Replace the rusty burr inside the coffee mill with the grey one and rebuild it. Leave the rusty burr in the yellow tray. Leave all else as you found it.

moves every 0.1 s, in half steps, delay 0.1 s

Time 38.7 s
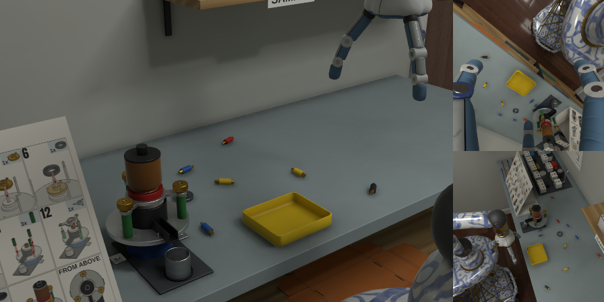C524 R561565459500600500427500431142t500418647i571541647m429541647e591503384

hold
R492502499500504500500t500506500i495497500m505497500
R477504500500510500500t500512500i490494500m510494500
R456510502500524500500t500511500i490494500m510494500
R430516502500542500500t500509499i491495499m509495499
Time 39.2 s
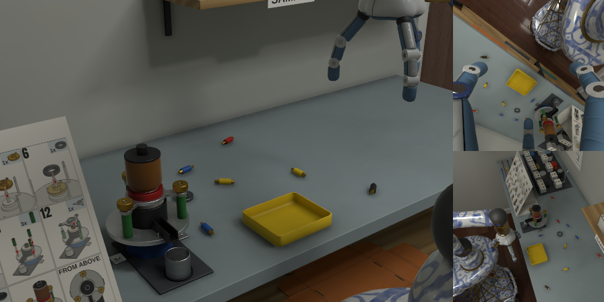C524 R558565459500600500424500435129t500427647i563536647m437536647e590503384

R403522503500556500500t500506500i491495500m509495500
R383524503500562500500t500505500i490495500m510495500
R373528503501564502500t500506500i490494500m510494500
R370528503501566502500t500507500i490494500m510494500
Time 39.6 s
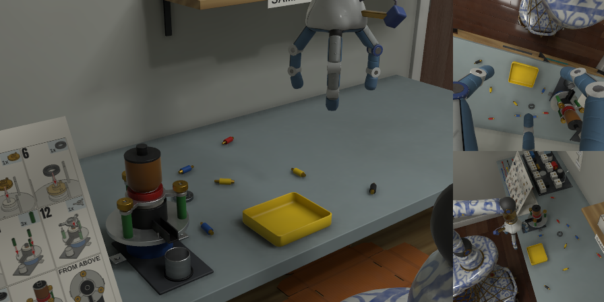C524 R537570460501600500404501471106t500436647i551530647m449530647e578501389

R370528503501566502500t500508500i490494500m510494500
R368528504501566502500t500508500i496498500m504498500
R367528503500566503500t500508500i496498500m504498500
R370528503501566504500t500508500
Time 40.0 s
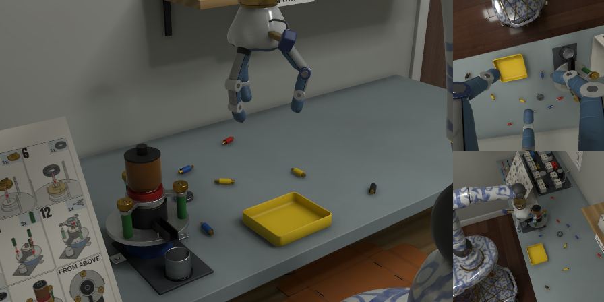C524 R509576461501600500402501520085t500446647i542524647m458524647e559502395

R370528503502566503500t500502500i493496499m507496499
R370528503501564502500t500519497i472484492m528484492
R378526504501562502500t500502500i498499500m502499500e401546514
R396524503502558503500t500499500i508504501m492505501
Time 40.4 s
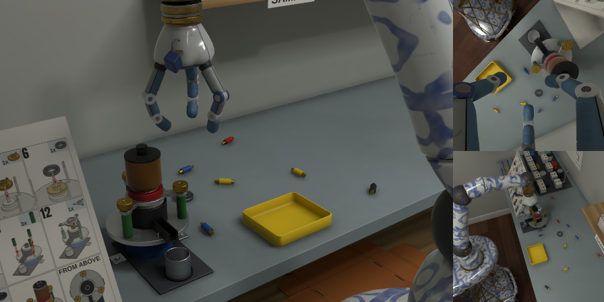C524 R482582462501600499422501563051t500459646i526515644m474515644e538509401

R422516501502544503500
R448510502501526502500
R471504502500512503500
hold
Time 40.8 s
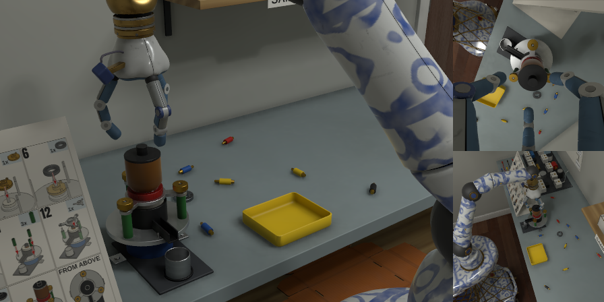C524 R467586462501600500442501582075t500454646i539522646m461523646e523517403

hold
hold
R498502501
R500516503
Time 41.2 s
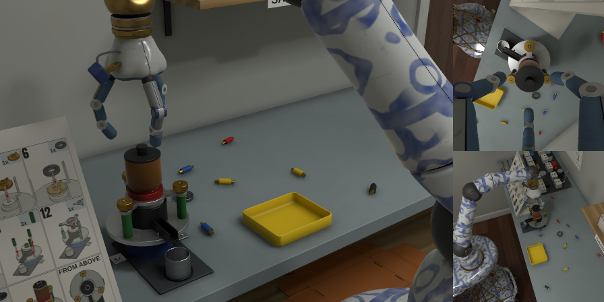C524 R466586462500600500443500582075t500454646i539522646m461523646e522517404

R498532504
R500554503
R500566503
R500556500
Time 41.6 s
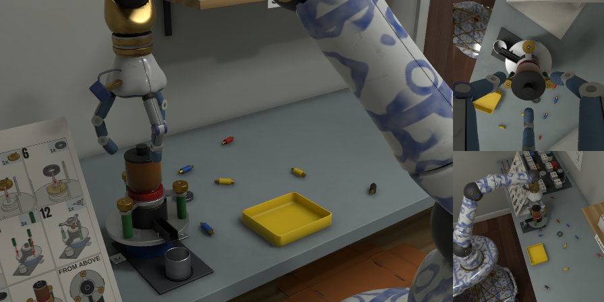C524 R466594463500600500443500582075t500454646i539522646m461523646e521519404

R500538500
R500518500
hold
hold
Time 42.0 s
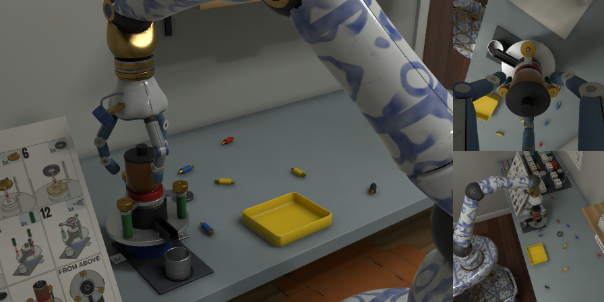C524 R466601463500600500443500582075t500454646i539522646m461523646e519520405

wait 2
Rt500503500i498499500m502498500
Rt500505500i496498500m504497500
hold
Rt500505500i496498500m504498500
Rt500505500i496498500m504498500
Rt500505500i496498500m504498500
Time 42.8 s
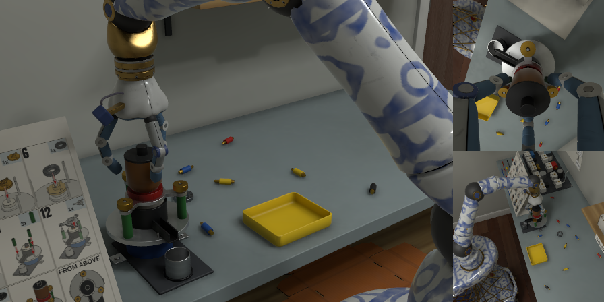C524 R466601463500600500443500582066t500459646i536521646m464521646e519520405

Rt500505500i496498500m504498500
Rt500505500i496498500m504498500
Rt500505500i496498500m504498500
Rt500499500i501500500m500499500
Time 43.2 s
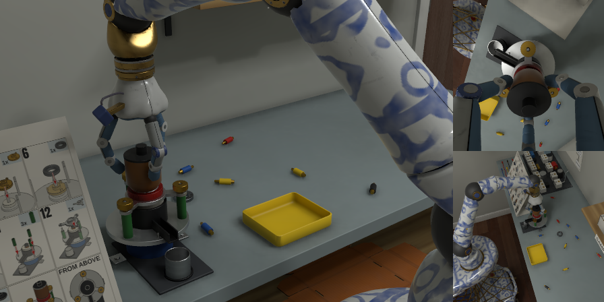C524 R466601463500600500443500582055t500465647i531518646m469518646e519520405

R500500500t500505499i494496499m506496499
Rt500510497i488493496m512493496
R500498500t500515495i483490494m517491494
R500488500
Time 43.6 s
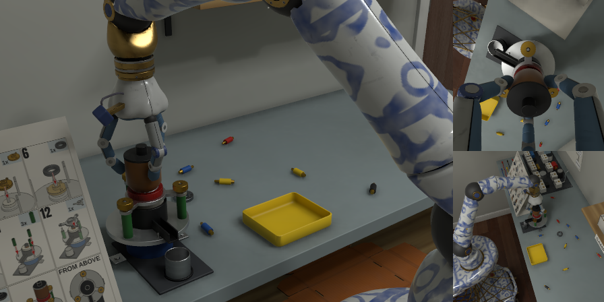C524 R466601463500600500443500582053t500466646i530517646m470517646e519520405

R500476500t500513496
R502466499502498499500
R507464499502496499500
R523472497500488500500
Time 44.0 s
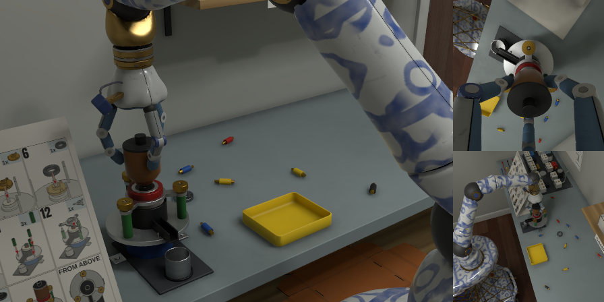C524 R466596463500600500442500582052t500467646i530518646m471517646e520519404

R548482496500478500500
R577494491500472500500
R600506488500468500500
R607516487499468498500
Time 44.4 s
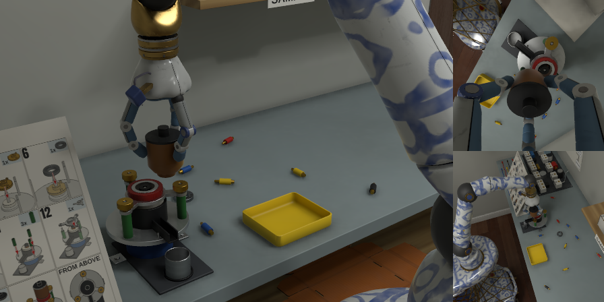C524 R478593461499600501430499571052t500467646i530518646m471518646e529513402

R603528488499468498500
R583554489499468498500
R562578492499468498500
R535582496500476497500
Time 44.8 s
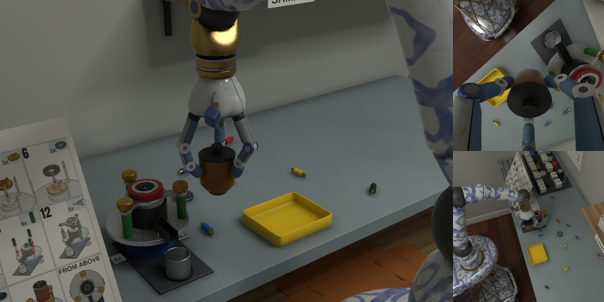C524 R498602459499600500415499552052t500467646i530518646m471518646e543506400

R514576499500484497500e470514511
R506568501500492500500e464516513
R503562500
R502558499
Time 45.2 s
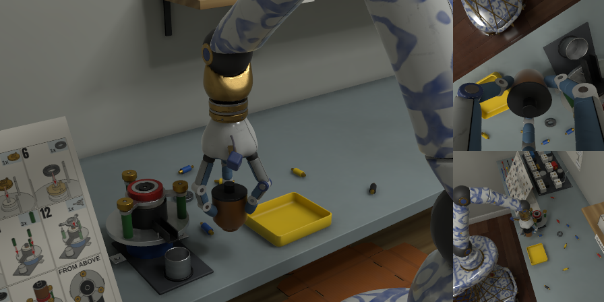C524 R501620458500600500410500543052t500467646i530518646m471518646e537509403

R500554500
R500540500
R500524500
R500512500
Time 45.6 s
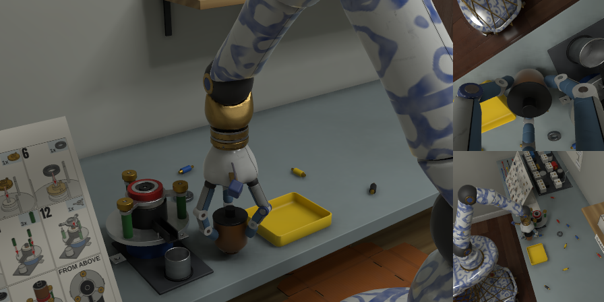C524 R501629458500600500410500543052t500467646i530518646m471518646e533512406

hold
hold
Rt500509497i488493496m511493496
Rt500503499i496498499m504497499
Rt500499500i501500500m500501500
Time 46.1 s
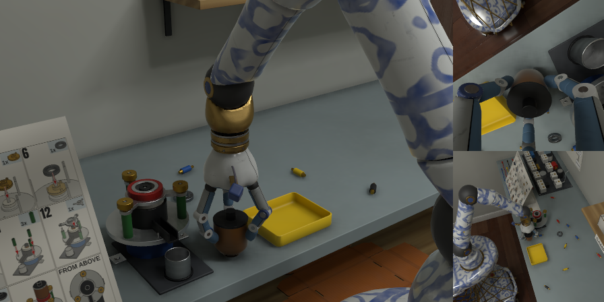C524 R501629458500600500410500543052t500466646i530517646m471517646e532512406

Rt500499500i501501500m499501500
Rt500499500i501501500m499501500
Rt500498500i502501500m498501500
Rt500494500i505503500m495503500
Rt500491500i507504500m493504500
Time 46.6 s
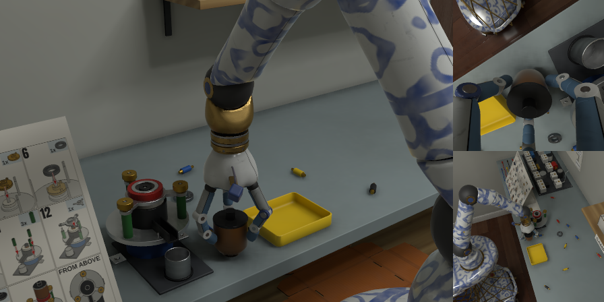C524 R501630458500600500410500543058t500463646i533519646m468519646e532512406

Ri505503500
hold
R500498500
R500486500
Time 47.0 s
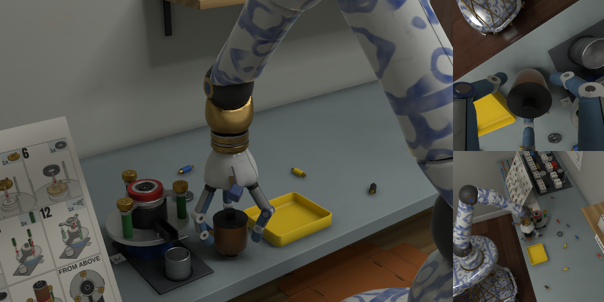C524 R501630458500600500410500543073t500455646i538522646m462522646e532512406

R500470500
R500458500
R500452500
R500446500
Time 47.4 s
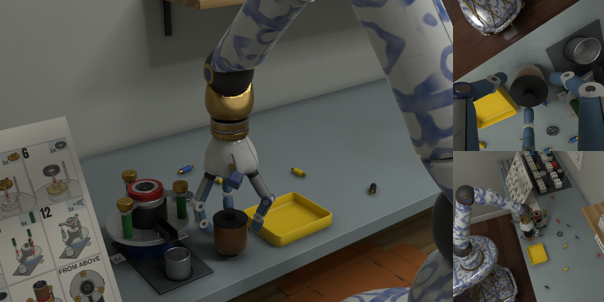C524 R501623458500600500410500543073t500455646i538522646m462523646e535511405

R500444500
R496436501500508500500
R488430501500516500500
R467444503499524498500
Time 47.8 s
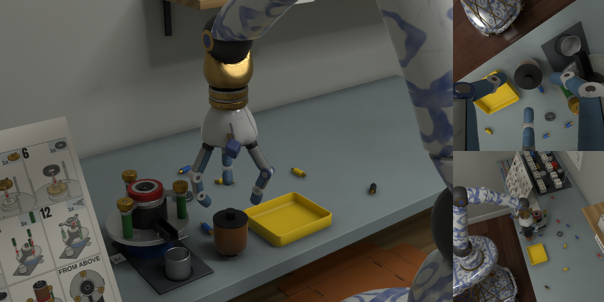C524 R500610458499600500411499546073t500455646i538522646m462523646e541507401

R444464506499530498500
R412484511500534500500
R390494512500536500500
R386498513500536500500e415548511
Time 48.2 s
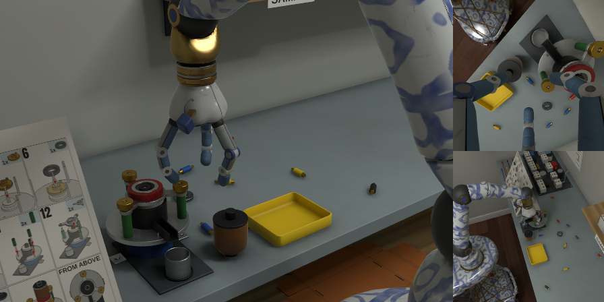C524 R486603460500600500424500565073t500455646i538522646m462523646e536509401

R397502512501534502500
R428514508501526502500
R457530506501520502500
R480536503
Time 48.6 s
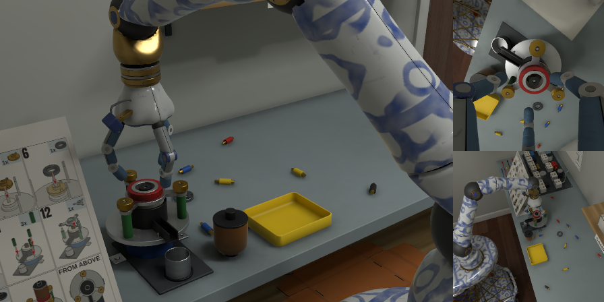C524 R467605462501600500440501580073t500455646i538522646m462523646e520519404

R494534502
R501520502
hold
hold
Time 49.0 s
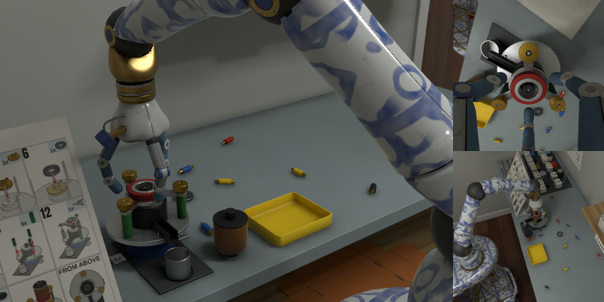C524 R466610463501600500443500582073t500455646i538522646m462523646e517522405

hold
Rt500502500i498499500m502498500
Rt500505500i496498500m504497500
hold
Rt500504500i496498500m504498500
Rt500504500i496498500m504498500
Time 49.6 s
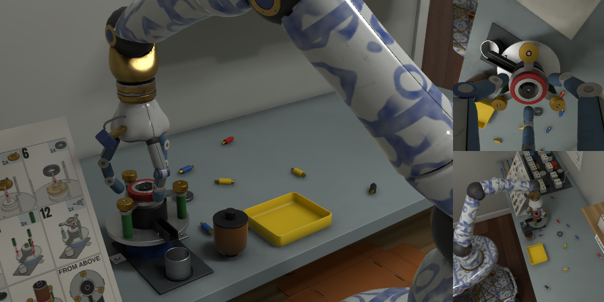C524 R466610463500600500443500582066t500459646i536521646m465520646e517522405

Rt500504500i496498500m504498500
Rt500504500i496498500m504498500
Rt500504500i496498500m504498500
Rt500499500i501500500m503498500
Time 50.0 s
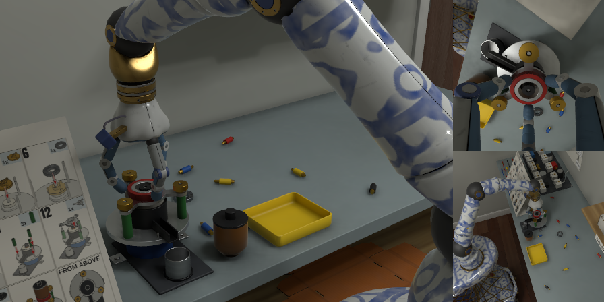C524 R466610463500600500443500582056t500464646i531519646m469518646e517522405

Rt500502499i496497499m503498499
Rt500508498i490493497m509494497
Rt500514497i483490495m515491495
R500498500t500514497i484491495m515491495
R500488500
R500476500m515492495
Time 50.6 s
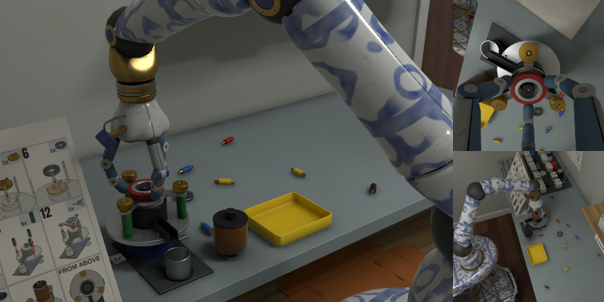C524 R466610463500600500443500582052t500465646i530518646m471517646e517522405

R504466505500504500500t500512496i485490494
R510464513500506500500
R523476533500512500500
R536490553500518500500
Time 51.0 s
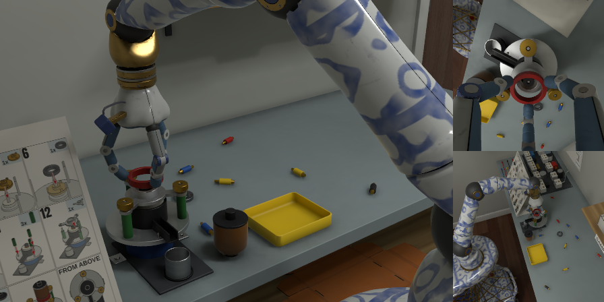C524 R467604464500600500444500583052t500465646i529518646m471517646e519520405

R549500569500522500500
R554506575500522500500
R552522573500522500500
R550542570500524500500
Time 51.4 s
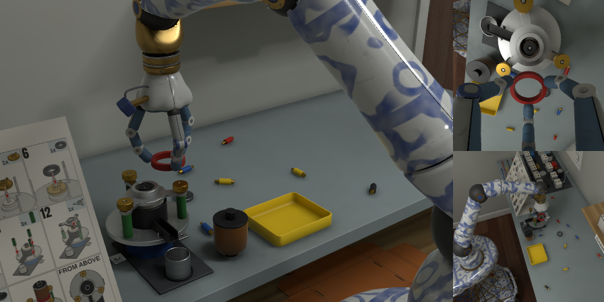C524 R476603477500600500457500590052t500465646i529518646m471517646e520522411

R550558567500524500500e489532541
R552564569500524500500e487536545
R550568570501522502500e491540550
R550568570503522500500e496542554
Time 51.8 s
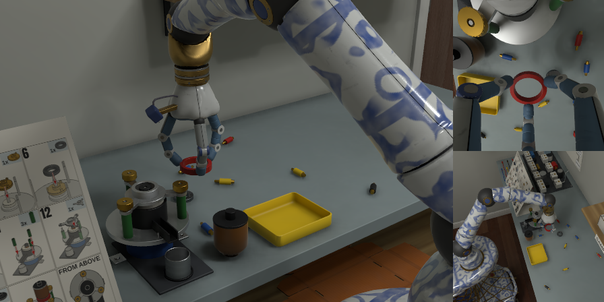C524 R487614492500600499474501597052t500465646i529518646m471517646e518528421

R546564565502520499500e499544554
R542562556500518500500i486489495e500542548
R526558536501512502500
R512552516503506500500
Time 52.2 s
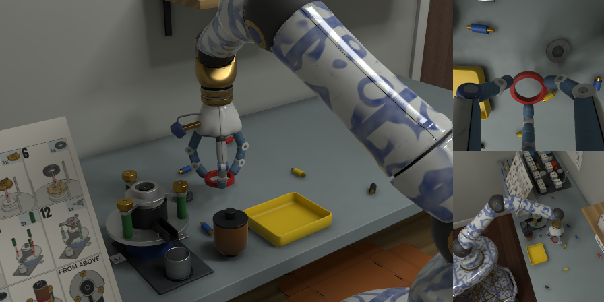C524 R497629506500600499489501599052t500465646i530518646m471517646e518538433

R504538505
R501524502
R500510500
hold
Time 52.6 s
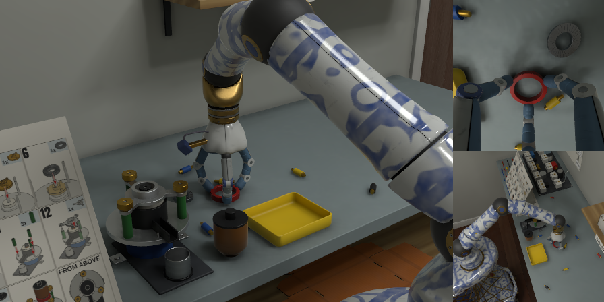C524 R498637508500600500491500600052t500465646i530517646m471517646e517542435

hold
Rt500506499i492495498m507496498
Rt500500501i499500500m501500500
Rt500499500i501500500m499500500
Rt500499500i501500500m499501500
Rt500498499i502501500m498501500
Rt500498500i502501500m498501500
Rt500497500i503501500m497501500
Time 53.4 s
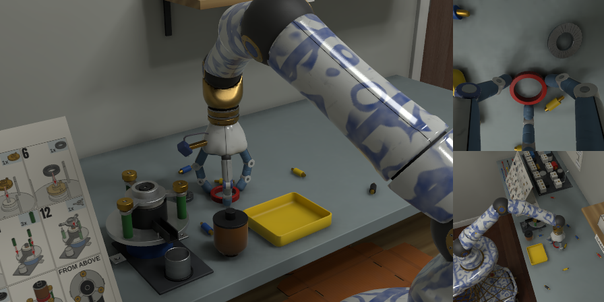C524 R498638508500600500491500600059t500462646i533519646m469518646e517542435

Ri502501500m497502500
Rm497502500
Ri501501500
R500496500
R500490500
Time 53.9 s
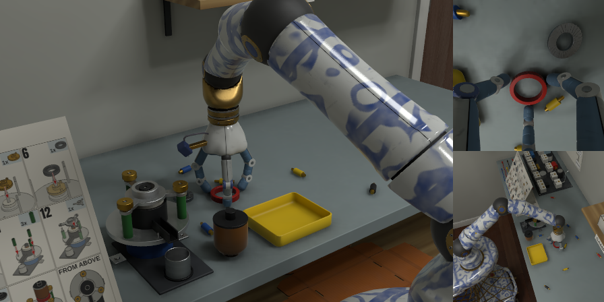C524 R498638508500600500491500600064t500460646i535520646m466520646e517542435

R500484500
R500482500
R502486499
hold
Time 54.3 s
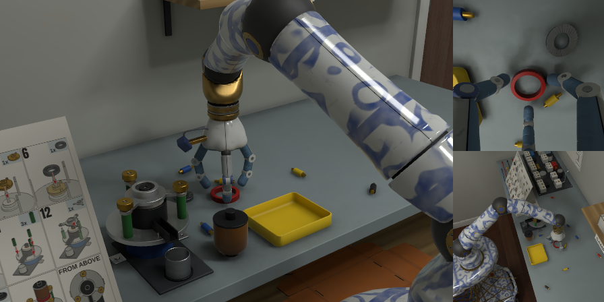C524 R498635508500600501491499600065t500460646i535520646m465520646e517540435

hold
hold
R497488500500510500500t500505500i495497500m504497500
R492472493500522500500t500511500i490495500m509495500
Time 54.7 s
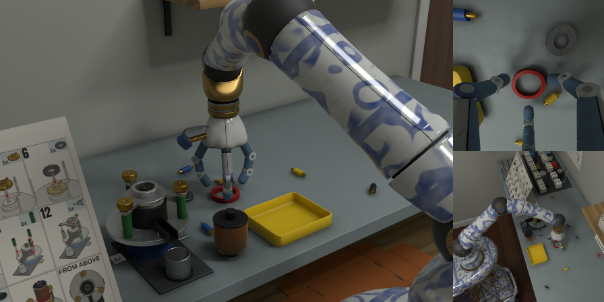C524 R498634508500600500492500600064t500460646i535520646m465520646e517540435

R477458480500544500500t500512500i490494500m510494500
R458446467500564500500t500510500i490495500m510494500
R439436451500574500500t500502499i497498499m503498499
R427428440500578500500t500507498i491495497m508495497
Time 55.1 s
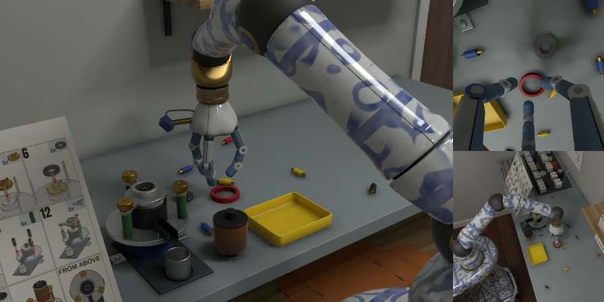C524 R492624503500600500528500596038t500473646i524514647m476514646e515537429

R421422435500580500500t500502500i498499500m502499500
R420424433500580500500t500503499i496497499m504498499
R414434430500580500500t500499501i502501502m498501502
R413450428501578502500t500501500i498499500m501499500e469510451
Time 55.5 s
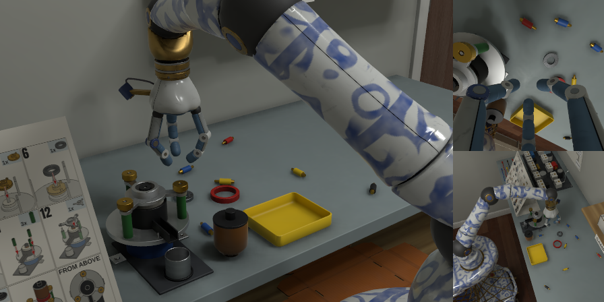C524 R475608489500600500576499564030t500477645i519511645m480512645e510534417

R422470437498578501500t500506498i492496497m507496497e469518458
R435490447498574501500t500501500i498499499m502499500
R457514465500554500500t500497502i504502502m498502502
R476532479500532500500t500496502
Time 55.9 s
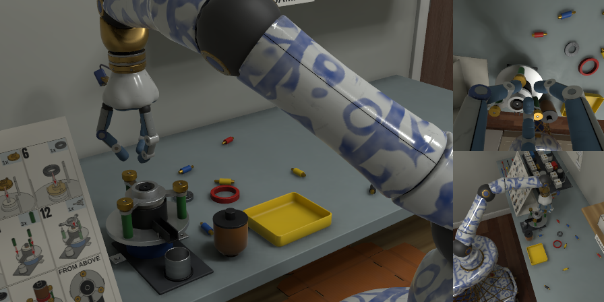C524 R460603476500600500599500516024t500479645i516510644m483510645e504536408

R489534493498514501500
R497530500i501501500
R500518500500500500500m499500500
R502506499
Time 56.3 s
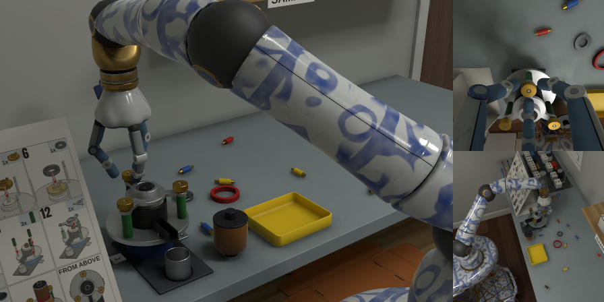C524 R457610474500600500600500506032t500476647i521512647m480512647e502539407

hold
hold
Rt500503500i498498500m502499500
Rt500505500i496497500m504498500
Rt500505500m504498500
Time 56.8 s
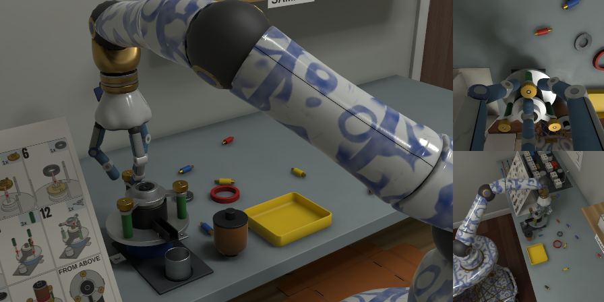C524 R457610474500600500600500506031t500477647i520512647m479512646e502540406

Rt500505500i496498500m504498500
Rt500505500i496498500m504498500
Rt500500499i495498500m504498500
R500500500t500503498i496497498m504497498
Rt500509496i490494494m510494494
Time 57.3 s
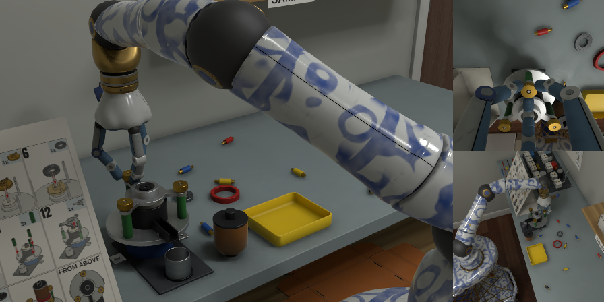C524 R458610474500600500600500506021t500481647i516509647m484509647e502539406

Rt500514494i485491490m516491490
Ri484491491
R500498500500492500500
R500498500500452500500
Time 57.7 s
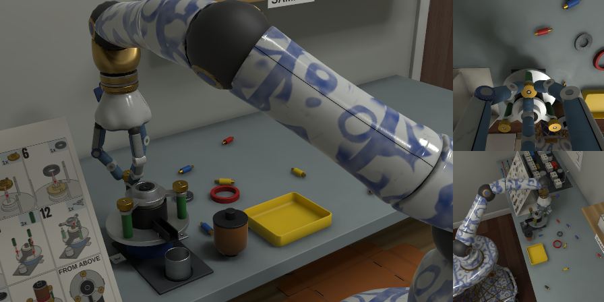C524 R457610474500600500600500507018t500483646i515509646m485508646e501540406

R501498502500406500500i485490491
R503498500500382500500
R503498500500378500500e514486512
R501500502500378500500
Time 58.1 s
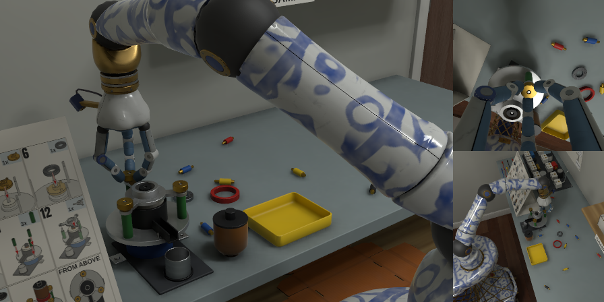C524 R458610474500600500573500568018t500484646i515509646m484508646e504537408

R501500502499378498500
R501500502499378498500
R501500502500378500500i486489491m516493491
R501500502500378500500
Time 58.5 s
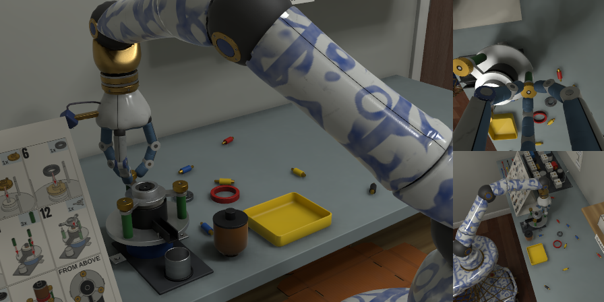C524 R458610474500600500492500600018t500483646i515509646m484508646e507534411

R500500500499378498500e511494514
R500500500499378498500
R500500500500378500500
R500500500500378500500
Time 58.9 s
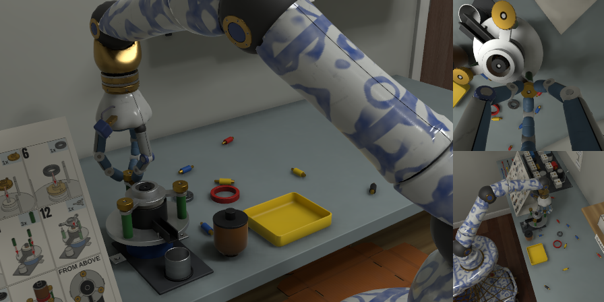C524 R458610475500600500418500557018t500484646i515509646m485509646e511532414

R500500500500378500500
R500500500499378498500
R502500499499378498500e511496514
R502500499500376500500
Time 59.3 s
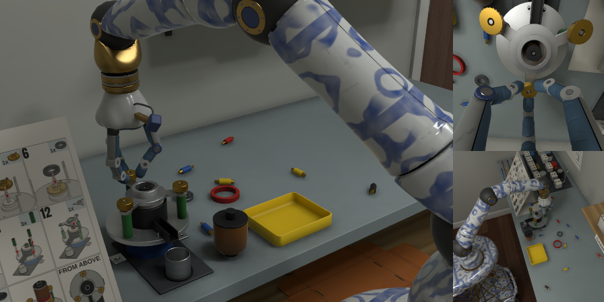C524 R458610475500600500404500471018t500484646i516509646m485509646e514530419

R502500499500378500500
R502500499500378500500
R502500499500378500500
R502500499500378500500
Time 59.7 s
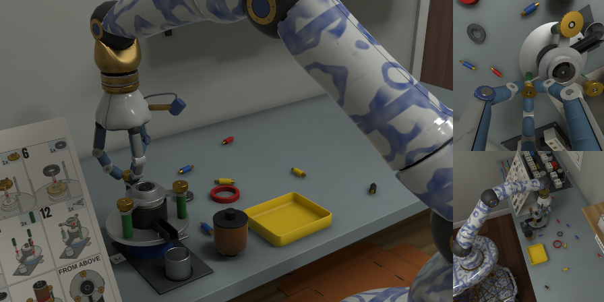C524 R457610475500600500464500407018t500483646i515509646m485509646e517530422

R502500499499386498500
R502500499499428498500
R503502500500474500500
hold
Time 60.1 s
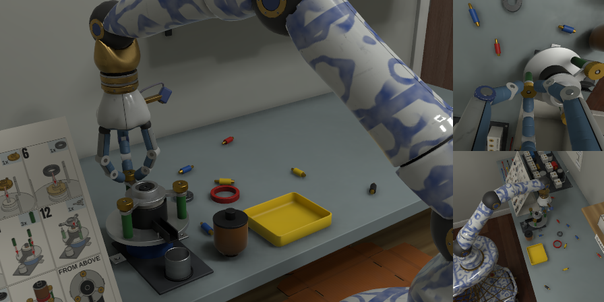C524 R457610475500600500528500404018t500483646i515509646m485508646e520530426

R503500500500500500500
hold
Rt500509496i489492494m512495494
R502502499500504500500t500503498i496497498m504498498
R502502499500506500500t500499500i501500500m499500500
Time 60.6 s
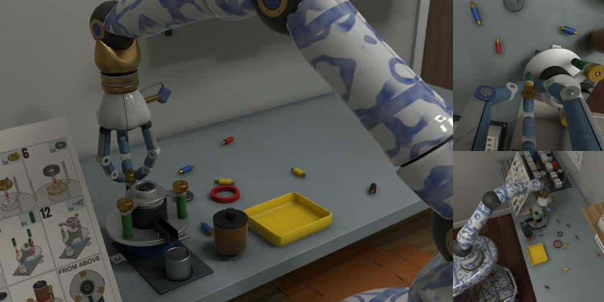C524 R457610475500600501529501404018t500483646i515509646m485509646e520529426

R502500499500510500500t500499500i501501500m499500500
R503500500499520498500t500499500i502501500m499501500
R501502502498558501500t500498500i502501500m499501500e487504487
R500502500500598500500m498501500
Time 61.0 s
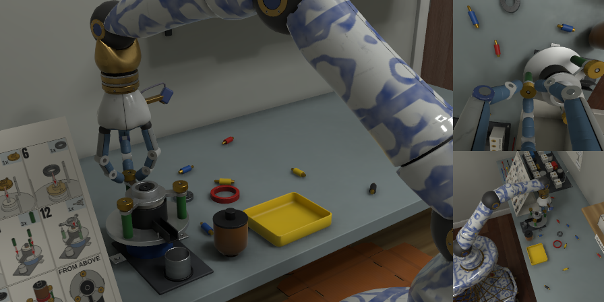C524 R458610474500600500521500402023t500481647i517510646m483509646e520529425

R499498498500616500500
R499498498500620500500t500498500i501501500
R500498500500620500500i501501500m499501500
R500498500500620500500t500498500
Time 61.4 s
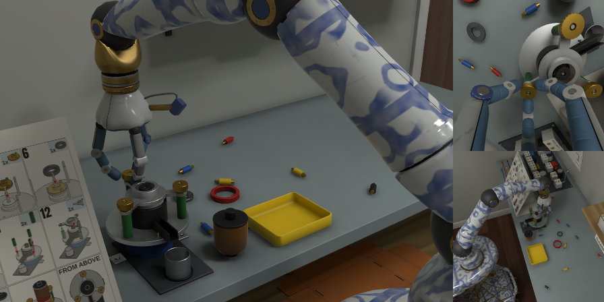C524 R458610474500600500446500416027t500479646i518510646m481510646e517530421

R501500502500620500500i501501500
R500500500500620500500
R500500500500620500500
R500500500500620500500e480508478
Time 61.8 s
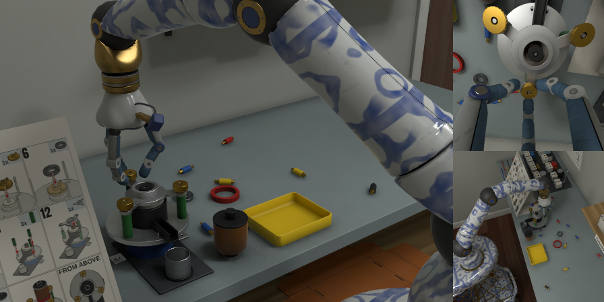C524 R458610474500600500401500489029t500477646i519511646m480511646e514531418

R500500500500620500500
R500498500500620500500
R501500502500620500500
R501500502502620499500
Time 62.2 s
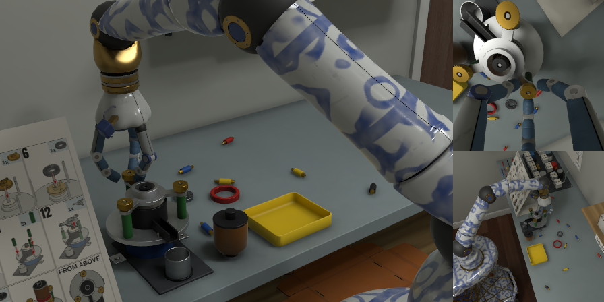C524 R457610474500600500428500570030t500477646i520512646m480511646e510532414

R500500500502620499500
R500498500501620502500
R500500500501622502500e482512481
R502500499500620500500
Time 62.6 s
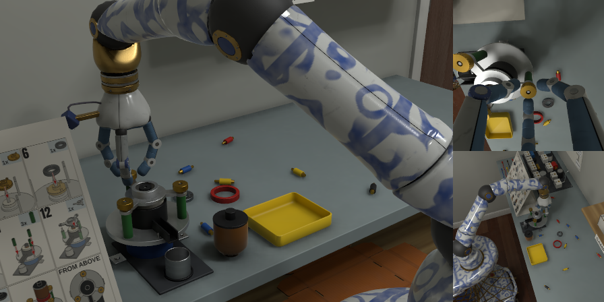C524 R458610475500600500509500600030t500477646i520512646m480511646e507534411

R502500499500620500500
R501500502501620502500
R500498500501620502500
R500500500500612500500e483518485
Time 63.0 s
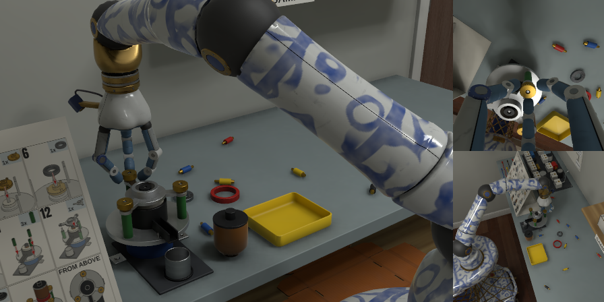C524 R458610475500600500583500556030t500477646i520512646m480511646e504537408

R500500500500570500500
R500500500500526500500
R502498499500504500500
hold
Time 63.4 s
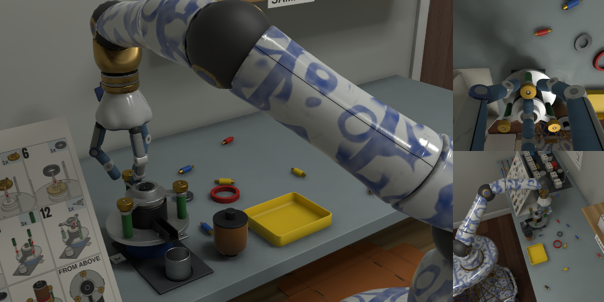C524 R458610475500600500600500506030t500477646i520512646m480511646e502539406

R500500500t500502500i499499500m502499500
Rt500505500i497498500m504498500
hold
Rt500505500i497498500m504498500
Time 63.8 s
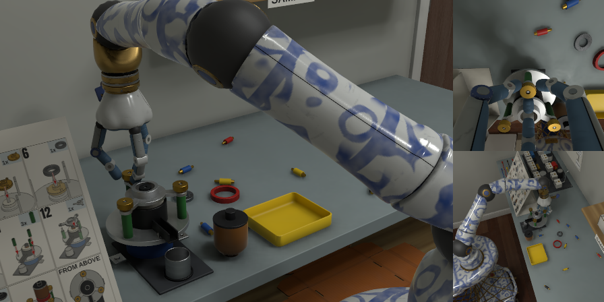C524 R458610475500600500600500506025t500480647i518511646m482510646e502539406

Rt500499500i497498501m504498501
Ri497498500m499500500
Rt500503499i499499499m501499499
Rt500508497i494497496m507496496
Rt500511496i491495495m511494495
hold
R501498502500492500500t500508497
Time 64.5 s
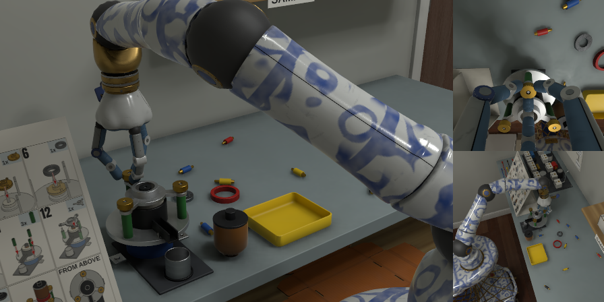C524 R458610474500600500600500506020t500482647i515509646m485508646e502539406

R501498502500454500500
R500498500500414500500
R500498500500394500500t500509496i491494495m512495494
R500498500500388500500t500511495i489493494m513495493
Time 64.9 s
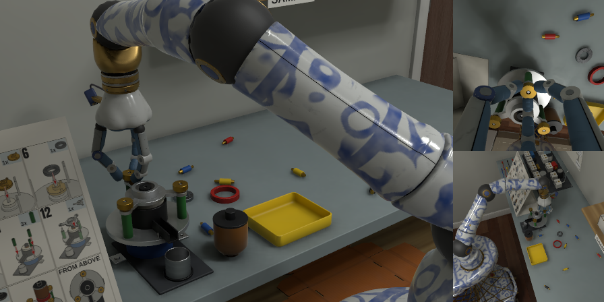C524 R458610474500600500593500537019t500482647i515509646m484508646e503538407

R502498499500388500500t500512495i488492494m515494493e511490511
R501498502500388500500t500511495
R501498502500388500500
R501498502500388500500i488491493
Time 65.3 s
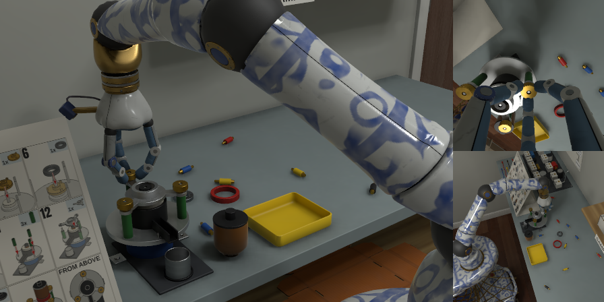C524 R458610474500600500536500593019t500483646i515509646m485508646e506535410

R500498500500388500500
R500500500499388498500
R500500500499388498500
R500498500500388500500e510492510
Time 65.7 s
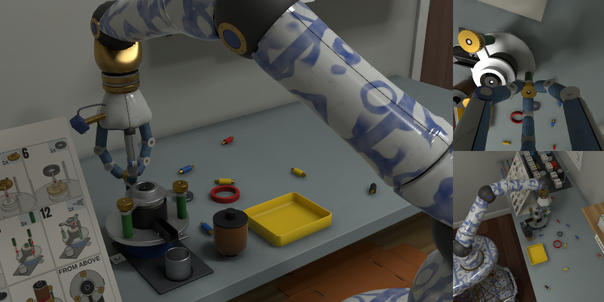C524 R458610474500600500456500590018t500483646i515509646m485508646e509533413

R500498500500386500500m515495493
R500500500500388500500
R500500500500388500500
R500498500500388500500
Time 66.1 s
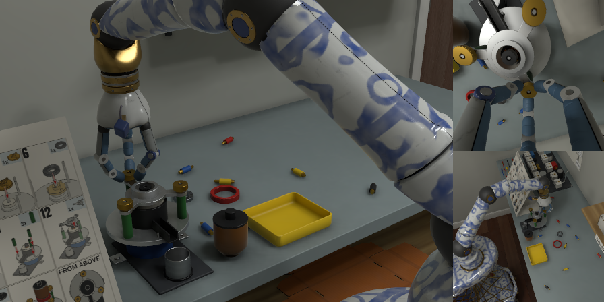C524 R458610475500600500404500528019t500483646i515509646m485508646e512531416

R499500498499388498500i488492493
R499500498499388498500
R499500498500388500500
R502500499500388500500e511496511
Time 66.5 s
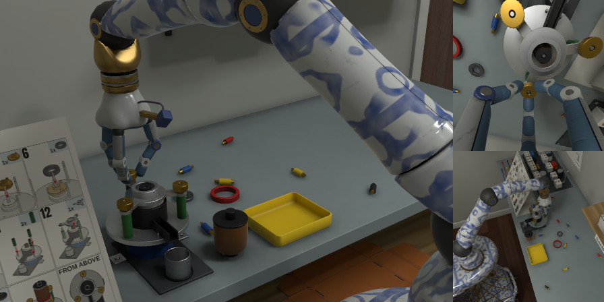C524 R458610475500600500414500449019t500483646i515509646m485509646e515530420

R502500499500388500500
R500500497500388500500
R502498499500388500500
R502500499499396498500
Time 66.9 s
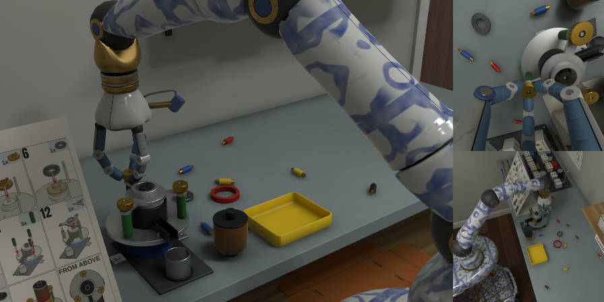C524 R457610475500600500479500402019t500483646i515509646m485508646e518530423

R502500499499434498500
R502500499500476500500
Rm515496493
hold
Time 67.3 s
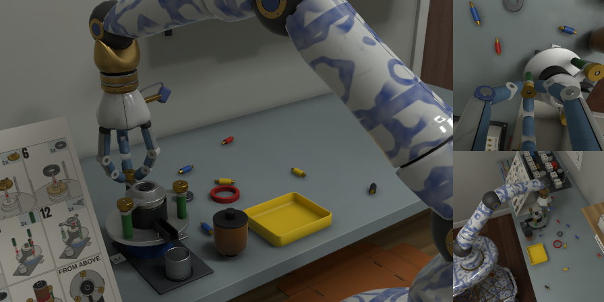C524 R457610475500600500529500404019t500483646i515509646m485508646e520530426

Rt500508497i491494496m512497495
Rt500503499i497498499m504499499
R502500499500504500500t500499500i500501500m499500500
R500500500500510500500t500499500i501501500m499500500
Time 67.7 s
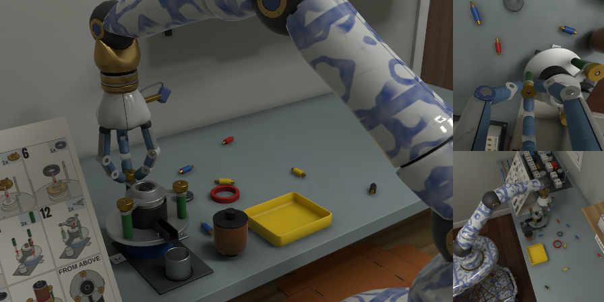C524 R457610474500600500529500404019t500482647i516509646m485509647e520529425

R500500500500522500500t500499499i501501499m499501499
R500500500500560500500t500498499i502501499m498501499
R502500499500598500500t500497500i502502500m497502500e485502481
R500500500500616500500t500498500m498501500
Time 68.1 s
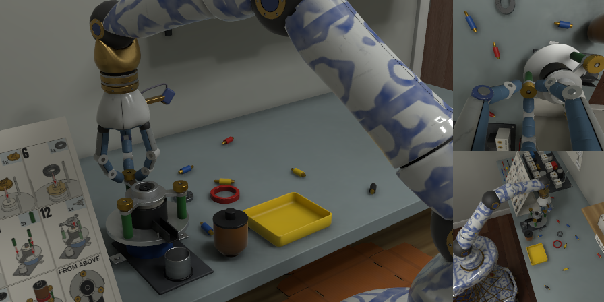C524 R457610475500600500508500400024t500480646i517510646m484510646e519530425

R500500500500618500500i501501500m498501500
R501498502500620500500t500499500i501500500
R501498502500622500500
R500498500500622500500
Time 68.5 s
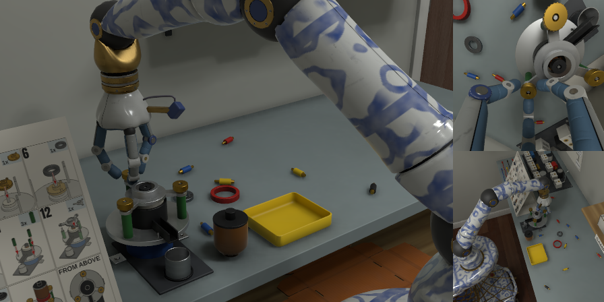C524 R458610474500600500429500429028t500478646i519511646m481511646e516530421

R500500500500620500500e483504478
R500500500500620500500
R500500500500620500500
R501500502503620500500
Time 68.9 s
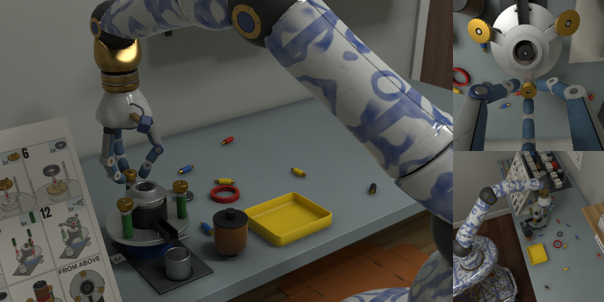C524 R457610474500600500401500511029t500477646i519511646m481511646e513531417

R502500499503620500500
R500500497500620500500
R500500500498620501500e482512484
R501500502500620500500
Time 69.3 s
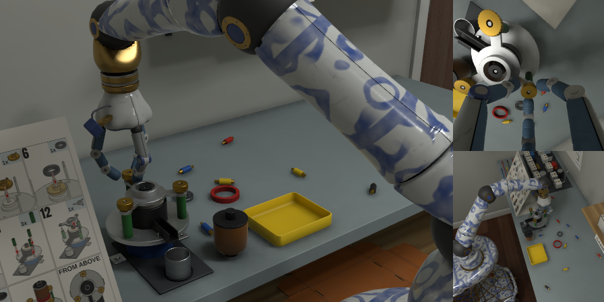C524 R458610474500600500445500584029t500477646i519511646m481511646e510532413

R500498500501620502500
R500498500501620502500
R501498502500620500500
R500500500500620500500
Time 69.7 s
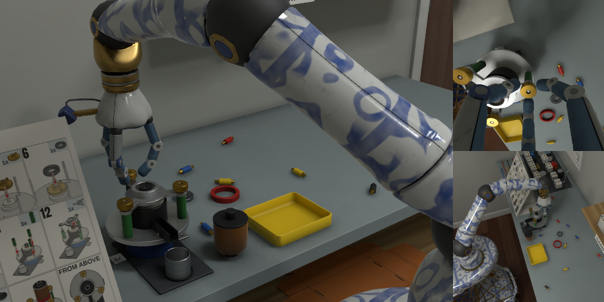C524 R458610474500600500530500595029t500477646i519511646m481511646e506535410

R500502500500620500500e481520482
R502500499500620500500
R500500500500612500500
R500498500500572500500
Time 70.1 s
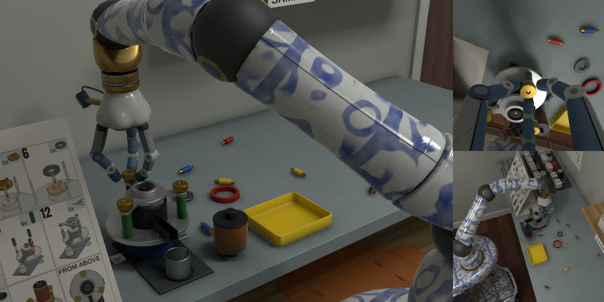C524 R458610474500600500593500537029t500477646i519511646m481511646e503538407

hold
R500500500502504499500
hold
hold
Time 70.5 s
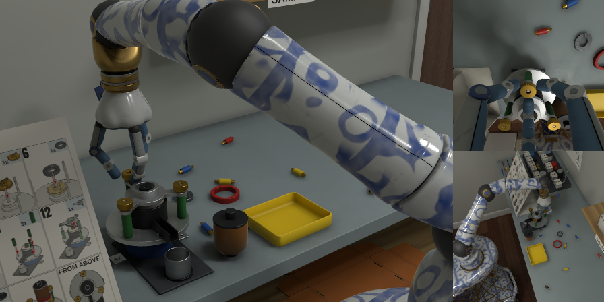C524 R458610474500600500600500506029t500477646i519511646m481511646e502540406

Rt500502500i499499500m501499500
Rt500505500i497498500m503498500
hold
Rt500505500i497498500m503498500
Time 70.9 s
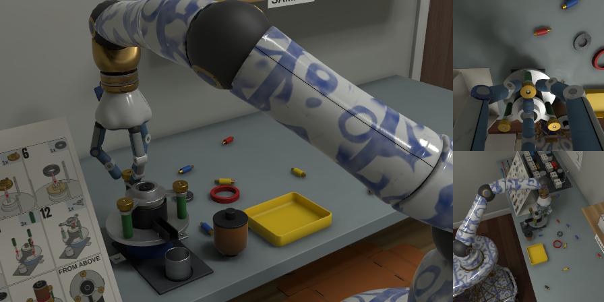C524 R458610474500600500600500506024t500480647i518510646m482510646e502540406

Rt500499500i497498501m503498501
Rt500499500i501501501m504498501
Rt500504499i498499499m502499499
Rt500509497i493496496m507496496
R500500500500492500500t500508497i492496496m507496495
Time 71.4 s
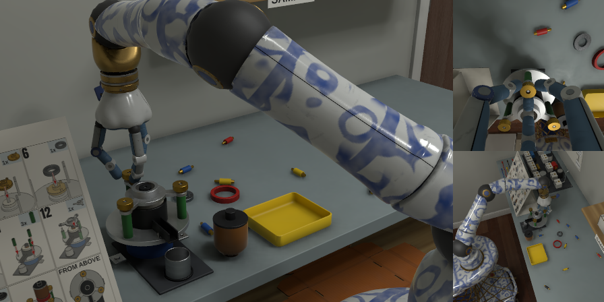C524 R458610474500600500600500506022t500481647i517510647m484509647e502540406

R503498500500454500500t500508497i492495496m508495495
R503498500500414500500i491495496m509495495
R503498500500394500500t500508496
R503498500500388500500t500510496i490494495m511494495e511488511
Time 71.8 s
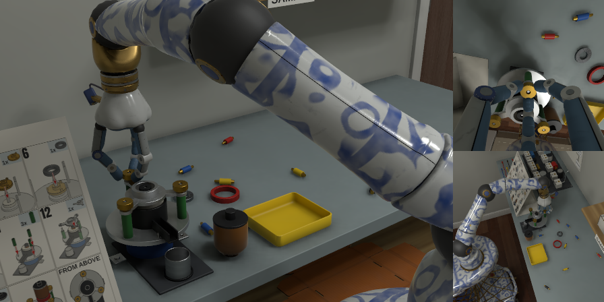C524 R458610474500600500593500537019t500482647i516509646m485508646e503538407

R502498499499388498500t500511495i489494494m512494494
R502498499499388498500i488493494
R501498502500388500500m512493493
R501498502500388500500
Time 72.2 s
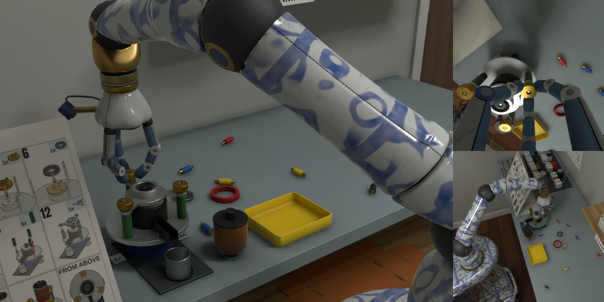C524 R457610474500600500536500593019t500483646i516509646m485509646e506535410

R501498502499388498500
R501498502499388498500
R501498502500388500500e511492511
R503498500500388500500
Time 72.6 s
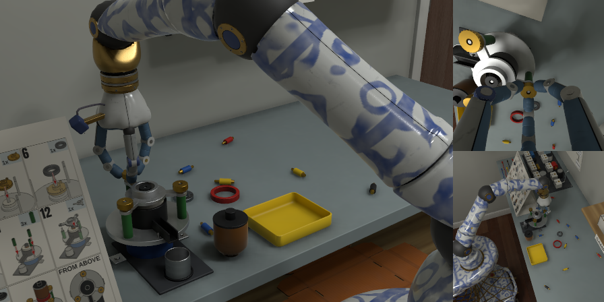C524 R458610474500600500456500590019t500483646i515509646m485509646e509533413

R500498500500388500500t500511495i487494494
R500498500499388498500
R500498500499388498500
R500498500500388500500
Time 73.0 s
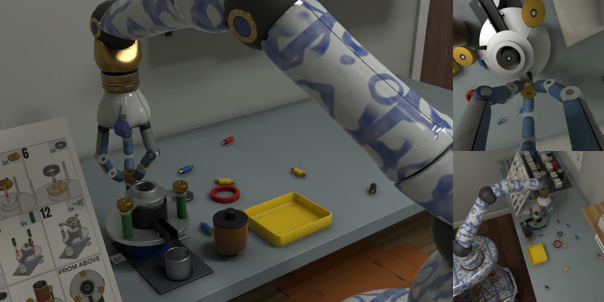C524 R458610474500600500404500528019t500483646i515509646m485509646e512531416

R500498500500388500500
R500500500500388500500e510496513
R500498500500388500500
R500498500500388500500
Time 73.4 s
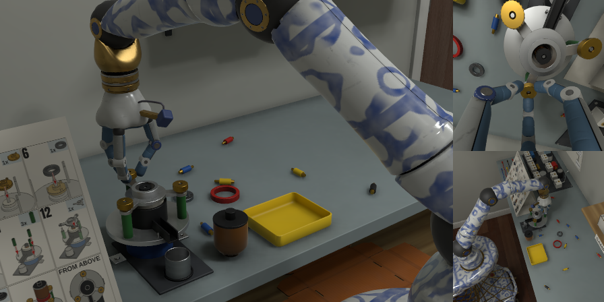C524 R458610474500600500414500449019t500483646i515510646m485509646e515530419

R500500500500388500500
R499498498500388500500
R499498498499388498500
R499500498499396498500i489493494m514494494
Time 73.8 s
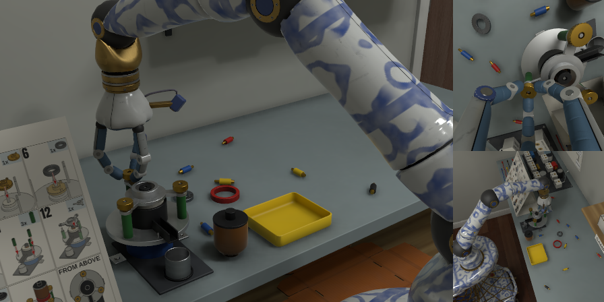C524 R458610475500600500479500402019t500483646i514510646m484509646e518529423

R499500498500434500500
hold
hold
R499500498498500501500
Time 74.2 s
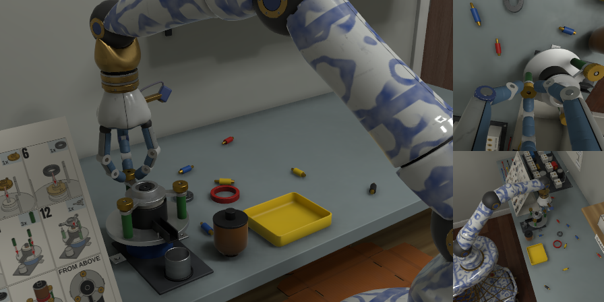C524 R458610475500600500529500404019t500483646i515509646m485509646e520530426

hold
hold
R500500497500502500500t500508496i491496495m510495495
R500500497500504500500t500503499i497499499m503498499
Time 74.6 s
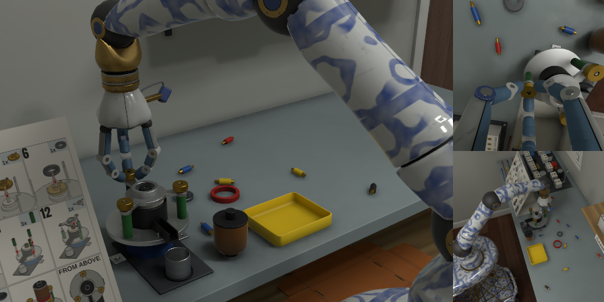C524 R458610475500600500529500404019t500483646i515509646m485509646e520530426

R499500498500510500500t500499500i501500500m499500500
R500500500500522500500t500499500i501501500m499501500
R500500500500558500500t500499500i501501500m498501500e488500484
R502500499500596500500t500498500i501501500m498501500
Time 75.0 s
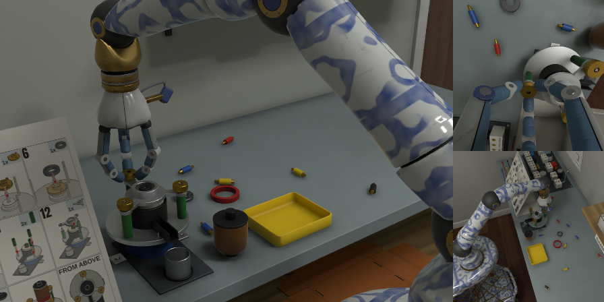C524 R457610474500600500521500402022t500481647i517510646m484510647e520530425

R502500499500616500500t500497500i502502500m497502500
R500500500500620500500i501501500m498501500
R500500500500620500500
R500498500500620500500t500499500i501500500m499500500
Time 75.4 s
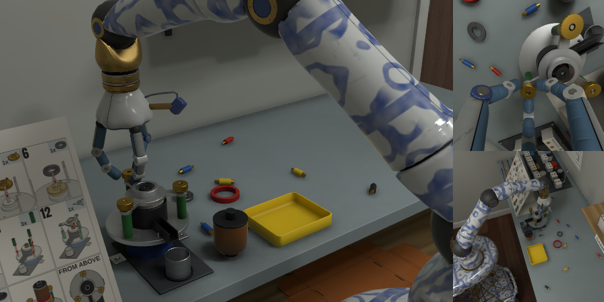C524 R458610474499600500447500416028t500478647i519511646m481511647e517530421

R501498502500622500500
R500500500500620500500
R500500500500620500500e481508479
R503500500500620500500
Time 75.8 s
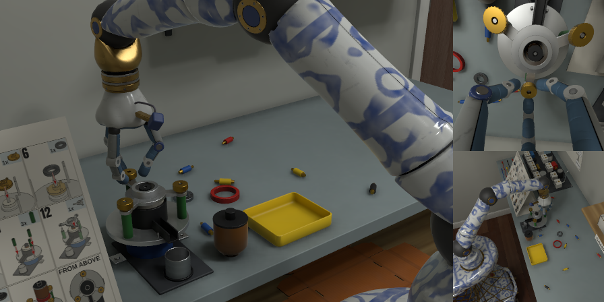C524 R457610474500600500401500488029t500477647i519511646m480511647e514530418

R500500500500620500500
R500500500500620500500
R500500500500620500500
R500500500500620500500
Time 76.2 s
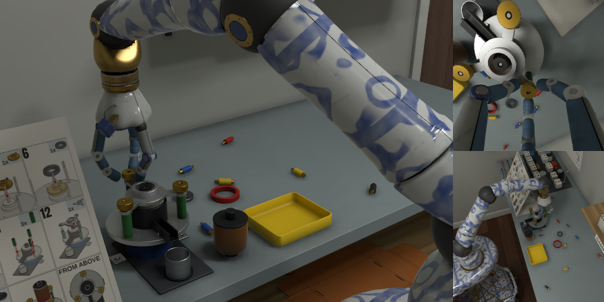C524 R458610474500600500428500569029t500477647i519511646m480511647e510532414

R500500500501622502500e482510481
R500498500501620502500
R502498499500620500500
R501500502500620500500
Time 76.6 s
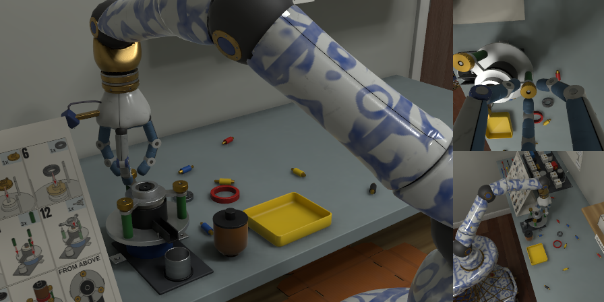C524 R458610474500600500508500600029t500477647i519511646m480511647e507534411

R500500500501620502500e481516482
R500500500501620502500
R500500500500620500500
R501500502500612500500
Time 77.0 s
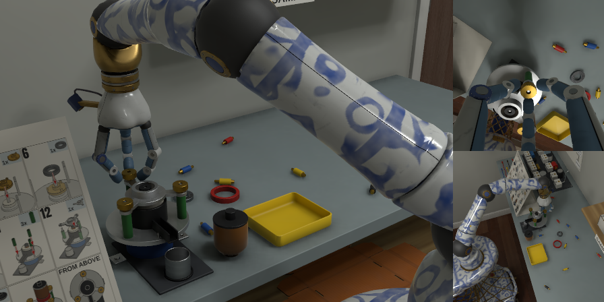C524 R458610474500600500582500557029t500477647i519511646m480511647e504537407

R500500500500572500500
R502500499500526500500
R500500500500504500500
hold
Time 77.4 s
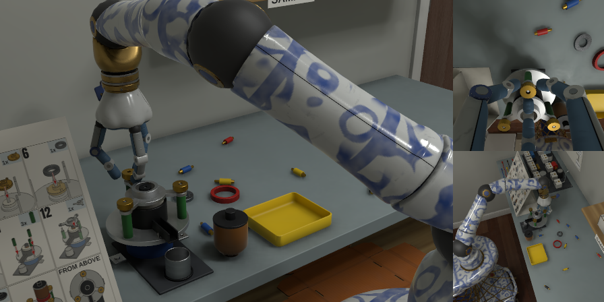C524 R458610474500600500600500506029t500477647i519511646m480511647e502539406

hold
Rt500503500i498499500m503499500
Rt500506500i496498500m505497500
hold
Rt500506500i496498500m505497500
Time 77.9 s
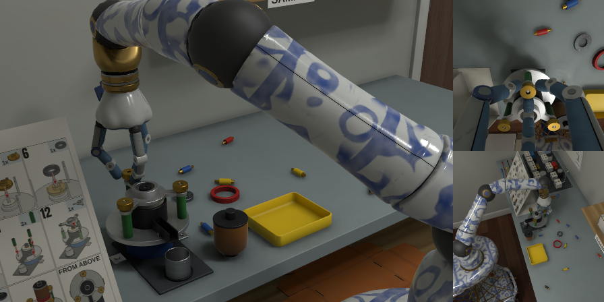C524 R458610475500600500600500506023t500481647i517510647m483510647e502539406

Rt500500499i496497500m500500499
Rt500504498i496498498m505497497
Rt500509496i492495495m510494495
Rt500510496i491495495m511493495
R502498499500492500500
R502498499500450500500
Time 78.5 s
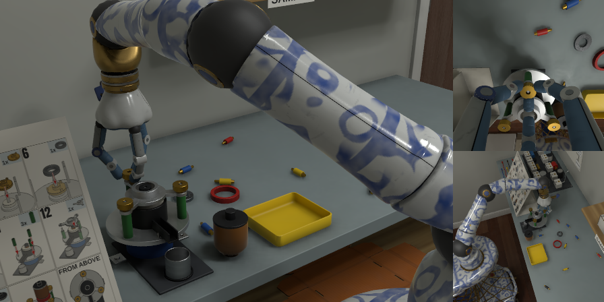C524 R458610475500600500600500506019t500482647i515509646m485509646e502539406

R500498500500406500500i492494496m509494495
R502498499500382500500i491494495m510494495e512486509
R502498499500378500500t500511495i490493494m511493494
R502498499499378498500i489492493m512492493
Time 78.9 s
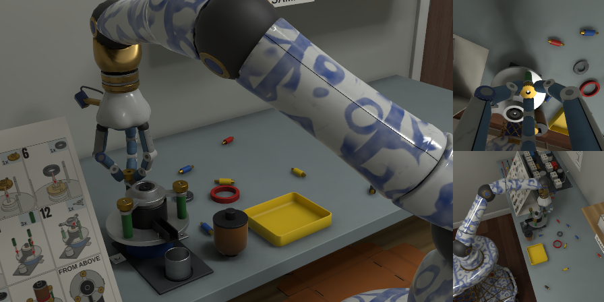C524 R458610475500600500580500559019t500482647i515509646m485509646e504537408

R502496499499378498500t500512495i488491493m512491493
R502496499500378500500
R502496499500376500500
R502496499500376500500e514490514
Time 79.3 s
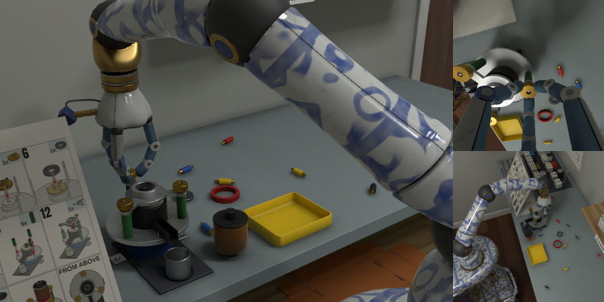C524 R458610474500600500504500600018t500483647i515509646m486509646e507534411

R502496499500378500500
R502496499499378498500
R502496499499378498500
R500494500500378500500
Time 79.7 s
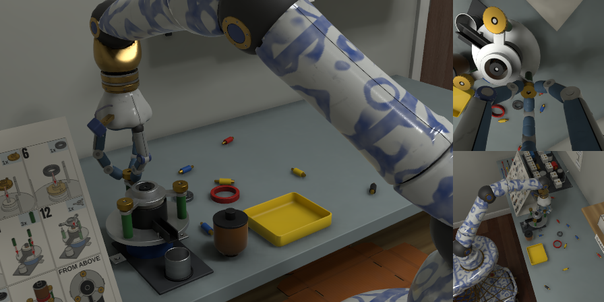C524 R458610474500600500424500565018t500484647i515510646m485510646e511532414

R502494499500378500500
R502494499500378500500e511494514
R502494499499378498500
R502494499499378498500
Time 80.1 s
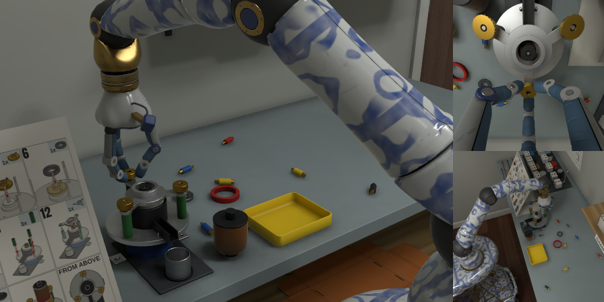C524 R458610474500600500402500481018t500483647i514510646m485509647e514530418

R500494500500378500500
R500494500500376500500
R502494499500378500500
R500496500498378501500
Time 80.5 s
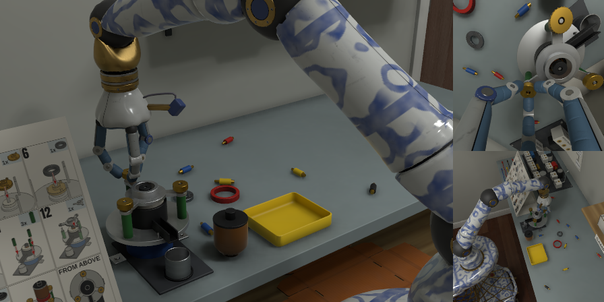C524 R458609474500600500454500411018t500483647i514509646m485509647e517530422

R502498499498386501500e510498513
R500500500500428500500
R499496498500472500500
R500496500t500510495i491492495m511492494
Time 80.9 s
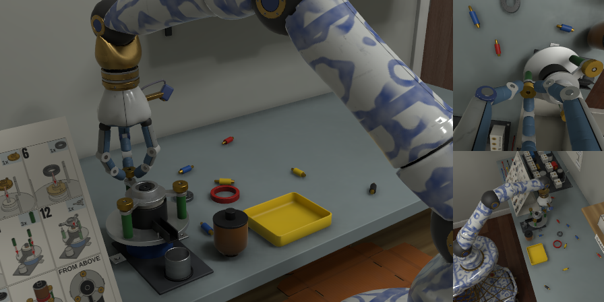C524 R458609474500600500527500404018t500483647i515509646m485509646e520529424

R500496500t500508496i493493496m508493495
hold
Rt500509496
Ri493494496m508493496
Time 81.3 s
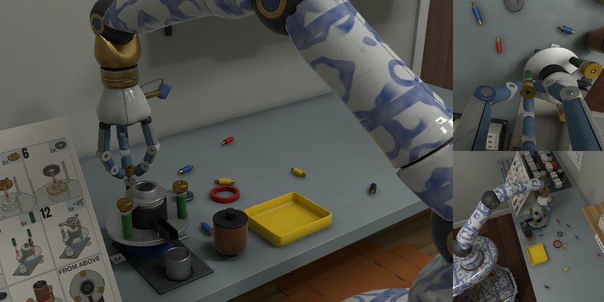C524 R457608474500600500529500404019t500482647i515508646m485509646e520529424

hold
R500496500
R500484500500502500500
R502472503500508500500
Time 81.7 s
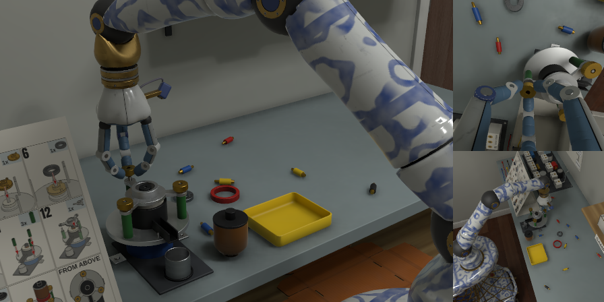C524 R457608474500600500529500404019t500482647i515508646m485509646e520529424

R508472519502530499500
R514480537500556500500
R520494551500580500500
R522506557500596500500t500512495i491493495m510492495
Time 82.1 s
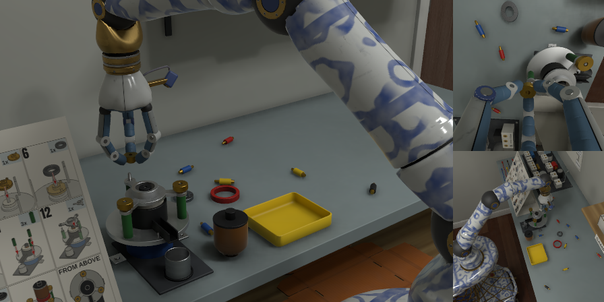C524 R459603478500600500508500400019t500482647i515508646m485509646e520530425

R520522555500604500500t500513494i489492494m511491494
R518538549500606500500m512490493
R514552540502604499500
R511558530502604499500m511490493
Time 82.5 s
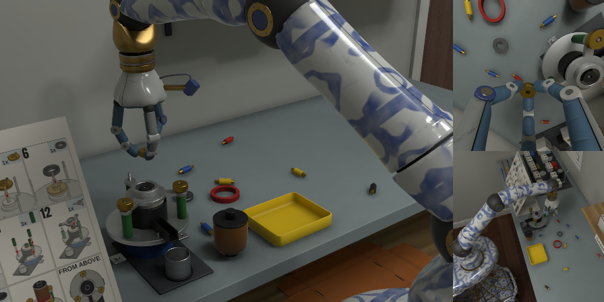C524 R463607490500600500438500421018t500482647i515508646m485508646e518535430

R509562524501604502500
R509562521501604502500
R508564517501600502500
R506564513501588502500e476530501
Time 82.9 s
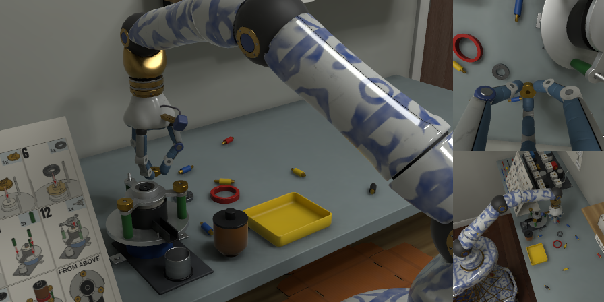C524 R465620495500600500401500486018t500482647i515508646m485508646e514542432

R503562510500562500500
R502558506502532499500
R502544503502512499500
R502528499
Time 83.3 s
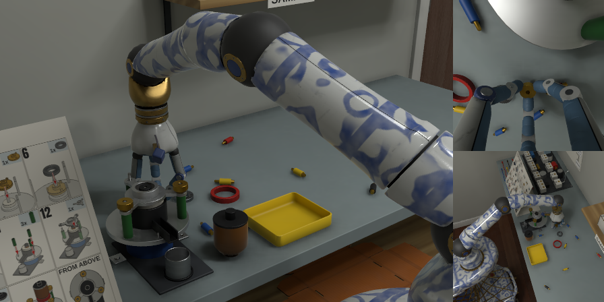C524 R466634498500600500405500533018t500482647i515508646m485508646e510548433

R500512500
R500502500
hold
hold
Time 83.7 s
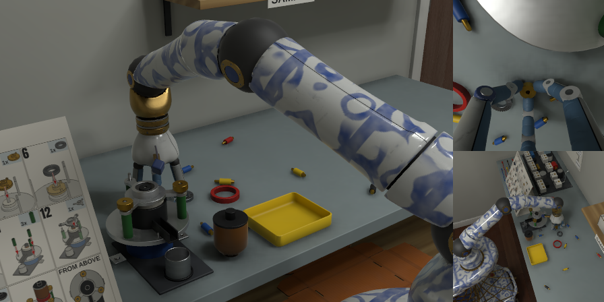C524 R466638498501600500406501534018t500482647i515508646m485508646e510550434

Rt500507497i495496497m506495497
Rt500499500i499500500m501500500
Ri501500500m499500500
Rt500499500i501501500m499500500
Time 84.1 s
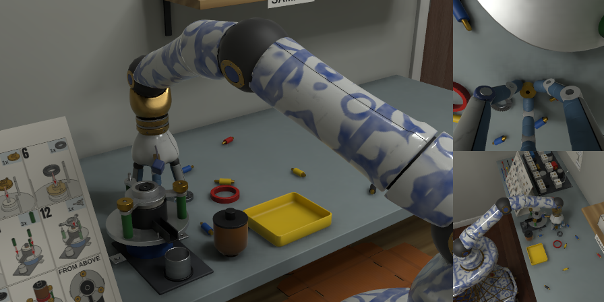C524 R466638498501600500406500534021t500481647i516509646m485509647e510550434

Rt500498500i502501500m498501500
Rt500497500i502501500m498501500
Rt500495499i505503500m495503499
Ri504502500
Rm497502500
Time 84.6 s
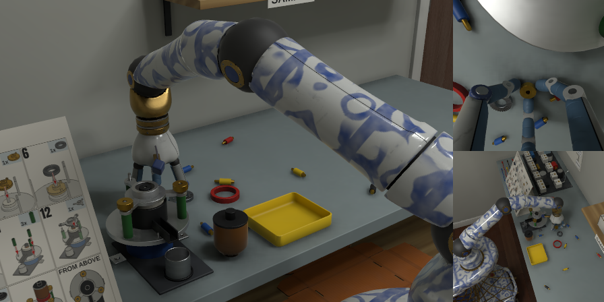C524 R466638498501600500406501534029t500476647i519511646m481511646e510550434

hold
R500492500
R500478500
R502462499500506500500
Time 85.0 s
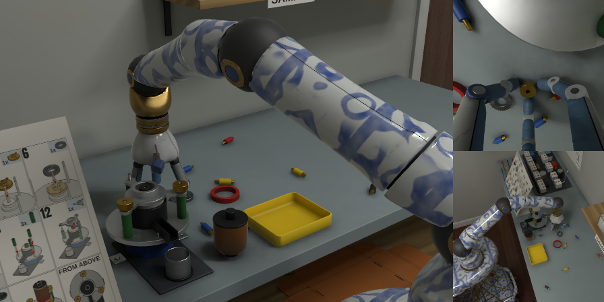C524 R466637498501600500406501534033t500475646i521512646m479512646e510550434

R502450496500516500500
R504444492500538500500
R504440489501566502500
R506440485500588500500
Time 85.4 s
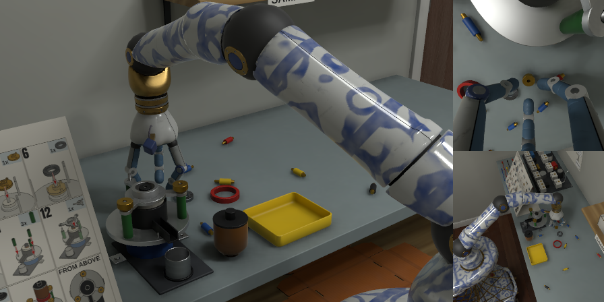C524 R467626497500600500415500552033t500475646i521512646m479512646e511545431

R508440481500598500500
R510442477500602500500
R512446470500604500500
R514450463500604500500e497468451
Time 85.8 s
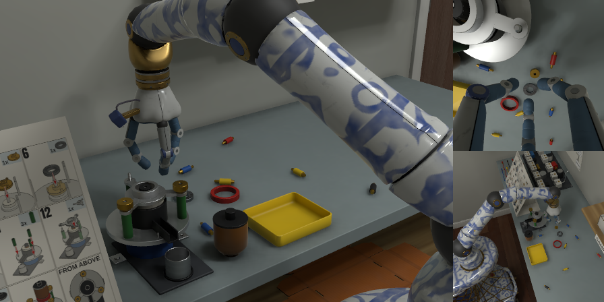C524 R469613492500600500470500595033t500475646i521512646m479512646e511538425

R516458459500604500500e497468444
R520466454500604500500e500466442
R523474449500604500500e503466439
R522482444500604500500
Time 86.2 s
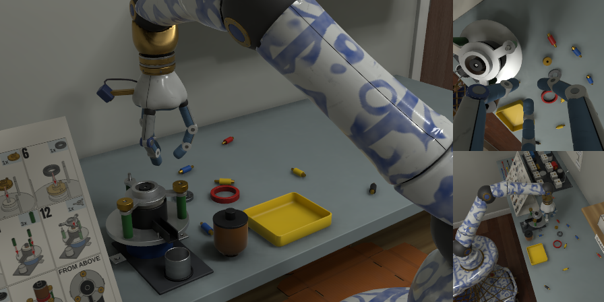C524 R472605483500600500545500589033t500475646i521512646m479512646e511531414

R524488443500604500500
R524492443500600500500
R524494443500596500500
R522504450499578498500
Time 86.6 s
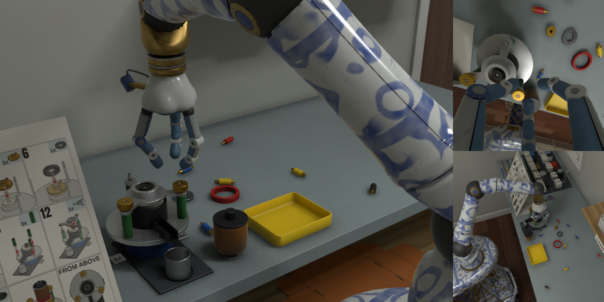C524 R477603471499600501594501535033t500475646i521512646m479512646e513524400

R516520462499550498500e495500461
R510532477499526498500
R503536490
R502528499
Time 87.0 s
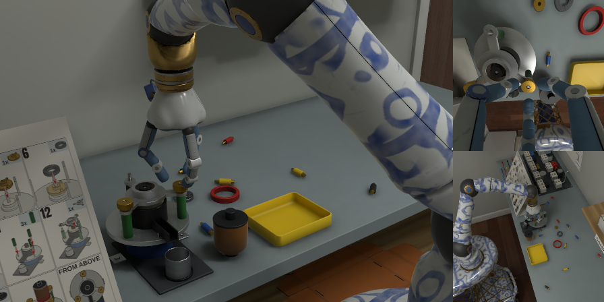C524 R480608464500600500600500502033t500475646i521512646m479512646e513523392

R500514500500500500500
hold
R500498500
hold
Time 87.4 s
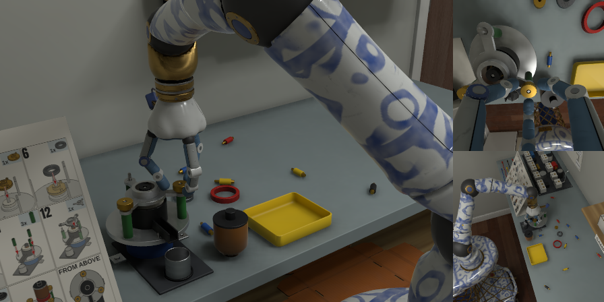C524 R480610464500600500600500502033t500475646i521512646m479512646e512524392

Rt500504500i496498500m504497500
hold
Rt500504500i496498500m504497500
Rt500504500i496498500m504498500
Rt500504500i496498500m504498500
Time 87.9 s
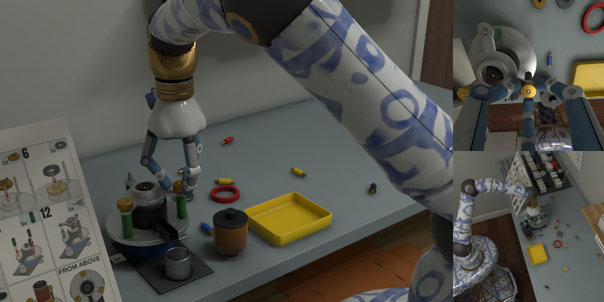C524 R480610464500600500600500502025t500479646i518510646m482510647e512524392

Rt500504500i496498500m501500500
Rt500501500i498499499m503498499
Rt500506497i492495495m510495495
Rt500509496i488493494m514492493
Rm513493493
R500500500500474500500
R500500500500426500500i489494494m512494494
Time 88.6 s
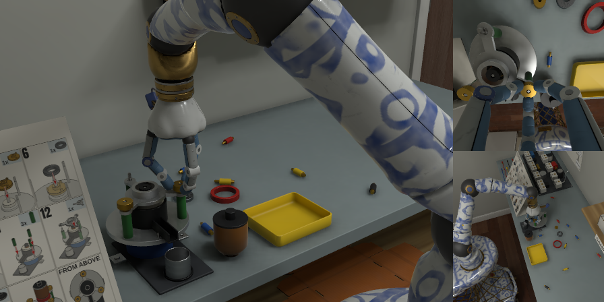C524 R480610464500600500600500502019t500482646i515509646m485508647e512524392

R500500500500390500500
R500500500500378500500t500508496i489493494m513494494
R500500500499378498500t500509496i487492493m515493493
R500500500499378498500t500510495i486491492m516492492e520486520
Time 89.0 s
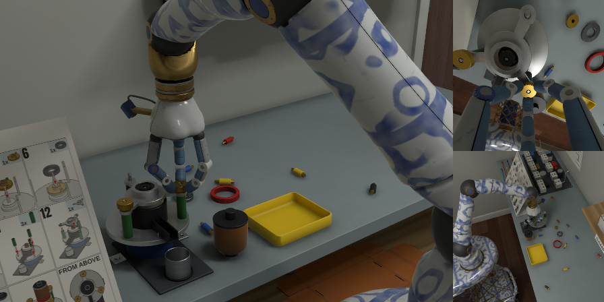C524 R480610464500600500576500565019t500483646i515509646m484508646e517520396

R500500500500378500500t500511495i485490491m517492491
R499500498500380500500
R499500498499378498500
R500500500497378500500
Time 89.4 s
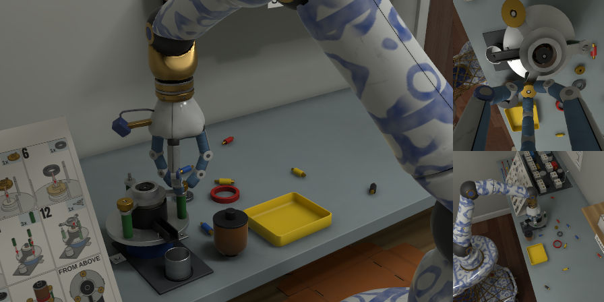C524 R480610464500600501497499600018t500483646i515509646m485508646e522517400

R500500500497378500500
R499500498500378500500e515494516
R499500498500378500500
R499500498499378498500
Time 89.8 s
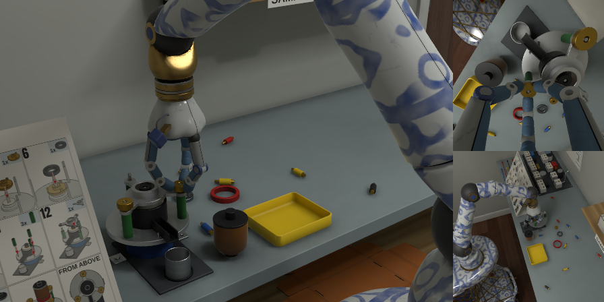C524 R480610464500600501414500550018t500483646i514509646m484508646e527515405

R499500498499378498500
R499502498500378500500i486490492m518494491
R499502498498378501500
R500500500499378498500e511500514
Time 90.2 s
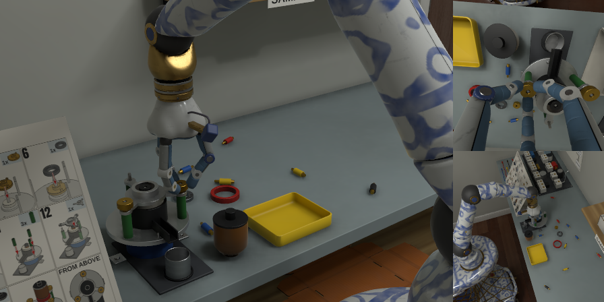C524 R480610464500600501403500474018t500482646i514508646m485508646e530514409

R500502500499378498500
R500502497500378500500
R502502499498378501500
R500502500499378498500
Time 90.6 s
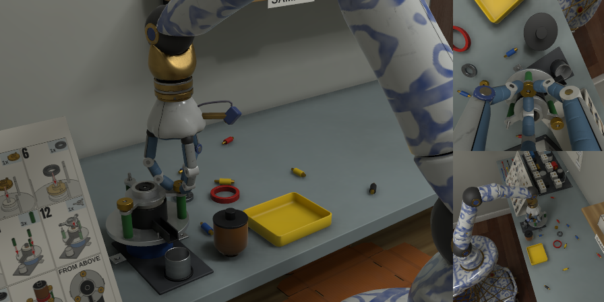C524 R480610464500600500460500409018t500482646i515508646m485508646e533514412

R500502500499404498500
R500502500500452500500
hold
Rt500512494i484492491m515493491
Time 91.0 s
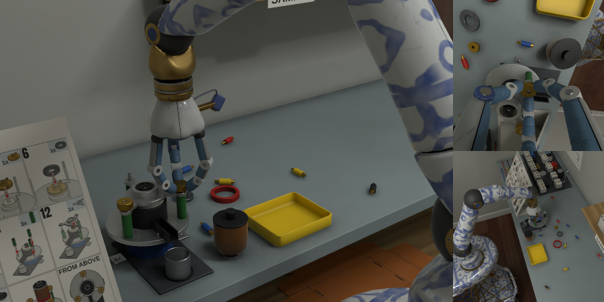C524 R480610464500600500525500403018t500483646i515508646m486509646e535514415

R500502500
Rt500506497i492496496m508496496
R500502500500504500500t500499500i500499500m500500501
R500502500500508500500t500499500i501500500m499500500
R500502500500512500500t500498500i501501500m499501500
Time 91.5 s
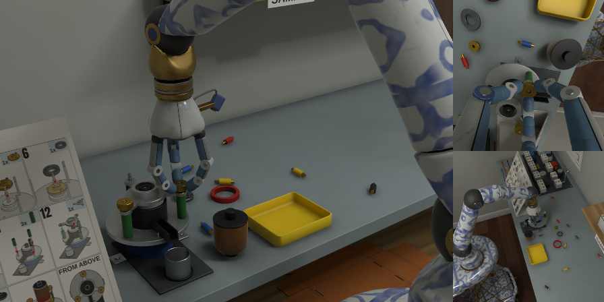C524 R480610464500600500524500403020t500482646i516508646m485509646e535514415

R500502500500536500500t500498500i501501500m499501500
R500500500500580500500t500497500i502501500m498502500
R501500502500610500500i502501500e482502481
R501498502500620500500t500499500
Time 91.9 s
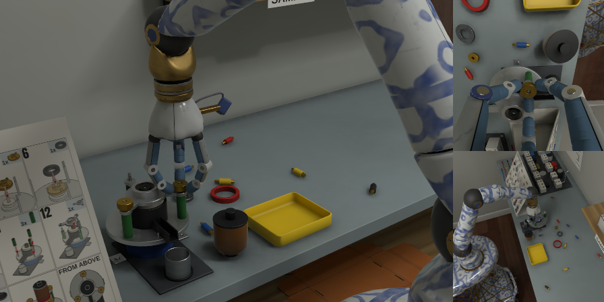C524 R480610464500600500494500400025t500479646i518509646m483510646e534514414

R500498500500620500500i501501500m498501500
R501500502501620502500
R501500502501620502500t500499500i500501500m498500500
R502498499500622500500i500501500
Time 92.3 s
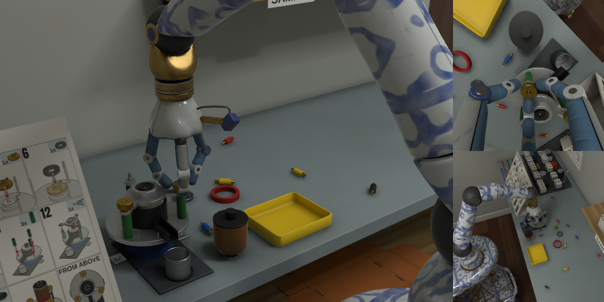C524 R480610464500600500419500441028t500478646i520510646m481511646e531514410

R502498499500620500500m499500500
R500500500500620500500e478506479
R500500500500620500500
R500500500500620500500
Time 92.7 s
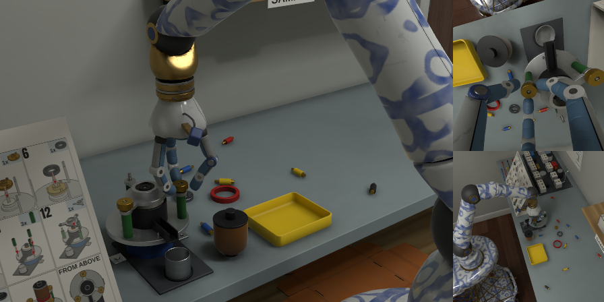C524 R480610464500600500403500526030t500477646i520511647m480511646e528515406

R501500502500620500500
R500500500500620500500
R499500498500620500500
R500498500503620500500e476510476
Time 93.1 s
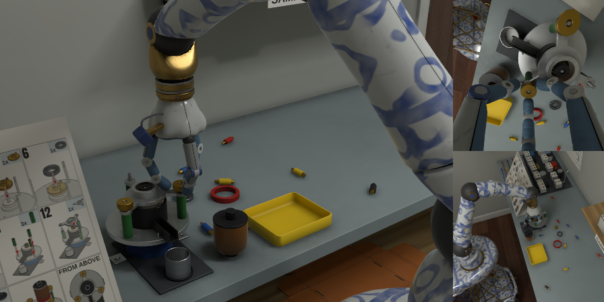C524 R480610464500600500459500591030t500477646i520511647m480511646e524516403

R500498500503620500500
R499500498500620500500
R500500500500620500500
R500500500501620502500e472520474
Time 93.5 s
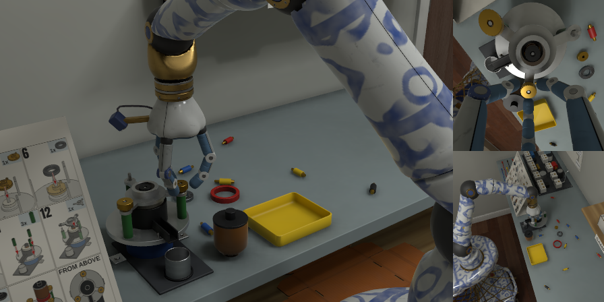C524 R480610464500600500544500590030t500477646i520511647m480511646e519519398

R502500499501620502500
R500500500500620500500
R500500500500594500500
R500500500500546500500
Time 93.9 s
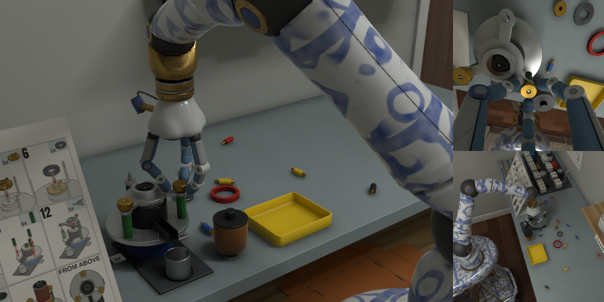C524 R480610464500600500597500522030t500477646i520511647m480511646e513523393

hold
R500500500500500500500
hold
Rt500504500i496498500m504498500
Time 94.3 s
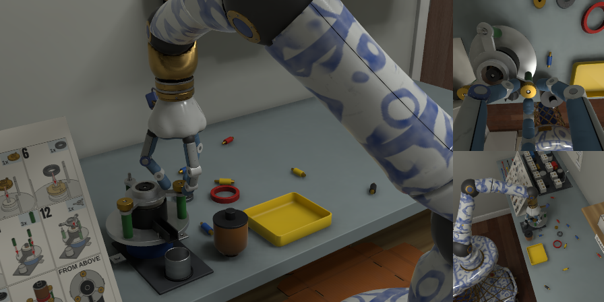C524 R480610464500600500600500502030t500477646i520511647m480511646e512524392

hold
Rt500504500i496498500m504498500
Rt500504500i496497500m504498500
Rt500499500i500500499m504498500
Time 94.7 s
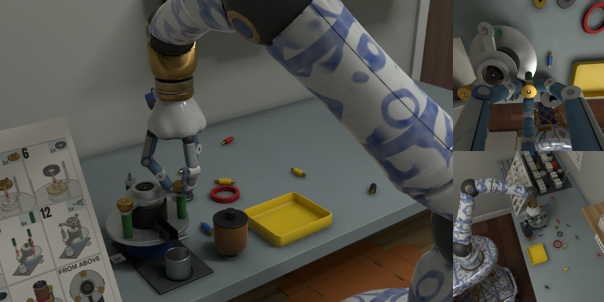C524 R480610464500600500600500502023t500480646i517510647m483510647e512524392

Rt500501500i498499499m501499499
Rt500505498i493496497m506497497
Rt500509497i489493495m509495495
R500500500500474500500
R500500500500426500500t500507497i490494495m509495495
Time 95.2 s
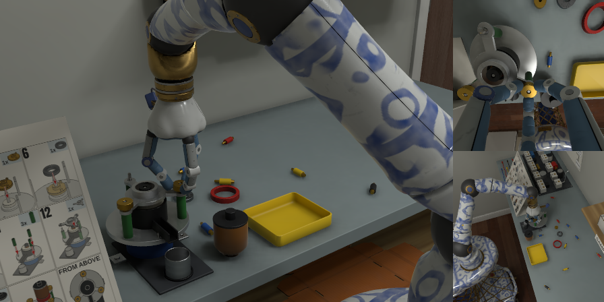C524 R480610464500600500600500504019t500482646i516509647m485509646e512524392

R500498500500392500500
R500498500500380500500i490493495m510495495e525480519
R500498500500378500500t500508496i489492494m512495494
R500498500500378500500t500509495i488491493m513494493
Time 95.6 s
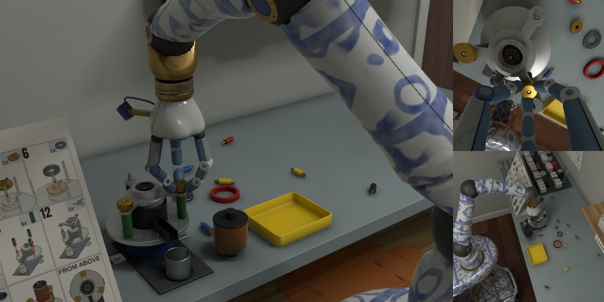C524 R480610464500600500569500573019t500482646i515510646m485508646e516520396

R500498500499376498500i487491493m514494493
R500498500499376498500
R500498500500378500500
R500498500500378500500i488491493e520492515
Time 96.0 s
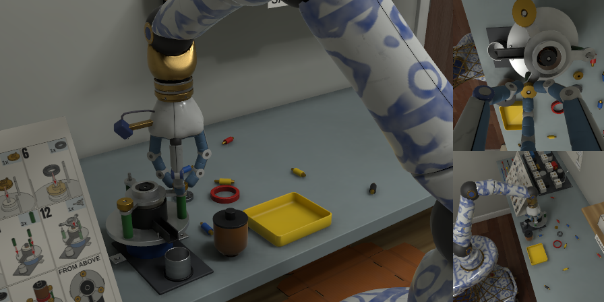C524 R480610464500600500485500599019t500482646i515509646m485508646e522517401

R500498500500378500500
R500498500499378498500
R500498500499378498500
R500498500499378498500
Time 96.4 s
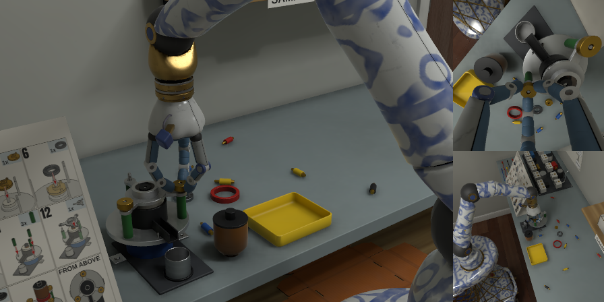C524 R480610464500600501414500550019t500482646i515509646m485508646e526515404

R500498500500378500500
R500498500500378500500
R500498500499378498500e511496514
R500498500499378498500
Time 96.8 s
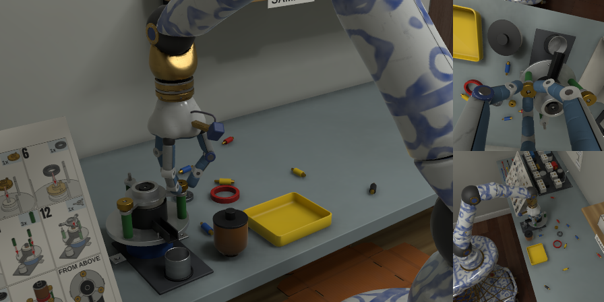C524 R480610464500600501407500464019t500482646i515509646m485508646e531514409

R500498500499378498500
R500498500500378500500
R500498500500378500500
R500498500500376500500
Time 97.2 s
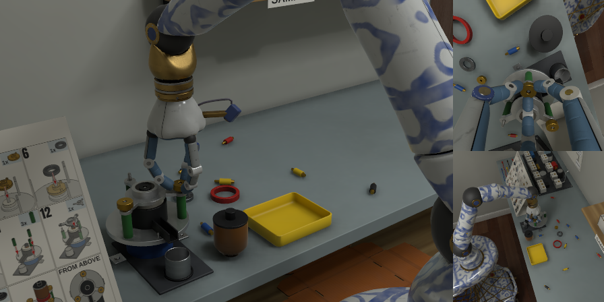C524 R480610464500600501470501405019t500482646i515509646m485507646e533513412

R500498500500404500500e509500508
R500498500500452500500
hold
Rt500507498i492493496m510498496
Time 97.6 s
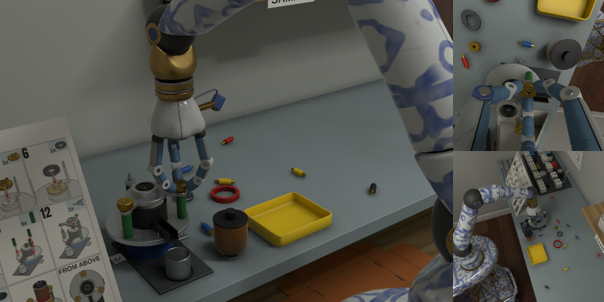C524 R480610464500600501525501403019t500482646i515509646m485508646e535513414

hold
hold
R501498502500502500500t500505498i493495497m507498497
R500498500500504500500t500502499i497498499m502499499
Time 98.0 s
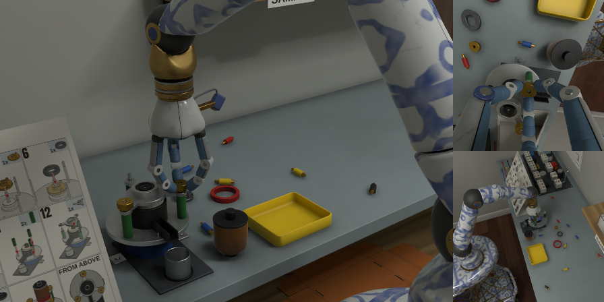C524 R480610464500600501524501403019t500482646i516508647m486509646e535513414

R502500499500508500500t500499500i500501500m499500500
R502500499500520500500t500498500i501501500m499500500
R500500500500558500500t500498500i501501500m499500500
R500500500500596500500t500498500i502501500m498501500
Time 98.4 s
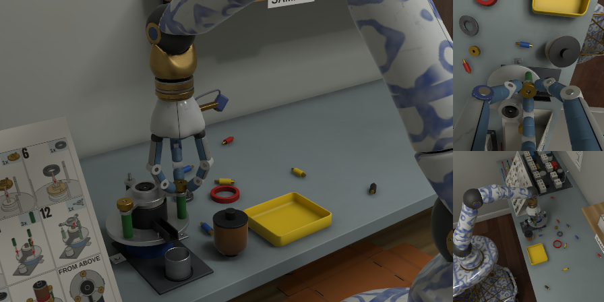C524 R480610464500600501512501401023t500480647i517509647m484509647e535513414

R500500500500616500500i502501499m498501499
R500500500500620500500
R500500500500622500500i502501500m498501500
R500500500501622502500t500499500i501501500e481502479
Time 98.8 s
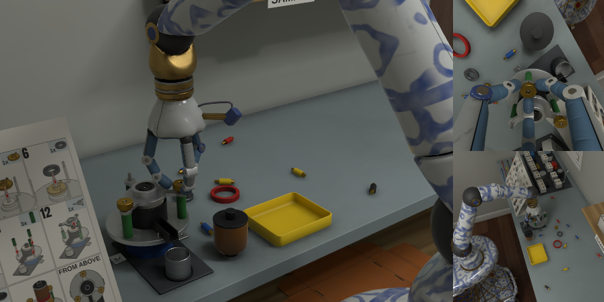C524 R480610464500600500434500425027t500478647i519510646m482510646e533514411

R500498500501620502500
R500498500500620500500
R501500502500620500500
R500500500500620500500
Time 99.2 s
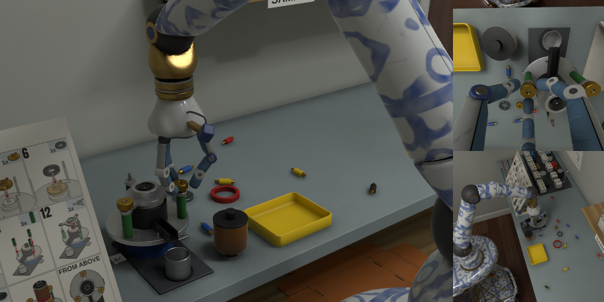C524 R480610464500600500400500504029t500477647i520511646m481511646e529514408

R502500499501620502500
R500500500501620502500e480508478
R500500500500620500500
R499500498500620500500
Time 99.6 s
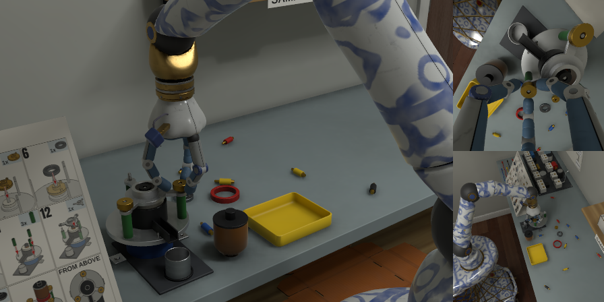C524 R480610464500600500440500580029t500477647i520511646m481511646e526515404

R500500500500620500500
R500498500501620502500
R500500500501620502500e476512476
R502500499500620500500
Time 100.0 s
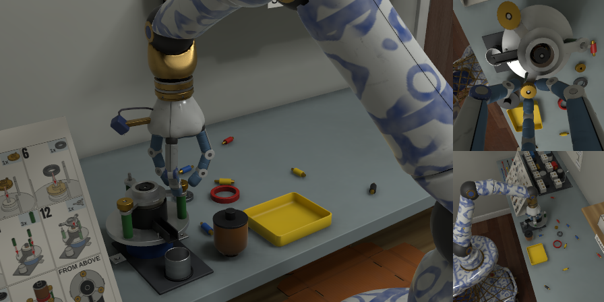C524 R480610464500600500524500597029t500477647i520511646m481511646e521517400

R502500499500620500500
R500500500501620502500
R500500500501620502500
R500498500500612500500e469524476
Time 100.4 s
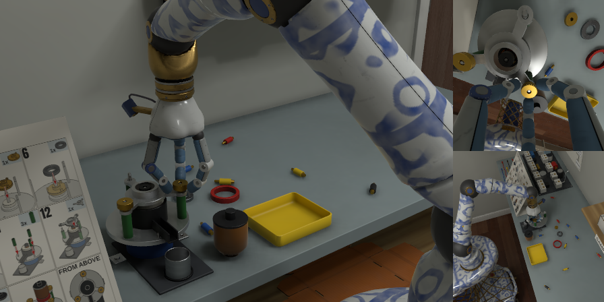C524 R480610463500600500590500543029t500477647i520511646m481511646e516521395

R500500500500572500500
R500500500500526500500
R500500500500504500500
R500500500
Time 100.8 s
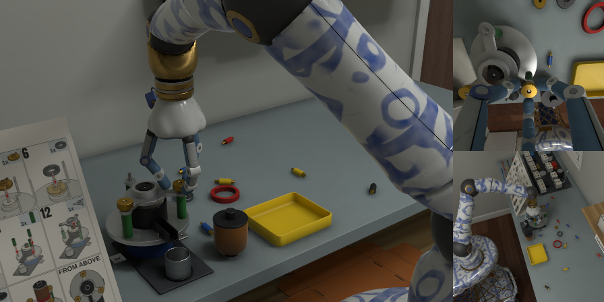C524 R480610463500600500600500502029t500477647i520511646m481511646e512524392

Rt500503500i498499500m502499500
Rt500505500i496498500m504498500
Rt500505500i496498500
Rt500505500i496498500m504498500
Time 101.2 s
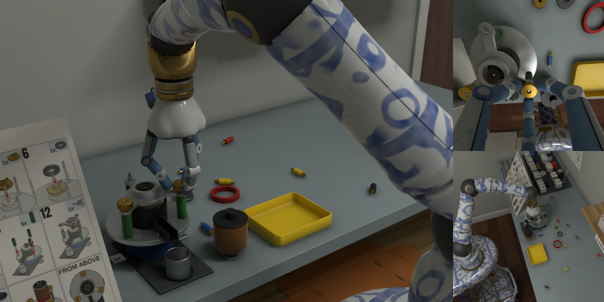C524 R480610463500600500600500502024t500481647i518510647m483510646e512524392

Rt500501500i500501500m504498500
Rt500503499i496498499m503498499
Rt500507497i491495496m507496496
Rt500509496i488493494m509495495
R500500500500492500500t500508496
R500500500500450500500i490494495
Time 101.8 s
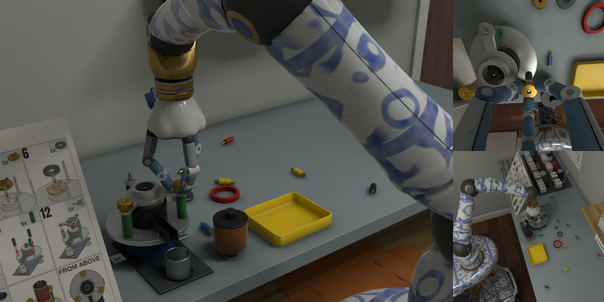C524 R480610463500600500600500502019t500483647i517509647m485509646e512524392

R502500499499406498500
R503498500499382498500i490493495m509495495
R500498500500378500500t500509496i488493494m511494494
R500500500500378500500t500510495i487492493m512493493
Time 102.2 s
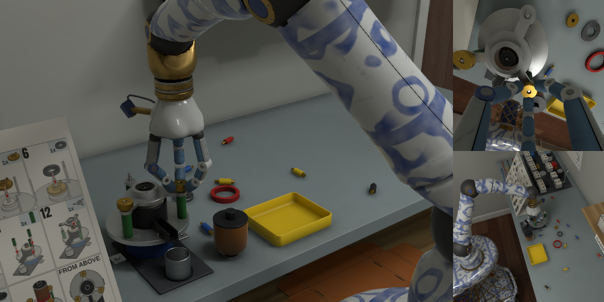C524 R480610463500600500576500565019t500483646i516509646m485509646e516521395

R500500500500378500500m513493493e523488520
R500498500499378498500t500510495i487491493
R500498500499378498500m514494493
R501498502499378498500
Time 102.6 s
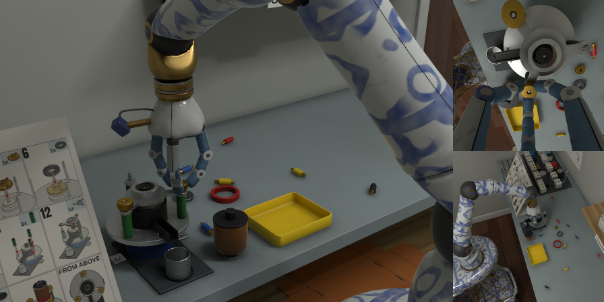C524 R480610463501600500497500600019t500484646i515509646m484508646e521518400

R500498500500378500500
R500500500498378501500
R500500500497378500500e514494517
R500498500499376498500
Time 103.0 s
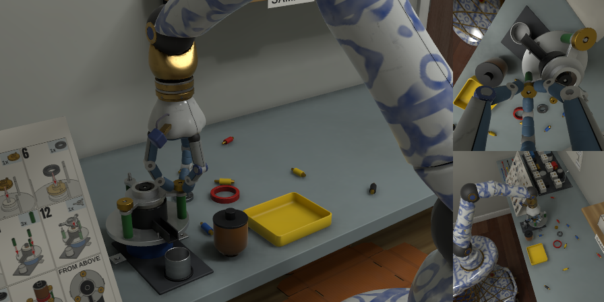C524 R480610464500600500420500560019t500483646i515509646m484508646e526515404

R500500500500376500500
R500500500500378500500
R500498500499378498500
R500500500499378498500
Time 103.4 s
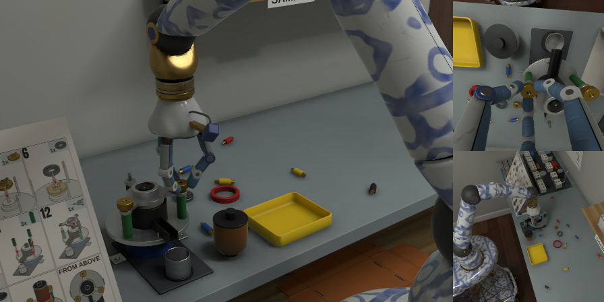C524 R480610464500600501403500474019t500483646i515509646m484508646e530514408

R500500500500378500500
R500498500500378500500e511498511
R500500500499378498500i489492494
R499500498499378498500
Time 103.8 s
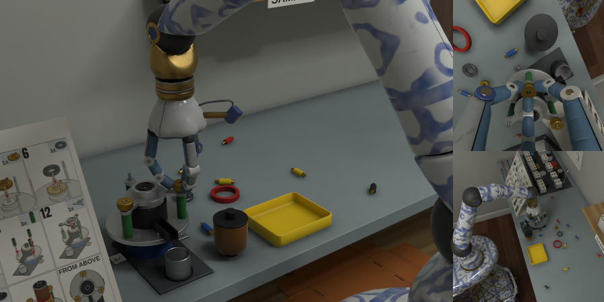C524 R480610464500600500460501408019t500483646i515509646m485508646e533513412

R500500500500386500500
R500500500500428500500
R502500499500474500500
Rt500509496i490494495m512496494
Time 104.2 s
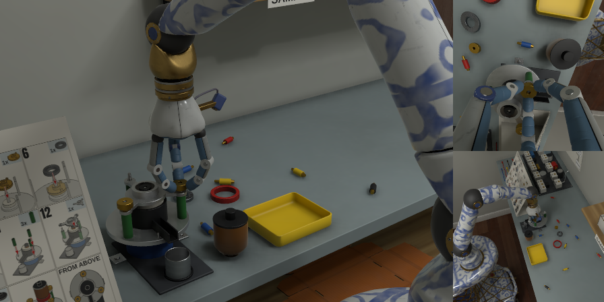C524 R480610464500600501524500403019t500483646i516508646m485508646e535513415

Rt500507497i493495496m510497495
Rt500506498i494496497m508498497
Rt500502499i498498499m503499499
R500500500500504500500t500500499i501500500m499500500
R500500500500508500500t500499500
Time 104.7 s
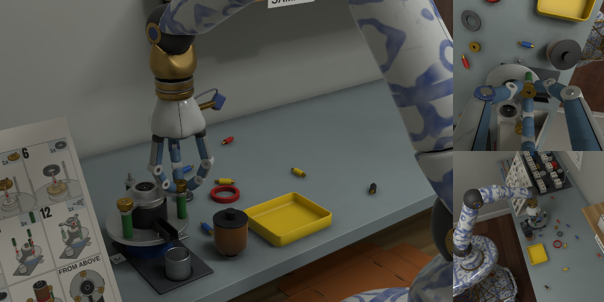C524 R480610464500600501524501403020t500482647i516509646m484508646e536513414

R500500500500520500500t500498500i501501500m499501500
R500500500500558500500t500498500i502501500m498501500
R500500500500598500500t500498500i502502500m498502500
R500500500500616500500i501501500m498501500
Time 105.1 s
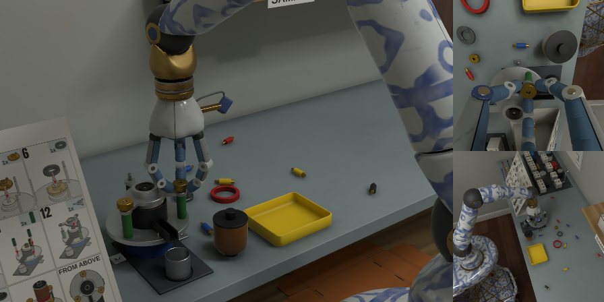C524 R480610464500600500493500400025t500480646i518510646m482510646e535513414

R500500500500620500500t500498500i501501500e482502481
R500500500501620502500m499501500
R500498500501620502500
R500498500500620500500
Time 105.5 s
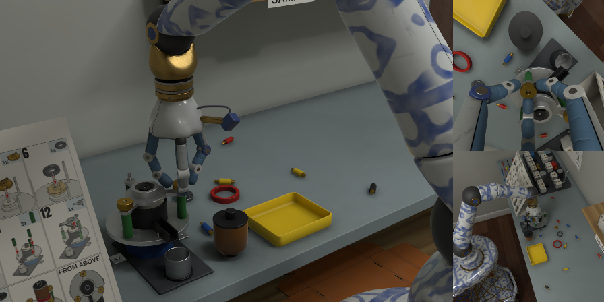C524 R480610464500600500419500441029t500478646i519511646m480511646e532514410

R500500500500620500500
R500500500500620500500
R502500499500620500500e480506478
R500500500500620500500
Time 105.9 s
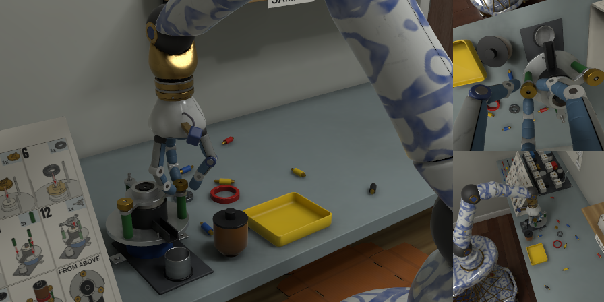C524 R480610464500600500403500526029t500477646i520511646m480511646e529514407

R499500498503620500500
R500500500501620502500
R500500500500620500500
R500500500500620500500
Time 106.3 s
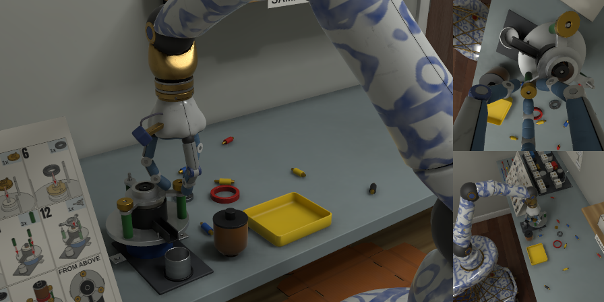C524 R480610463500600500459500591029t500477646i520511646m480511646e525516403

R500500500501620502500e476512476
R503500500501620502500
R500500500500620500500
R500500500500620500500
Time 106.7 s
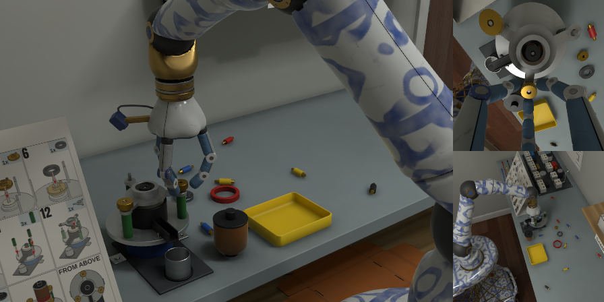C524 R480610463500600500544500590029t500477646i520511646m480511646e520518398

R500500500500620500500
R502500499500620500500e469522473
R500500500503612500500
R499500498503570500500
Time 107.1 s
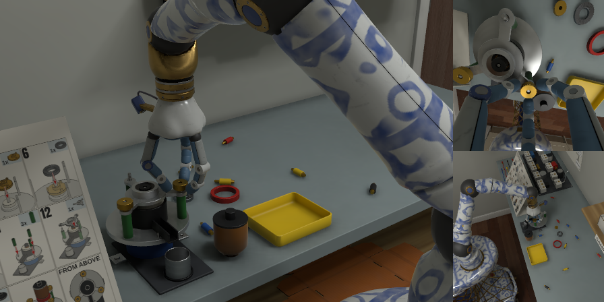C524 R480610463500600500597500523029t500477646i520511646m480511646e514522394

R500500500500526500500
hold
R500500500500500500500
hold
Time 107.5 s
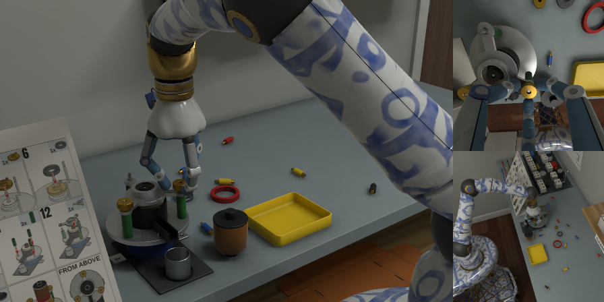C524 R480610463500600500600500502029t500477646i520511646m480511646e512524392

Rt500502500i498499500m502499500
Rt500505500i496498500m504498500
Ri496498500
Rt500505500i496498500m504498500
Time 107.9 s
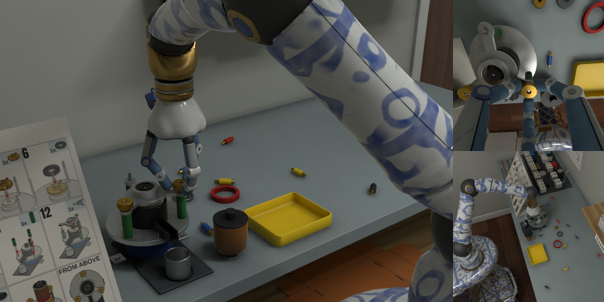C524 R480610463500600500600500502024t500481646i518510647m482510646e512524392

Rt500501500i500501500m504498500
Ri498499499m501500500
Rt500505497i493496496m505497497
Rt500509496i488493494m509495495
R500500500500492500500i489493495
R500500500500450500500t500507497m508495496
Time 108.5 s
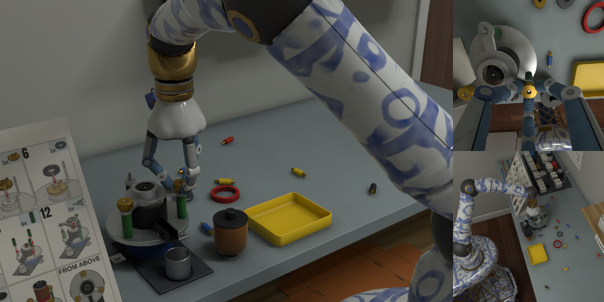C524 R480610463500600500600500502019t500483646i516510646m485509646e512524392

R500498500499406498500i491493496
R501498502499384498500t500507497i490492495m509495495
R500498500499378498500t500509496i489492494m511494494
R500498500500376500500t500510496i488491494m512494494e526484520
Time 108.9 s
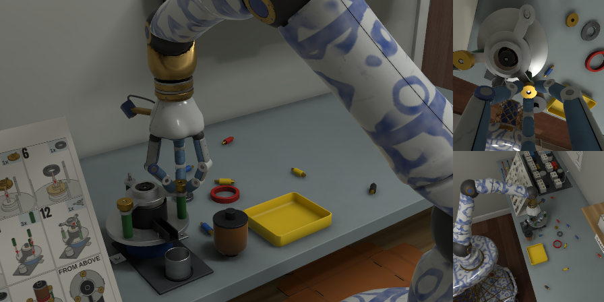C524 R480610464501600500576499565019t500483646i515510646m485509646e516521395

R500498500498378501500i488490493m513493494
R500496500497378500500m513493493
R500496500499378498500
R500496500500378500500t500510495
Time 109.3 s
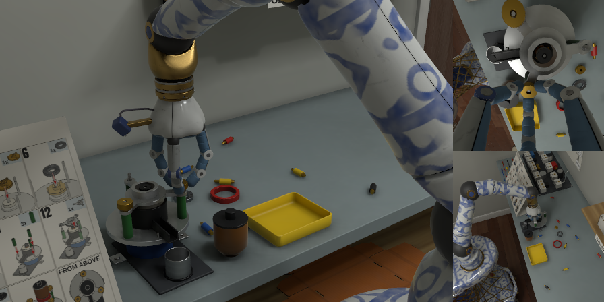C524 R480610464500600500497500600019t500483646i515510646m485509646e521517400

R500496500500378500500
R500496500500378500500e517492515
R500496500499378498500
R499496498499378498500
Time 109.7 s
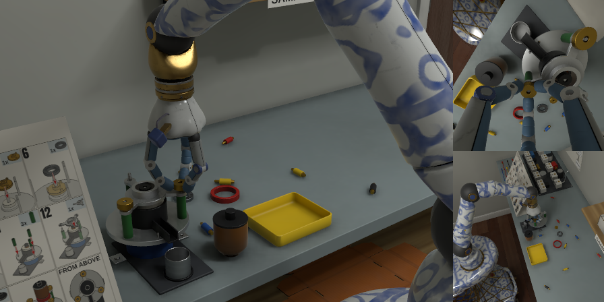C524 R480610464500600501420500560019t500483646i515510646m485509646e526515404

R502494499497378500500
R502494499498378501500
R502494499500378500500
R502494499500378500500
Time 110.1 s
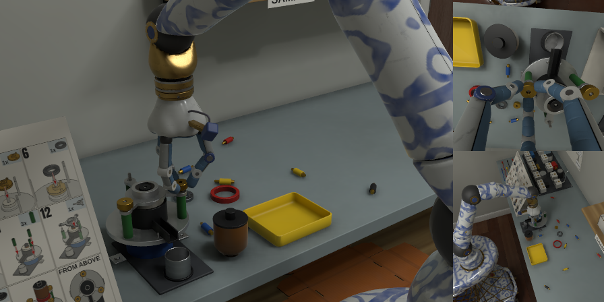C524 R480610464500600500403500475019t500483646i515510646m485508646e530514408

R502494499499378498500i489489493e511498511
R502494499500376500500
R502494499500378500500
R503494500500378500500
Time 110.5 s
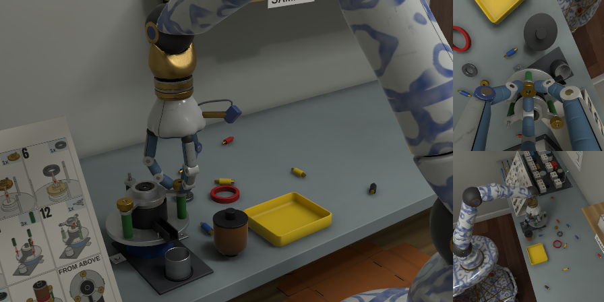C524 R480609464500600500460500408019t500483646i515509646m485508646e533514411

R500498500499386498500
R500498500499428498500
R500496500500472500500m511493494
R500496500
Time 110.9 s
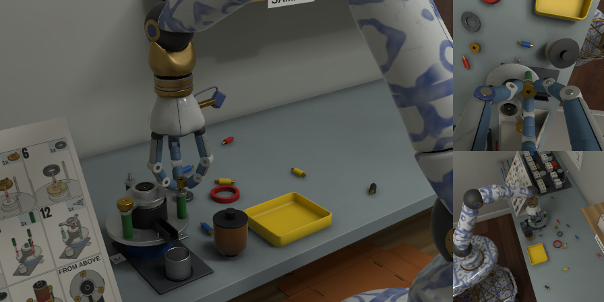C524 R480609464501600500524500403019t500482646i516508646m486509645e536513414

R501496502
R501496502
hold
Ri488491493m510492494
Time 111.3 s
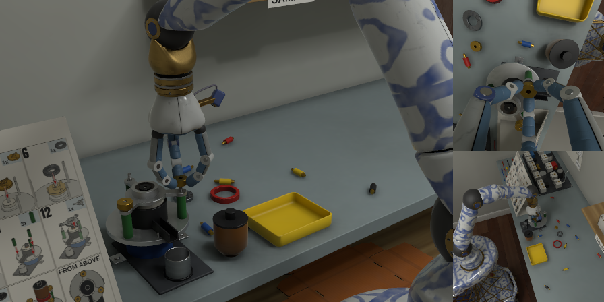C524 R480608464500600500524500403019t500482646i516508646m486509645e536513414

hold
R500496500
R500486500
R504474502500504500500t500510496i491492495m508493496
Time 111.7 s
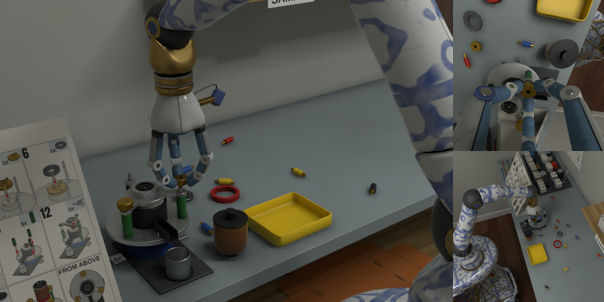C524 R480607464500600500524500403019t500482646i516508646m486508645e536513414

R514474512500520500500t500508497i493493496m506495497
R527480525500540500500t500509496
R545494541500564500500
R562508553500584500500i492494495m507494496
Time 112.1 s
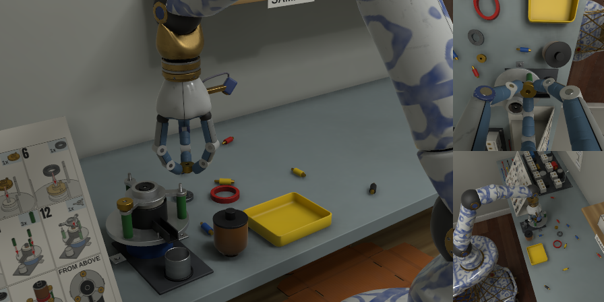C524 R484603467500600500504500400019t500482647i516508646m485508646e538512414

R569520558500594500500t500511495i490493495m508493496e500504510
R568528561500598500500t500512495i489492494m510493495
R565532561502598499500t500512494i488491493m510492494
R567534559502598499500
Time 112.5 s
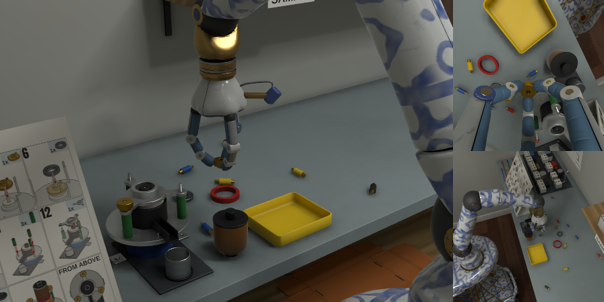C524 R498608480500600500439500421019t500482647i516508646m485508646e539513416

R569534558502600499500
R569532558500598500500
R567534559500598500500
R567534559503598500500e483528534
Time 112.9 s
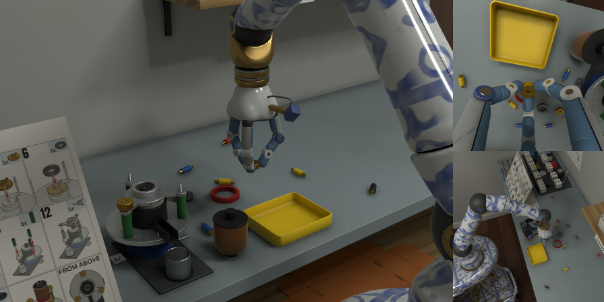C524 R513615492500600499402500482019t500482646i516508646m485508646e537516422

R566534558502598499500
R566532558502598499500
R567532559502598499500
R566534558503596500500
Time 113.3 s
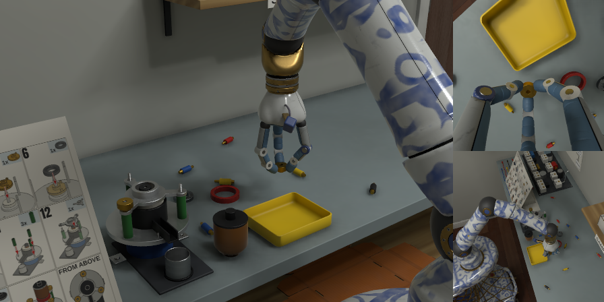C524 R527622505500600499415501552019t500482646i516508646m485508646e534523431

R562534556503584500500
R557536550502568499500
R539542533500544500500
R521546517501522502500
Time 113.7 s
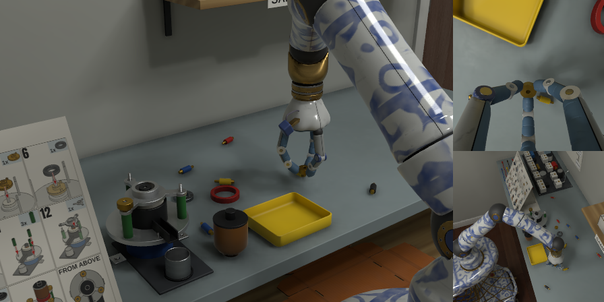C524 R540630516501600499457501590019t500482646i516508646m485508646e534532441

R508538507
R503524500502500499500
R500512500t500509496i493494496m505495497
hold
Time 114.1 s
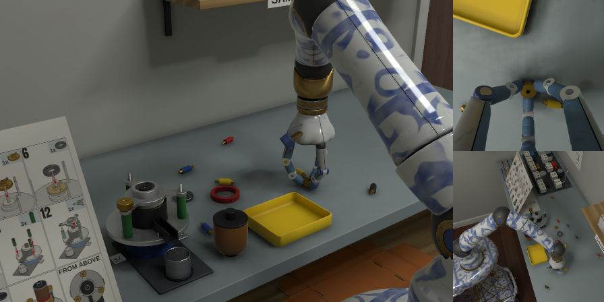C524 R541637517500600500462500592019t500482646i516508646m485508646e534537445

hold
Rm506494497
Rt500507497i494495497m504496498
Rt500502499i498498499m502499499
Rt500499500i501500500m500501500
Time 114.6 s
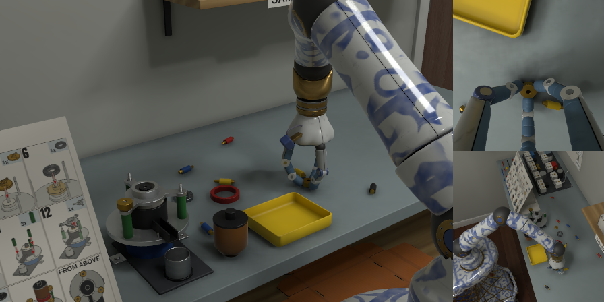C524 R541637517500600500461500592019t500482646i516508646m485508646e534537445

Rt500499500i501501500m499501500
Rt500498500i502501500m498501500
Rt500498500i502501500m498501500
Rt500496500i504502500m496502500
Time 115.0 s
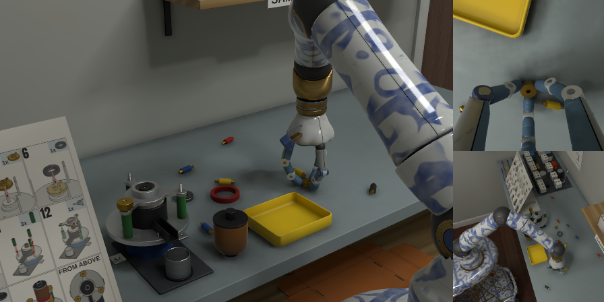C524 R541637517500600500461500592024t500480647i518510647m483510646e534537445

Rt500496500i503502500
Rm497502500
hold
R500498500
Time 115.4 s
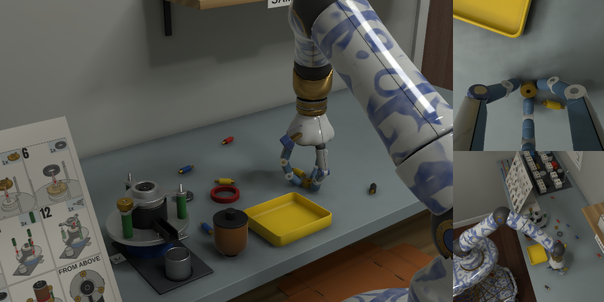C524 R541637517500600500461500592032t500476647i521512647m480512646e534537445

R500486500
R499472498e495490491
R494462492500502500500
R483456485
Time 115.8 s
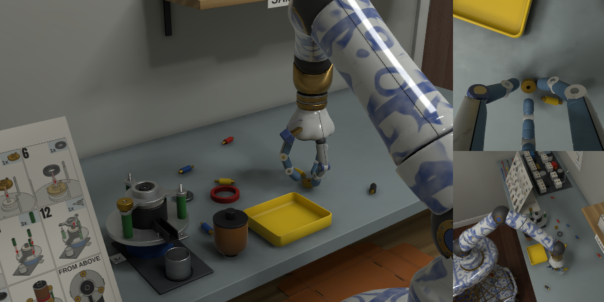C524 R541634517500600500461500592033t500475647i521512647m479512646e534536444

R462456468501504502500
R440460450501506502500
R421458432501508502500
R409454424500510503500
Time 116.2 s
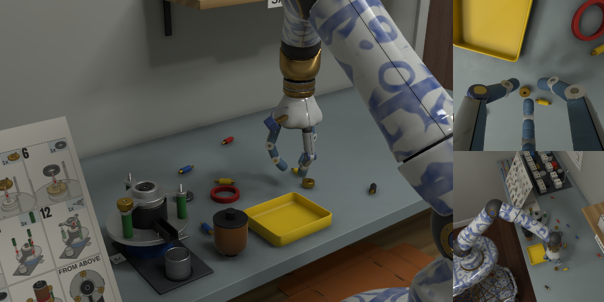C524 R531625509499600501465499594033t500475647i521512647m479512646e532529436

R406452419500510503500
R404454420501508504500e481466421
R403452419502508503500
R403452419501508502500
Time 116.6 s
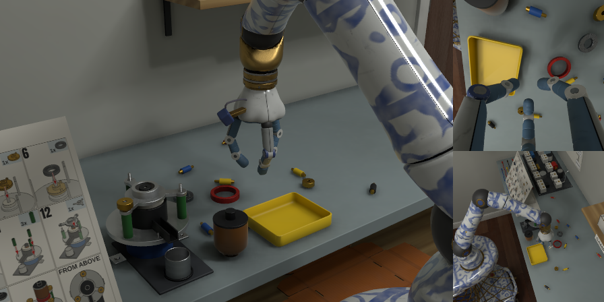C524 R511615492497600503471496596033t500475647i521512647m479512646e527520419

R403454419500510503500
R403456419500510503500
R402466417500508503500
R400476415500508503500
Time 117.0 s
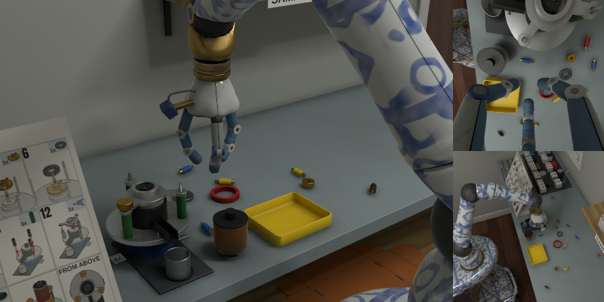C524 R490605475496600504478495597033t500475647i521512647m479512646e526515405

R398486415501508504500
R400494415501508504500e474512454
R412498427501508504500
R429502439500508503500
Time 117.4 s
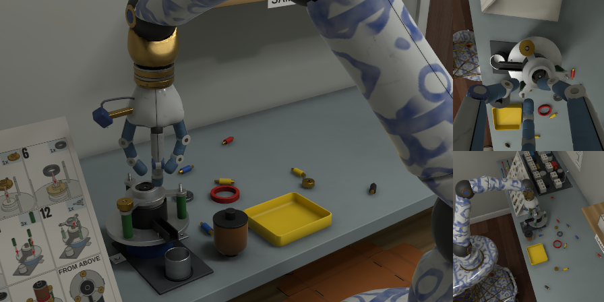C524 R469603457494600505484494599033t500475647i521512647m479512646e523515394

R454514460
R473530478500502503500
R487536490
R498532497
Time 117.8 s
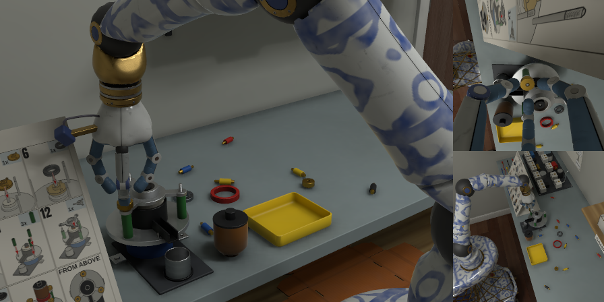C524 R460607449493600506488493599033t500475647i521512647m479512646e518519390

R500518500500500500500
R501506502
hold
hold
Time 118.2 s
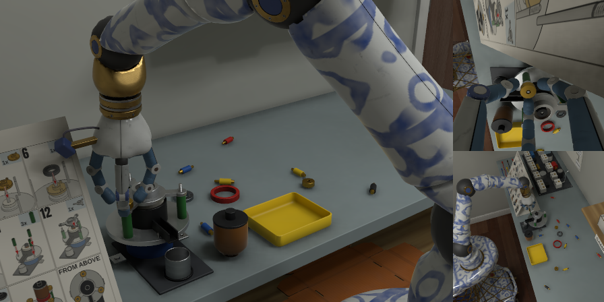C524 R460610449493600506488493599033t500475647i521512647m479512646e517520390

Rt500503500i497499500m502499500
Rt500505500i495498500m503498500
Rt500505500m503498500
Rt500505500i495497500m504498500
Rt500505500i496497500m504498500
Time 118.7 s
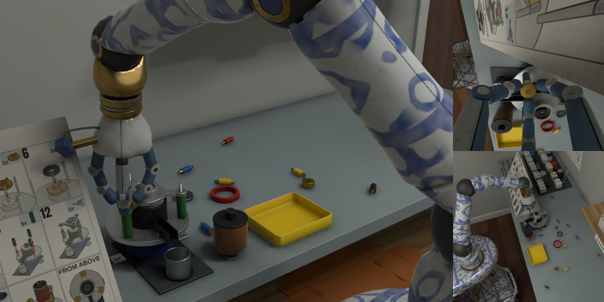C524 R460610449493600506488493599025t500480647i518510647m481511646e517520390

Rt500501500i495497500m504498500
Rt500503499i496498498m502498499
Rt500508496i490494494m508495495
Rt500513494i485491491m514492492
Rt500514493i484490490m515491491
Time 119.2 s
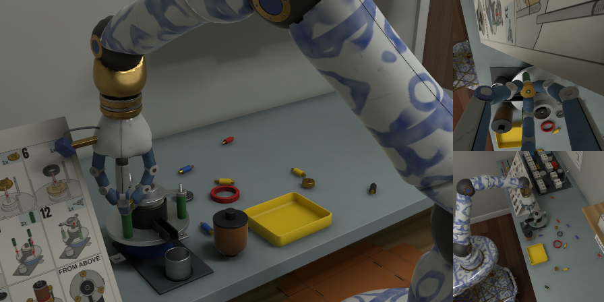C524 R460610449493600506488493599019t500482647i515509647m484509646e517520390

R502500499500492500500
R502500499500456500500m514491492
R503498500500414500500
R504500502500392500500
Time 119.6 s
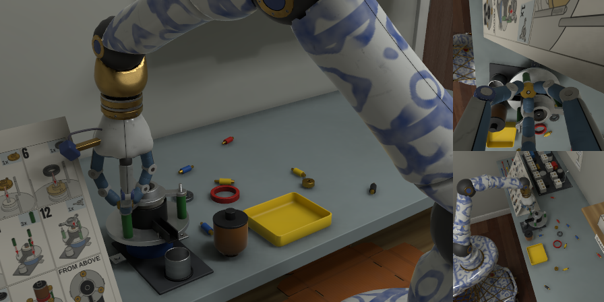C524 R459610449492600504467493594018t500483646i514510646m484509646e518519392

R502500503499388498500e512496534
R502500503499388498500
R501500502499386498500
R501500502500388500500i486488491
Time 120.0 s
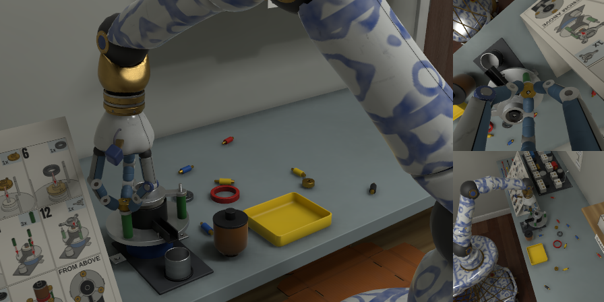C524 R460610449492600497409494540018t500483646i513510646m484509646e520518399

R501500502498388501500e499508528
R501502502498388501500
R500502503500390500500
R498502501500390500500
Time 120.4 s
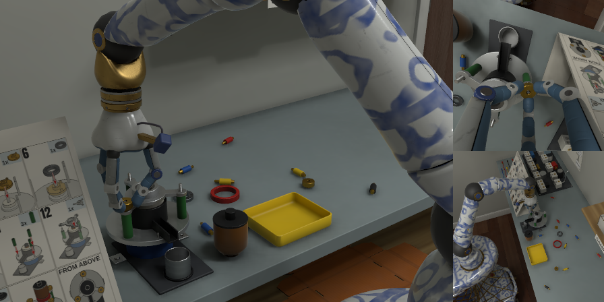C524 R460610449496600492408493460018t500483646i513510646m484509646e521519405

R498502501499388498500
R500502500500388500500i487487491
R500502500500396500500
R500502500500434500500
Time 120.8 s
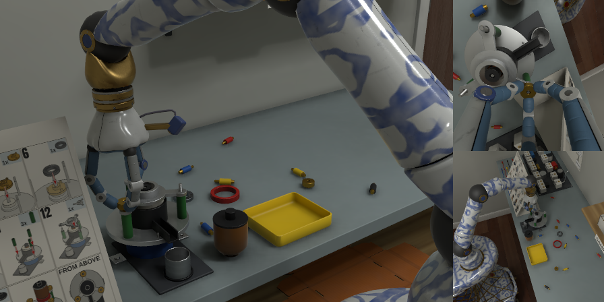C524 R460610449503600492466493406018t500483646i514509646m484509646e521521411

R500502500500476500500
hold
hold
Rt500506497i493493496m508496496
R500502500500506500500t500501500i499500500m501500500
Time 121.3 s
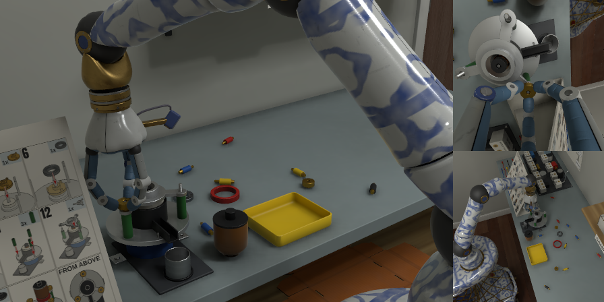C524 R460610449505600493485494401018t500483646i514509646m484509646e521521412

R500502500500510500500t500499500i501500500m499500500
R500502500499520498500t500499500i501501500m499501500e494502492
R500502500499554498500t500498500i502501500m498501500
R500500500497590500500t500497500i502501500m498501500
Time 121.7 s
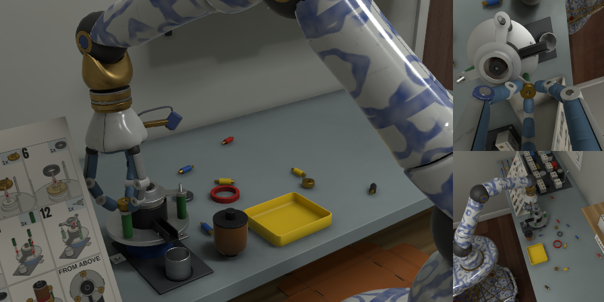C524 R460610449505600492473493404023t500481647i515510647m483511646e520522411

R500498500497606500500
R501500502497608500500m500499500
R501500502498608501500
R503498500498610501500e505486471
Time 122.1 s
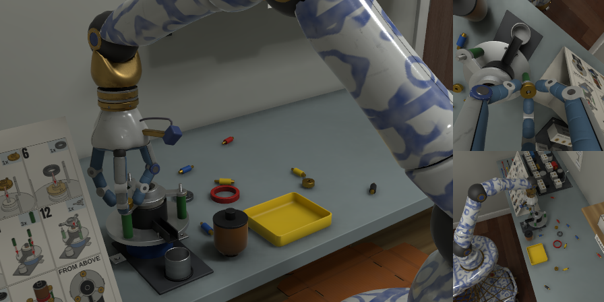C524 R459610450497599489414492449026t500479646i517511647m481511646e520521409

R503498498500608500500t500499500i502501500m500501500
R500498497500608500500m499501500
R502498499500608500500i502500500
R502500499502608499500
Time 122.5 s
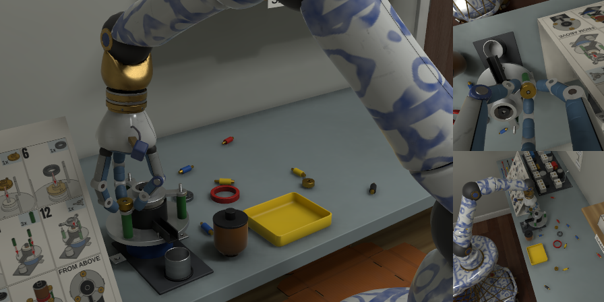C524 R460610449490599494404492526028t500478646i519512647m481511646e521518403

R500500497502608499500
R500500497500610497500m499500501e485506458
R502500499500608497500
R499500498500600497500
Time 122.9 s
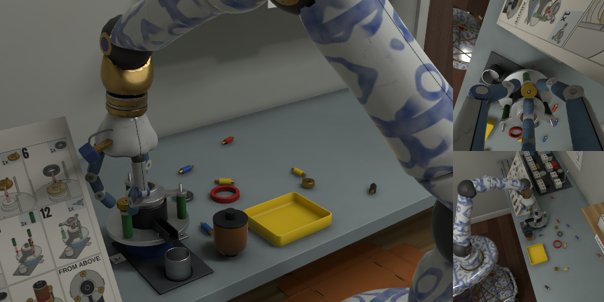C524 R460610449490599503452493587029t500478646i519511647m480511647e520517395

R499500498499564498500t500499500
R500500500500524500500
R501500502500504500500
hold
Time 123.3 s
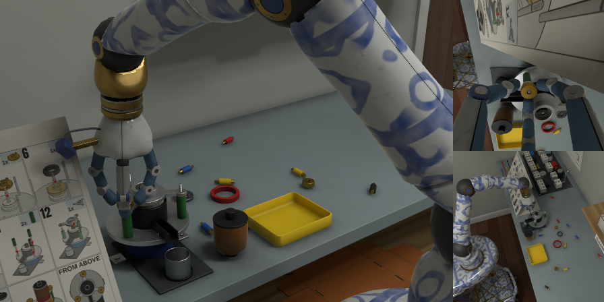C524 R460610449493600506488494599030t500477646i519511647m480511647e517519391

Rt500503500i498499500m503498500
Rt500505500i496497500m505497500
Ri496497500m505497500
Rt500505500i498499500m505497500
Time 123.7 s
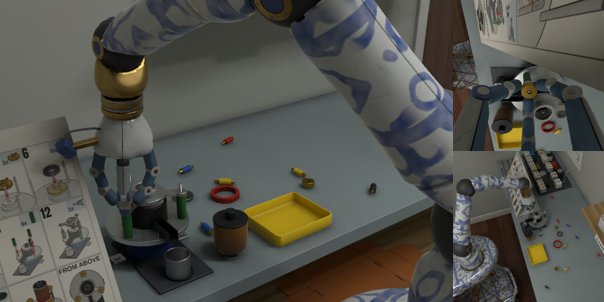C524 R460610449493600505488494599024t500480646i518510647m483509647e517519391

Rt500505500i500500499m506497499
Rt500502499i495497498m505498498
Rt500506497i489494495m509495495
Rt500507496i487493494m510494494
R500498500500492500500i489494495
R501498502500454500500
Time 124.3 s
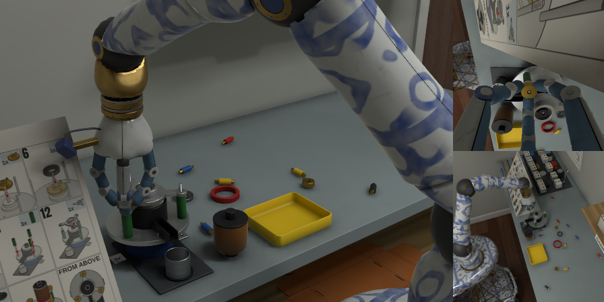C524 R460610449493600505488494599019t500483646i516509647m485508647e517519391

R500498503500414500500
R500498503500394500500m511495494
R500498503500390500500t500509496i489493494m513495493e509496531
R500498503500388500500t500510495i488492493m514494492
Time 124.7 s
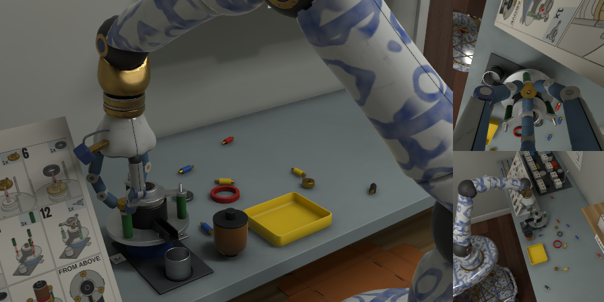C524 R460610449491600501440494580019t500482646i516509646m485507647e520518396

R498498501499388498500i487492493m515494492
R498498501499390498500
R498498501500388500500
R498498501498388501500
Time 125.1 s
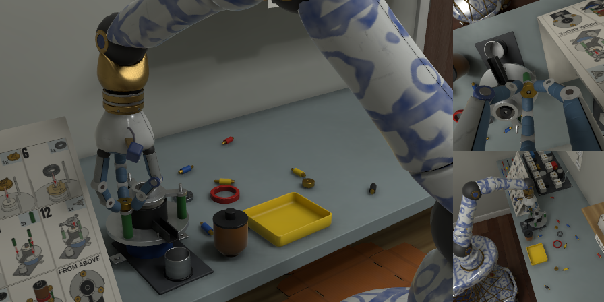C524 R460610450494600495401494511019t500482646i516509646m485507646e521518403

R498498501498390501500e496510524
R497498500500390500500
R497498500500388500500
R497498500500388500500
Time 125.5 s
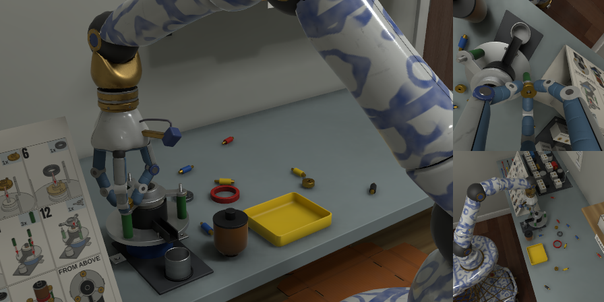C524 R459610450499600491424494435019t500482646i516509646m485507646e520520408

R499498498500396500500
R499498498500434500500
R500498500500476500500
Rt500509496i489493494m512496494
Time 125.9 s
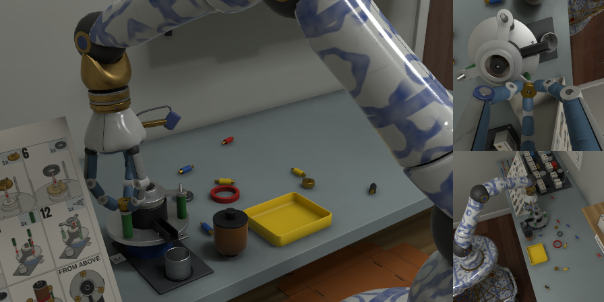C524 R459610450505600493483494402019t500482646i516509646m485507646e520522412

Rt500507497i491494496m510497496
hold
hold
Rm511496495
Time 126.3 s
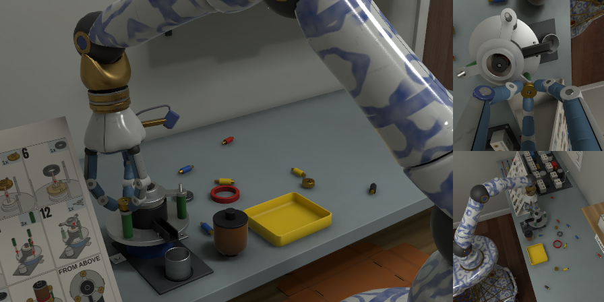C524 R459610450505600493485494401019t500482646i516509647m485508647e520522412

R500496500
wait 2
R500498500500502500500t500506498i492495496m508497496
R500498500500504500500t500502499i497498499m503499499
R500496500500508500500t500499500i501500500m499500500
R500498500500518500500t500499500i501501500m499501500
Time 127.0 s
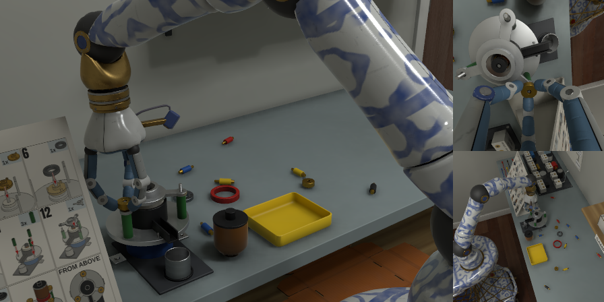C524 R459610450505600493482494402021t500482646i517509647m485508647e520522412

R502498499497552500500t500498500i501501500m498501500
R503498500497588500500t500498500i501501500m498501500e497498487
R503498500497604500500t500497500i502502500m498501500
R502500499497608500500t500499500
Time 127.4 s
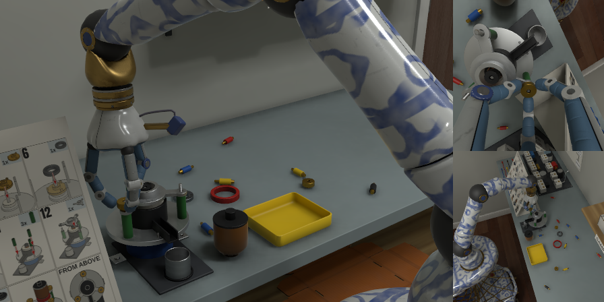C524 R459610450501599490441493420025t500479646i519510647m483510647e520521410

R503500500497608500500m498502500
R503500500498608501500t500499500
R503498500500608500500t500499500i500500499
R503498500500608500500e503488465
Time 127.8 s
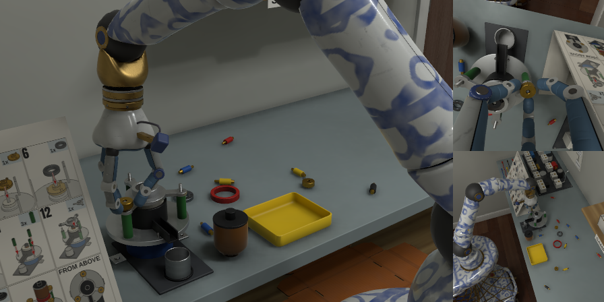C524 R460610449493599490401491487029t500478647i520511647m481511647e521519406

R502500499500608500500
R500500497502610499500
R502500499502608499500
R502500499500608497500
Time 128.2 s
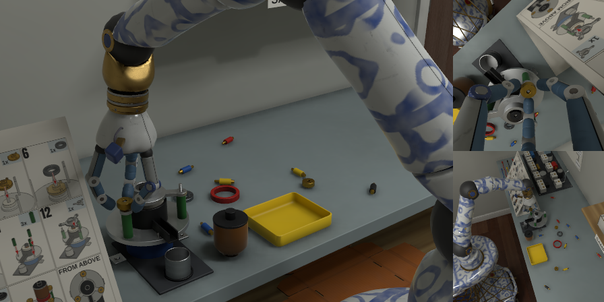C524 R460610449489599500428492569030t500477647i520511646m480512647e521517397

R500500497500608497500
R499500498500602497500e475516461
R499500498500564497500
R500500500
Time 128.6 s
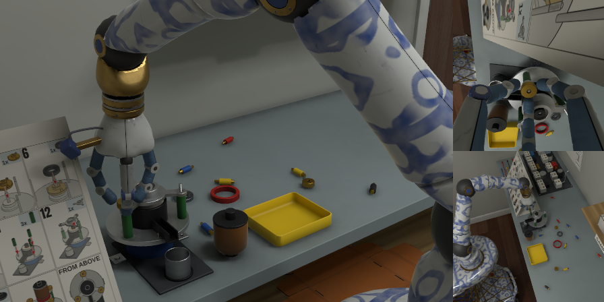C524 R460610449493600505484493598030t500477647i520511646m480512647e518519392

R501500502500504500500
hold
hold
hold
hold
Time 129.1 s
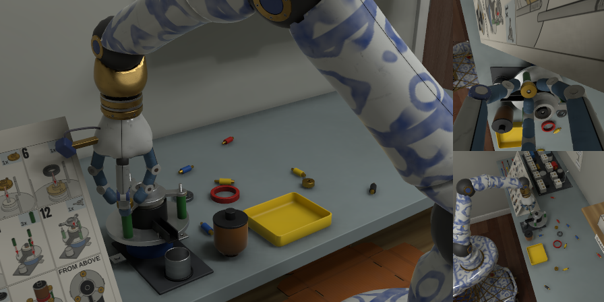C524 R460610449493600506488493599030t500477647i520511646m480512647e517519390

Rt500505500i496498500m505497499
hold
Rt500505500i496498500m505497500
Rt500505500i496498500m504497500
Rt500502499i498499499m502498499
Rt500506497i493496496m507496496
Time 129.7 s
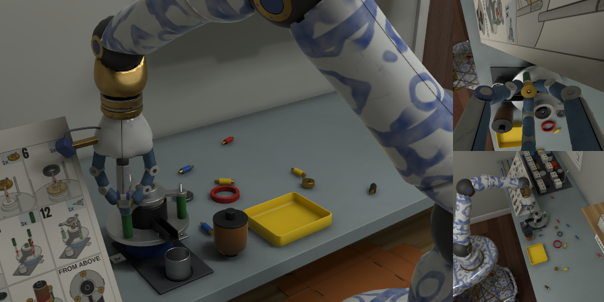C524 R460610449493600506488493599021t500482647i517510647m484509647e517519390

Rt500510495i488493493m512493493
Rt500511495i487492493m513492492
R500498500500476500500m513493493
R501498502500432500500t500506497i492495496m509496496
R501498502500400500500
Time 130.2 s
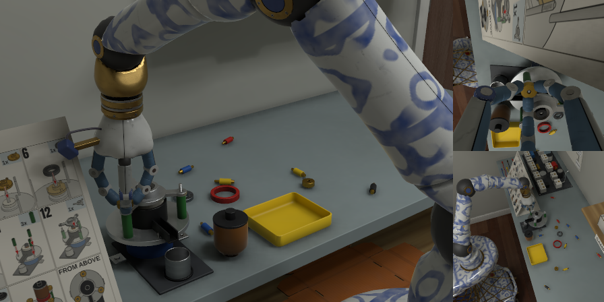C524 R460610449493600505475493597019t500483646i515509646m485508646e517519391

R500500503500388500500t500507497i491494496
R498500501499388498500t500508496i490493494m511495494
R498498501499390498500t500509496i488492494m513494494e503502533
R498500501497388500500t500510496m513494493
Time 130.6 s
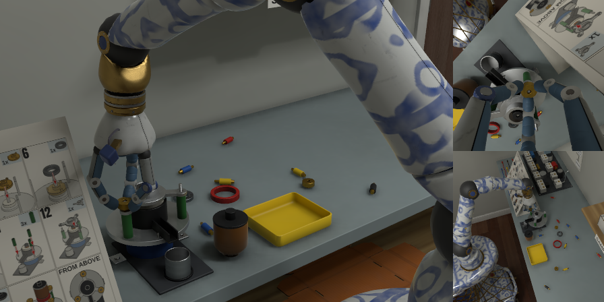C524 R460610450492600498413494549019t500483646i515509646m485508646e521518399

R498500501498388501500
R498498501498390501500m514494493
R499498498500388500500t500510495m513495493
R499500498500388500500e495512519
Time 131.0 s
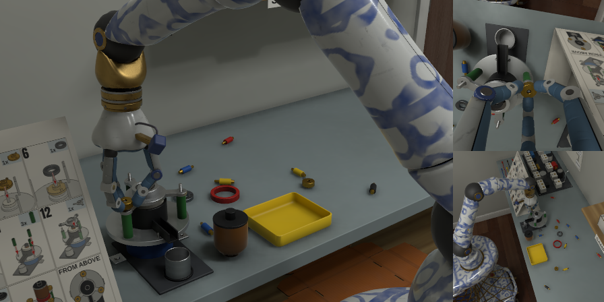C524 R460610450496600492405494470019t500483646i515509646m485508646e521519406

R499500498500388500500
R499498498500388500500
R499498498500388500500
R499498498500414500500
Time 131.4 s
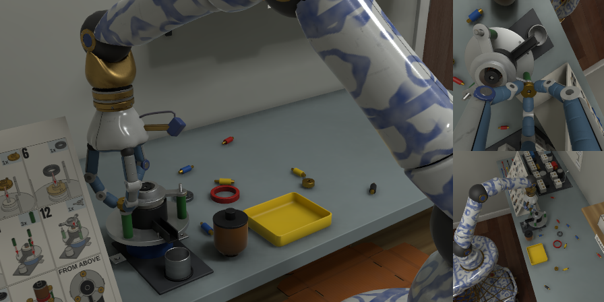C524 R459610450503600492457494410019t500483646i515509646m485508646e521521410

R499500498500458500500
Rt500508497i490493495m512496495
Rt500506497i492494495m509498496
R500498500500500500500
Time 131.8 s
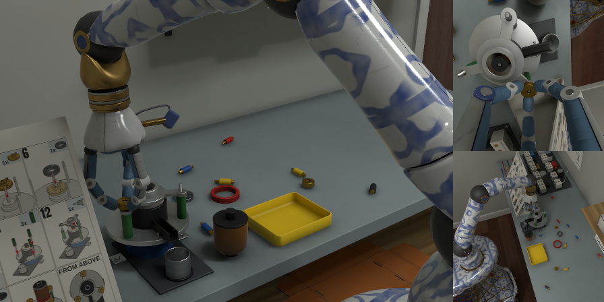C524 R459610450505600493485494401019t500483646i516509646m485508646e520522412

Rt500507497i492494496
hold
Rt500503499i496497498m504498498
R502500499500502500500t500499500i499500500m500499500
R502500499500506500500i501500500m499500500
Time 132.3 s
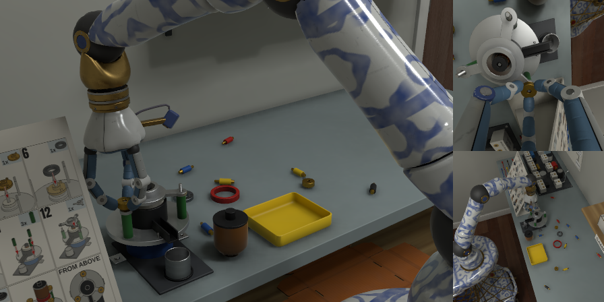C524 R459610450505600493485494401020t500482646i516509646m485509646e520522412

R500500500499512498500t500499500i501501500m499501500
R501500502499534498500t500498500i502501500m498502500
R503500500497572500500i502502500
R503498500497598500500e500492484
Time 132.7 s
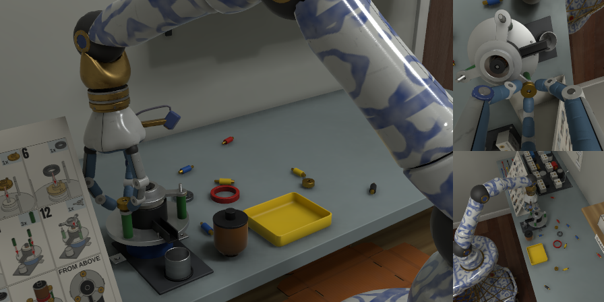C524 R459610450505600492473493404024t500480647i518510646m484510646e520522412

R503498500497608500500t500499500
R502500499498608501500t500499500m499501500
R503498500498608501500t500499500m498501500
R503498500498608501500t500499500
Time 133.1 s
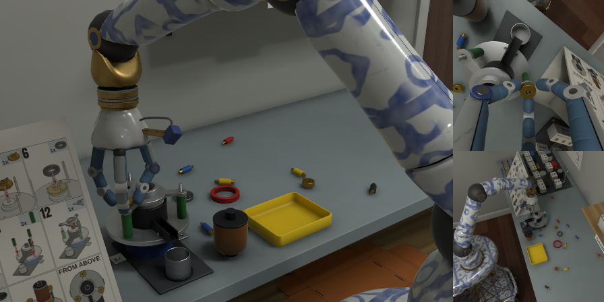C524 R459610449497599489414492449027t500478647i519511646m482511646e521520408

R502500499500608500500
R502500499502608499500e500492462
R502500499502608499500
R502500499502608499500
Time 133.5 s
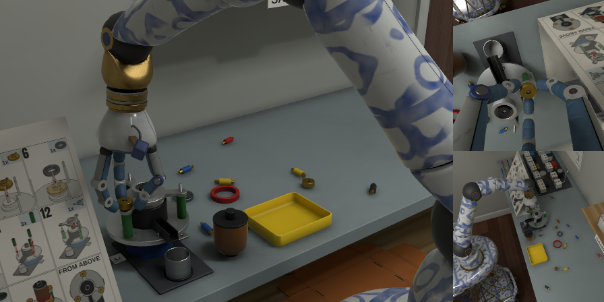C524 R460610449490599494404492526029t500477647i519511646m480512646e522517402

R502498499500608497500
R500500497500608497500
R499500498500610497500e476512460
R499500498499586498500
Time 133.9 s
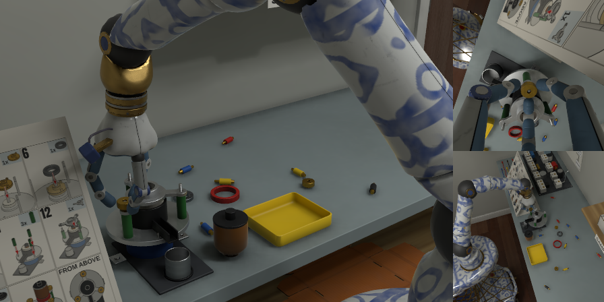C524 R460610449491600503451493587029t500477647i519511646m480512646e520518395

R499500498500542500500
hold
hold
hold
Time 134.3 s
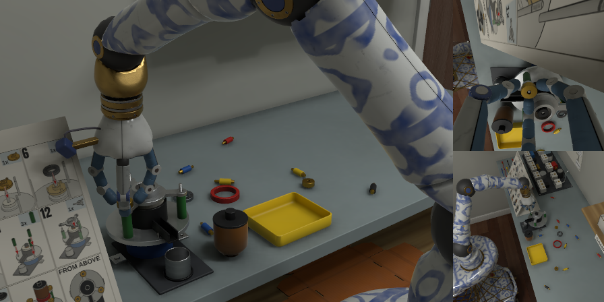C524 R460610449493600506488494599029t500477647i519511646m480512646e517519391

Rt500505500i496498500m503498500
hold
Rt500505500i496498500m503498500
Rt500505500i501500500m504498500
Rt500500499i501500500
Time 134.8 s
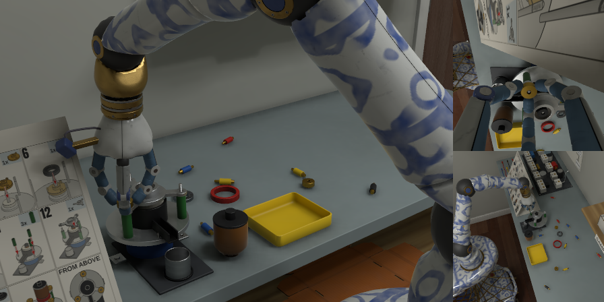C524 R460610449493600506487493599023t500482647i517510647m483510646e517519391

Rt500502499i497498499m501499500
Rt500506497i491495496m505496497
Rt500509496i488493494m509495495
R501500502500476500500i489494495
R501498502500432500500t500508497m508495496
R501498504499400498500
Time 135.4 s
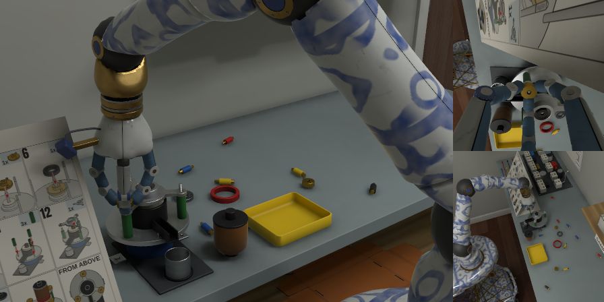C524 R460610449493600505481493598019t500483646i516510646m485509646e518519391

R501498504499390498500i490493495m509495496
R500498503500388500500t500510496i489492494m510495495e508500532
R500498503500388500500t500511495i488491494m512494494
R500500503500390500500t500512494i487491493
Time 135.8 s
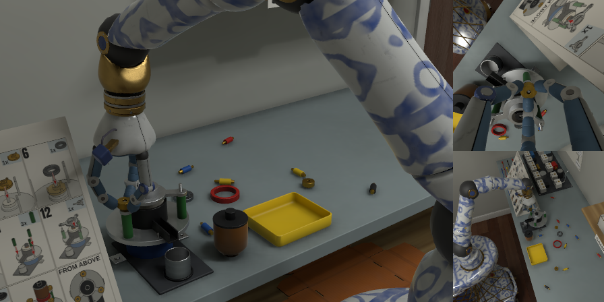C524 R460610449491600499418494557019t500483647i516510646m485508646e521518399

R500500503497390500500
R498498501497390500500t500511495
R498498501500388500500i487490493m512493493
R498498501500388500500e495510519
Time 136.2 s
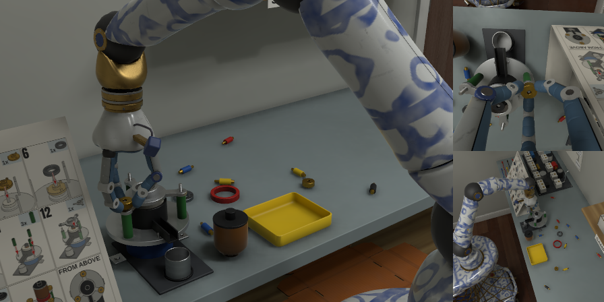C524 R460610450495600492402494480019t500483646i516510646m485509646e521519406

R497498500500388500500
R497498500500388500500
R497498500498390501500
R498498501500414500500
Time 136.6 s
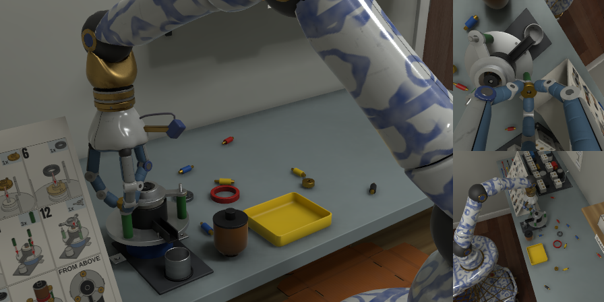C524 R459610450502600492448494415019t500483646i516509647m485509646e520521410

R500498500500456500500
R500498500
hold
hold
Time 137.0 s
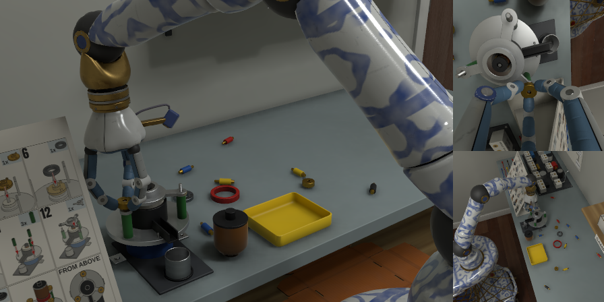C524 R459610450506600493486494401019t500484646i516509647m485509646e520522412

R500498500500502500500t500506498i493495497m506496497
R500498500500504500500t500501500i499500500m501500500
R500498500500510500500t500499500i501500500m499500500
R500498500500520500500t500499500i501501500m499501500
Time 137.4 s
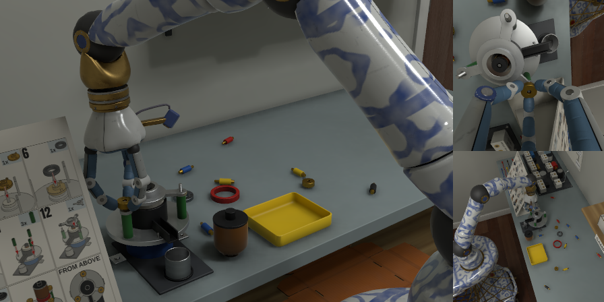C524 R459610450505600493483494402021t500483647i517510647m484510646e520522412

R500500500497552500500t500498499i502501499m498501499
R503500500497588500500t500497499i502501499m498501499
R503500500497606500500i502501500m498501500e499492483
R503498500497608500500t500497500
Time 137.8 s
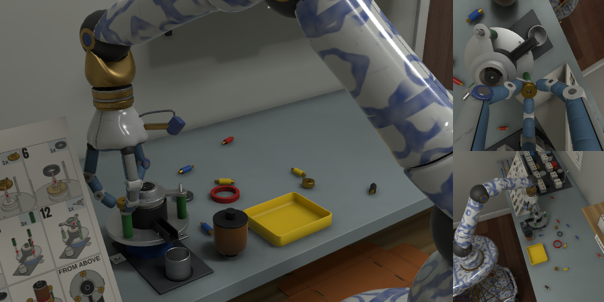C524 R459610450502599490440493420026t500480646i519511646m483511645e521521411

R503498500498606501500
R503498500498608501500m499500501
R502498499500608500500m498500501
R502500499500608500500
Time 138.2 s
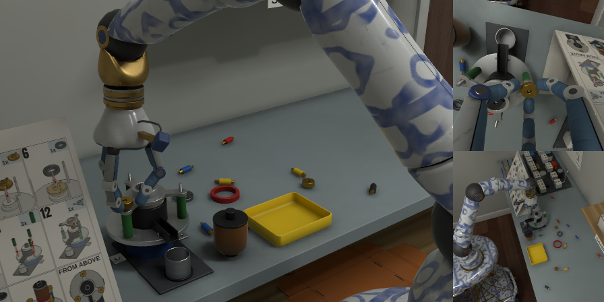C524 R460610450493599490401491487029t500477646i520512647m481511646e522519407

R503500498500608500500e500492462
R503500498502608499500
R500500497502608499500
R499500498500608497500
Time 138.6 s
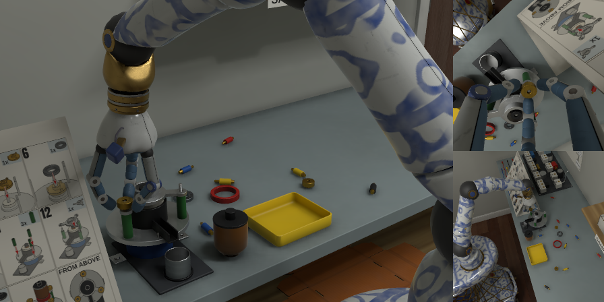C524 R460610449489599499421492561030t500477646i520512647m480511647e522517399

R499500498499608496500
R499500498500600497500
R500500500502564499500
R500500500500524500500
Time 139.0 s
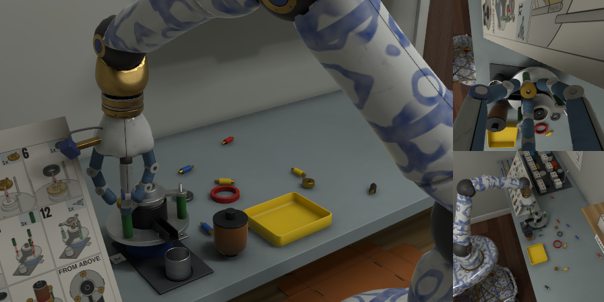C524 R460610449493600505483493598030t500477646i520512647m480511647e518518392

hold
hold
Rt500502500i497498500m503499500
Rt500504500i495497500m505498500
Rt500504501i495497500m505497500
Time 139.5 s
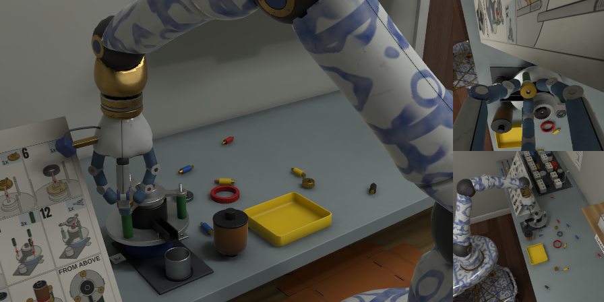C524 R460610449493600506487494599027t500478646i518511647m481511647e518519392

Rt500504500i495497499m505497499
Rt500499500i499499500m505497500
Rt500504498i494496497m505497497
Rt500509496i489494494m510494494
Ri488494494
R503500500500494500500m509495495
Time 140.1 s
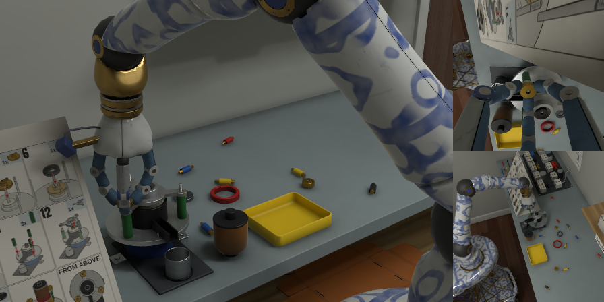C524 R460610449493600506487494599019t500481646i515509647m485508646e518519392

R503500500500456500500e505496509
R501498502500414500500
R501498502499392498500t500508497i488492494m511494495
R501498502499388498500t500509496i488491493m513494494
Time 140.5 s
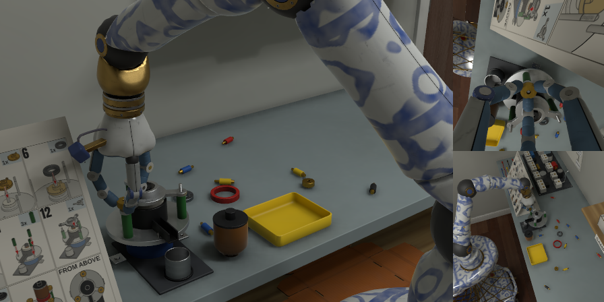C524 R460610449491600502448494585019t500482646i515510647m485508646e519518394

R501498502500388500500t500510495i486490492m514493493
R501498502500388500500
R498498501500388500500m514494493e499508528
R498498501499388498500i487489492
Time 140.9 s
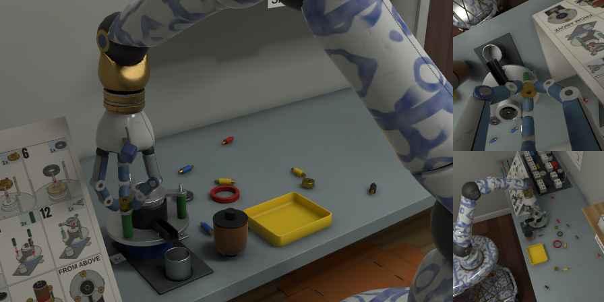C524 R460610450493600496402494520019t500482646i515510647m485508646e521518402

R498498501499388498500
R498498501498390501500
R500498500498390501500
R499498498500388500500
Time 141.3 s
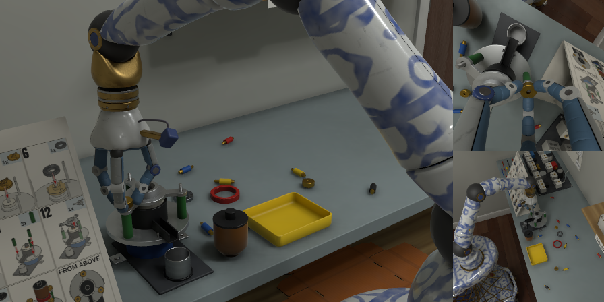C524 R459610450498600491418494443019t500482646i515509647m485508646e521520408

R497498500500388500500e493510513
R497498500500396500500
R500498500500434500500
R500498500
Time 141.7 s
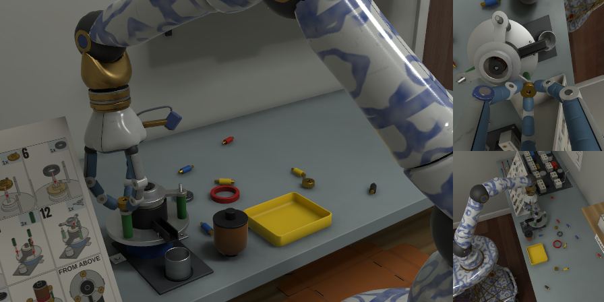C524 R459610449505600493481494402019t500482646i515509647m486508646e520522411

hold
R500498500500500500500t500509496i488492493m512496494
Rt500507498i490493495m510497496
Rt500505498i492495496m508498497
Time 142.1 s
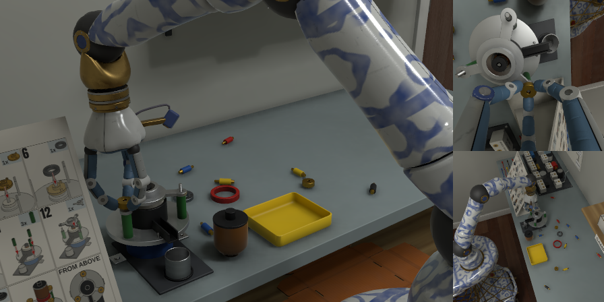C524 R459610450505600493485494401019t500482646i515509647m486508646e520522412

R500498500500502500500t500502499i497498499m503499499
R500500500500504500500t500500499i500500499m499500500
R500500500500508500500t500499500i501500500
R501500502499520498500t500498500i501500500m498500500
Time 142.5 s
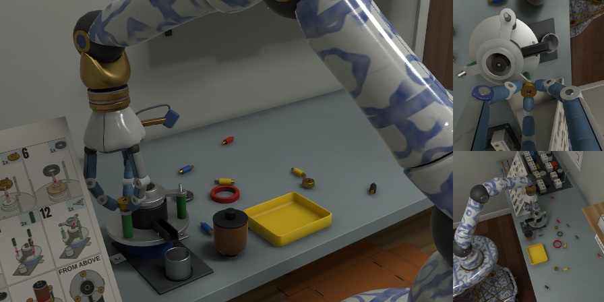C524 R459610450505600493483494402022t500480646i517510647m485509647e520522412

R501498502497554500500t500498500i501501500m498501500
R503498500497588500500t500497499i502501499m498501499
R503498500497604500500t500500499i502502499
R503500500497608500500i501501500
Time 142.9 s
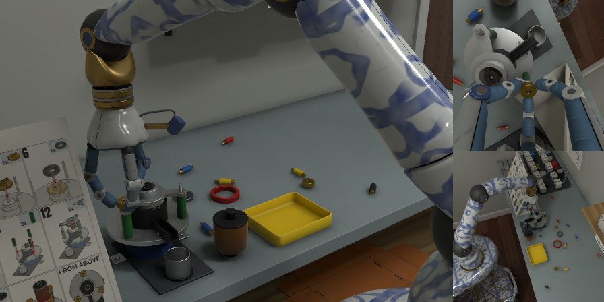C524 R460610450501599489441492420026t500478646i519510647m483510646e521521411

R503500500498608501500t500501500m499501500
R503498500500608500500t500499501i501501500m498501501e505486471
R502498499500608500500
R502500499500608500500
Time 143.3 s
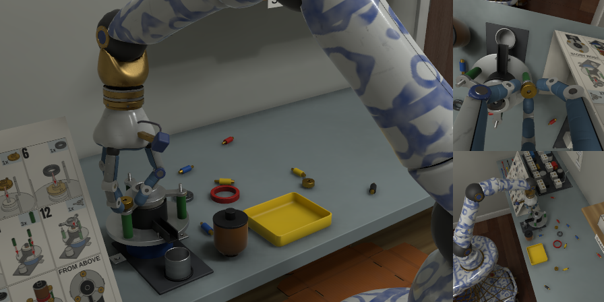C524 R460610450493599491401492486028t500478646i520511647m481511646e522519407

R504500499500608500500m499501500
R502500499502608499500
R500500497502608499500e488500459
R500500497500608497500
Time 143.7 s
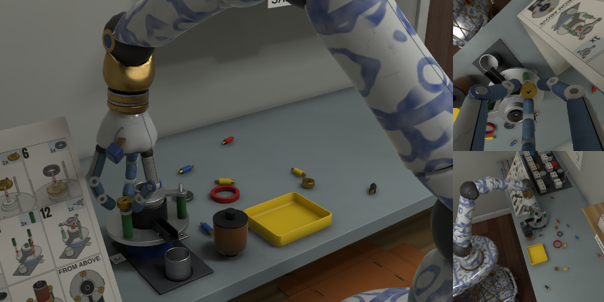C524 R460610450489599499421492561030t500477646i520512647m480511647e522517400

R500500497500608497500
R500500500500602497500
R500500500499564498500
R500500500500524500500
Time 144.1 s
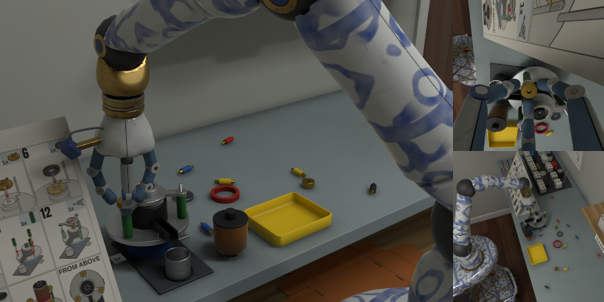C524 R460610449493600505483493598030t500477646i520512647m480512647e518518392

hold
hold
Rt500503500i498499500m503498500
Rt500505500i496498500m504497500
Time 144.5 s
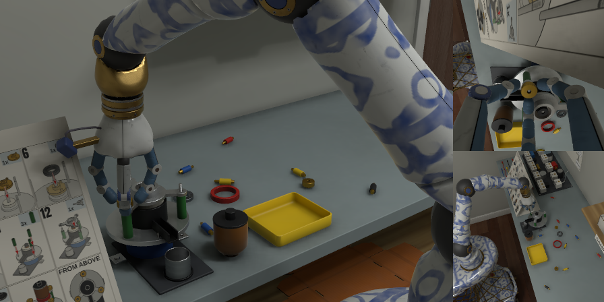C524 R460610449493600506487493599030t500477646i520512647m480512647e518519391

Rt500505500i496498500m504497500
Rt500505500i496497500m505497500
Rt500499500i496497500m505498500
Rt500502499i498498499m503499499
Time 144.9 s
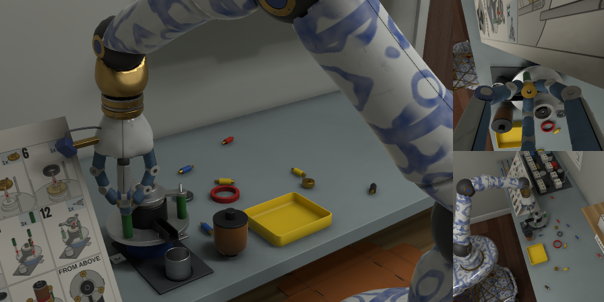C524 R460610449493600506487493599021t500482647i517510647m484509647e518519391

Rt500507497i493496496m507496496
Rt500511495i488493493m512493493
R500500500500492500500t500512495i486492492m513492492
R498500501499454498500t500511495
R498498501499414498500m513493493
R498498501500394500500i488491493
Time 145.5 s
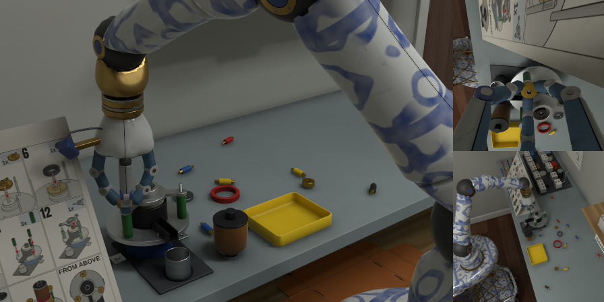C524 R460610449493600505474494596019t500483646i515510646m485507646e518518393

R498498501500390500500m514494493e511498530
R498498501500388500500
R498498501497388500500
R498498501497388500500
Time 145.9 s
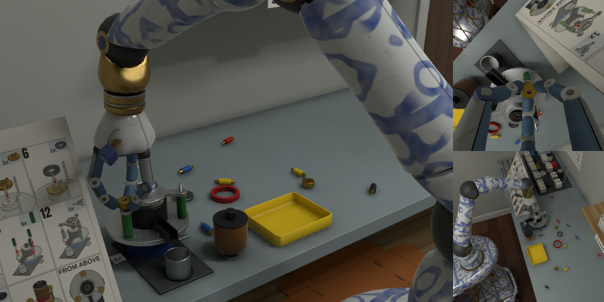C524 R460610450492600498413494549019t500483646i515510646m485507646e521518400

R497498500500388500500
R499498498500388500500
R499498498497388500500e494510522
R499498498497390500500
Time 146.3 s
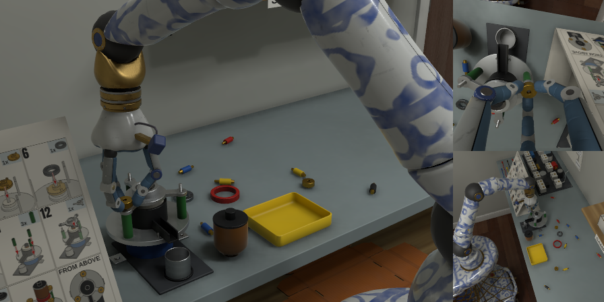C524 R460610450496600493405494469019t500483646i515510646m485507646e521519407

R499498498500390500500
R499498498500388500500i489490494m515495493
R499498498500396500500
R499498498500434500500
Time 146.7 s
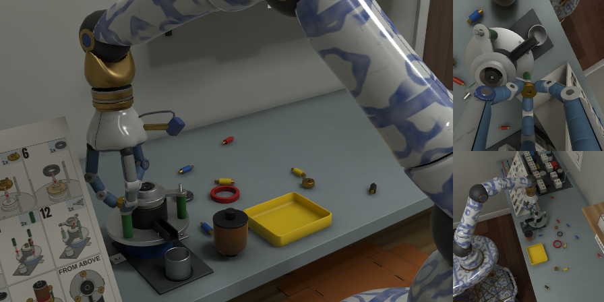C524 R459610450503600492457494410019t500483646i515509646m485508646e520521411

hold
R502498499500496500500
Ri487492493m513494493
hold
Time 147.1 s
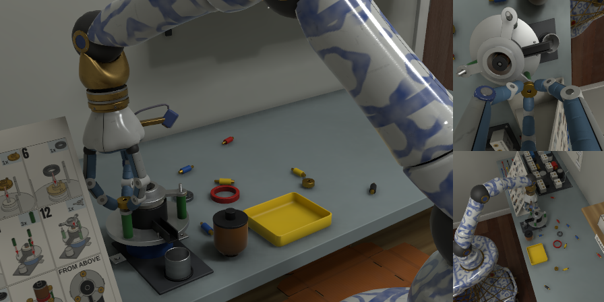C524 R459610450505600493485494401019t500483646i517509646m486508646e520522412

Rt500508497i490494495m510495495
R502498499500502500500t500503499i497498499m503498499
R502498499499504498500t500499500i501500500m500501500
R502498499499508498500t500499500m499501500
R501500502498520501500t500499499i502501499m499501499
R503500500498554501500t500498499m498501499
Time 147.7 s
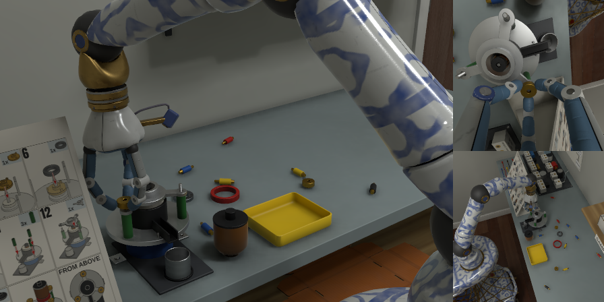C524 R459610449506600492481494402022t500481647i518509647m484509647e520522412

R503498500497588500500t500497500i503502500m498502500
R503498500497604500500t500497500i502501500e498494481
R503500500497608500500t500499500m498501500
R502500499498608501500t500499500m498501500
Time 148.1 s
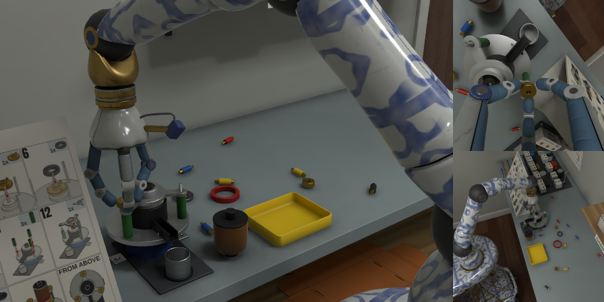C524 R459610449499599489426492433028t500478646i520511646m482511646e521521410

R503498500500608500500i500501500
R503498500500608500500
R502500499500608500500m499500500
R502500499500608500500
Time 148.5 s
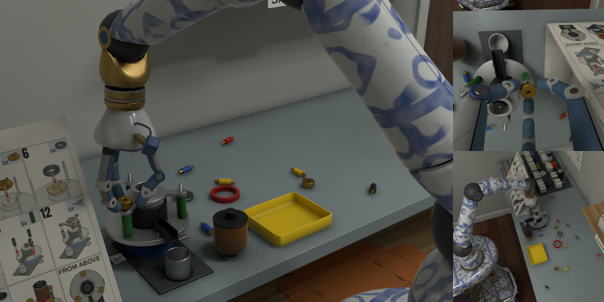C524 R460610450491599492401492506030t500477646i520511646m481512646e522518405

R500500497502608499500
R500500497502608499500e489500457
R500500497500610497500
R502500499500610497500
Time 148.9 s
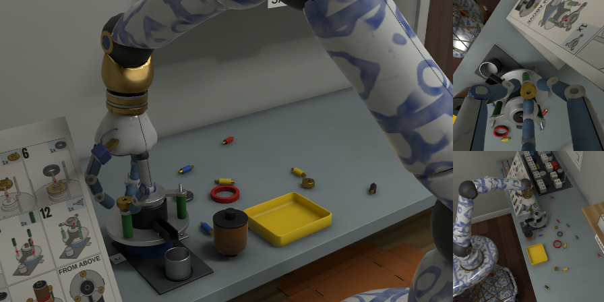C524 R460610449489599501435492575030t500477646i520511646m480511646e521517398

R500502500500600497500
R499502498500564497500
hold
R500500500500504500500
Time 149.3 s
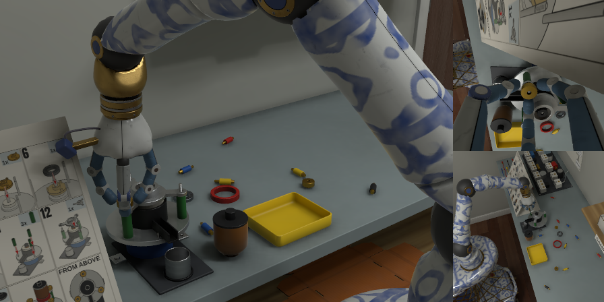C524 R460610449494600506487494599030t500477646i520511646m480511646e518519392

R501498502
Rt500502500i498499500m502499500
Rt500505500i496498500m504498500
hold
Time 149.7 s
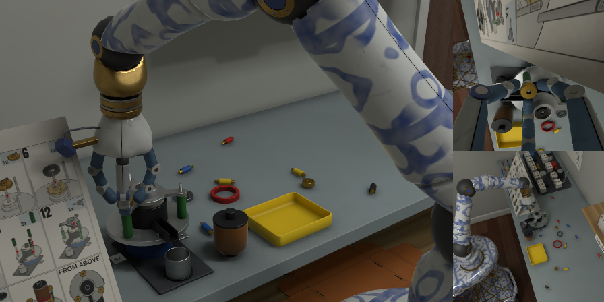C524 R460610449493600506488494599028t500478646i519511646m481511646e518519392

Rt500505500i496498500m504498500
Rt500501500i501500500m504498500
Rt500499500i501500500m504498500
Rt500504498i495497498m504497498
Rt500509496i490494495m508495495
R500500500500492500500t500507498i493496498m505497497
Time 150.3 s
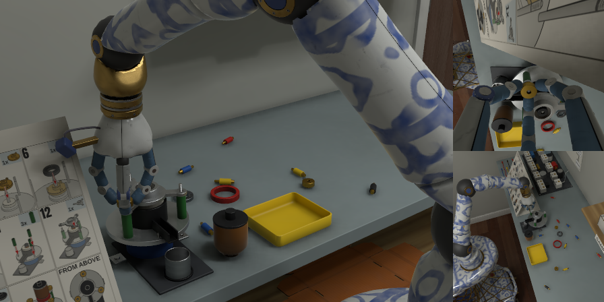C524 R460610449493600506487494599022t500481647i518510646m485509647e518519392

R500498500500456500500t500507497i493496497m506496496
R501498502500418500500t500507497i492495496m508495496
R502496503500400500500t500508496i491493495m510494494
R501494502498396501500t500509496i490492495m511494494e511496530
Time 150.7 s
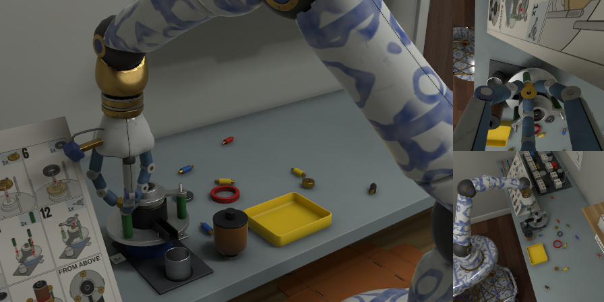C524 R460610449492600503458493590020t500483646i516510646m485508646e519518395

R501494502497396500500t500510495i489491494m513493493
R500494503500396500500t500511495i488491493
R500494503500396500500
R500494500500394500500
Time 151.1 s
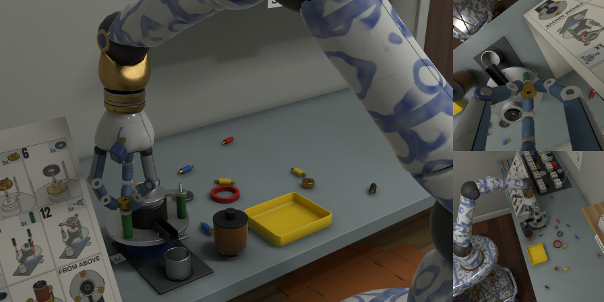C524 R460610449492600496407494536019t500483646i516509646m485508646e521518401

R498494501500394500500
R500494500500396500500
R500494500500396500500
R498494501498394501500e495510517
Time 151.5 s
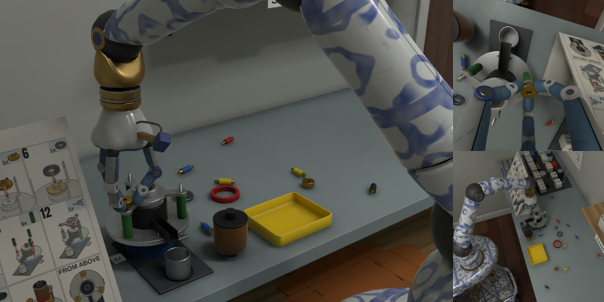C524 R460610450497600492408494461019t500483646i516509646m485508646e522519407

R499496498497394500500
R499500498499402498500
R500498500500440500500
R500496500501478502500
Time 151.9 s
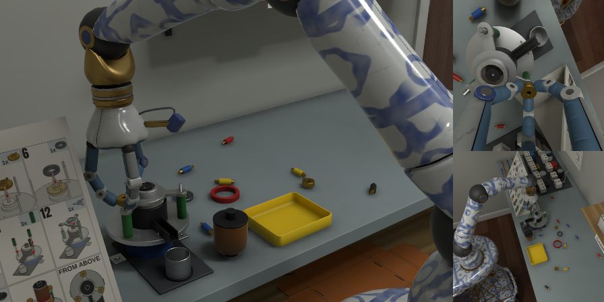C524 R459609450503600491460493409019t500483646i516509646m485508646e521521411

R500494500t500509496i491493495m511494494
R500494500500500500500t500507497i493495497m509495496
hold
Ri492495496m508494496
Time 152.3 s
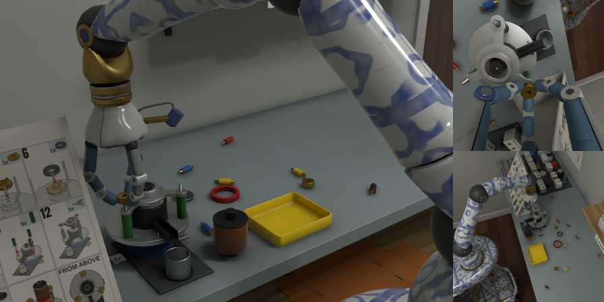C524 R459608450504600492470494405019t500483646i516509646m485509646e521521411

hold
hold
R501486502
R504472505500504500500
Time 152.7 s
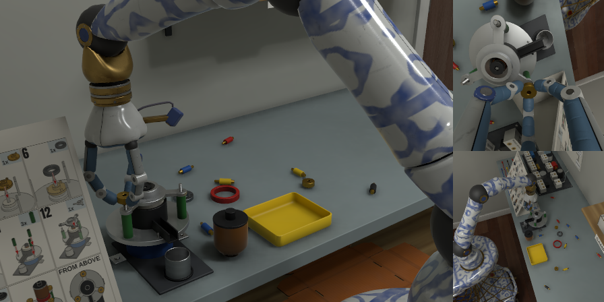C524 R459608450504600492470493405019t500483646i516509646m485508646e521521411

R516472518502516499500
R531482537503526498500
R548492561504536499500
R562498579504542499500
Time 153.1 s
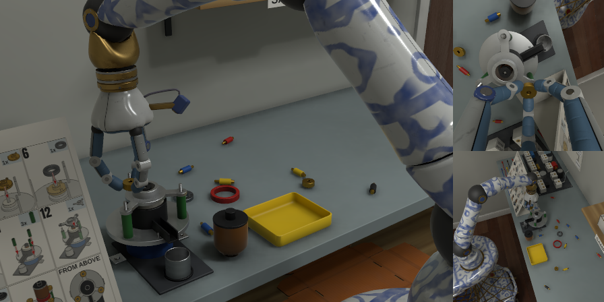C524 R463603454504600493460495409019t500483646i516509646m485508646e523519411

R570500590504544499500
R570504590506544498500
R566520581507544499500
R558538571506544501500
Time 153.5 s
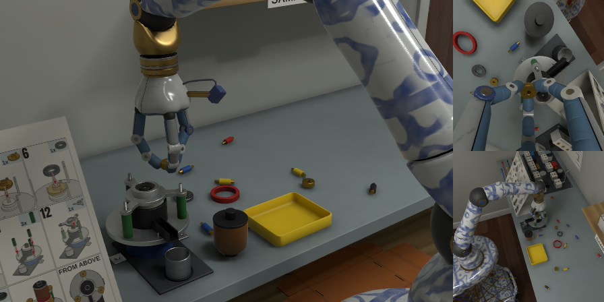C524 R477603471502600495433498426019t500483646i516509646m485508646e528519417

R551564564506544501500e490518526
R546584558506544501500t500509496i490493495m510493495
R543594555506542501500t500508496i492494495m509494495
R541592549504538502500t500509496i490493495m510493495
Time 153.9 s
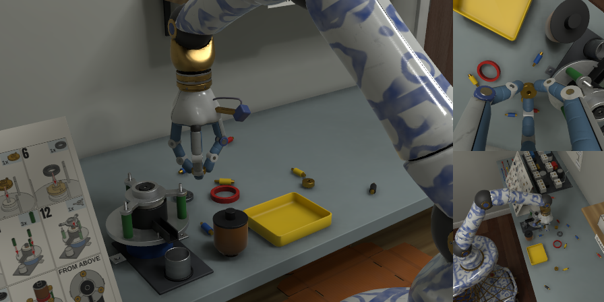C524 R488616486501600498413500451019t500483646i516509646m485508646e527522423

R530584535503526500500t500510495i489492494m511492493
R516570518503514500500t500511495m512492493
R505548506
R501528502i488493494
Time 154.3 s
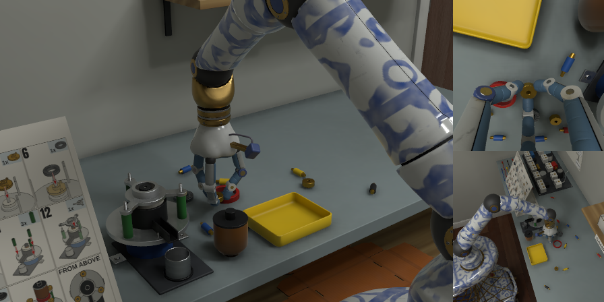C524 R494634493500600499405500470019t500483646i516508646m485508646e524530430

Rt500509496i490494495m510493495
R499502498t500508496i492495496m507494496
hold
Ri493495497
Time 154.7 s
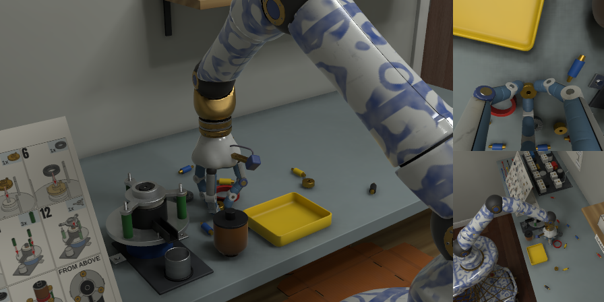C524 R495638494500600500404500470019t500483646i516508646m485508646e523531431

R500500500m508495496
hold
hold
R500502500
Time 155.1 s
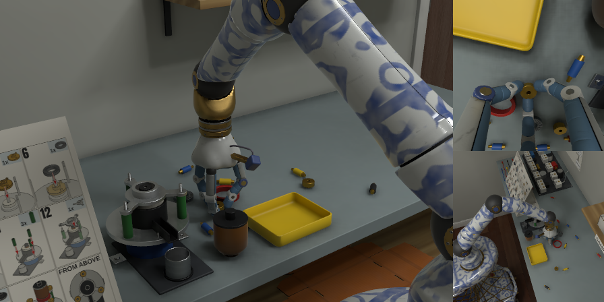C524 R494638494500600500405500470019t500483646i516509646m485508646e523531431

hold
hold
Rt500506498i494496497m507495497
Rt500502499i498498499m502498499
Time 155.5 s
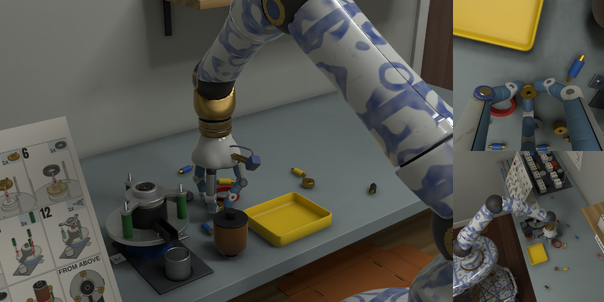C524 R494638494500600500405500470019t500483646i516509646m485508646e523531431

Rt500499500i501500500m499500500
Ri501501500m499501500
Rt500499500i502501500m499501500
Rt500498500i502502500m498501500
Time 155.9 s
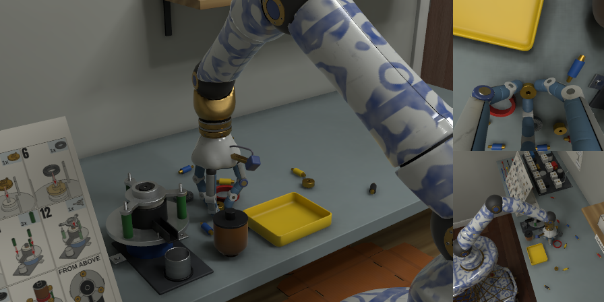C524 R494638494500600500405500470022t500481646i517509646m483509646e523531431

Rt500494500i505503500m494504500
Rt500486500i509506500m488508500
Rt500479500i513508501m482511500
Rt500481499m483510499
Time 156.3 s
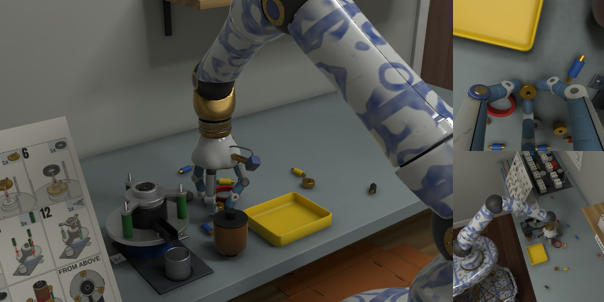C524 R494638494500600500405500470034t500474646i522512646m478512646e523531431

Rt500492499i508505500m487508499
Rt500502500i507504500m498501500
Rt500505501m504498501
Ri504503501m506497501
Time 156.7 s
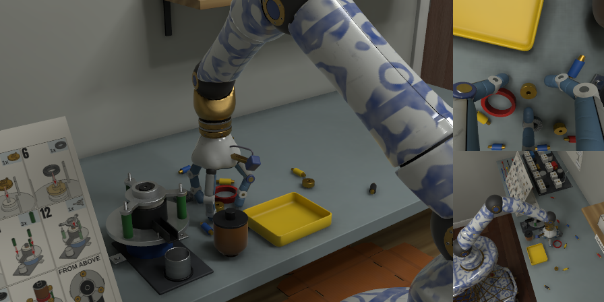C524 R494638494500600500405500470065t500459646i532518646m462522645e523531431

hold
Rm503498500
R500500500m501499500
R500488500i501501500
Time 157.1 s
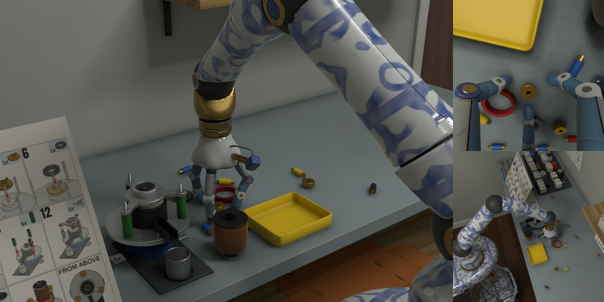C524 R494638494500600500405500470060t500463647i534520646m468519646e523531431

R500474500500502500500
R498458497500506500500i498498500
R494444492500514500500i497498500
R481424479500534500500
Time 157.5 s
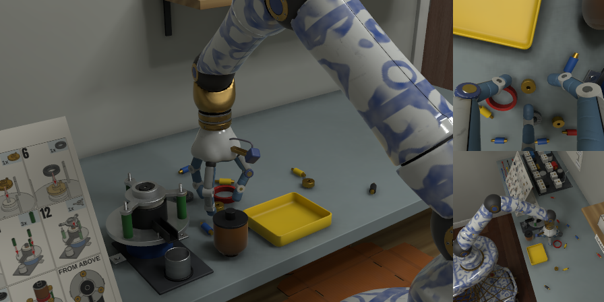C524 R494633493500600500404500472060t500463647i535520647m468518646e524529430

R470408468500552500500e495470448
R464404460500560500500
R461408457499562498500
R455428452499564498500
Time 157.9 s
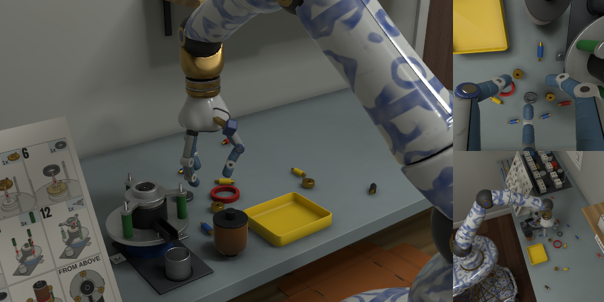C524 R489615487500600501400500505059t500463647i533519647m468518646e525522420

R448452444500564500500
R438474434500564500500
R432488426498564501500
R436498431498562501500
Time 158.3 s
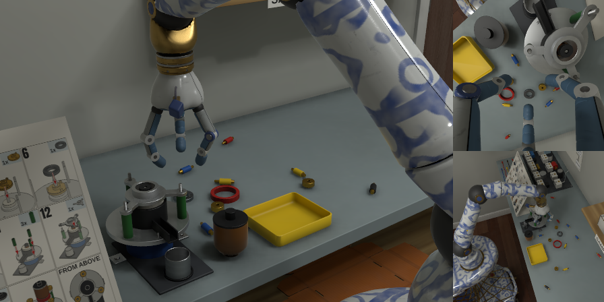C524 R478603476500600501413500549059t500463647i532519647m468518646e522520410

R447502442500556500500
R468518462500542500500
R483534478500524500500e479514483
R492536493500510500500
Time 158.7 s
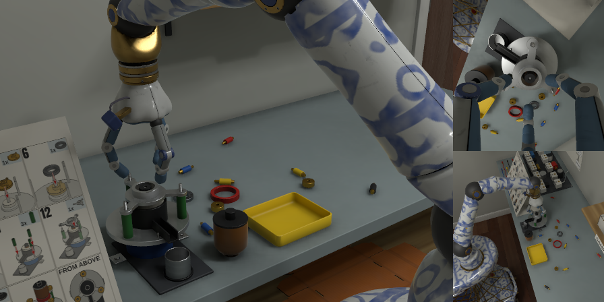C524 R467604463500600500439500579059t500463647i532519647m468518646e517521403

R498530497
R501518502
hold
hold
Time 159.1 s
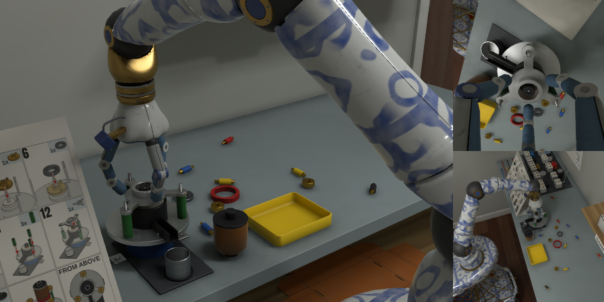C524 R466611462501600500443500582059t500463647i532519647m468518646e515523402

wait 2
Rt500503500i498499500m502499500
Rt500505500i496498500m504498500
Rt500505500i496498500
Rt500505500i496497500m504498500
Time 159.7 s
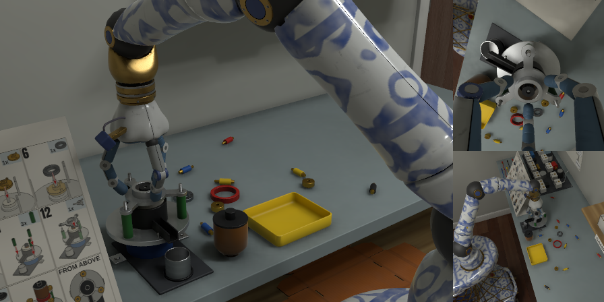C524 R466611462500600500443500582052t500466647i530517647m470517646e515523402

Rt500505500i496497500m504498500
Rt500505500i496498500m504498500
Rt500502500i500501500m504498500
Rt500499500i501500500m501499500
Rt500506498i491494497m507496498
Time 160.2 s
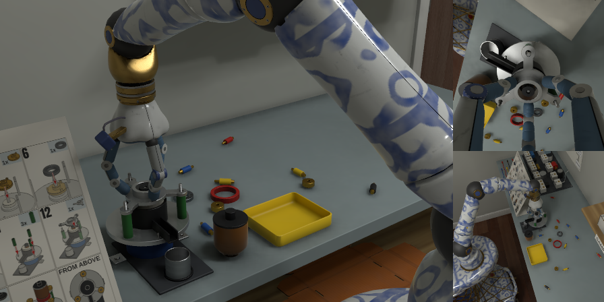C524 R466611462500600500443500582044t500471647i528516647m475515647e515523402

Rt500513495i483490493m514491494
R502498499t500518493i477487490m520488490
R500490500i482490492
R500478500
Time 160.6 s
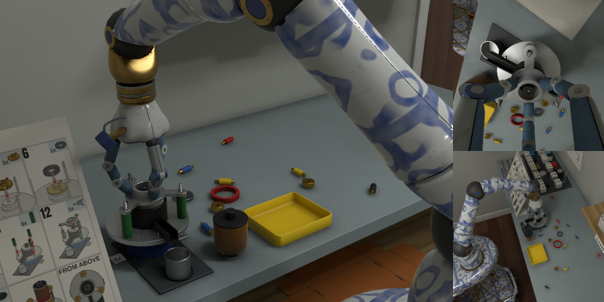C524 R466611462500600500442500582038t500473646i524514646m477514646e515523402

R500472500m518488491
R501470502
R506468508
R515468516
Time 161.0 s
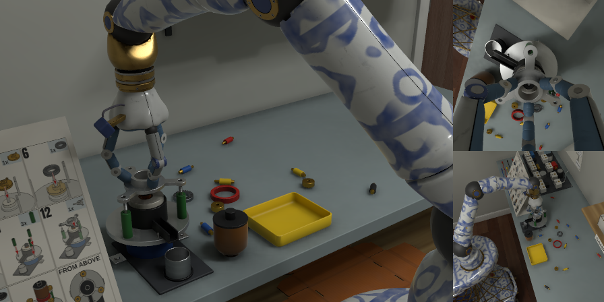C524 R466605463500600500442500582038t500473646i523514646m477514646e516522402

R533478535
R550494554
R564502572
R573506580i484489493m518488491
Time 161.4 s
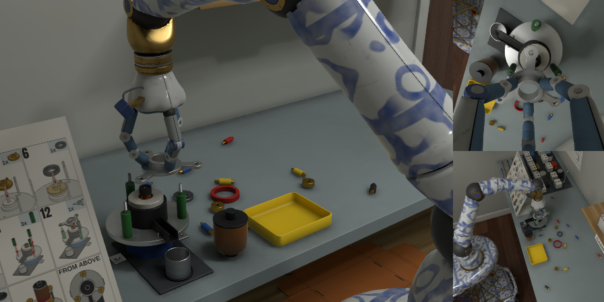C524 R474602471500600500443500582038t500473646i523514646m476513646e519520405

R575516583
R575530583e504516548
R572542578
R569550575500502500500
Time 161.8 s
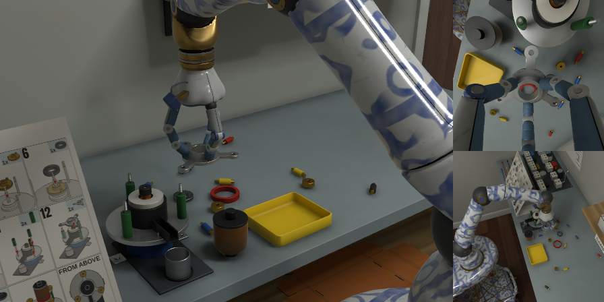C524 R490606489500600500442500582038t500473646i523514646m476513646e522522415

R569554575
R568554574
R568554574
R567554572i485488493m518488491
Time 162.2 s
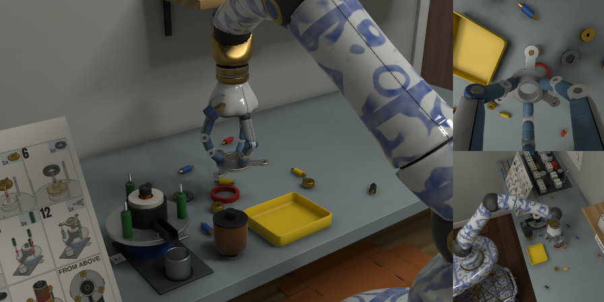C524 R504618505500600499443501582038t500473646i523514646m476513646e523529428

R560552567
R553550558e511544550
R535548538
R518548519
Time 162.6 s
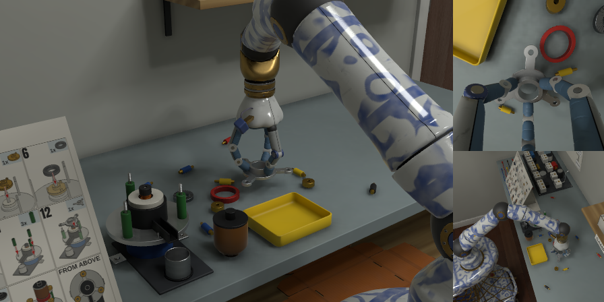C524 R517629518500600499443501582038t500473646i524513646m476513646e527538441

R505538506
R501524502
R499510498
hold
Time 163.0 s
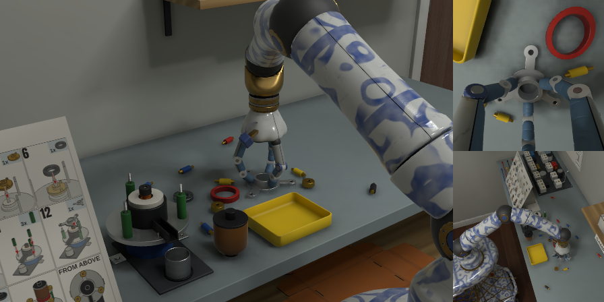C524 R518636520500600500443500582038t500473646i524513646m476513646e526543445

hold
Rt500508497i492494497m509493496
Rt500501500i499500500m501500500
Rt500499500i501500500m499500500
Rt500499500i501501500m499501500
Rt500498500i502501500m499501500
Rt500498500i502501500m498501500
Rt500491500i508505500m493504500
Rt500486500i515509500m488507500
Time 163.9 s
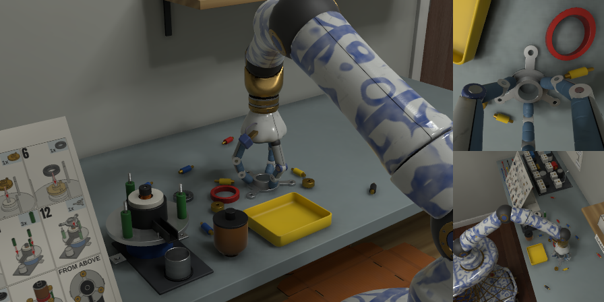C524 R518636519500600500443500582044t500470646i526515646m474515646e526543445

Rt500483500i520511500m486508501
Rt500490500i511507500m490506500
Ri503502500
hold
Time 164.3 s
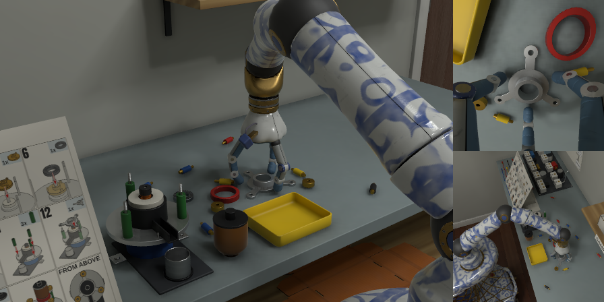C524 R518637519500600500443500582079t500453647i543525646m460523647e526543445

R500492500
R500480500
R498466497500498500500
R491454489500494500500
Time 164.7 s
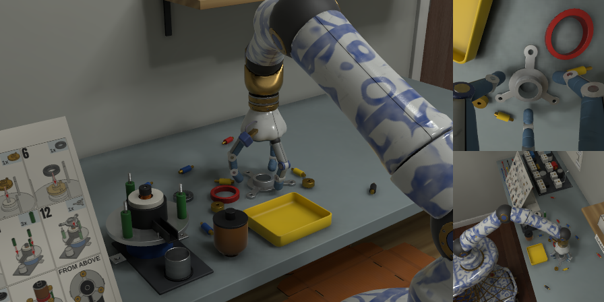C524 R518635520500600500443500582080t500452647i542525646m458524646e527542444

R475450471500490500500
R455450449500484500500
R437448430500478500500
R426444418499476498500
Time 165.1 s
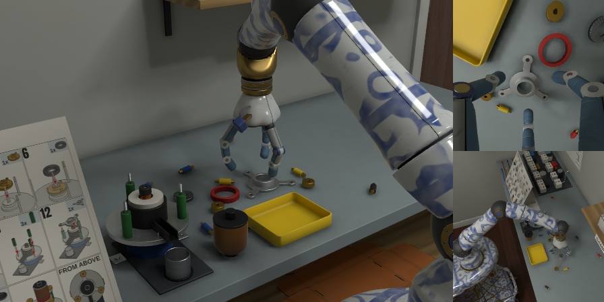C524 R513625514500600500437499578080t500452647i542525646m458524646e526535438

R419440413499476498500e483458430
R416438409497476500500e487460429
R417442407498478501500e494466434
R417448407498478501500e496472440
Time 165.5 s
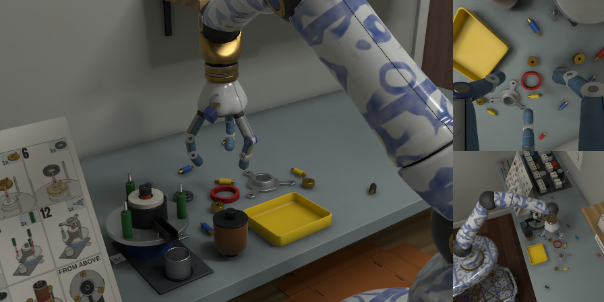C524 R496612495500600501424500565080t500452647i542525646m458524646e523525422

R413458406499476498500
R412474404499476498500
R420488411498476501500
R431494425498478501500
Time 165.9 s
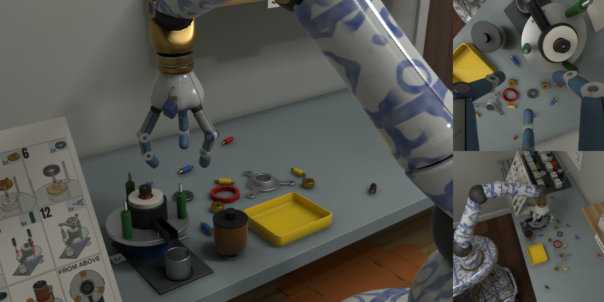C524 R477604475500600500414500552080t500452647i542525646m458524646e522520410

R451508447498484501500
R470530468500490500500
R486552486500494500500
R495568494
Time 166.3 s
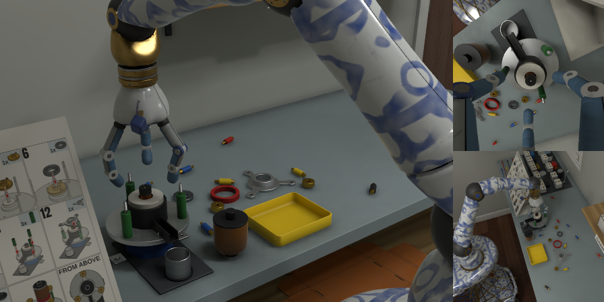C524 R466606463500600500409500541080t500452647i542525646m458524646e519520405

R502568499
R501552502
R501530502
hold
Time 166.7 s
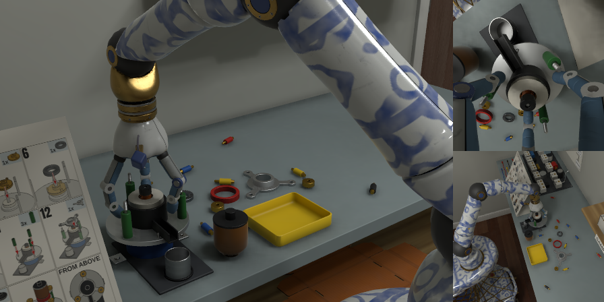C524 R466619462500600500408500539080t500452647i542525646m458524646e516524407

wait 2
R500500500
Rt500503500i498498500m503499500
Rt500505500i496497500m505498500
Rt500505500i496497500
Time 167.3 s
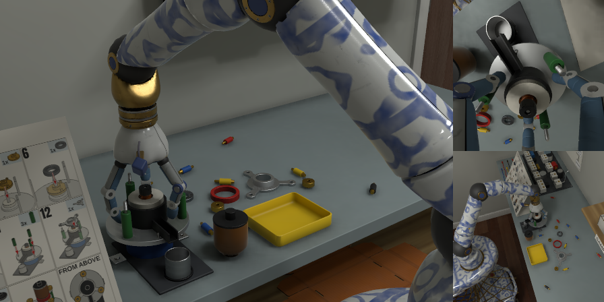C524 R466620462500600500408500540078t500454647i541524646m459524646e515524407

Rt500505500i496498500m504497500
Rt500505500i496498500m504497500
Rt500505500i496498500m504497500
Rt500499500i496498500m501500500
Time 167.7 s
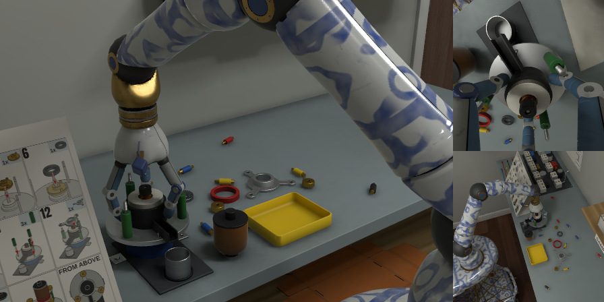C524 R466620462500600500408500540067t500460647i536521646m464521646e515524407

Rt500499500i496498500m499500500
Rt500505499i496498499m505497499
Rt500512498i488493497m513492497
Rt500518495i480489493m521488493
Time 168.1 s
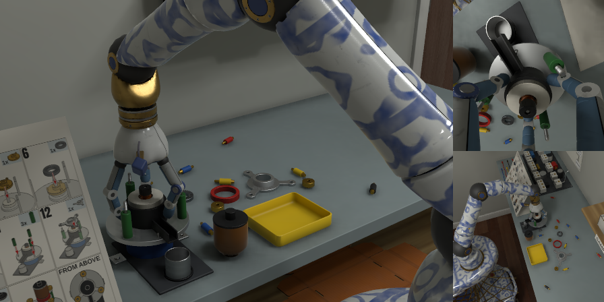C524 R466620462500600500408500539064t500460647i534520646m465520646e515524407

Rt500518495i479488493m522487493
R500496500
R500486500m521488493e499498493
R500474500
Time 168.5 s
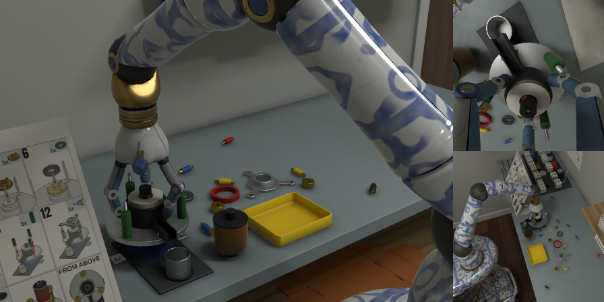C524 R466620462500600500408500539061t500462646i533519646m466520646e515524407

R499462498
R500456500
R500456500
R500456500
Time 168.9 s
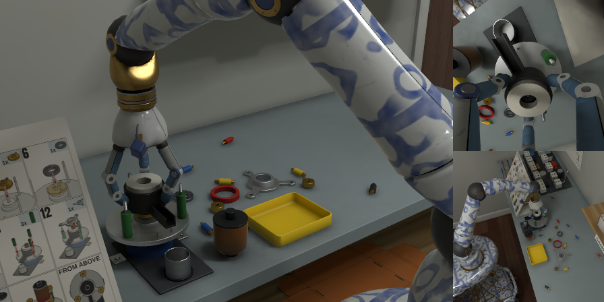C524 R466612462500600500408500540061t500462646i533519646m466520646e517522406

R500456500
R501458502
R511460504500502500500
R524464511500506500500
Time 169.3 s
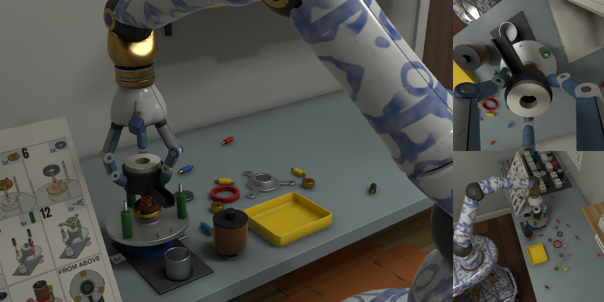C524 R466603463500600500408500540061t500462646i533519646m466520646e519520405

R551478526500514500500
R575494540499520498500
R594500551499524498500
R604502555500526500500
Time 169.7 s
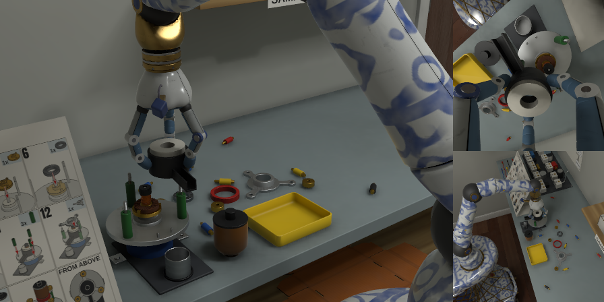C524 R478600469500600500413500550061t500462646i533519646m466520646e525517406

R609504557500526500500e530486515
R609510557500526500500e524492517
R604522555500526500500e519498524
R603534554500528500500
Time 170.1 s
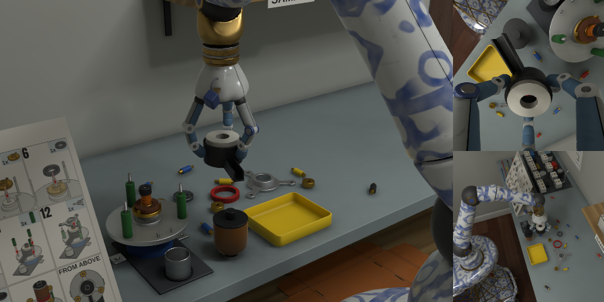C524 R501602481499600500424500565061t500462646i533519646m466520646e531514409

R602542552500528497500
R599548552500526497500
R598548553502526499500
R599548552500526500500
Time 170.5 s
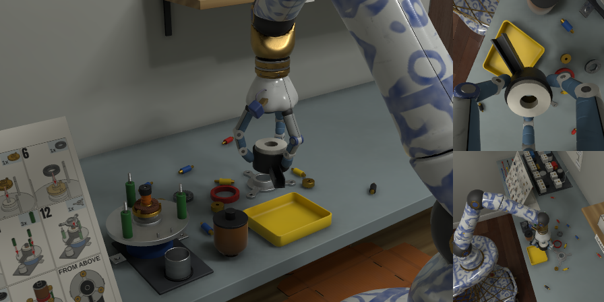C524 R522612492500600499439500579061t500462646i533519646m466520646e534515417

R599548552502526499500
R595548550502526499500
R590546546502522499500m522489493e509534557
R581546541500518500500
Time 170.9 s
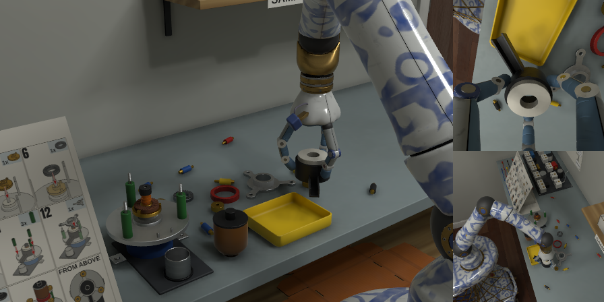C524 R543622503500600499455500589061t500462646i533519646m466520646e536521429

R553548529500512500500
R528550513502506499500
R511540504
R503526500
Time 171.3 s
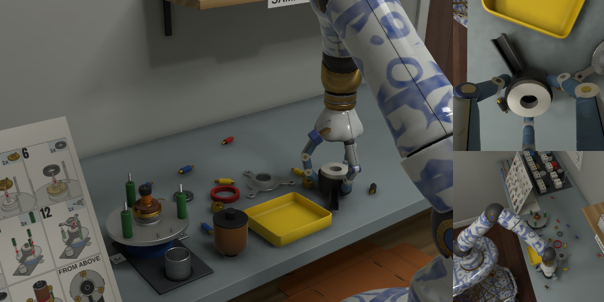C524 R553633508500600500462500592061t500462646i533519646m466520646e538528439

R500510500
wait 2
Ri481489494m520490494
Rt500509499i487492498m514493498
R500500500t500490504i506503504m495503504
Rt500469504i526515504m475514504
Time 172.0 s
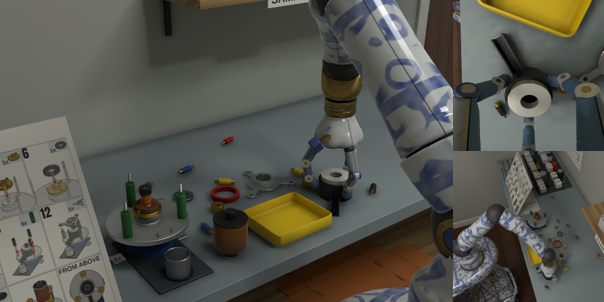C524 R553635508500600500462500592062t500462646i533520646m466520646e538529441

Rt500460499i534520500m466519500
Rt500472497i526515497m474514497
Rt500486497i516509496m484509496
Rt500495498
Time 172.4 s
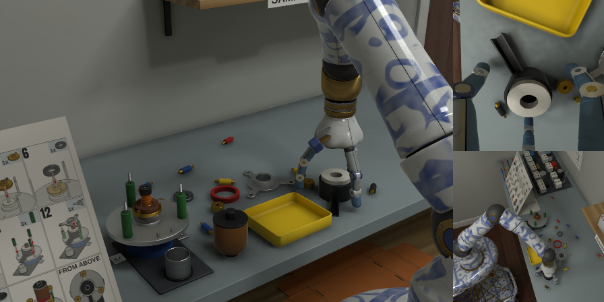C524 R553635508500600500462500592133t500424648i564537649m436537649e538529441

Rt500496499
Rt500497499
R500498500t500505500i497499500m502498500
R500488500t500513500i492496500m508495500
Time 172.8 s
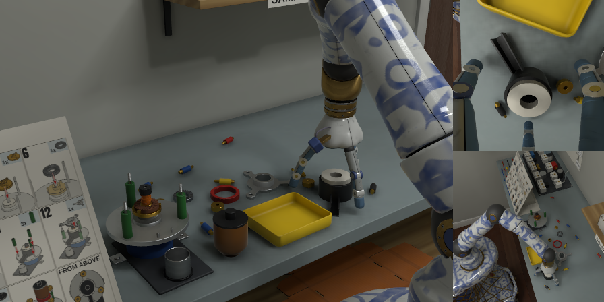C524 R553635508500600500462500592142t500417647i571541647m429541647e538529441

R500474500t500512500i490494500m510494500
R499458498t500509499i492495499m509495499
R492450496t500506499i492495499m509495499
R473452485500498500500t500505500i491495500m509495500
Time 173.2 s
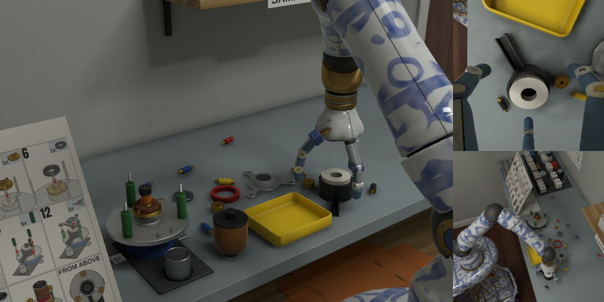C524 R553630508500600500462500592123t500431647i561535647m439535647e539527439

R452458474500496500500t500505500i490494500m510494500
R426460461500494500500t500506500i490494500m510494500
R405460450498492501500t500507500i490494500m510494500e471474441
R393458444498492501500t500508500i490494500m510494500
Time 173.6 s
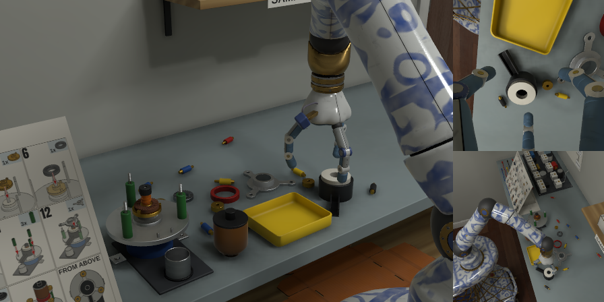C524 R543620503500600501459500591100t500438646i549528647m451528647e537521430

R389456442500492500500t500508500i490494497m510494496
R390456441500492500500t500508500i490494493m510494492
R389456440498492501500t500508500i490494489m511494488
R387458441498492501500t500509498i495497494m505498494
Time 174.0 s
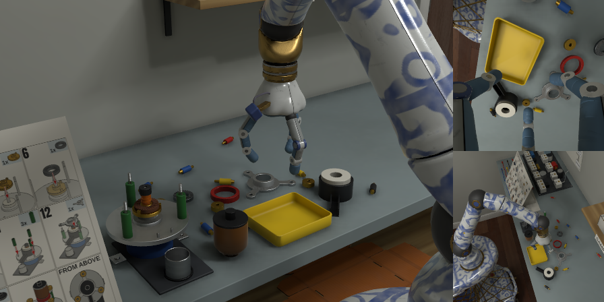C524 R520611491500600501454499589073t500448646i536521644m464520643e532516417

R386464439498492501500t500511493i496498494m504498494
R382476437500492500500t500512489i497498495e469508463
R383486439500494500500t500510490i499500500m501500500
R383494439498492501500t500507498i495497497m505497497
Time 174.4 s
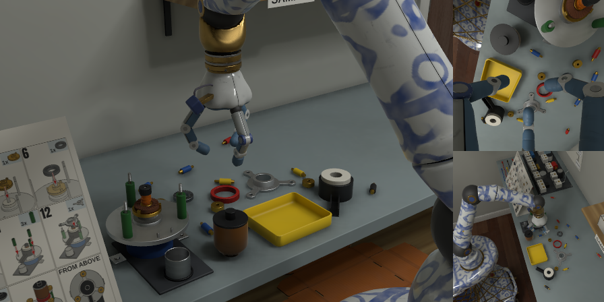C524 R496604478500600501449500586053t500462640i529516634m472516634e528515407

R389496442498492501500t500497503i499500499m501499499
R405500450498492501500t500499499i500500498m500500499
R425506460498494501500t500501496
R455522475
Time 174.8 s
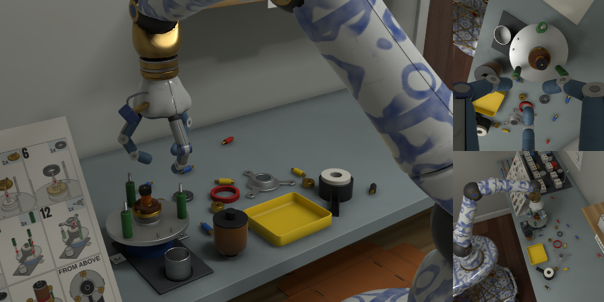C524 R472603466501600500444500583048t500465637i527516633m474515633e520519403

R476542486
R491562495t500501499
R497572500t500500499e476520501
R501558502
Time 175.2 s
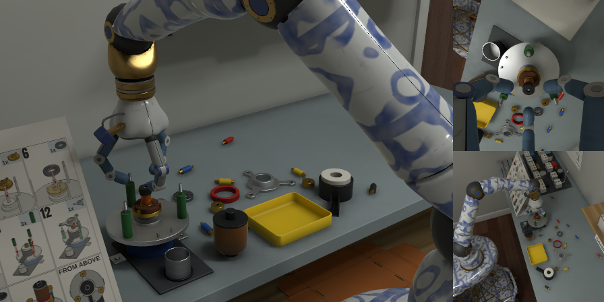C524 R466613462500600499443501582048t500468633i528516633m473516633e514524403

R503540500
R503518500
R501506502
hold
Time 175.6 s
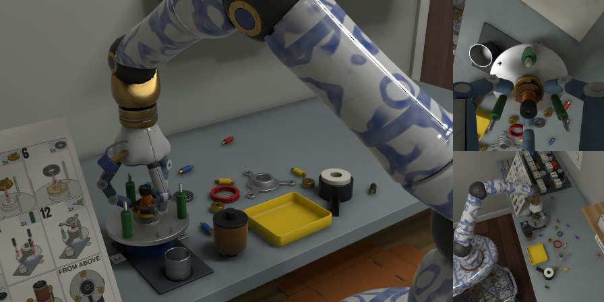C524 R466621462500600499443500582048t500468633i528516633m473516633e512526403

hold
Rt500504500i496497500m504497500
hold
Ri496498500m504497500
Rt500503500i496498500m505498500
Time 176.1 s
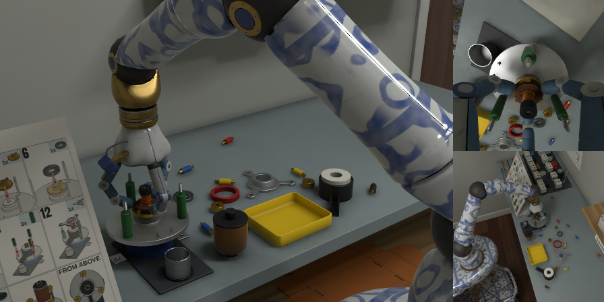C524 R466621462500600500443500582040t500471633i525514633m476514633e512526404

Rt500506500i496498500m505498500
Ri496498500m505498500
Rt500500499i498499499m502499499
Rt500502498i495497497m505496496
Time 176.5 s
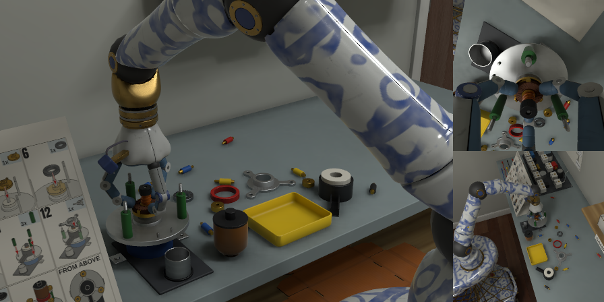C524 R466620462500600500443500582034t500475633i522513633m479513634e512526404

R500498500
R500490500
R500484500
R501482502t500503498i494497497m505498497
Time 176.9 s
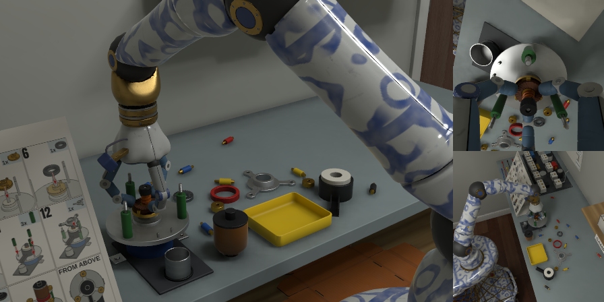C524 R466619462500600499443500582034t500474632i522512633m479511632e512526403

R501486502t500504498m506497497
R500492500i493496496m507497497
R500496500t500505498i492496496m508497496
Rt500505497i491496495
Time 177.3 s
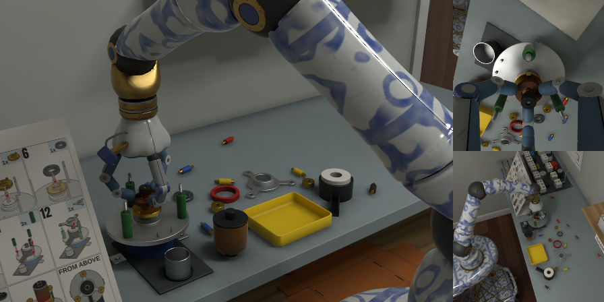C524 R466617462500600500443500582034t500474632i522512632m479511632e513525403

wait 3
R500498500
hold
R500496500
R500494500
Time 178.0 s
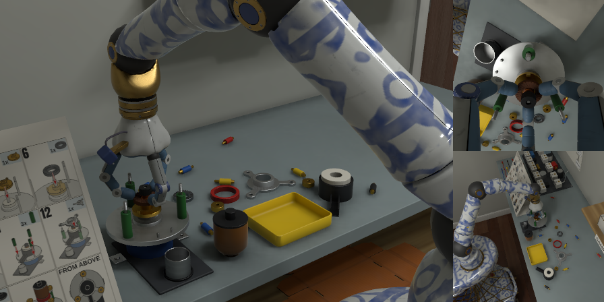C524 R466617463500600500443500582033t500474632i522512632m479512633e513525403

R501492502
R500492500
R500492500
R500490500
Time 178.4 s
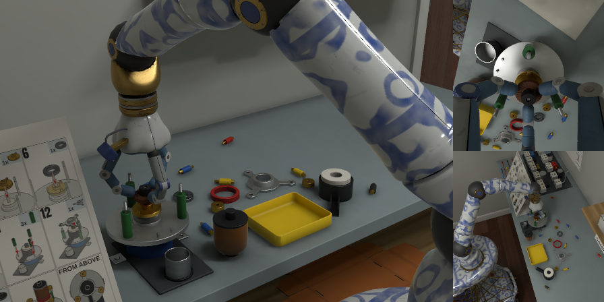C524 R466615463500600500443500582033t500474632i522512632m479512633e514524403

R500486500
R500482500
R500480500502498499500
R501478502
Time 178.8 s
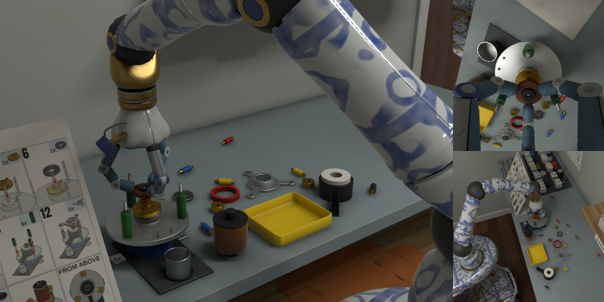C524 R466613463500600500443500582033t500474632i522512632m479512633e514524403

R507474502500500500500
R515470506
R534476511
R557488521
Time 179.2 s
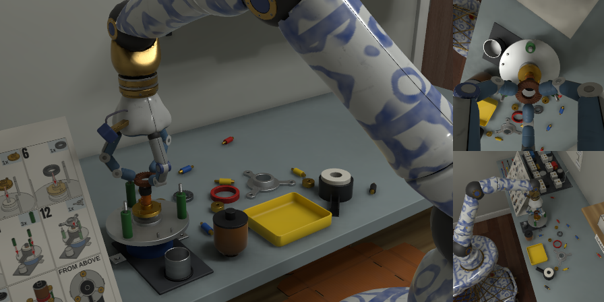C524 R467607463500600500443500582034t500474632i522512632m479512633e516522403

R581496528
R594498533
R601504535
R598516535e531486511
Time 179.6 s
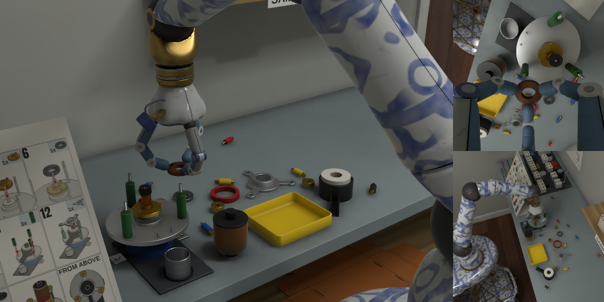C524 R483606469500600500443500582033t500474632i522512632m479512633e524516404

R594532533e521494514
R590546531e514498522
R587556530e508502529
R585564530e504510535
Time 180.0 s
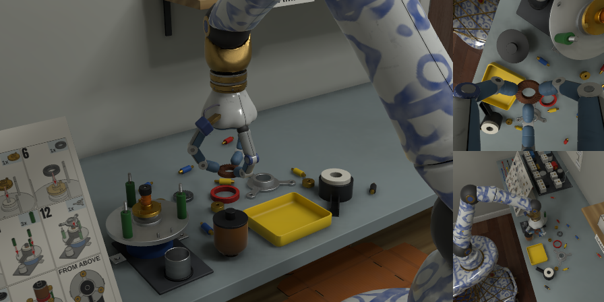C524 R503612475500600500443500582033t500474632i522512632m479512633e530514407

R577566526
R566562522
R552550518
R535534513
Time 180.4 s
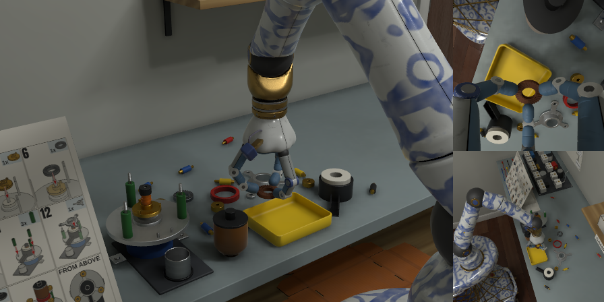C524 R519626481500600500443500582033t500474632i522512632m479512633e531517416

R519518505t500505498m509498496
hold
Rt500504498i492496495m508498496
R500498500t500502499i493497496m506499497
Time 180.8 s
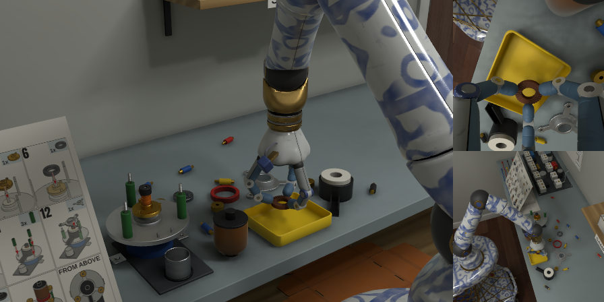C524 R524631483500600500443500582033t500475632i522513633m480512633e531518419

hold
R501504502
R501514502
R501526502
R500534500
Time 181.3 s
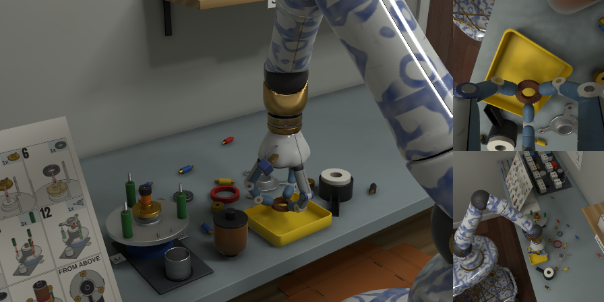C524 R525634483500600500443500582034t500474632i522512632m480512633e530519421

R500534500
R500524500
R502512499
R500504500
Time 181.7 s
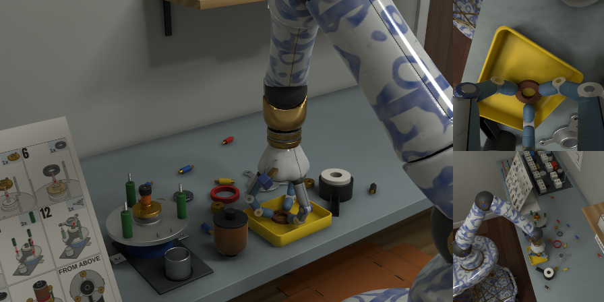C524 R525639483500600500443500582034t500474632i522512632m480512632e529521423

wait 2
Ri494497497m505498498
Rt500501499i498499499m502499499
Rt500499500i501500500m499500500
Rt500498500i501501500m499501500
Rt500498500i502501500m498501500
Rt500497500i503502500m497502500
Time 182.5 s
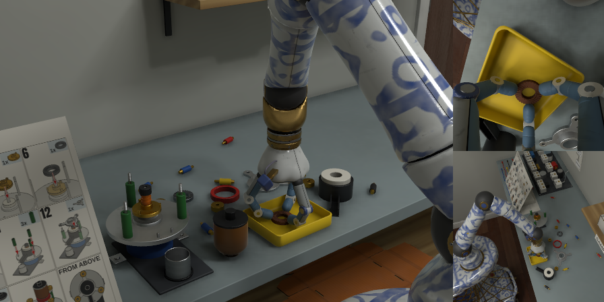C524 R524640483500600500443500582036t500473632i523513632m479513632e529522423

Rt500495500i505503500m494503500
hold
R500498500
R502488499
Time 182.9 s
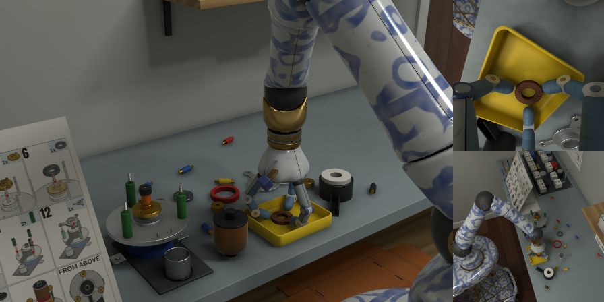C524 R525640483500600500443500582046t500468632i527515632m474516632e529522423

R500474500m499500500
R494460502
R485452507
R467460516500502500500
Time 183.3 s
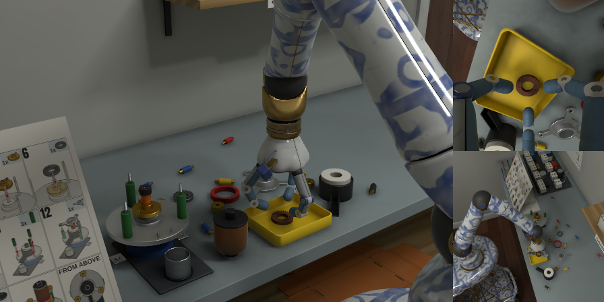C524 R524633483500600500443500582048t500468632i528516632m473516632e530520421

R445476528
R420490540500502500500e456536515
R400496548500504500500
R391500552
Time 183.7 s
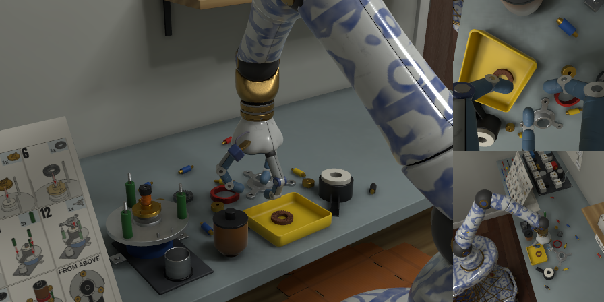C524 R510628490500600500444500583048t500468632i528516632m473516632e526522421

R388504555501504502500
R391508552501504502500
R401510549501504502500
R421518539
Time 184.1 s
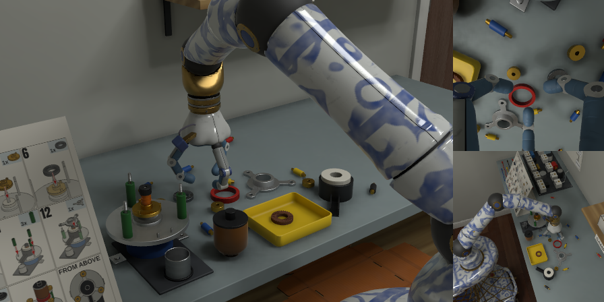C524 R488629501501600500447501585048t500468632i528516632m473516632e515537429

R444524529501502502500
R470528516501502502500
R486528508
R497516502
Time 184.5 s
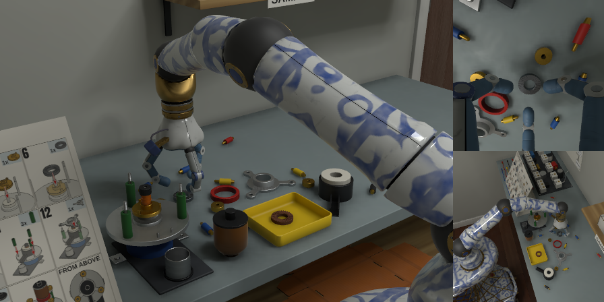C524 R477634506501600500448501586048t500468632i528516632m473516632e511550436

hold
R500500500501502502500
hold
hold
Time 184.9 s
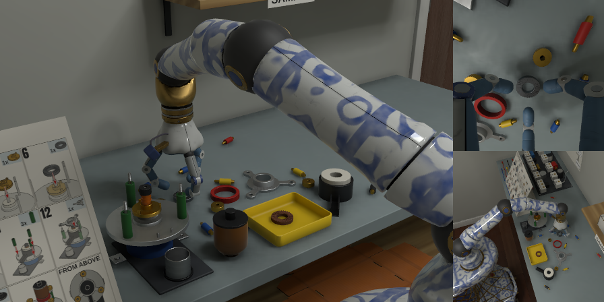C524 R477636507500600500449500586048t500468632i528516632m473516632e511551436

R501508502
R504520502
R503524500
R500518500
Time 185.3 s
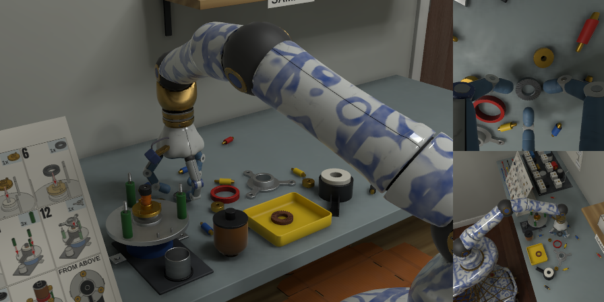C524 R477639507500600500449500586048t500468632i528516632m473516632e511552436

R500510500
hold
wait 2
Rt500505500i496498500m504498500
hold
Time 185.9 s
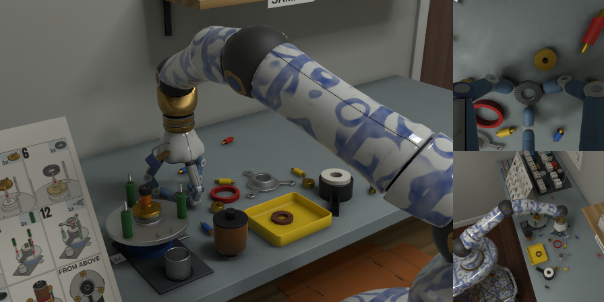C524 R477641507500600500449500586048t500468632i528516632m473516632e510553437

Ri496498500m504498500
Rt500504500i496498500m504498500
Rt500505500i496498500m504498500
Ri496498500m504497500
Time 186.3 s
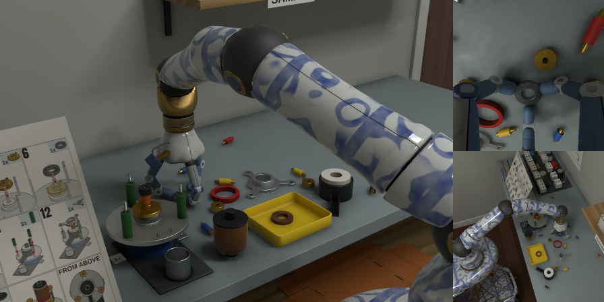C524 R477641507500600500449500586038t500473632i523513632m477513632e510553437

Rt500499500i499500500m500499500
Rt500501499i497498498m503498498
Rt500502498i495497497m504498497
Rt500503499m505498498
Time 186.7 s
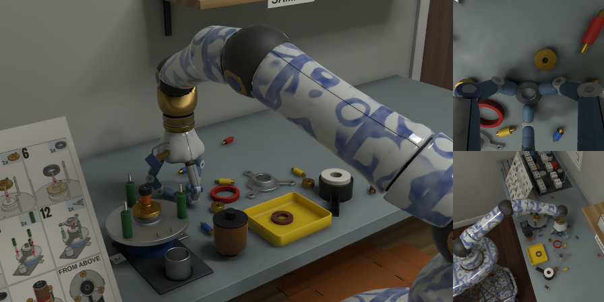C524 R477640507500600500449500586034t500474632i522513633m478512632e511553437

R500494500m505497498
R500482500t500504498i495497498m506497497
R499464496t500505498i494496498m506496497
R497446490500498500500t500505497i493496497m507496496e501474482
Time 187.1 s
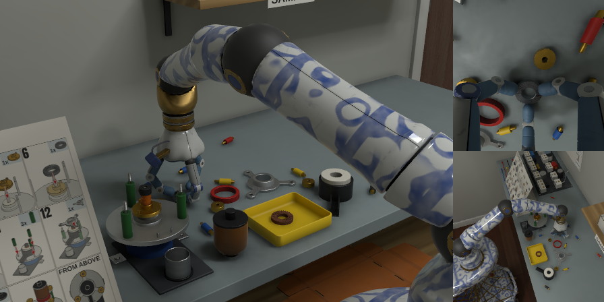C524 R477639507500600500449500586033t500474633i521512632m479512632e511552436

R493432472e500460467
R486420447498496501500t500506497i492495496m508495496e502442450
R484412431500496500500
R481410424500496500500
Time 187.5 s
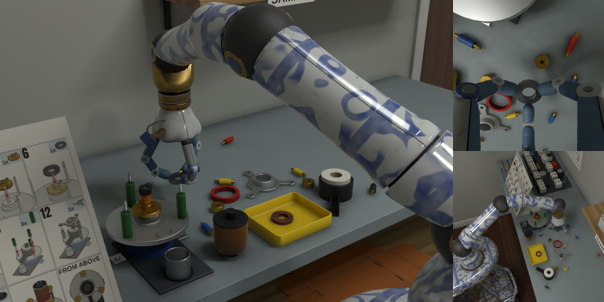C524 R476625501500600500448500585033t500475632i521512633m479512632e511543430

R479420418499496498500
R476432407
R475450400499496498500
R474468396
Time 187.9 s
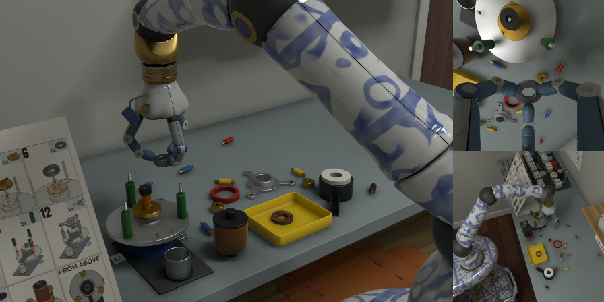C524 R471609483500600500445499584033t500475633i521512633m479512633e513530415

R478486410499496498500
R484502434
R491516459
R496524482
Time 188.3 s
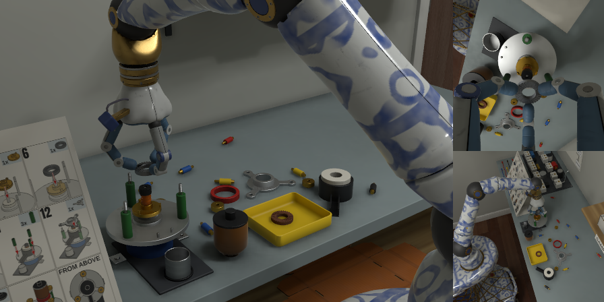C524 R466605465500600501443499582033t500475633i521512633m479512633e516522403

R499522496
hold
hold
hold
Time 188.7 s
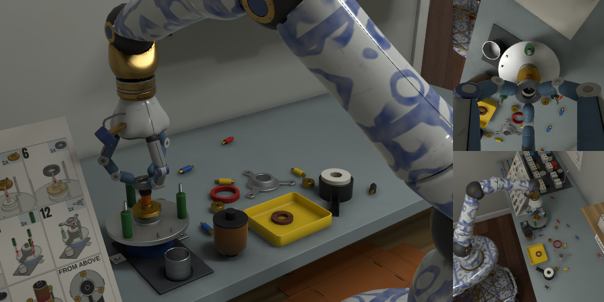C524 R466609462500600500443500582033t500475633i521512633m479512633e515523402

Ri492495495m507494495
hold
R500500500501498504500
R501500502501498507500
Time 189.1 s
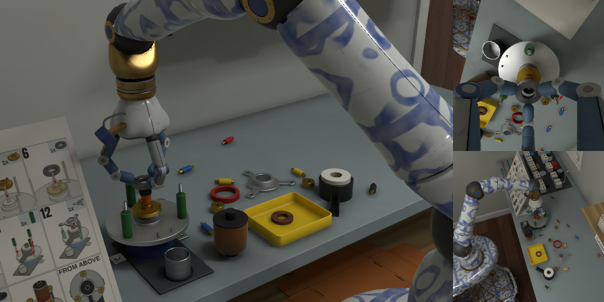C524 R466609462500600500443500582033t500474633i521512633m479512633e515523402

R501500502501500507500
hold
R500500500501500502500
R500500500501500502500
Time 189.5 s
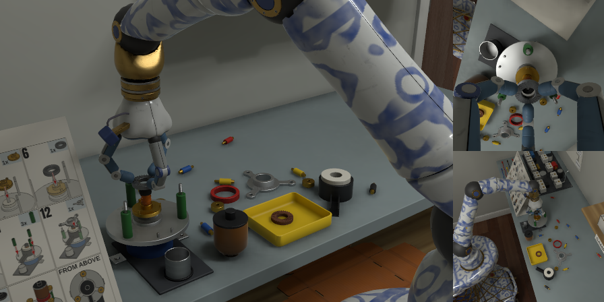C524 R466609463496600501443497582033t500474633i521512633m479512633e517521402

hold
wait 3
R502500499
hold
R500500500
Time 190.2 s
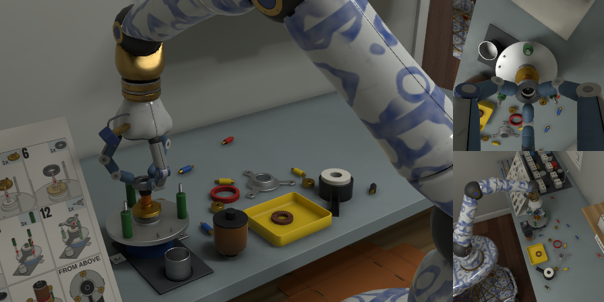C524 R466609463495600501443496582033t500474633i521512633m479512633e517521402

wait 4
R500500500
R500504500
R502506499
R503506500
R500504500
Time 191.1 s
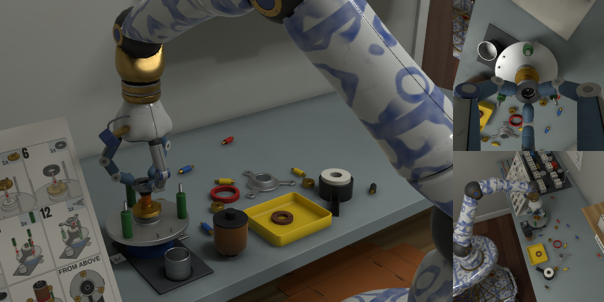C524 R466610463495600501443496582033t500474633i521512633m479512633e517521402

hold
R500500500
hold
hold
R500508500
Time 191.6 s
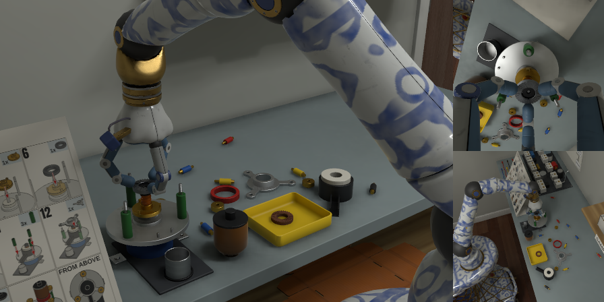C524 R466611463495600501443496582033t500474633i521512633m479512633e517521402

R500518500
R500524500t500507496m507493495
R500526500e487510500
R500524500e487510500
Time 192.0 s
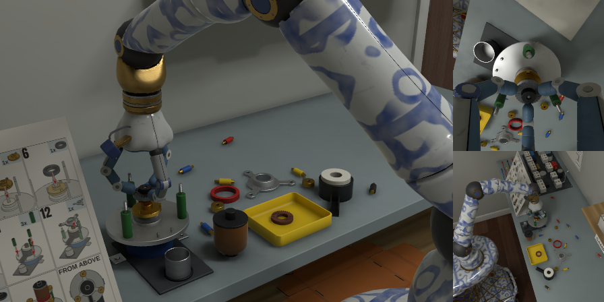C524 R466615463495600501443496582033t500474633i521512633m479511633e516522403

R500520500e491508502
R500516500e494506502
R502512499
R500508500
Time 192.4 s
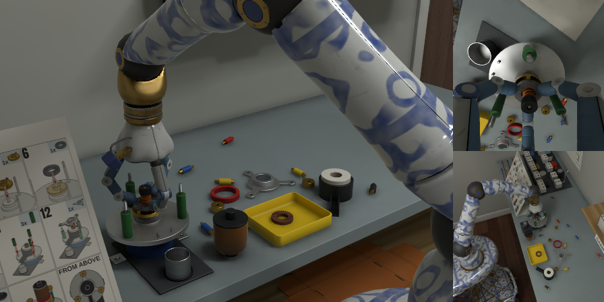C524 R466619463495600501443497582033t500474633i521512633m479511633e514524403

hold
hold
hold
Ri493495497m507494496
Rt500500503i499499503m501497503
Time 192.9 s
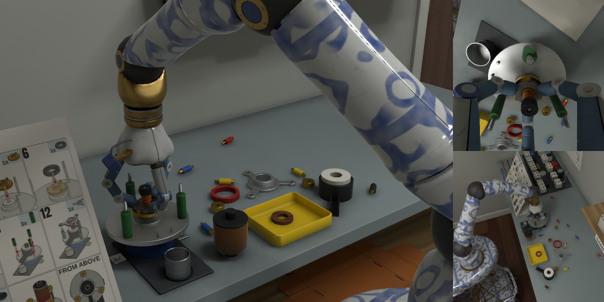C524 R466620463495600501443496582033t500474633i521512633m479511633e514524403

Rt500482513i517509514m484508514
Rt500460516i538522516m463522516
Rt500451509i546527508m455529508
Rt500468502m467521500
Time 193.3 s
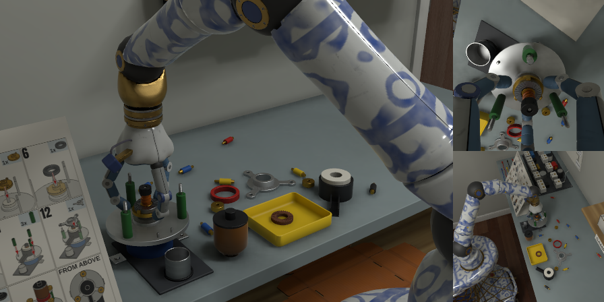C524 R466620463495600501443496582071t500455646i537521647m462519647e514524403

Rt500483498i517510497m483511497
Rt500492498
hold
R502496499t500504499i497499500m502499500
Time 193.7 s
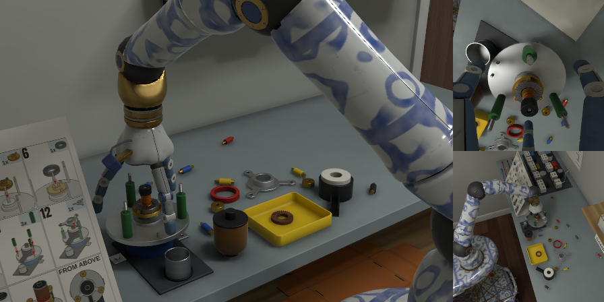C524 R466620463495600501443496582142t500420647i571541647m429541647e514524403

R500486500t500511500i492496500m507496500
R501472502t500513500i490494500m510494500
R500456500t500509500i491495500m509495500
R503444500t500506499i491495499m509495499
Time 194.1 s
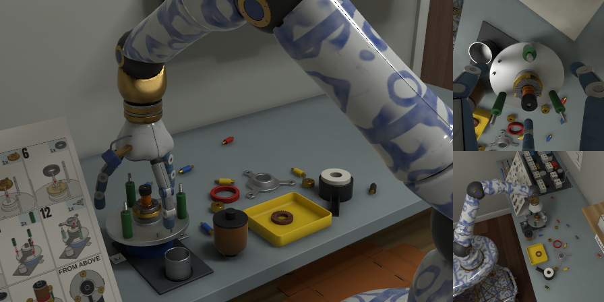C524 R466617463495600501443496582129t500429647i563537647m436537647e515523402

R513444507t500504500i491495500m509495500
R528450516499502498500t500504500i491495500m509495500
R553468529499506498500t500506500i490494500m510494500
R579486542499508498500t500507500i491494500m510495500
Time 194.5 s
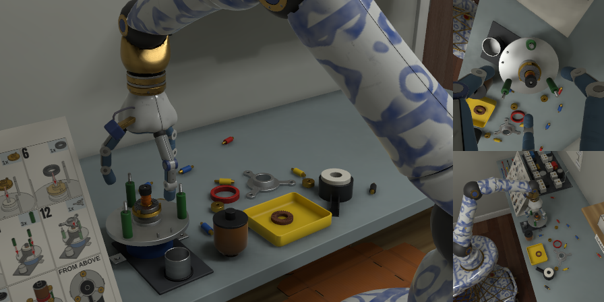C524 R469606464495600501443497582107t500436647i552530647m447530647e519519402

R602494555499508498500t500508500i496498500m508495500
R615496562499508498500t500508500i496498500m504498500e533484522
R621504563500508497500t500508500i497498500m502498500
R621512563500508497500t500498500m503498499
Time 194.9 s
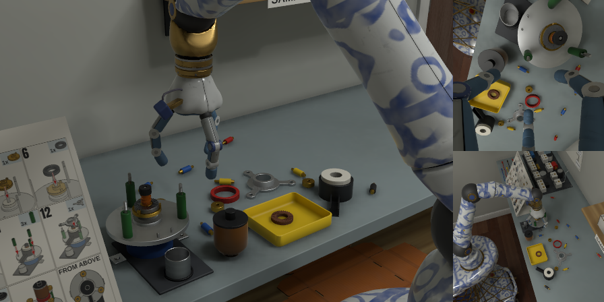C524 R489604475496600500448498585088t500446647i545526647m457525647e527515406

R618524563500508497500t500502500i491494499m509495499
R615536562500508497500t500501500i499500500m501500500
R614542561500508497500t500506500i496498500m503498500
R614544561500508497500t500503500i503502500m496502500e507522558
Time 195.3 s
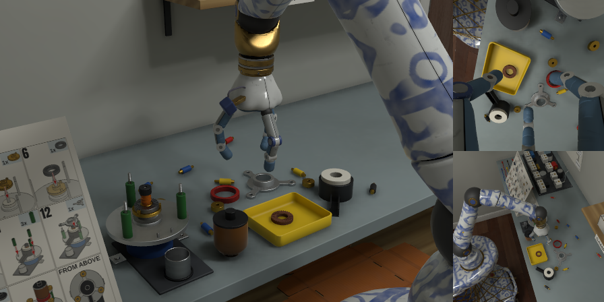C524 R514609488497600501453498588077t500449647i538522647m462522646e532515414

R614544561500508497500e508528562
R611544560500508497500
R600538553500508497500
R586532545500508497500
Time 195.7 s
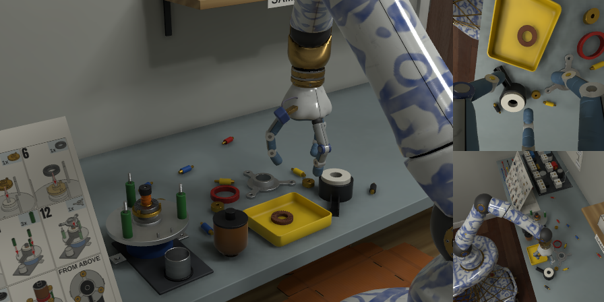C524 R538618501499600500458499591079t500452647i541524647m459523646e535520428

R559522530
R538514519
R517506509
hold
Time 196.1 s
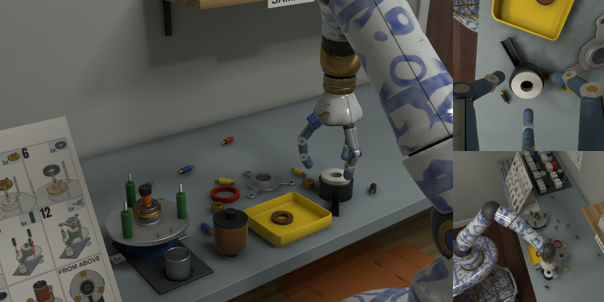C524 R552624508499600500461500592079t500452647i541524647m459524646e539525436

hold
hold
R500512500500502500500
R503526500500504500500
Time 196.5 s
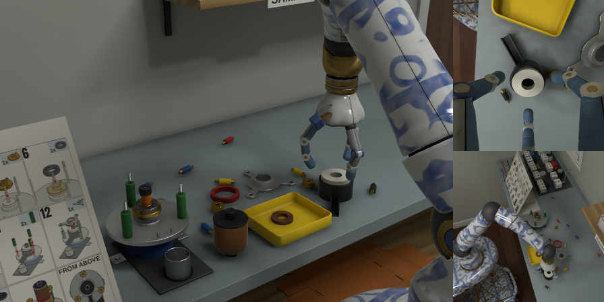C524 R553624508500600500461500592079t500452647i541524647m459524646e539525437

R502538499
R500544500
R500538500
R500526500
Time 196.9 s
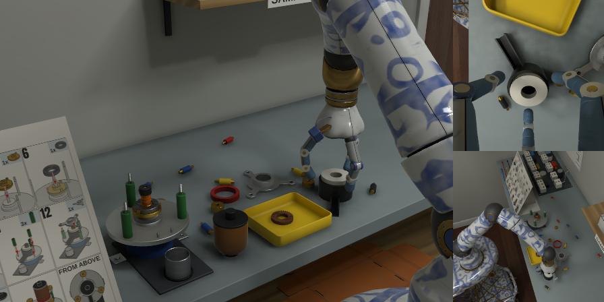C524 R553631508500600500463500593079t500452647i541524647m459524646e538528439

hold
R500502500
hold
hold
Rt500503500i498499500m502499500
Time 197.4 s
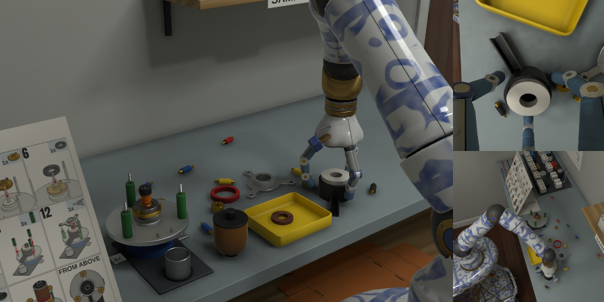C524 R553635508500600500463500593079t500452647i541524647m459524646e538529441

Rt500505500i496497500m504498500
Rt500505500m504498500
Rt500505500i496498500m504498500
Rt500505500i496498500m504498500
Rt500505500i496498500m504498500
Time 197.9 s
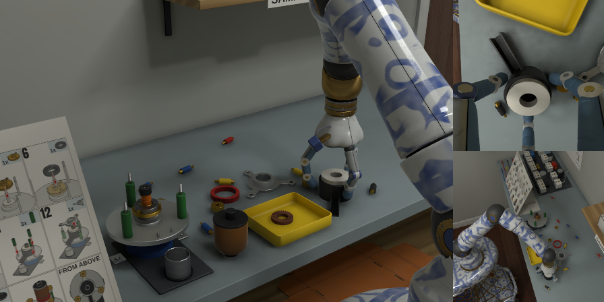C524 R553635508500600500463500593070t500457647i537521647m463522646e538529441

Rt500499500i496498500m504498500
Rt500503499
Rt500510497i489493497m511494497
Rt500517496i481489494m519489494
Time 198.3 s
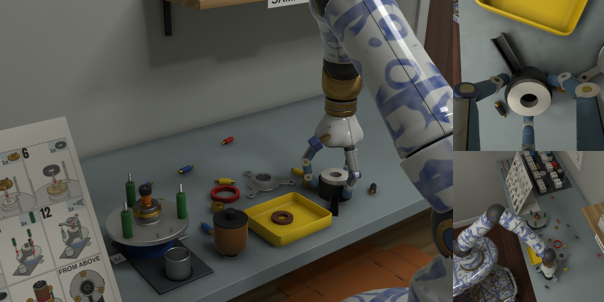C524 R553635508500600500463500593064t500460647i535520647m465520646e538529441

R500498500t500518495i478487492m521488493
R500488500i479488493
R499474498t500516496
R491460495500498500500e494486479
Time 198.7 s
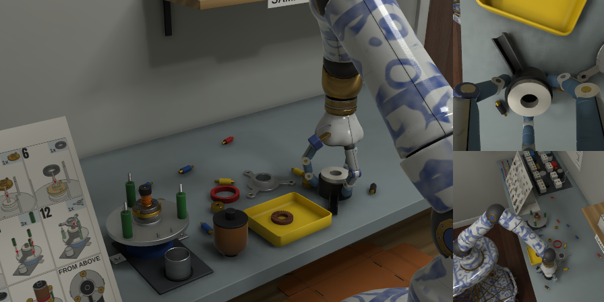C524 R553633508500600500463500593061t500462646i533520646m466520646e538529440

R479450489500494500500
R453450476500488500500
R429452462500482500500
R413454454499476498500
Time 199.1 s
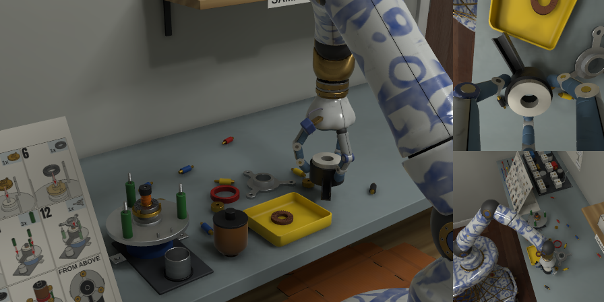C524 R546624505500600500457499590061t500462646i533520646m466520646e537524434

R406452452499474498500
R404450449498474501500
R404450449498474501500
R404450449500474500500e487482451
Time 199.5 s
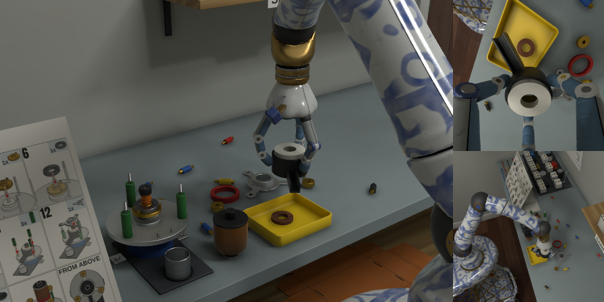C524 R526613494500600500441500581061t500462646i533520646m466520646e534518422

R402452450500474500500
R402454447498474501500
R404456449498474501500m521489493
R400466447498474501500
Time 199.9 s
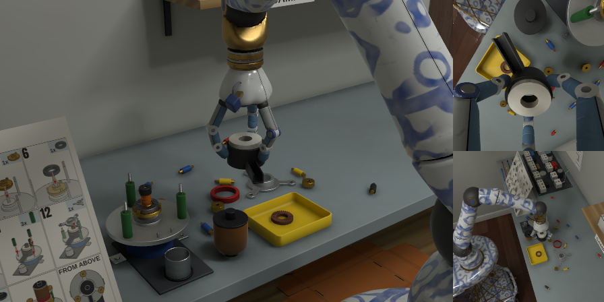C524 R506603483500600500427500568061t500462646i533520646m466520646e532514412

R397476446500474500500
R397484446500474500500
R397486446498474501500
R404488449498476501500e463518486
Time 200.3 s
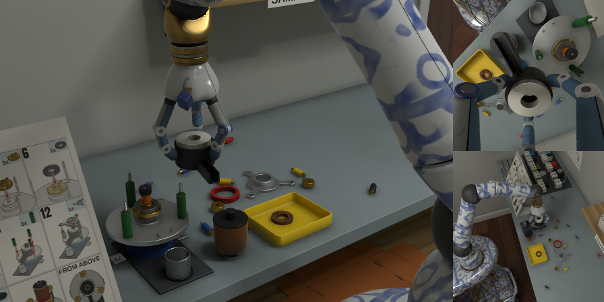C524 R484599472501600500415500553061t500462646i533520646m466520646e528515407

R413492454498478501500
R434506465501484502500
R460522478501490502500
R483538491
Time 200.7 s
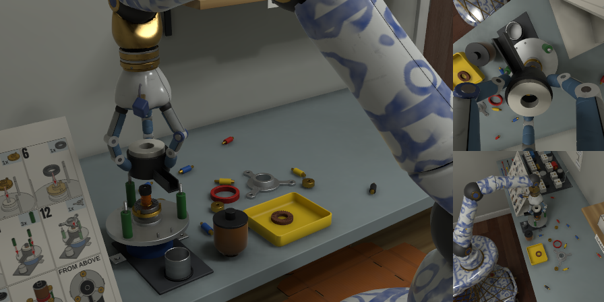C524 R467599463500600501408500540061t500462646i533520646m466520646e521519404

R495550497
R500546500498500501500
R501532502m522490493
R501516502
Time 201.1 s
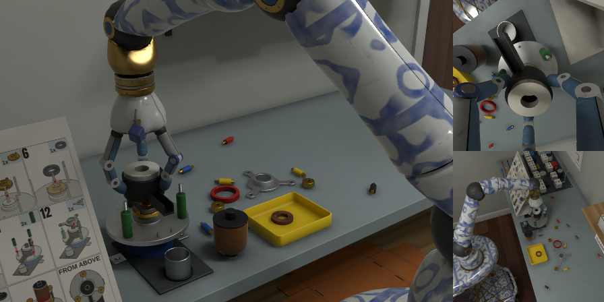C524 R465608462500600500408500539061t500462646i533520646m466520646e518521405

R502504499
hold
hold
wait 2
R501506502500498500500
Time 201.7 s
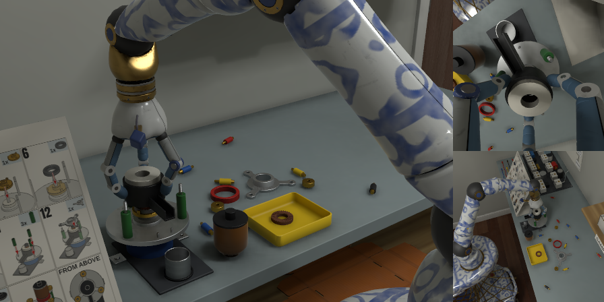C524 R466610462500600500408500539061t500462646i534520646m467520646e518522405

R503514500500494500500
R502514499
R502508499
R500506500
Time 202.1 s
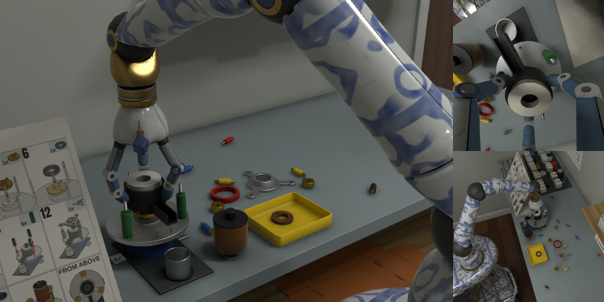C524 R466612463500600500407500537061t500462646i534520646m467520646e517522406

R500508500
hold
hold
Ri478489493
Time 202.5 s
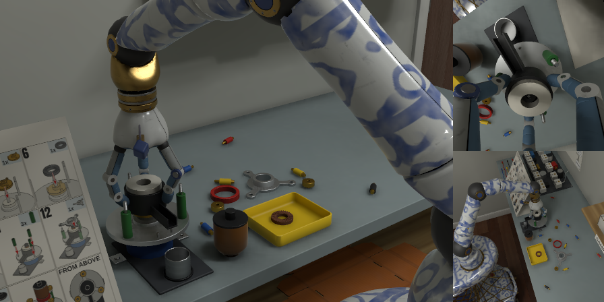C524 R466614463500600500407500537061t500462646i534520646m467520646e517522406

hold
R500500500
R500508500
R502516499
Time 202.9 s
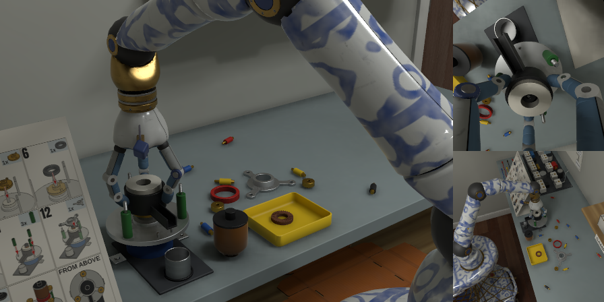C524 R466614463500600500407500537061t500462646i533520646m466520646e517522406

R502520499
R500522500
R500520500
R500514500
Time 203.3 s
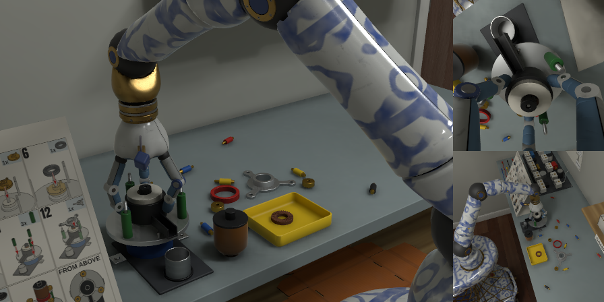C524 R466619462500600500407500537061t500462646i533520646m466520646e516524406

R500506500
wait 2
Rt500512497i484491495m517492495
Rt500504499i494497499m506497499
Rt500499500i501500500m499500500
R500500500t500499500i501501500m499501500
Rt500498500i501501500m499501500
Rt500498500i501501500m499501500
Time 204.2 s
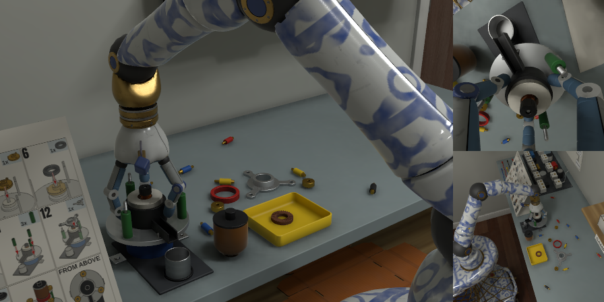C524 R466620462500600500407500537066t500459646i535522647m464521646e515524407

Rt500495500i504502500m496502500
Rm496502500
Ri503501500m497501500
hold
R500496500t500499500
R500486500
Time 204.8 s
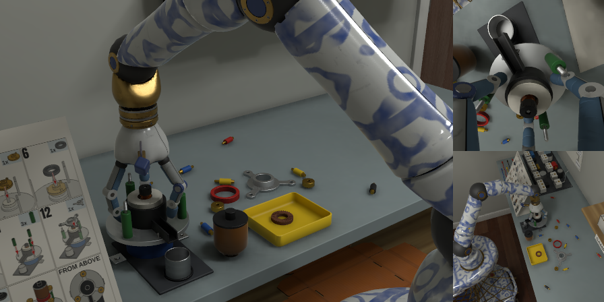C524 R466620462500600500407500537074t500455646i539523646m461523646e515524407

R500472500
R502460499
R503452500500502500500e510488490
R506446508500504500500
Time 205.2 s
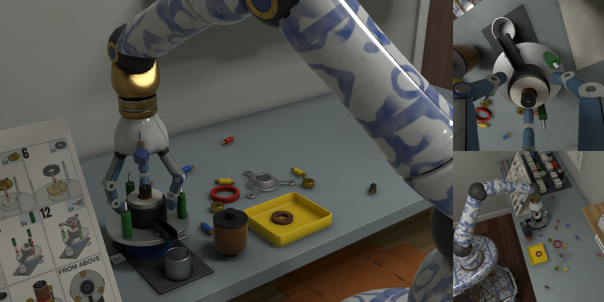C524 R466615462500600500407500537075t500454646i539523646m461523646e517523406

R512448516500506500500
R533462535500514500500
R550480554500520500500
R569494578500522500500
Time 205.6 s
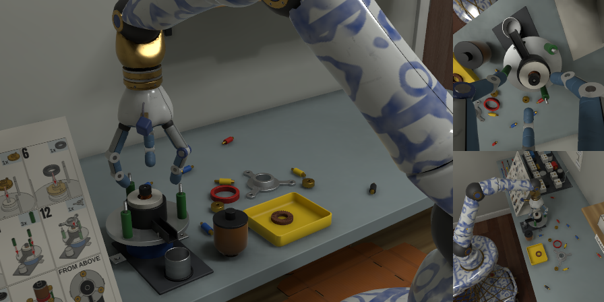C524 R469605466500600500409499542075t500454646i539523646m461523646e520520406

R583504593499524498500
R588522596499526498500
R585542596500526500500e499526554
R584556594502524499500
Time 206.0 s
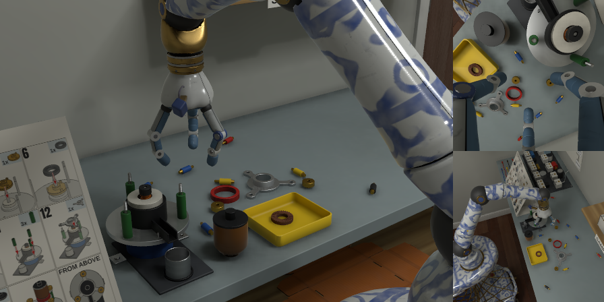C524 R486606484500600499418500557075t500454646i539523646m461523646e523521415

R582562591502524499500
R583564590503524500500
R581562587503524500500
R572556578502524499500
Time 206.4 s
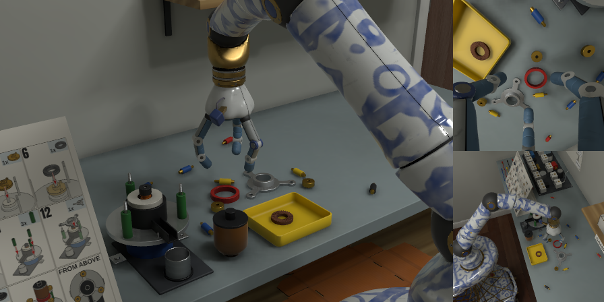C524 R503619504500600499430500571075t500454646i539523646m461523646e523530430

R560548567500522500500
R543534548501516502500
R526520530503508500500
R511508514
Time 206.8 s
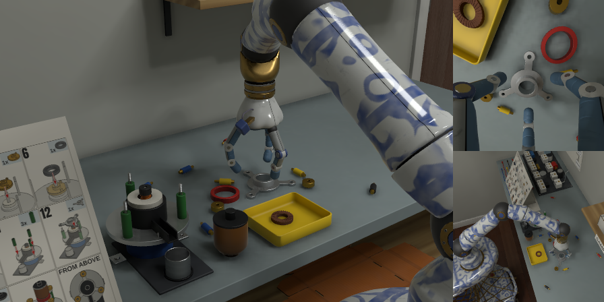C524 R517629518500600499442501581075t500454646i539523646m461523646e527539442

R502502503
hold
hold
R502512499500508500500t500503500i498498500m502499500
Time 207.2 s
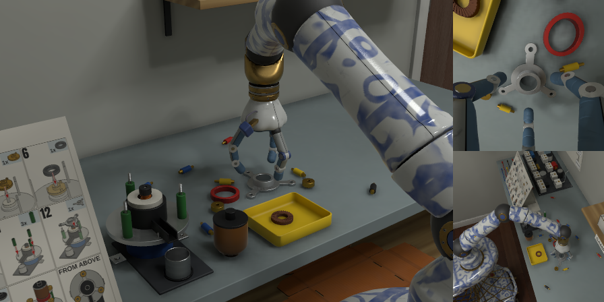C524 R518630520500600500442500582075t500454646i539523646m461523646e527540443

R500526497500514500500t500505500i496497500m504497500
R499528498
R499522498t500505500i496498500m504498500e490514503
R500512500t500504500i496498500m504498500
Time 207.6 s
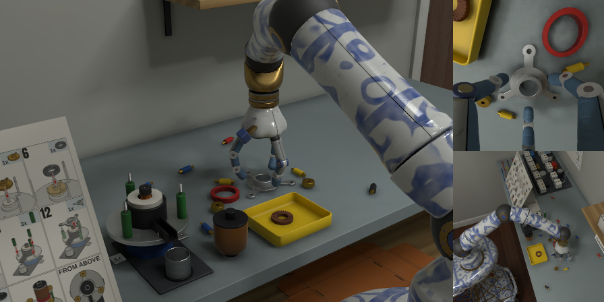C524 R518635519500600500448500585067t500459646i536521647m464521646e526542444

Rt500502500
R500500500t500507499i490494498m510494498
Rt500501500i499499500m501499500
Rt500506499i493496498m507496499
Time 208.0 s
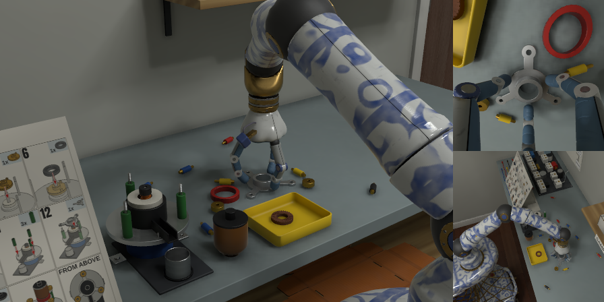C524 R518636519500600500448500585056t500463646i531518646m469518646e525543444

Rt500503501i498499501m501499501
Rt500504501i497498501m503499501
Rt500503501i498499501m503499501
Rt500505500i496498500m504498500
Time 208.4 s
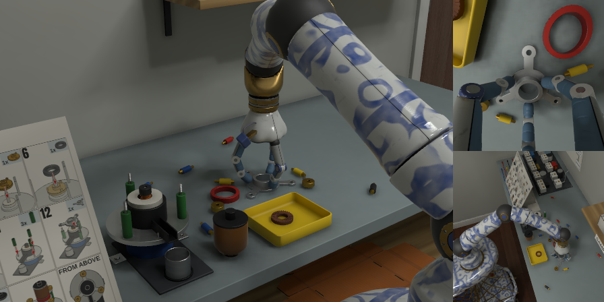C524 R518636519500600500448500585047t500468647i527515646m473516646e525543444

Rt500506500i496498500m504497500
Rt500506500i499500500m500499500
Rt500506497i493496497m507496497
Rt500511495i485491493m516491493
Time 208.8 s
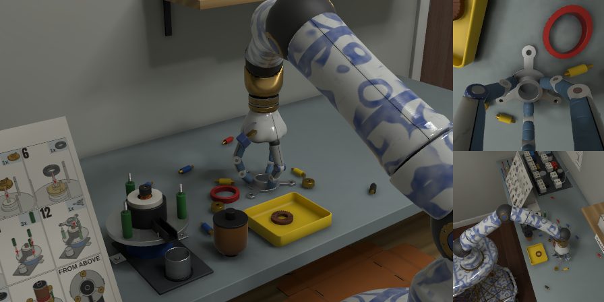C524 R518636519500600500448500585041t500472647i525515647m475515647e525543444

Rt500515493i479487489m522487489
R500496500
R500486500i480489491
R499474498m521489491
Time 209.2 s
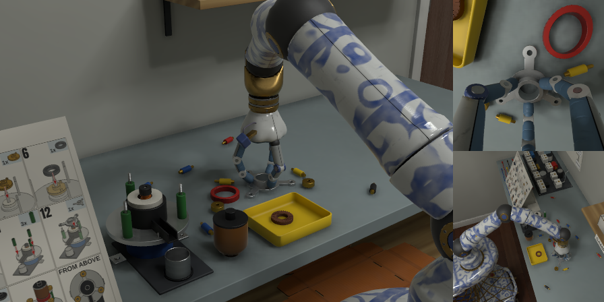C524 R518636519500600500448500585038t500474646i524513646m476514646e525543444

R494460492
R484448482
R466444460
R446446441500498500500
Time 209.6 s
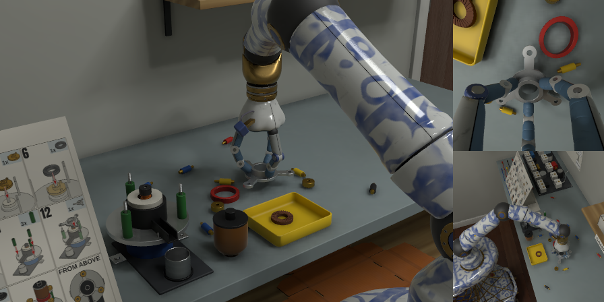C524 R516628518500600500448500585038t500474646i524513646m476514646e525539441

R433446428
R431442425500498500500
R431440422
R431442422497498500500i479490491m521489490e488470436
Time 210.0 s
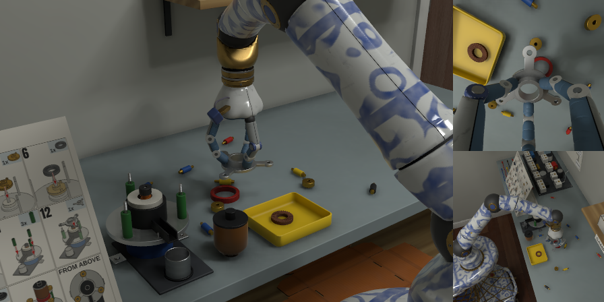C524 R503617504500600501446499584038t500474646i524513646m476514646e523529428

R428444422497496500500
R425448421
R426458418500498500500
R423470415500498500500
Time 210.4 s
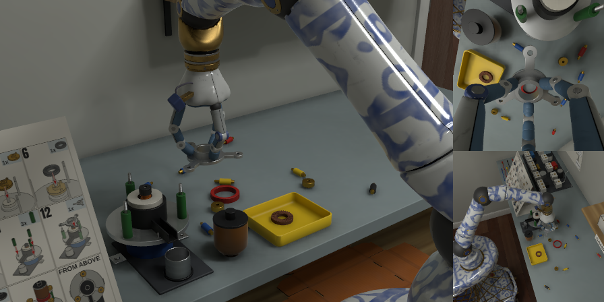C524 R488605487500600501445500583038t500474646i523514646m476514646e521523415

R423480415
R426486418498498501500
R441498434498496501500
R459508454
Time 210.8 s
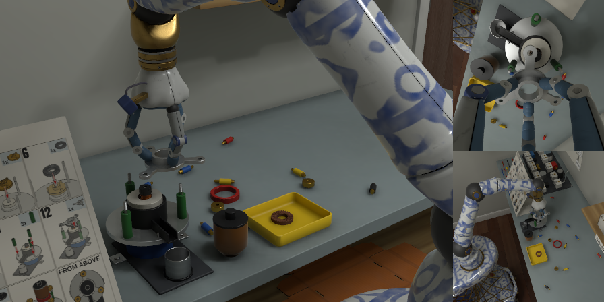C524 R472600469500600501444499583038t500474646i523514646m476514646e519520404

R476518476e485508487
R490524490
R499518498
hold
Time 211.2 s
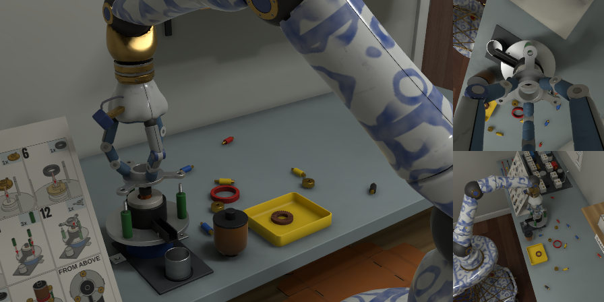C524 R465603463500600500443500582038t500474646i523514646m476514646e516522401

hold
R500498500
Ri479490490m522490490
R500500500500498500500
R500504497500496500500
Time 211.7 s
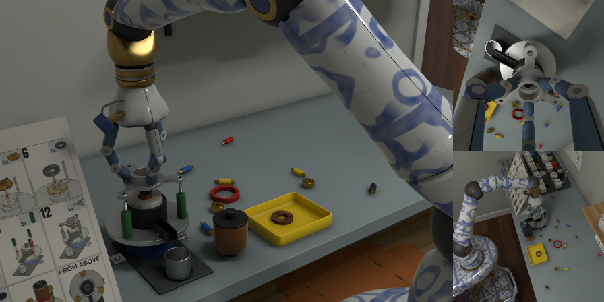C524 R466604463500600500443500582038t500474646i523514646m476514646e516522401

R500506497500496500500
R500506500
R501508502
R500508500
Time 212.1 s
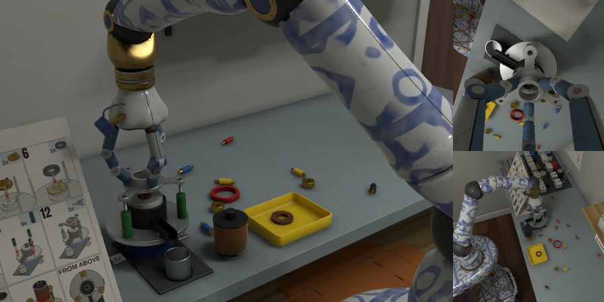C524 R466605462500600500441500581038t500474646i523514646m476515646e516522401

hold
R500502500
hold
hold
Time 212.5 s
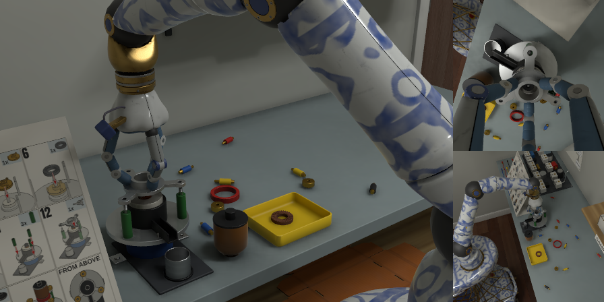C524 R466607462500600500441500581038t500474646i523514646m476515646e516522402

R502508499
R502518499500502500500
R500522500
R500516500i479491490
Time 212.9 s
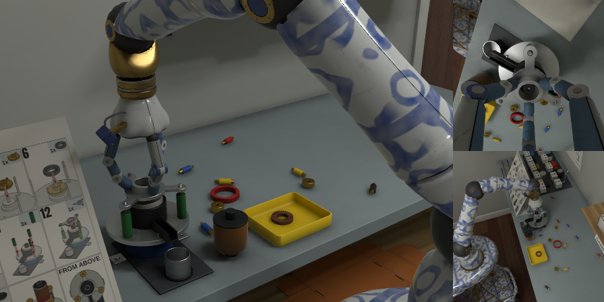C524 R466609462500600500442500581038t500474646i523514646m476515646e515522402

R500508500
hold
R500504500
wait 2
R500498500
R500494500
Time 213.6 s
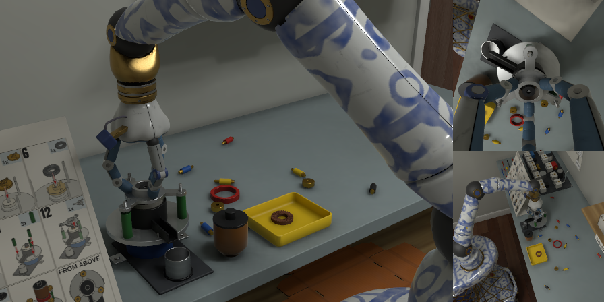C524 R466610462499600500442500581038t500475646i523514646m476515647e515523402

R500494500502502499500
hold
R500500500
R500504500
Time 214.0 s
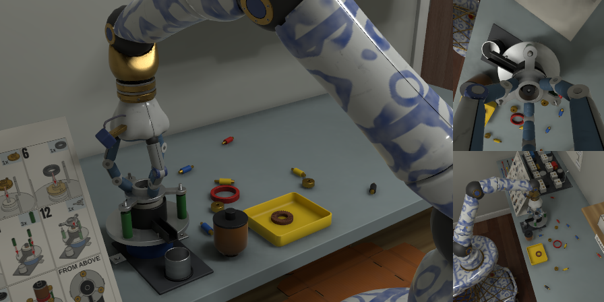C524 R466610462500600500442500582038t500474646i523514646m476515647e515523402

R500506500
R500506500
hold
Rt500513495i479492491m523489488
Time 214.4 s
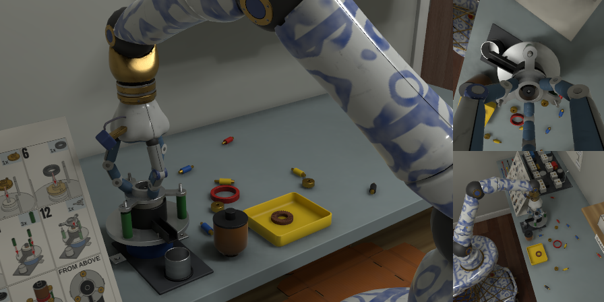C524 R466610462500600500442500582038t500475646i523514646m476515647e515523402

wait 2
R500498500
R500494500
R502494499
hold
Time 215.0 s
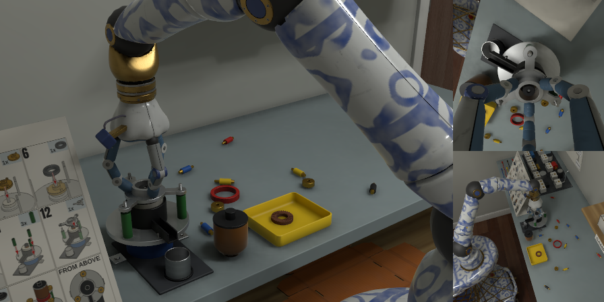C524 R466610462500600500442500582038t500474646i523514646m476515646e515523402

R500498500
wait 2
R500500500
R502500499
R502500499
R502500499
R501502502
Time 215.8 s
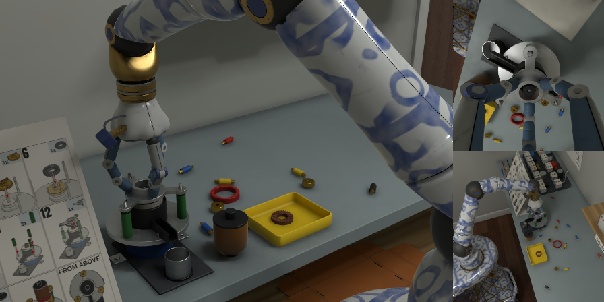C524 R466610462500600500442500582038t500475646i523514646m476515646e515523402

hold
R501502502
R500502500
R500504500
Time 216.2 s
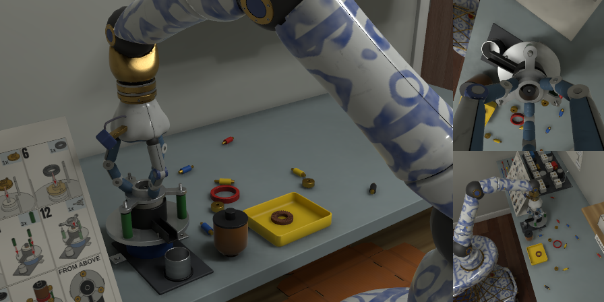C524 R466610462500600500442500582038t500474646i523514646m477515646e515523402

hold
R500502500
hold
hold
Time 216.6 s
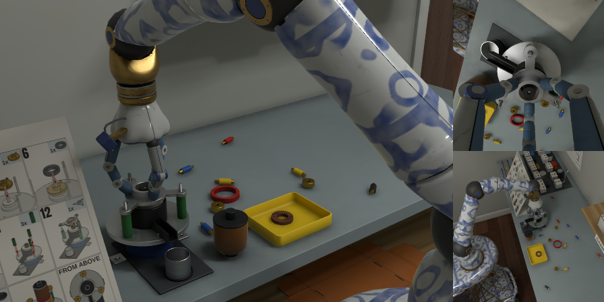C524 R466611462500600500442500582040t500474646i524515646m476515646e515523402

Rt500510497i483494494m517491493
Rt500503499i494498498m506497498
Rt500499500i501500500m500501500
Ri501501500m499501500
Rt500498500i501501500m499501500
Rt500498500i502501500m499501500
Rt500495500i504503500m496502500
Rt500495500i505503500m495502500
Rt500496500i505503500m494502500
Rt500498500i505502501
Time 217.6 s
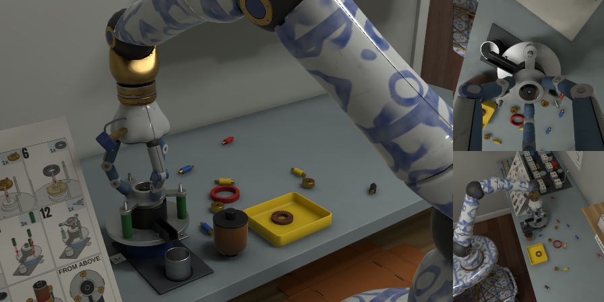C524 R466611462500600500442500582049t500468646i528517646m472518646e515523402

R500498500i502501500m500499500
R500486500t500499500i500499500
R501474502i499499500
R507466505500492500500
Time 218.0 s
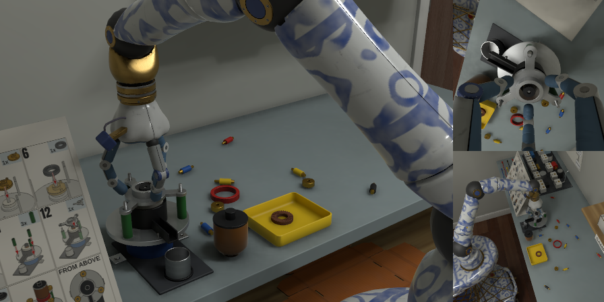C524 R466610462500600500442500582055t500466646i531518646m469518646e515523402

R513464513500482500500
R528476532500466500500
R546490553499450498500
R560500567499440498500
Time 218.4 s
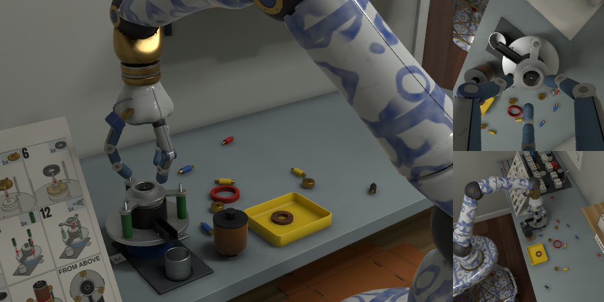C524 R469603465500600501432499573054t500465646i531518646m470517646e518520404

R566504575500438500500e521500542
R563520570500438500500
R554542559500438500500
R547572550500438500500
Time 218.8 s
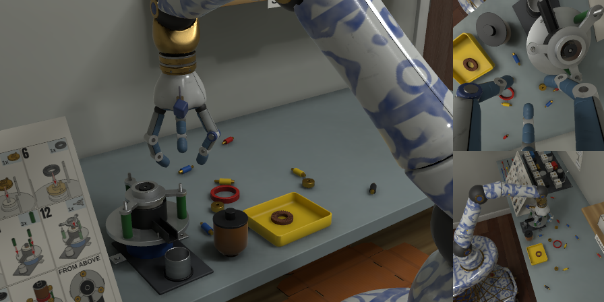C524 R482605480500600500407500536054t500465646i531518646m470517646e523521413

R542590543500438500500
R536590540500438500500
R530580535502442499500
R521558524502460499500
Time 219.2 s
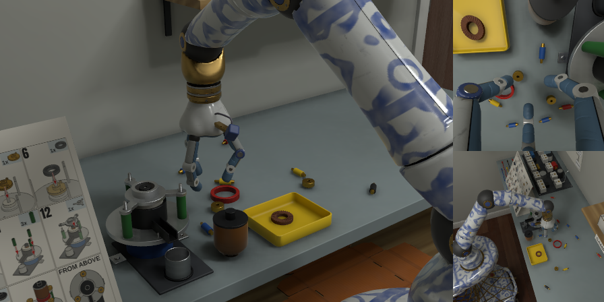C524 R491622490500600499400500491054t500465646i531518646m470517646e524525424

R514536514500478500500
R508516507501490502500
hold
hold
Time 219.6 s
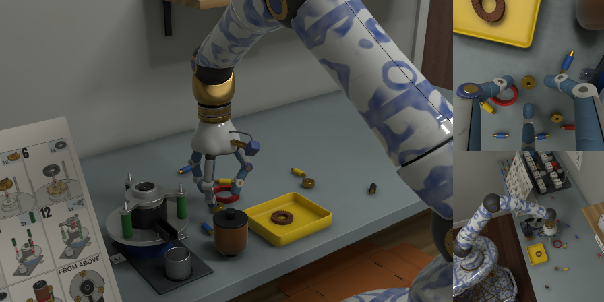C524 R495631494500600500404500471054t500465646i531518646m470517646e524529429

hold
R500514500t500502500i498499500m502499500
R499526498t500504500i496498500m504498500
R499528498499500498500t500504500i496498500
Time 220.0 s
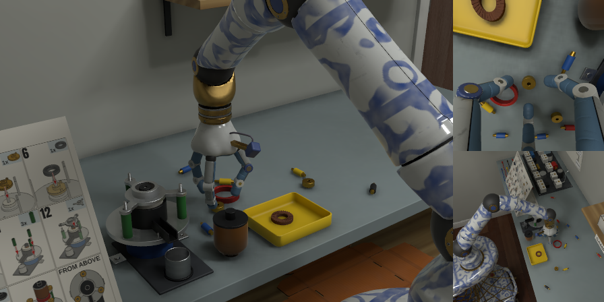C524 R495632494500600500404500471053t500466646i530517646m470517646e524529429

R500522500t500504500i496498500m504498500
R500514500t500504500i496498500m504498500
Rt500504500i496498500m504498500
Ri497498499m503498499
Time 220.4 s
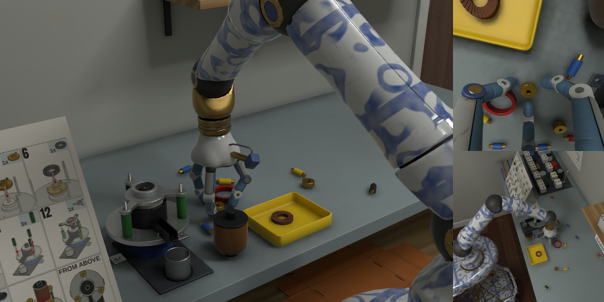C524 R494637494500600500404500471042t500471646i525515646m475515646e523531431

Rt500507498i490494497m510494497
Rt500503500i497498500m503498500
Rt500503501i498499501m502499501
Rt500502502i499499502m501499502
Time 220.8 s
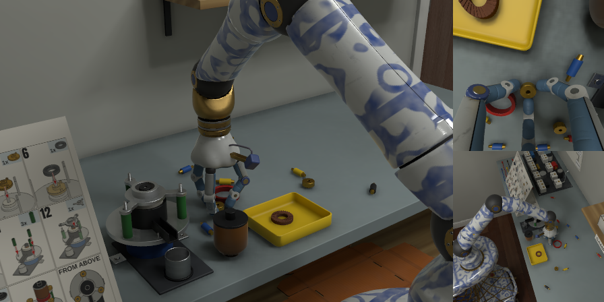C524 R494637493500600500404500471027t500477645i518511645m482511645e523531431

Rt500504501i497498501m503498501
Rt500505500i496498500m504498500
Rt500506500i495497500m505497500
Rt500501500i495497500m505497500
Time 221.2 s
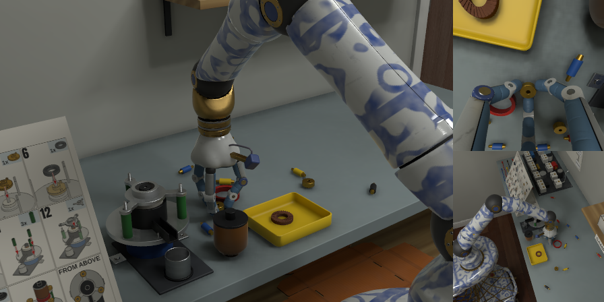C524 R494637493500600500404500471023t500481647i517510647m483510647e523531431

Rt500505497i495497497m505497497
Rt500509495i490494494m510494494
Rt500513494i486492492m514492492
R502496499t500511495
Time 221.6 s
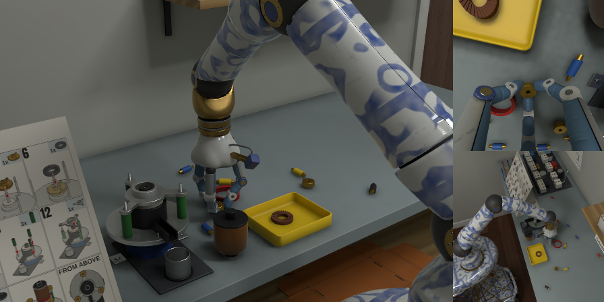C524 R494637493500600500404500471019t500482647i515509647m485509647e523531431

R500486500
R499474498
R495458494500494500500e504482482
R489442486500488500500e506474475
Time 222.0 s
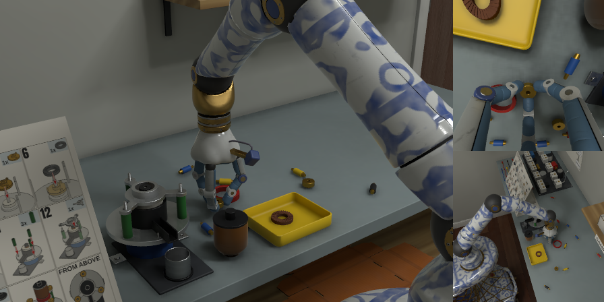C524 R494635493500600500404500471019t500483646i515509646m485509646e523530430

R475428469500478500500e511466466
R464418454500468500500e515462458
R457412445500462500500
R453412440500462500500
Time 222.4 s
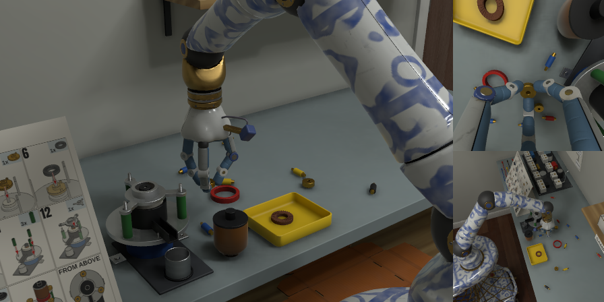C524 R489620487500600500410500456019t500483646i515509646m485509646e526523423

R449428438499462498500
R444444432497460500500
R438466424498460501500
R433480415500462500500
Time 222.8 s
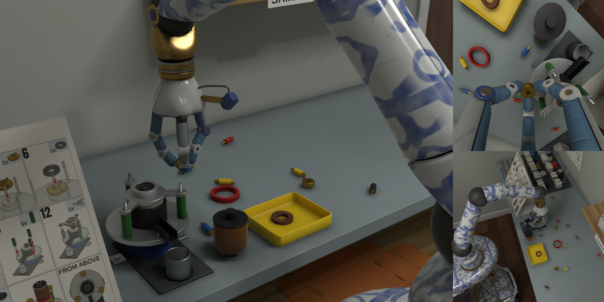C524 R479604474500600500426500432019t500483646i515509646m485509646e528517414

R434488412499462498500
R435492417497462500500
R448500434498466501500
R464510454500472500500
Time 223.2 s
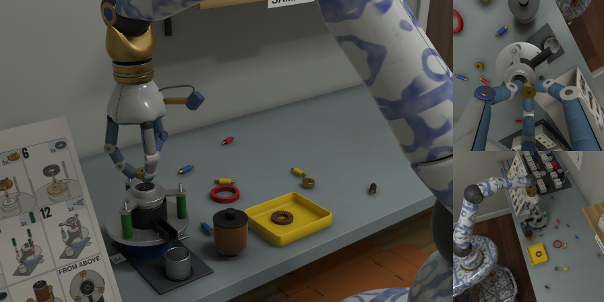C524 R464601456501600500448500414019t500483646i515509646m485509646e526516408

R480520475500484500500e487506490
R491524489498494501500e489506493
R499516498
R501506502
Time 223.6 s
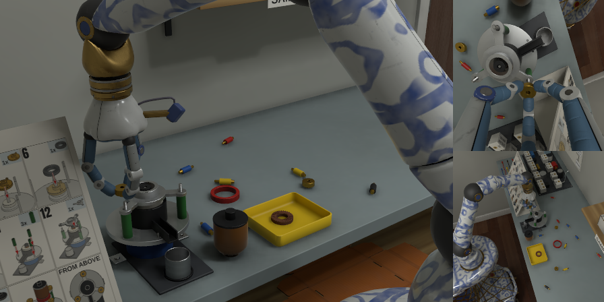C524 R459605449501600500460500408019t500483646i515509646m485509646e523518406

hold
hold
hold
R500502500
R502504499
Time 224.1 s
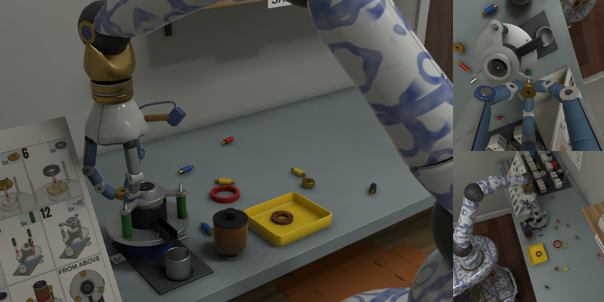C524 R459606449500600500460500408019t500483646i515509646m485509646e523518406

R502508499
R501510502
R501512502
R500512500
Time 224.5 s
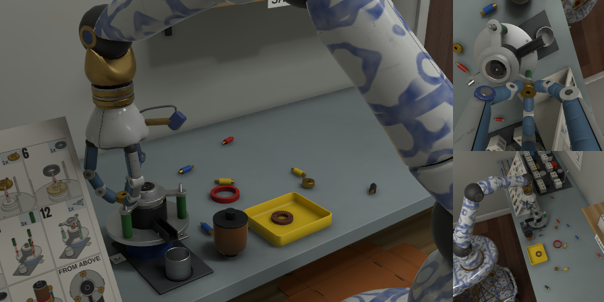C524 R459608449500600500460500408019t500483646i515509646m485509646e523518406

R500512500
R500508500
hold
hold
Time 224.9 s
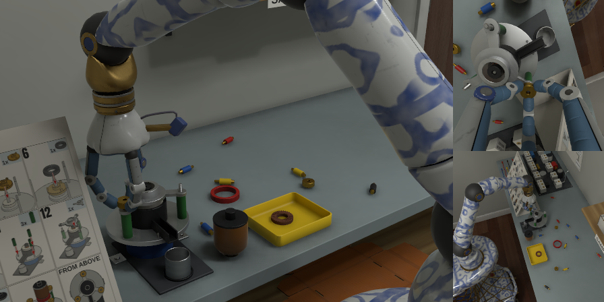C524 R460610449500600500460500408019t500483646i515509646m485509646e522518407

R500502500500538500500
R500502500501576502500i486493492m513491492
R499502498502590499500
R500502500500592500500
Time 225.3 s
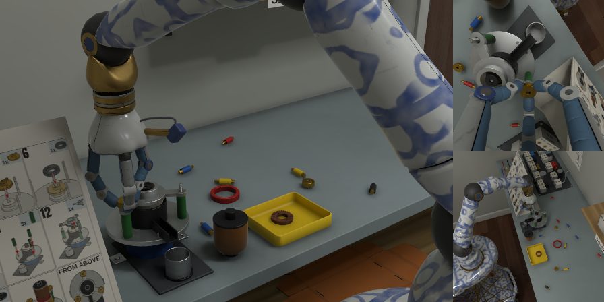C524 R460610449500600500431500427018t500483646i515508646m486509646e522518405

R498502501500592500500
R500500500500588500500
R500502500500556500500
R500502500
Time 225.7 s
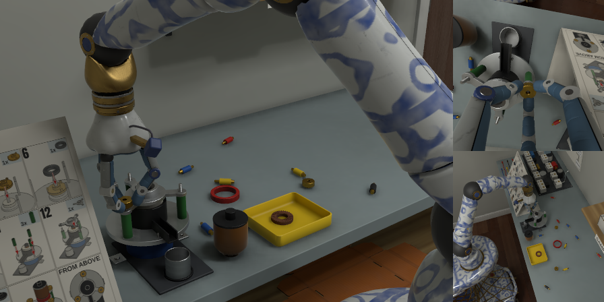C524 R459610449500600500402500482018t500482646i515508646m486509646e520519403

Rt500510496i487494494m512491493
hold
Rt500508497i490496495m509493495
R500502500500498500500t500503499i496498499m503498499
R500502500500496500500t500499500i501500500m500501500
R500502500500490500500t500499500m499501500
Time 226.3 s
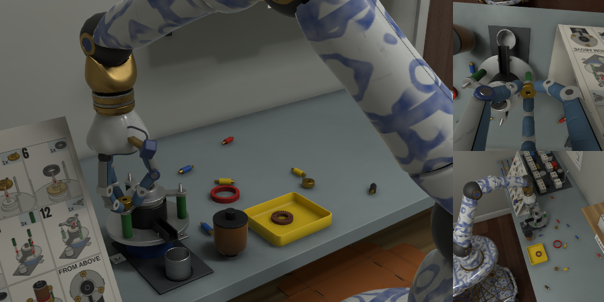C524 R459610449500600500401500486019t500482647i515509646m485509646e519519402

R498502501497480500500t500498500i501501500m499501500
R500500503494450499500t500498500i502501500m498501500e498506514
R501500504490420500500t500497500i503502500m498501500
R500500503488406501500t500498499
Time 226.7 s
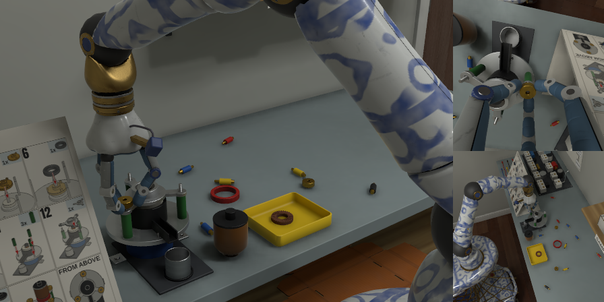C524 R459610449500600498405500468024t500479647i517510647m483510646e519520404

R498498501490402503500m498501500
R500498500494402502500
R500498500496408501500
R500500500496442501500m499500500
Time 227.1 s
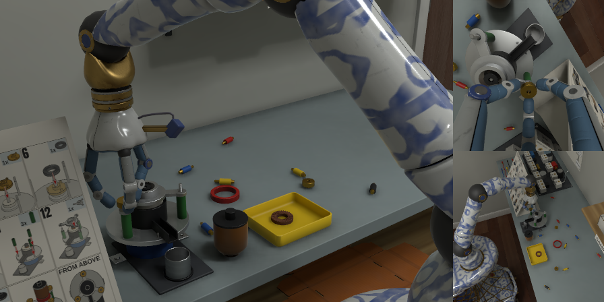C524 R459610450503600493449495414029t500477646i519511646m481511646e520521410

hold
hold
hold
Rt500504500i496498500m504498500
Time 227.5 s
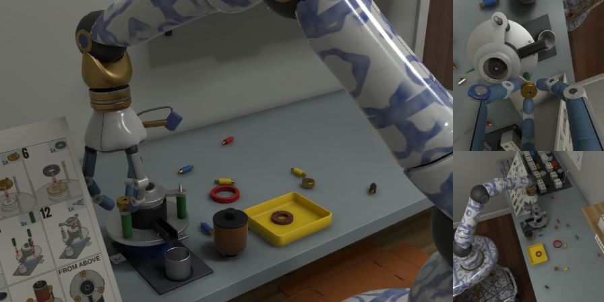C524 R459610450504600492472493404029t500477646i520511646m480511647e520522412

hold
Rt500504500i496498500m504498500
Rt500504501i498499500m504497500
Rt500499500i500500499m504497500
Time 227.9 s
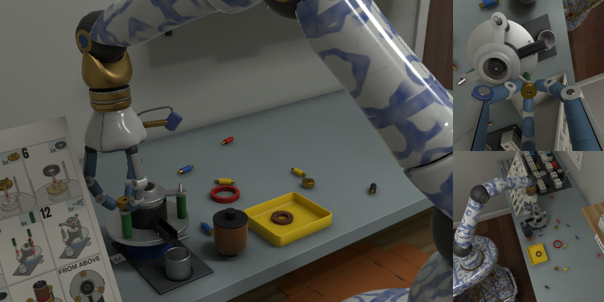C524 R459610450504600492472493404022t500481647i517510647m484509647e520522412

Rt500501499i496498498m503498498
R500500500t500505497i491495496m507496496
Rt500507497
R500498500500522500500t500507497i491494496m508496496e497498490
R501498502503564500500t500507497i490494495m509495495
R503498500503596500500
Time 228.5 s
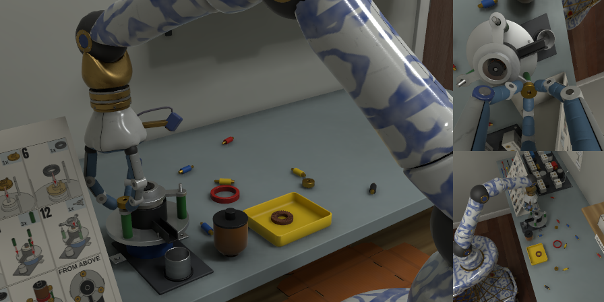C524 R459610450504600491467493406019t500482646i516509646m486508646e520522411

R503498500500606500500t500508497i488494495m509495495
R503498500498606501500t500509496i487493494m511494494
R503498498500606500500t500510496i486493493m512494494
R503498498500606500500i486492493
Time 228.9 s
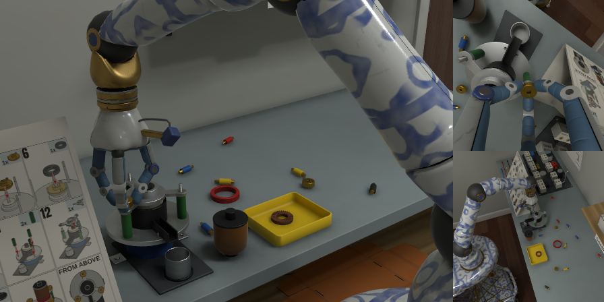C524 R459610450497600491412494453019t500482646i516509646m486508646e521520407

R503498498500606500500e498492466
R500498497501606502500m513494493
R500500497501606502500
R500498497500608500500
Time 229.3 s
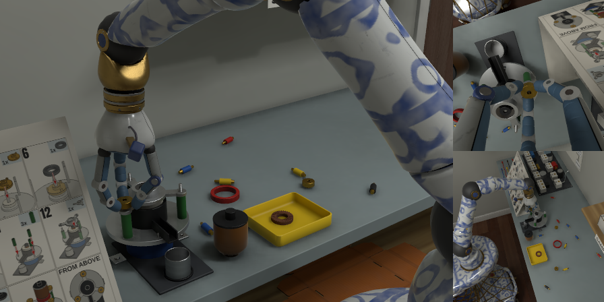C524 R460610450492600496404493528019t500482646i515509646m485508646e521518401

R499498496500606500500
R499500496500606500500
R498500497500606500500e480510462
R498498497500582500500
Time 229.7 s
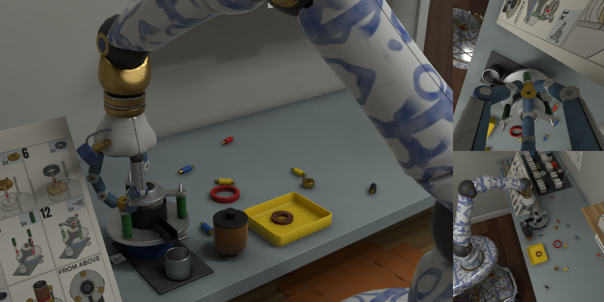C524 R460610449491600503452494588019t500483646i515509646m485508646e519518395

R499498498501542502500
hold
hold
R497498500500496500500t500507497i490493495m510495495
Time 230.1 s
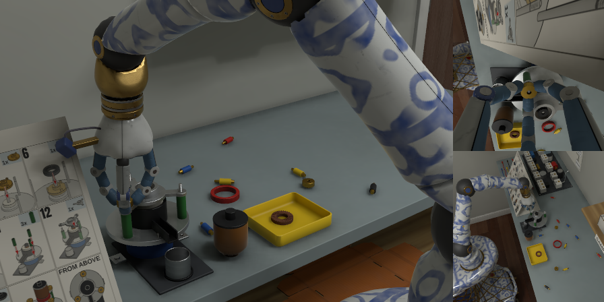C524 R460610449493600506489493599019t500483646i515509646m485508646e517519390

R497498500500494500500t500502499i497498499m504498499
R499498498500490500500t500499500i501500500m500501500
R499500498500482500500t500499500i501501500m499501500
R498500501501450502500t500498500i502500500m499501499
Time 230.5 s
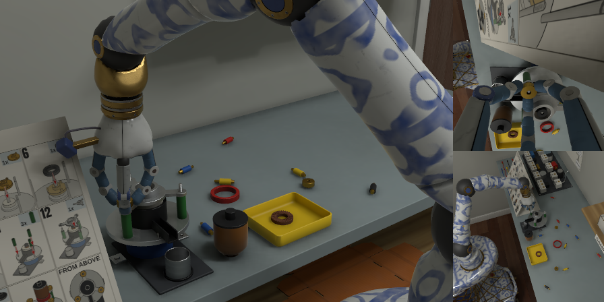C524 R460610449493600505485493599021t500482646i516510647m484508647e517519391

R500500503501416502500t500497500i502501500m499501499
R500498503501398502500i503501500m500502499
R500498503500396503500
R501498502498396501500t500499500m499501500e508500532
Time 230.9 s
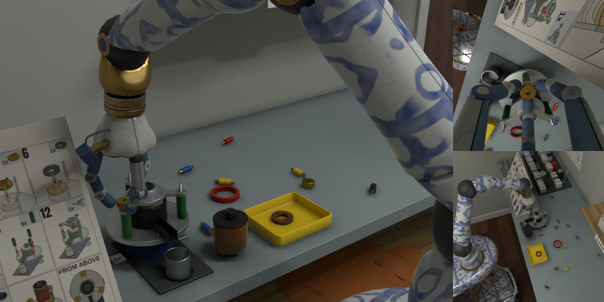C524 R459610449490599502437492578026t500479646i518511647m482510646e520517396

R501500502498396501500
R498500501498396501500
R500500503500396500500t500499500m499501500
R498500501502396499500
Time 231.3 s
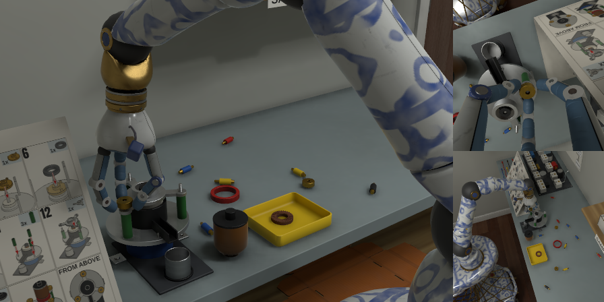C524 R459610449490599493401491513028t500478646i519511647m481511646e522518403

R497500500502396499500
R497500500502398499500e491514517
R500500500502398499500
R500500500502396499500
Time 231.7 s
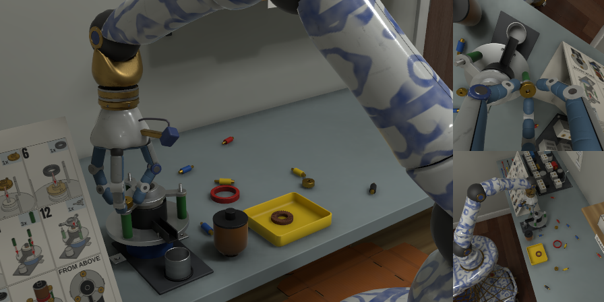C524 R459610450498599490420492441029t500477646i519511647m480512646e521520409

R500500500503404500500
R499500498503438500500
R499500498
hold
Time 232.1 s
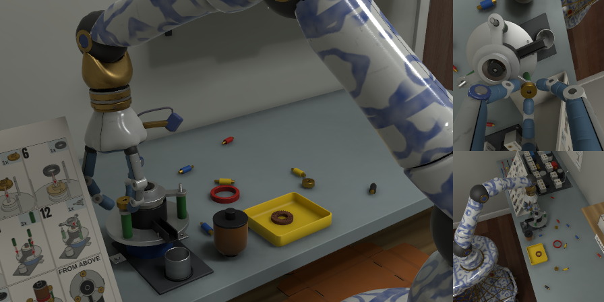C524 R459610449504600492471494404029t500477646i519511647m480512646e520522411

hold
Rt500502501i497498500m501499501
Rt500504501i495497500m503498501
Rt500505500m504498500
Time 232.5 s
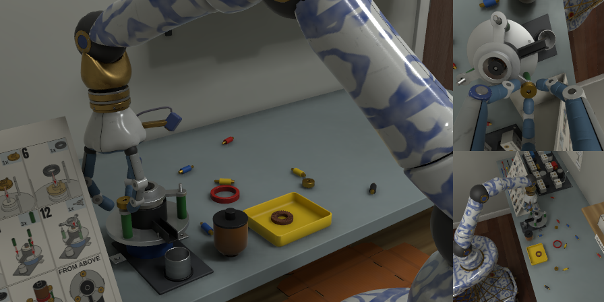C524 R459610449504600493472494404028t500478647i518510647m481511647e520522411

Rt500506500i499499500m505497500
Rt500501499i500500499m505497499
Rm505497500
Rt500505498i494496497m503498498
Rt500509497i489494496m507496496
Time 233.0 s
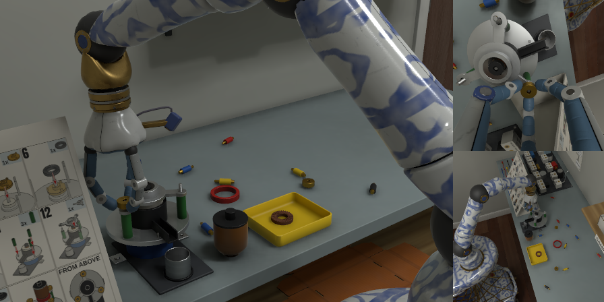C524 R459610449504600493472494404022t500481647i518510647m486509647e520522411

R500500500500506500500t500511496i488493495m509495495
R500498500500542500500
R501498502498582501500i490492495m509494495
R503500500498602501500i488492494m509493495e501492479
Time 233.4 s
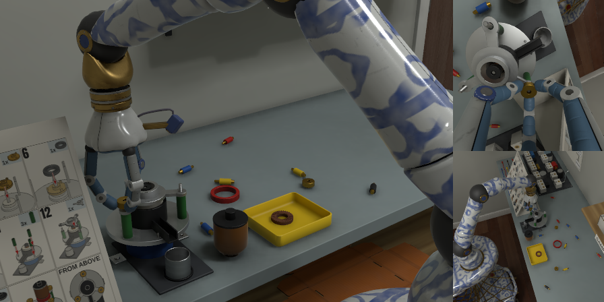C524 R459610450503600492453494412019t500483647i516509647m487509646e520521411

R502498499500606500500t500511495i487492493m510492494
R502498499500608500500t500512495i485491492m511491493
R502498499500608500500m512491493
R502498499500606500500
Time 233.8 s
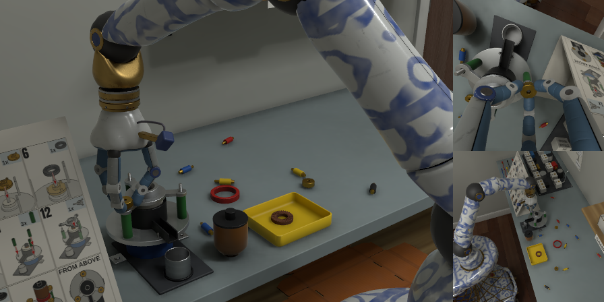C524 R459610450495600492405493471018t500483647i516509647m487509646e521520406

R502498499500606500500
R502498499500606500500
R500498497501606502500e493496462
R500498497501606502500
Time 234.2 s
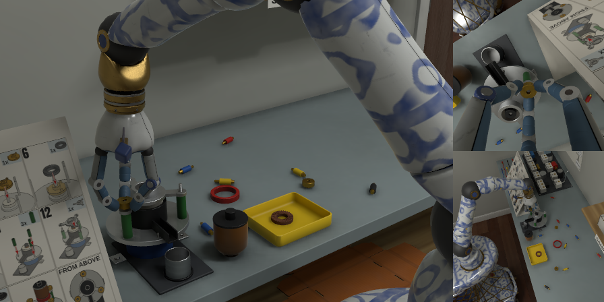C524 R460610450491600497412494546018t500482647i515509647m486509646e521518401

R500498497500606500500
R499498498500606500500
R499498498500600500500
R499498498501564502500m512490492
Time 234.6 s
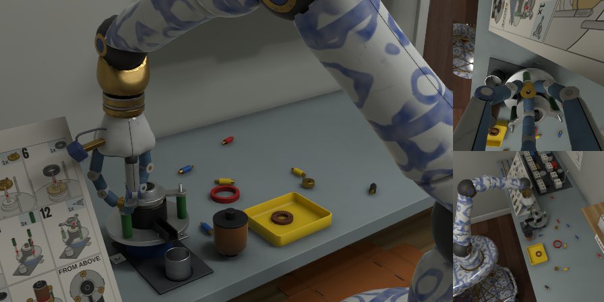C524 R460610450492600504469494595018t500482647i515509647m486509646e518518394

hold
R497498500500504500500
hold
Ri488490493
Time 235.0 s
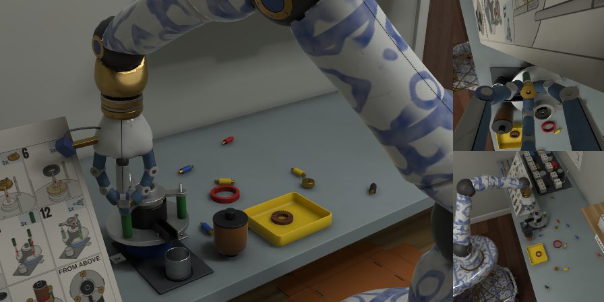C524 R460610449493600505489494599018t500482647i515509647m485508646e517519391

R500498500t500510496i491492495m510493494
R500498500500496500500t500503499i497497499m504498499
R500498500500494500500t500499500i500501500m499500500
R498498501500490500500t500499500i501501500m499501500
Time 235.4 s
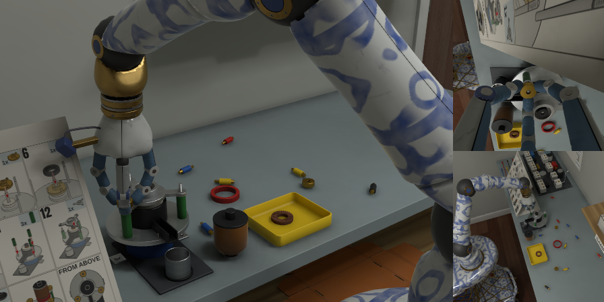C524 R460610449493600505488494599020t500482647i515510647m485508647e517519391

R500500500501480502500t500498499i501501499m499501499
R500500500501448502500t500498499i502501499m499501499
R501500502501416502500t500496500i504501500m497502500e514492522
R501498502501400502500t500497500m497502500
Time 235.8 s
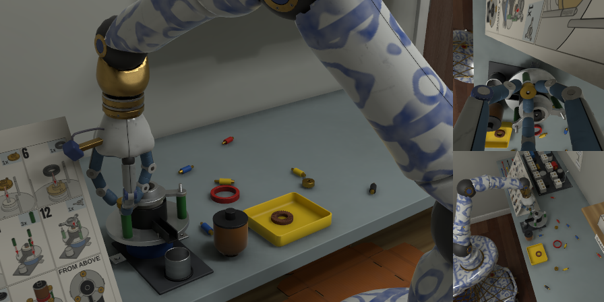C524 R459610449491599504461493592025t500479647i517511646m483510646e519518393

R501498502500398503500
R501498502500398503500i501500500
R500500503498396501500
R498500501500396500500
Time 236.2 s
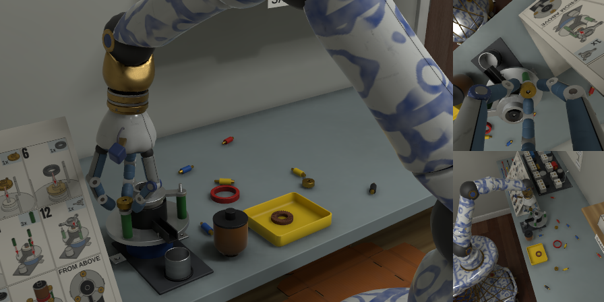C524 R459610449489599496409491541030t500476647i519512647m480511646e522517400

R498500501500396500500
R498500501499396498500e491514525
R498500501499396498500
R497502500502396499500
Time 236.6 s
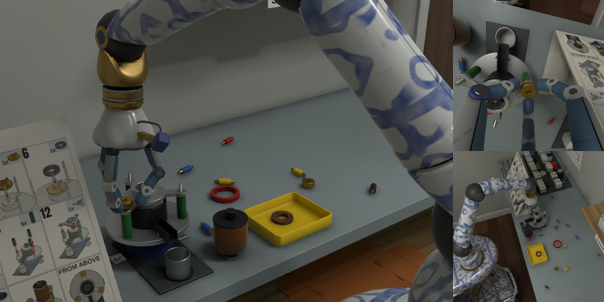C524 R459610450495599489406492466030t500476647i520512647m480511646e521519407

R500502500503396500500
R499500498503396500500
R499500498503404500500
R499500498503440500500
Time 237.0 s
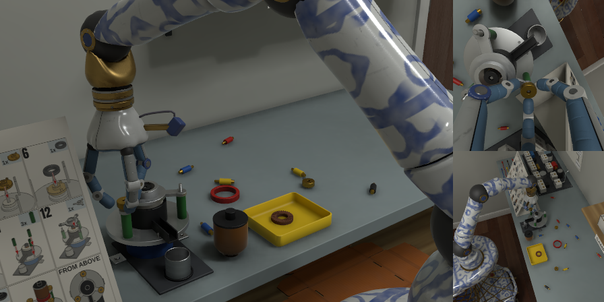C524 R459610450503600491456493411030t500476647i520512647m480511646e520521411

R500500500
hold
R500500500500500500500
hold
Rt500503500i497498500m502499500
Rt500505500i496497500m504498500
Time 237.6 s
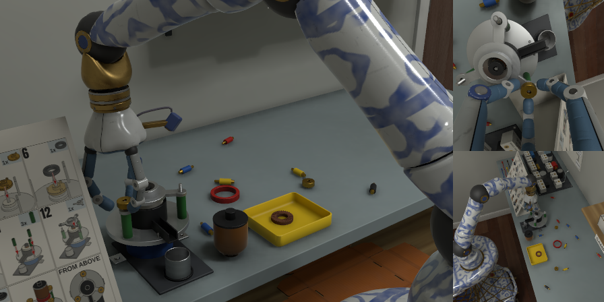C524 R459610450504600492473494404030t500476647i520512647m480511646e520522412

Rt500505500i495497500m504498500
Rt500505500i495497500m504498500
Rt500501500i499500500m504498500
Ri500500499m504498500
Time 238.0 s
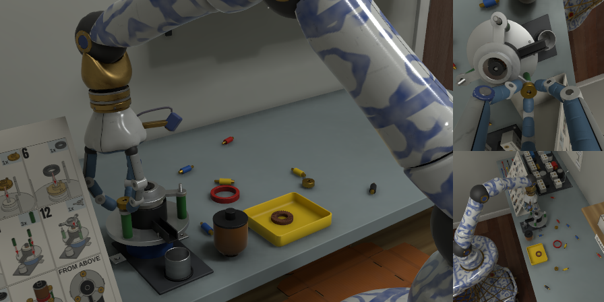C524 R459610450504600492472494404022t500481647i516510648m484509647e520522412

R500500500t500504498i494496497m503498498
Rt500509497i489493495m507496496
R500500500500508500500t500510496i487492494m509495495
R500500500500544500500e499498488
R502500499500582500500
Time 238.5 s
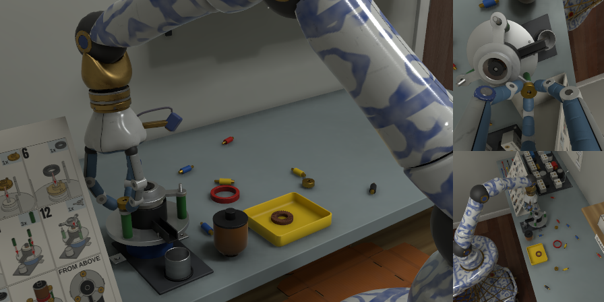C524 R459610450504600492470494405019t500482647i516509647m485508646e520522411

R503498500500602500500t500509496m509495495
R503498500500606500500t500511495i486492493m511494494
R502500499501606502500i485491492m512494493
R502498499501606502500t500512494m513493493e501490472
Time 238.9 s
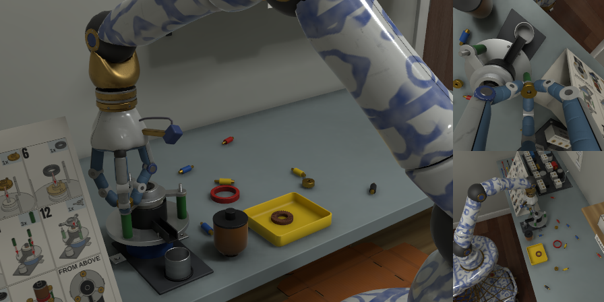C524 R459610450498600492412494452019t500482647i515509647m486508646e521520407

R502498499500606500500
R500498497500606500500t500512495m513494493
R500498497500606500500
R500498497501606502500
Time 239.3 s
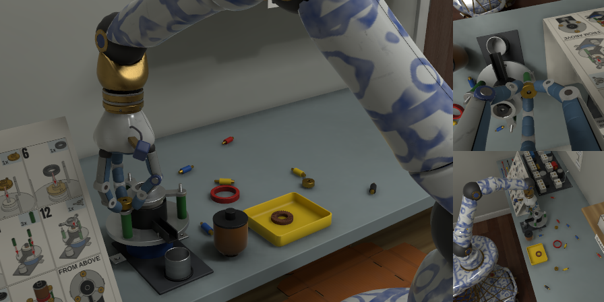C524 R460610450493600495402494519018t500482647i515509647m485508646e521518402

R499498498501606502500e490500465
R499498498500606500500
R499498498500606500500
R499498498501600502500
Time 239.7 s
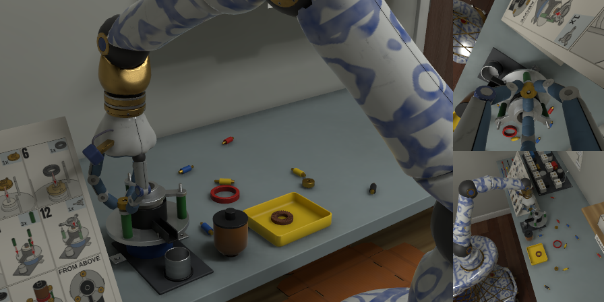C524 R460610449491600502443494582018t500482647i515509647m485508646e519518395

R497498500501564502500
hold
hold
R498498501
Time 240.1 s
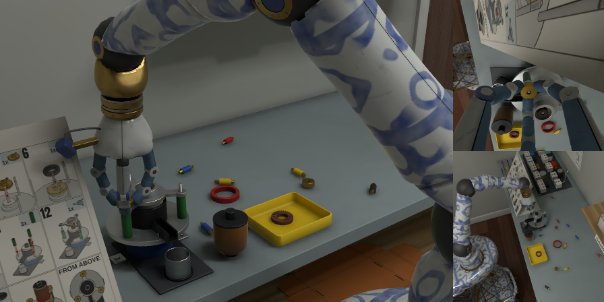C524 R460610449493600505488494599018t500483647i515509647m485508646e517519391

Rt500509496i489492494m511496495
Rt500503499i496497499m504498499
R498498501500496500500t500499500i501500500m499500500
R498498501500490500500t500499500i501501500m499501500
R498500501500480500500t500498499i502501499m499501499
R500500500501448502500t500498499m499501499
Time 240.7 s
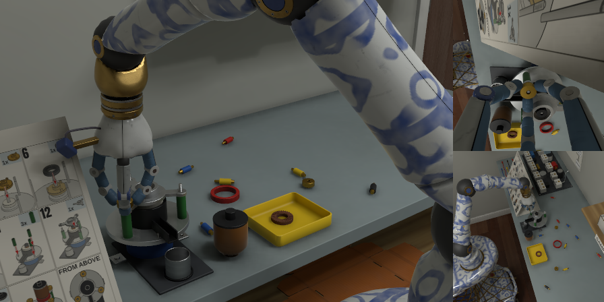C524 R460610449492600505484494598023t500480647i516510647m483508647e517519391

R501498502501416502500t500496500i504502500m497502500e516490523
R501498502500398503500t500497500i503502500
R500500503500396503500m499502500
R500500503500396503500i501500500
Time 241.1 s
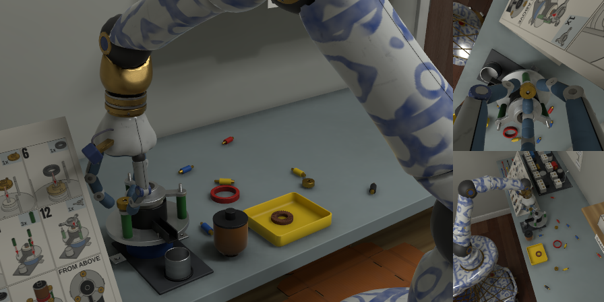C524 R459610449489599500430492571029t500477647i519512647m480510646e520517396

R501500502498396501500
R501498502500396500500e498508530
R498500501500396500500
R497500500500396500500
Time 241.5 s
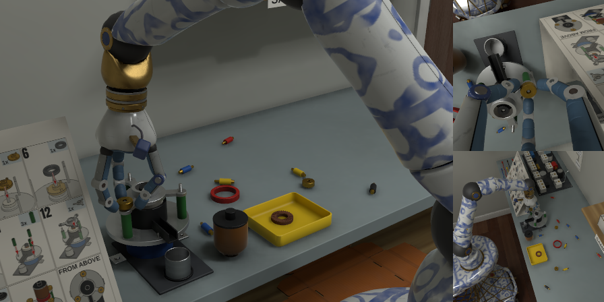C524 R460610450491599492400491503030t500477647i520512647m480511646e522518403

R498500501500398500500
R500500500502398499500
R500502500502396499500
R498500501503396500500e493510511
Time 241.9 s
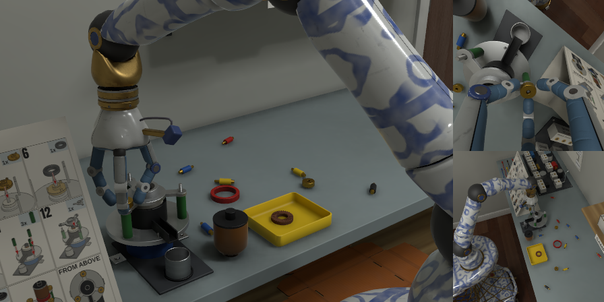C524 R459610450499599489426492434030t500477647i520512647m480511646e521520409

R497500500504404502500
R498500497503440500500
R500500500500476500500
R501500502500496500500
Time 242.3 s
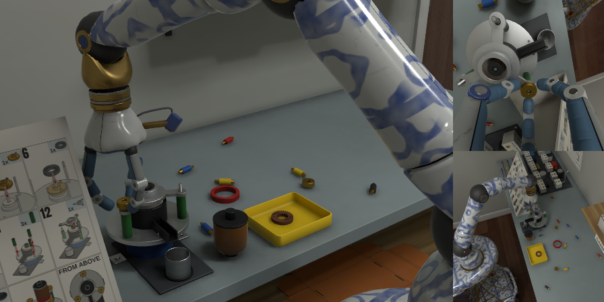C524 R459610450504600492472493404030t500477647i520512647m480511646e520522411

hold
Rt500503500i497498500m502499500
Rt500505500i495497500m504498500
Rt500505500
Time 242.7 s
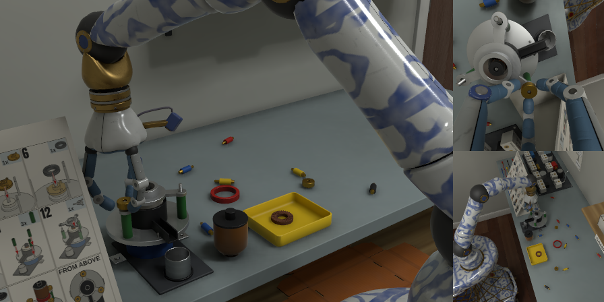C524 R459610450504600492473493404027t500478647i519511647m481511646e520522411

Rt500505500i499500499m504498500
Rt500505500i500500499m504498500
Rt500501500i498498499m501500500
Rt500504498i491495497m505497497
Rt500507496i487492495m509494495
R500500500500508500500i488493495
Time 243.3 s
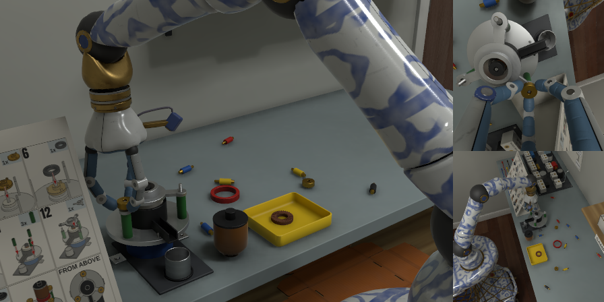C524 R459610450504600492472493404020t500483647i517510647m485509646e520522411

R500500500500544500500t500507496
R500500500500582500500
R503500500500602500500t500508496i488494494m509494495
R503500500500606500500t500510496i486493493m510493494
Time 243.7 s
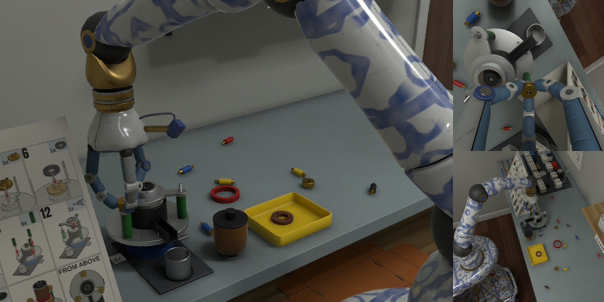C524 R459610450501600491437493423019t500482646i516509647m486509646e520521410

R502498499501606502500t500511495i485493492m511492493
R502498499500606500500e499490470
R502498499500606500500i486493493
R502500499500608500500
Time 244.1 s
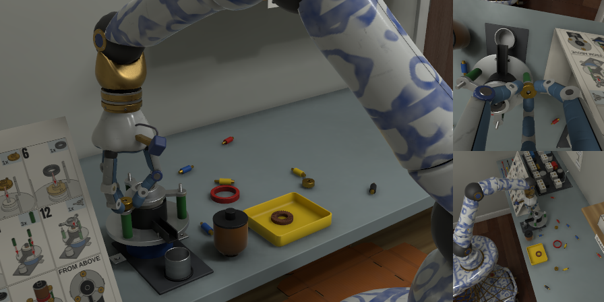C524 R459610450494600493401493489019t500483646i515509646m486508646e521519405

R502498499500608500500
R502498499500606500500
R500498497500606500500
R500498497500606500500e488504461
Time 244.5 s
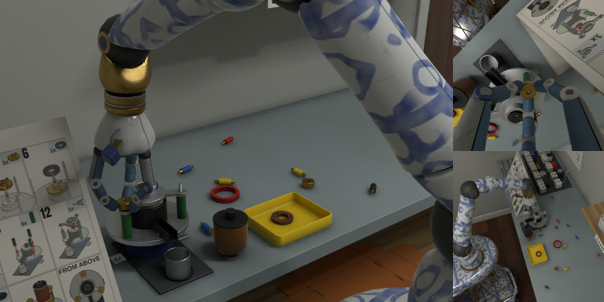C524 R460610449491600499422494563019t500483646i515509646m485509646e520518399

R500498497501608502500
R499498498503600500500
R499498498500562500500
R499498498500524500500
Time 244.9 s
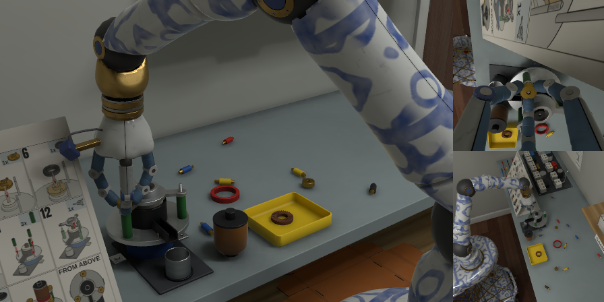C524 R460611449493600506484493598019t500483646i515509646m485509646e517519391

R500498500
Rt500509497i489493495m510493495
Rt500507497i491494496m508494496
hold
R500498500500498500500t500504498i495497498m504497498
Rt500500499i499500500m501500500
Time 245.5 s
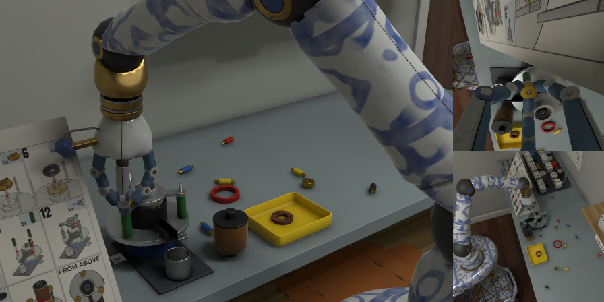C524 R460610449493600506488493599019t500483646i516509647m485509646e517519391

R500498500500494500500t500499500i501500500m499500500
R500500500500488500500t500499500i501501500m499501500
R500500500500466500500t500498500i502501499m499501499
R501500502501432502500t500497500i502501499m498501499
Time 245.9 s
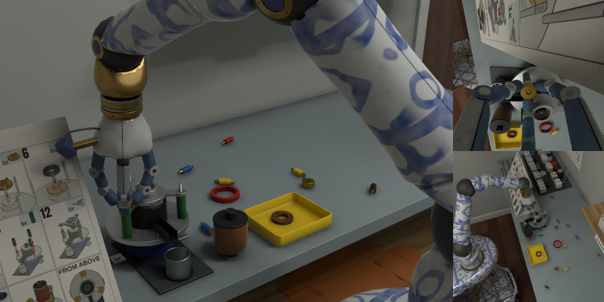C524 R459610449492600505484493598023t500481646i517510647m483509647e517519391

R502498503501406502500m498501500
R501498502500398503500m499501500e515494532
R500500503500396503500t500499500i502501500
R498500501498396501500m499501500
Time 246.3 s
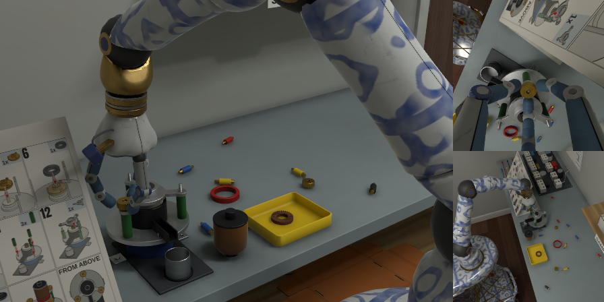C524 R460610449489599501430492571027t500478646i518511646m481511646e521517397

R501498502498396501500t500499500i501500500
R500500503498396501500
R498500501500396500500
R498500501502396499500
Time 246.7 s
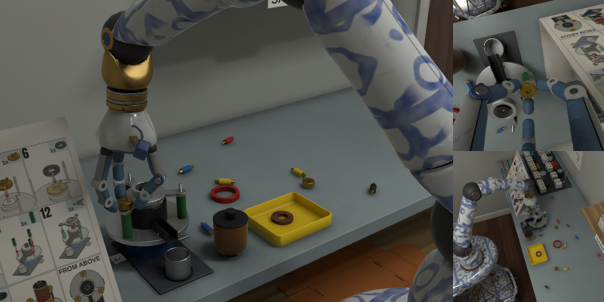C524 R460610450491599492400491503030t500477646i520512646m480511646e522518405

R499500498502398499500e489514519
R499500498502396499500
R497502500502396499500
R498500501503396500500
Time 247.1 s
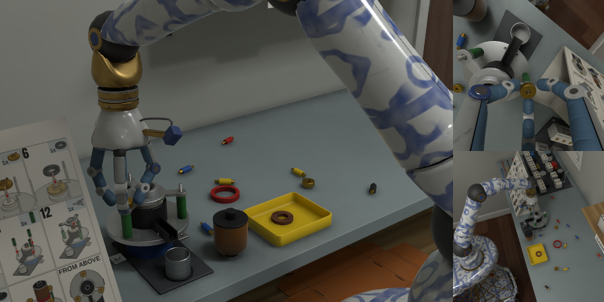C524 R459610449499599489426492434030t500477646i520512646m480511646e520521409

R500500500503420500500
R499500498503460500500
R500500500
hold
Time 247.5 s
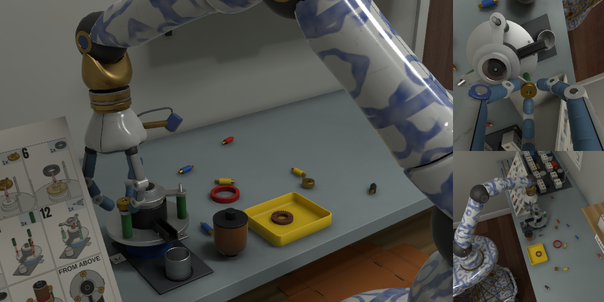C524 R459610450504600492472494404030t500477646i520512646m480511646e520522411

hold
Rt500505500i496498500m503498500
hold
Rt500505500i496498500
Rt500499500i496498500m503498500
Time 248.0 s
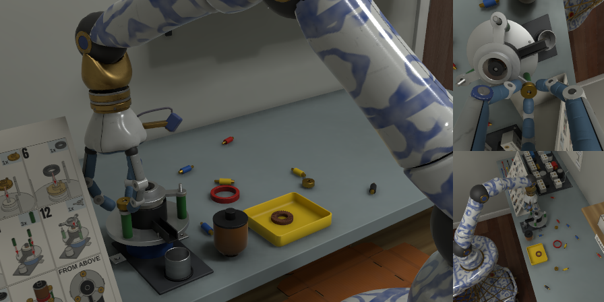C524 R459610450504600492472494404024t500481647i517510646m482510646e520522411

Rt500499500i501500500m503498501
Ri501500500m503498501
Rt500502499i497498499m501500499
Rt500506498i492496497m505497497
Ri492495497
Rm506497497
R500500500500522500500t500506498i491495496m508496496
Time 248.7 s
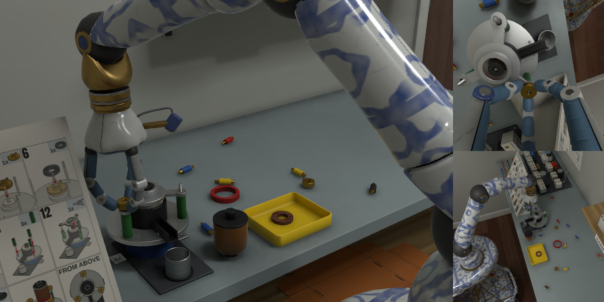C524 R459610450504600492472494404020t500482646i516509647m485508646e520522411

R500500500500564500500t500507497i490494495m509495495
R503500500498596501500i489494495e500492480
R503500500498606501500t500508496i488494494
R502498499500606500500t500508496i487493493m510494494
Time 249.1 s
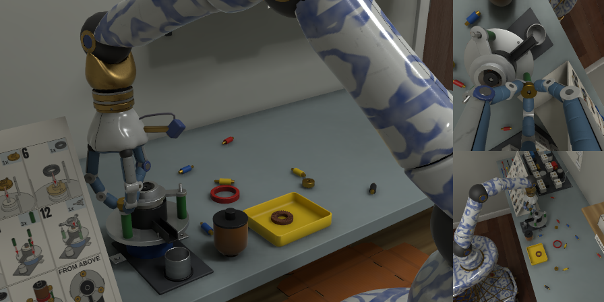C524 R459610450501600491437494423019t500482646i516509647m485508646e520521409

R502498499500606500500t500509496i486492493m512494494
R502500499500606500500t500510496
R502498499500606500500i486492493
R502498499500606500500
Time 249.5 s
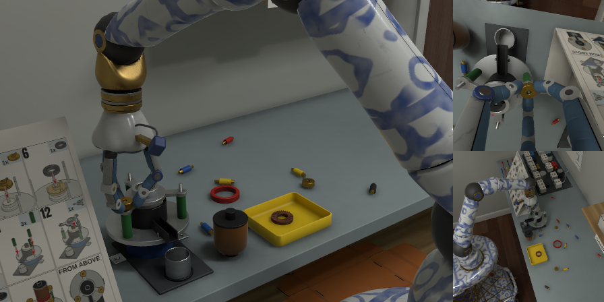C524 R460611450494600493401493490019t500482646i515509646m485508646e521519405

R499498498501606502500
R499498498500608500500e490500462
R499498498500608500500
R499498498500606500500
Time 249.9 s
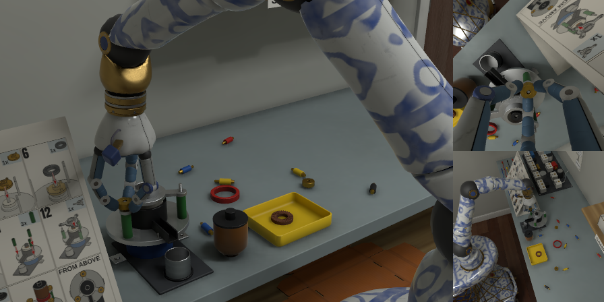C524 R460611450491600499423494563019t500482646i515509646m485508646e520518398

R499498498501606502500
R499498498502582499500
R500498500502540499500
hold
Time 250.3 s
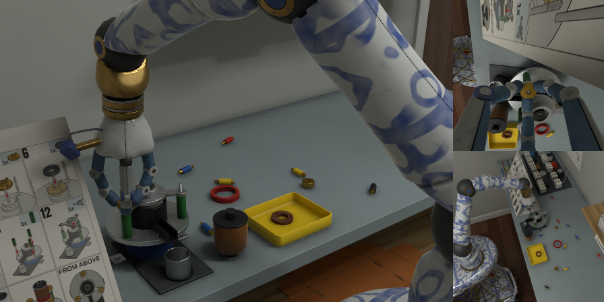C524 R460611449493600505483494598019t500482646i515509647m485507646e517519391

hold
R498498501500500500500
Ri487492492m513496494
Rt500505498i493496497m507498498
R500498500501498502500t500501500i500500501m501500500
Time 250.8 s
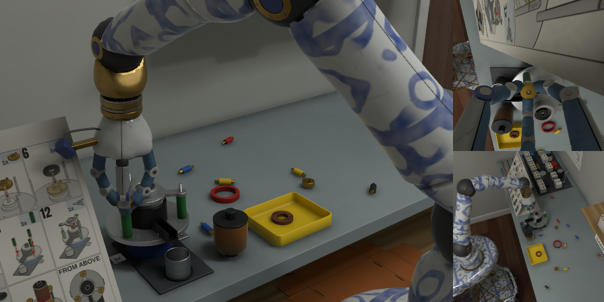C524 R460611449493600506488494599019t500482646i515509646m485508646e517519391

R500498500501494502500t500499500i501500500m499500500
R498500501500488500500t500498499i501501499m499501499
R498500501500466500500t500498499i502501499m499501499
R501500502501430502500t500498500i503501500m498502500
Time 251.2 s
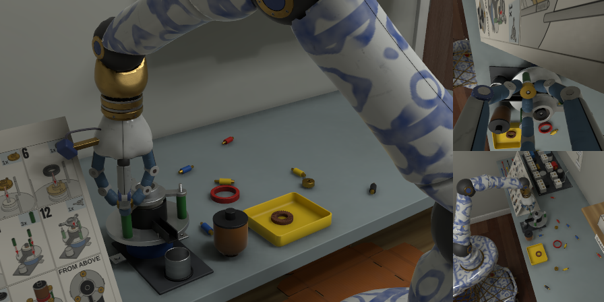C524 R459611449492600505481493598023t500480646i516510646m482508646e517519391

R503498500500406503500t500498500m498502500e517490528
R501498502500398503500i502501500
R498500501500396503500t500499500i502501500
R501500502498396501500m500501500
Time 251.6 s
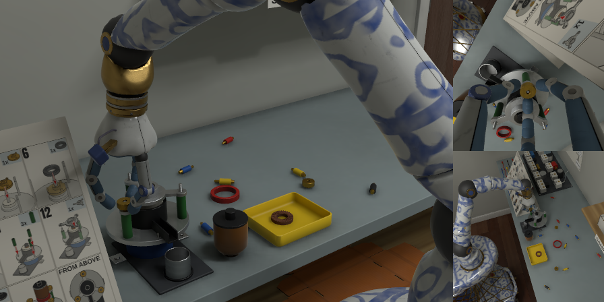C524 R459610449489599499424492565028t500478646i519511647m480510646e521517397

R501500502498396501500
R498500501500396500500
R498500501500398500500
R498500501502398499500e490514523
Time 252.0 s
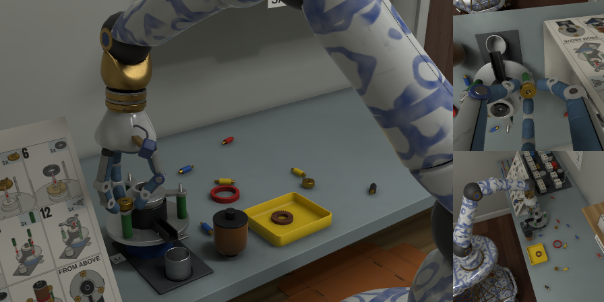C524 R459610450492599491401491494029t500477646i520512647m480511646e522518405

R498500501502396499500
R499500498502396499500
R499502498503396500500
R497500500504396502500
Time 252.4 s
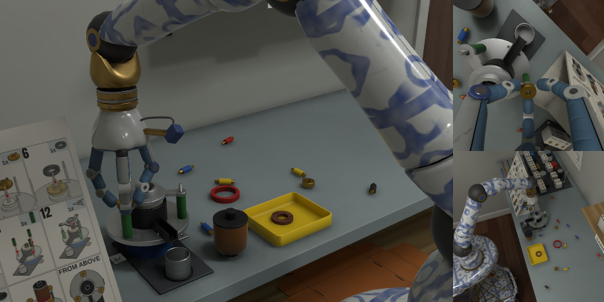C524 R460610449500599489432492427029t500477646i520512647m480511646e520521409

R497500500503420500500
R500500500500460500500
hold
hold
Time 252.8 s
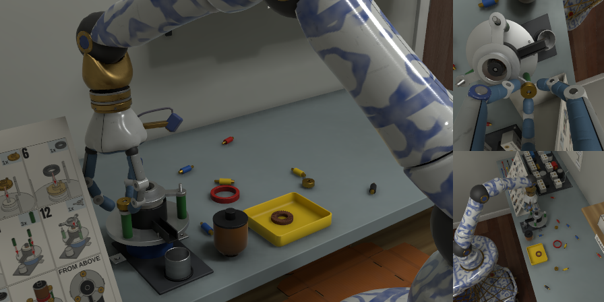C524 R459610450504600492472493404029t500477646i520512647m481511646e521521412

hold
Rt500504500i496497500m504498500
hold
Rt500504500i495497500m504498500
Rt500504500i498499499m504498500
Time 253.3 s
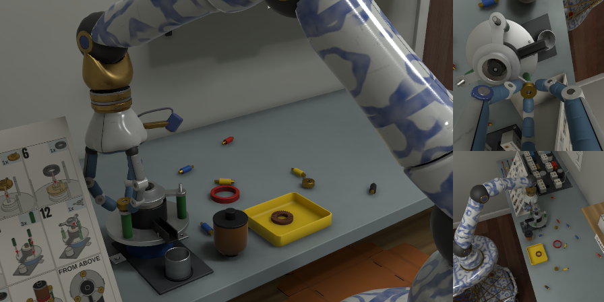C524 R459610450504600492472493404023t500481646i517510647m483509646e521521412

Rt500499500i500500499m502499500
Rt500503498i494496497m505497497
Rt500507497i488493495m509495495
hold
R500500500500522500500
R500500500502564499500i490494495e496496482
R501500502502596499500i490495495m508495496
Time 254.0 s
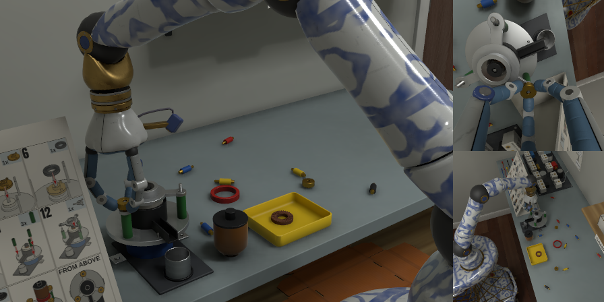C524 R459610449504600491467493406019t500482646i516509647m485509646e521521412

R503500500500606500500t500507497i489495495m508494496
R503500500501606502500t500508496i488494494m509493495
R502500499501606502500t500509496i487493493m511492494
R502500499500606500500t500509496i486492493
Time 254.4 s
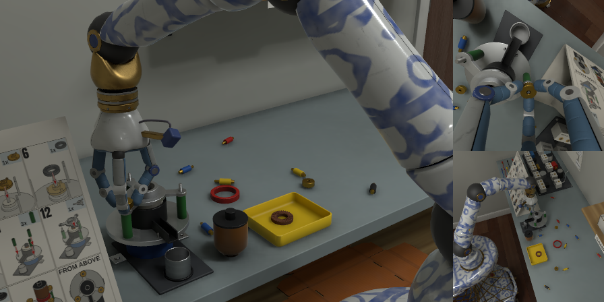C524 R459611450497600492412494452019t500482646i516509646m486509646e521520407

R502500499500606500500m512492493e497496470
R500498497500606500500i487493493
R500498497501606502500
R499500498501606502500
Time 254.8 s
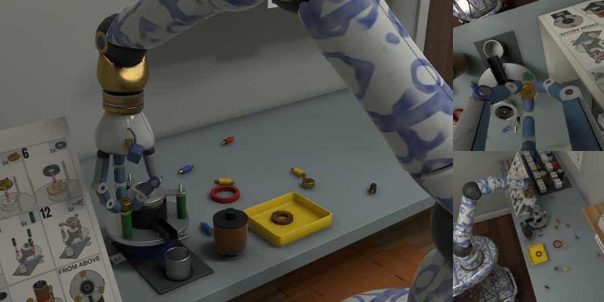C524 R459611449492600496404494528019t500482646i515509646m485509646e521518401

R500498497500608500500
R499498498500608500500e483506462
R499500498501606502500
R499498498501582502500
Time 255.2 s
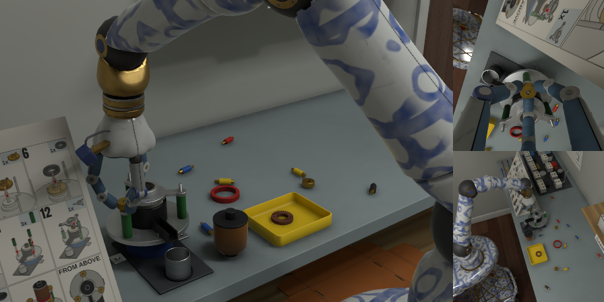C524 R459611450492600503453494588019t500482646i515509646m485508646e519519394

R499498498500542500500
hold
hold
R499498498501496502500t500507496i491494495m509493495
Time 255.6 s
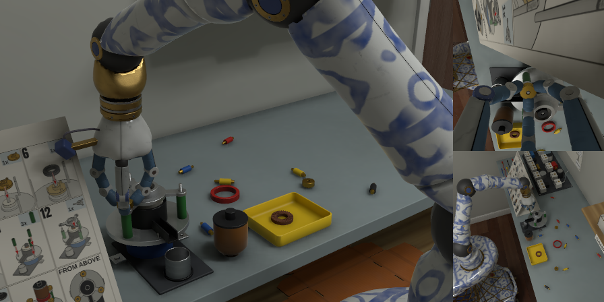C524 R460611449493600506489494599019t500482646i515509646m485509646e517520391

R499498498501494502500t500503499i497498499m503498499
R499498498500490500500t500499500i501500500m500501500
R498498501500480500500t500499500i501501500m499501500
R500500500500446500500t500498500i501501499m499501499
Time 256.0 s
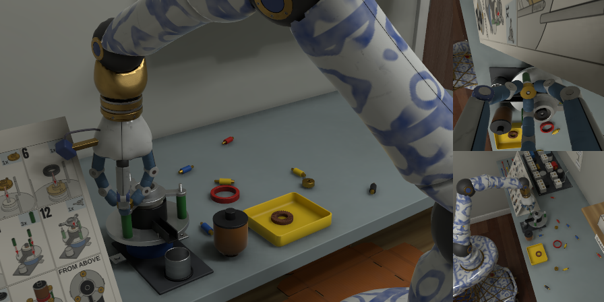C524 R459611449493600506485493599021t500482646i516510647m484509647e517519391

R501500502501412502500t500498500i502501500m499501499
R502500503500396503500t500498500e518492532
R501498504500392503500
R498498501498392501500i502501500m499501500
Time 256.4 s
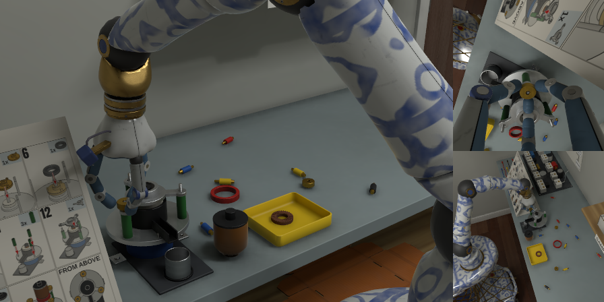C524 R459611450489599502436492577025t500479646i517510646m482510646e520517396

R501498502498392501500t500499500
R500500500498392501500m498501500
R498500501500392500500
R498502501502392499500i501500500
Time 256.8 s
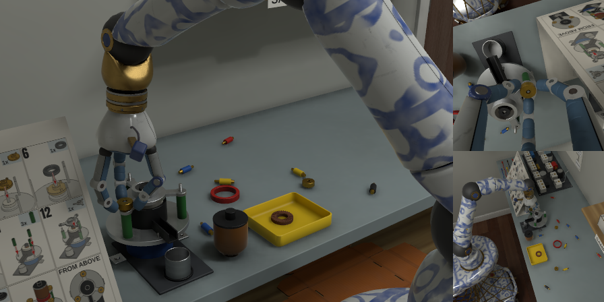C524 R459610449490599493401491509028t500478646i519511646m481511646e522518404

R498502501502394499500m500500501e489514521
R498500501502392499500m500500501
R499500498502392499500
R497500500503392500500
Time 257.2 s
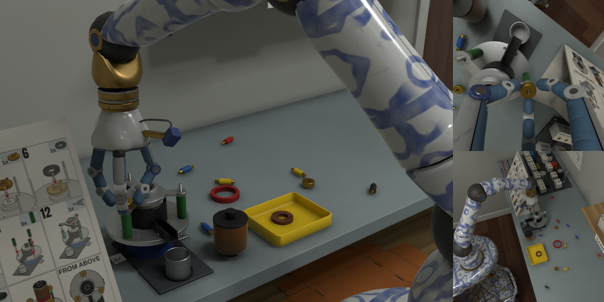C524 R459611449499599489424492435030t500477646i520511646m480512647e520521409

R489500506504400502500t500501500
R483500508504434505500
hold
Rt500497501m505496498
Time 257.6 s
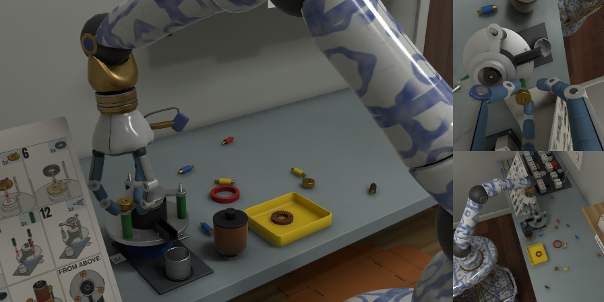C524 R463611449507599491478493403031t500479646i520511646m477514648e521521412

R494502502501496502500m502498499
R503500500
Rt500502500i498499500m502499500
Rt500504500i496498500m504498500
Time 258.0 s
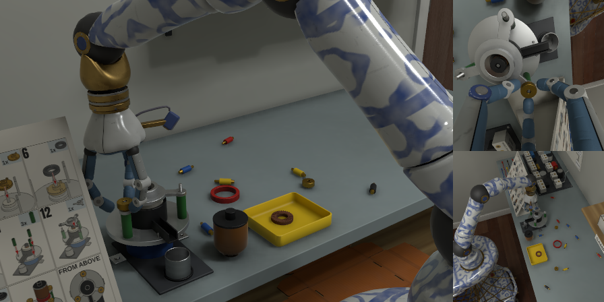C524 R459610450505600493482494402029t500478646i520511646m480511646e520522412

Rt500504500m504498500
Rt500504500i496498500m504498500
Rt500504500i500500501m504498500
Rt500500499i499499499m501499499
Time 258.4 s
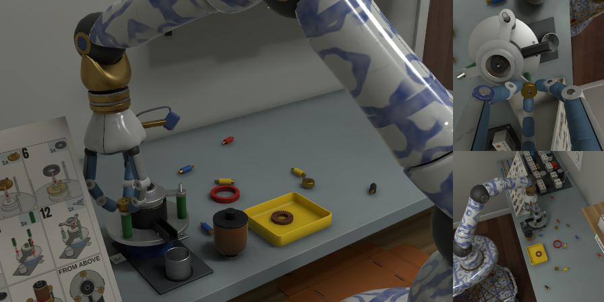C524 R459610450505600493482494402022t500482647i517510647m484509647e520522412

Rt500504498i493496497m506496497
Rt500508496i488493493m511494493
R500500500500508500500t500507497i490494495m509495495
R500500500500546500500
R501500502500586500500i491495496e498496484
R503500500498606501500i490495495
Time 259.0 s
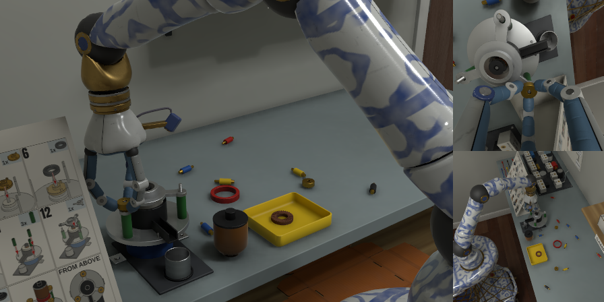C524 R459611450504600493469494405019t500483646i516509646m486508646e520521411

R503500500498608501500t500507497i488495494m509494495
R503500500500610500500t500508497i487494494m511494495
R503500500500610500500t500509496i486493493m512493494
R502498499500610500500e499492470
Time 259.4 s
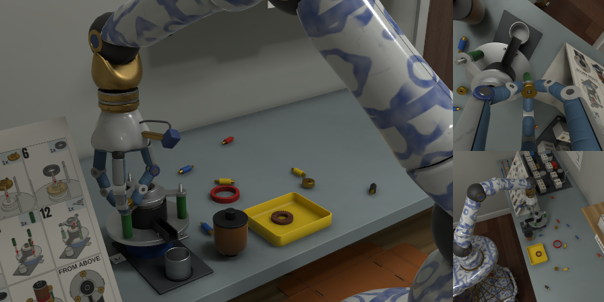C524 R459611450497600492411494455019t500483645i516509646m486508646e521520407

R502498499500610500500
R502498499501610502500
R502498499501610502500
R502498499500610500500
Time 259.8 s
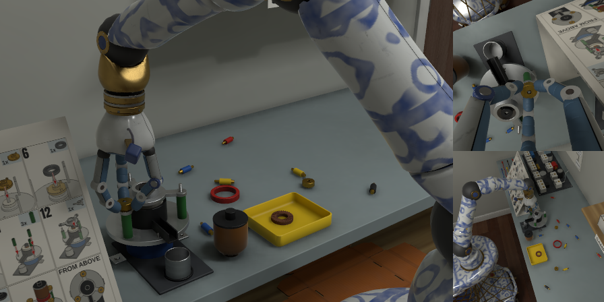C524 R460611450492600497406493533018t500483646i516509646m486508646e521518401

R499498498498610501500e486504463
R499498498501610502500
R499498498501604502500
R499498498501566502500
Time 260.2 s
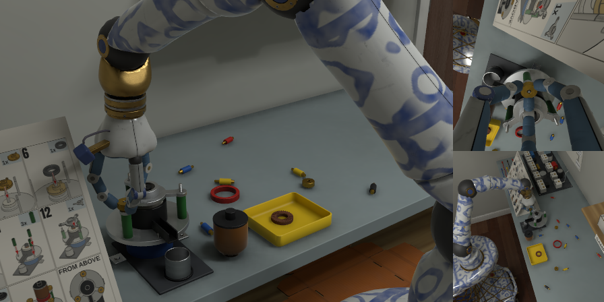C524 R460611450492600503460493591019t500482646i517507646m487509646e518519393

R498498501500526500500i484496493m509491494
hold
Ri485499494m509489494
Rt500508497i489498495m508492495
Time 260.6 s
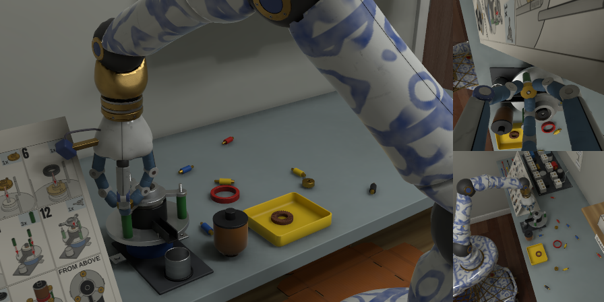C524 R460611449493600506488494599019t500482646i516506646m487510646e517519391

Rt500503499i496500499m503497499
Rt500499500i501500500m500501500
Rt500499500i501501500m499501500
Rt500498500i501501500m498501500
Ri501502500m498501500
Rt500495500i504504500m494503500
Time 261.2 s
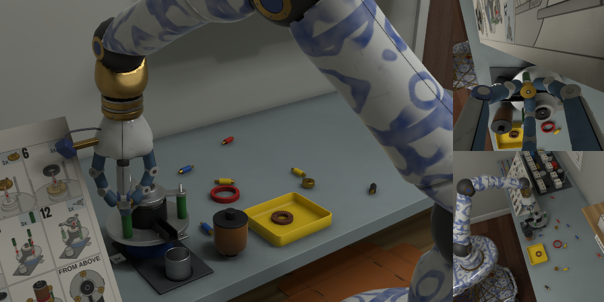C524 R460611450493600506488493599023t500480646i519506646m485511647e517519391

Rt500494500i504505500m494502500
Rt500496500i503504500m494501500
Rt500499500i501503500
R500498500
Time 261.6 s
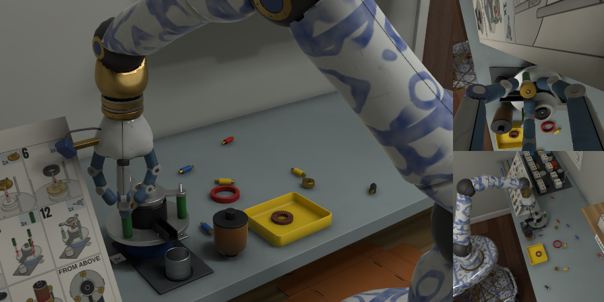C524 R460611450493600506488493599034t500474646i522511646m479514647e517519391

R500486500
R501472502i500501500
R507464505
R516464510500498500500
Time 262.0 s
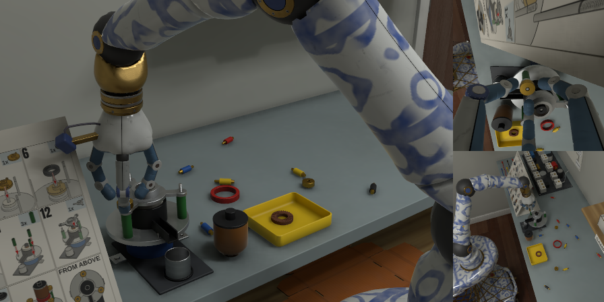C524 R460608450493600506488493599036t500474646i522512646m478514647e518519391

R534476527499496498500
R554492546499494498500
R576502568499492496500
R593504580499490496500e520492535
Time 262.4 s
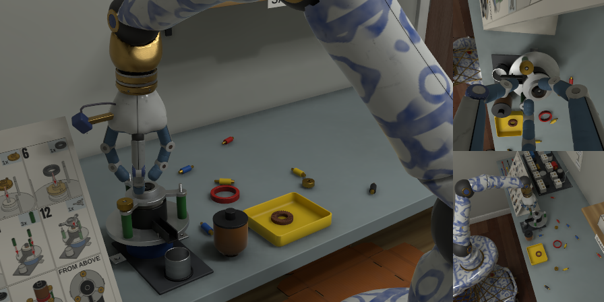C524 R467603455493600505485494599036t500474646i522513646m478514647e522516393

R601510583498490497500e517496540
R602516585498492497500
R602528585499492496500
R600540585500490497500
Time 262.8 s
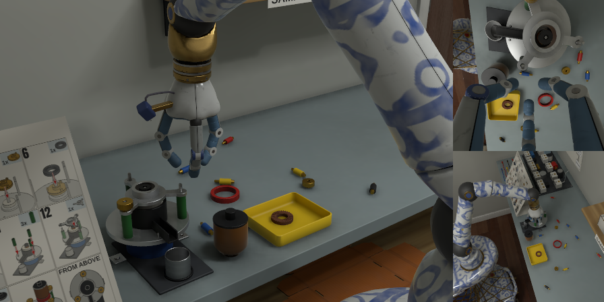C524 R487605473495600503478496598036t500474646i522513646m478514647e526515402

R595548583500490497500
R597550581499492496500
R597550581499492496500e501534573
R595550583500490497500e505538575
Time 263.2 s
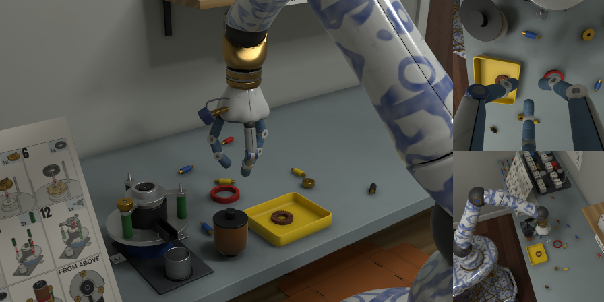C524 R508615490497600502471497596036t500474646i522513646m478514647e527519416

R596550580500490497500
R595548578500492497500
R584544571499492498500
R570538560499492498500
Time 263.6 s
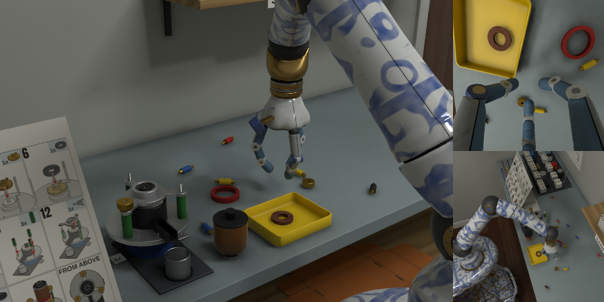C524 R529625507499600501465499594036t500474646i522513646m478514647e530527433

R549526543
R531514527502498499500
R514506512
hold
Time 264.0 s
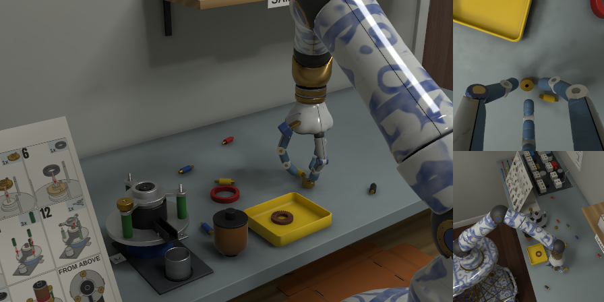C524 R540631517499600500461500592036t500474646i522513646m478514647e535534444

R500500500
hold
R500502500
R500512497
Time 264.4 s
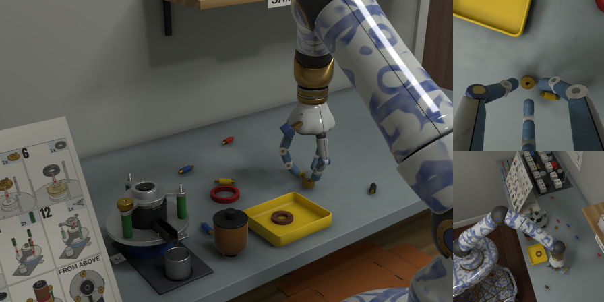C524 R541632518499600500461500592036t500474646i522513646m478514647e535534444

R499522496
R500526497
R500522500
R500512500
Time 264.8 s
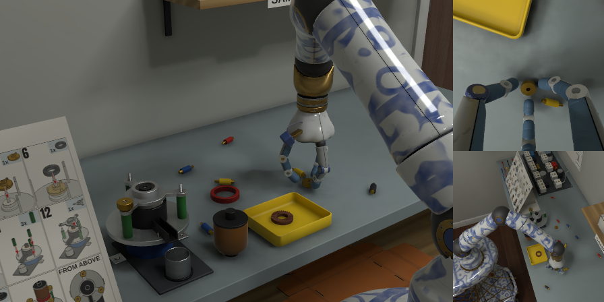C524 R541636517500600500461500592036t500474646i522513646m478514647e535536445

hold
hold
Rt500503500i498499500m502498500
Rt500505500i496498500m504497500
Ri496498500m504497500
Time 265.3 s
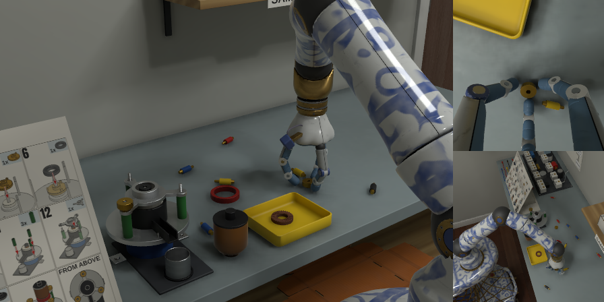C524 R541637517500600500461500592035t500475646i522513646m478513647e535536445

Rt500505500i496498500m504497500
Rt500505500i496497500m504497500
Rt500505500i496497500m504498500
Rt500503500i496497500m505498500
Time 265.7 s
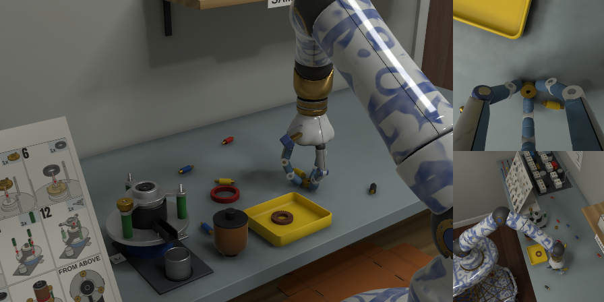C524 R541637517500600500461500592023t500481647i517510647m483510647e535536445

Rt500502499i497498499m504498499
Rt500506496i492495495m509495495
Rt500511495i487493493m513492492
R500498500t500511495i487493493m513492492
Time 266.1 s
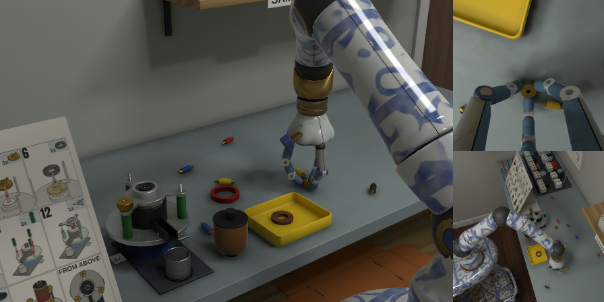C524 R541637517500600500461500592019t500482646i516509646m485509647e535536445

R500488500
R499474498500498500500
R491460492500488500500e495482481
R481454482500472500500
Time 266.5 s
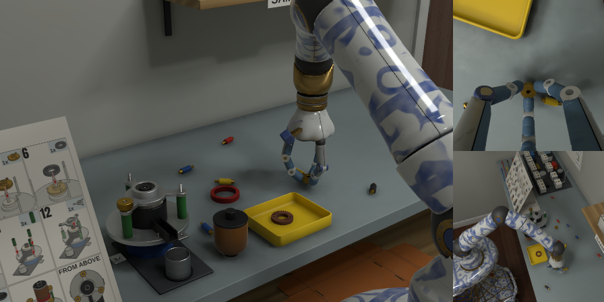C524 R541634517500600500460500592019t500483646i515509646m485509646e535535444

R462456464499446498500
R442460449499422498500
R429462439500404500500
R427462436500398500500
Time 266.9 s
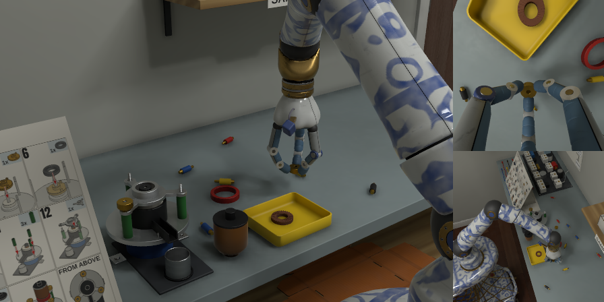C524 R531625508500600501424500565019t500483646i515509646m485509646e534527436

R427462433499396498500
R425462434499396498500
R425462434497396500500i488492493m511491493
R427462436497396500500e508476461
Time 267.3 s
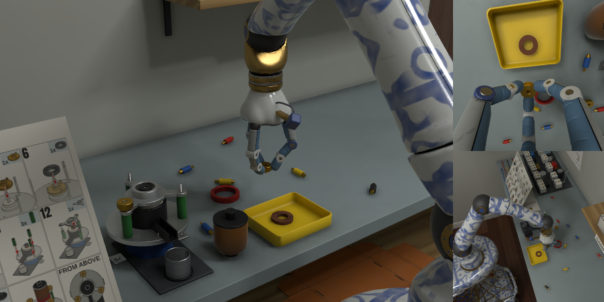C524 R515617494500600501400500494019t500483646i515509646m485509646e537518426

R427462436498396501500e504478463
R427462433498396501500
R428462434500396500500
R427464436499396498500
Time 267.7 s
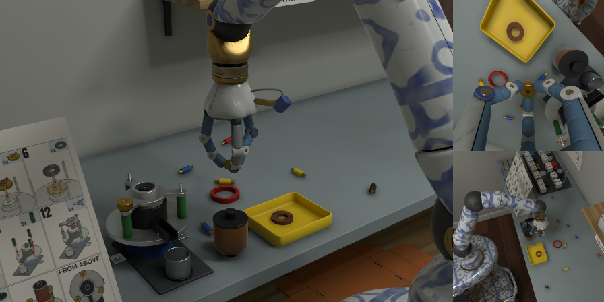C524 R500609480500600501433500426019t500483646i515509646m485508646e538513418

R425466434499396498500
R431472438498400501500
R443484450498416501500
R460500465498438501500
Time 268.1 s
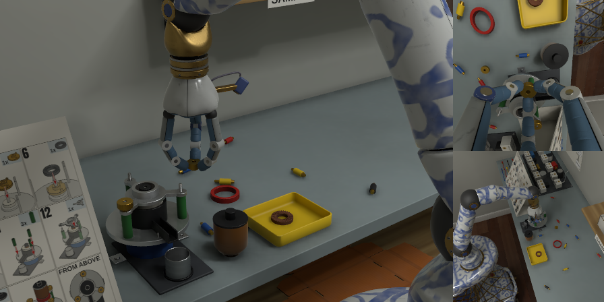C524 R484602467500600501501501400019t500483646i515509646m485508646e539511413

R478516482500464500500
R492522493
R499516498498498501500
Rt500511495i489491494m512492494
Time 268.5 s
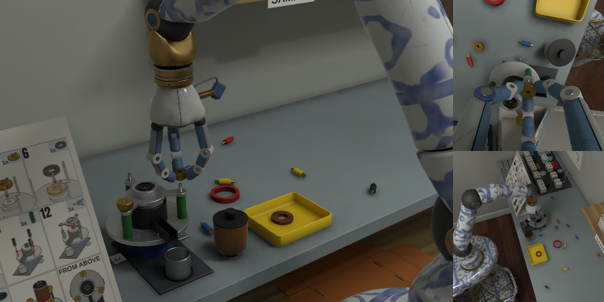C524 R480605463500600501524500403019t500483646i515509646m485508646e537512414

hold
R502500499
hold
hold
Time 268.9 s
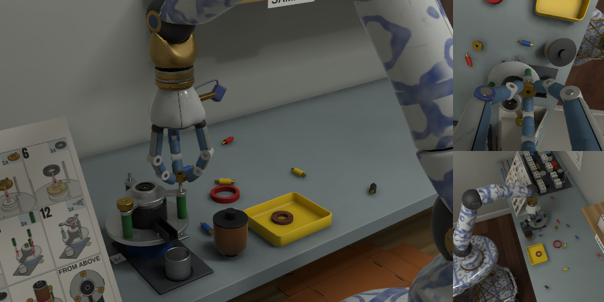C524 R480606463500600500524500403019t500483646i515508646m485508646e537512414

R500502500
R500506500
R500508500
R500508500
R500510500
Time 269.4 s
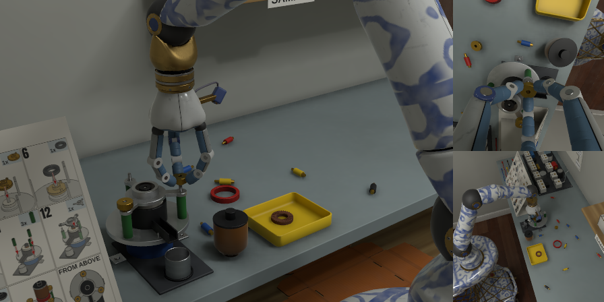C524 R480607463500600500524500403019t500483646i515508646m485508646e537513414

R500514500
R500514500
R502508499
hold
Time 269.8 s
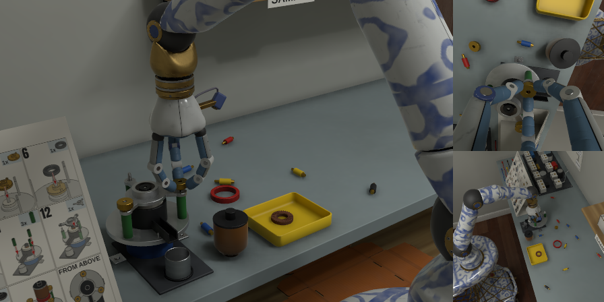C524 R480609464500600500523500403019t500482646i515508646m485508646e536513415

hold
R502502499500550500500
R502502499500600500500e484502482
R502502499500620500500
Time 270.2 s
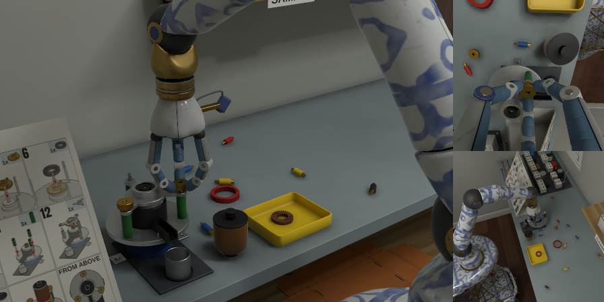C524 R480610463499600500500500400019t500482646i515508646m485508646e536513414

R502502499500622500500
R502502499499624498500
R502502499499624498500i490493494m511491493
R502502499500622500500
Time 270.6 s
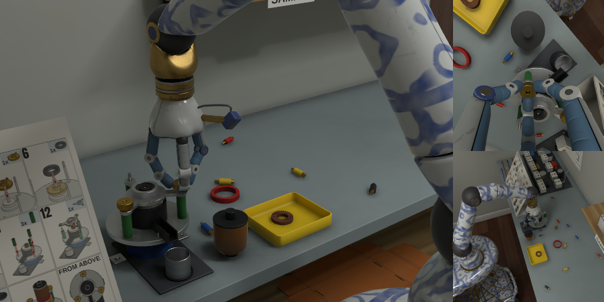C524 R480610464500600500422500437019t500482646i515508646m484508646e532513411

R502502499500624500500
R502502499500624500500e478506479
R502502499500624500500
R502502499500622500500
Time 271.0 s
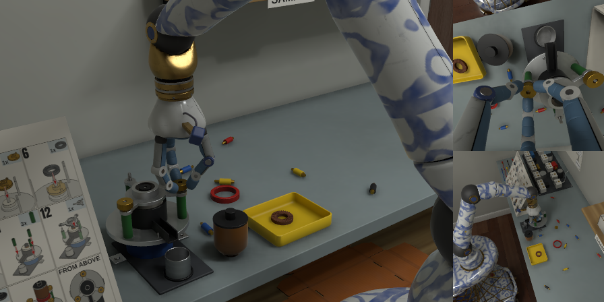C524 R480610464500600501402500521019t500483646i515508646m484508646e529514407

R502502499500624500500
R502502499500624500500
R502502499501622502500
R500502497501624502500e476510476
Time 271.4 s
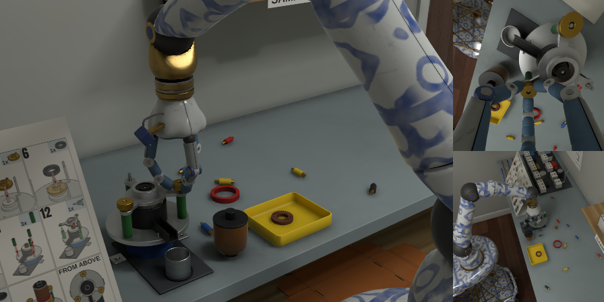C524 R480610464500600500455500589019t500483646i515509646m484508646e525516403

R500502497500624500500
R500502497500622500500
R500502497500624500500
R500502497501624502500e472518474
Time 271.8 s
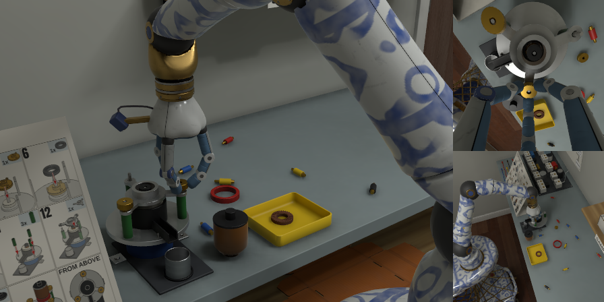C524 R480610464500600500542500591019t500483646i516508646m485509646e520518399

R500502497501624502500i487492493m510490494
R502502499500624500500
R502502499500614500500
R502502499500572500500m509494495
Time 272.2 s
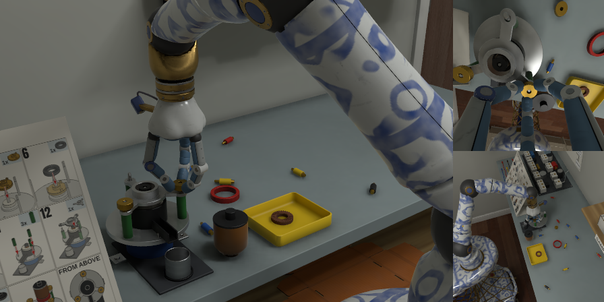C524 R480610463500600500597500524018t500483646i517507646m485506645e515521394

R502500499500530500500
Rt500511495i486494494m510496496
hold
Rt500508496i489495495m507497497
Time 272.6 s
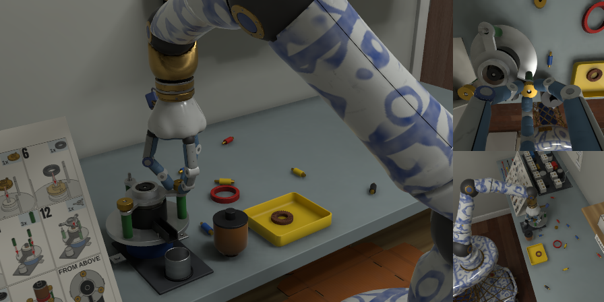C524 R480610463500600500600500502018t500483646i517508646m485506646e513523392

R502502499500498500500t500503499i496498499m502498499
R502502499500496500500t500499500i501500500m499500500
R502502499499490498500t500499500
R501502502499480498500t500498500i501501500m498501500
R501500502500442500500t500498500i501501500m498501500
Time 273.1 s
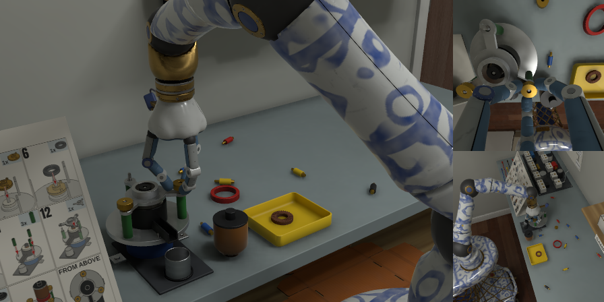C524 R480610463500600500600500507022t500481646i519508647m484506646e513523392

R500500500500404500500i502501499m497502499e518484514
R500500500500384500500
R500500500500380500500m499501500
R501498502500380500500t500498500i499501501m499502501
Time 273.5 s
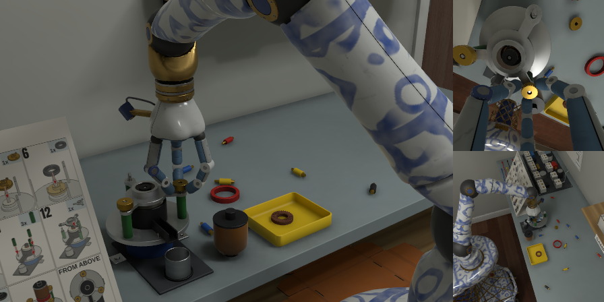C524 R480611463500600500572500569026t500479646i521509646m481508645e517520395

R500498500500380500500i499501501m499503501
R500500500499380498500i499501501
R500500500499380498500t500499500i500501500e518492516
R500500500500380500500
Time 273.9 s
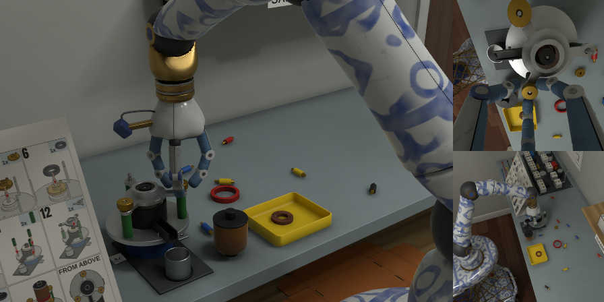C524 R480610463500600500492500600029t500478647i520511647m481510646e522517401

R500498500500380500500m500501501
R501498502500380500500
R500500500499380498500
R500500500499380498500
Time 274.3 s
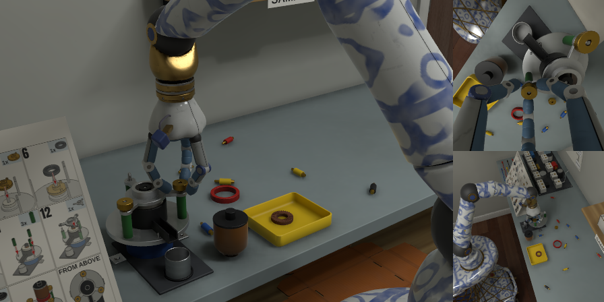C524 R480610463500600501418499557030t500477647i520511647m480511647e527515404

R500500500500380500500e514496514
R500500500500380500500
R500500500499380498500
R500498500499382498500
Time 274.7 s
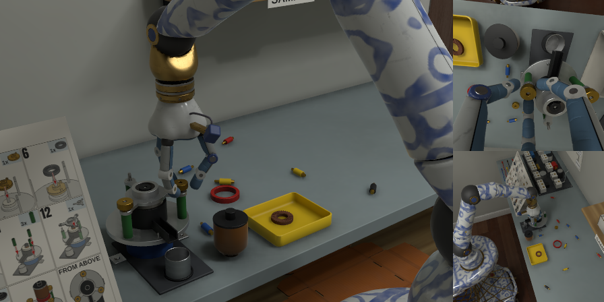C524 R480610463500600501404500472030t500477647i520511647m480511647e530514408

R500498500500382500500
R500500500500380500500
R500500500500380500500
R500500500500380500500e510500513
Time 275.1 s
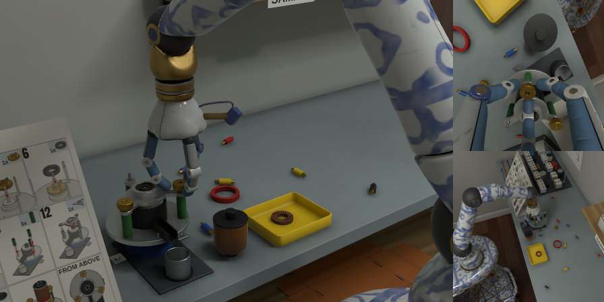C524 R480610464500600501460501408030t500477647i520511647m480511647e533513412

R502500499500388500500
R500500500500430500500
R501498502500474500500
hold
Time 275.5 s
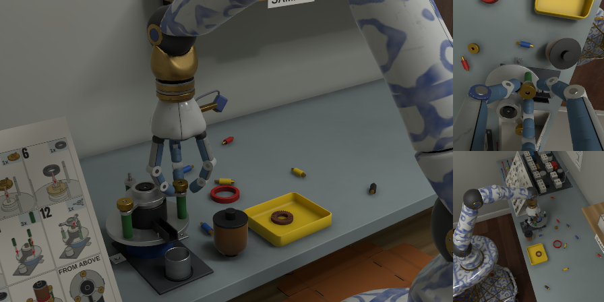C524 R480610464500600501523501403030t500477647i520511647m480511647e536513414

hold
Rt500503500i497499500m503498500
Rt500505500i495498500m505497500
Rt500505500m505497500
Rt500505500i495497500m505497500
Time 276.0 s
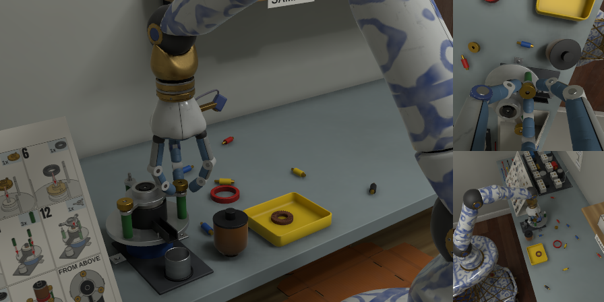C524 R480610464500600501523501403023t500480647i517510647m483510647e536513414

Rt500499500i496497500m501500499
Rt500502499i498499499m503498498
Rt500507497i494496496m508495496
Rt500510496i491495494m512493494
R500500500500508500500
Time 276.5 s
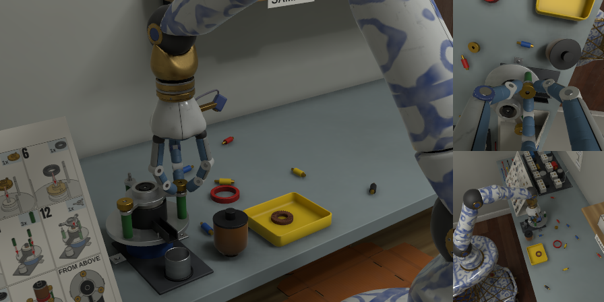C524 R480610464500600500523501403019t500482647i515509646m485509647e536513414

R500500500500550500500
R500500500500594500500i492495496
R502500499500616500500t500509496i491495495m510492494
R502500499500620500500t500510496i489494495m511490494
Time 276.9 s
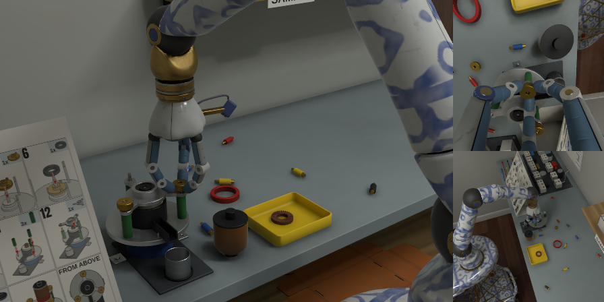C524 R480610463500600500478500403019t500482647i515508646m486510647e535513413

R500500497500622500500t500511495i488493494m513490493
R500500497500622500500i488493494e480504480
R502500499500622500500t500512495m514490492
R502500499500622500500m514489492
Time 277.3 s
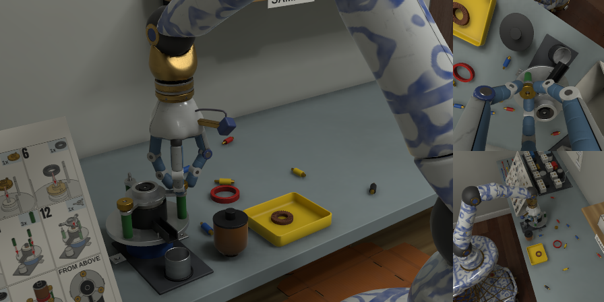C524 R480610463500600501410500456018t500482646i514508646m485509647e532514410

R502500499500622500500
R500500497500622500500
R500500497498622501500
R500500497498622501500e478508479
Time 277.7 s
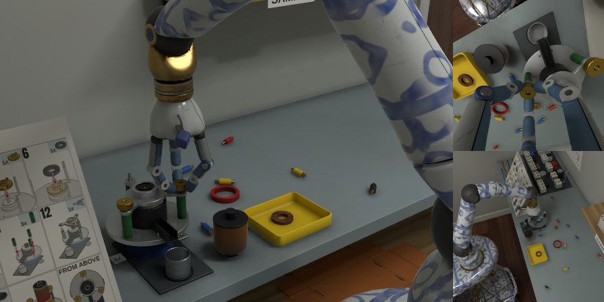C524 R480610463500600500415500553018t500483646i514509646m485510647e527515406

R500500497500622500500
R500500497500622500500
R500500497500622500500
R500500497500622500500t500510495i488491493
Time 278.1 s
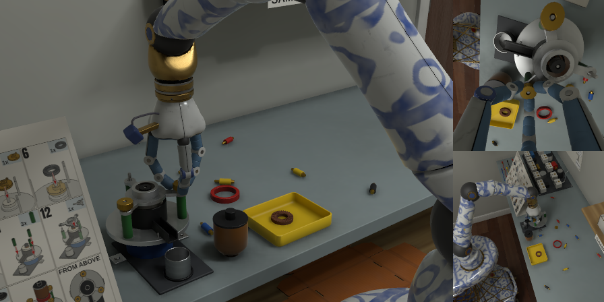C524 R480610464500600500478500597018t500483646i514510646m485510647e524516402

R500500497500622500500e473512475
R500500497500622500500
R500500497500622500500
R500500497501620502500m512487492
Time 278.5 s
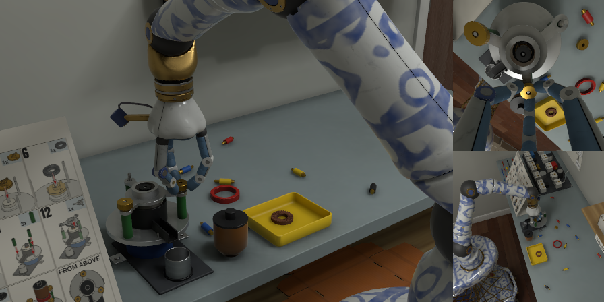C524 R480610464500600500562500579018t500483646i515509646m486510647e518519398

R500500497501622502500
R499500496500614500500e470524475
R499500496500572500500
R498500497500526500500
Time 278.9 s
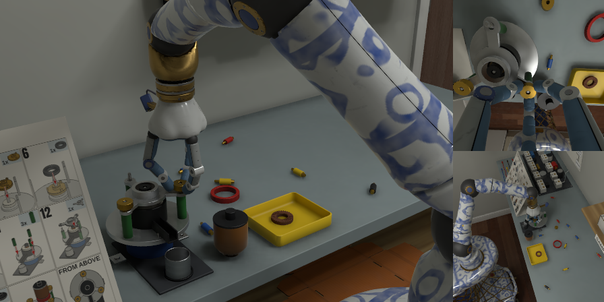C524 R480611464500600500600500507018t500483646i515508646m486509647e513523393

hold
hold
Rt500506498i493496497m506493497
R499500498500496500500t500499500i500499500m501500500
R499500498500490500500i501500500m499500500
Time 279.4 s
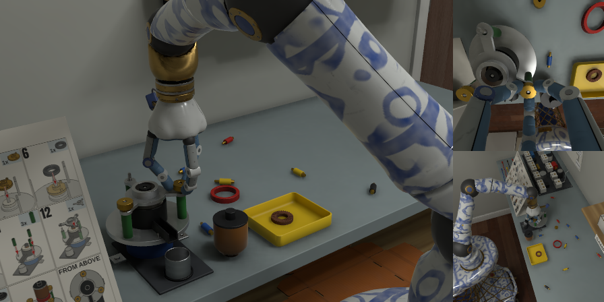C524 R480610464500600500600500502019t500482647i515509647m486510647e512524392

R499500498500478500500t500498500i501501500m499500500
R499502498499440498500i501501499m498500499
R499502498499402498500t500497499i502500499m497501499
R500500500500384500500t500498500i502500499m497502500
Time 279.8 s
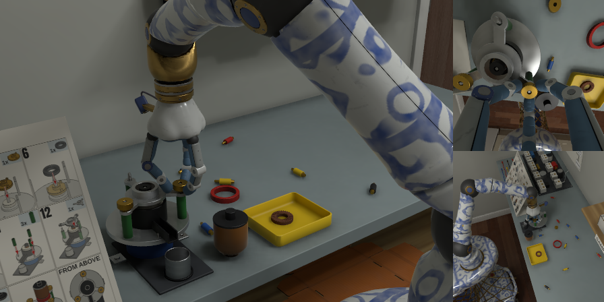C524 R480611463500600500595499533024t500480647i518511647m484510647e514522393

R502498499500380500500t500498500
R502498499499380498500m498501500e523486520
R500500500497380500500
R500500500498380501500
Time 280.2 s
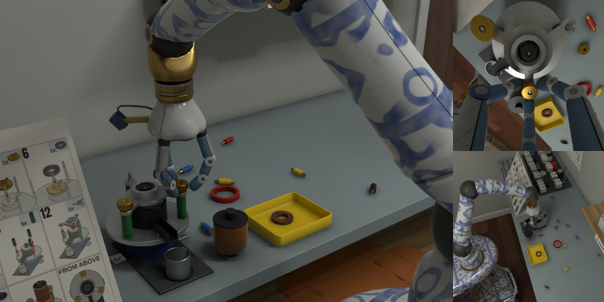C524 R480611463500600500535500594029t500478646i520511646m482512647e519518398

R501498502500382500500m499500500
R501498502500380500500
R500500500499380498500e516494518
R500500500499380498500
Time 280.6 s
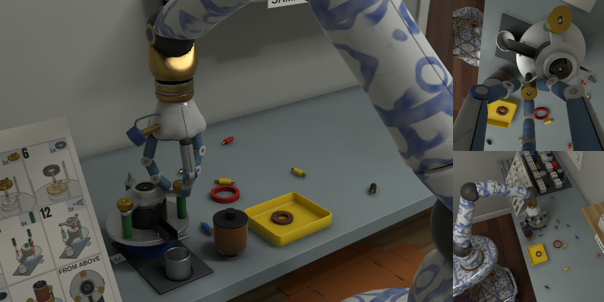C524 R480610463500600500450500587029t500477646i520511646m481512647e525516403

R500500500500380500500
R501500502498380501500
R500500500500380500500
R500500500500380500500
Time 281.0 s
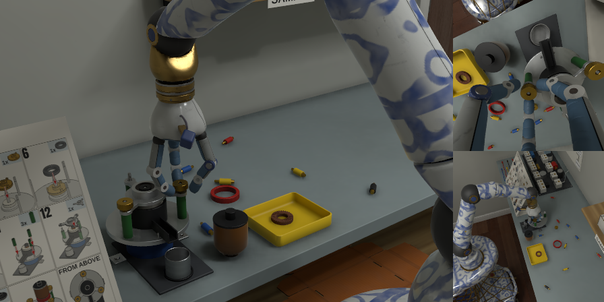C524 R480611463500600500401500516029t500477646i520511646m481512647e528515407

R500498500499382498500e510498513
R500498500499380498500
R499500498500380500500
R500500500500380500500
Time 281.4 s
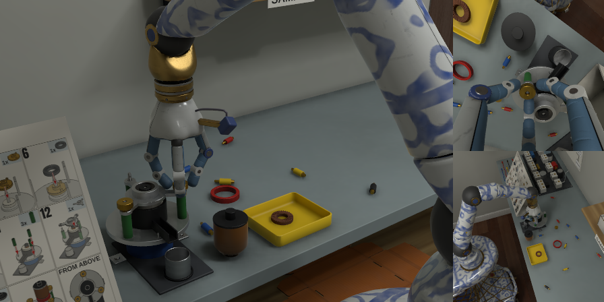C524 R480610463500600500425500434029t500477646i520511646m481512647e531514410

R501500502500382500500
R500500500500380500500m499500500
R502500499500388500500
R500500500500430500500
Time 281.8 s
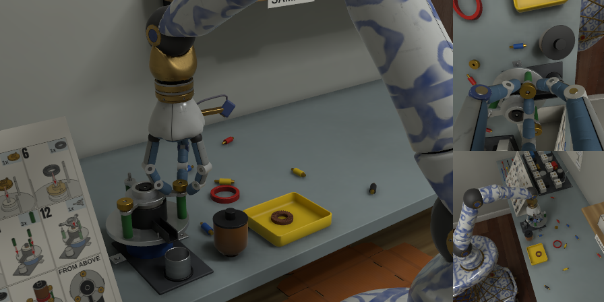C524 R480610463500600500502500400029t500477646i520511646m480512646e535513414

R500500500500474500500
hold
hold
Rt500503500i498499500m502499500
Rt500505500i497498500m504497500
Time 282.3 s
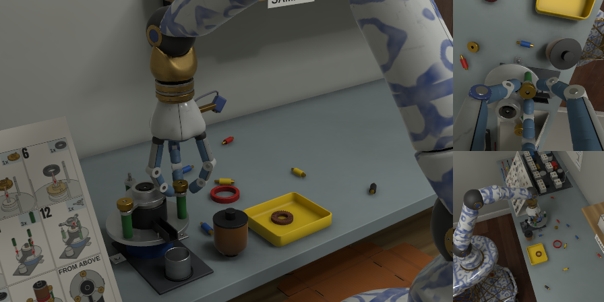C524 R480610463500600500523500403030t500477646i520511646m480512647e536513415

Ri497498500
Rt500499500i496498500m504497500
Rt500499500m504498500
Ri500501500m504498500
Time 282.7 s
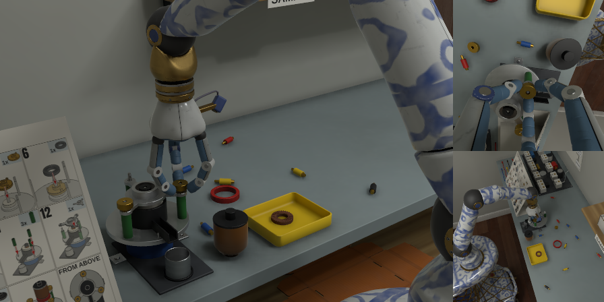C524 R480610463500600500523500403023t500480647i517509646m484509647e536513415

Rt500502499i498499499m502499499
Rt500506498i494497497m506497497
Rt500508497i492495496m508496496
Rt500508497i491495496m509495495
R500498500500508500500i491494496m509495495
R500498500500548500500e490500490
R500498500500594500500
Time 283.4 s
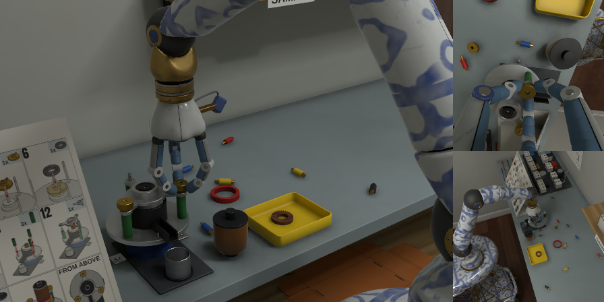C524 R480610463500600500521500402019t500481646i515509646m486508646e536513415

R500498500500616500500t500508497i490495495m509494495
R500498500500622500500t500509496i488495494m510493494
R500498500500622500500t500510495i487494493m511492493
R502498499500622500500m512491493
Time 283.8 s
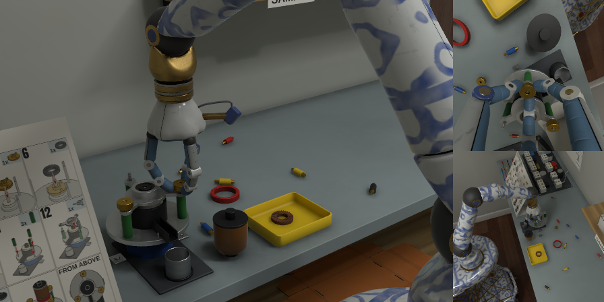C524 R480611463500600500447500415019t500481646i515508646m486509646e533514412

R502498499500622500500e483504478
R502498499500622500500
R502498499500622500500
R502498499500622500500
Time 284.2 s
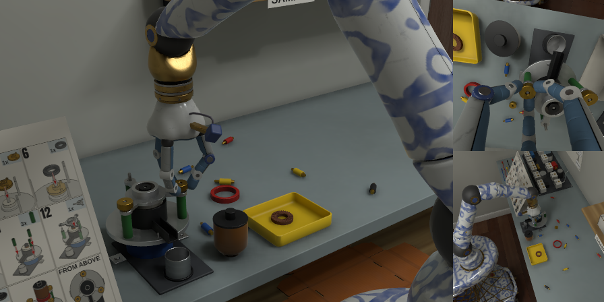C524 R480611464500600500401500488018t500482646i514509646m486509646e529515408

R503498498500622500500
R503498498500622500500
R503498498500622500500e477506477
R500498497500622500500
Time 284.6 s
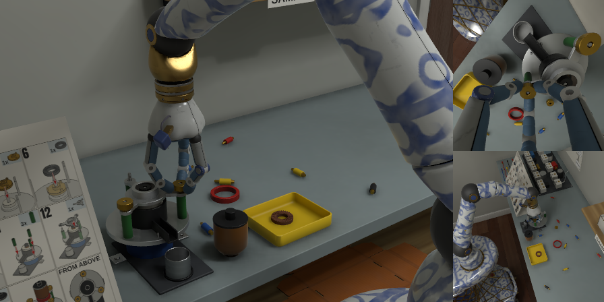C524 R480611464500600500429500570018t500482646i514509646m486509646e526515405

R500498497500620500500
R502498496500622500500
R502498496500622500500m512489492
R500498497500622500500
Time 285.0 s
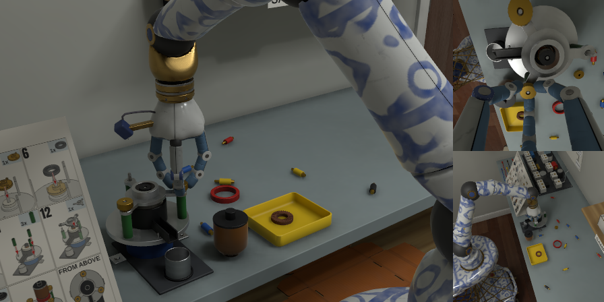C524 R480611464500600500522500598018t500482646i515509646m487510646e520518399

R500498497500622500500e473518473
R499498496500622500500
R499498496500622500500
R499496496500614500500
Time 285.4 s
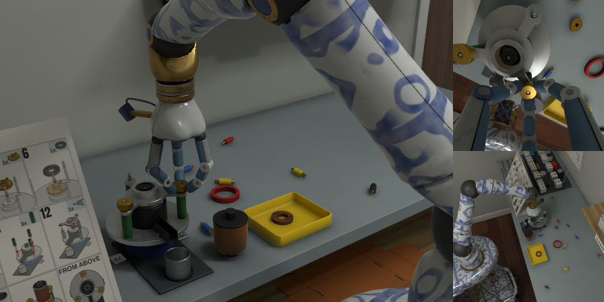C524 R480611464500600500584500554018t500482646i515509646m487509646e516521396

R499496496500570500500i486493493m510489493
R499498498500526500500
hold
hold
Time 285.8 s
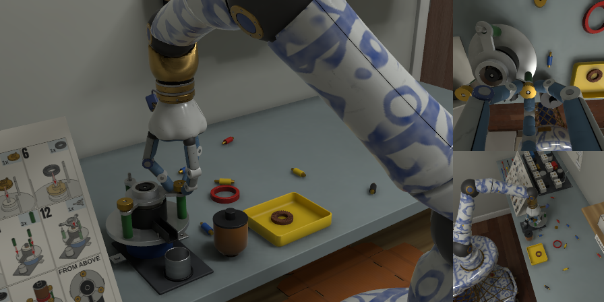C524 R480611463500600500600500502018t500482646i515509646m487509646e513523393

Rt500507497i490495495m508492495
R499496498500494500500t500502499i496498498m503497498
R499496498500490500500t500499500i501500500m499500500
R499498498500478500500t500499500i501500500m499500500
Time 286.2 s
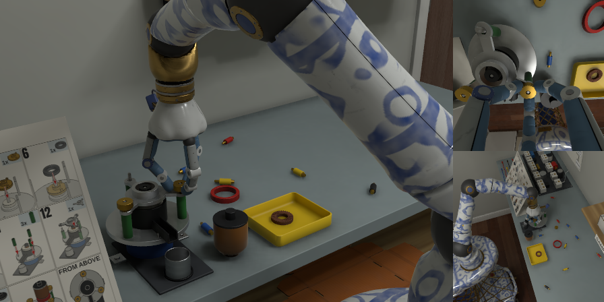C524 R480611463500600500600500503019t500481646i515509646m486509646e513523393

R499498498500440500500t500498500i501501500m499501500
R500500500500402500500t500498500i501500500m498501500e520484515
R502500499500384500500i501500499
R500500500500382500500t500500499
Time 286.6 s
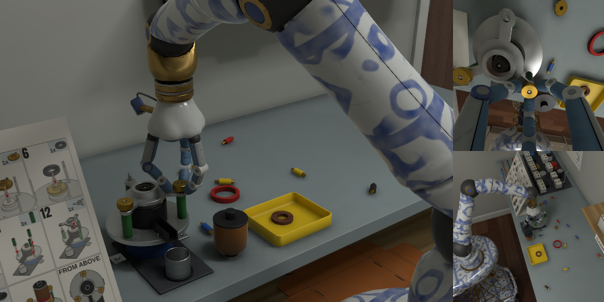C524 R480611463500600500590500543024t500479646i518511647m484510646e515521395

R500498500499380498500t500501500
R500498500499380498500
R500500500498380501500t500499501m498501500e520490520
R501500502498380501500t500499500
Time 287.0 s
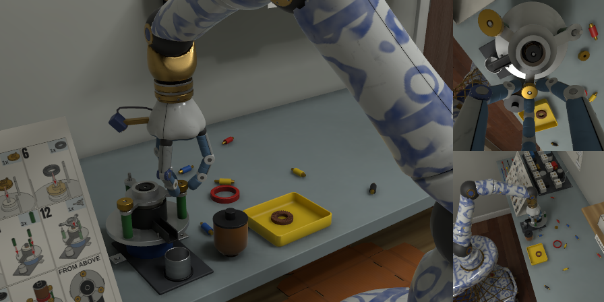C524 R480611463501600500525500597025t500479646i519511646m483511647e521518399

R500500500500380500500m498501500
R500498500500380500500t500499500i501501501
R500500500500380500500m499500500
R501500502499380498500
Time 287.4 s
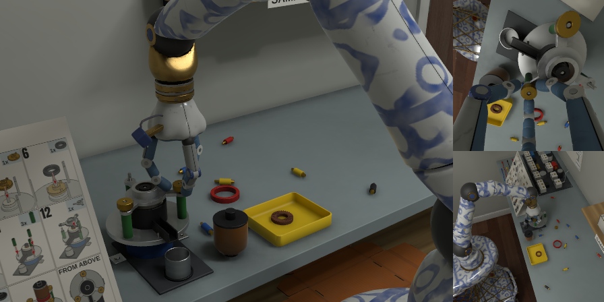C524 R480610463500600500441500580028t500478646i519511646m481512647e525516404

R500498500499382498500
R500498500500382500500
R500500500498380501500e513496513
R500500500498380501500t500499501
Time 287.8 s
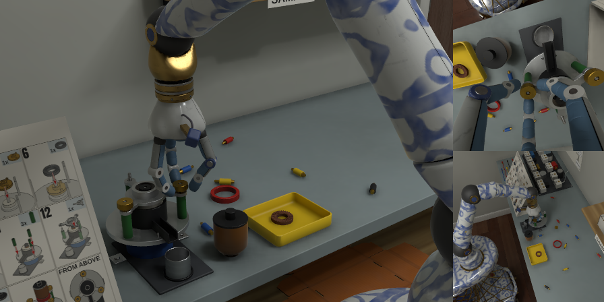C524 R480610463500600500400500506029t500478646i519512647m481512647e529514408

R500500500500380500500
R503500500500380500500
R500500500500380500500
R500500500500380500500
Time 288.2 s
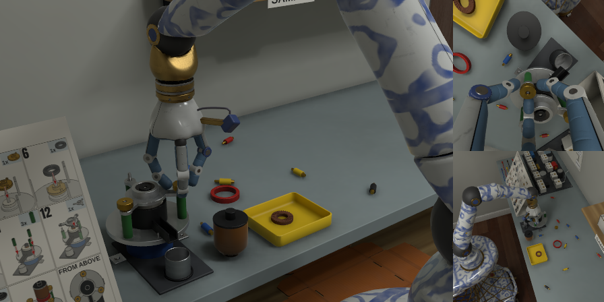C524 R480610463500600500432500426030t500477647i519512647m481512647e532514411

R500498500500380500500m499500500
R500500500500388500500
R500500500500430500500
R500500500500474500500
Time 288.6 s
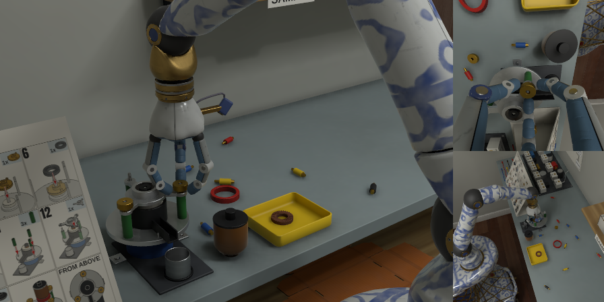C524 R480610464500600500512500401030t500477647i519512647m480512647e536514415

hold
hold
Rt500504500i498498500m502499500
Rt500506500i496497500m504498500
Rt500506500i496497500
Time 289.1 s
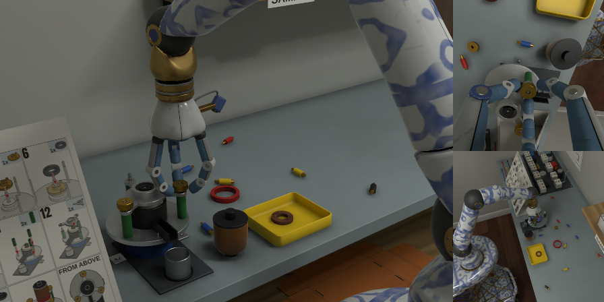C524 R480610464500600500523500403029t500478647i519511647m480511647e536514416

Rt500501499i495497500m504497500
Ri499500500m504497500
Rm504497500
Rt500506498i495497497m503498498
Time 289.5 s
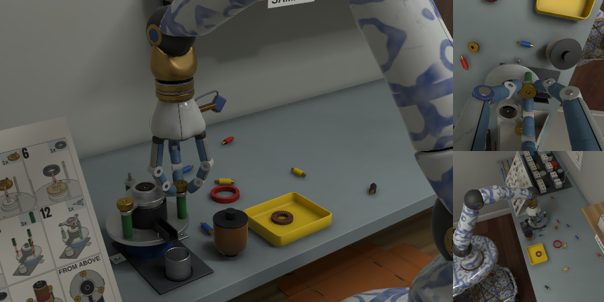C524 R480610464500600500523500403022t500480647i517509647m485508647e536514415

Rt500510497i489494495m508496496
R500500500500508500500t500510496i488493494m509495494
R502500499500550500500i489494495m509495495e490500487
R502498499500594500500
R500498500500616500500m510494495
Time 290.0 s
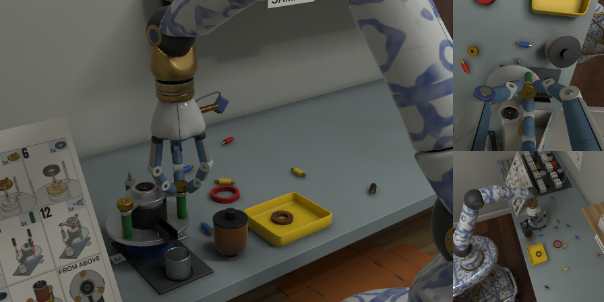C524 R480611464500600500509500400019t500482646i515508646m485509646e535514415

R500500500500620500500t500510496i488494494m511493494
R500500500500622500500t500511495i486493493m512492493
R500498500500622500500m513492492
R502498499500624500500
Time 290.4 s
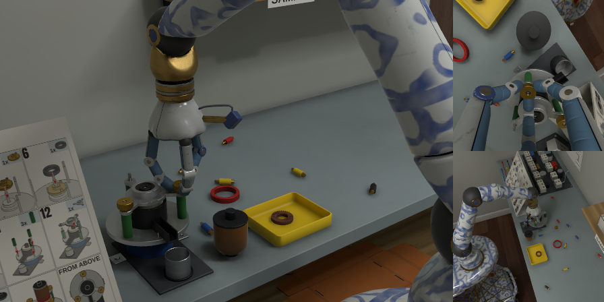C524 R480611464500600500430500429019t500482646i515508646m485509646e532514411

R502500499500622500500m513492493e480504478
R502498499500622500500
R502498499500622500500
R502500499500622500500
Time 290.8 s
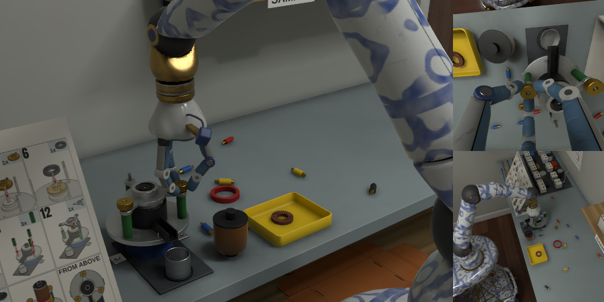C524 R480611464500600500401500511019t500483646i515508646m485509646e529514407

R502500499500622500500
R502498499500622500500t500510496i485492492m513490492
R502498499500622500500
R502500499500622500500e474512477
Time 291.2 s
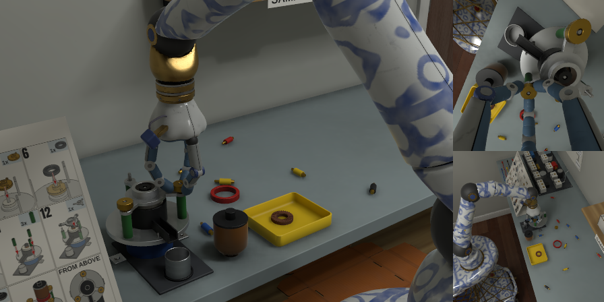C524 R480611463499600500446500584018t500483646i515508647m485510646e525516404

R502500499500622500500
R502498499500622500500
R503500498500622500500
R503500498500622500500i484494492
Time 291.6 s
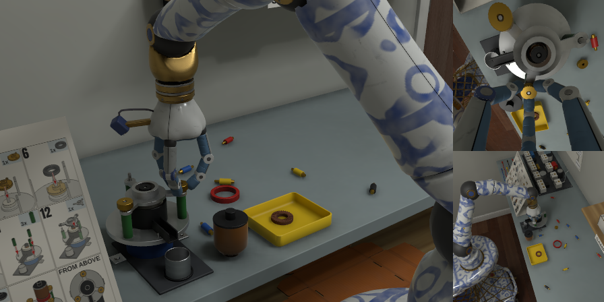C524 R480611464499600500532500595018t500483646i515508647m485509646e520518399

R502500496500622500500e469520473
R500500497500622500500
R502498496500622500500
R502500496500622500500
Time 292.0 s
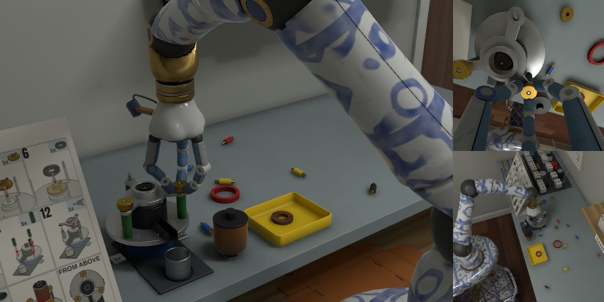C524 R480611464499600500594500534018t500483646i516508647m486509646e515522394

R500500497499614498500
R500500497499572498500
R500500497500528500500i482496492m510489493
hold
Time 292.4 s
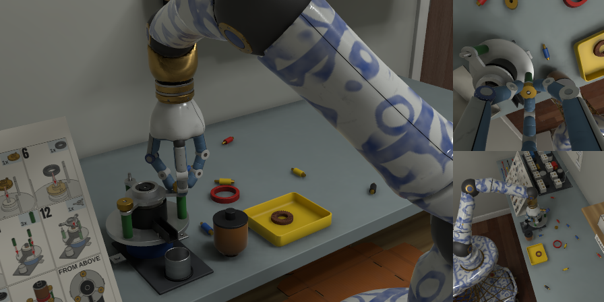C524 R480611464500600500592500460018t500483647i516507647m487510646e510526390

hold
Rt500508496i487496494m508492495
Rt500503499i495499499m503497499
Rt500499500i500501500m499500500
Rt500499500i501501500m499500500
Rt500498500m498501500
Rt500498500i501501500m497501500
Rt500495500i504504499m494503500
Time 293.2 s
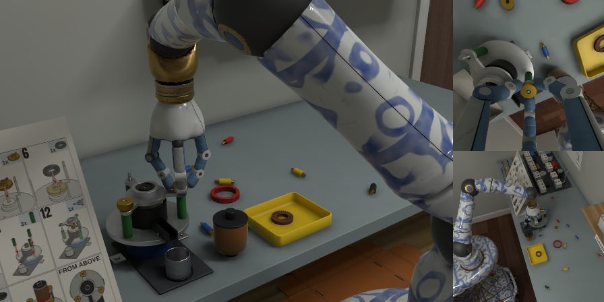C524 R480611463500600500591500458023t500480647i519508647m485511646e510526390

Rt500493499i505505499m494502500
Rt500493499i503504499m495501500
Rt500497500i501502500
R500496500t500500501
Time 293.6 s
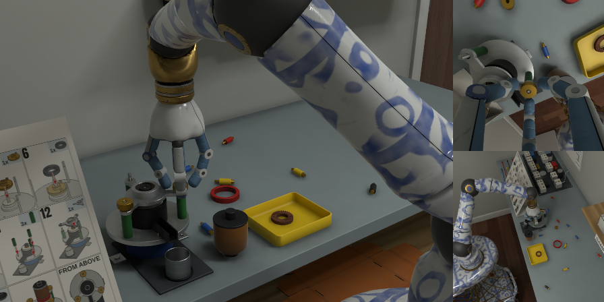C524 R480611463500600500591500458035t500473646i523512646m480513646e510526390

R500486500m499500500
R501474502500498500500t500501500
R498466507500492500500
R494466515500482500500
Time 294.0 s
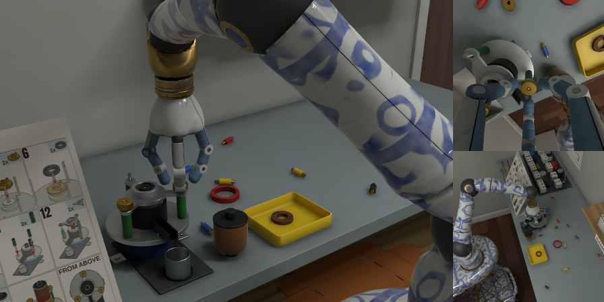C524 R480608463500600500591500459036t500473647i523513647m478513646e510525390

R488476530500458500500
R484490541499436498500e495510545
R481500548499418498500e494514551
R481502548500406500500e499514554
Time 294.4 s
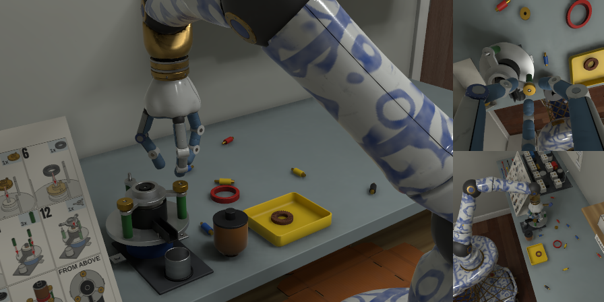C524 R478603469500600500599500486036t500474647i523513647m478513646e511525396

R483504549500402500500e502514554
R481506548498400501500e502516554
R480510546498400501500
R482514545500400503500
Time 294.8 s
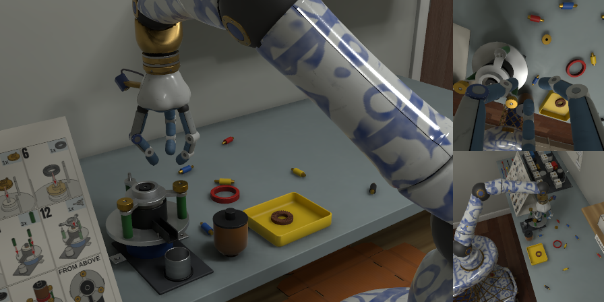C524 R474604479501600500584500554036t500474647i523513647m478513646e511529408

R482518545501400502500
R483522544501400502500
R486530537500400500500
R489536531500402500500
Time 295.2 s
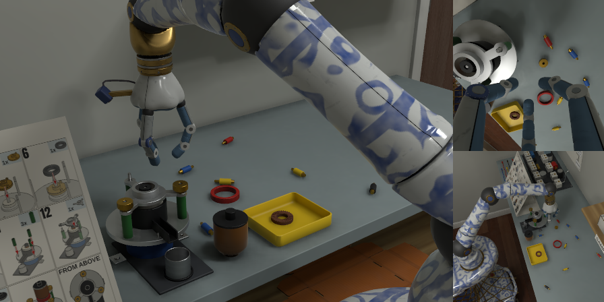C524 R470608489500600500526500597036t500474647i523513647m478513646e511534419

R490542526500402500500
R490544520498400501500e499526528
R492548516498400501500e499526524
R494548512501404502500
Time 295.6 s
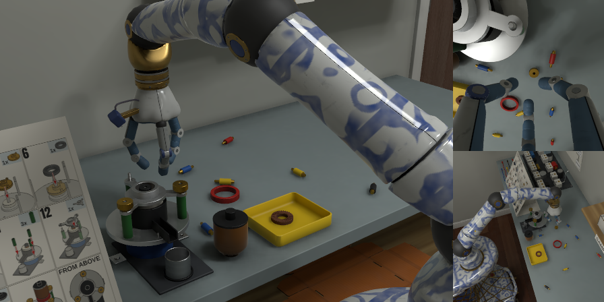C524 R468616494501600500454501589036t500474647i523513647m478513646e511540427

R496550511501414502500
R497546510500428500500
R496542508500452500500
R498532507500476500500
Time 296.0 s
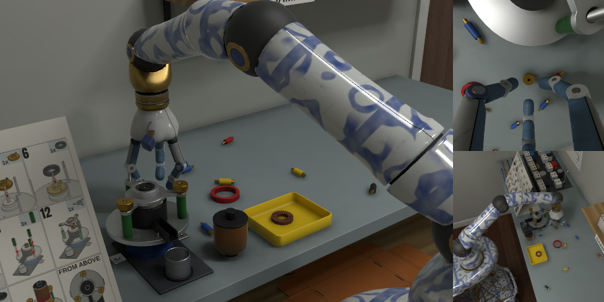C524 R467628497500600500409500541036t500474647i523513647m478513646e512546433

R500518503500490500500
hold
hold
R500498500
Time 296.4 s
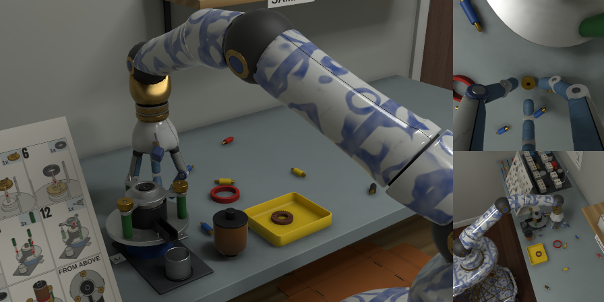C524 R466631498500600500406500534036t500474647i523513647m478513646e511547434

R500500500
R500512500
R502524499
R502526499
R502522499
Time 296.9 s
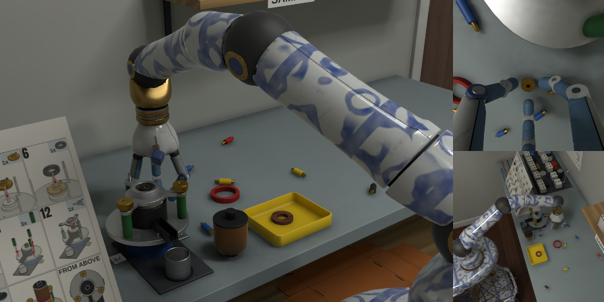C524 R466634498500600500406500534036t500474647i523513647m478513646e511548434

R500512500
R500504500
hold
hold
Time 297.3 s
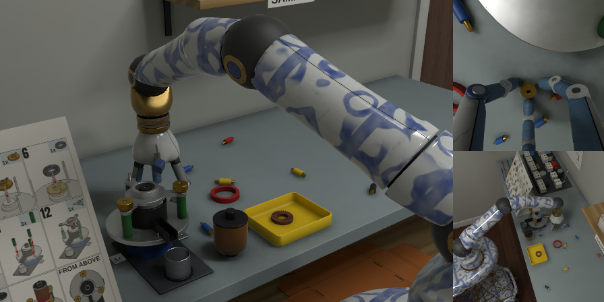C524 R467637498500600500406500534036t500474647i523513647m478513646e511549434

Rt500503500i497499500m501499501
Rt500505500i495498500m503498501
Rt500505500m504498500
Rt500505500i496498500m505497500
Rt500505500i496497500m505497500
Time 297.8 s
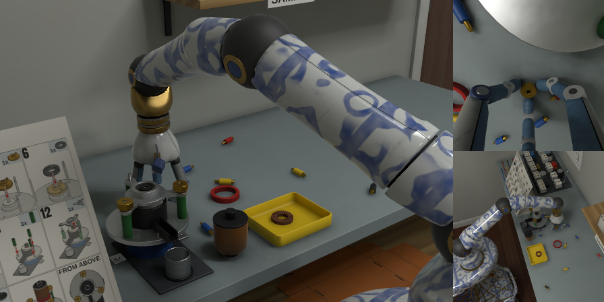C524 R467637498500600500406500534027t500479647i519511647m481511647e511549434

Rt500505500i496497500m505497500
Rt500505500i495497500m503499500
Rt500503499i496498498m504497498
Rt500507496i491495495m509494495
Rt500510494i487492492m515491491
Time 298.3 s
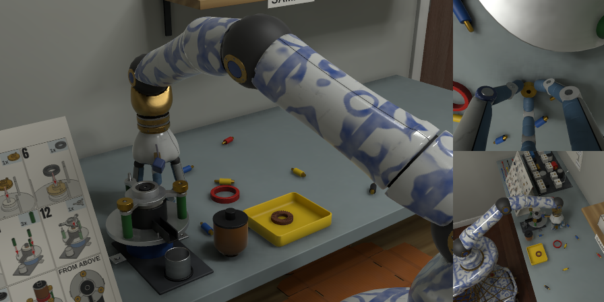C524 R467637498500600500406500534021t500483648i516509647m484510648e511549434

R500498500t500511494i487492492
R500488500
R500474500i488493493m513492493
R500458497500488500500
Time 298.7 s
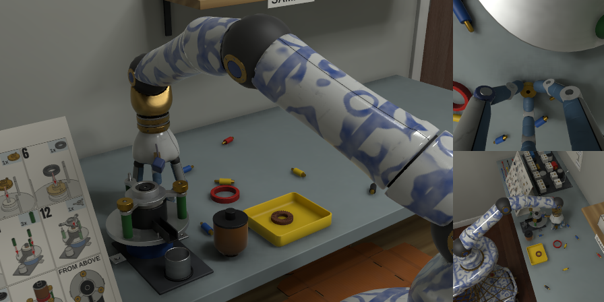C524 R466636498500600500406500534018t500483646i515509646m485509646e511549434

R498446494500470500500
R495440491500442500500
R494438487500418500500
R494438482500406500500
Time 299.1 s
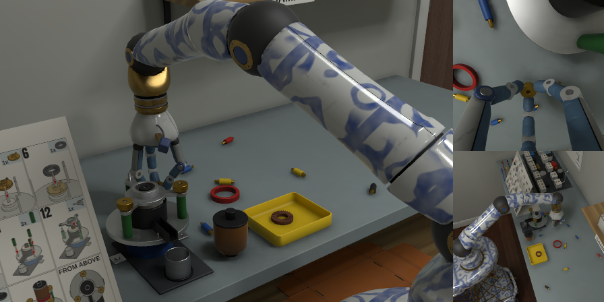C524 R466626496500600500401500512018t500483646i515509646m485509646e513544433

R494438479499402498500
R493440478499400498500e513476490
R490442475500400500500
R484448464500400500500
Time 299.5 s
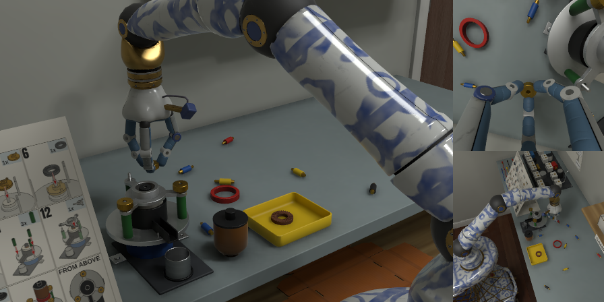C524 R465613493500600500417500445018t500483646i515509646m485509646e517537431

R484456457499400498500
R480466449499400498500
R480476445500402500500
R480488449498414501500i489492494m512491493
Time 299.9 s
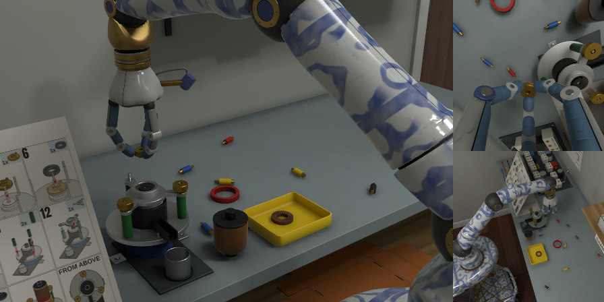C524 R461603484500600500476500403018t500483646i515509646m485509646e520532428

R484502457497432500500
R489516473499458498500
R496522488500484500500
R500516497
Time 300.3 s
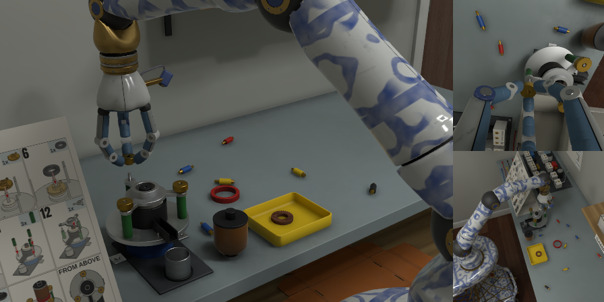C524 R458603475500600500526500403019t500483646i515509646m485509646e521529425

hold
R500500500500500500500
hold
hold
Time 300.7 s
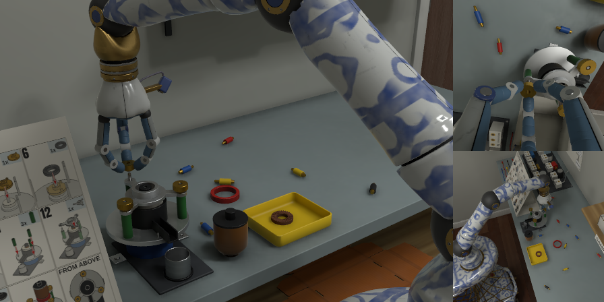C524 R458605475500600500527500404019t500483646i515509646m485509646e521529426

R502500499
R502504499
R500506500
R500508500
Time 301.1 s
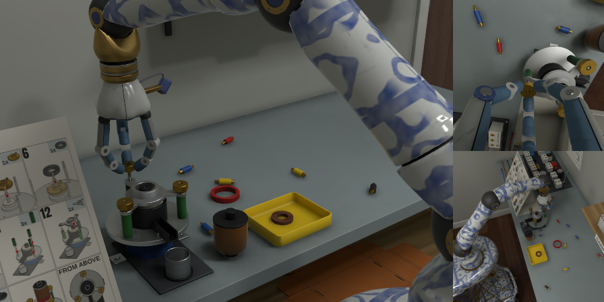C524 R458606474500600500527500404019t500483646i515509646m485509646e521529425

R500510500
R500512500
R500512500
R500512500
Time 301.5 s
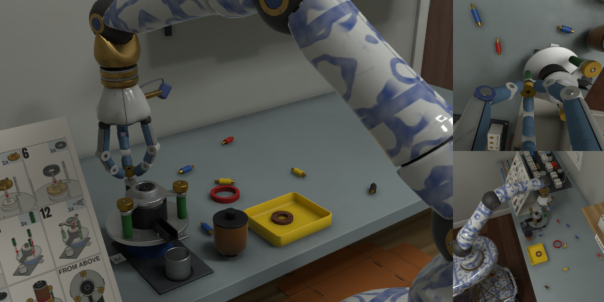C524 R457608474500600500527500404019t500483646i515509646m485509646e521529426

hold
R500502500
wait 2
R500502500500548500500
R500502500500598500500e484500480
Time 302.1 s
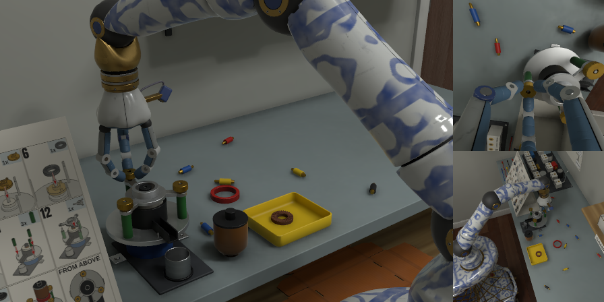C524 R458609474500600500527500404018t500483646i515509646m485509646e520529426

R500502500500620500500
R500502500500624500500
R502502499500624500500m511490494
R502502499500624500500
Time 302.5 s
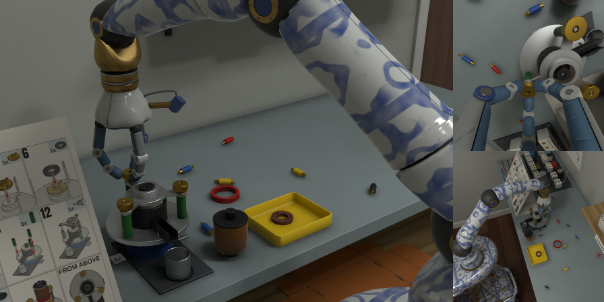C524 R457610474500600500451500413019t500483646i515508646m485509646e517529422

R502502499500622500500
R503502500500624500500
R503502500500624500500
R502502499500622500500e478510479
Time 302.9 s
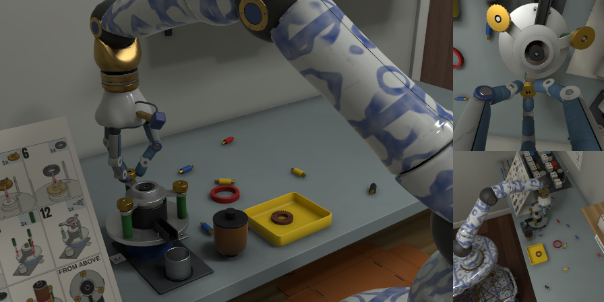C524 R457610474500600500401500484019t500483646i515508646m485508646e515530419

R502502499500624500500
R502502499500624500500
R502502499500624500500
R502502499500624500500
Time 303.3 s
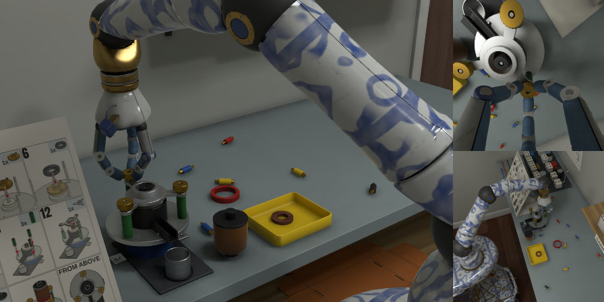C524 R457610474500600500426500567019t500483646i515509646m485509646e511532414

R502502499500622500500
R503502498498624501500
R500502497500624500500e481514479
R500502497500622500500
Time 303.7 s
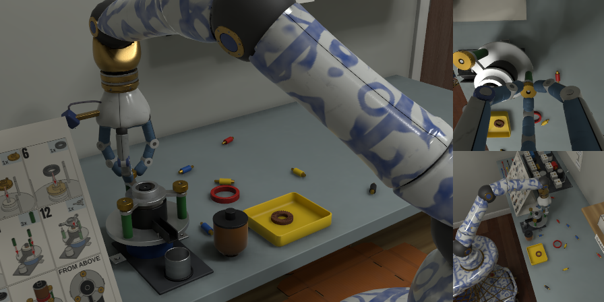C524 R458610474500600500506500600019t500483646i515509646m485509646e508534412

R500502497500624500500
R500502497501624502500
R500502497500624500500
R500502497500614500500e482520484
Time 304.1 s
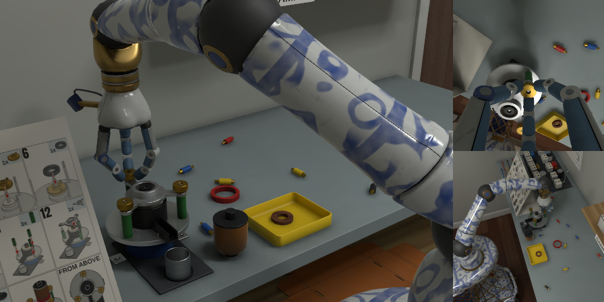C524 R458610474500600500582500558019t500483646i516508646m486509646e504536408

R500502497500572500500
R500502497500528500500
R499502498500506500500m510489493
hold
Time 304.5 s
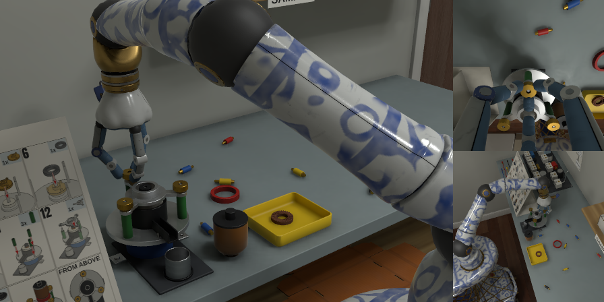C524 R458610474500600500600500507019t500483646i516508646m486509646e502539406

hold
R500502497500498500500t500508496i490494495m508492495
R500502497500496500500t500503499i497498499m503497499
R499502498500492500500t500499500i501500500m499500500
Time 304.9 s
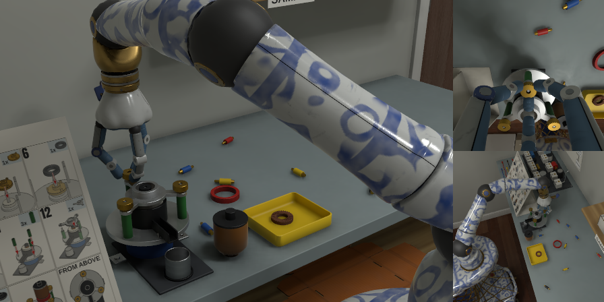C524 R458610474500600500600500507019t500482646i516508646m486508646e502539406

R499502498499480498500t500499500i501501500m499501500
R500502500499442498500t500498500i501501500m498501500
R500502500500404500500t500498500i501501500m498501500
R500500500500384500500t500498500i502500499m498501500
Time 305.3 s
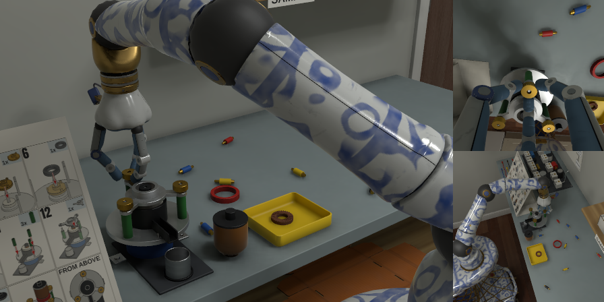C524 R458610474500600500596500528023t500480646i519510647m484509646e503538407

R500498500500380500500m498501500
R501498502500380500500i501500500m497501500e513488513
R501498502499380498500m498501500
R500498500499380498500t500499500i500501500
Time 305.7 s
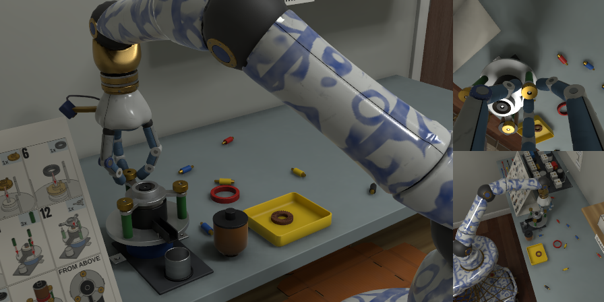C524 R458610474500600500541500591027t500478646i520510646m482511646e506535409

R500498500498380501500
R501500502498380501500i500501500
R501500502500380500500m499500500
R500500500500380500500
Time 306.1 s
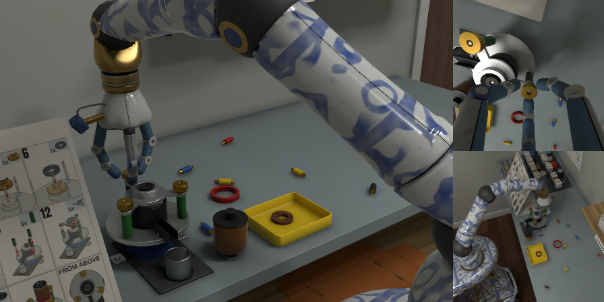C524 R458610474500600500456500590029t500478646i520511646m481511646e510533413

R500498500500380500500e510494513
R500498500500380500500
R500500500500380497500
R500500500499380498500
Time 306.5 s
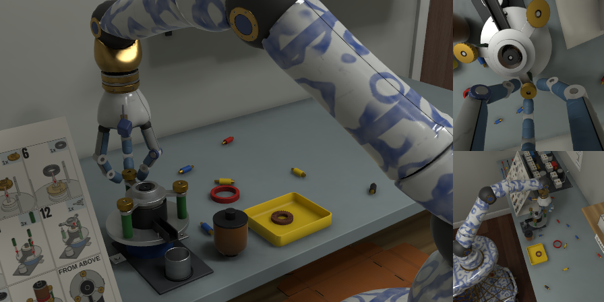C524 R458610474499600500403499523029t500478646i520511646m480511647e513531416

R501500502500380500500
R501498502500382500500
R502498499500382500500
R500500500500380500500
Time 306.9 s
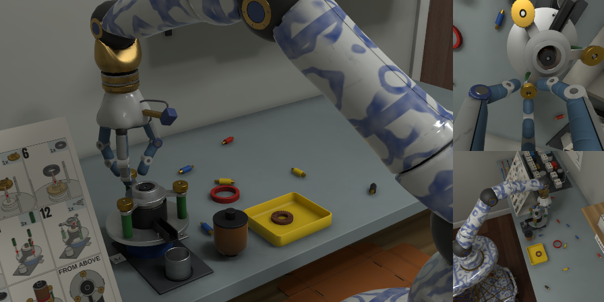C524 R458610474500600500421500439030t500478646i520511646m480511647e516530421

R500500500500380500500e511498514
R500498500500380500500
R499498498500388500500
R500500500500428500500
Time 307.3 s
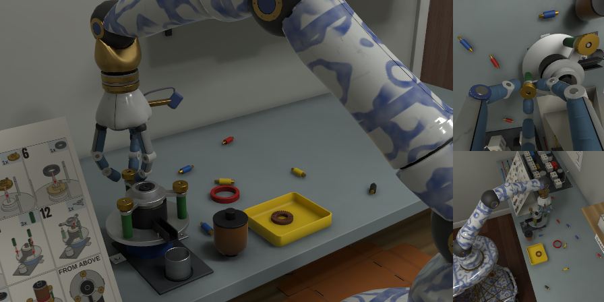C524 R458610474500600500496500400030t500478646i520511646m480511647e519529424

hold
R500500500500496500500
hold
hold
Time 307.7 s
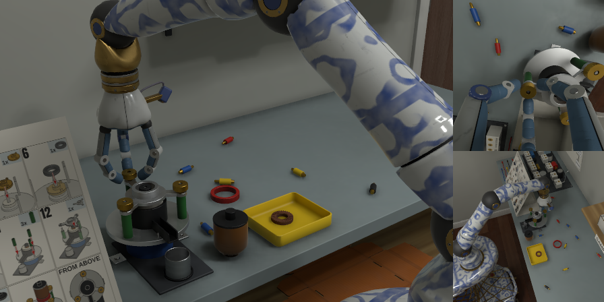C524 R458610474500600500528500404030t500478646i520511646m480511647e520529426

Rt500502500i498499500m502499500
Rt500504500i496498500m504498500
Rt500504500m504498500
Rt500504500i496498500m504498500
Rt500499500i496498500m504498500
Rt500501500i499500500m501500500
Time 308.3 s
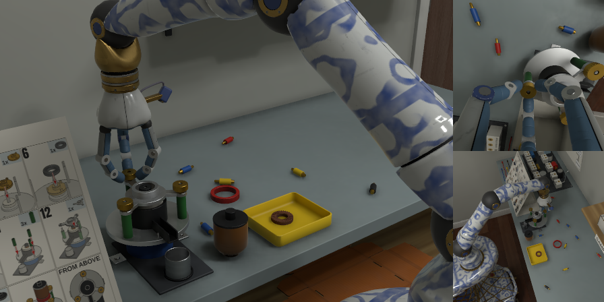C524 R458610474500600500528500404022t500481647i517509647m484509647e520529426

Rt500505498i495497497m506497497
Rt500510496i490494494m511494494
R500500500500508500500t500512495i487492493m513492493
R500500500500550500500m513492493
R502500499500594500500t500510495
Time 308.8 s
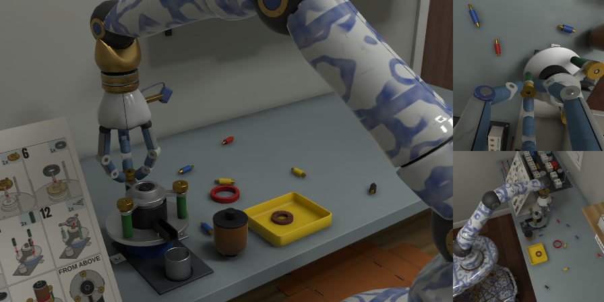C524 R458610474500600500522500402019t500483646i516508646m485509646e520529425

R502500499500618500500i487494493
R502500499500622500500e483502478
R500498500500622500500
R500498500500622500500
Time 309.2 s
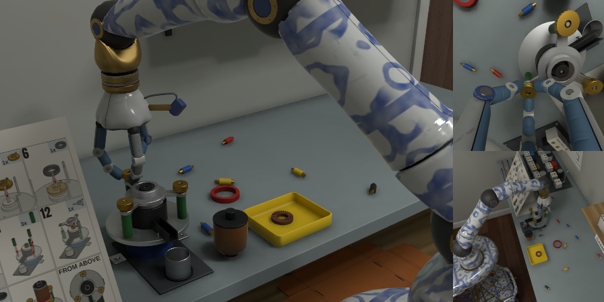C524 R458610474500600500441500419019t500483646i515508646m485509646e517529422

R502500499500622500500
R502500499500620500500
R502498499500622500500
R502498499500622500500e481508479
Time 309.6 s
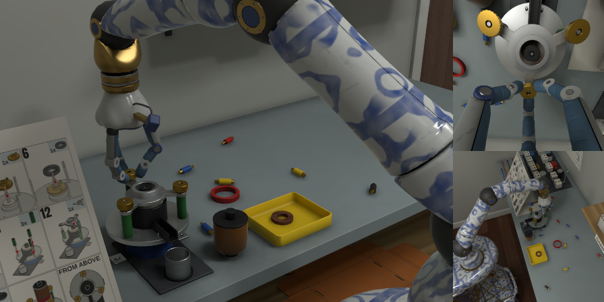C524 R458610474500600500400500495019t500483646i515508646m485509646e514530419

R502500499500622500500
R502500499500622500500t500509496i487494494m512490493
R502498499500622500500
R502500499500622500500
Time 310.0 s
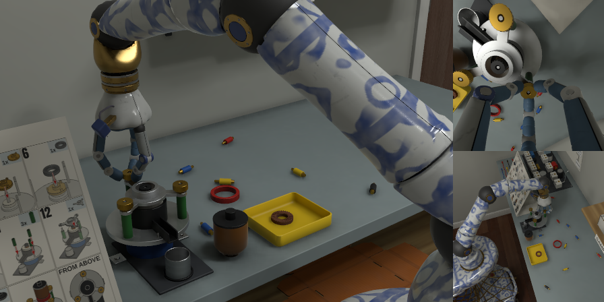C524 R458610474500600500434500575019t500483646i515509646m485509646e511532415

R502500499500622500500
R503500498500620500500
R503500498500620500500e481512479
R502500499500622500500
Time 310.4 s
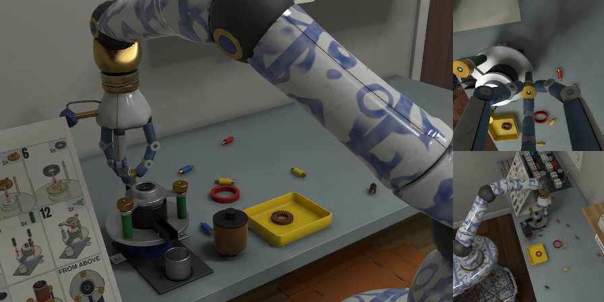C524 R458610474500600500517500599019t500483646i516509646m485509646e508534412

R500500497500624500500
R502500496500622500500
R500500497500622500500
R500500497500614500500
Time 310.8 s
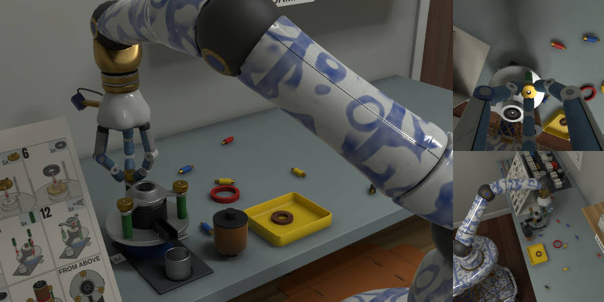C524 R458610474500600500588500548019t500483646i516509646m486509646e504537408

R500500497500572500500
R500500497500528500500
hold
hold
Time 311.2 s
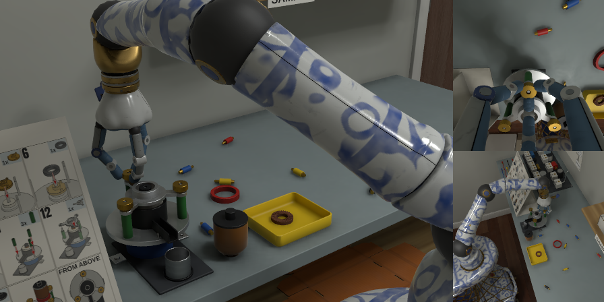C524 R458610474500600500600500506019t500483646i516509646m486509646e502538406

R500500497499496498500t500507497i489495495m508493495
R500500497499494498500t500502499i496498498m503497498
R500500497500490500500t500499500i501500500m499500500e498502497
R500500497500478500500t500499500i501501500m499501500e498500497
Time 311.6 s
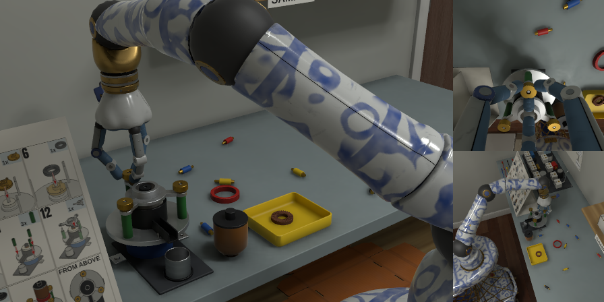C524 R458610474500600500600500508020t500482646i517509646m485509646e502539407

R502500499500440500500t500498500i501501500m498501500
R502500499500402500500t500498500i501501500m498501500
R503500500499384498500t500498500i502501500m498501500
R501500502499380498500
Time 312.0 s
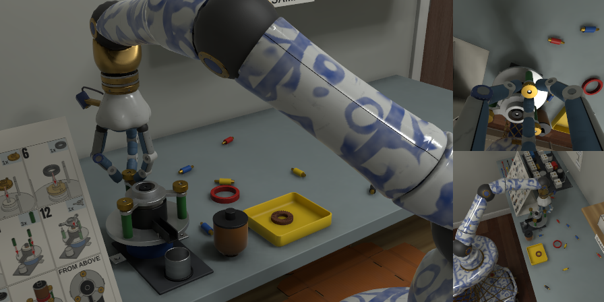C524 R458610474500600500583500556025t500479646i519511647m483510646e504537407

R498500501498380501500
R500498500498380501500i500500499m498501500e514490512
R500498500500380500500t500499500
R500500500500380500500i499500500
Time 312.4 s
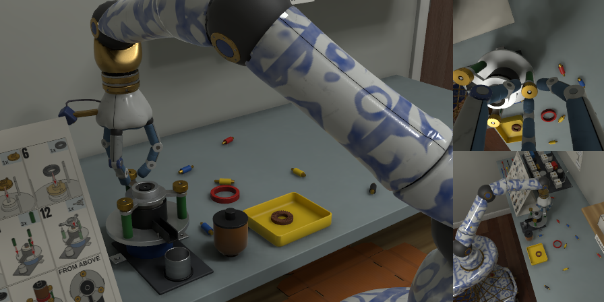C524 R458610474500600500509500600028t500479646i520511646m482511646e507534411

R501500502500382500500t500499500i500500501m499500500
R500498500500380500500
R500498500500380500500
R501500502499380498500
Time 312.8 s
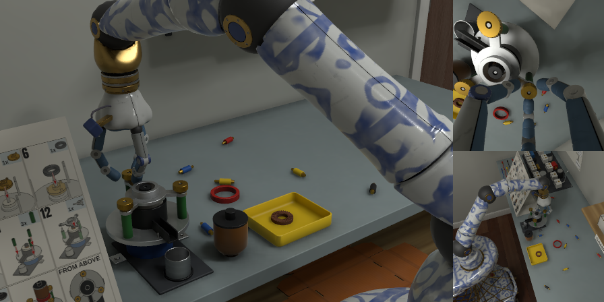C524 R458610474500600500429500571029t500477646i520511647m481511646e511532414

R501500502499380498500e511496514
R500500500500380500500
R499500498500380500500
R500500500500380500500
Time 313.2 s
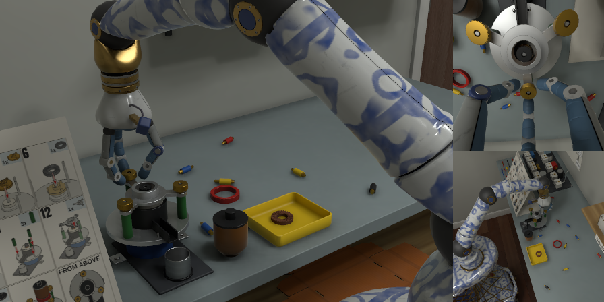C524 R458610474500600500400500490029t500477646i520511647m481511646e513530417

R501500502500380500500
R502498499500380500500
R500498500500380500500
R500500500499380498500e510502515
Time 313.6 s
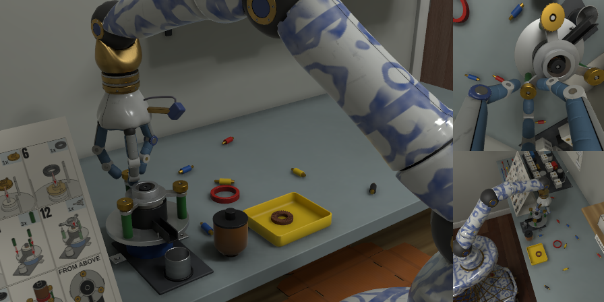C524 R458610474500600500444500417029t500477646i520511647m481511646e517529422

R500500500499380498500
R500500500500388500500
R500498500498428501500
hold
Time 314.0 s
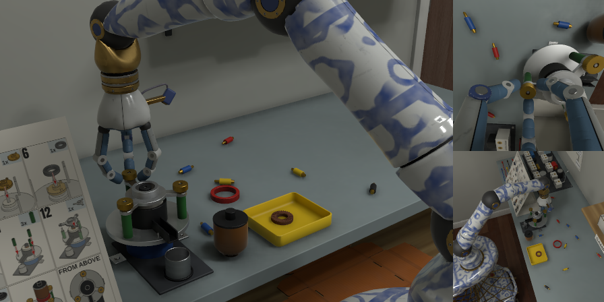C524 R458610474500600500523500403029t500477646i520511647m481511646e520530425

R500500500500496500500
hold
Rt500502500i497498499m502499500
Rt500504500i495497499m504498500
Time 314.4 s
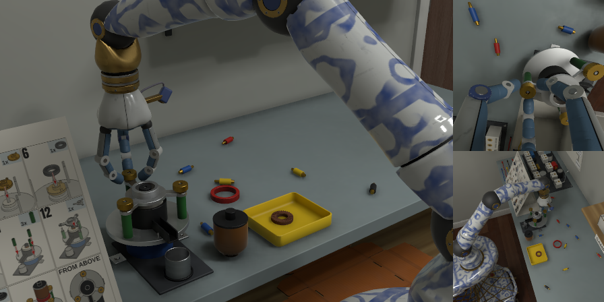C524 R458610474500600500528500404029t500477646i520511647m481511646e520530426

Rt500504500i495497500m504498500
Rt500504500i496498500m504498500
Rt500499500i496498500m502499500
Rt500504499i495498498m504497498
Rt500508496i491495495m509494495
Rt500512494i487493492m514492492
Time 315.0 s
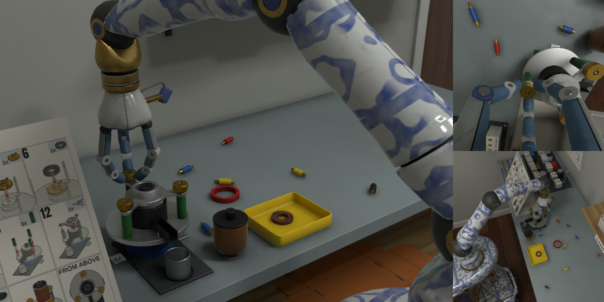C524 R458610474500600500528500404020t500481647i515508647m484509647e520530426

R500500500500508500500t500511495
R500498500500550500500
R500498500500594500500
R500498500500616500500m512492493
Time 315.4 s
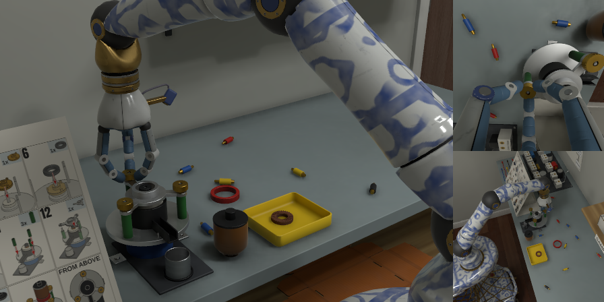C524 R458610474500600499504499400019t500482646i515507646m485509646e520530425

R500498500502622499500e483502475
R500500500502622499500
R500498500501622502500
R503498500501622502500
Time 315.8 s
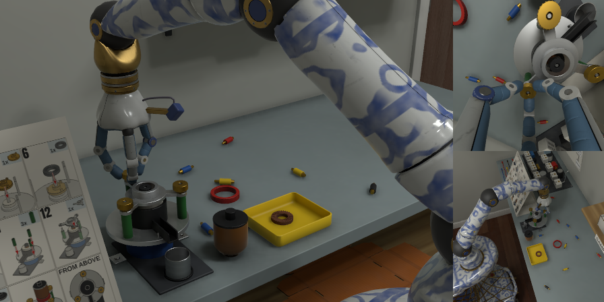C524 R458610474500600500425500434018t500482646i515507646m485510646e516530421

R503500500500622500500
R502500499500622500500t500509496i486495493m511490493
R502498499500622500500
R503498500500622500500e480510478
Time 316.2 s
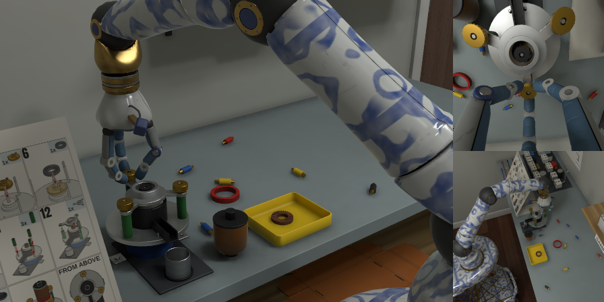C524 R458610474500600500402499518018t500483646i514508646m485510646e514530418

R503500500500622500500
R503498500500622500500
R503498500500622500500
R503500500500622500500
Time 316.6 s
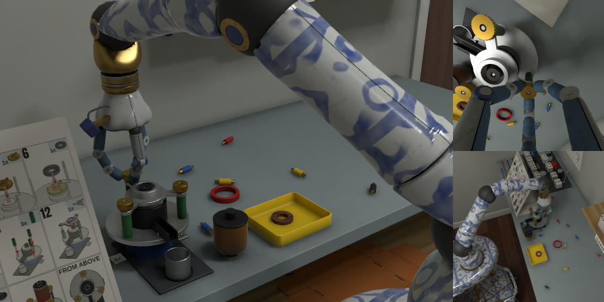C524 R457610474500600500452500588019t500483646i515508646m485510646e510532413

R504500499500622500500
R504500499500622500500
R503500498500622500500e481514479
R503498498500622500500
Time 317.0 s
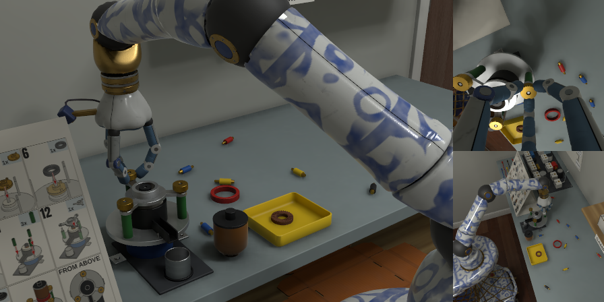C524 R457611474500600500539500592018t500483646i515508646m485510646e507535410

R503500498500622500500
R503500498500622500500
R503500498500614500500i485495492
R502500496500572500500
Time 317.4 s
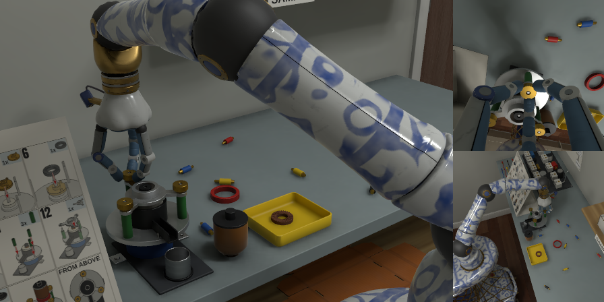C524 R458611475500600500596500528019t500482646i515508646m485509646e503538407

hold
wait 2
Rt500505498i492498497m505495497
R502498496499496498500t500499500i499500500m501500500
R502498496499490498500i501500500m499500500
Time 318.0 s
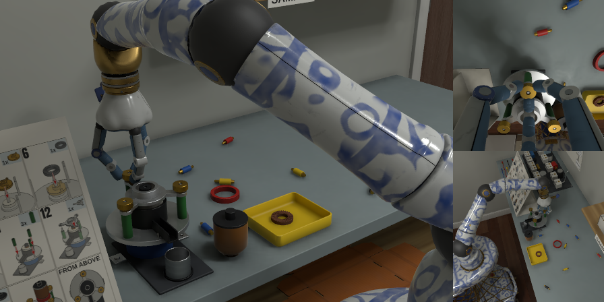C524 R458611475499600501600500506019t500482646i515508646m485509646e502539406

R500500497500478500500t500499500i501501500m498501500
R502500499500440500500t500499499i501501499e502496503
R502500499499402498500t500498500m498501500
R500500500499384498500
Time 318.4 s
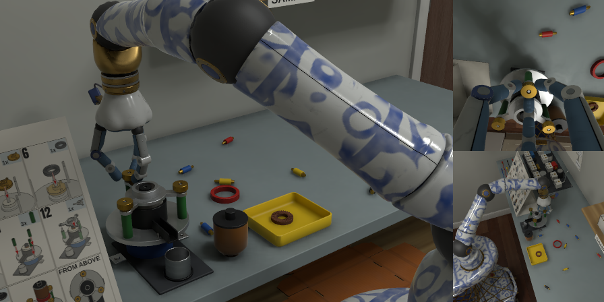C524 R458610474500600501596500528024t500480646i518509647m484510646e503538406

R500500500500382500500t500499500
R500500500500380500500
R500500500499380498500
R501500502499380498500
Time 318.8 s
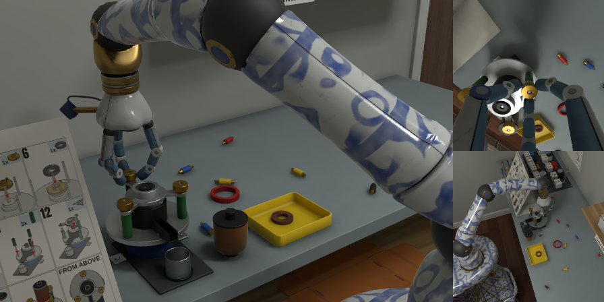C524 R458611474500600500542500591026t500478646i518510646m483511646e506535409

R500498500500380500500e513490513
R502498499500380500500
R500500500499380498500i501501500m499500500
R501500502499380498500
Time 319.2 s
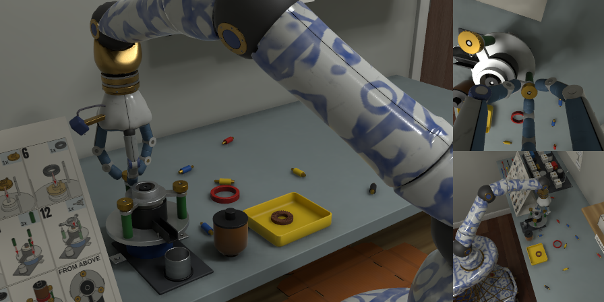C524 R458610474500600501456499590026t500478646i518509646m482511646e509532413

R501500502500380500500
R500498500500380500500t500499500m499501500
R500498500499380498500i501501501m499501501
R500500500499380498500t500499501e511496514
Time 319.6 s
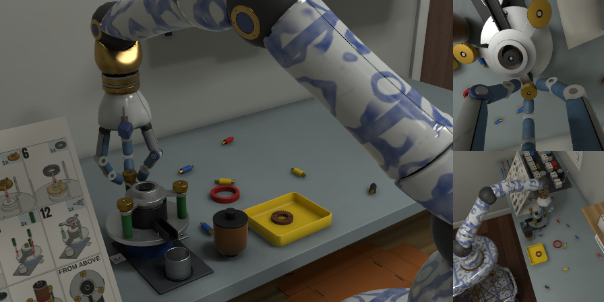C524 R458610474500600501403500523028t500478646i519510646m482511646e513531417

R500500500500382500500
R500500500500380500500m499500500
R500500500500380500500
R500498500499380498500
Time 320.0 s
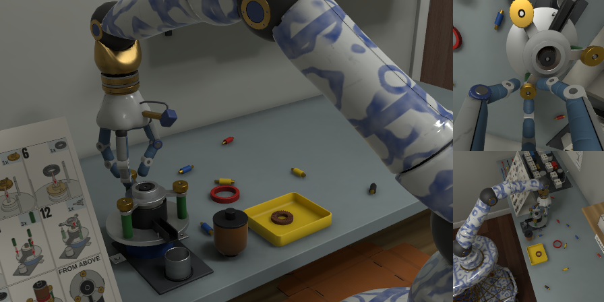C524 R458610474500600500421500439030t500477647i520511647m481512647e516530420

R502498499499380498500
R501500502500380500500e511500514
R500500500498388501500
R500500500500430500500
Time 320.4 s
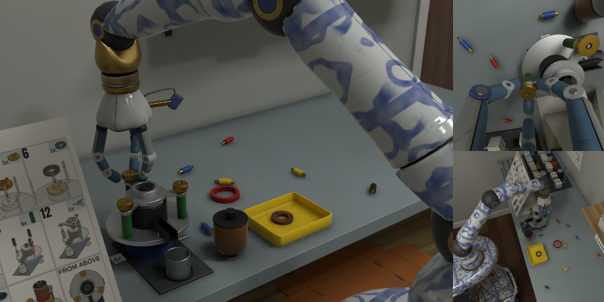C524 R458610475500600500496500400030t500477647i520511647m480512647e519529424

R500500500500474500500
hold
R500500500500500500500
Rt500504500i497499500m503498500
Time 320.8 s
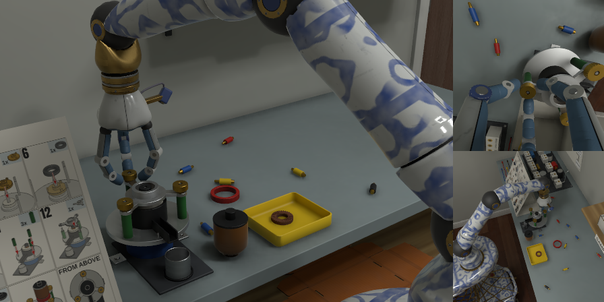C524 R458610474500600500528500404030t500477647i520511647m480512647e520530425

Rt500506500i495498500m504497500
Rt500506500i495497500m504497500
Rt500501500i495497500m505497500
Rt500500499i495497500m501500500
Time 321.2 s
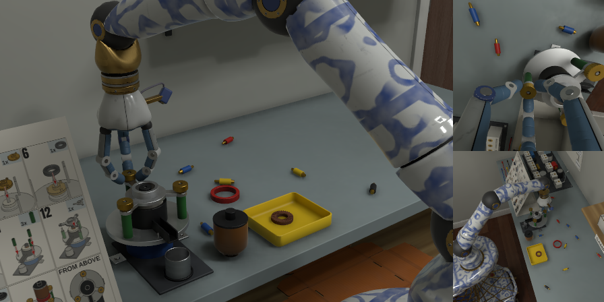C524 R458610475500600500528500404022t500481648i516509647m483509647e520530425

Rt500505498i496498498m504498498
Rt500510496i492495495m509495495
Rt500511496i490495494m511494495
R502498499500508500500
R502498499500550500500i491494495
R502500499500594500500t500510496i490494495m510494495
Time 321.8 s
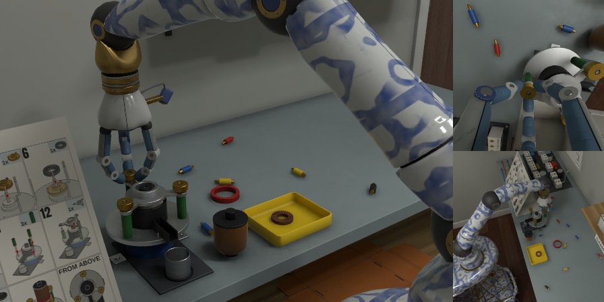C524 R458610475500600500521500402019t500482647i514508647m484509647e520530425

R502500499500616500500t500511496i489494494m512492494
R502498499500622500500t500512495i487493493m513491493
R500500500500622500500i486493492m513491492
R500500500500622500500e481504476
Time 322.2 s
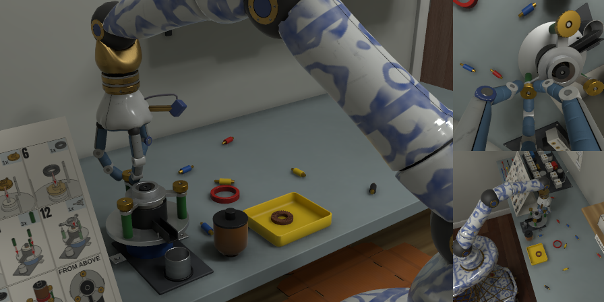C524 R458610474500600500441500419019t500483647i514508647m484509647e518530422

R500498500500622500500
R500498500500622500500
R500500500500622500500
R502500499500622500500
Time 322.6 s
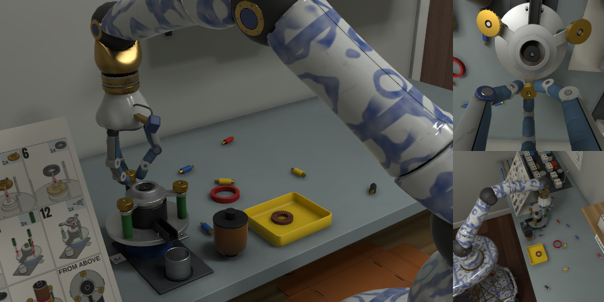C524 R458611474500600500400500495019t500483647i515508647m485509646e514531418

R502498499500622500500
R500498500500622500500
R501500502503622500500
R503500500503622500500e481508476
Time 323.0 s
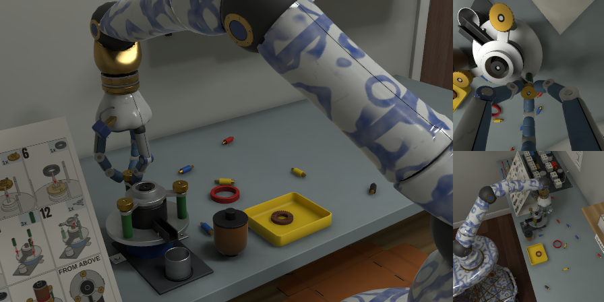C524 R458611474500600500434500575019t500483647i515508647m485510646e511532415

R503500500500622500500m512490493
R501500502500622500500
R503500500501622502500
R502500499501622502500
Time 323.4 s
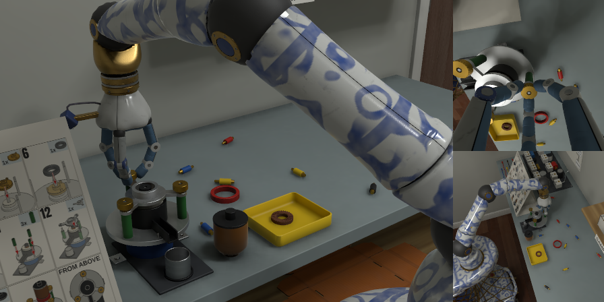C524 R458611474500600500517500598019t500483647i515508647m485509646e507534411

R502498499500622500500e481516482
R503498500500622500500
R502500499500622500500
R504500499500622500500i484493492m511490494
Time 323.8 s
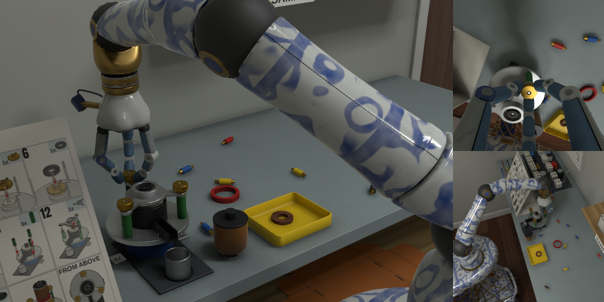C524 R457611474500600500588500548019t500483647i516508647m485509646e504537408

R503500498500622500500
R502500499500614500500e483520485
R502500499500572500500t500512494i483496492m509490494
hold
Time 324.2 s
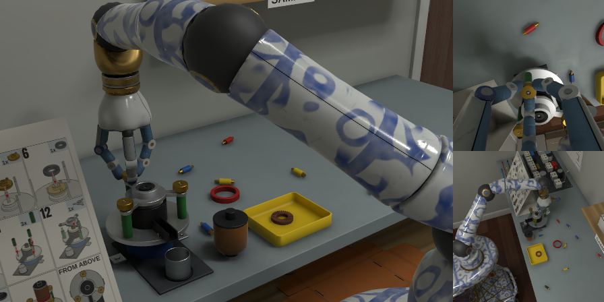C524 R458611474499600500595501468018t500482647i516505646m486510646e501540405

R502498499499504498500i482499492m509488493
hold
R502500496500500500500
Ri482499492m509487493
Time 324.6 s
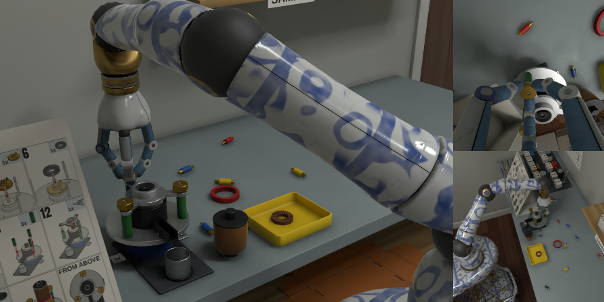C524 R458611475500600500593500463018t500483647i516506646m486510646e500541405

hold
R500498497t500509496i486500494m507492495
Rt500503499i495500499m502497499
Rt500499500i501500500m500501500
Rt500499500i501501500m499500500
Rt500498500i501501500m498501500
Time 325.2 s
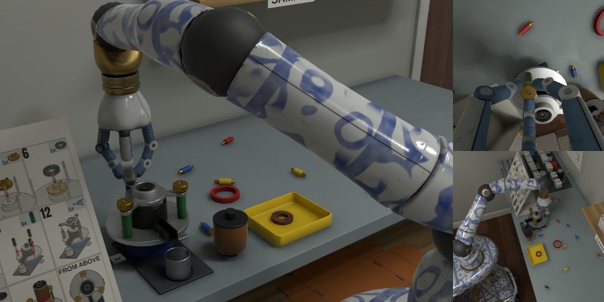C524 R458611474499600500593501462020t500481647i517505647m486510646e500541405

R502500499i501502500m498501500
Rt500495499i504504499m495502500
Rt500495499i504506499
Ri502504500m496501501
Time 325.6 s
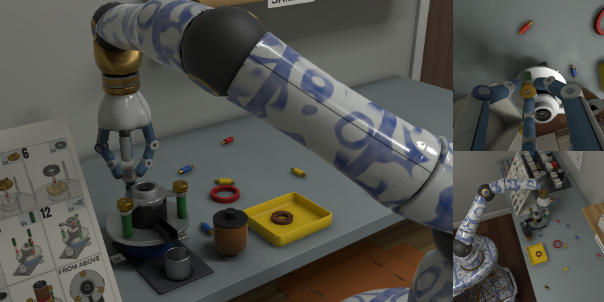C524 R458611474500600500593500463026t500478647i520508647m483511646e500541404

Rt500499500m498501500
R500498500i500501500
R500490500t500501500m499500500
R500482500
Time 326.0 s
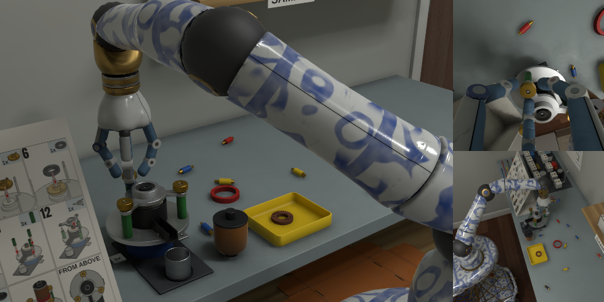C524 R458610474500600500593500463033t500475646i522512646m479513646e500541404

R500480500
R500480500
hold
hold
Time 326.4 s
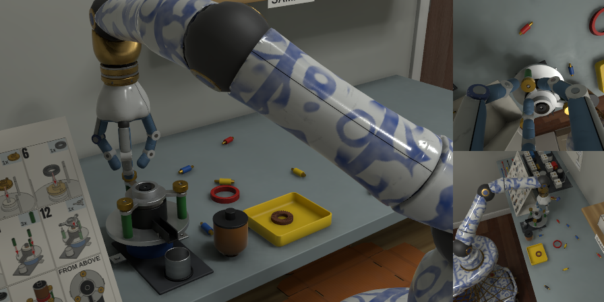C524 R458607474500600500593500463033t500475646i522512646m479512647e501540405

R500498500
hold
hold
hold
R508490507500488500500t500494500i505503500m494503500
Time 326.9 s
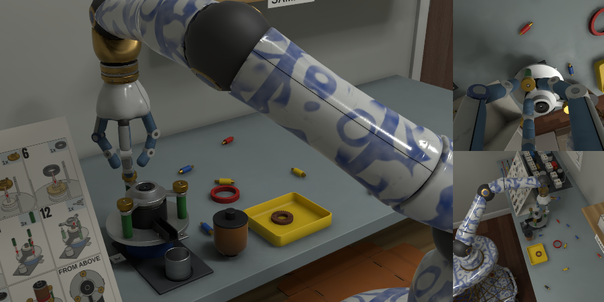C524 R458606474500600500593500463033t500475646i522512646m479512647e501540405

R520482515500472500500t500488500i510506500m490506500
R539486530500444500500t500484500i514509500m486508500
R556496545499418498500t500486500i513508500m487508500
R571512561500402500500t500491500m491505500
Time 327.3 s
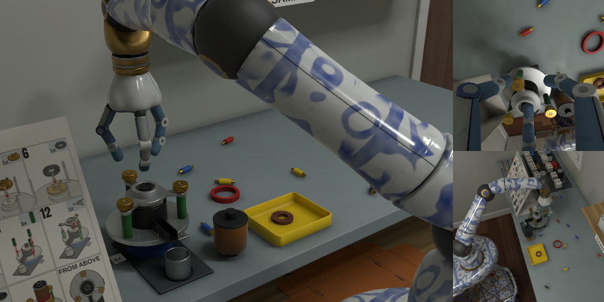C524 R465604480500600500600500501064t500459647i535520646m466520647e505536409

R582530568500398500500
R579548565502398499500e523498545
R574562562502398499500e520506548
R571570558500398500500e522510554
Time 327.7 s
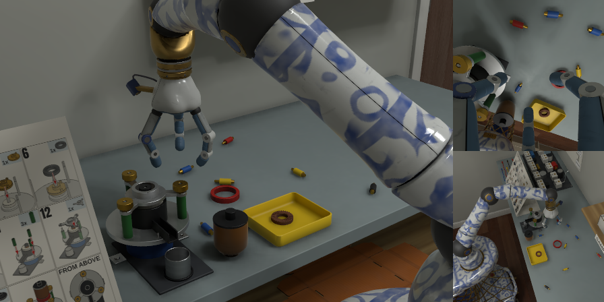C524 R480612492500600500579500562073t500455646i539522646m462522647e510534417

R571570558500398500500
R566568555500400500500
R555560548500408500500
R539544533502434499500
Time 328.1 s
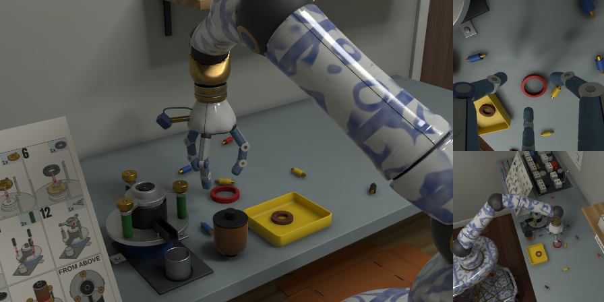C524 R494626504500600499517501599073t500455646i539522646m461522647e515537429

R524530517502460499500
R509516505500482500500
hold
hold
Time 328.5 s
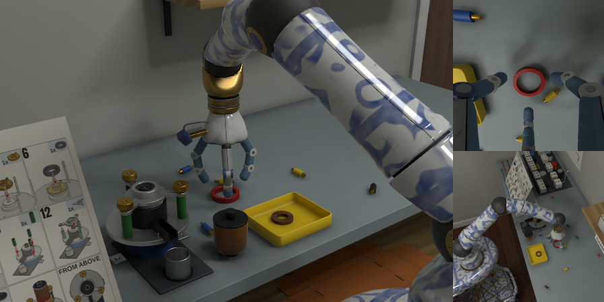C524 R499632508500600500491500600073t500455646i539522646m461522647e518539435

hold
hold
R498512501
R497522500
R497524500
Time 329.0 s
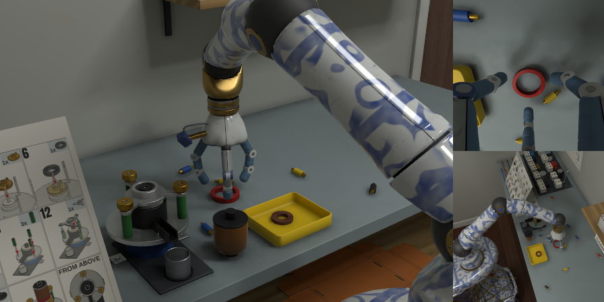C524 R498634508500600500491500600073t500455646i539522646m461522647e518540435

R499520498
R500512500
R500504500
hold
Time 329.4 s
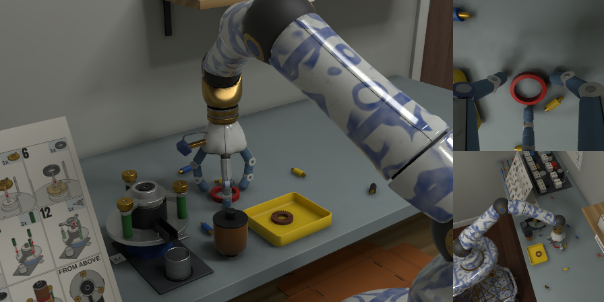C524 R498637508500600500491500600073t500455646i539522646m461522647e517542436

hold
Rt500505500i496498500m504497500
hold
Rt500505500i496498500m504498500
Rt500505500i496498500m505498500
Rt500505500i496498500m505498500
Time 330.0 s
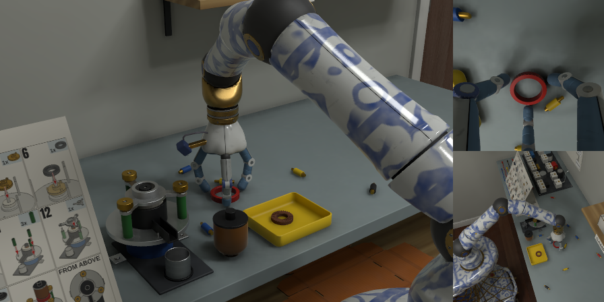C524 R498637508500600500491500600063t500461647i535520646m466520647e518542436

Rt500505500i496498500m505497500
Rt500505500i496498500m504497500
Rt500502500i496498500m501499500
Rt500504499i495497499m506496498
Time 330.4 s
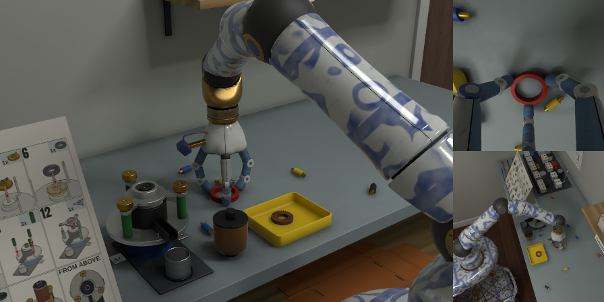C524 R498637508500600500491500600055t500465647i532519647m469518647e518542436

Rt500509497i489493496m513493495
Rt500514495i484490494m518490493
hold
R500494500
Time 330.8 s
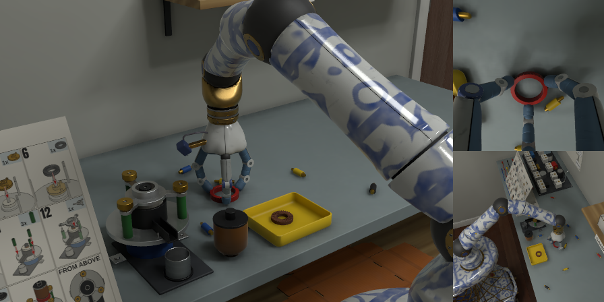C524 R498637508500600500491500600052t500467646i530518646m471517646e518542436

R500482500
R498468497501498502500
R494456489500496500500
R483446475500490500500
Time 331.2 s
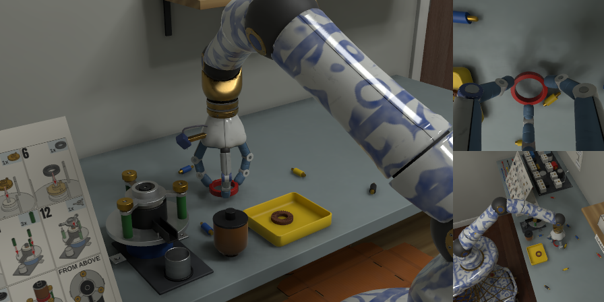C524 R498633507499600500490500600052t500467646i530518646m471517646e518540435

R468442456500484500500
R456438438500480500500
R450434430499478498500
R449432426499476498500e499462440
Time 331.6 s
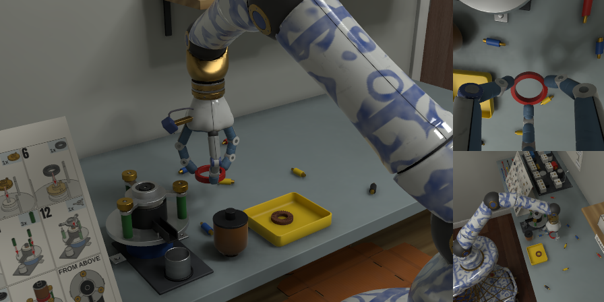C524 R490620497499600500478499598052t500467646i530518646m471517646e519531427

R449432426500476500500
R447438422500476500500
R443446420499478498500
R441460419499478498500
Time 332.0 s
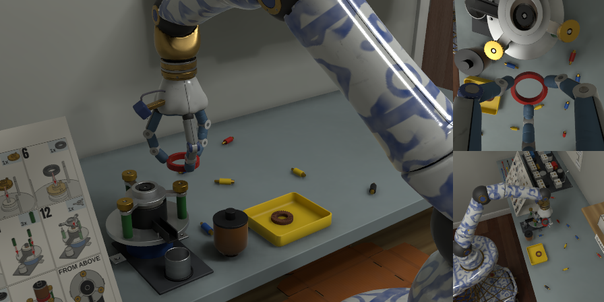C524 R479606481500600501461499592052t500467646i530518646m471517646e520523414

R441474419497476500500
R453490430498478501500
R466506450500482500500
R479518470500490500500
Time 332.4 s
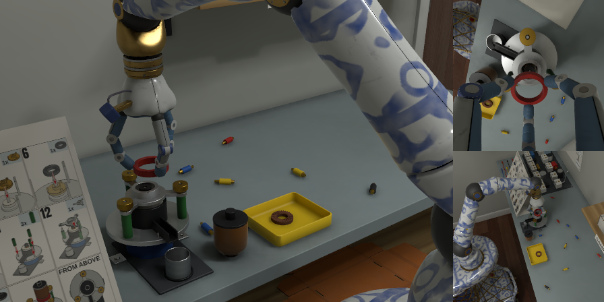C524 R468602465500600501447499585052t500467646i530518646m471517646e520520406

R490526487498496501500
R498520497
R500510500
hold
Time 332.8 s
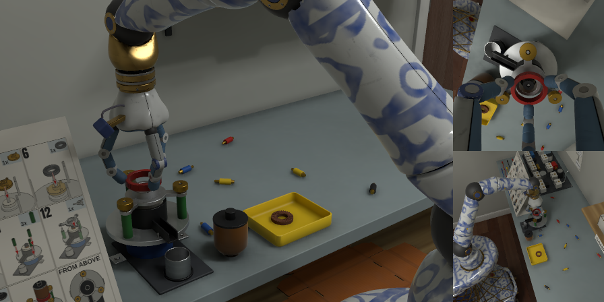C524 R466606462500600500444500583052t500467646i530518646m471517646e519520405

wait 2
R503500500
hold
R503500500
R503502500
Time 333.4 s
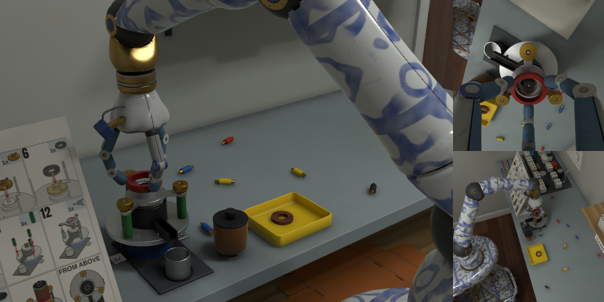C524 R466606462499600500444500583052t500467646i530518646m471517646e519520405

hold
hold
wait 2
R499500498
R499504498
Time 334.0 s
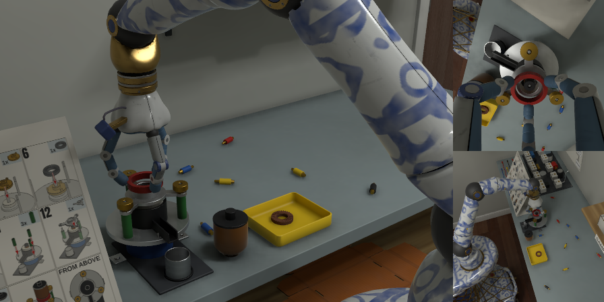C524 R466607462499600500444500583052t500467646i530518646m471517646e519520405

R500508500
R501510502i484490494m517491494
R500510500
R500512500
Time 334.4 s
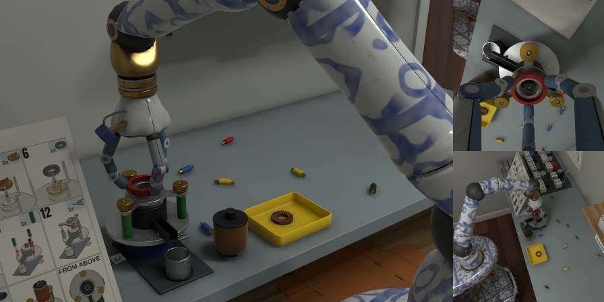C524 R466609462499600500444500583052t500467646i530518646m471517646e519521405

R500512500
hold
R500502500
hold
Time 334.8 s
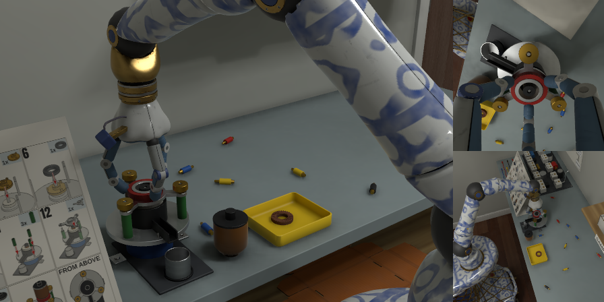C524 R466610462499600500444500583052t500467646i530518646m471517646e518521405

hold
Rt500506499i492495498m508495498
Rt500500501i499500500m501500500
Rt500499500i501500500m499500500
Rt500499500i501501500m499501500
Rt500498499i501501500m499501500
Rt500498500i502501500m498501500
Rt500491500i507504500m493504500
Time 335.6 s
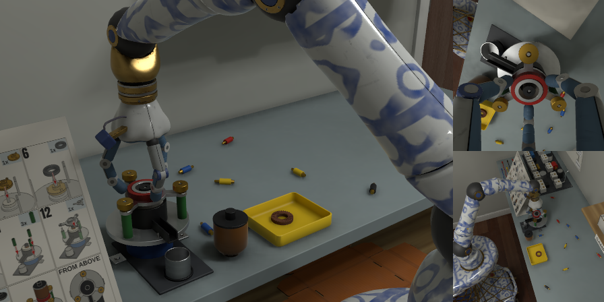C524 R466610462499600500444500583057t500465646i532519646m469519646e518521405

Rt500491500i507504500m492504500
Rt500493500
hold
Rt500498500
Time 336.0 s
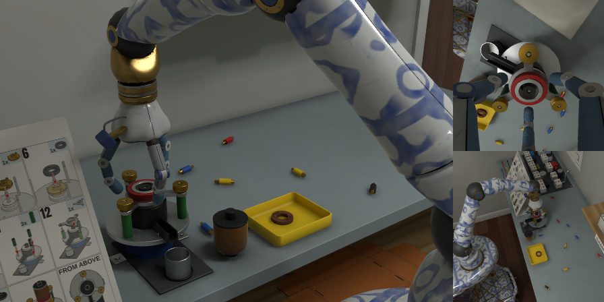C524 R466611462499600500444500583073t500456646i539523646m462522646e518521405

hold
R502492499
R502480499
R507470499500496500500
R516466500500490500500
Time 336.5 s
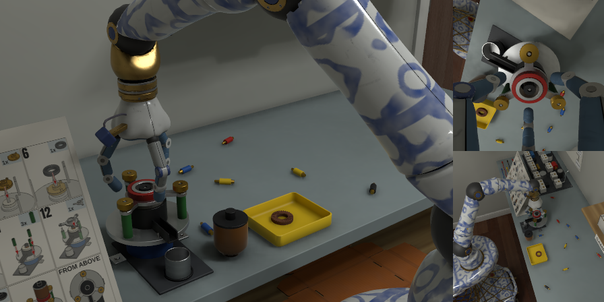C524 R466609462499600500444500583075t500454646i539523646m461523646e519521405

R538472496500484500500
R565486492499476498500e542466485
R591496490499470498500e556460481
R608500489500468500500
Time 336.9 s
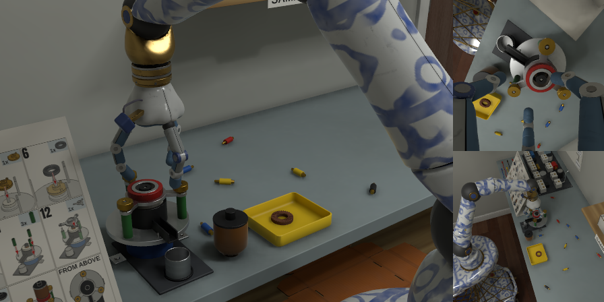C524 R474603461499600500435500576075t500454646i539523646m461523646e525515403

R608500489502468499500
R591504490500470497500
R565520492499470498500
R540540496499470498500
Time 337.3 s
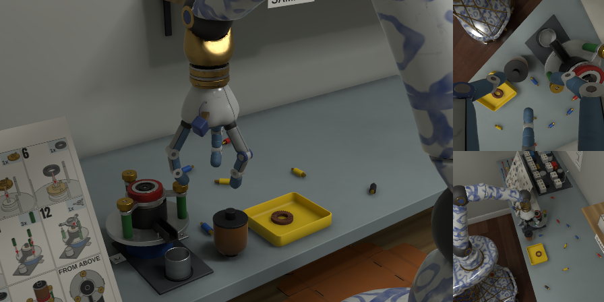C524 R495604459499600501419499559075t500454646i539523646m461523646e540507400

R520548500500476497500
R504544499500484497500
R500528500
R500512500500498500500
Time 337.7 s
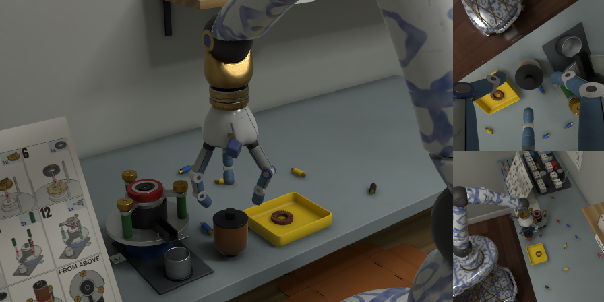C524 R501613458500600500410500544075t500454646i539523646m461523646e540507401

hold
hold
R500510500
R498522501
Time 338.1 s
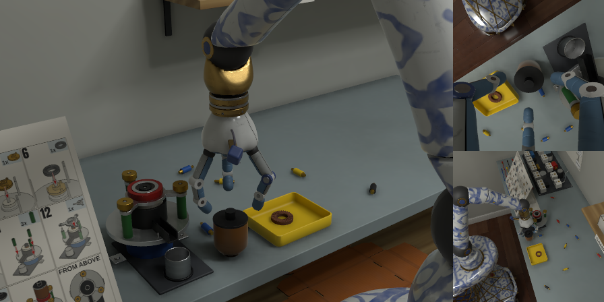C524 R501614458500600500410500543075t500454646i539523646m461523646e540508402

R498536501
R498546501
R500548500
R502544499
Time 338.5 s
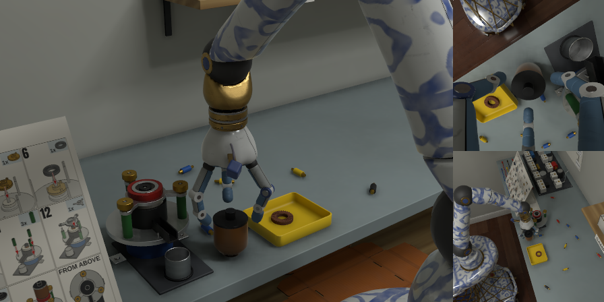C524 R500622458500600500410500543075t500454646i539523646m461523646e536510404

R502534499
R500522500
R500510500
hold
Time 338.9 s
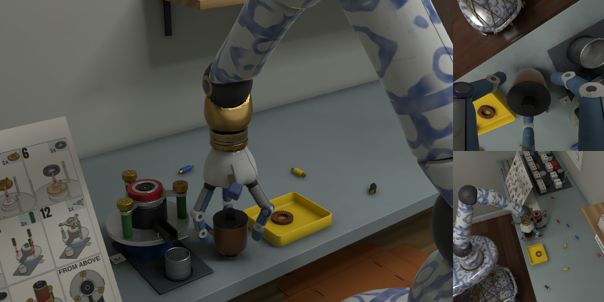C524 R501629458500600500410500543075t500454646i539523646m461523646e532512406

hold
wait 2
Rt500505500i496497500m504498500
hold
Rt500505500i496497500m504498500
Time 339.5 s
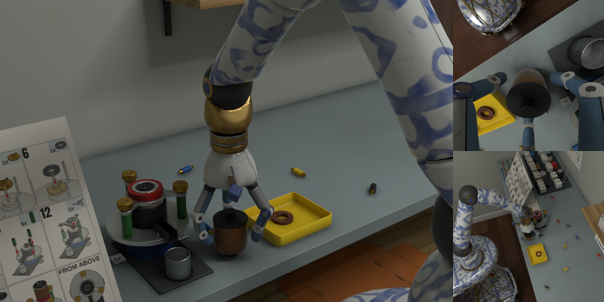C524 R501630458500600500410500543071t500456646i538522646m462522646e532512407

Rt500505500i496498500m504498500
Ri496498500m504498500
Rt500505500i496498500m504497500
Rt500505500i496498500m504497500
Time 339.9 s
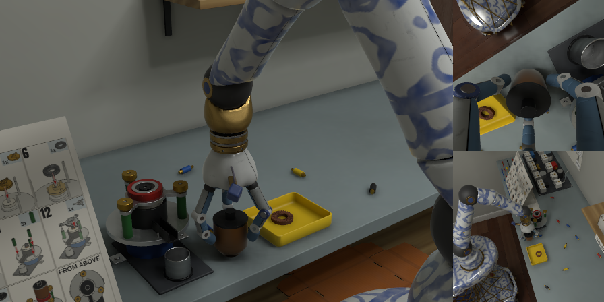C524 R501630458500600500410500543061t500462646i533519646m467519646e532512407

Rt500504500i496498500m504497500
Rt500499500i496498500m501500500
Rt500503499i496497499m504498499
Rt500509498i490494497m511494497
Rt500514496i485491494m517490494
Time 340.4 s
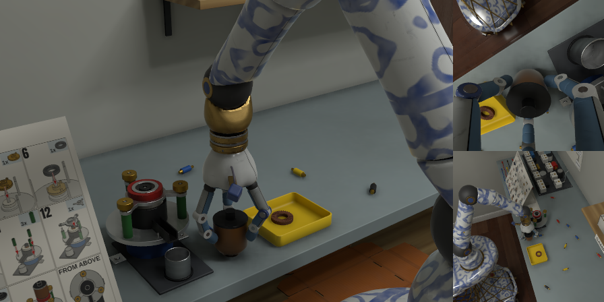C524 R501629458500600500410500543054t500465646i530517647m469518647e532512406

R500494500i484491494m517490494
R500482500t500513496
R500464500
R500446500
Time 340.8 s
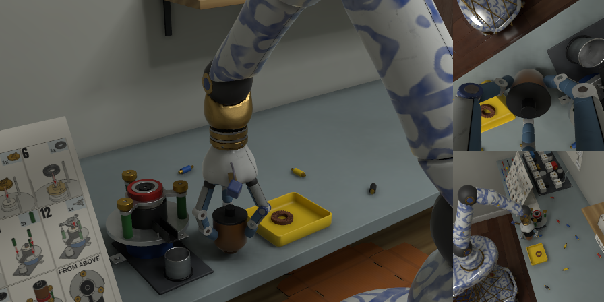C524 R500627458500600500410500543052t500466646i530517646m470517646e533512406

R498424501
R496404501500504500500
R482396504500512500500
R464398506499524498500
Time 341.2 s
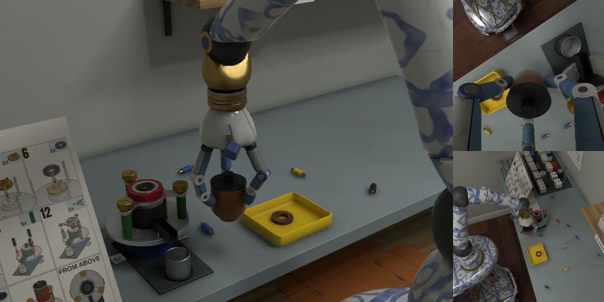C524 R500610458500600501411499545052t500466646i530517646m470517646e541507401

R438418508499532498500
R413444510500534500500e447522501
R399468511500534500500
R392480511500534500500
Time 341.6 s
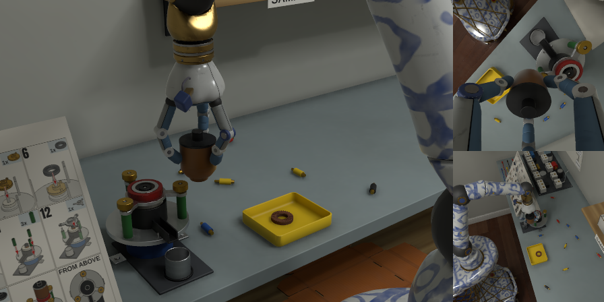C524 R486594460500600500423500564052t500466646i530517646m470517646e538508400

R405492511498534501500
R428504508500532503500
R454514506501524502500
R477522503501512502500
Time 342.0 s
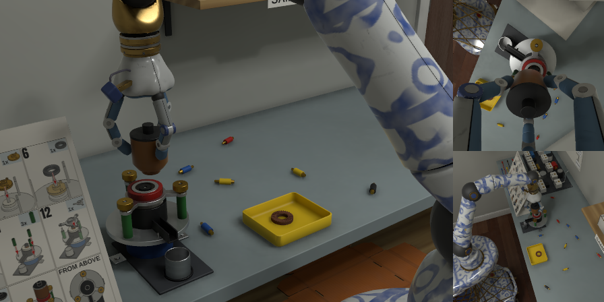C524 R468593462500600500440500580052t500466646i530517646m470517646e523517403

R493522501
R500512500
hold
Ri484492495m516489494
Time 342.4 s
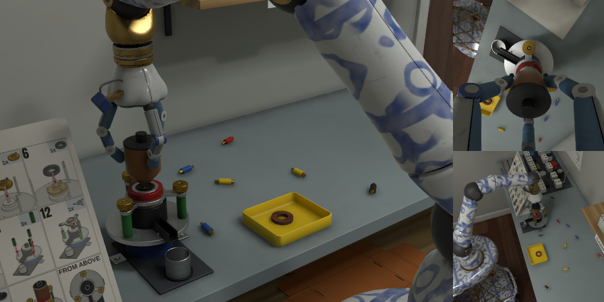C524 R466596462500600500443500582052t500466646i530517646m470517646e520519404

hold
R500502500
R500506500
R502510499
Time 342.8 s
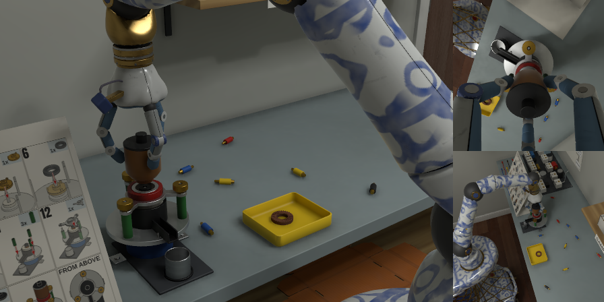C524 R466597462500600500442500582052t500466646i529517646m470517646e520519404

R502510499
R502510499
R500508500
R500508500
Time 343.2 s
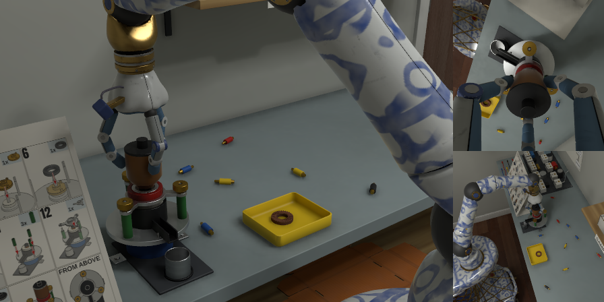C524 R466599462500600500443500582052t500466646i529517646m470517646e520519404

R500508500
R500510500
R500512500
R500510500500502500500
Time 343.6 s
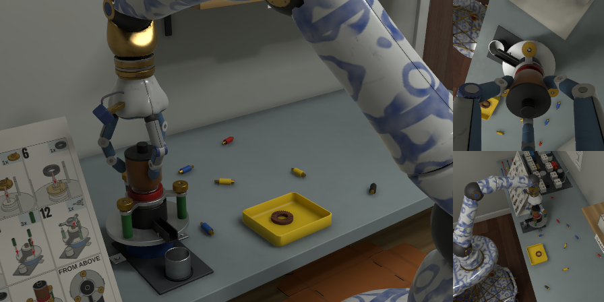C524 R466601462500600500442500582052t500466646i529517646m470517646e520520404

hold
hold
Rt500509498i489493497m513493496
Rt500503499i496498499m504498499
Rt500499500i500501500m499500500
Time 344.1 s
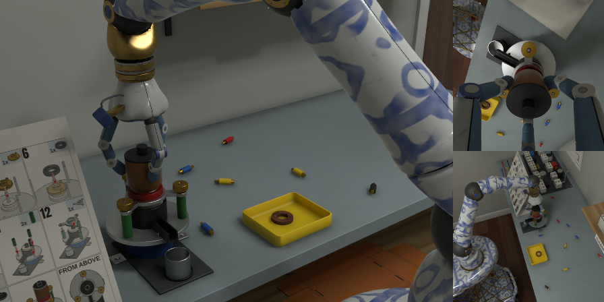C524 R466602462500600500443500582052t500466646i529517646m470517646e519520404

Rt500499500i501501500m499500500
Rt500498500i501501500m499500500
Rt500498500i502501500m498501500
Rt500494500i505502500m495503500
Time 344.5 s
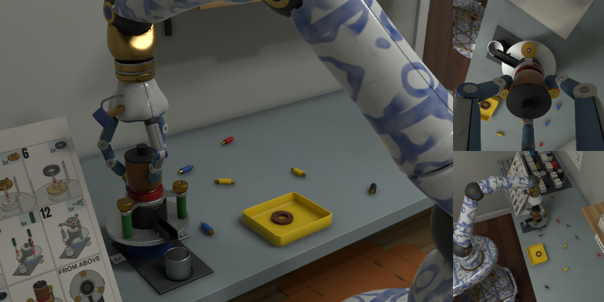C524 R466602462500600500443500582057t500464646i531519646m468518646e519520404

Rt500489500i510505500m491506500
Rt500485500i513507500m488508500
Rt500484500i515508500m486509500
Rm490506500
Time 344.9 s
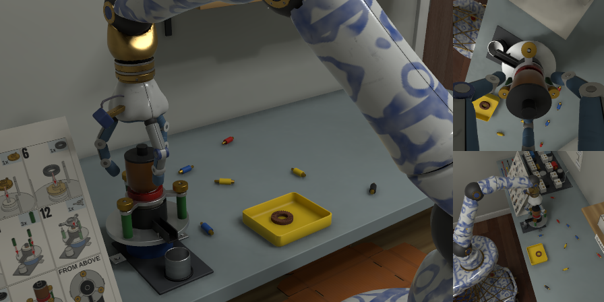C524 R466602462500600500443500582082t500450646i542525647m458524647e519520404

hold
hold
hold
R500498500
R500488500
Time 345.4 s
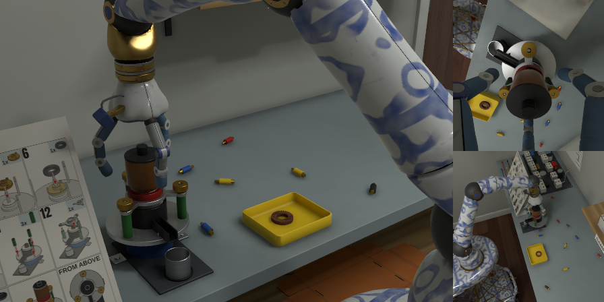C524 R466602462500600500443500582099t500442646i550529646m450529647e519520404

R500476500
R500464500
R500456500
R500454500
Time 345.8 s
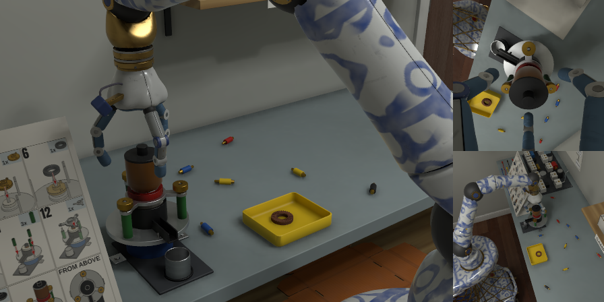C524 R466596462500600500443500582099t500442646i550529646m450529647e521519404

R502454499
R509452495
R517446489
R533436477
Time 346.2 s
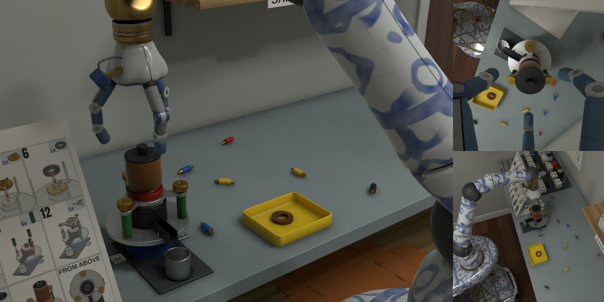C524 R467586461500600500443500582099t500442646i550529646m450529647e523517403

R545430467
R550430463
R544438468
R531456475
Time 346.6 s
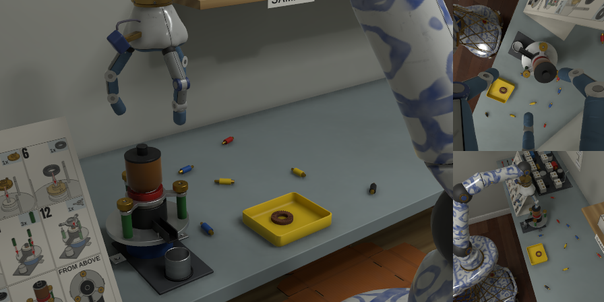C524 R476572455499600501443499582099t500442646i550529646m450529647e533510399

R520472484
R509486493
hold
hold
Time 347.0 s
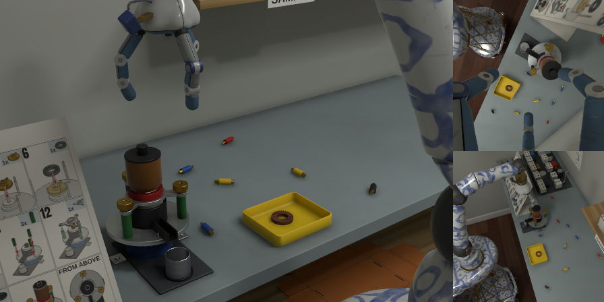C524 R480566452500600500443500582099t500442646i550529646m450529647e539507396

hold
hold
hold
hold
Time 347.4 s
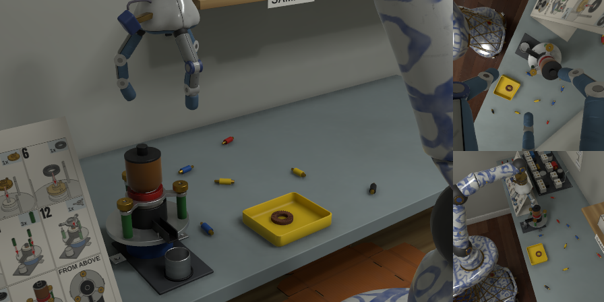C524 R480566452500600500443500582099t500442646i550529646m450529647e539507396

hold
hold
hold
hold
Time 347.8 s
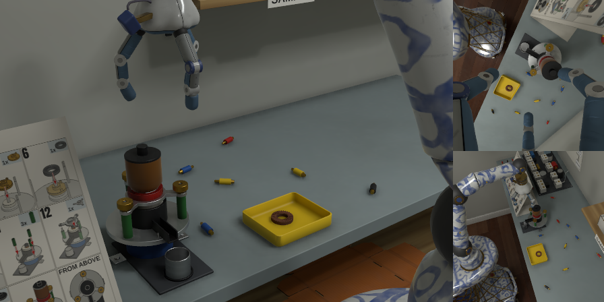C524 R480567452500600500443500582099t500442646i550529646m450529647e539507396

done
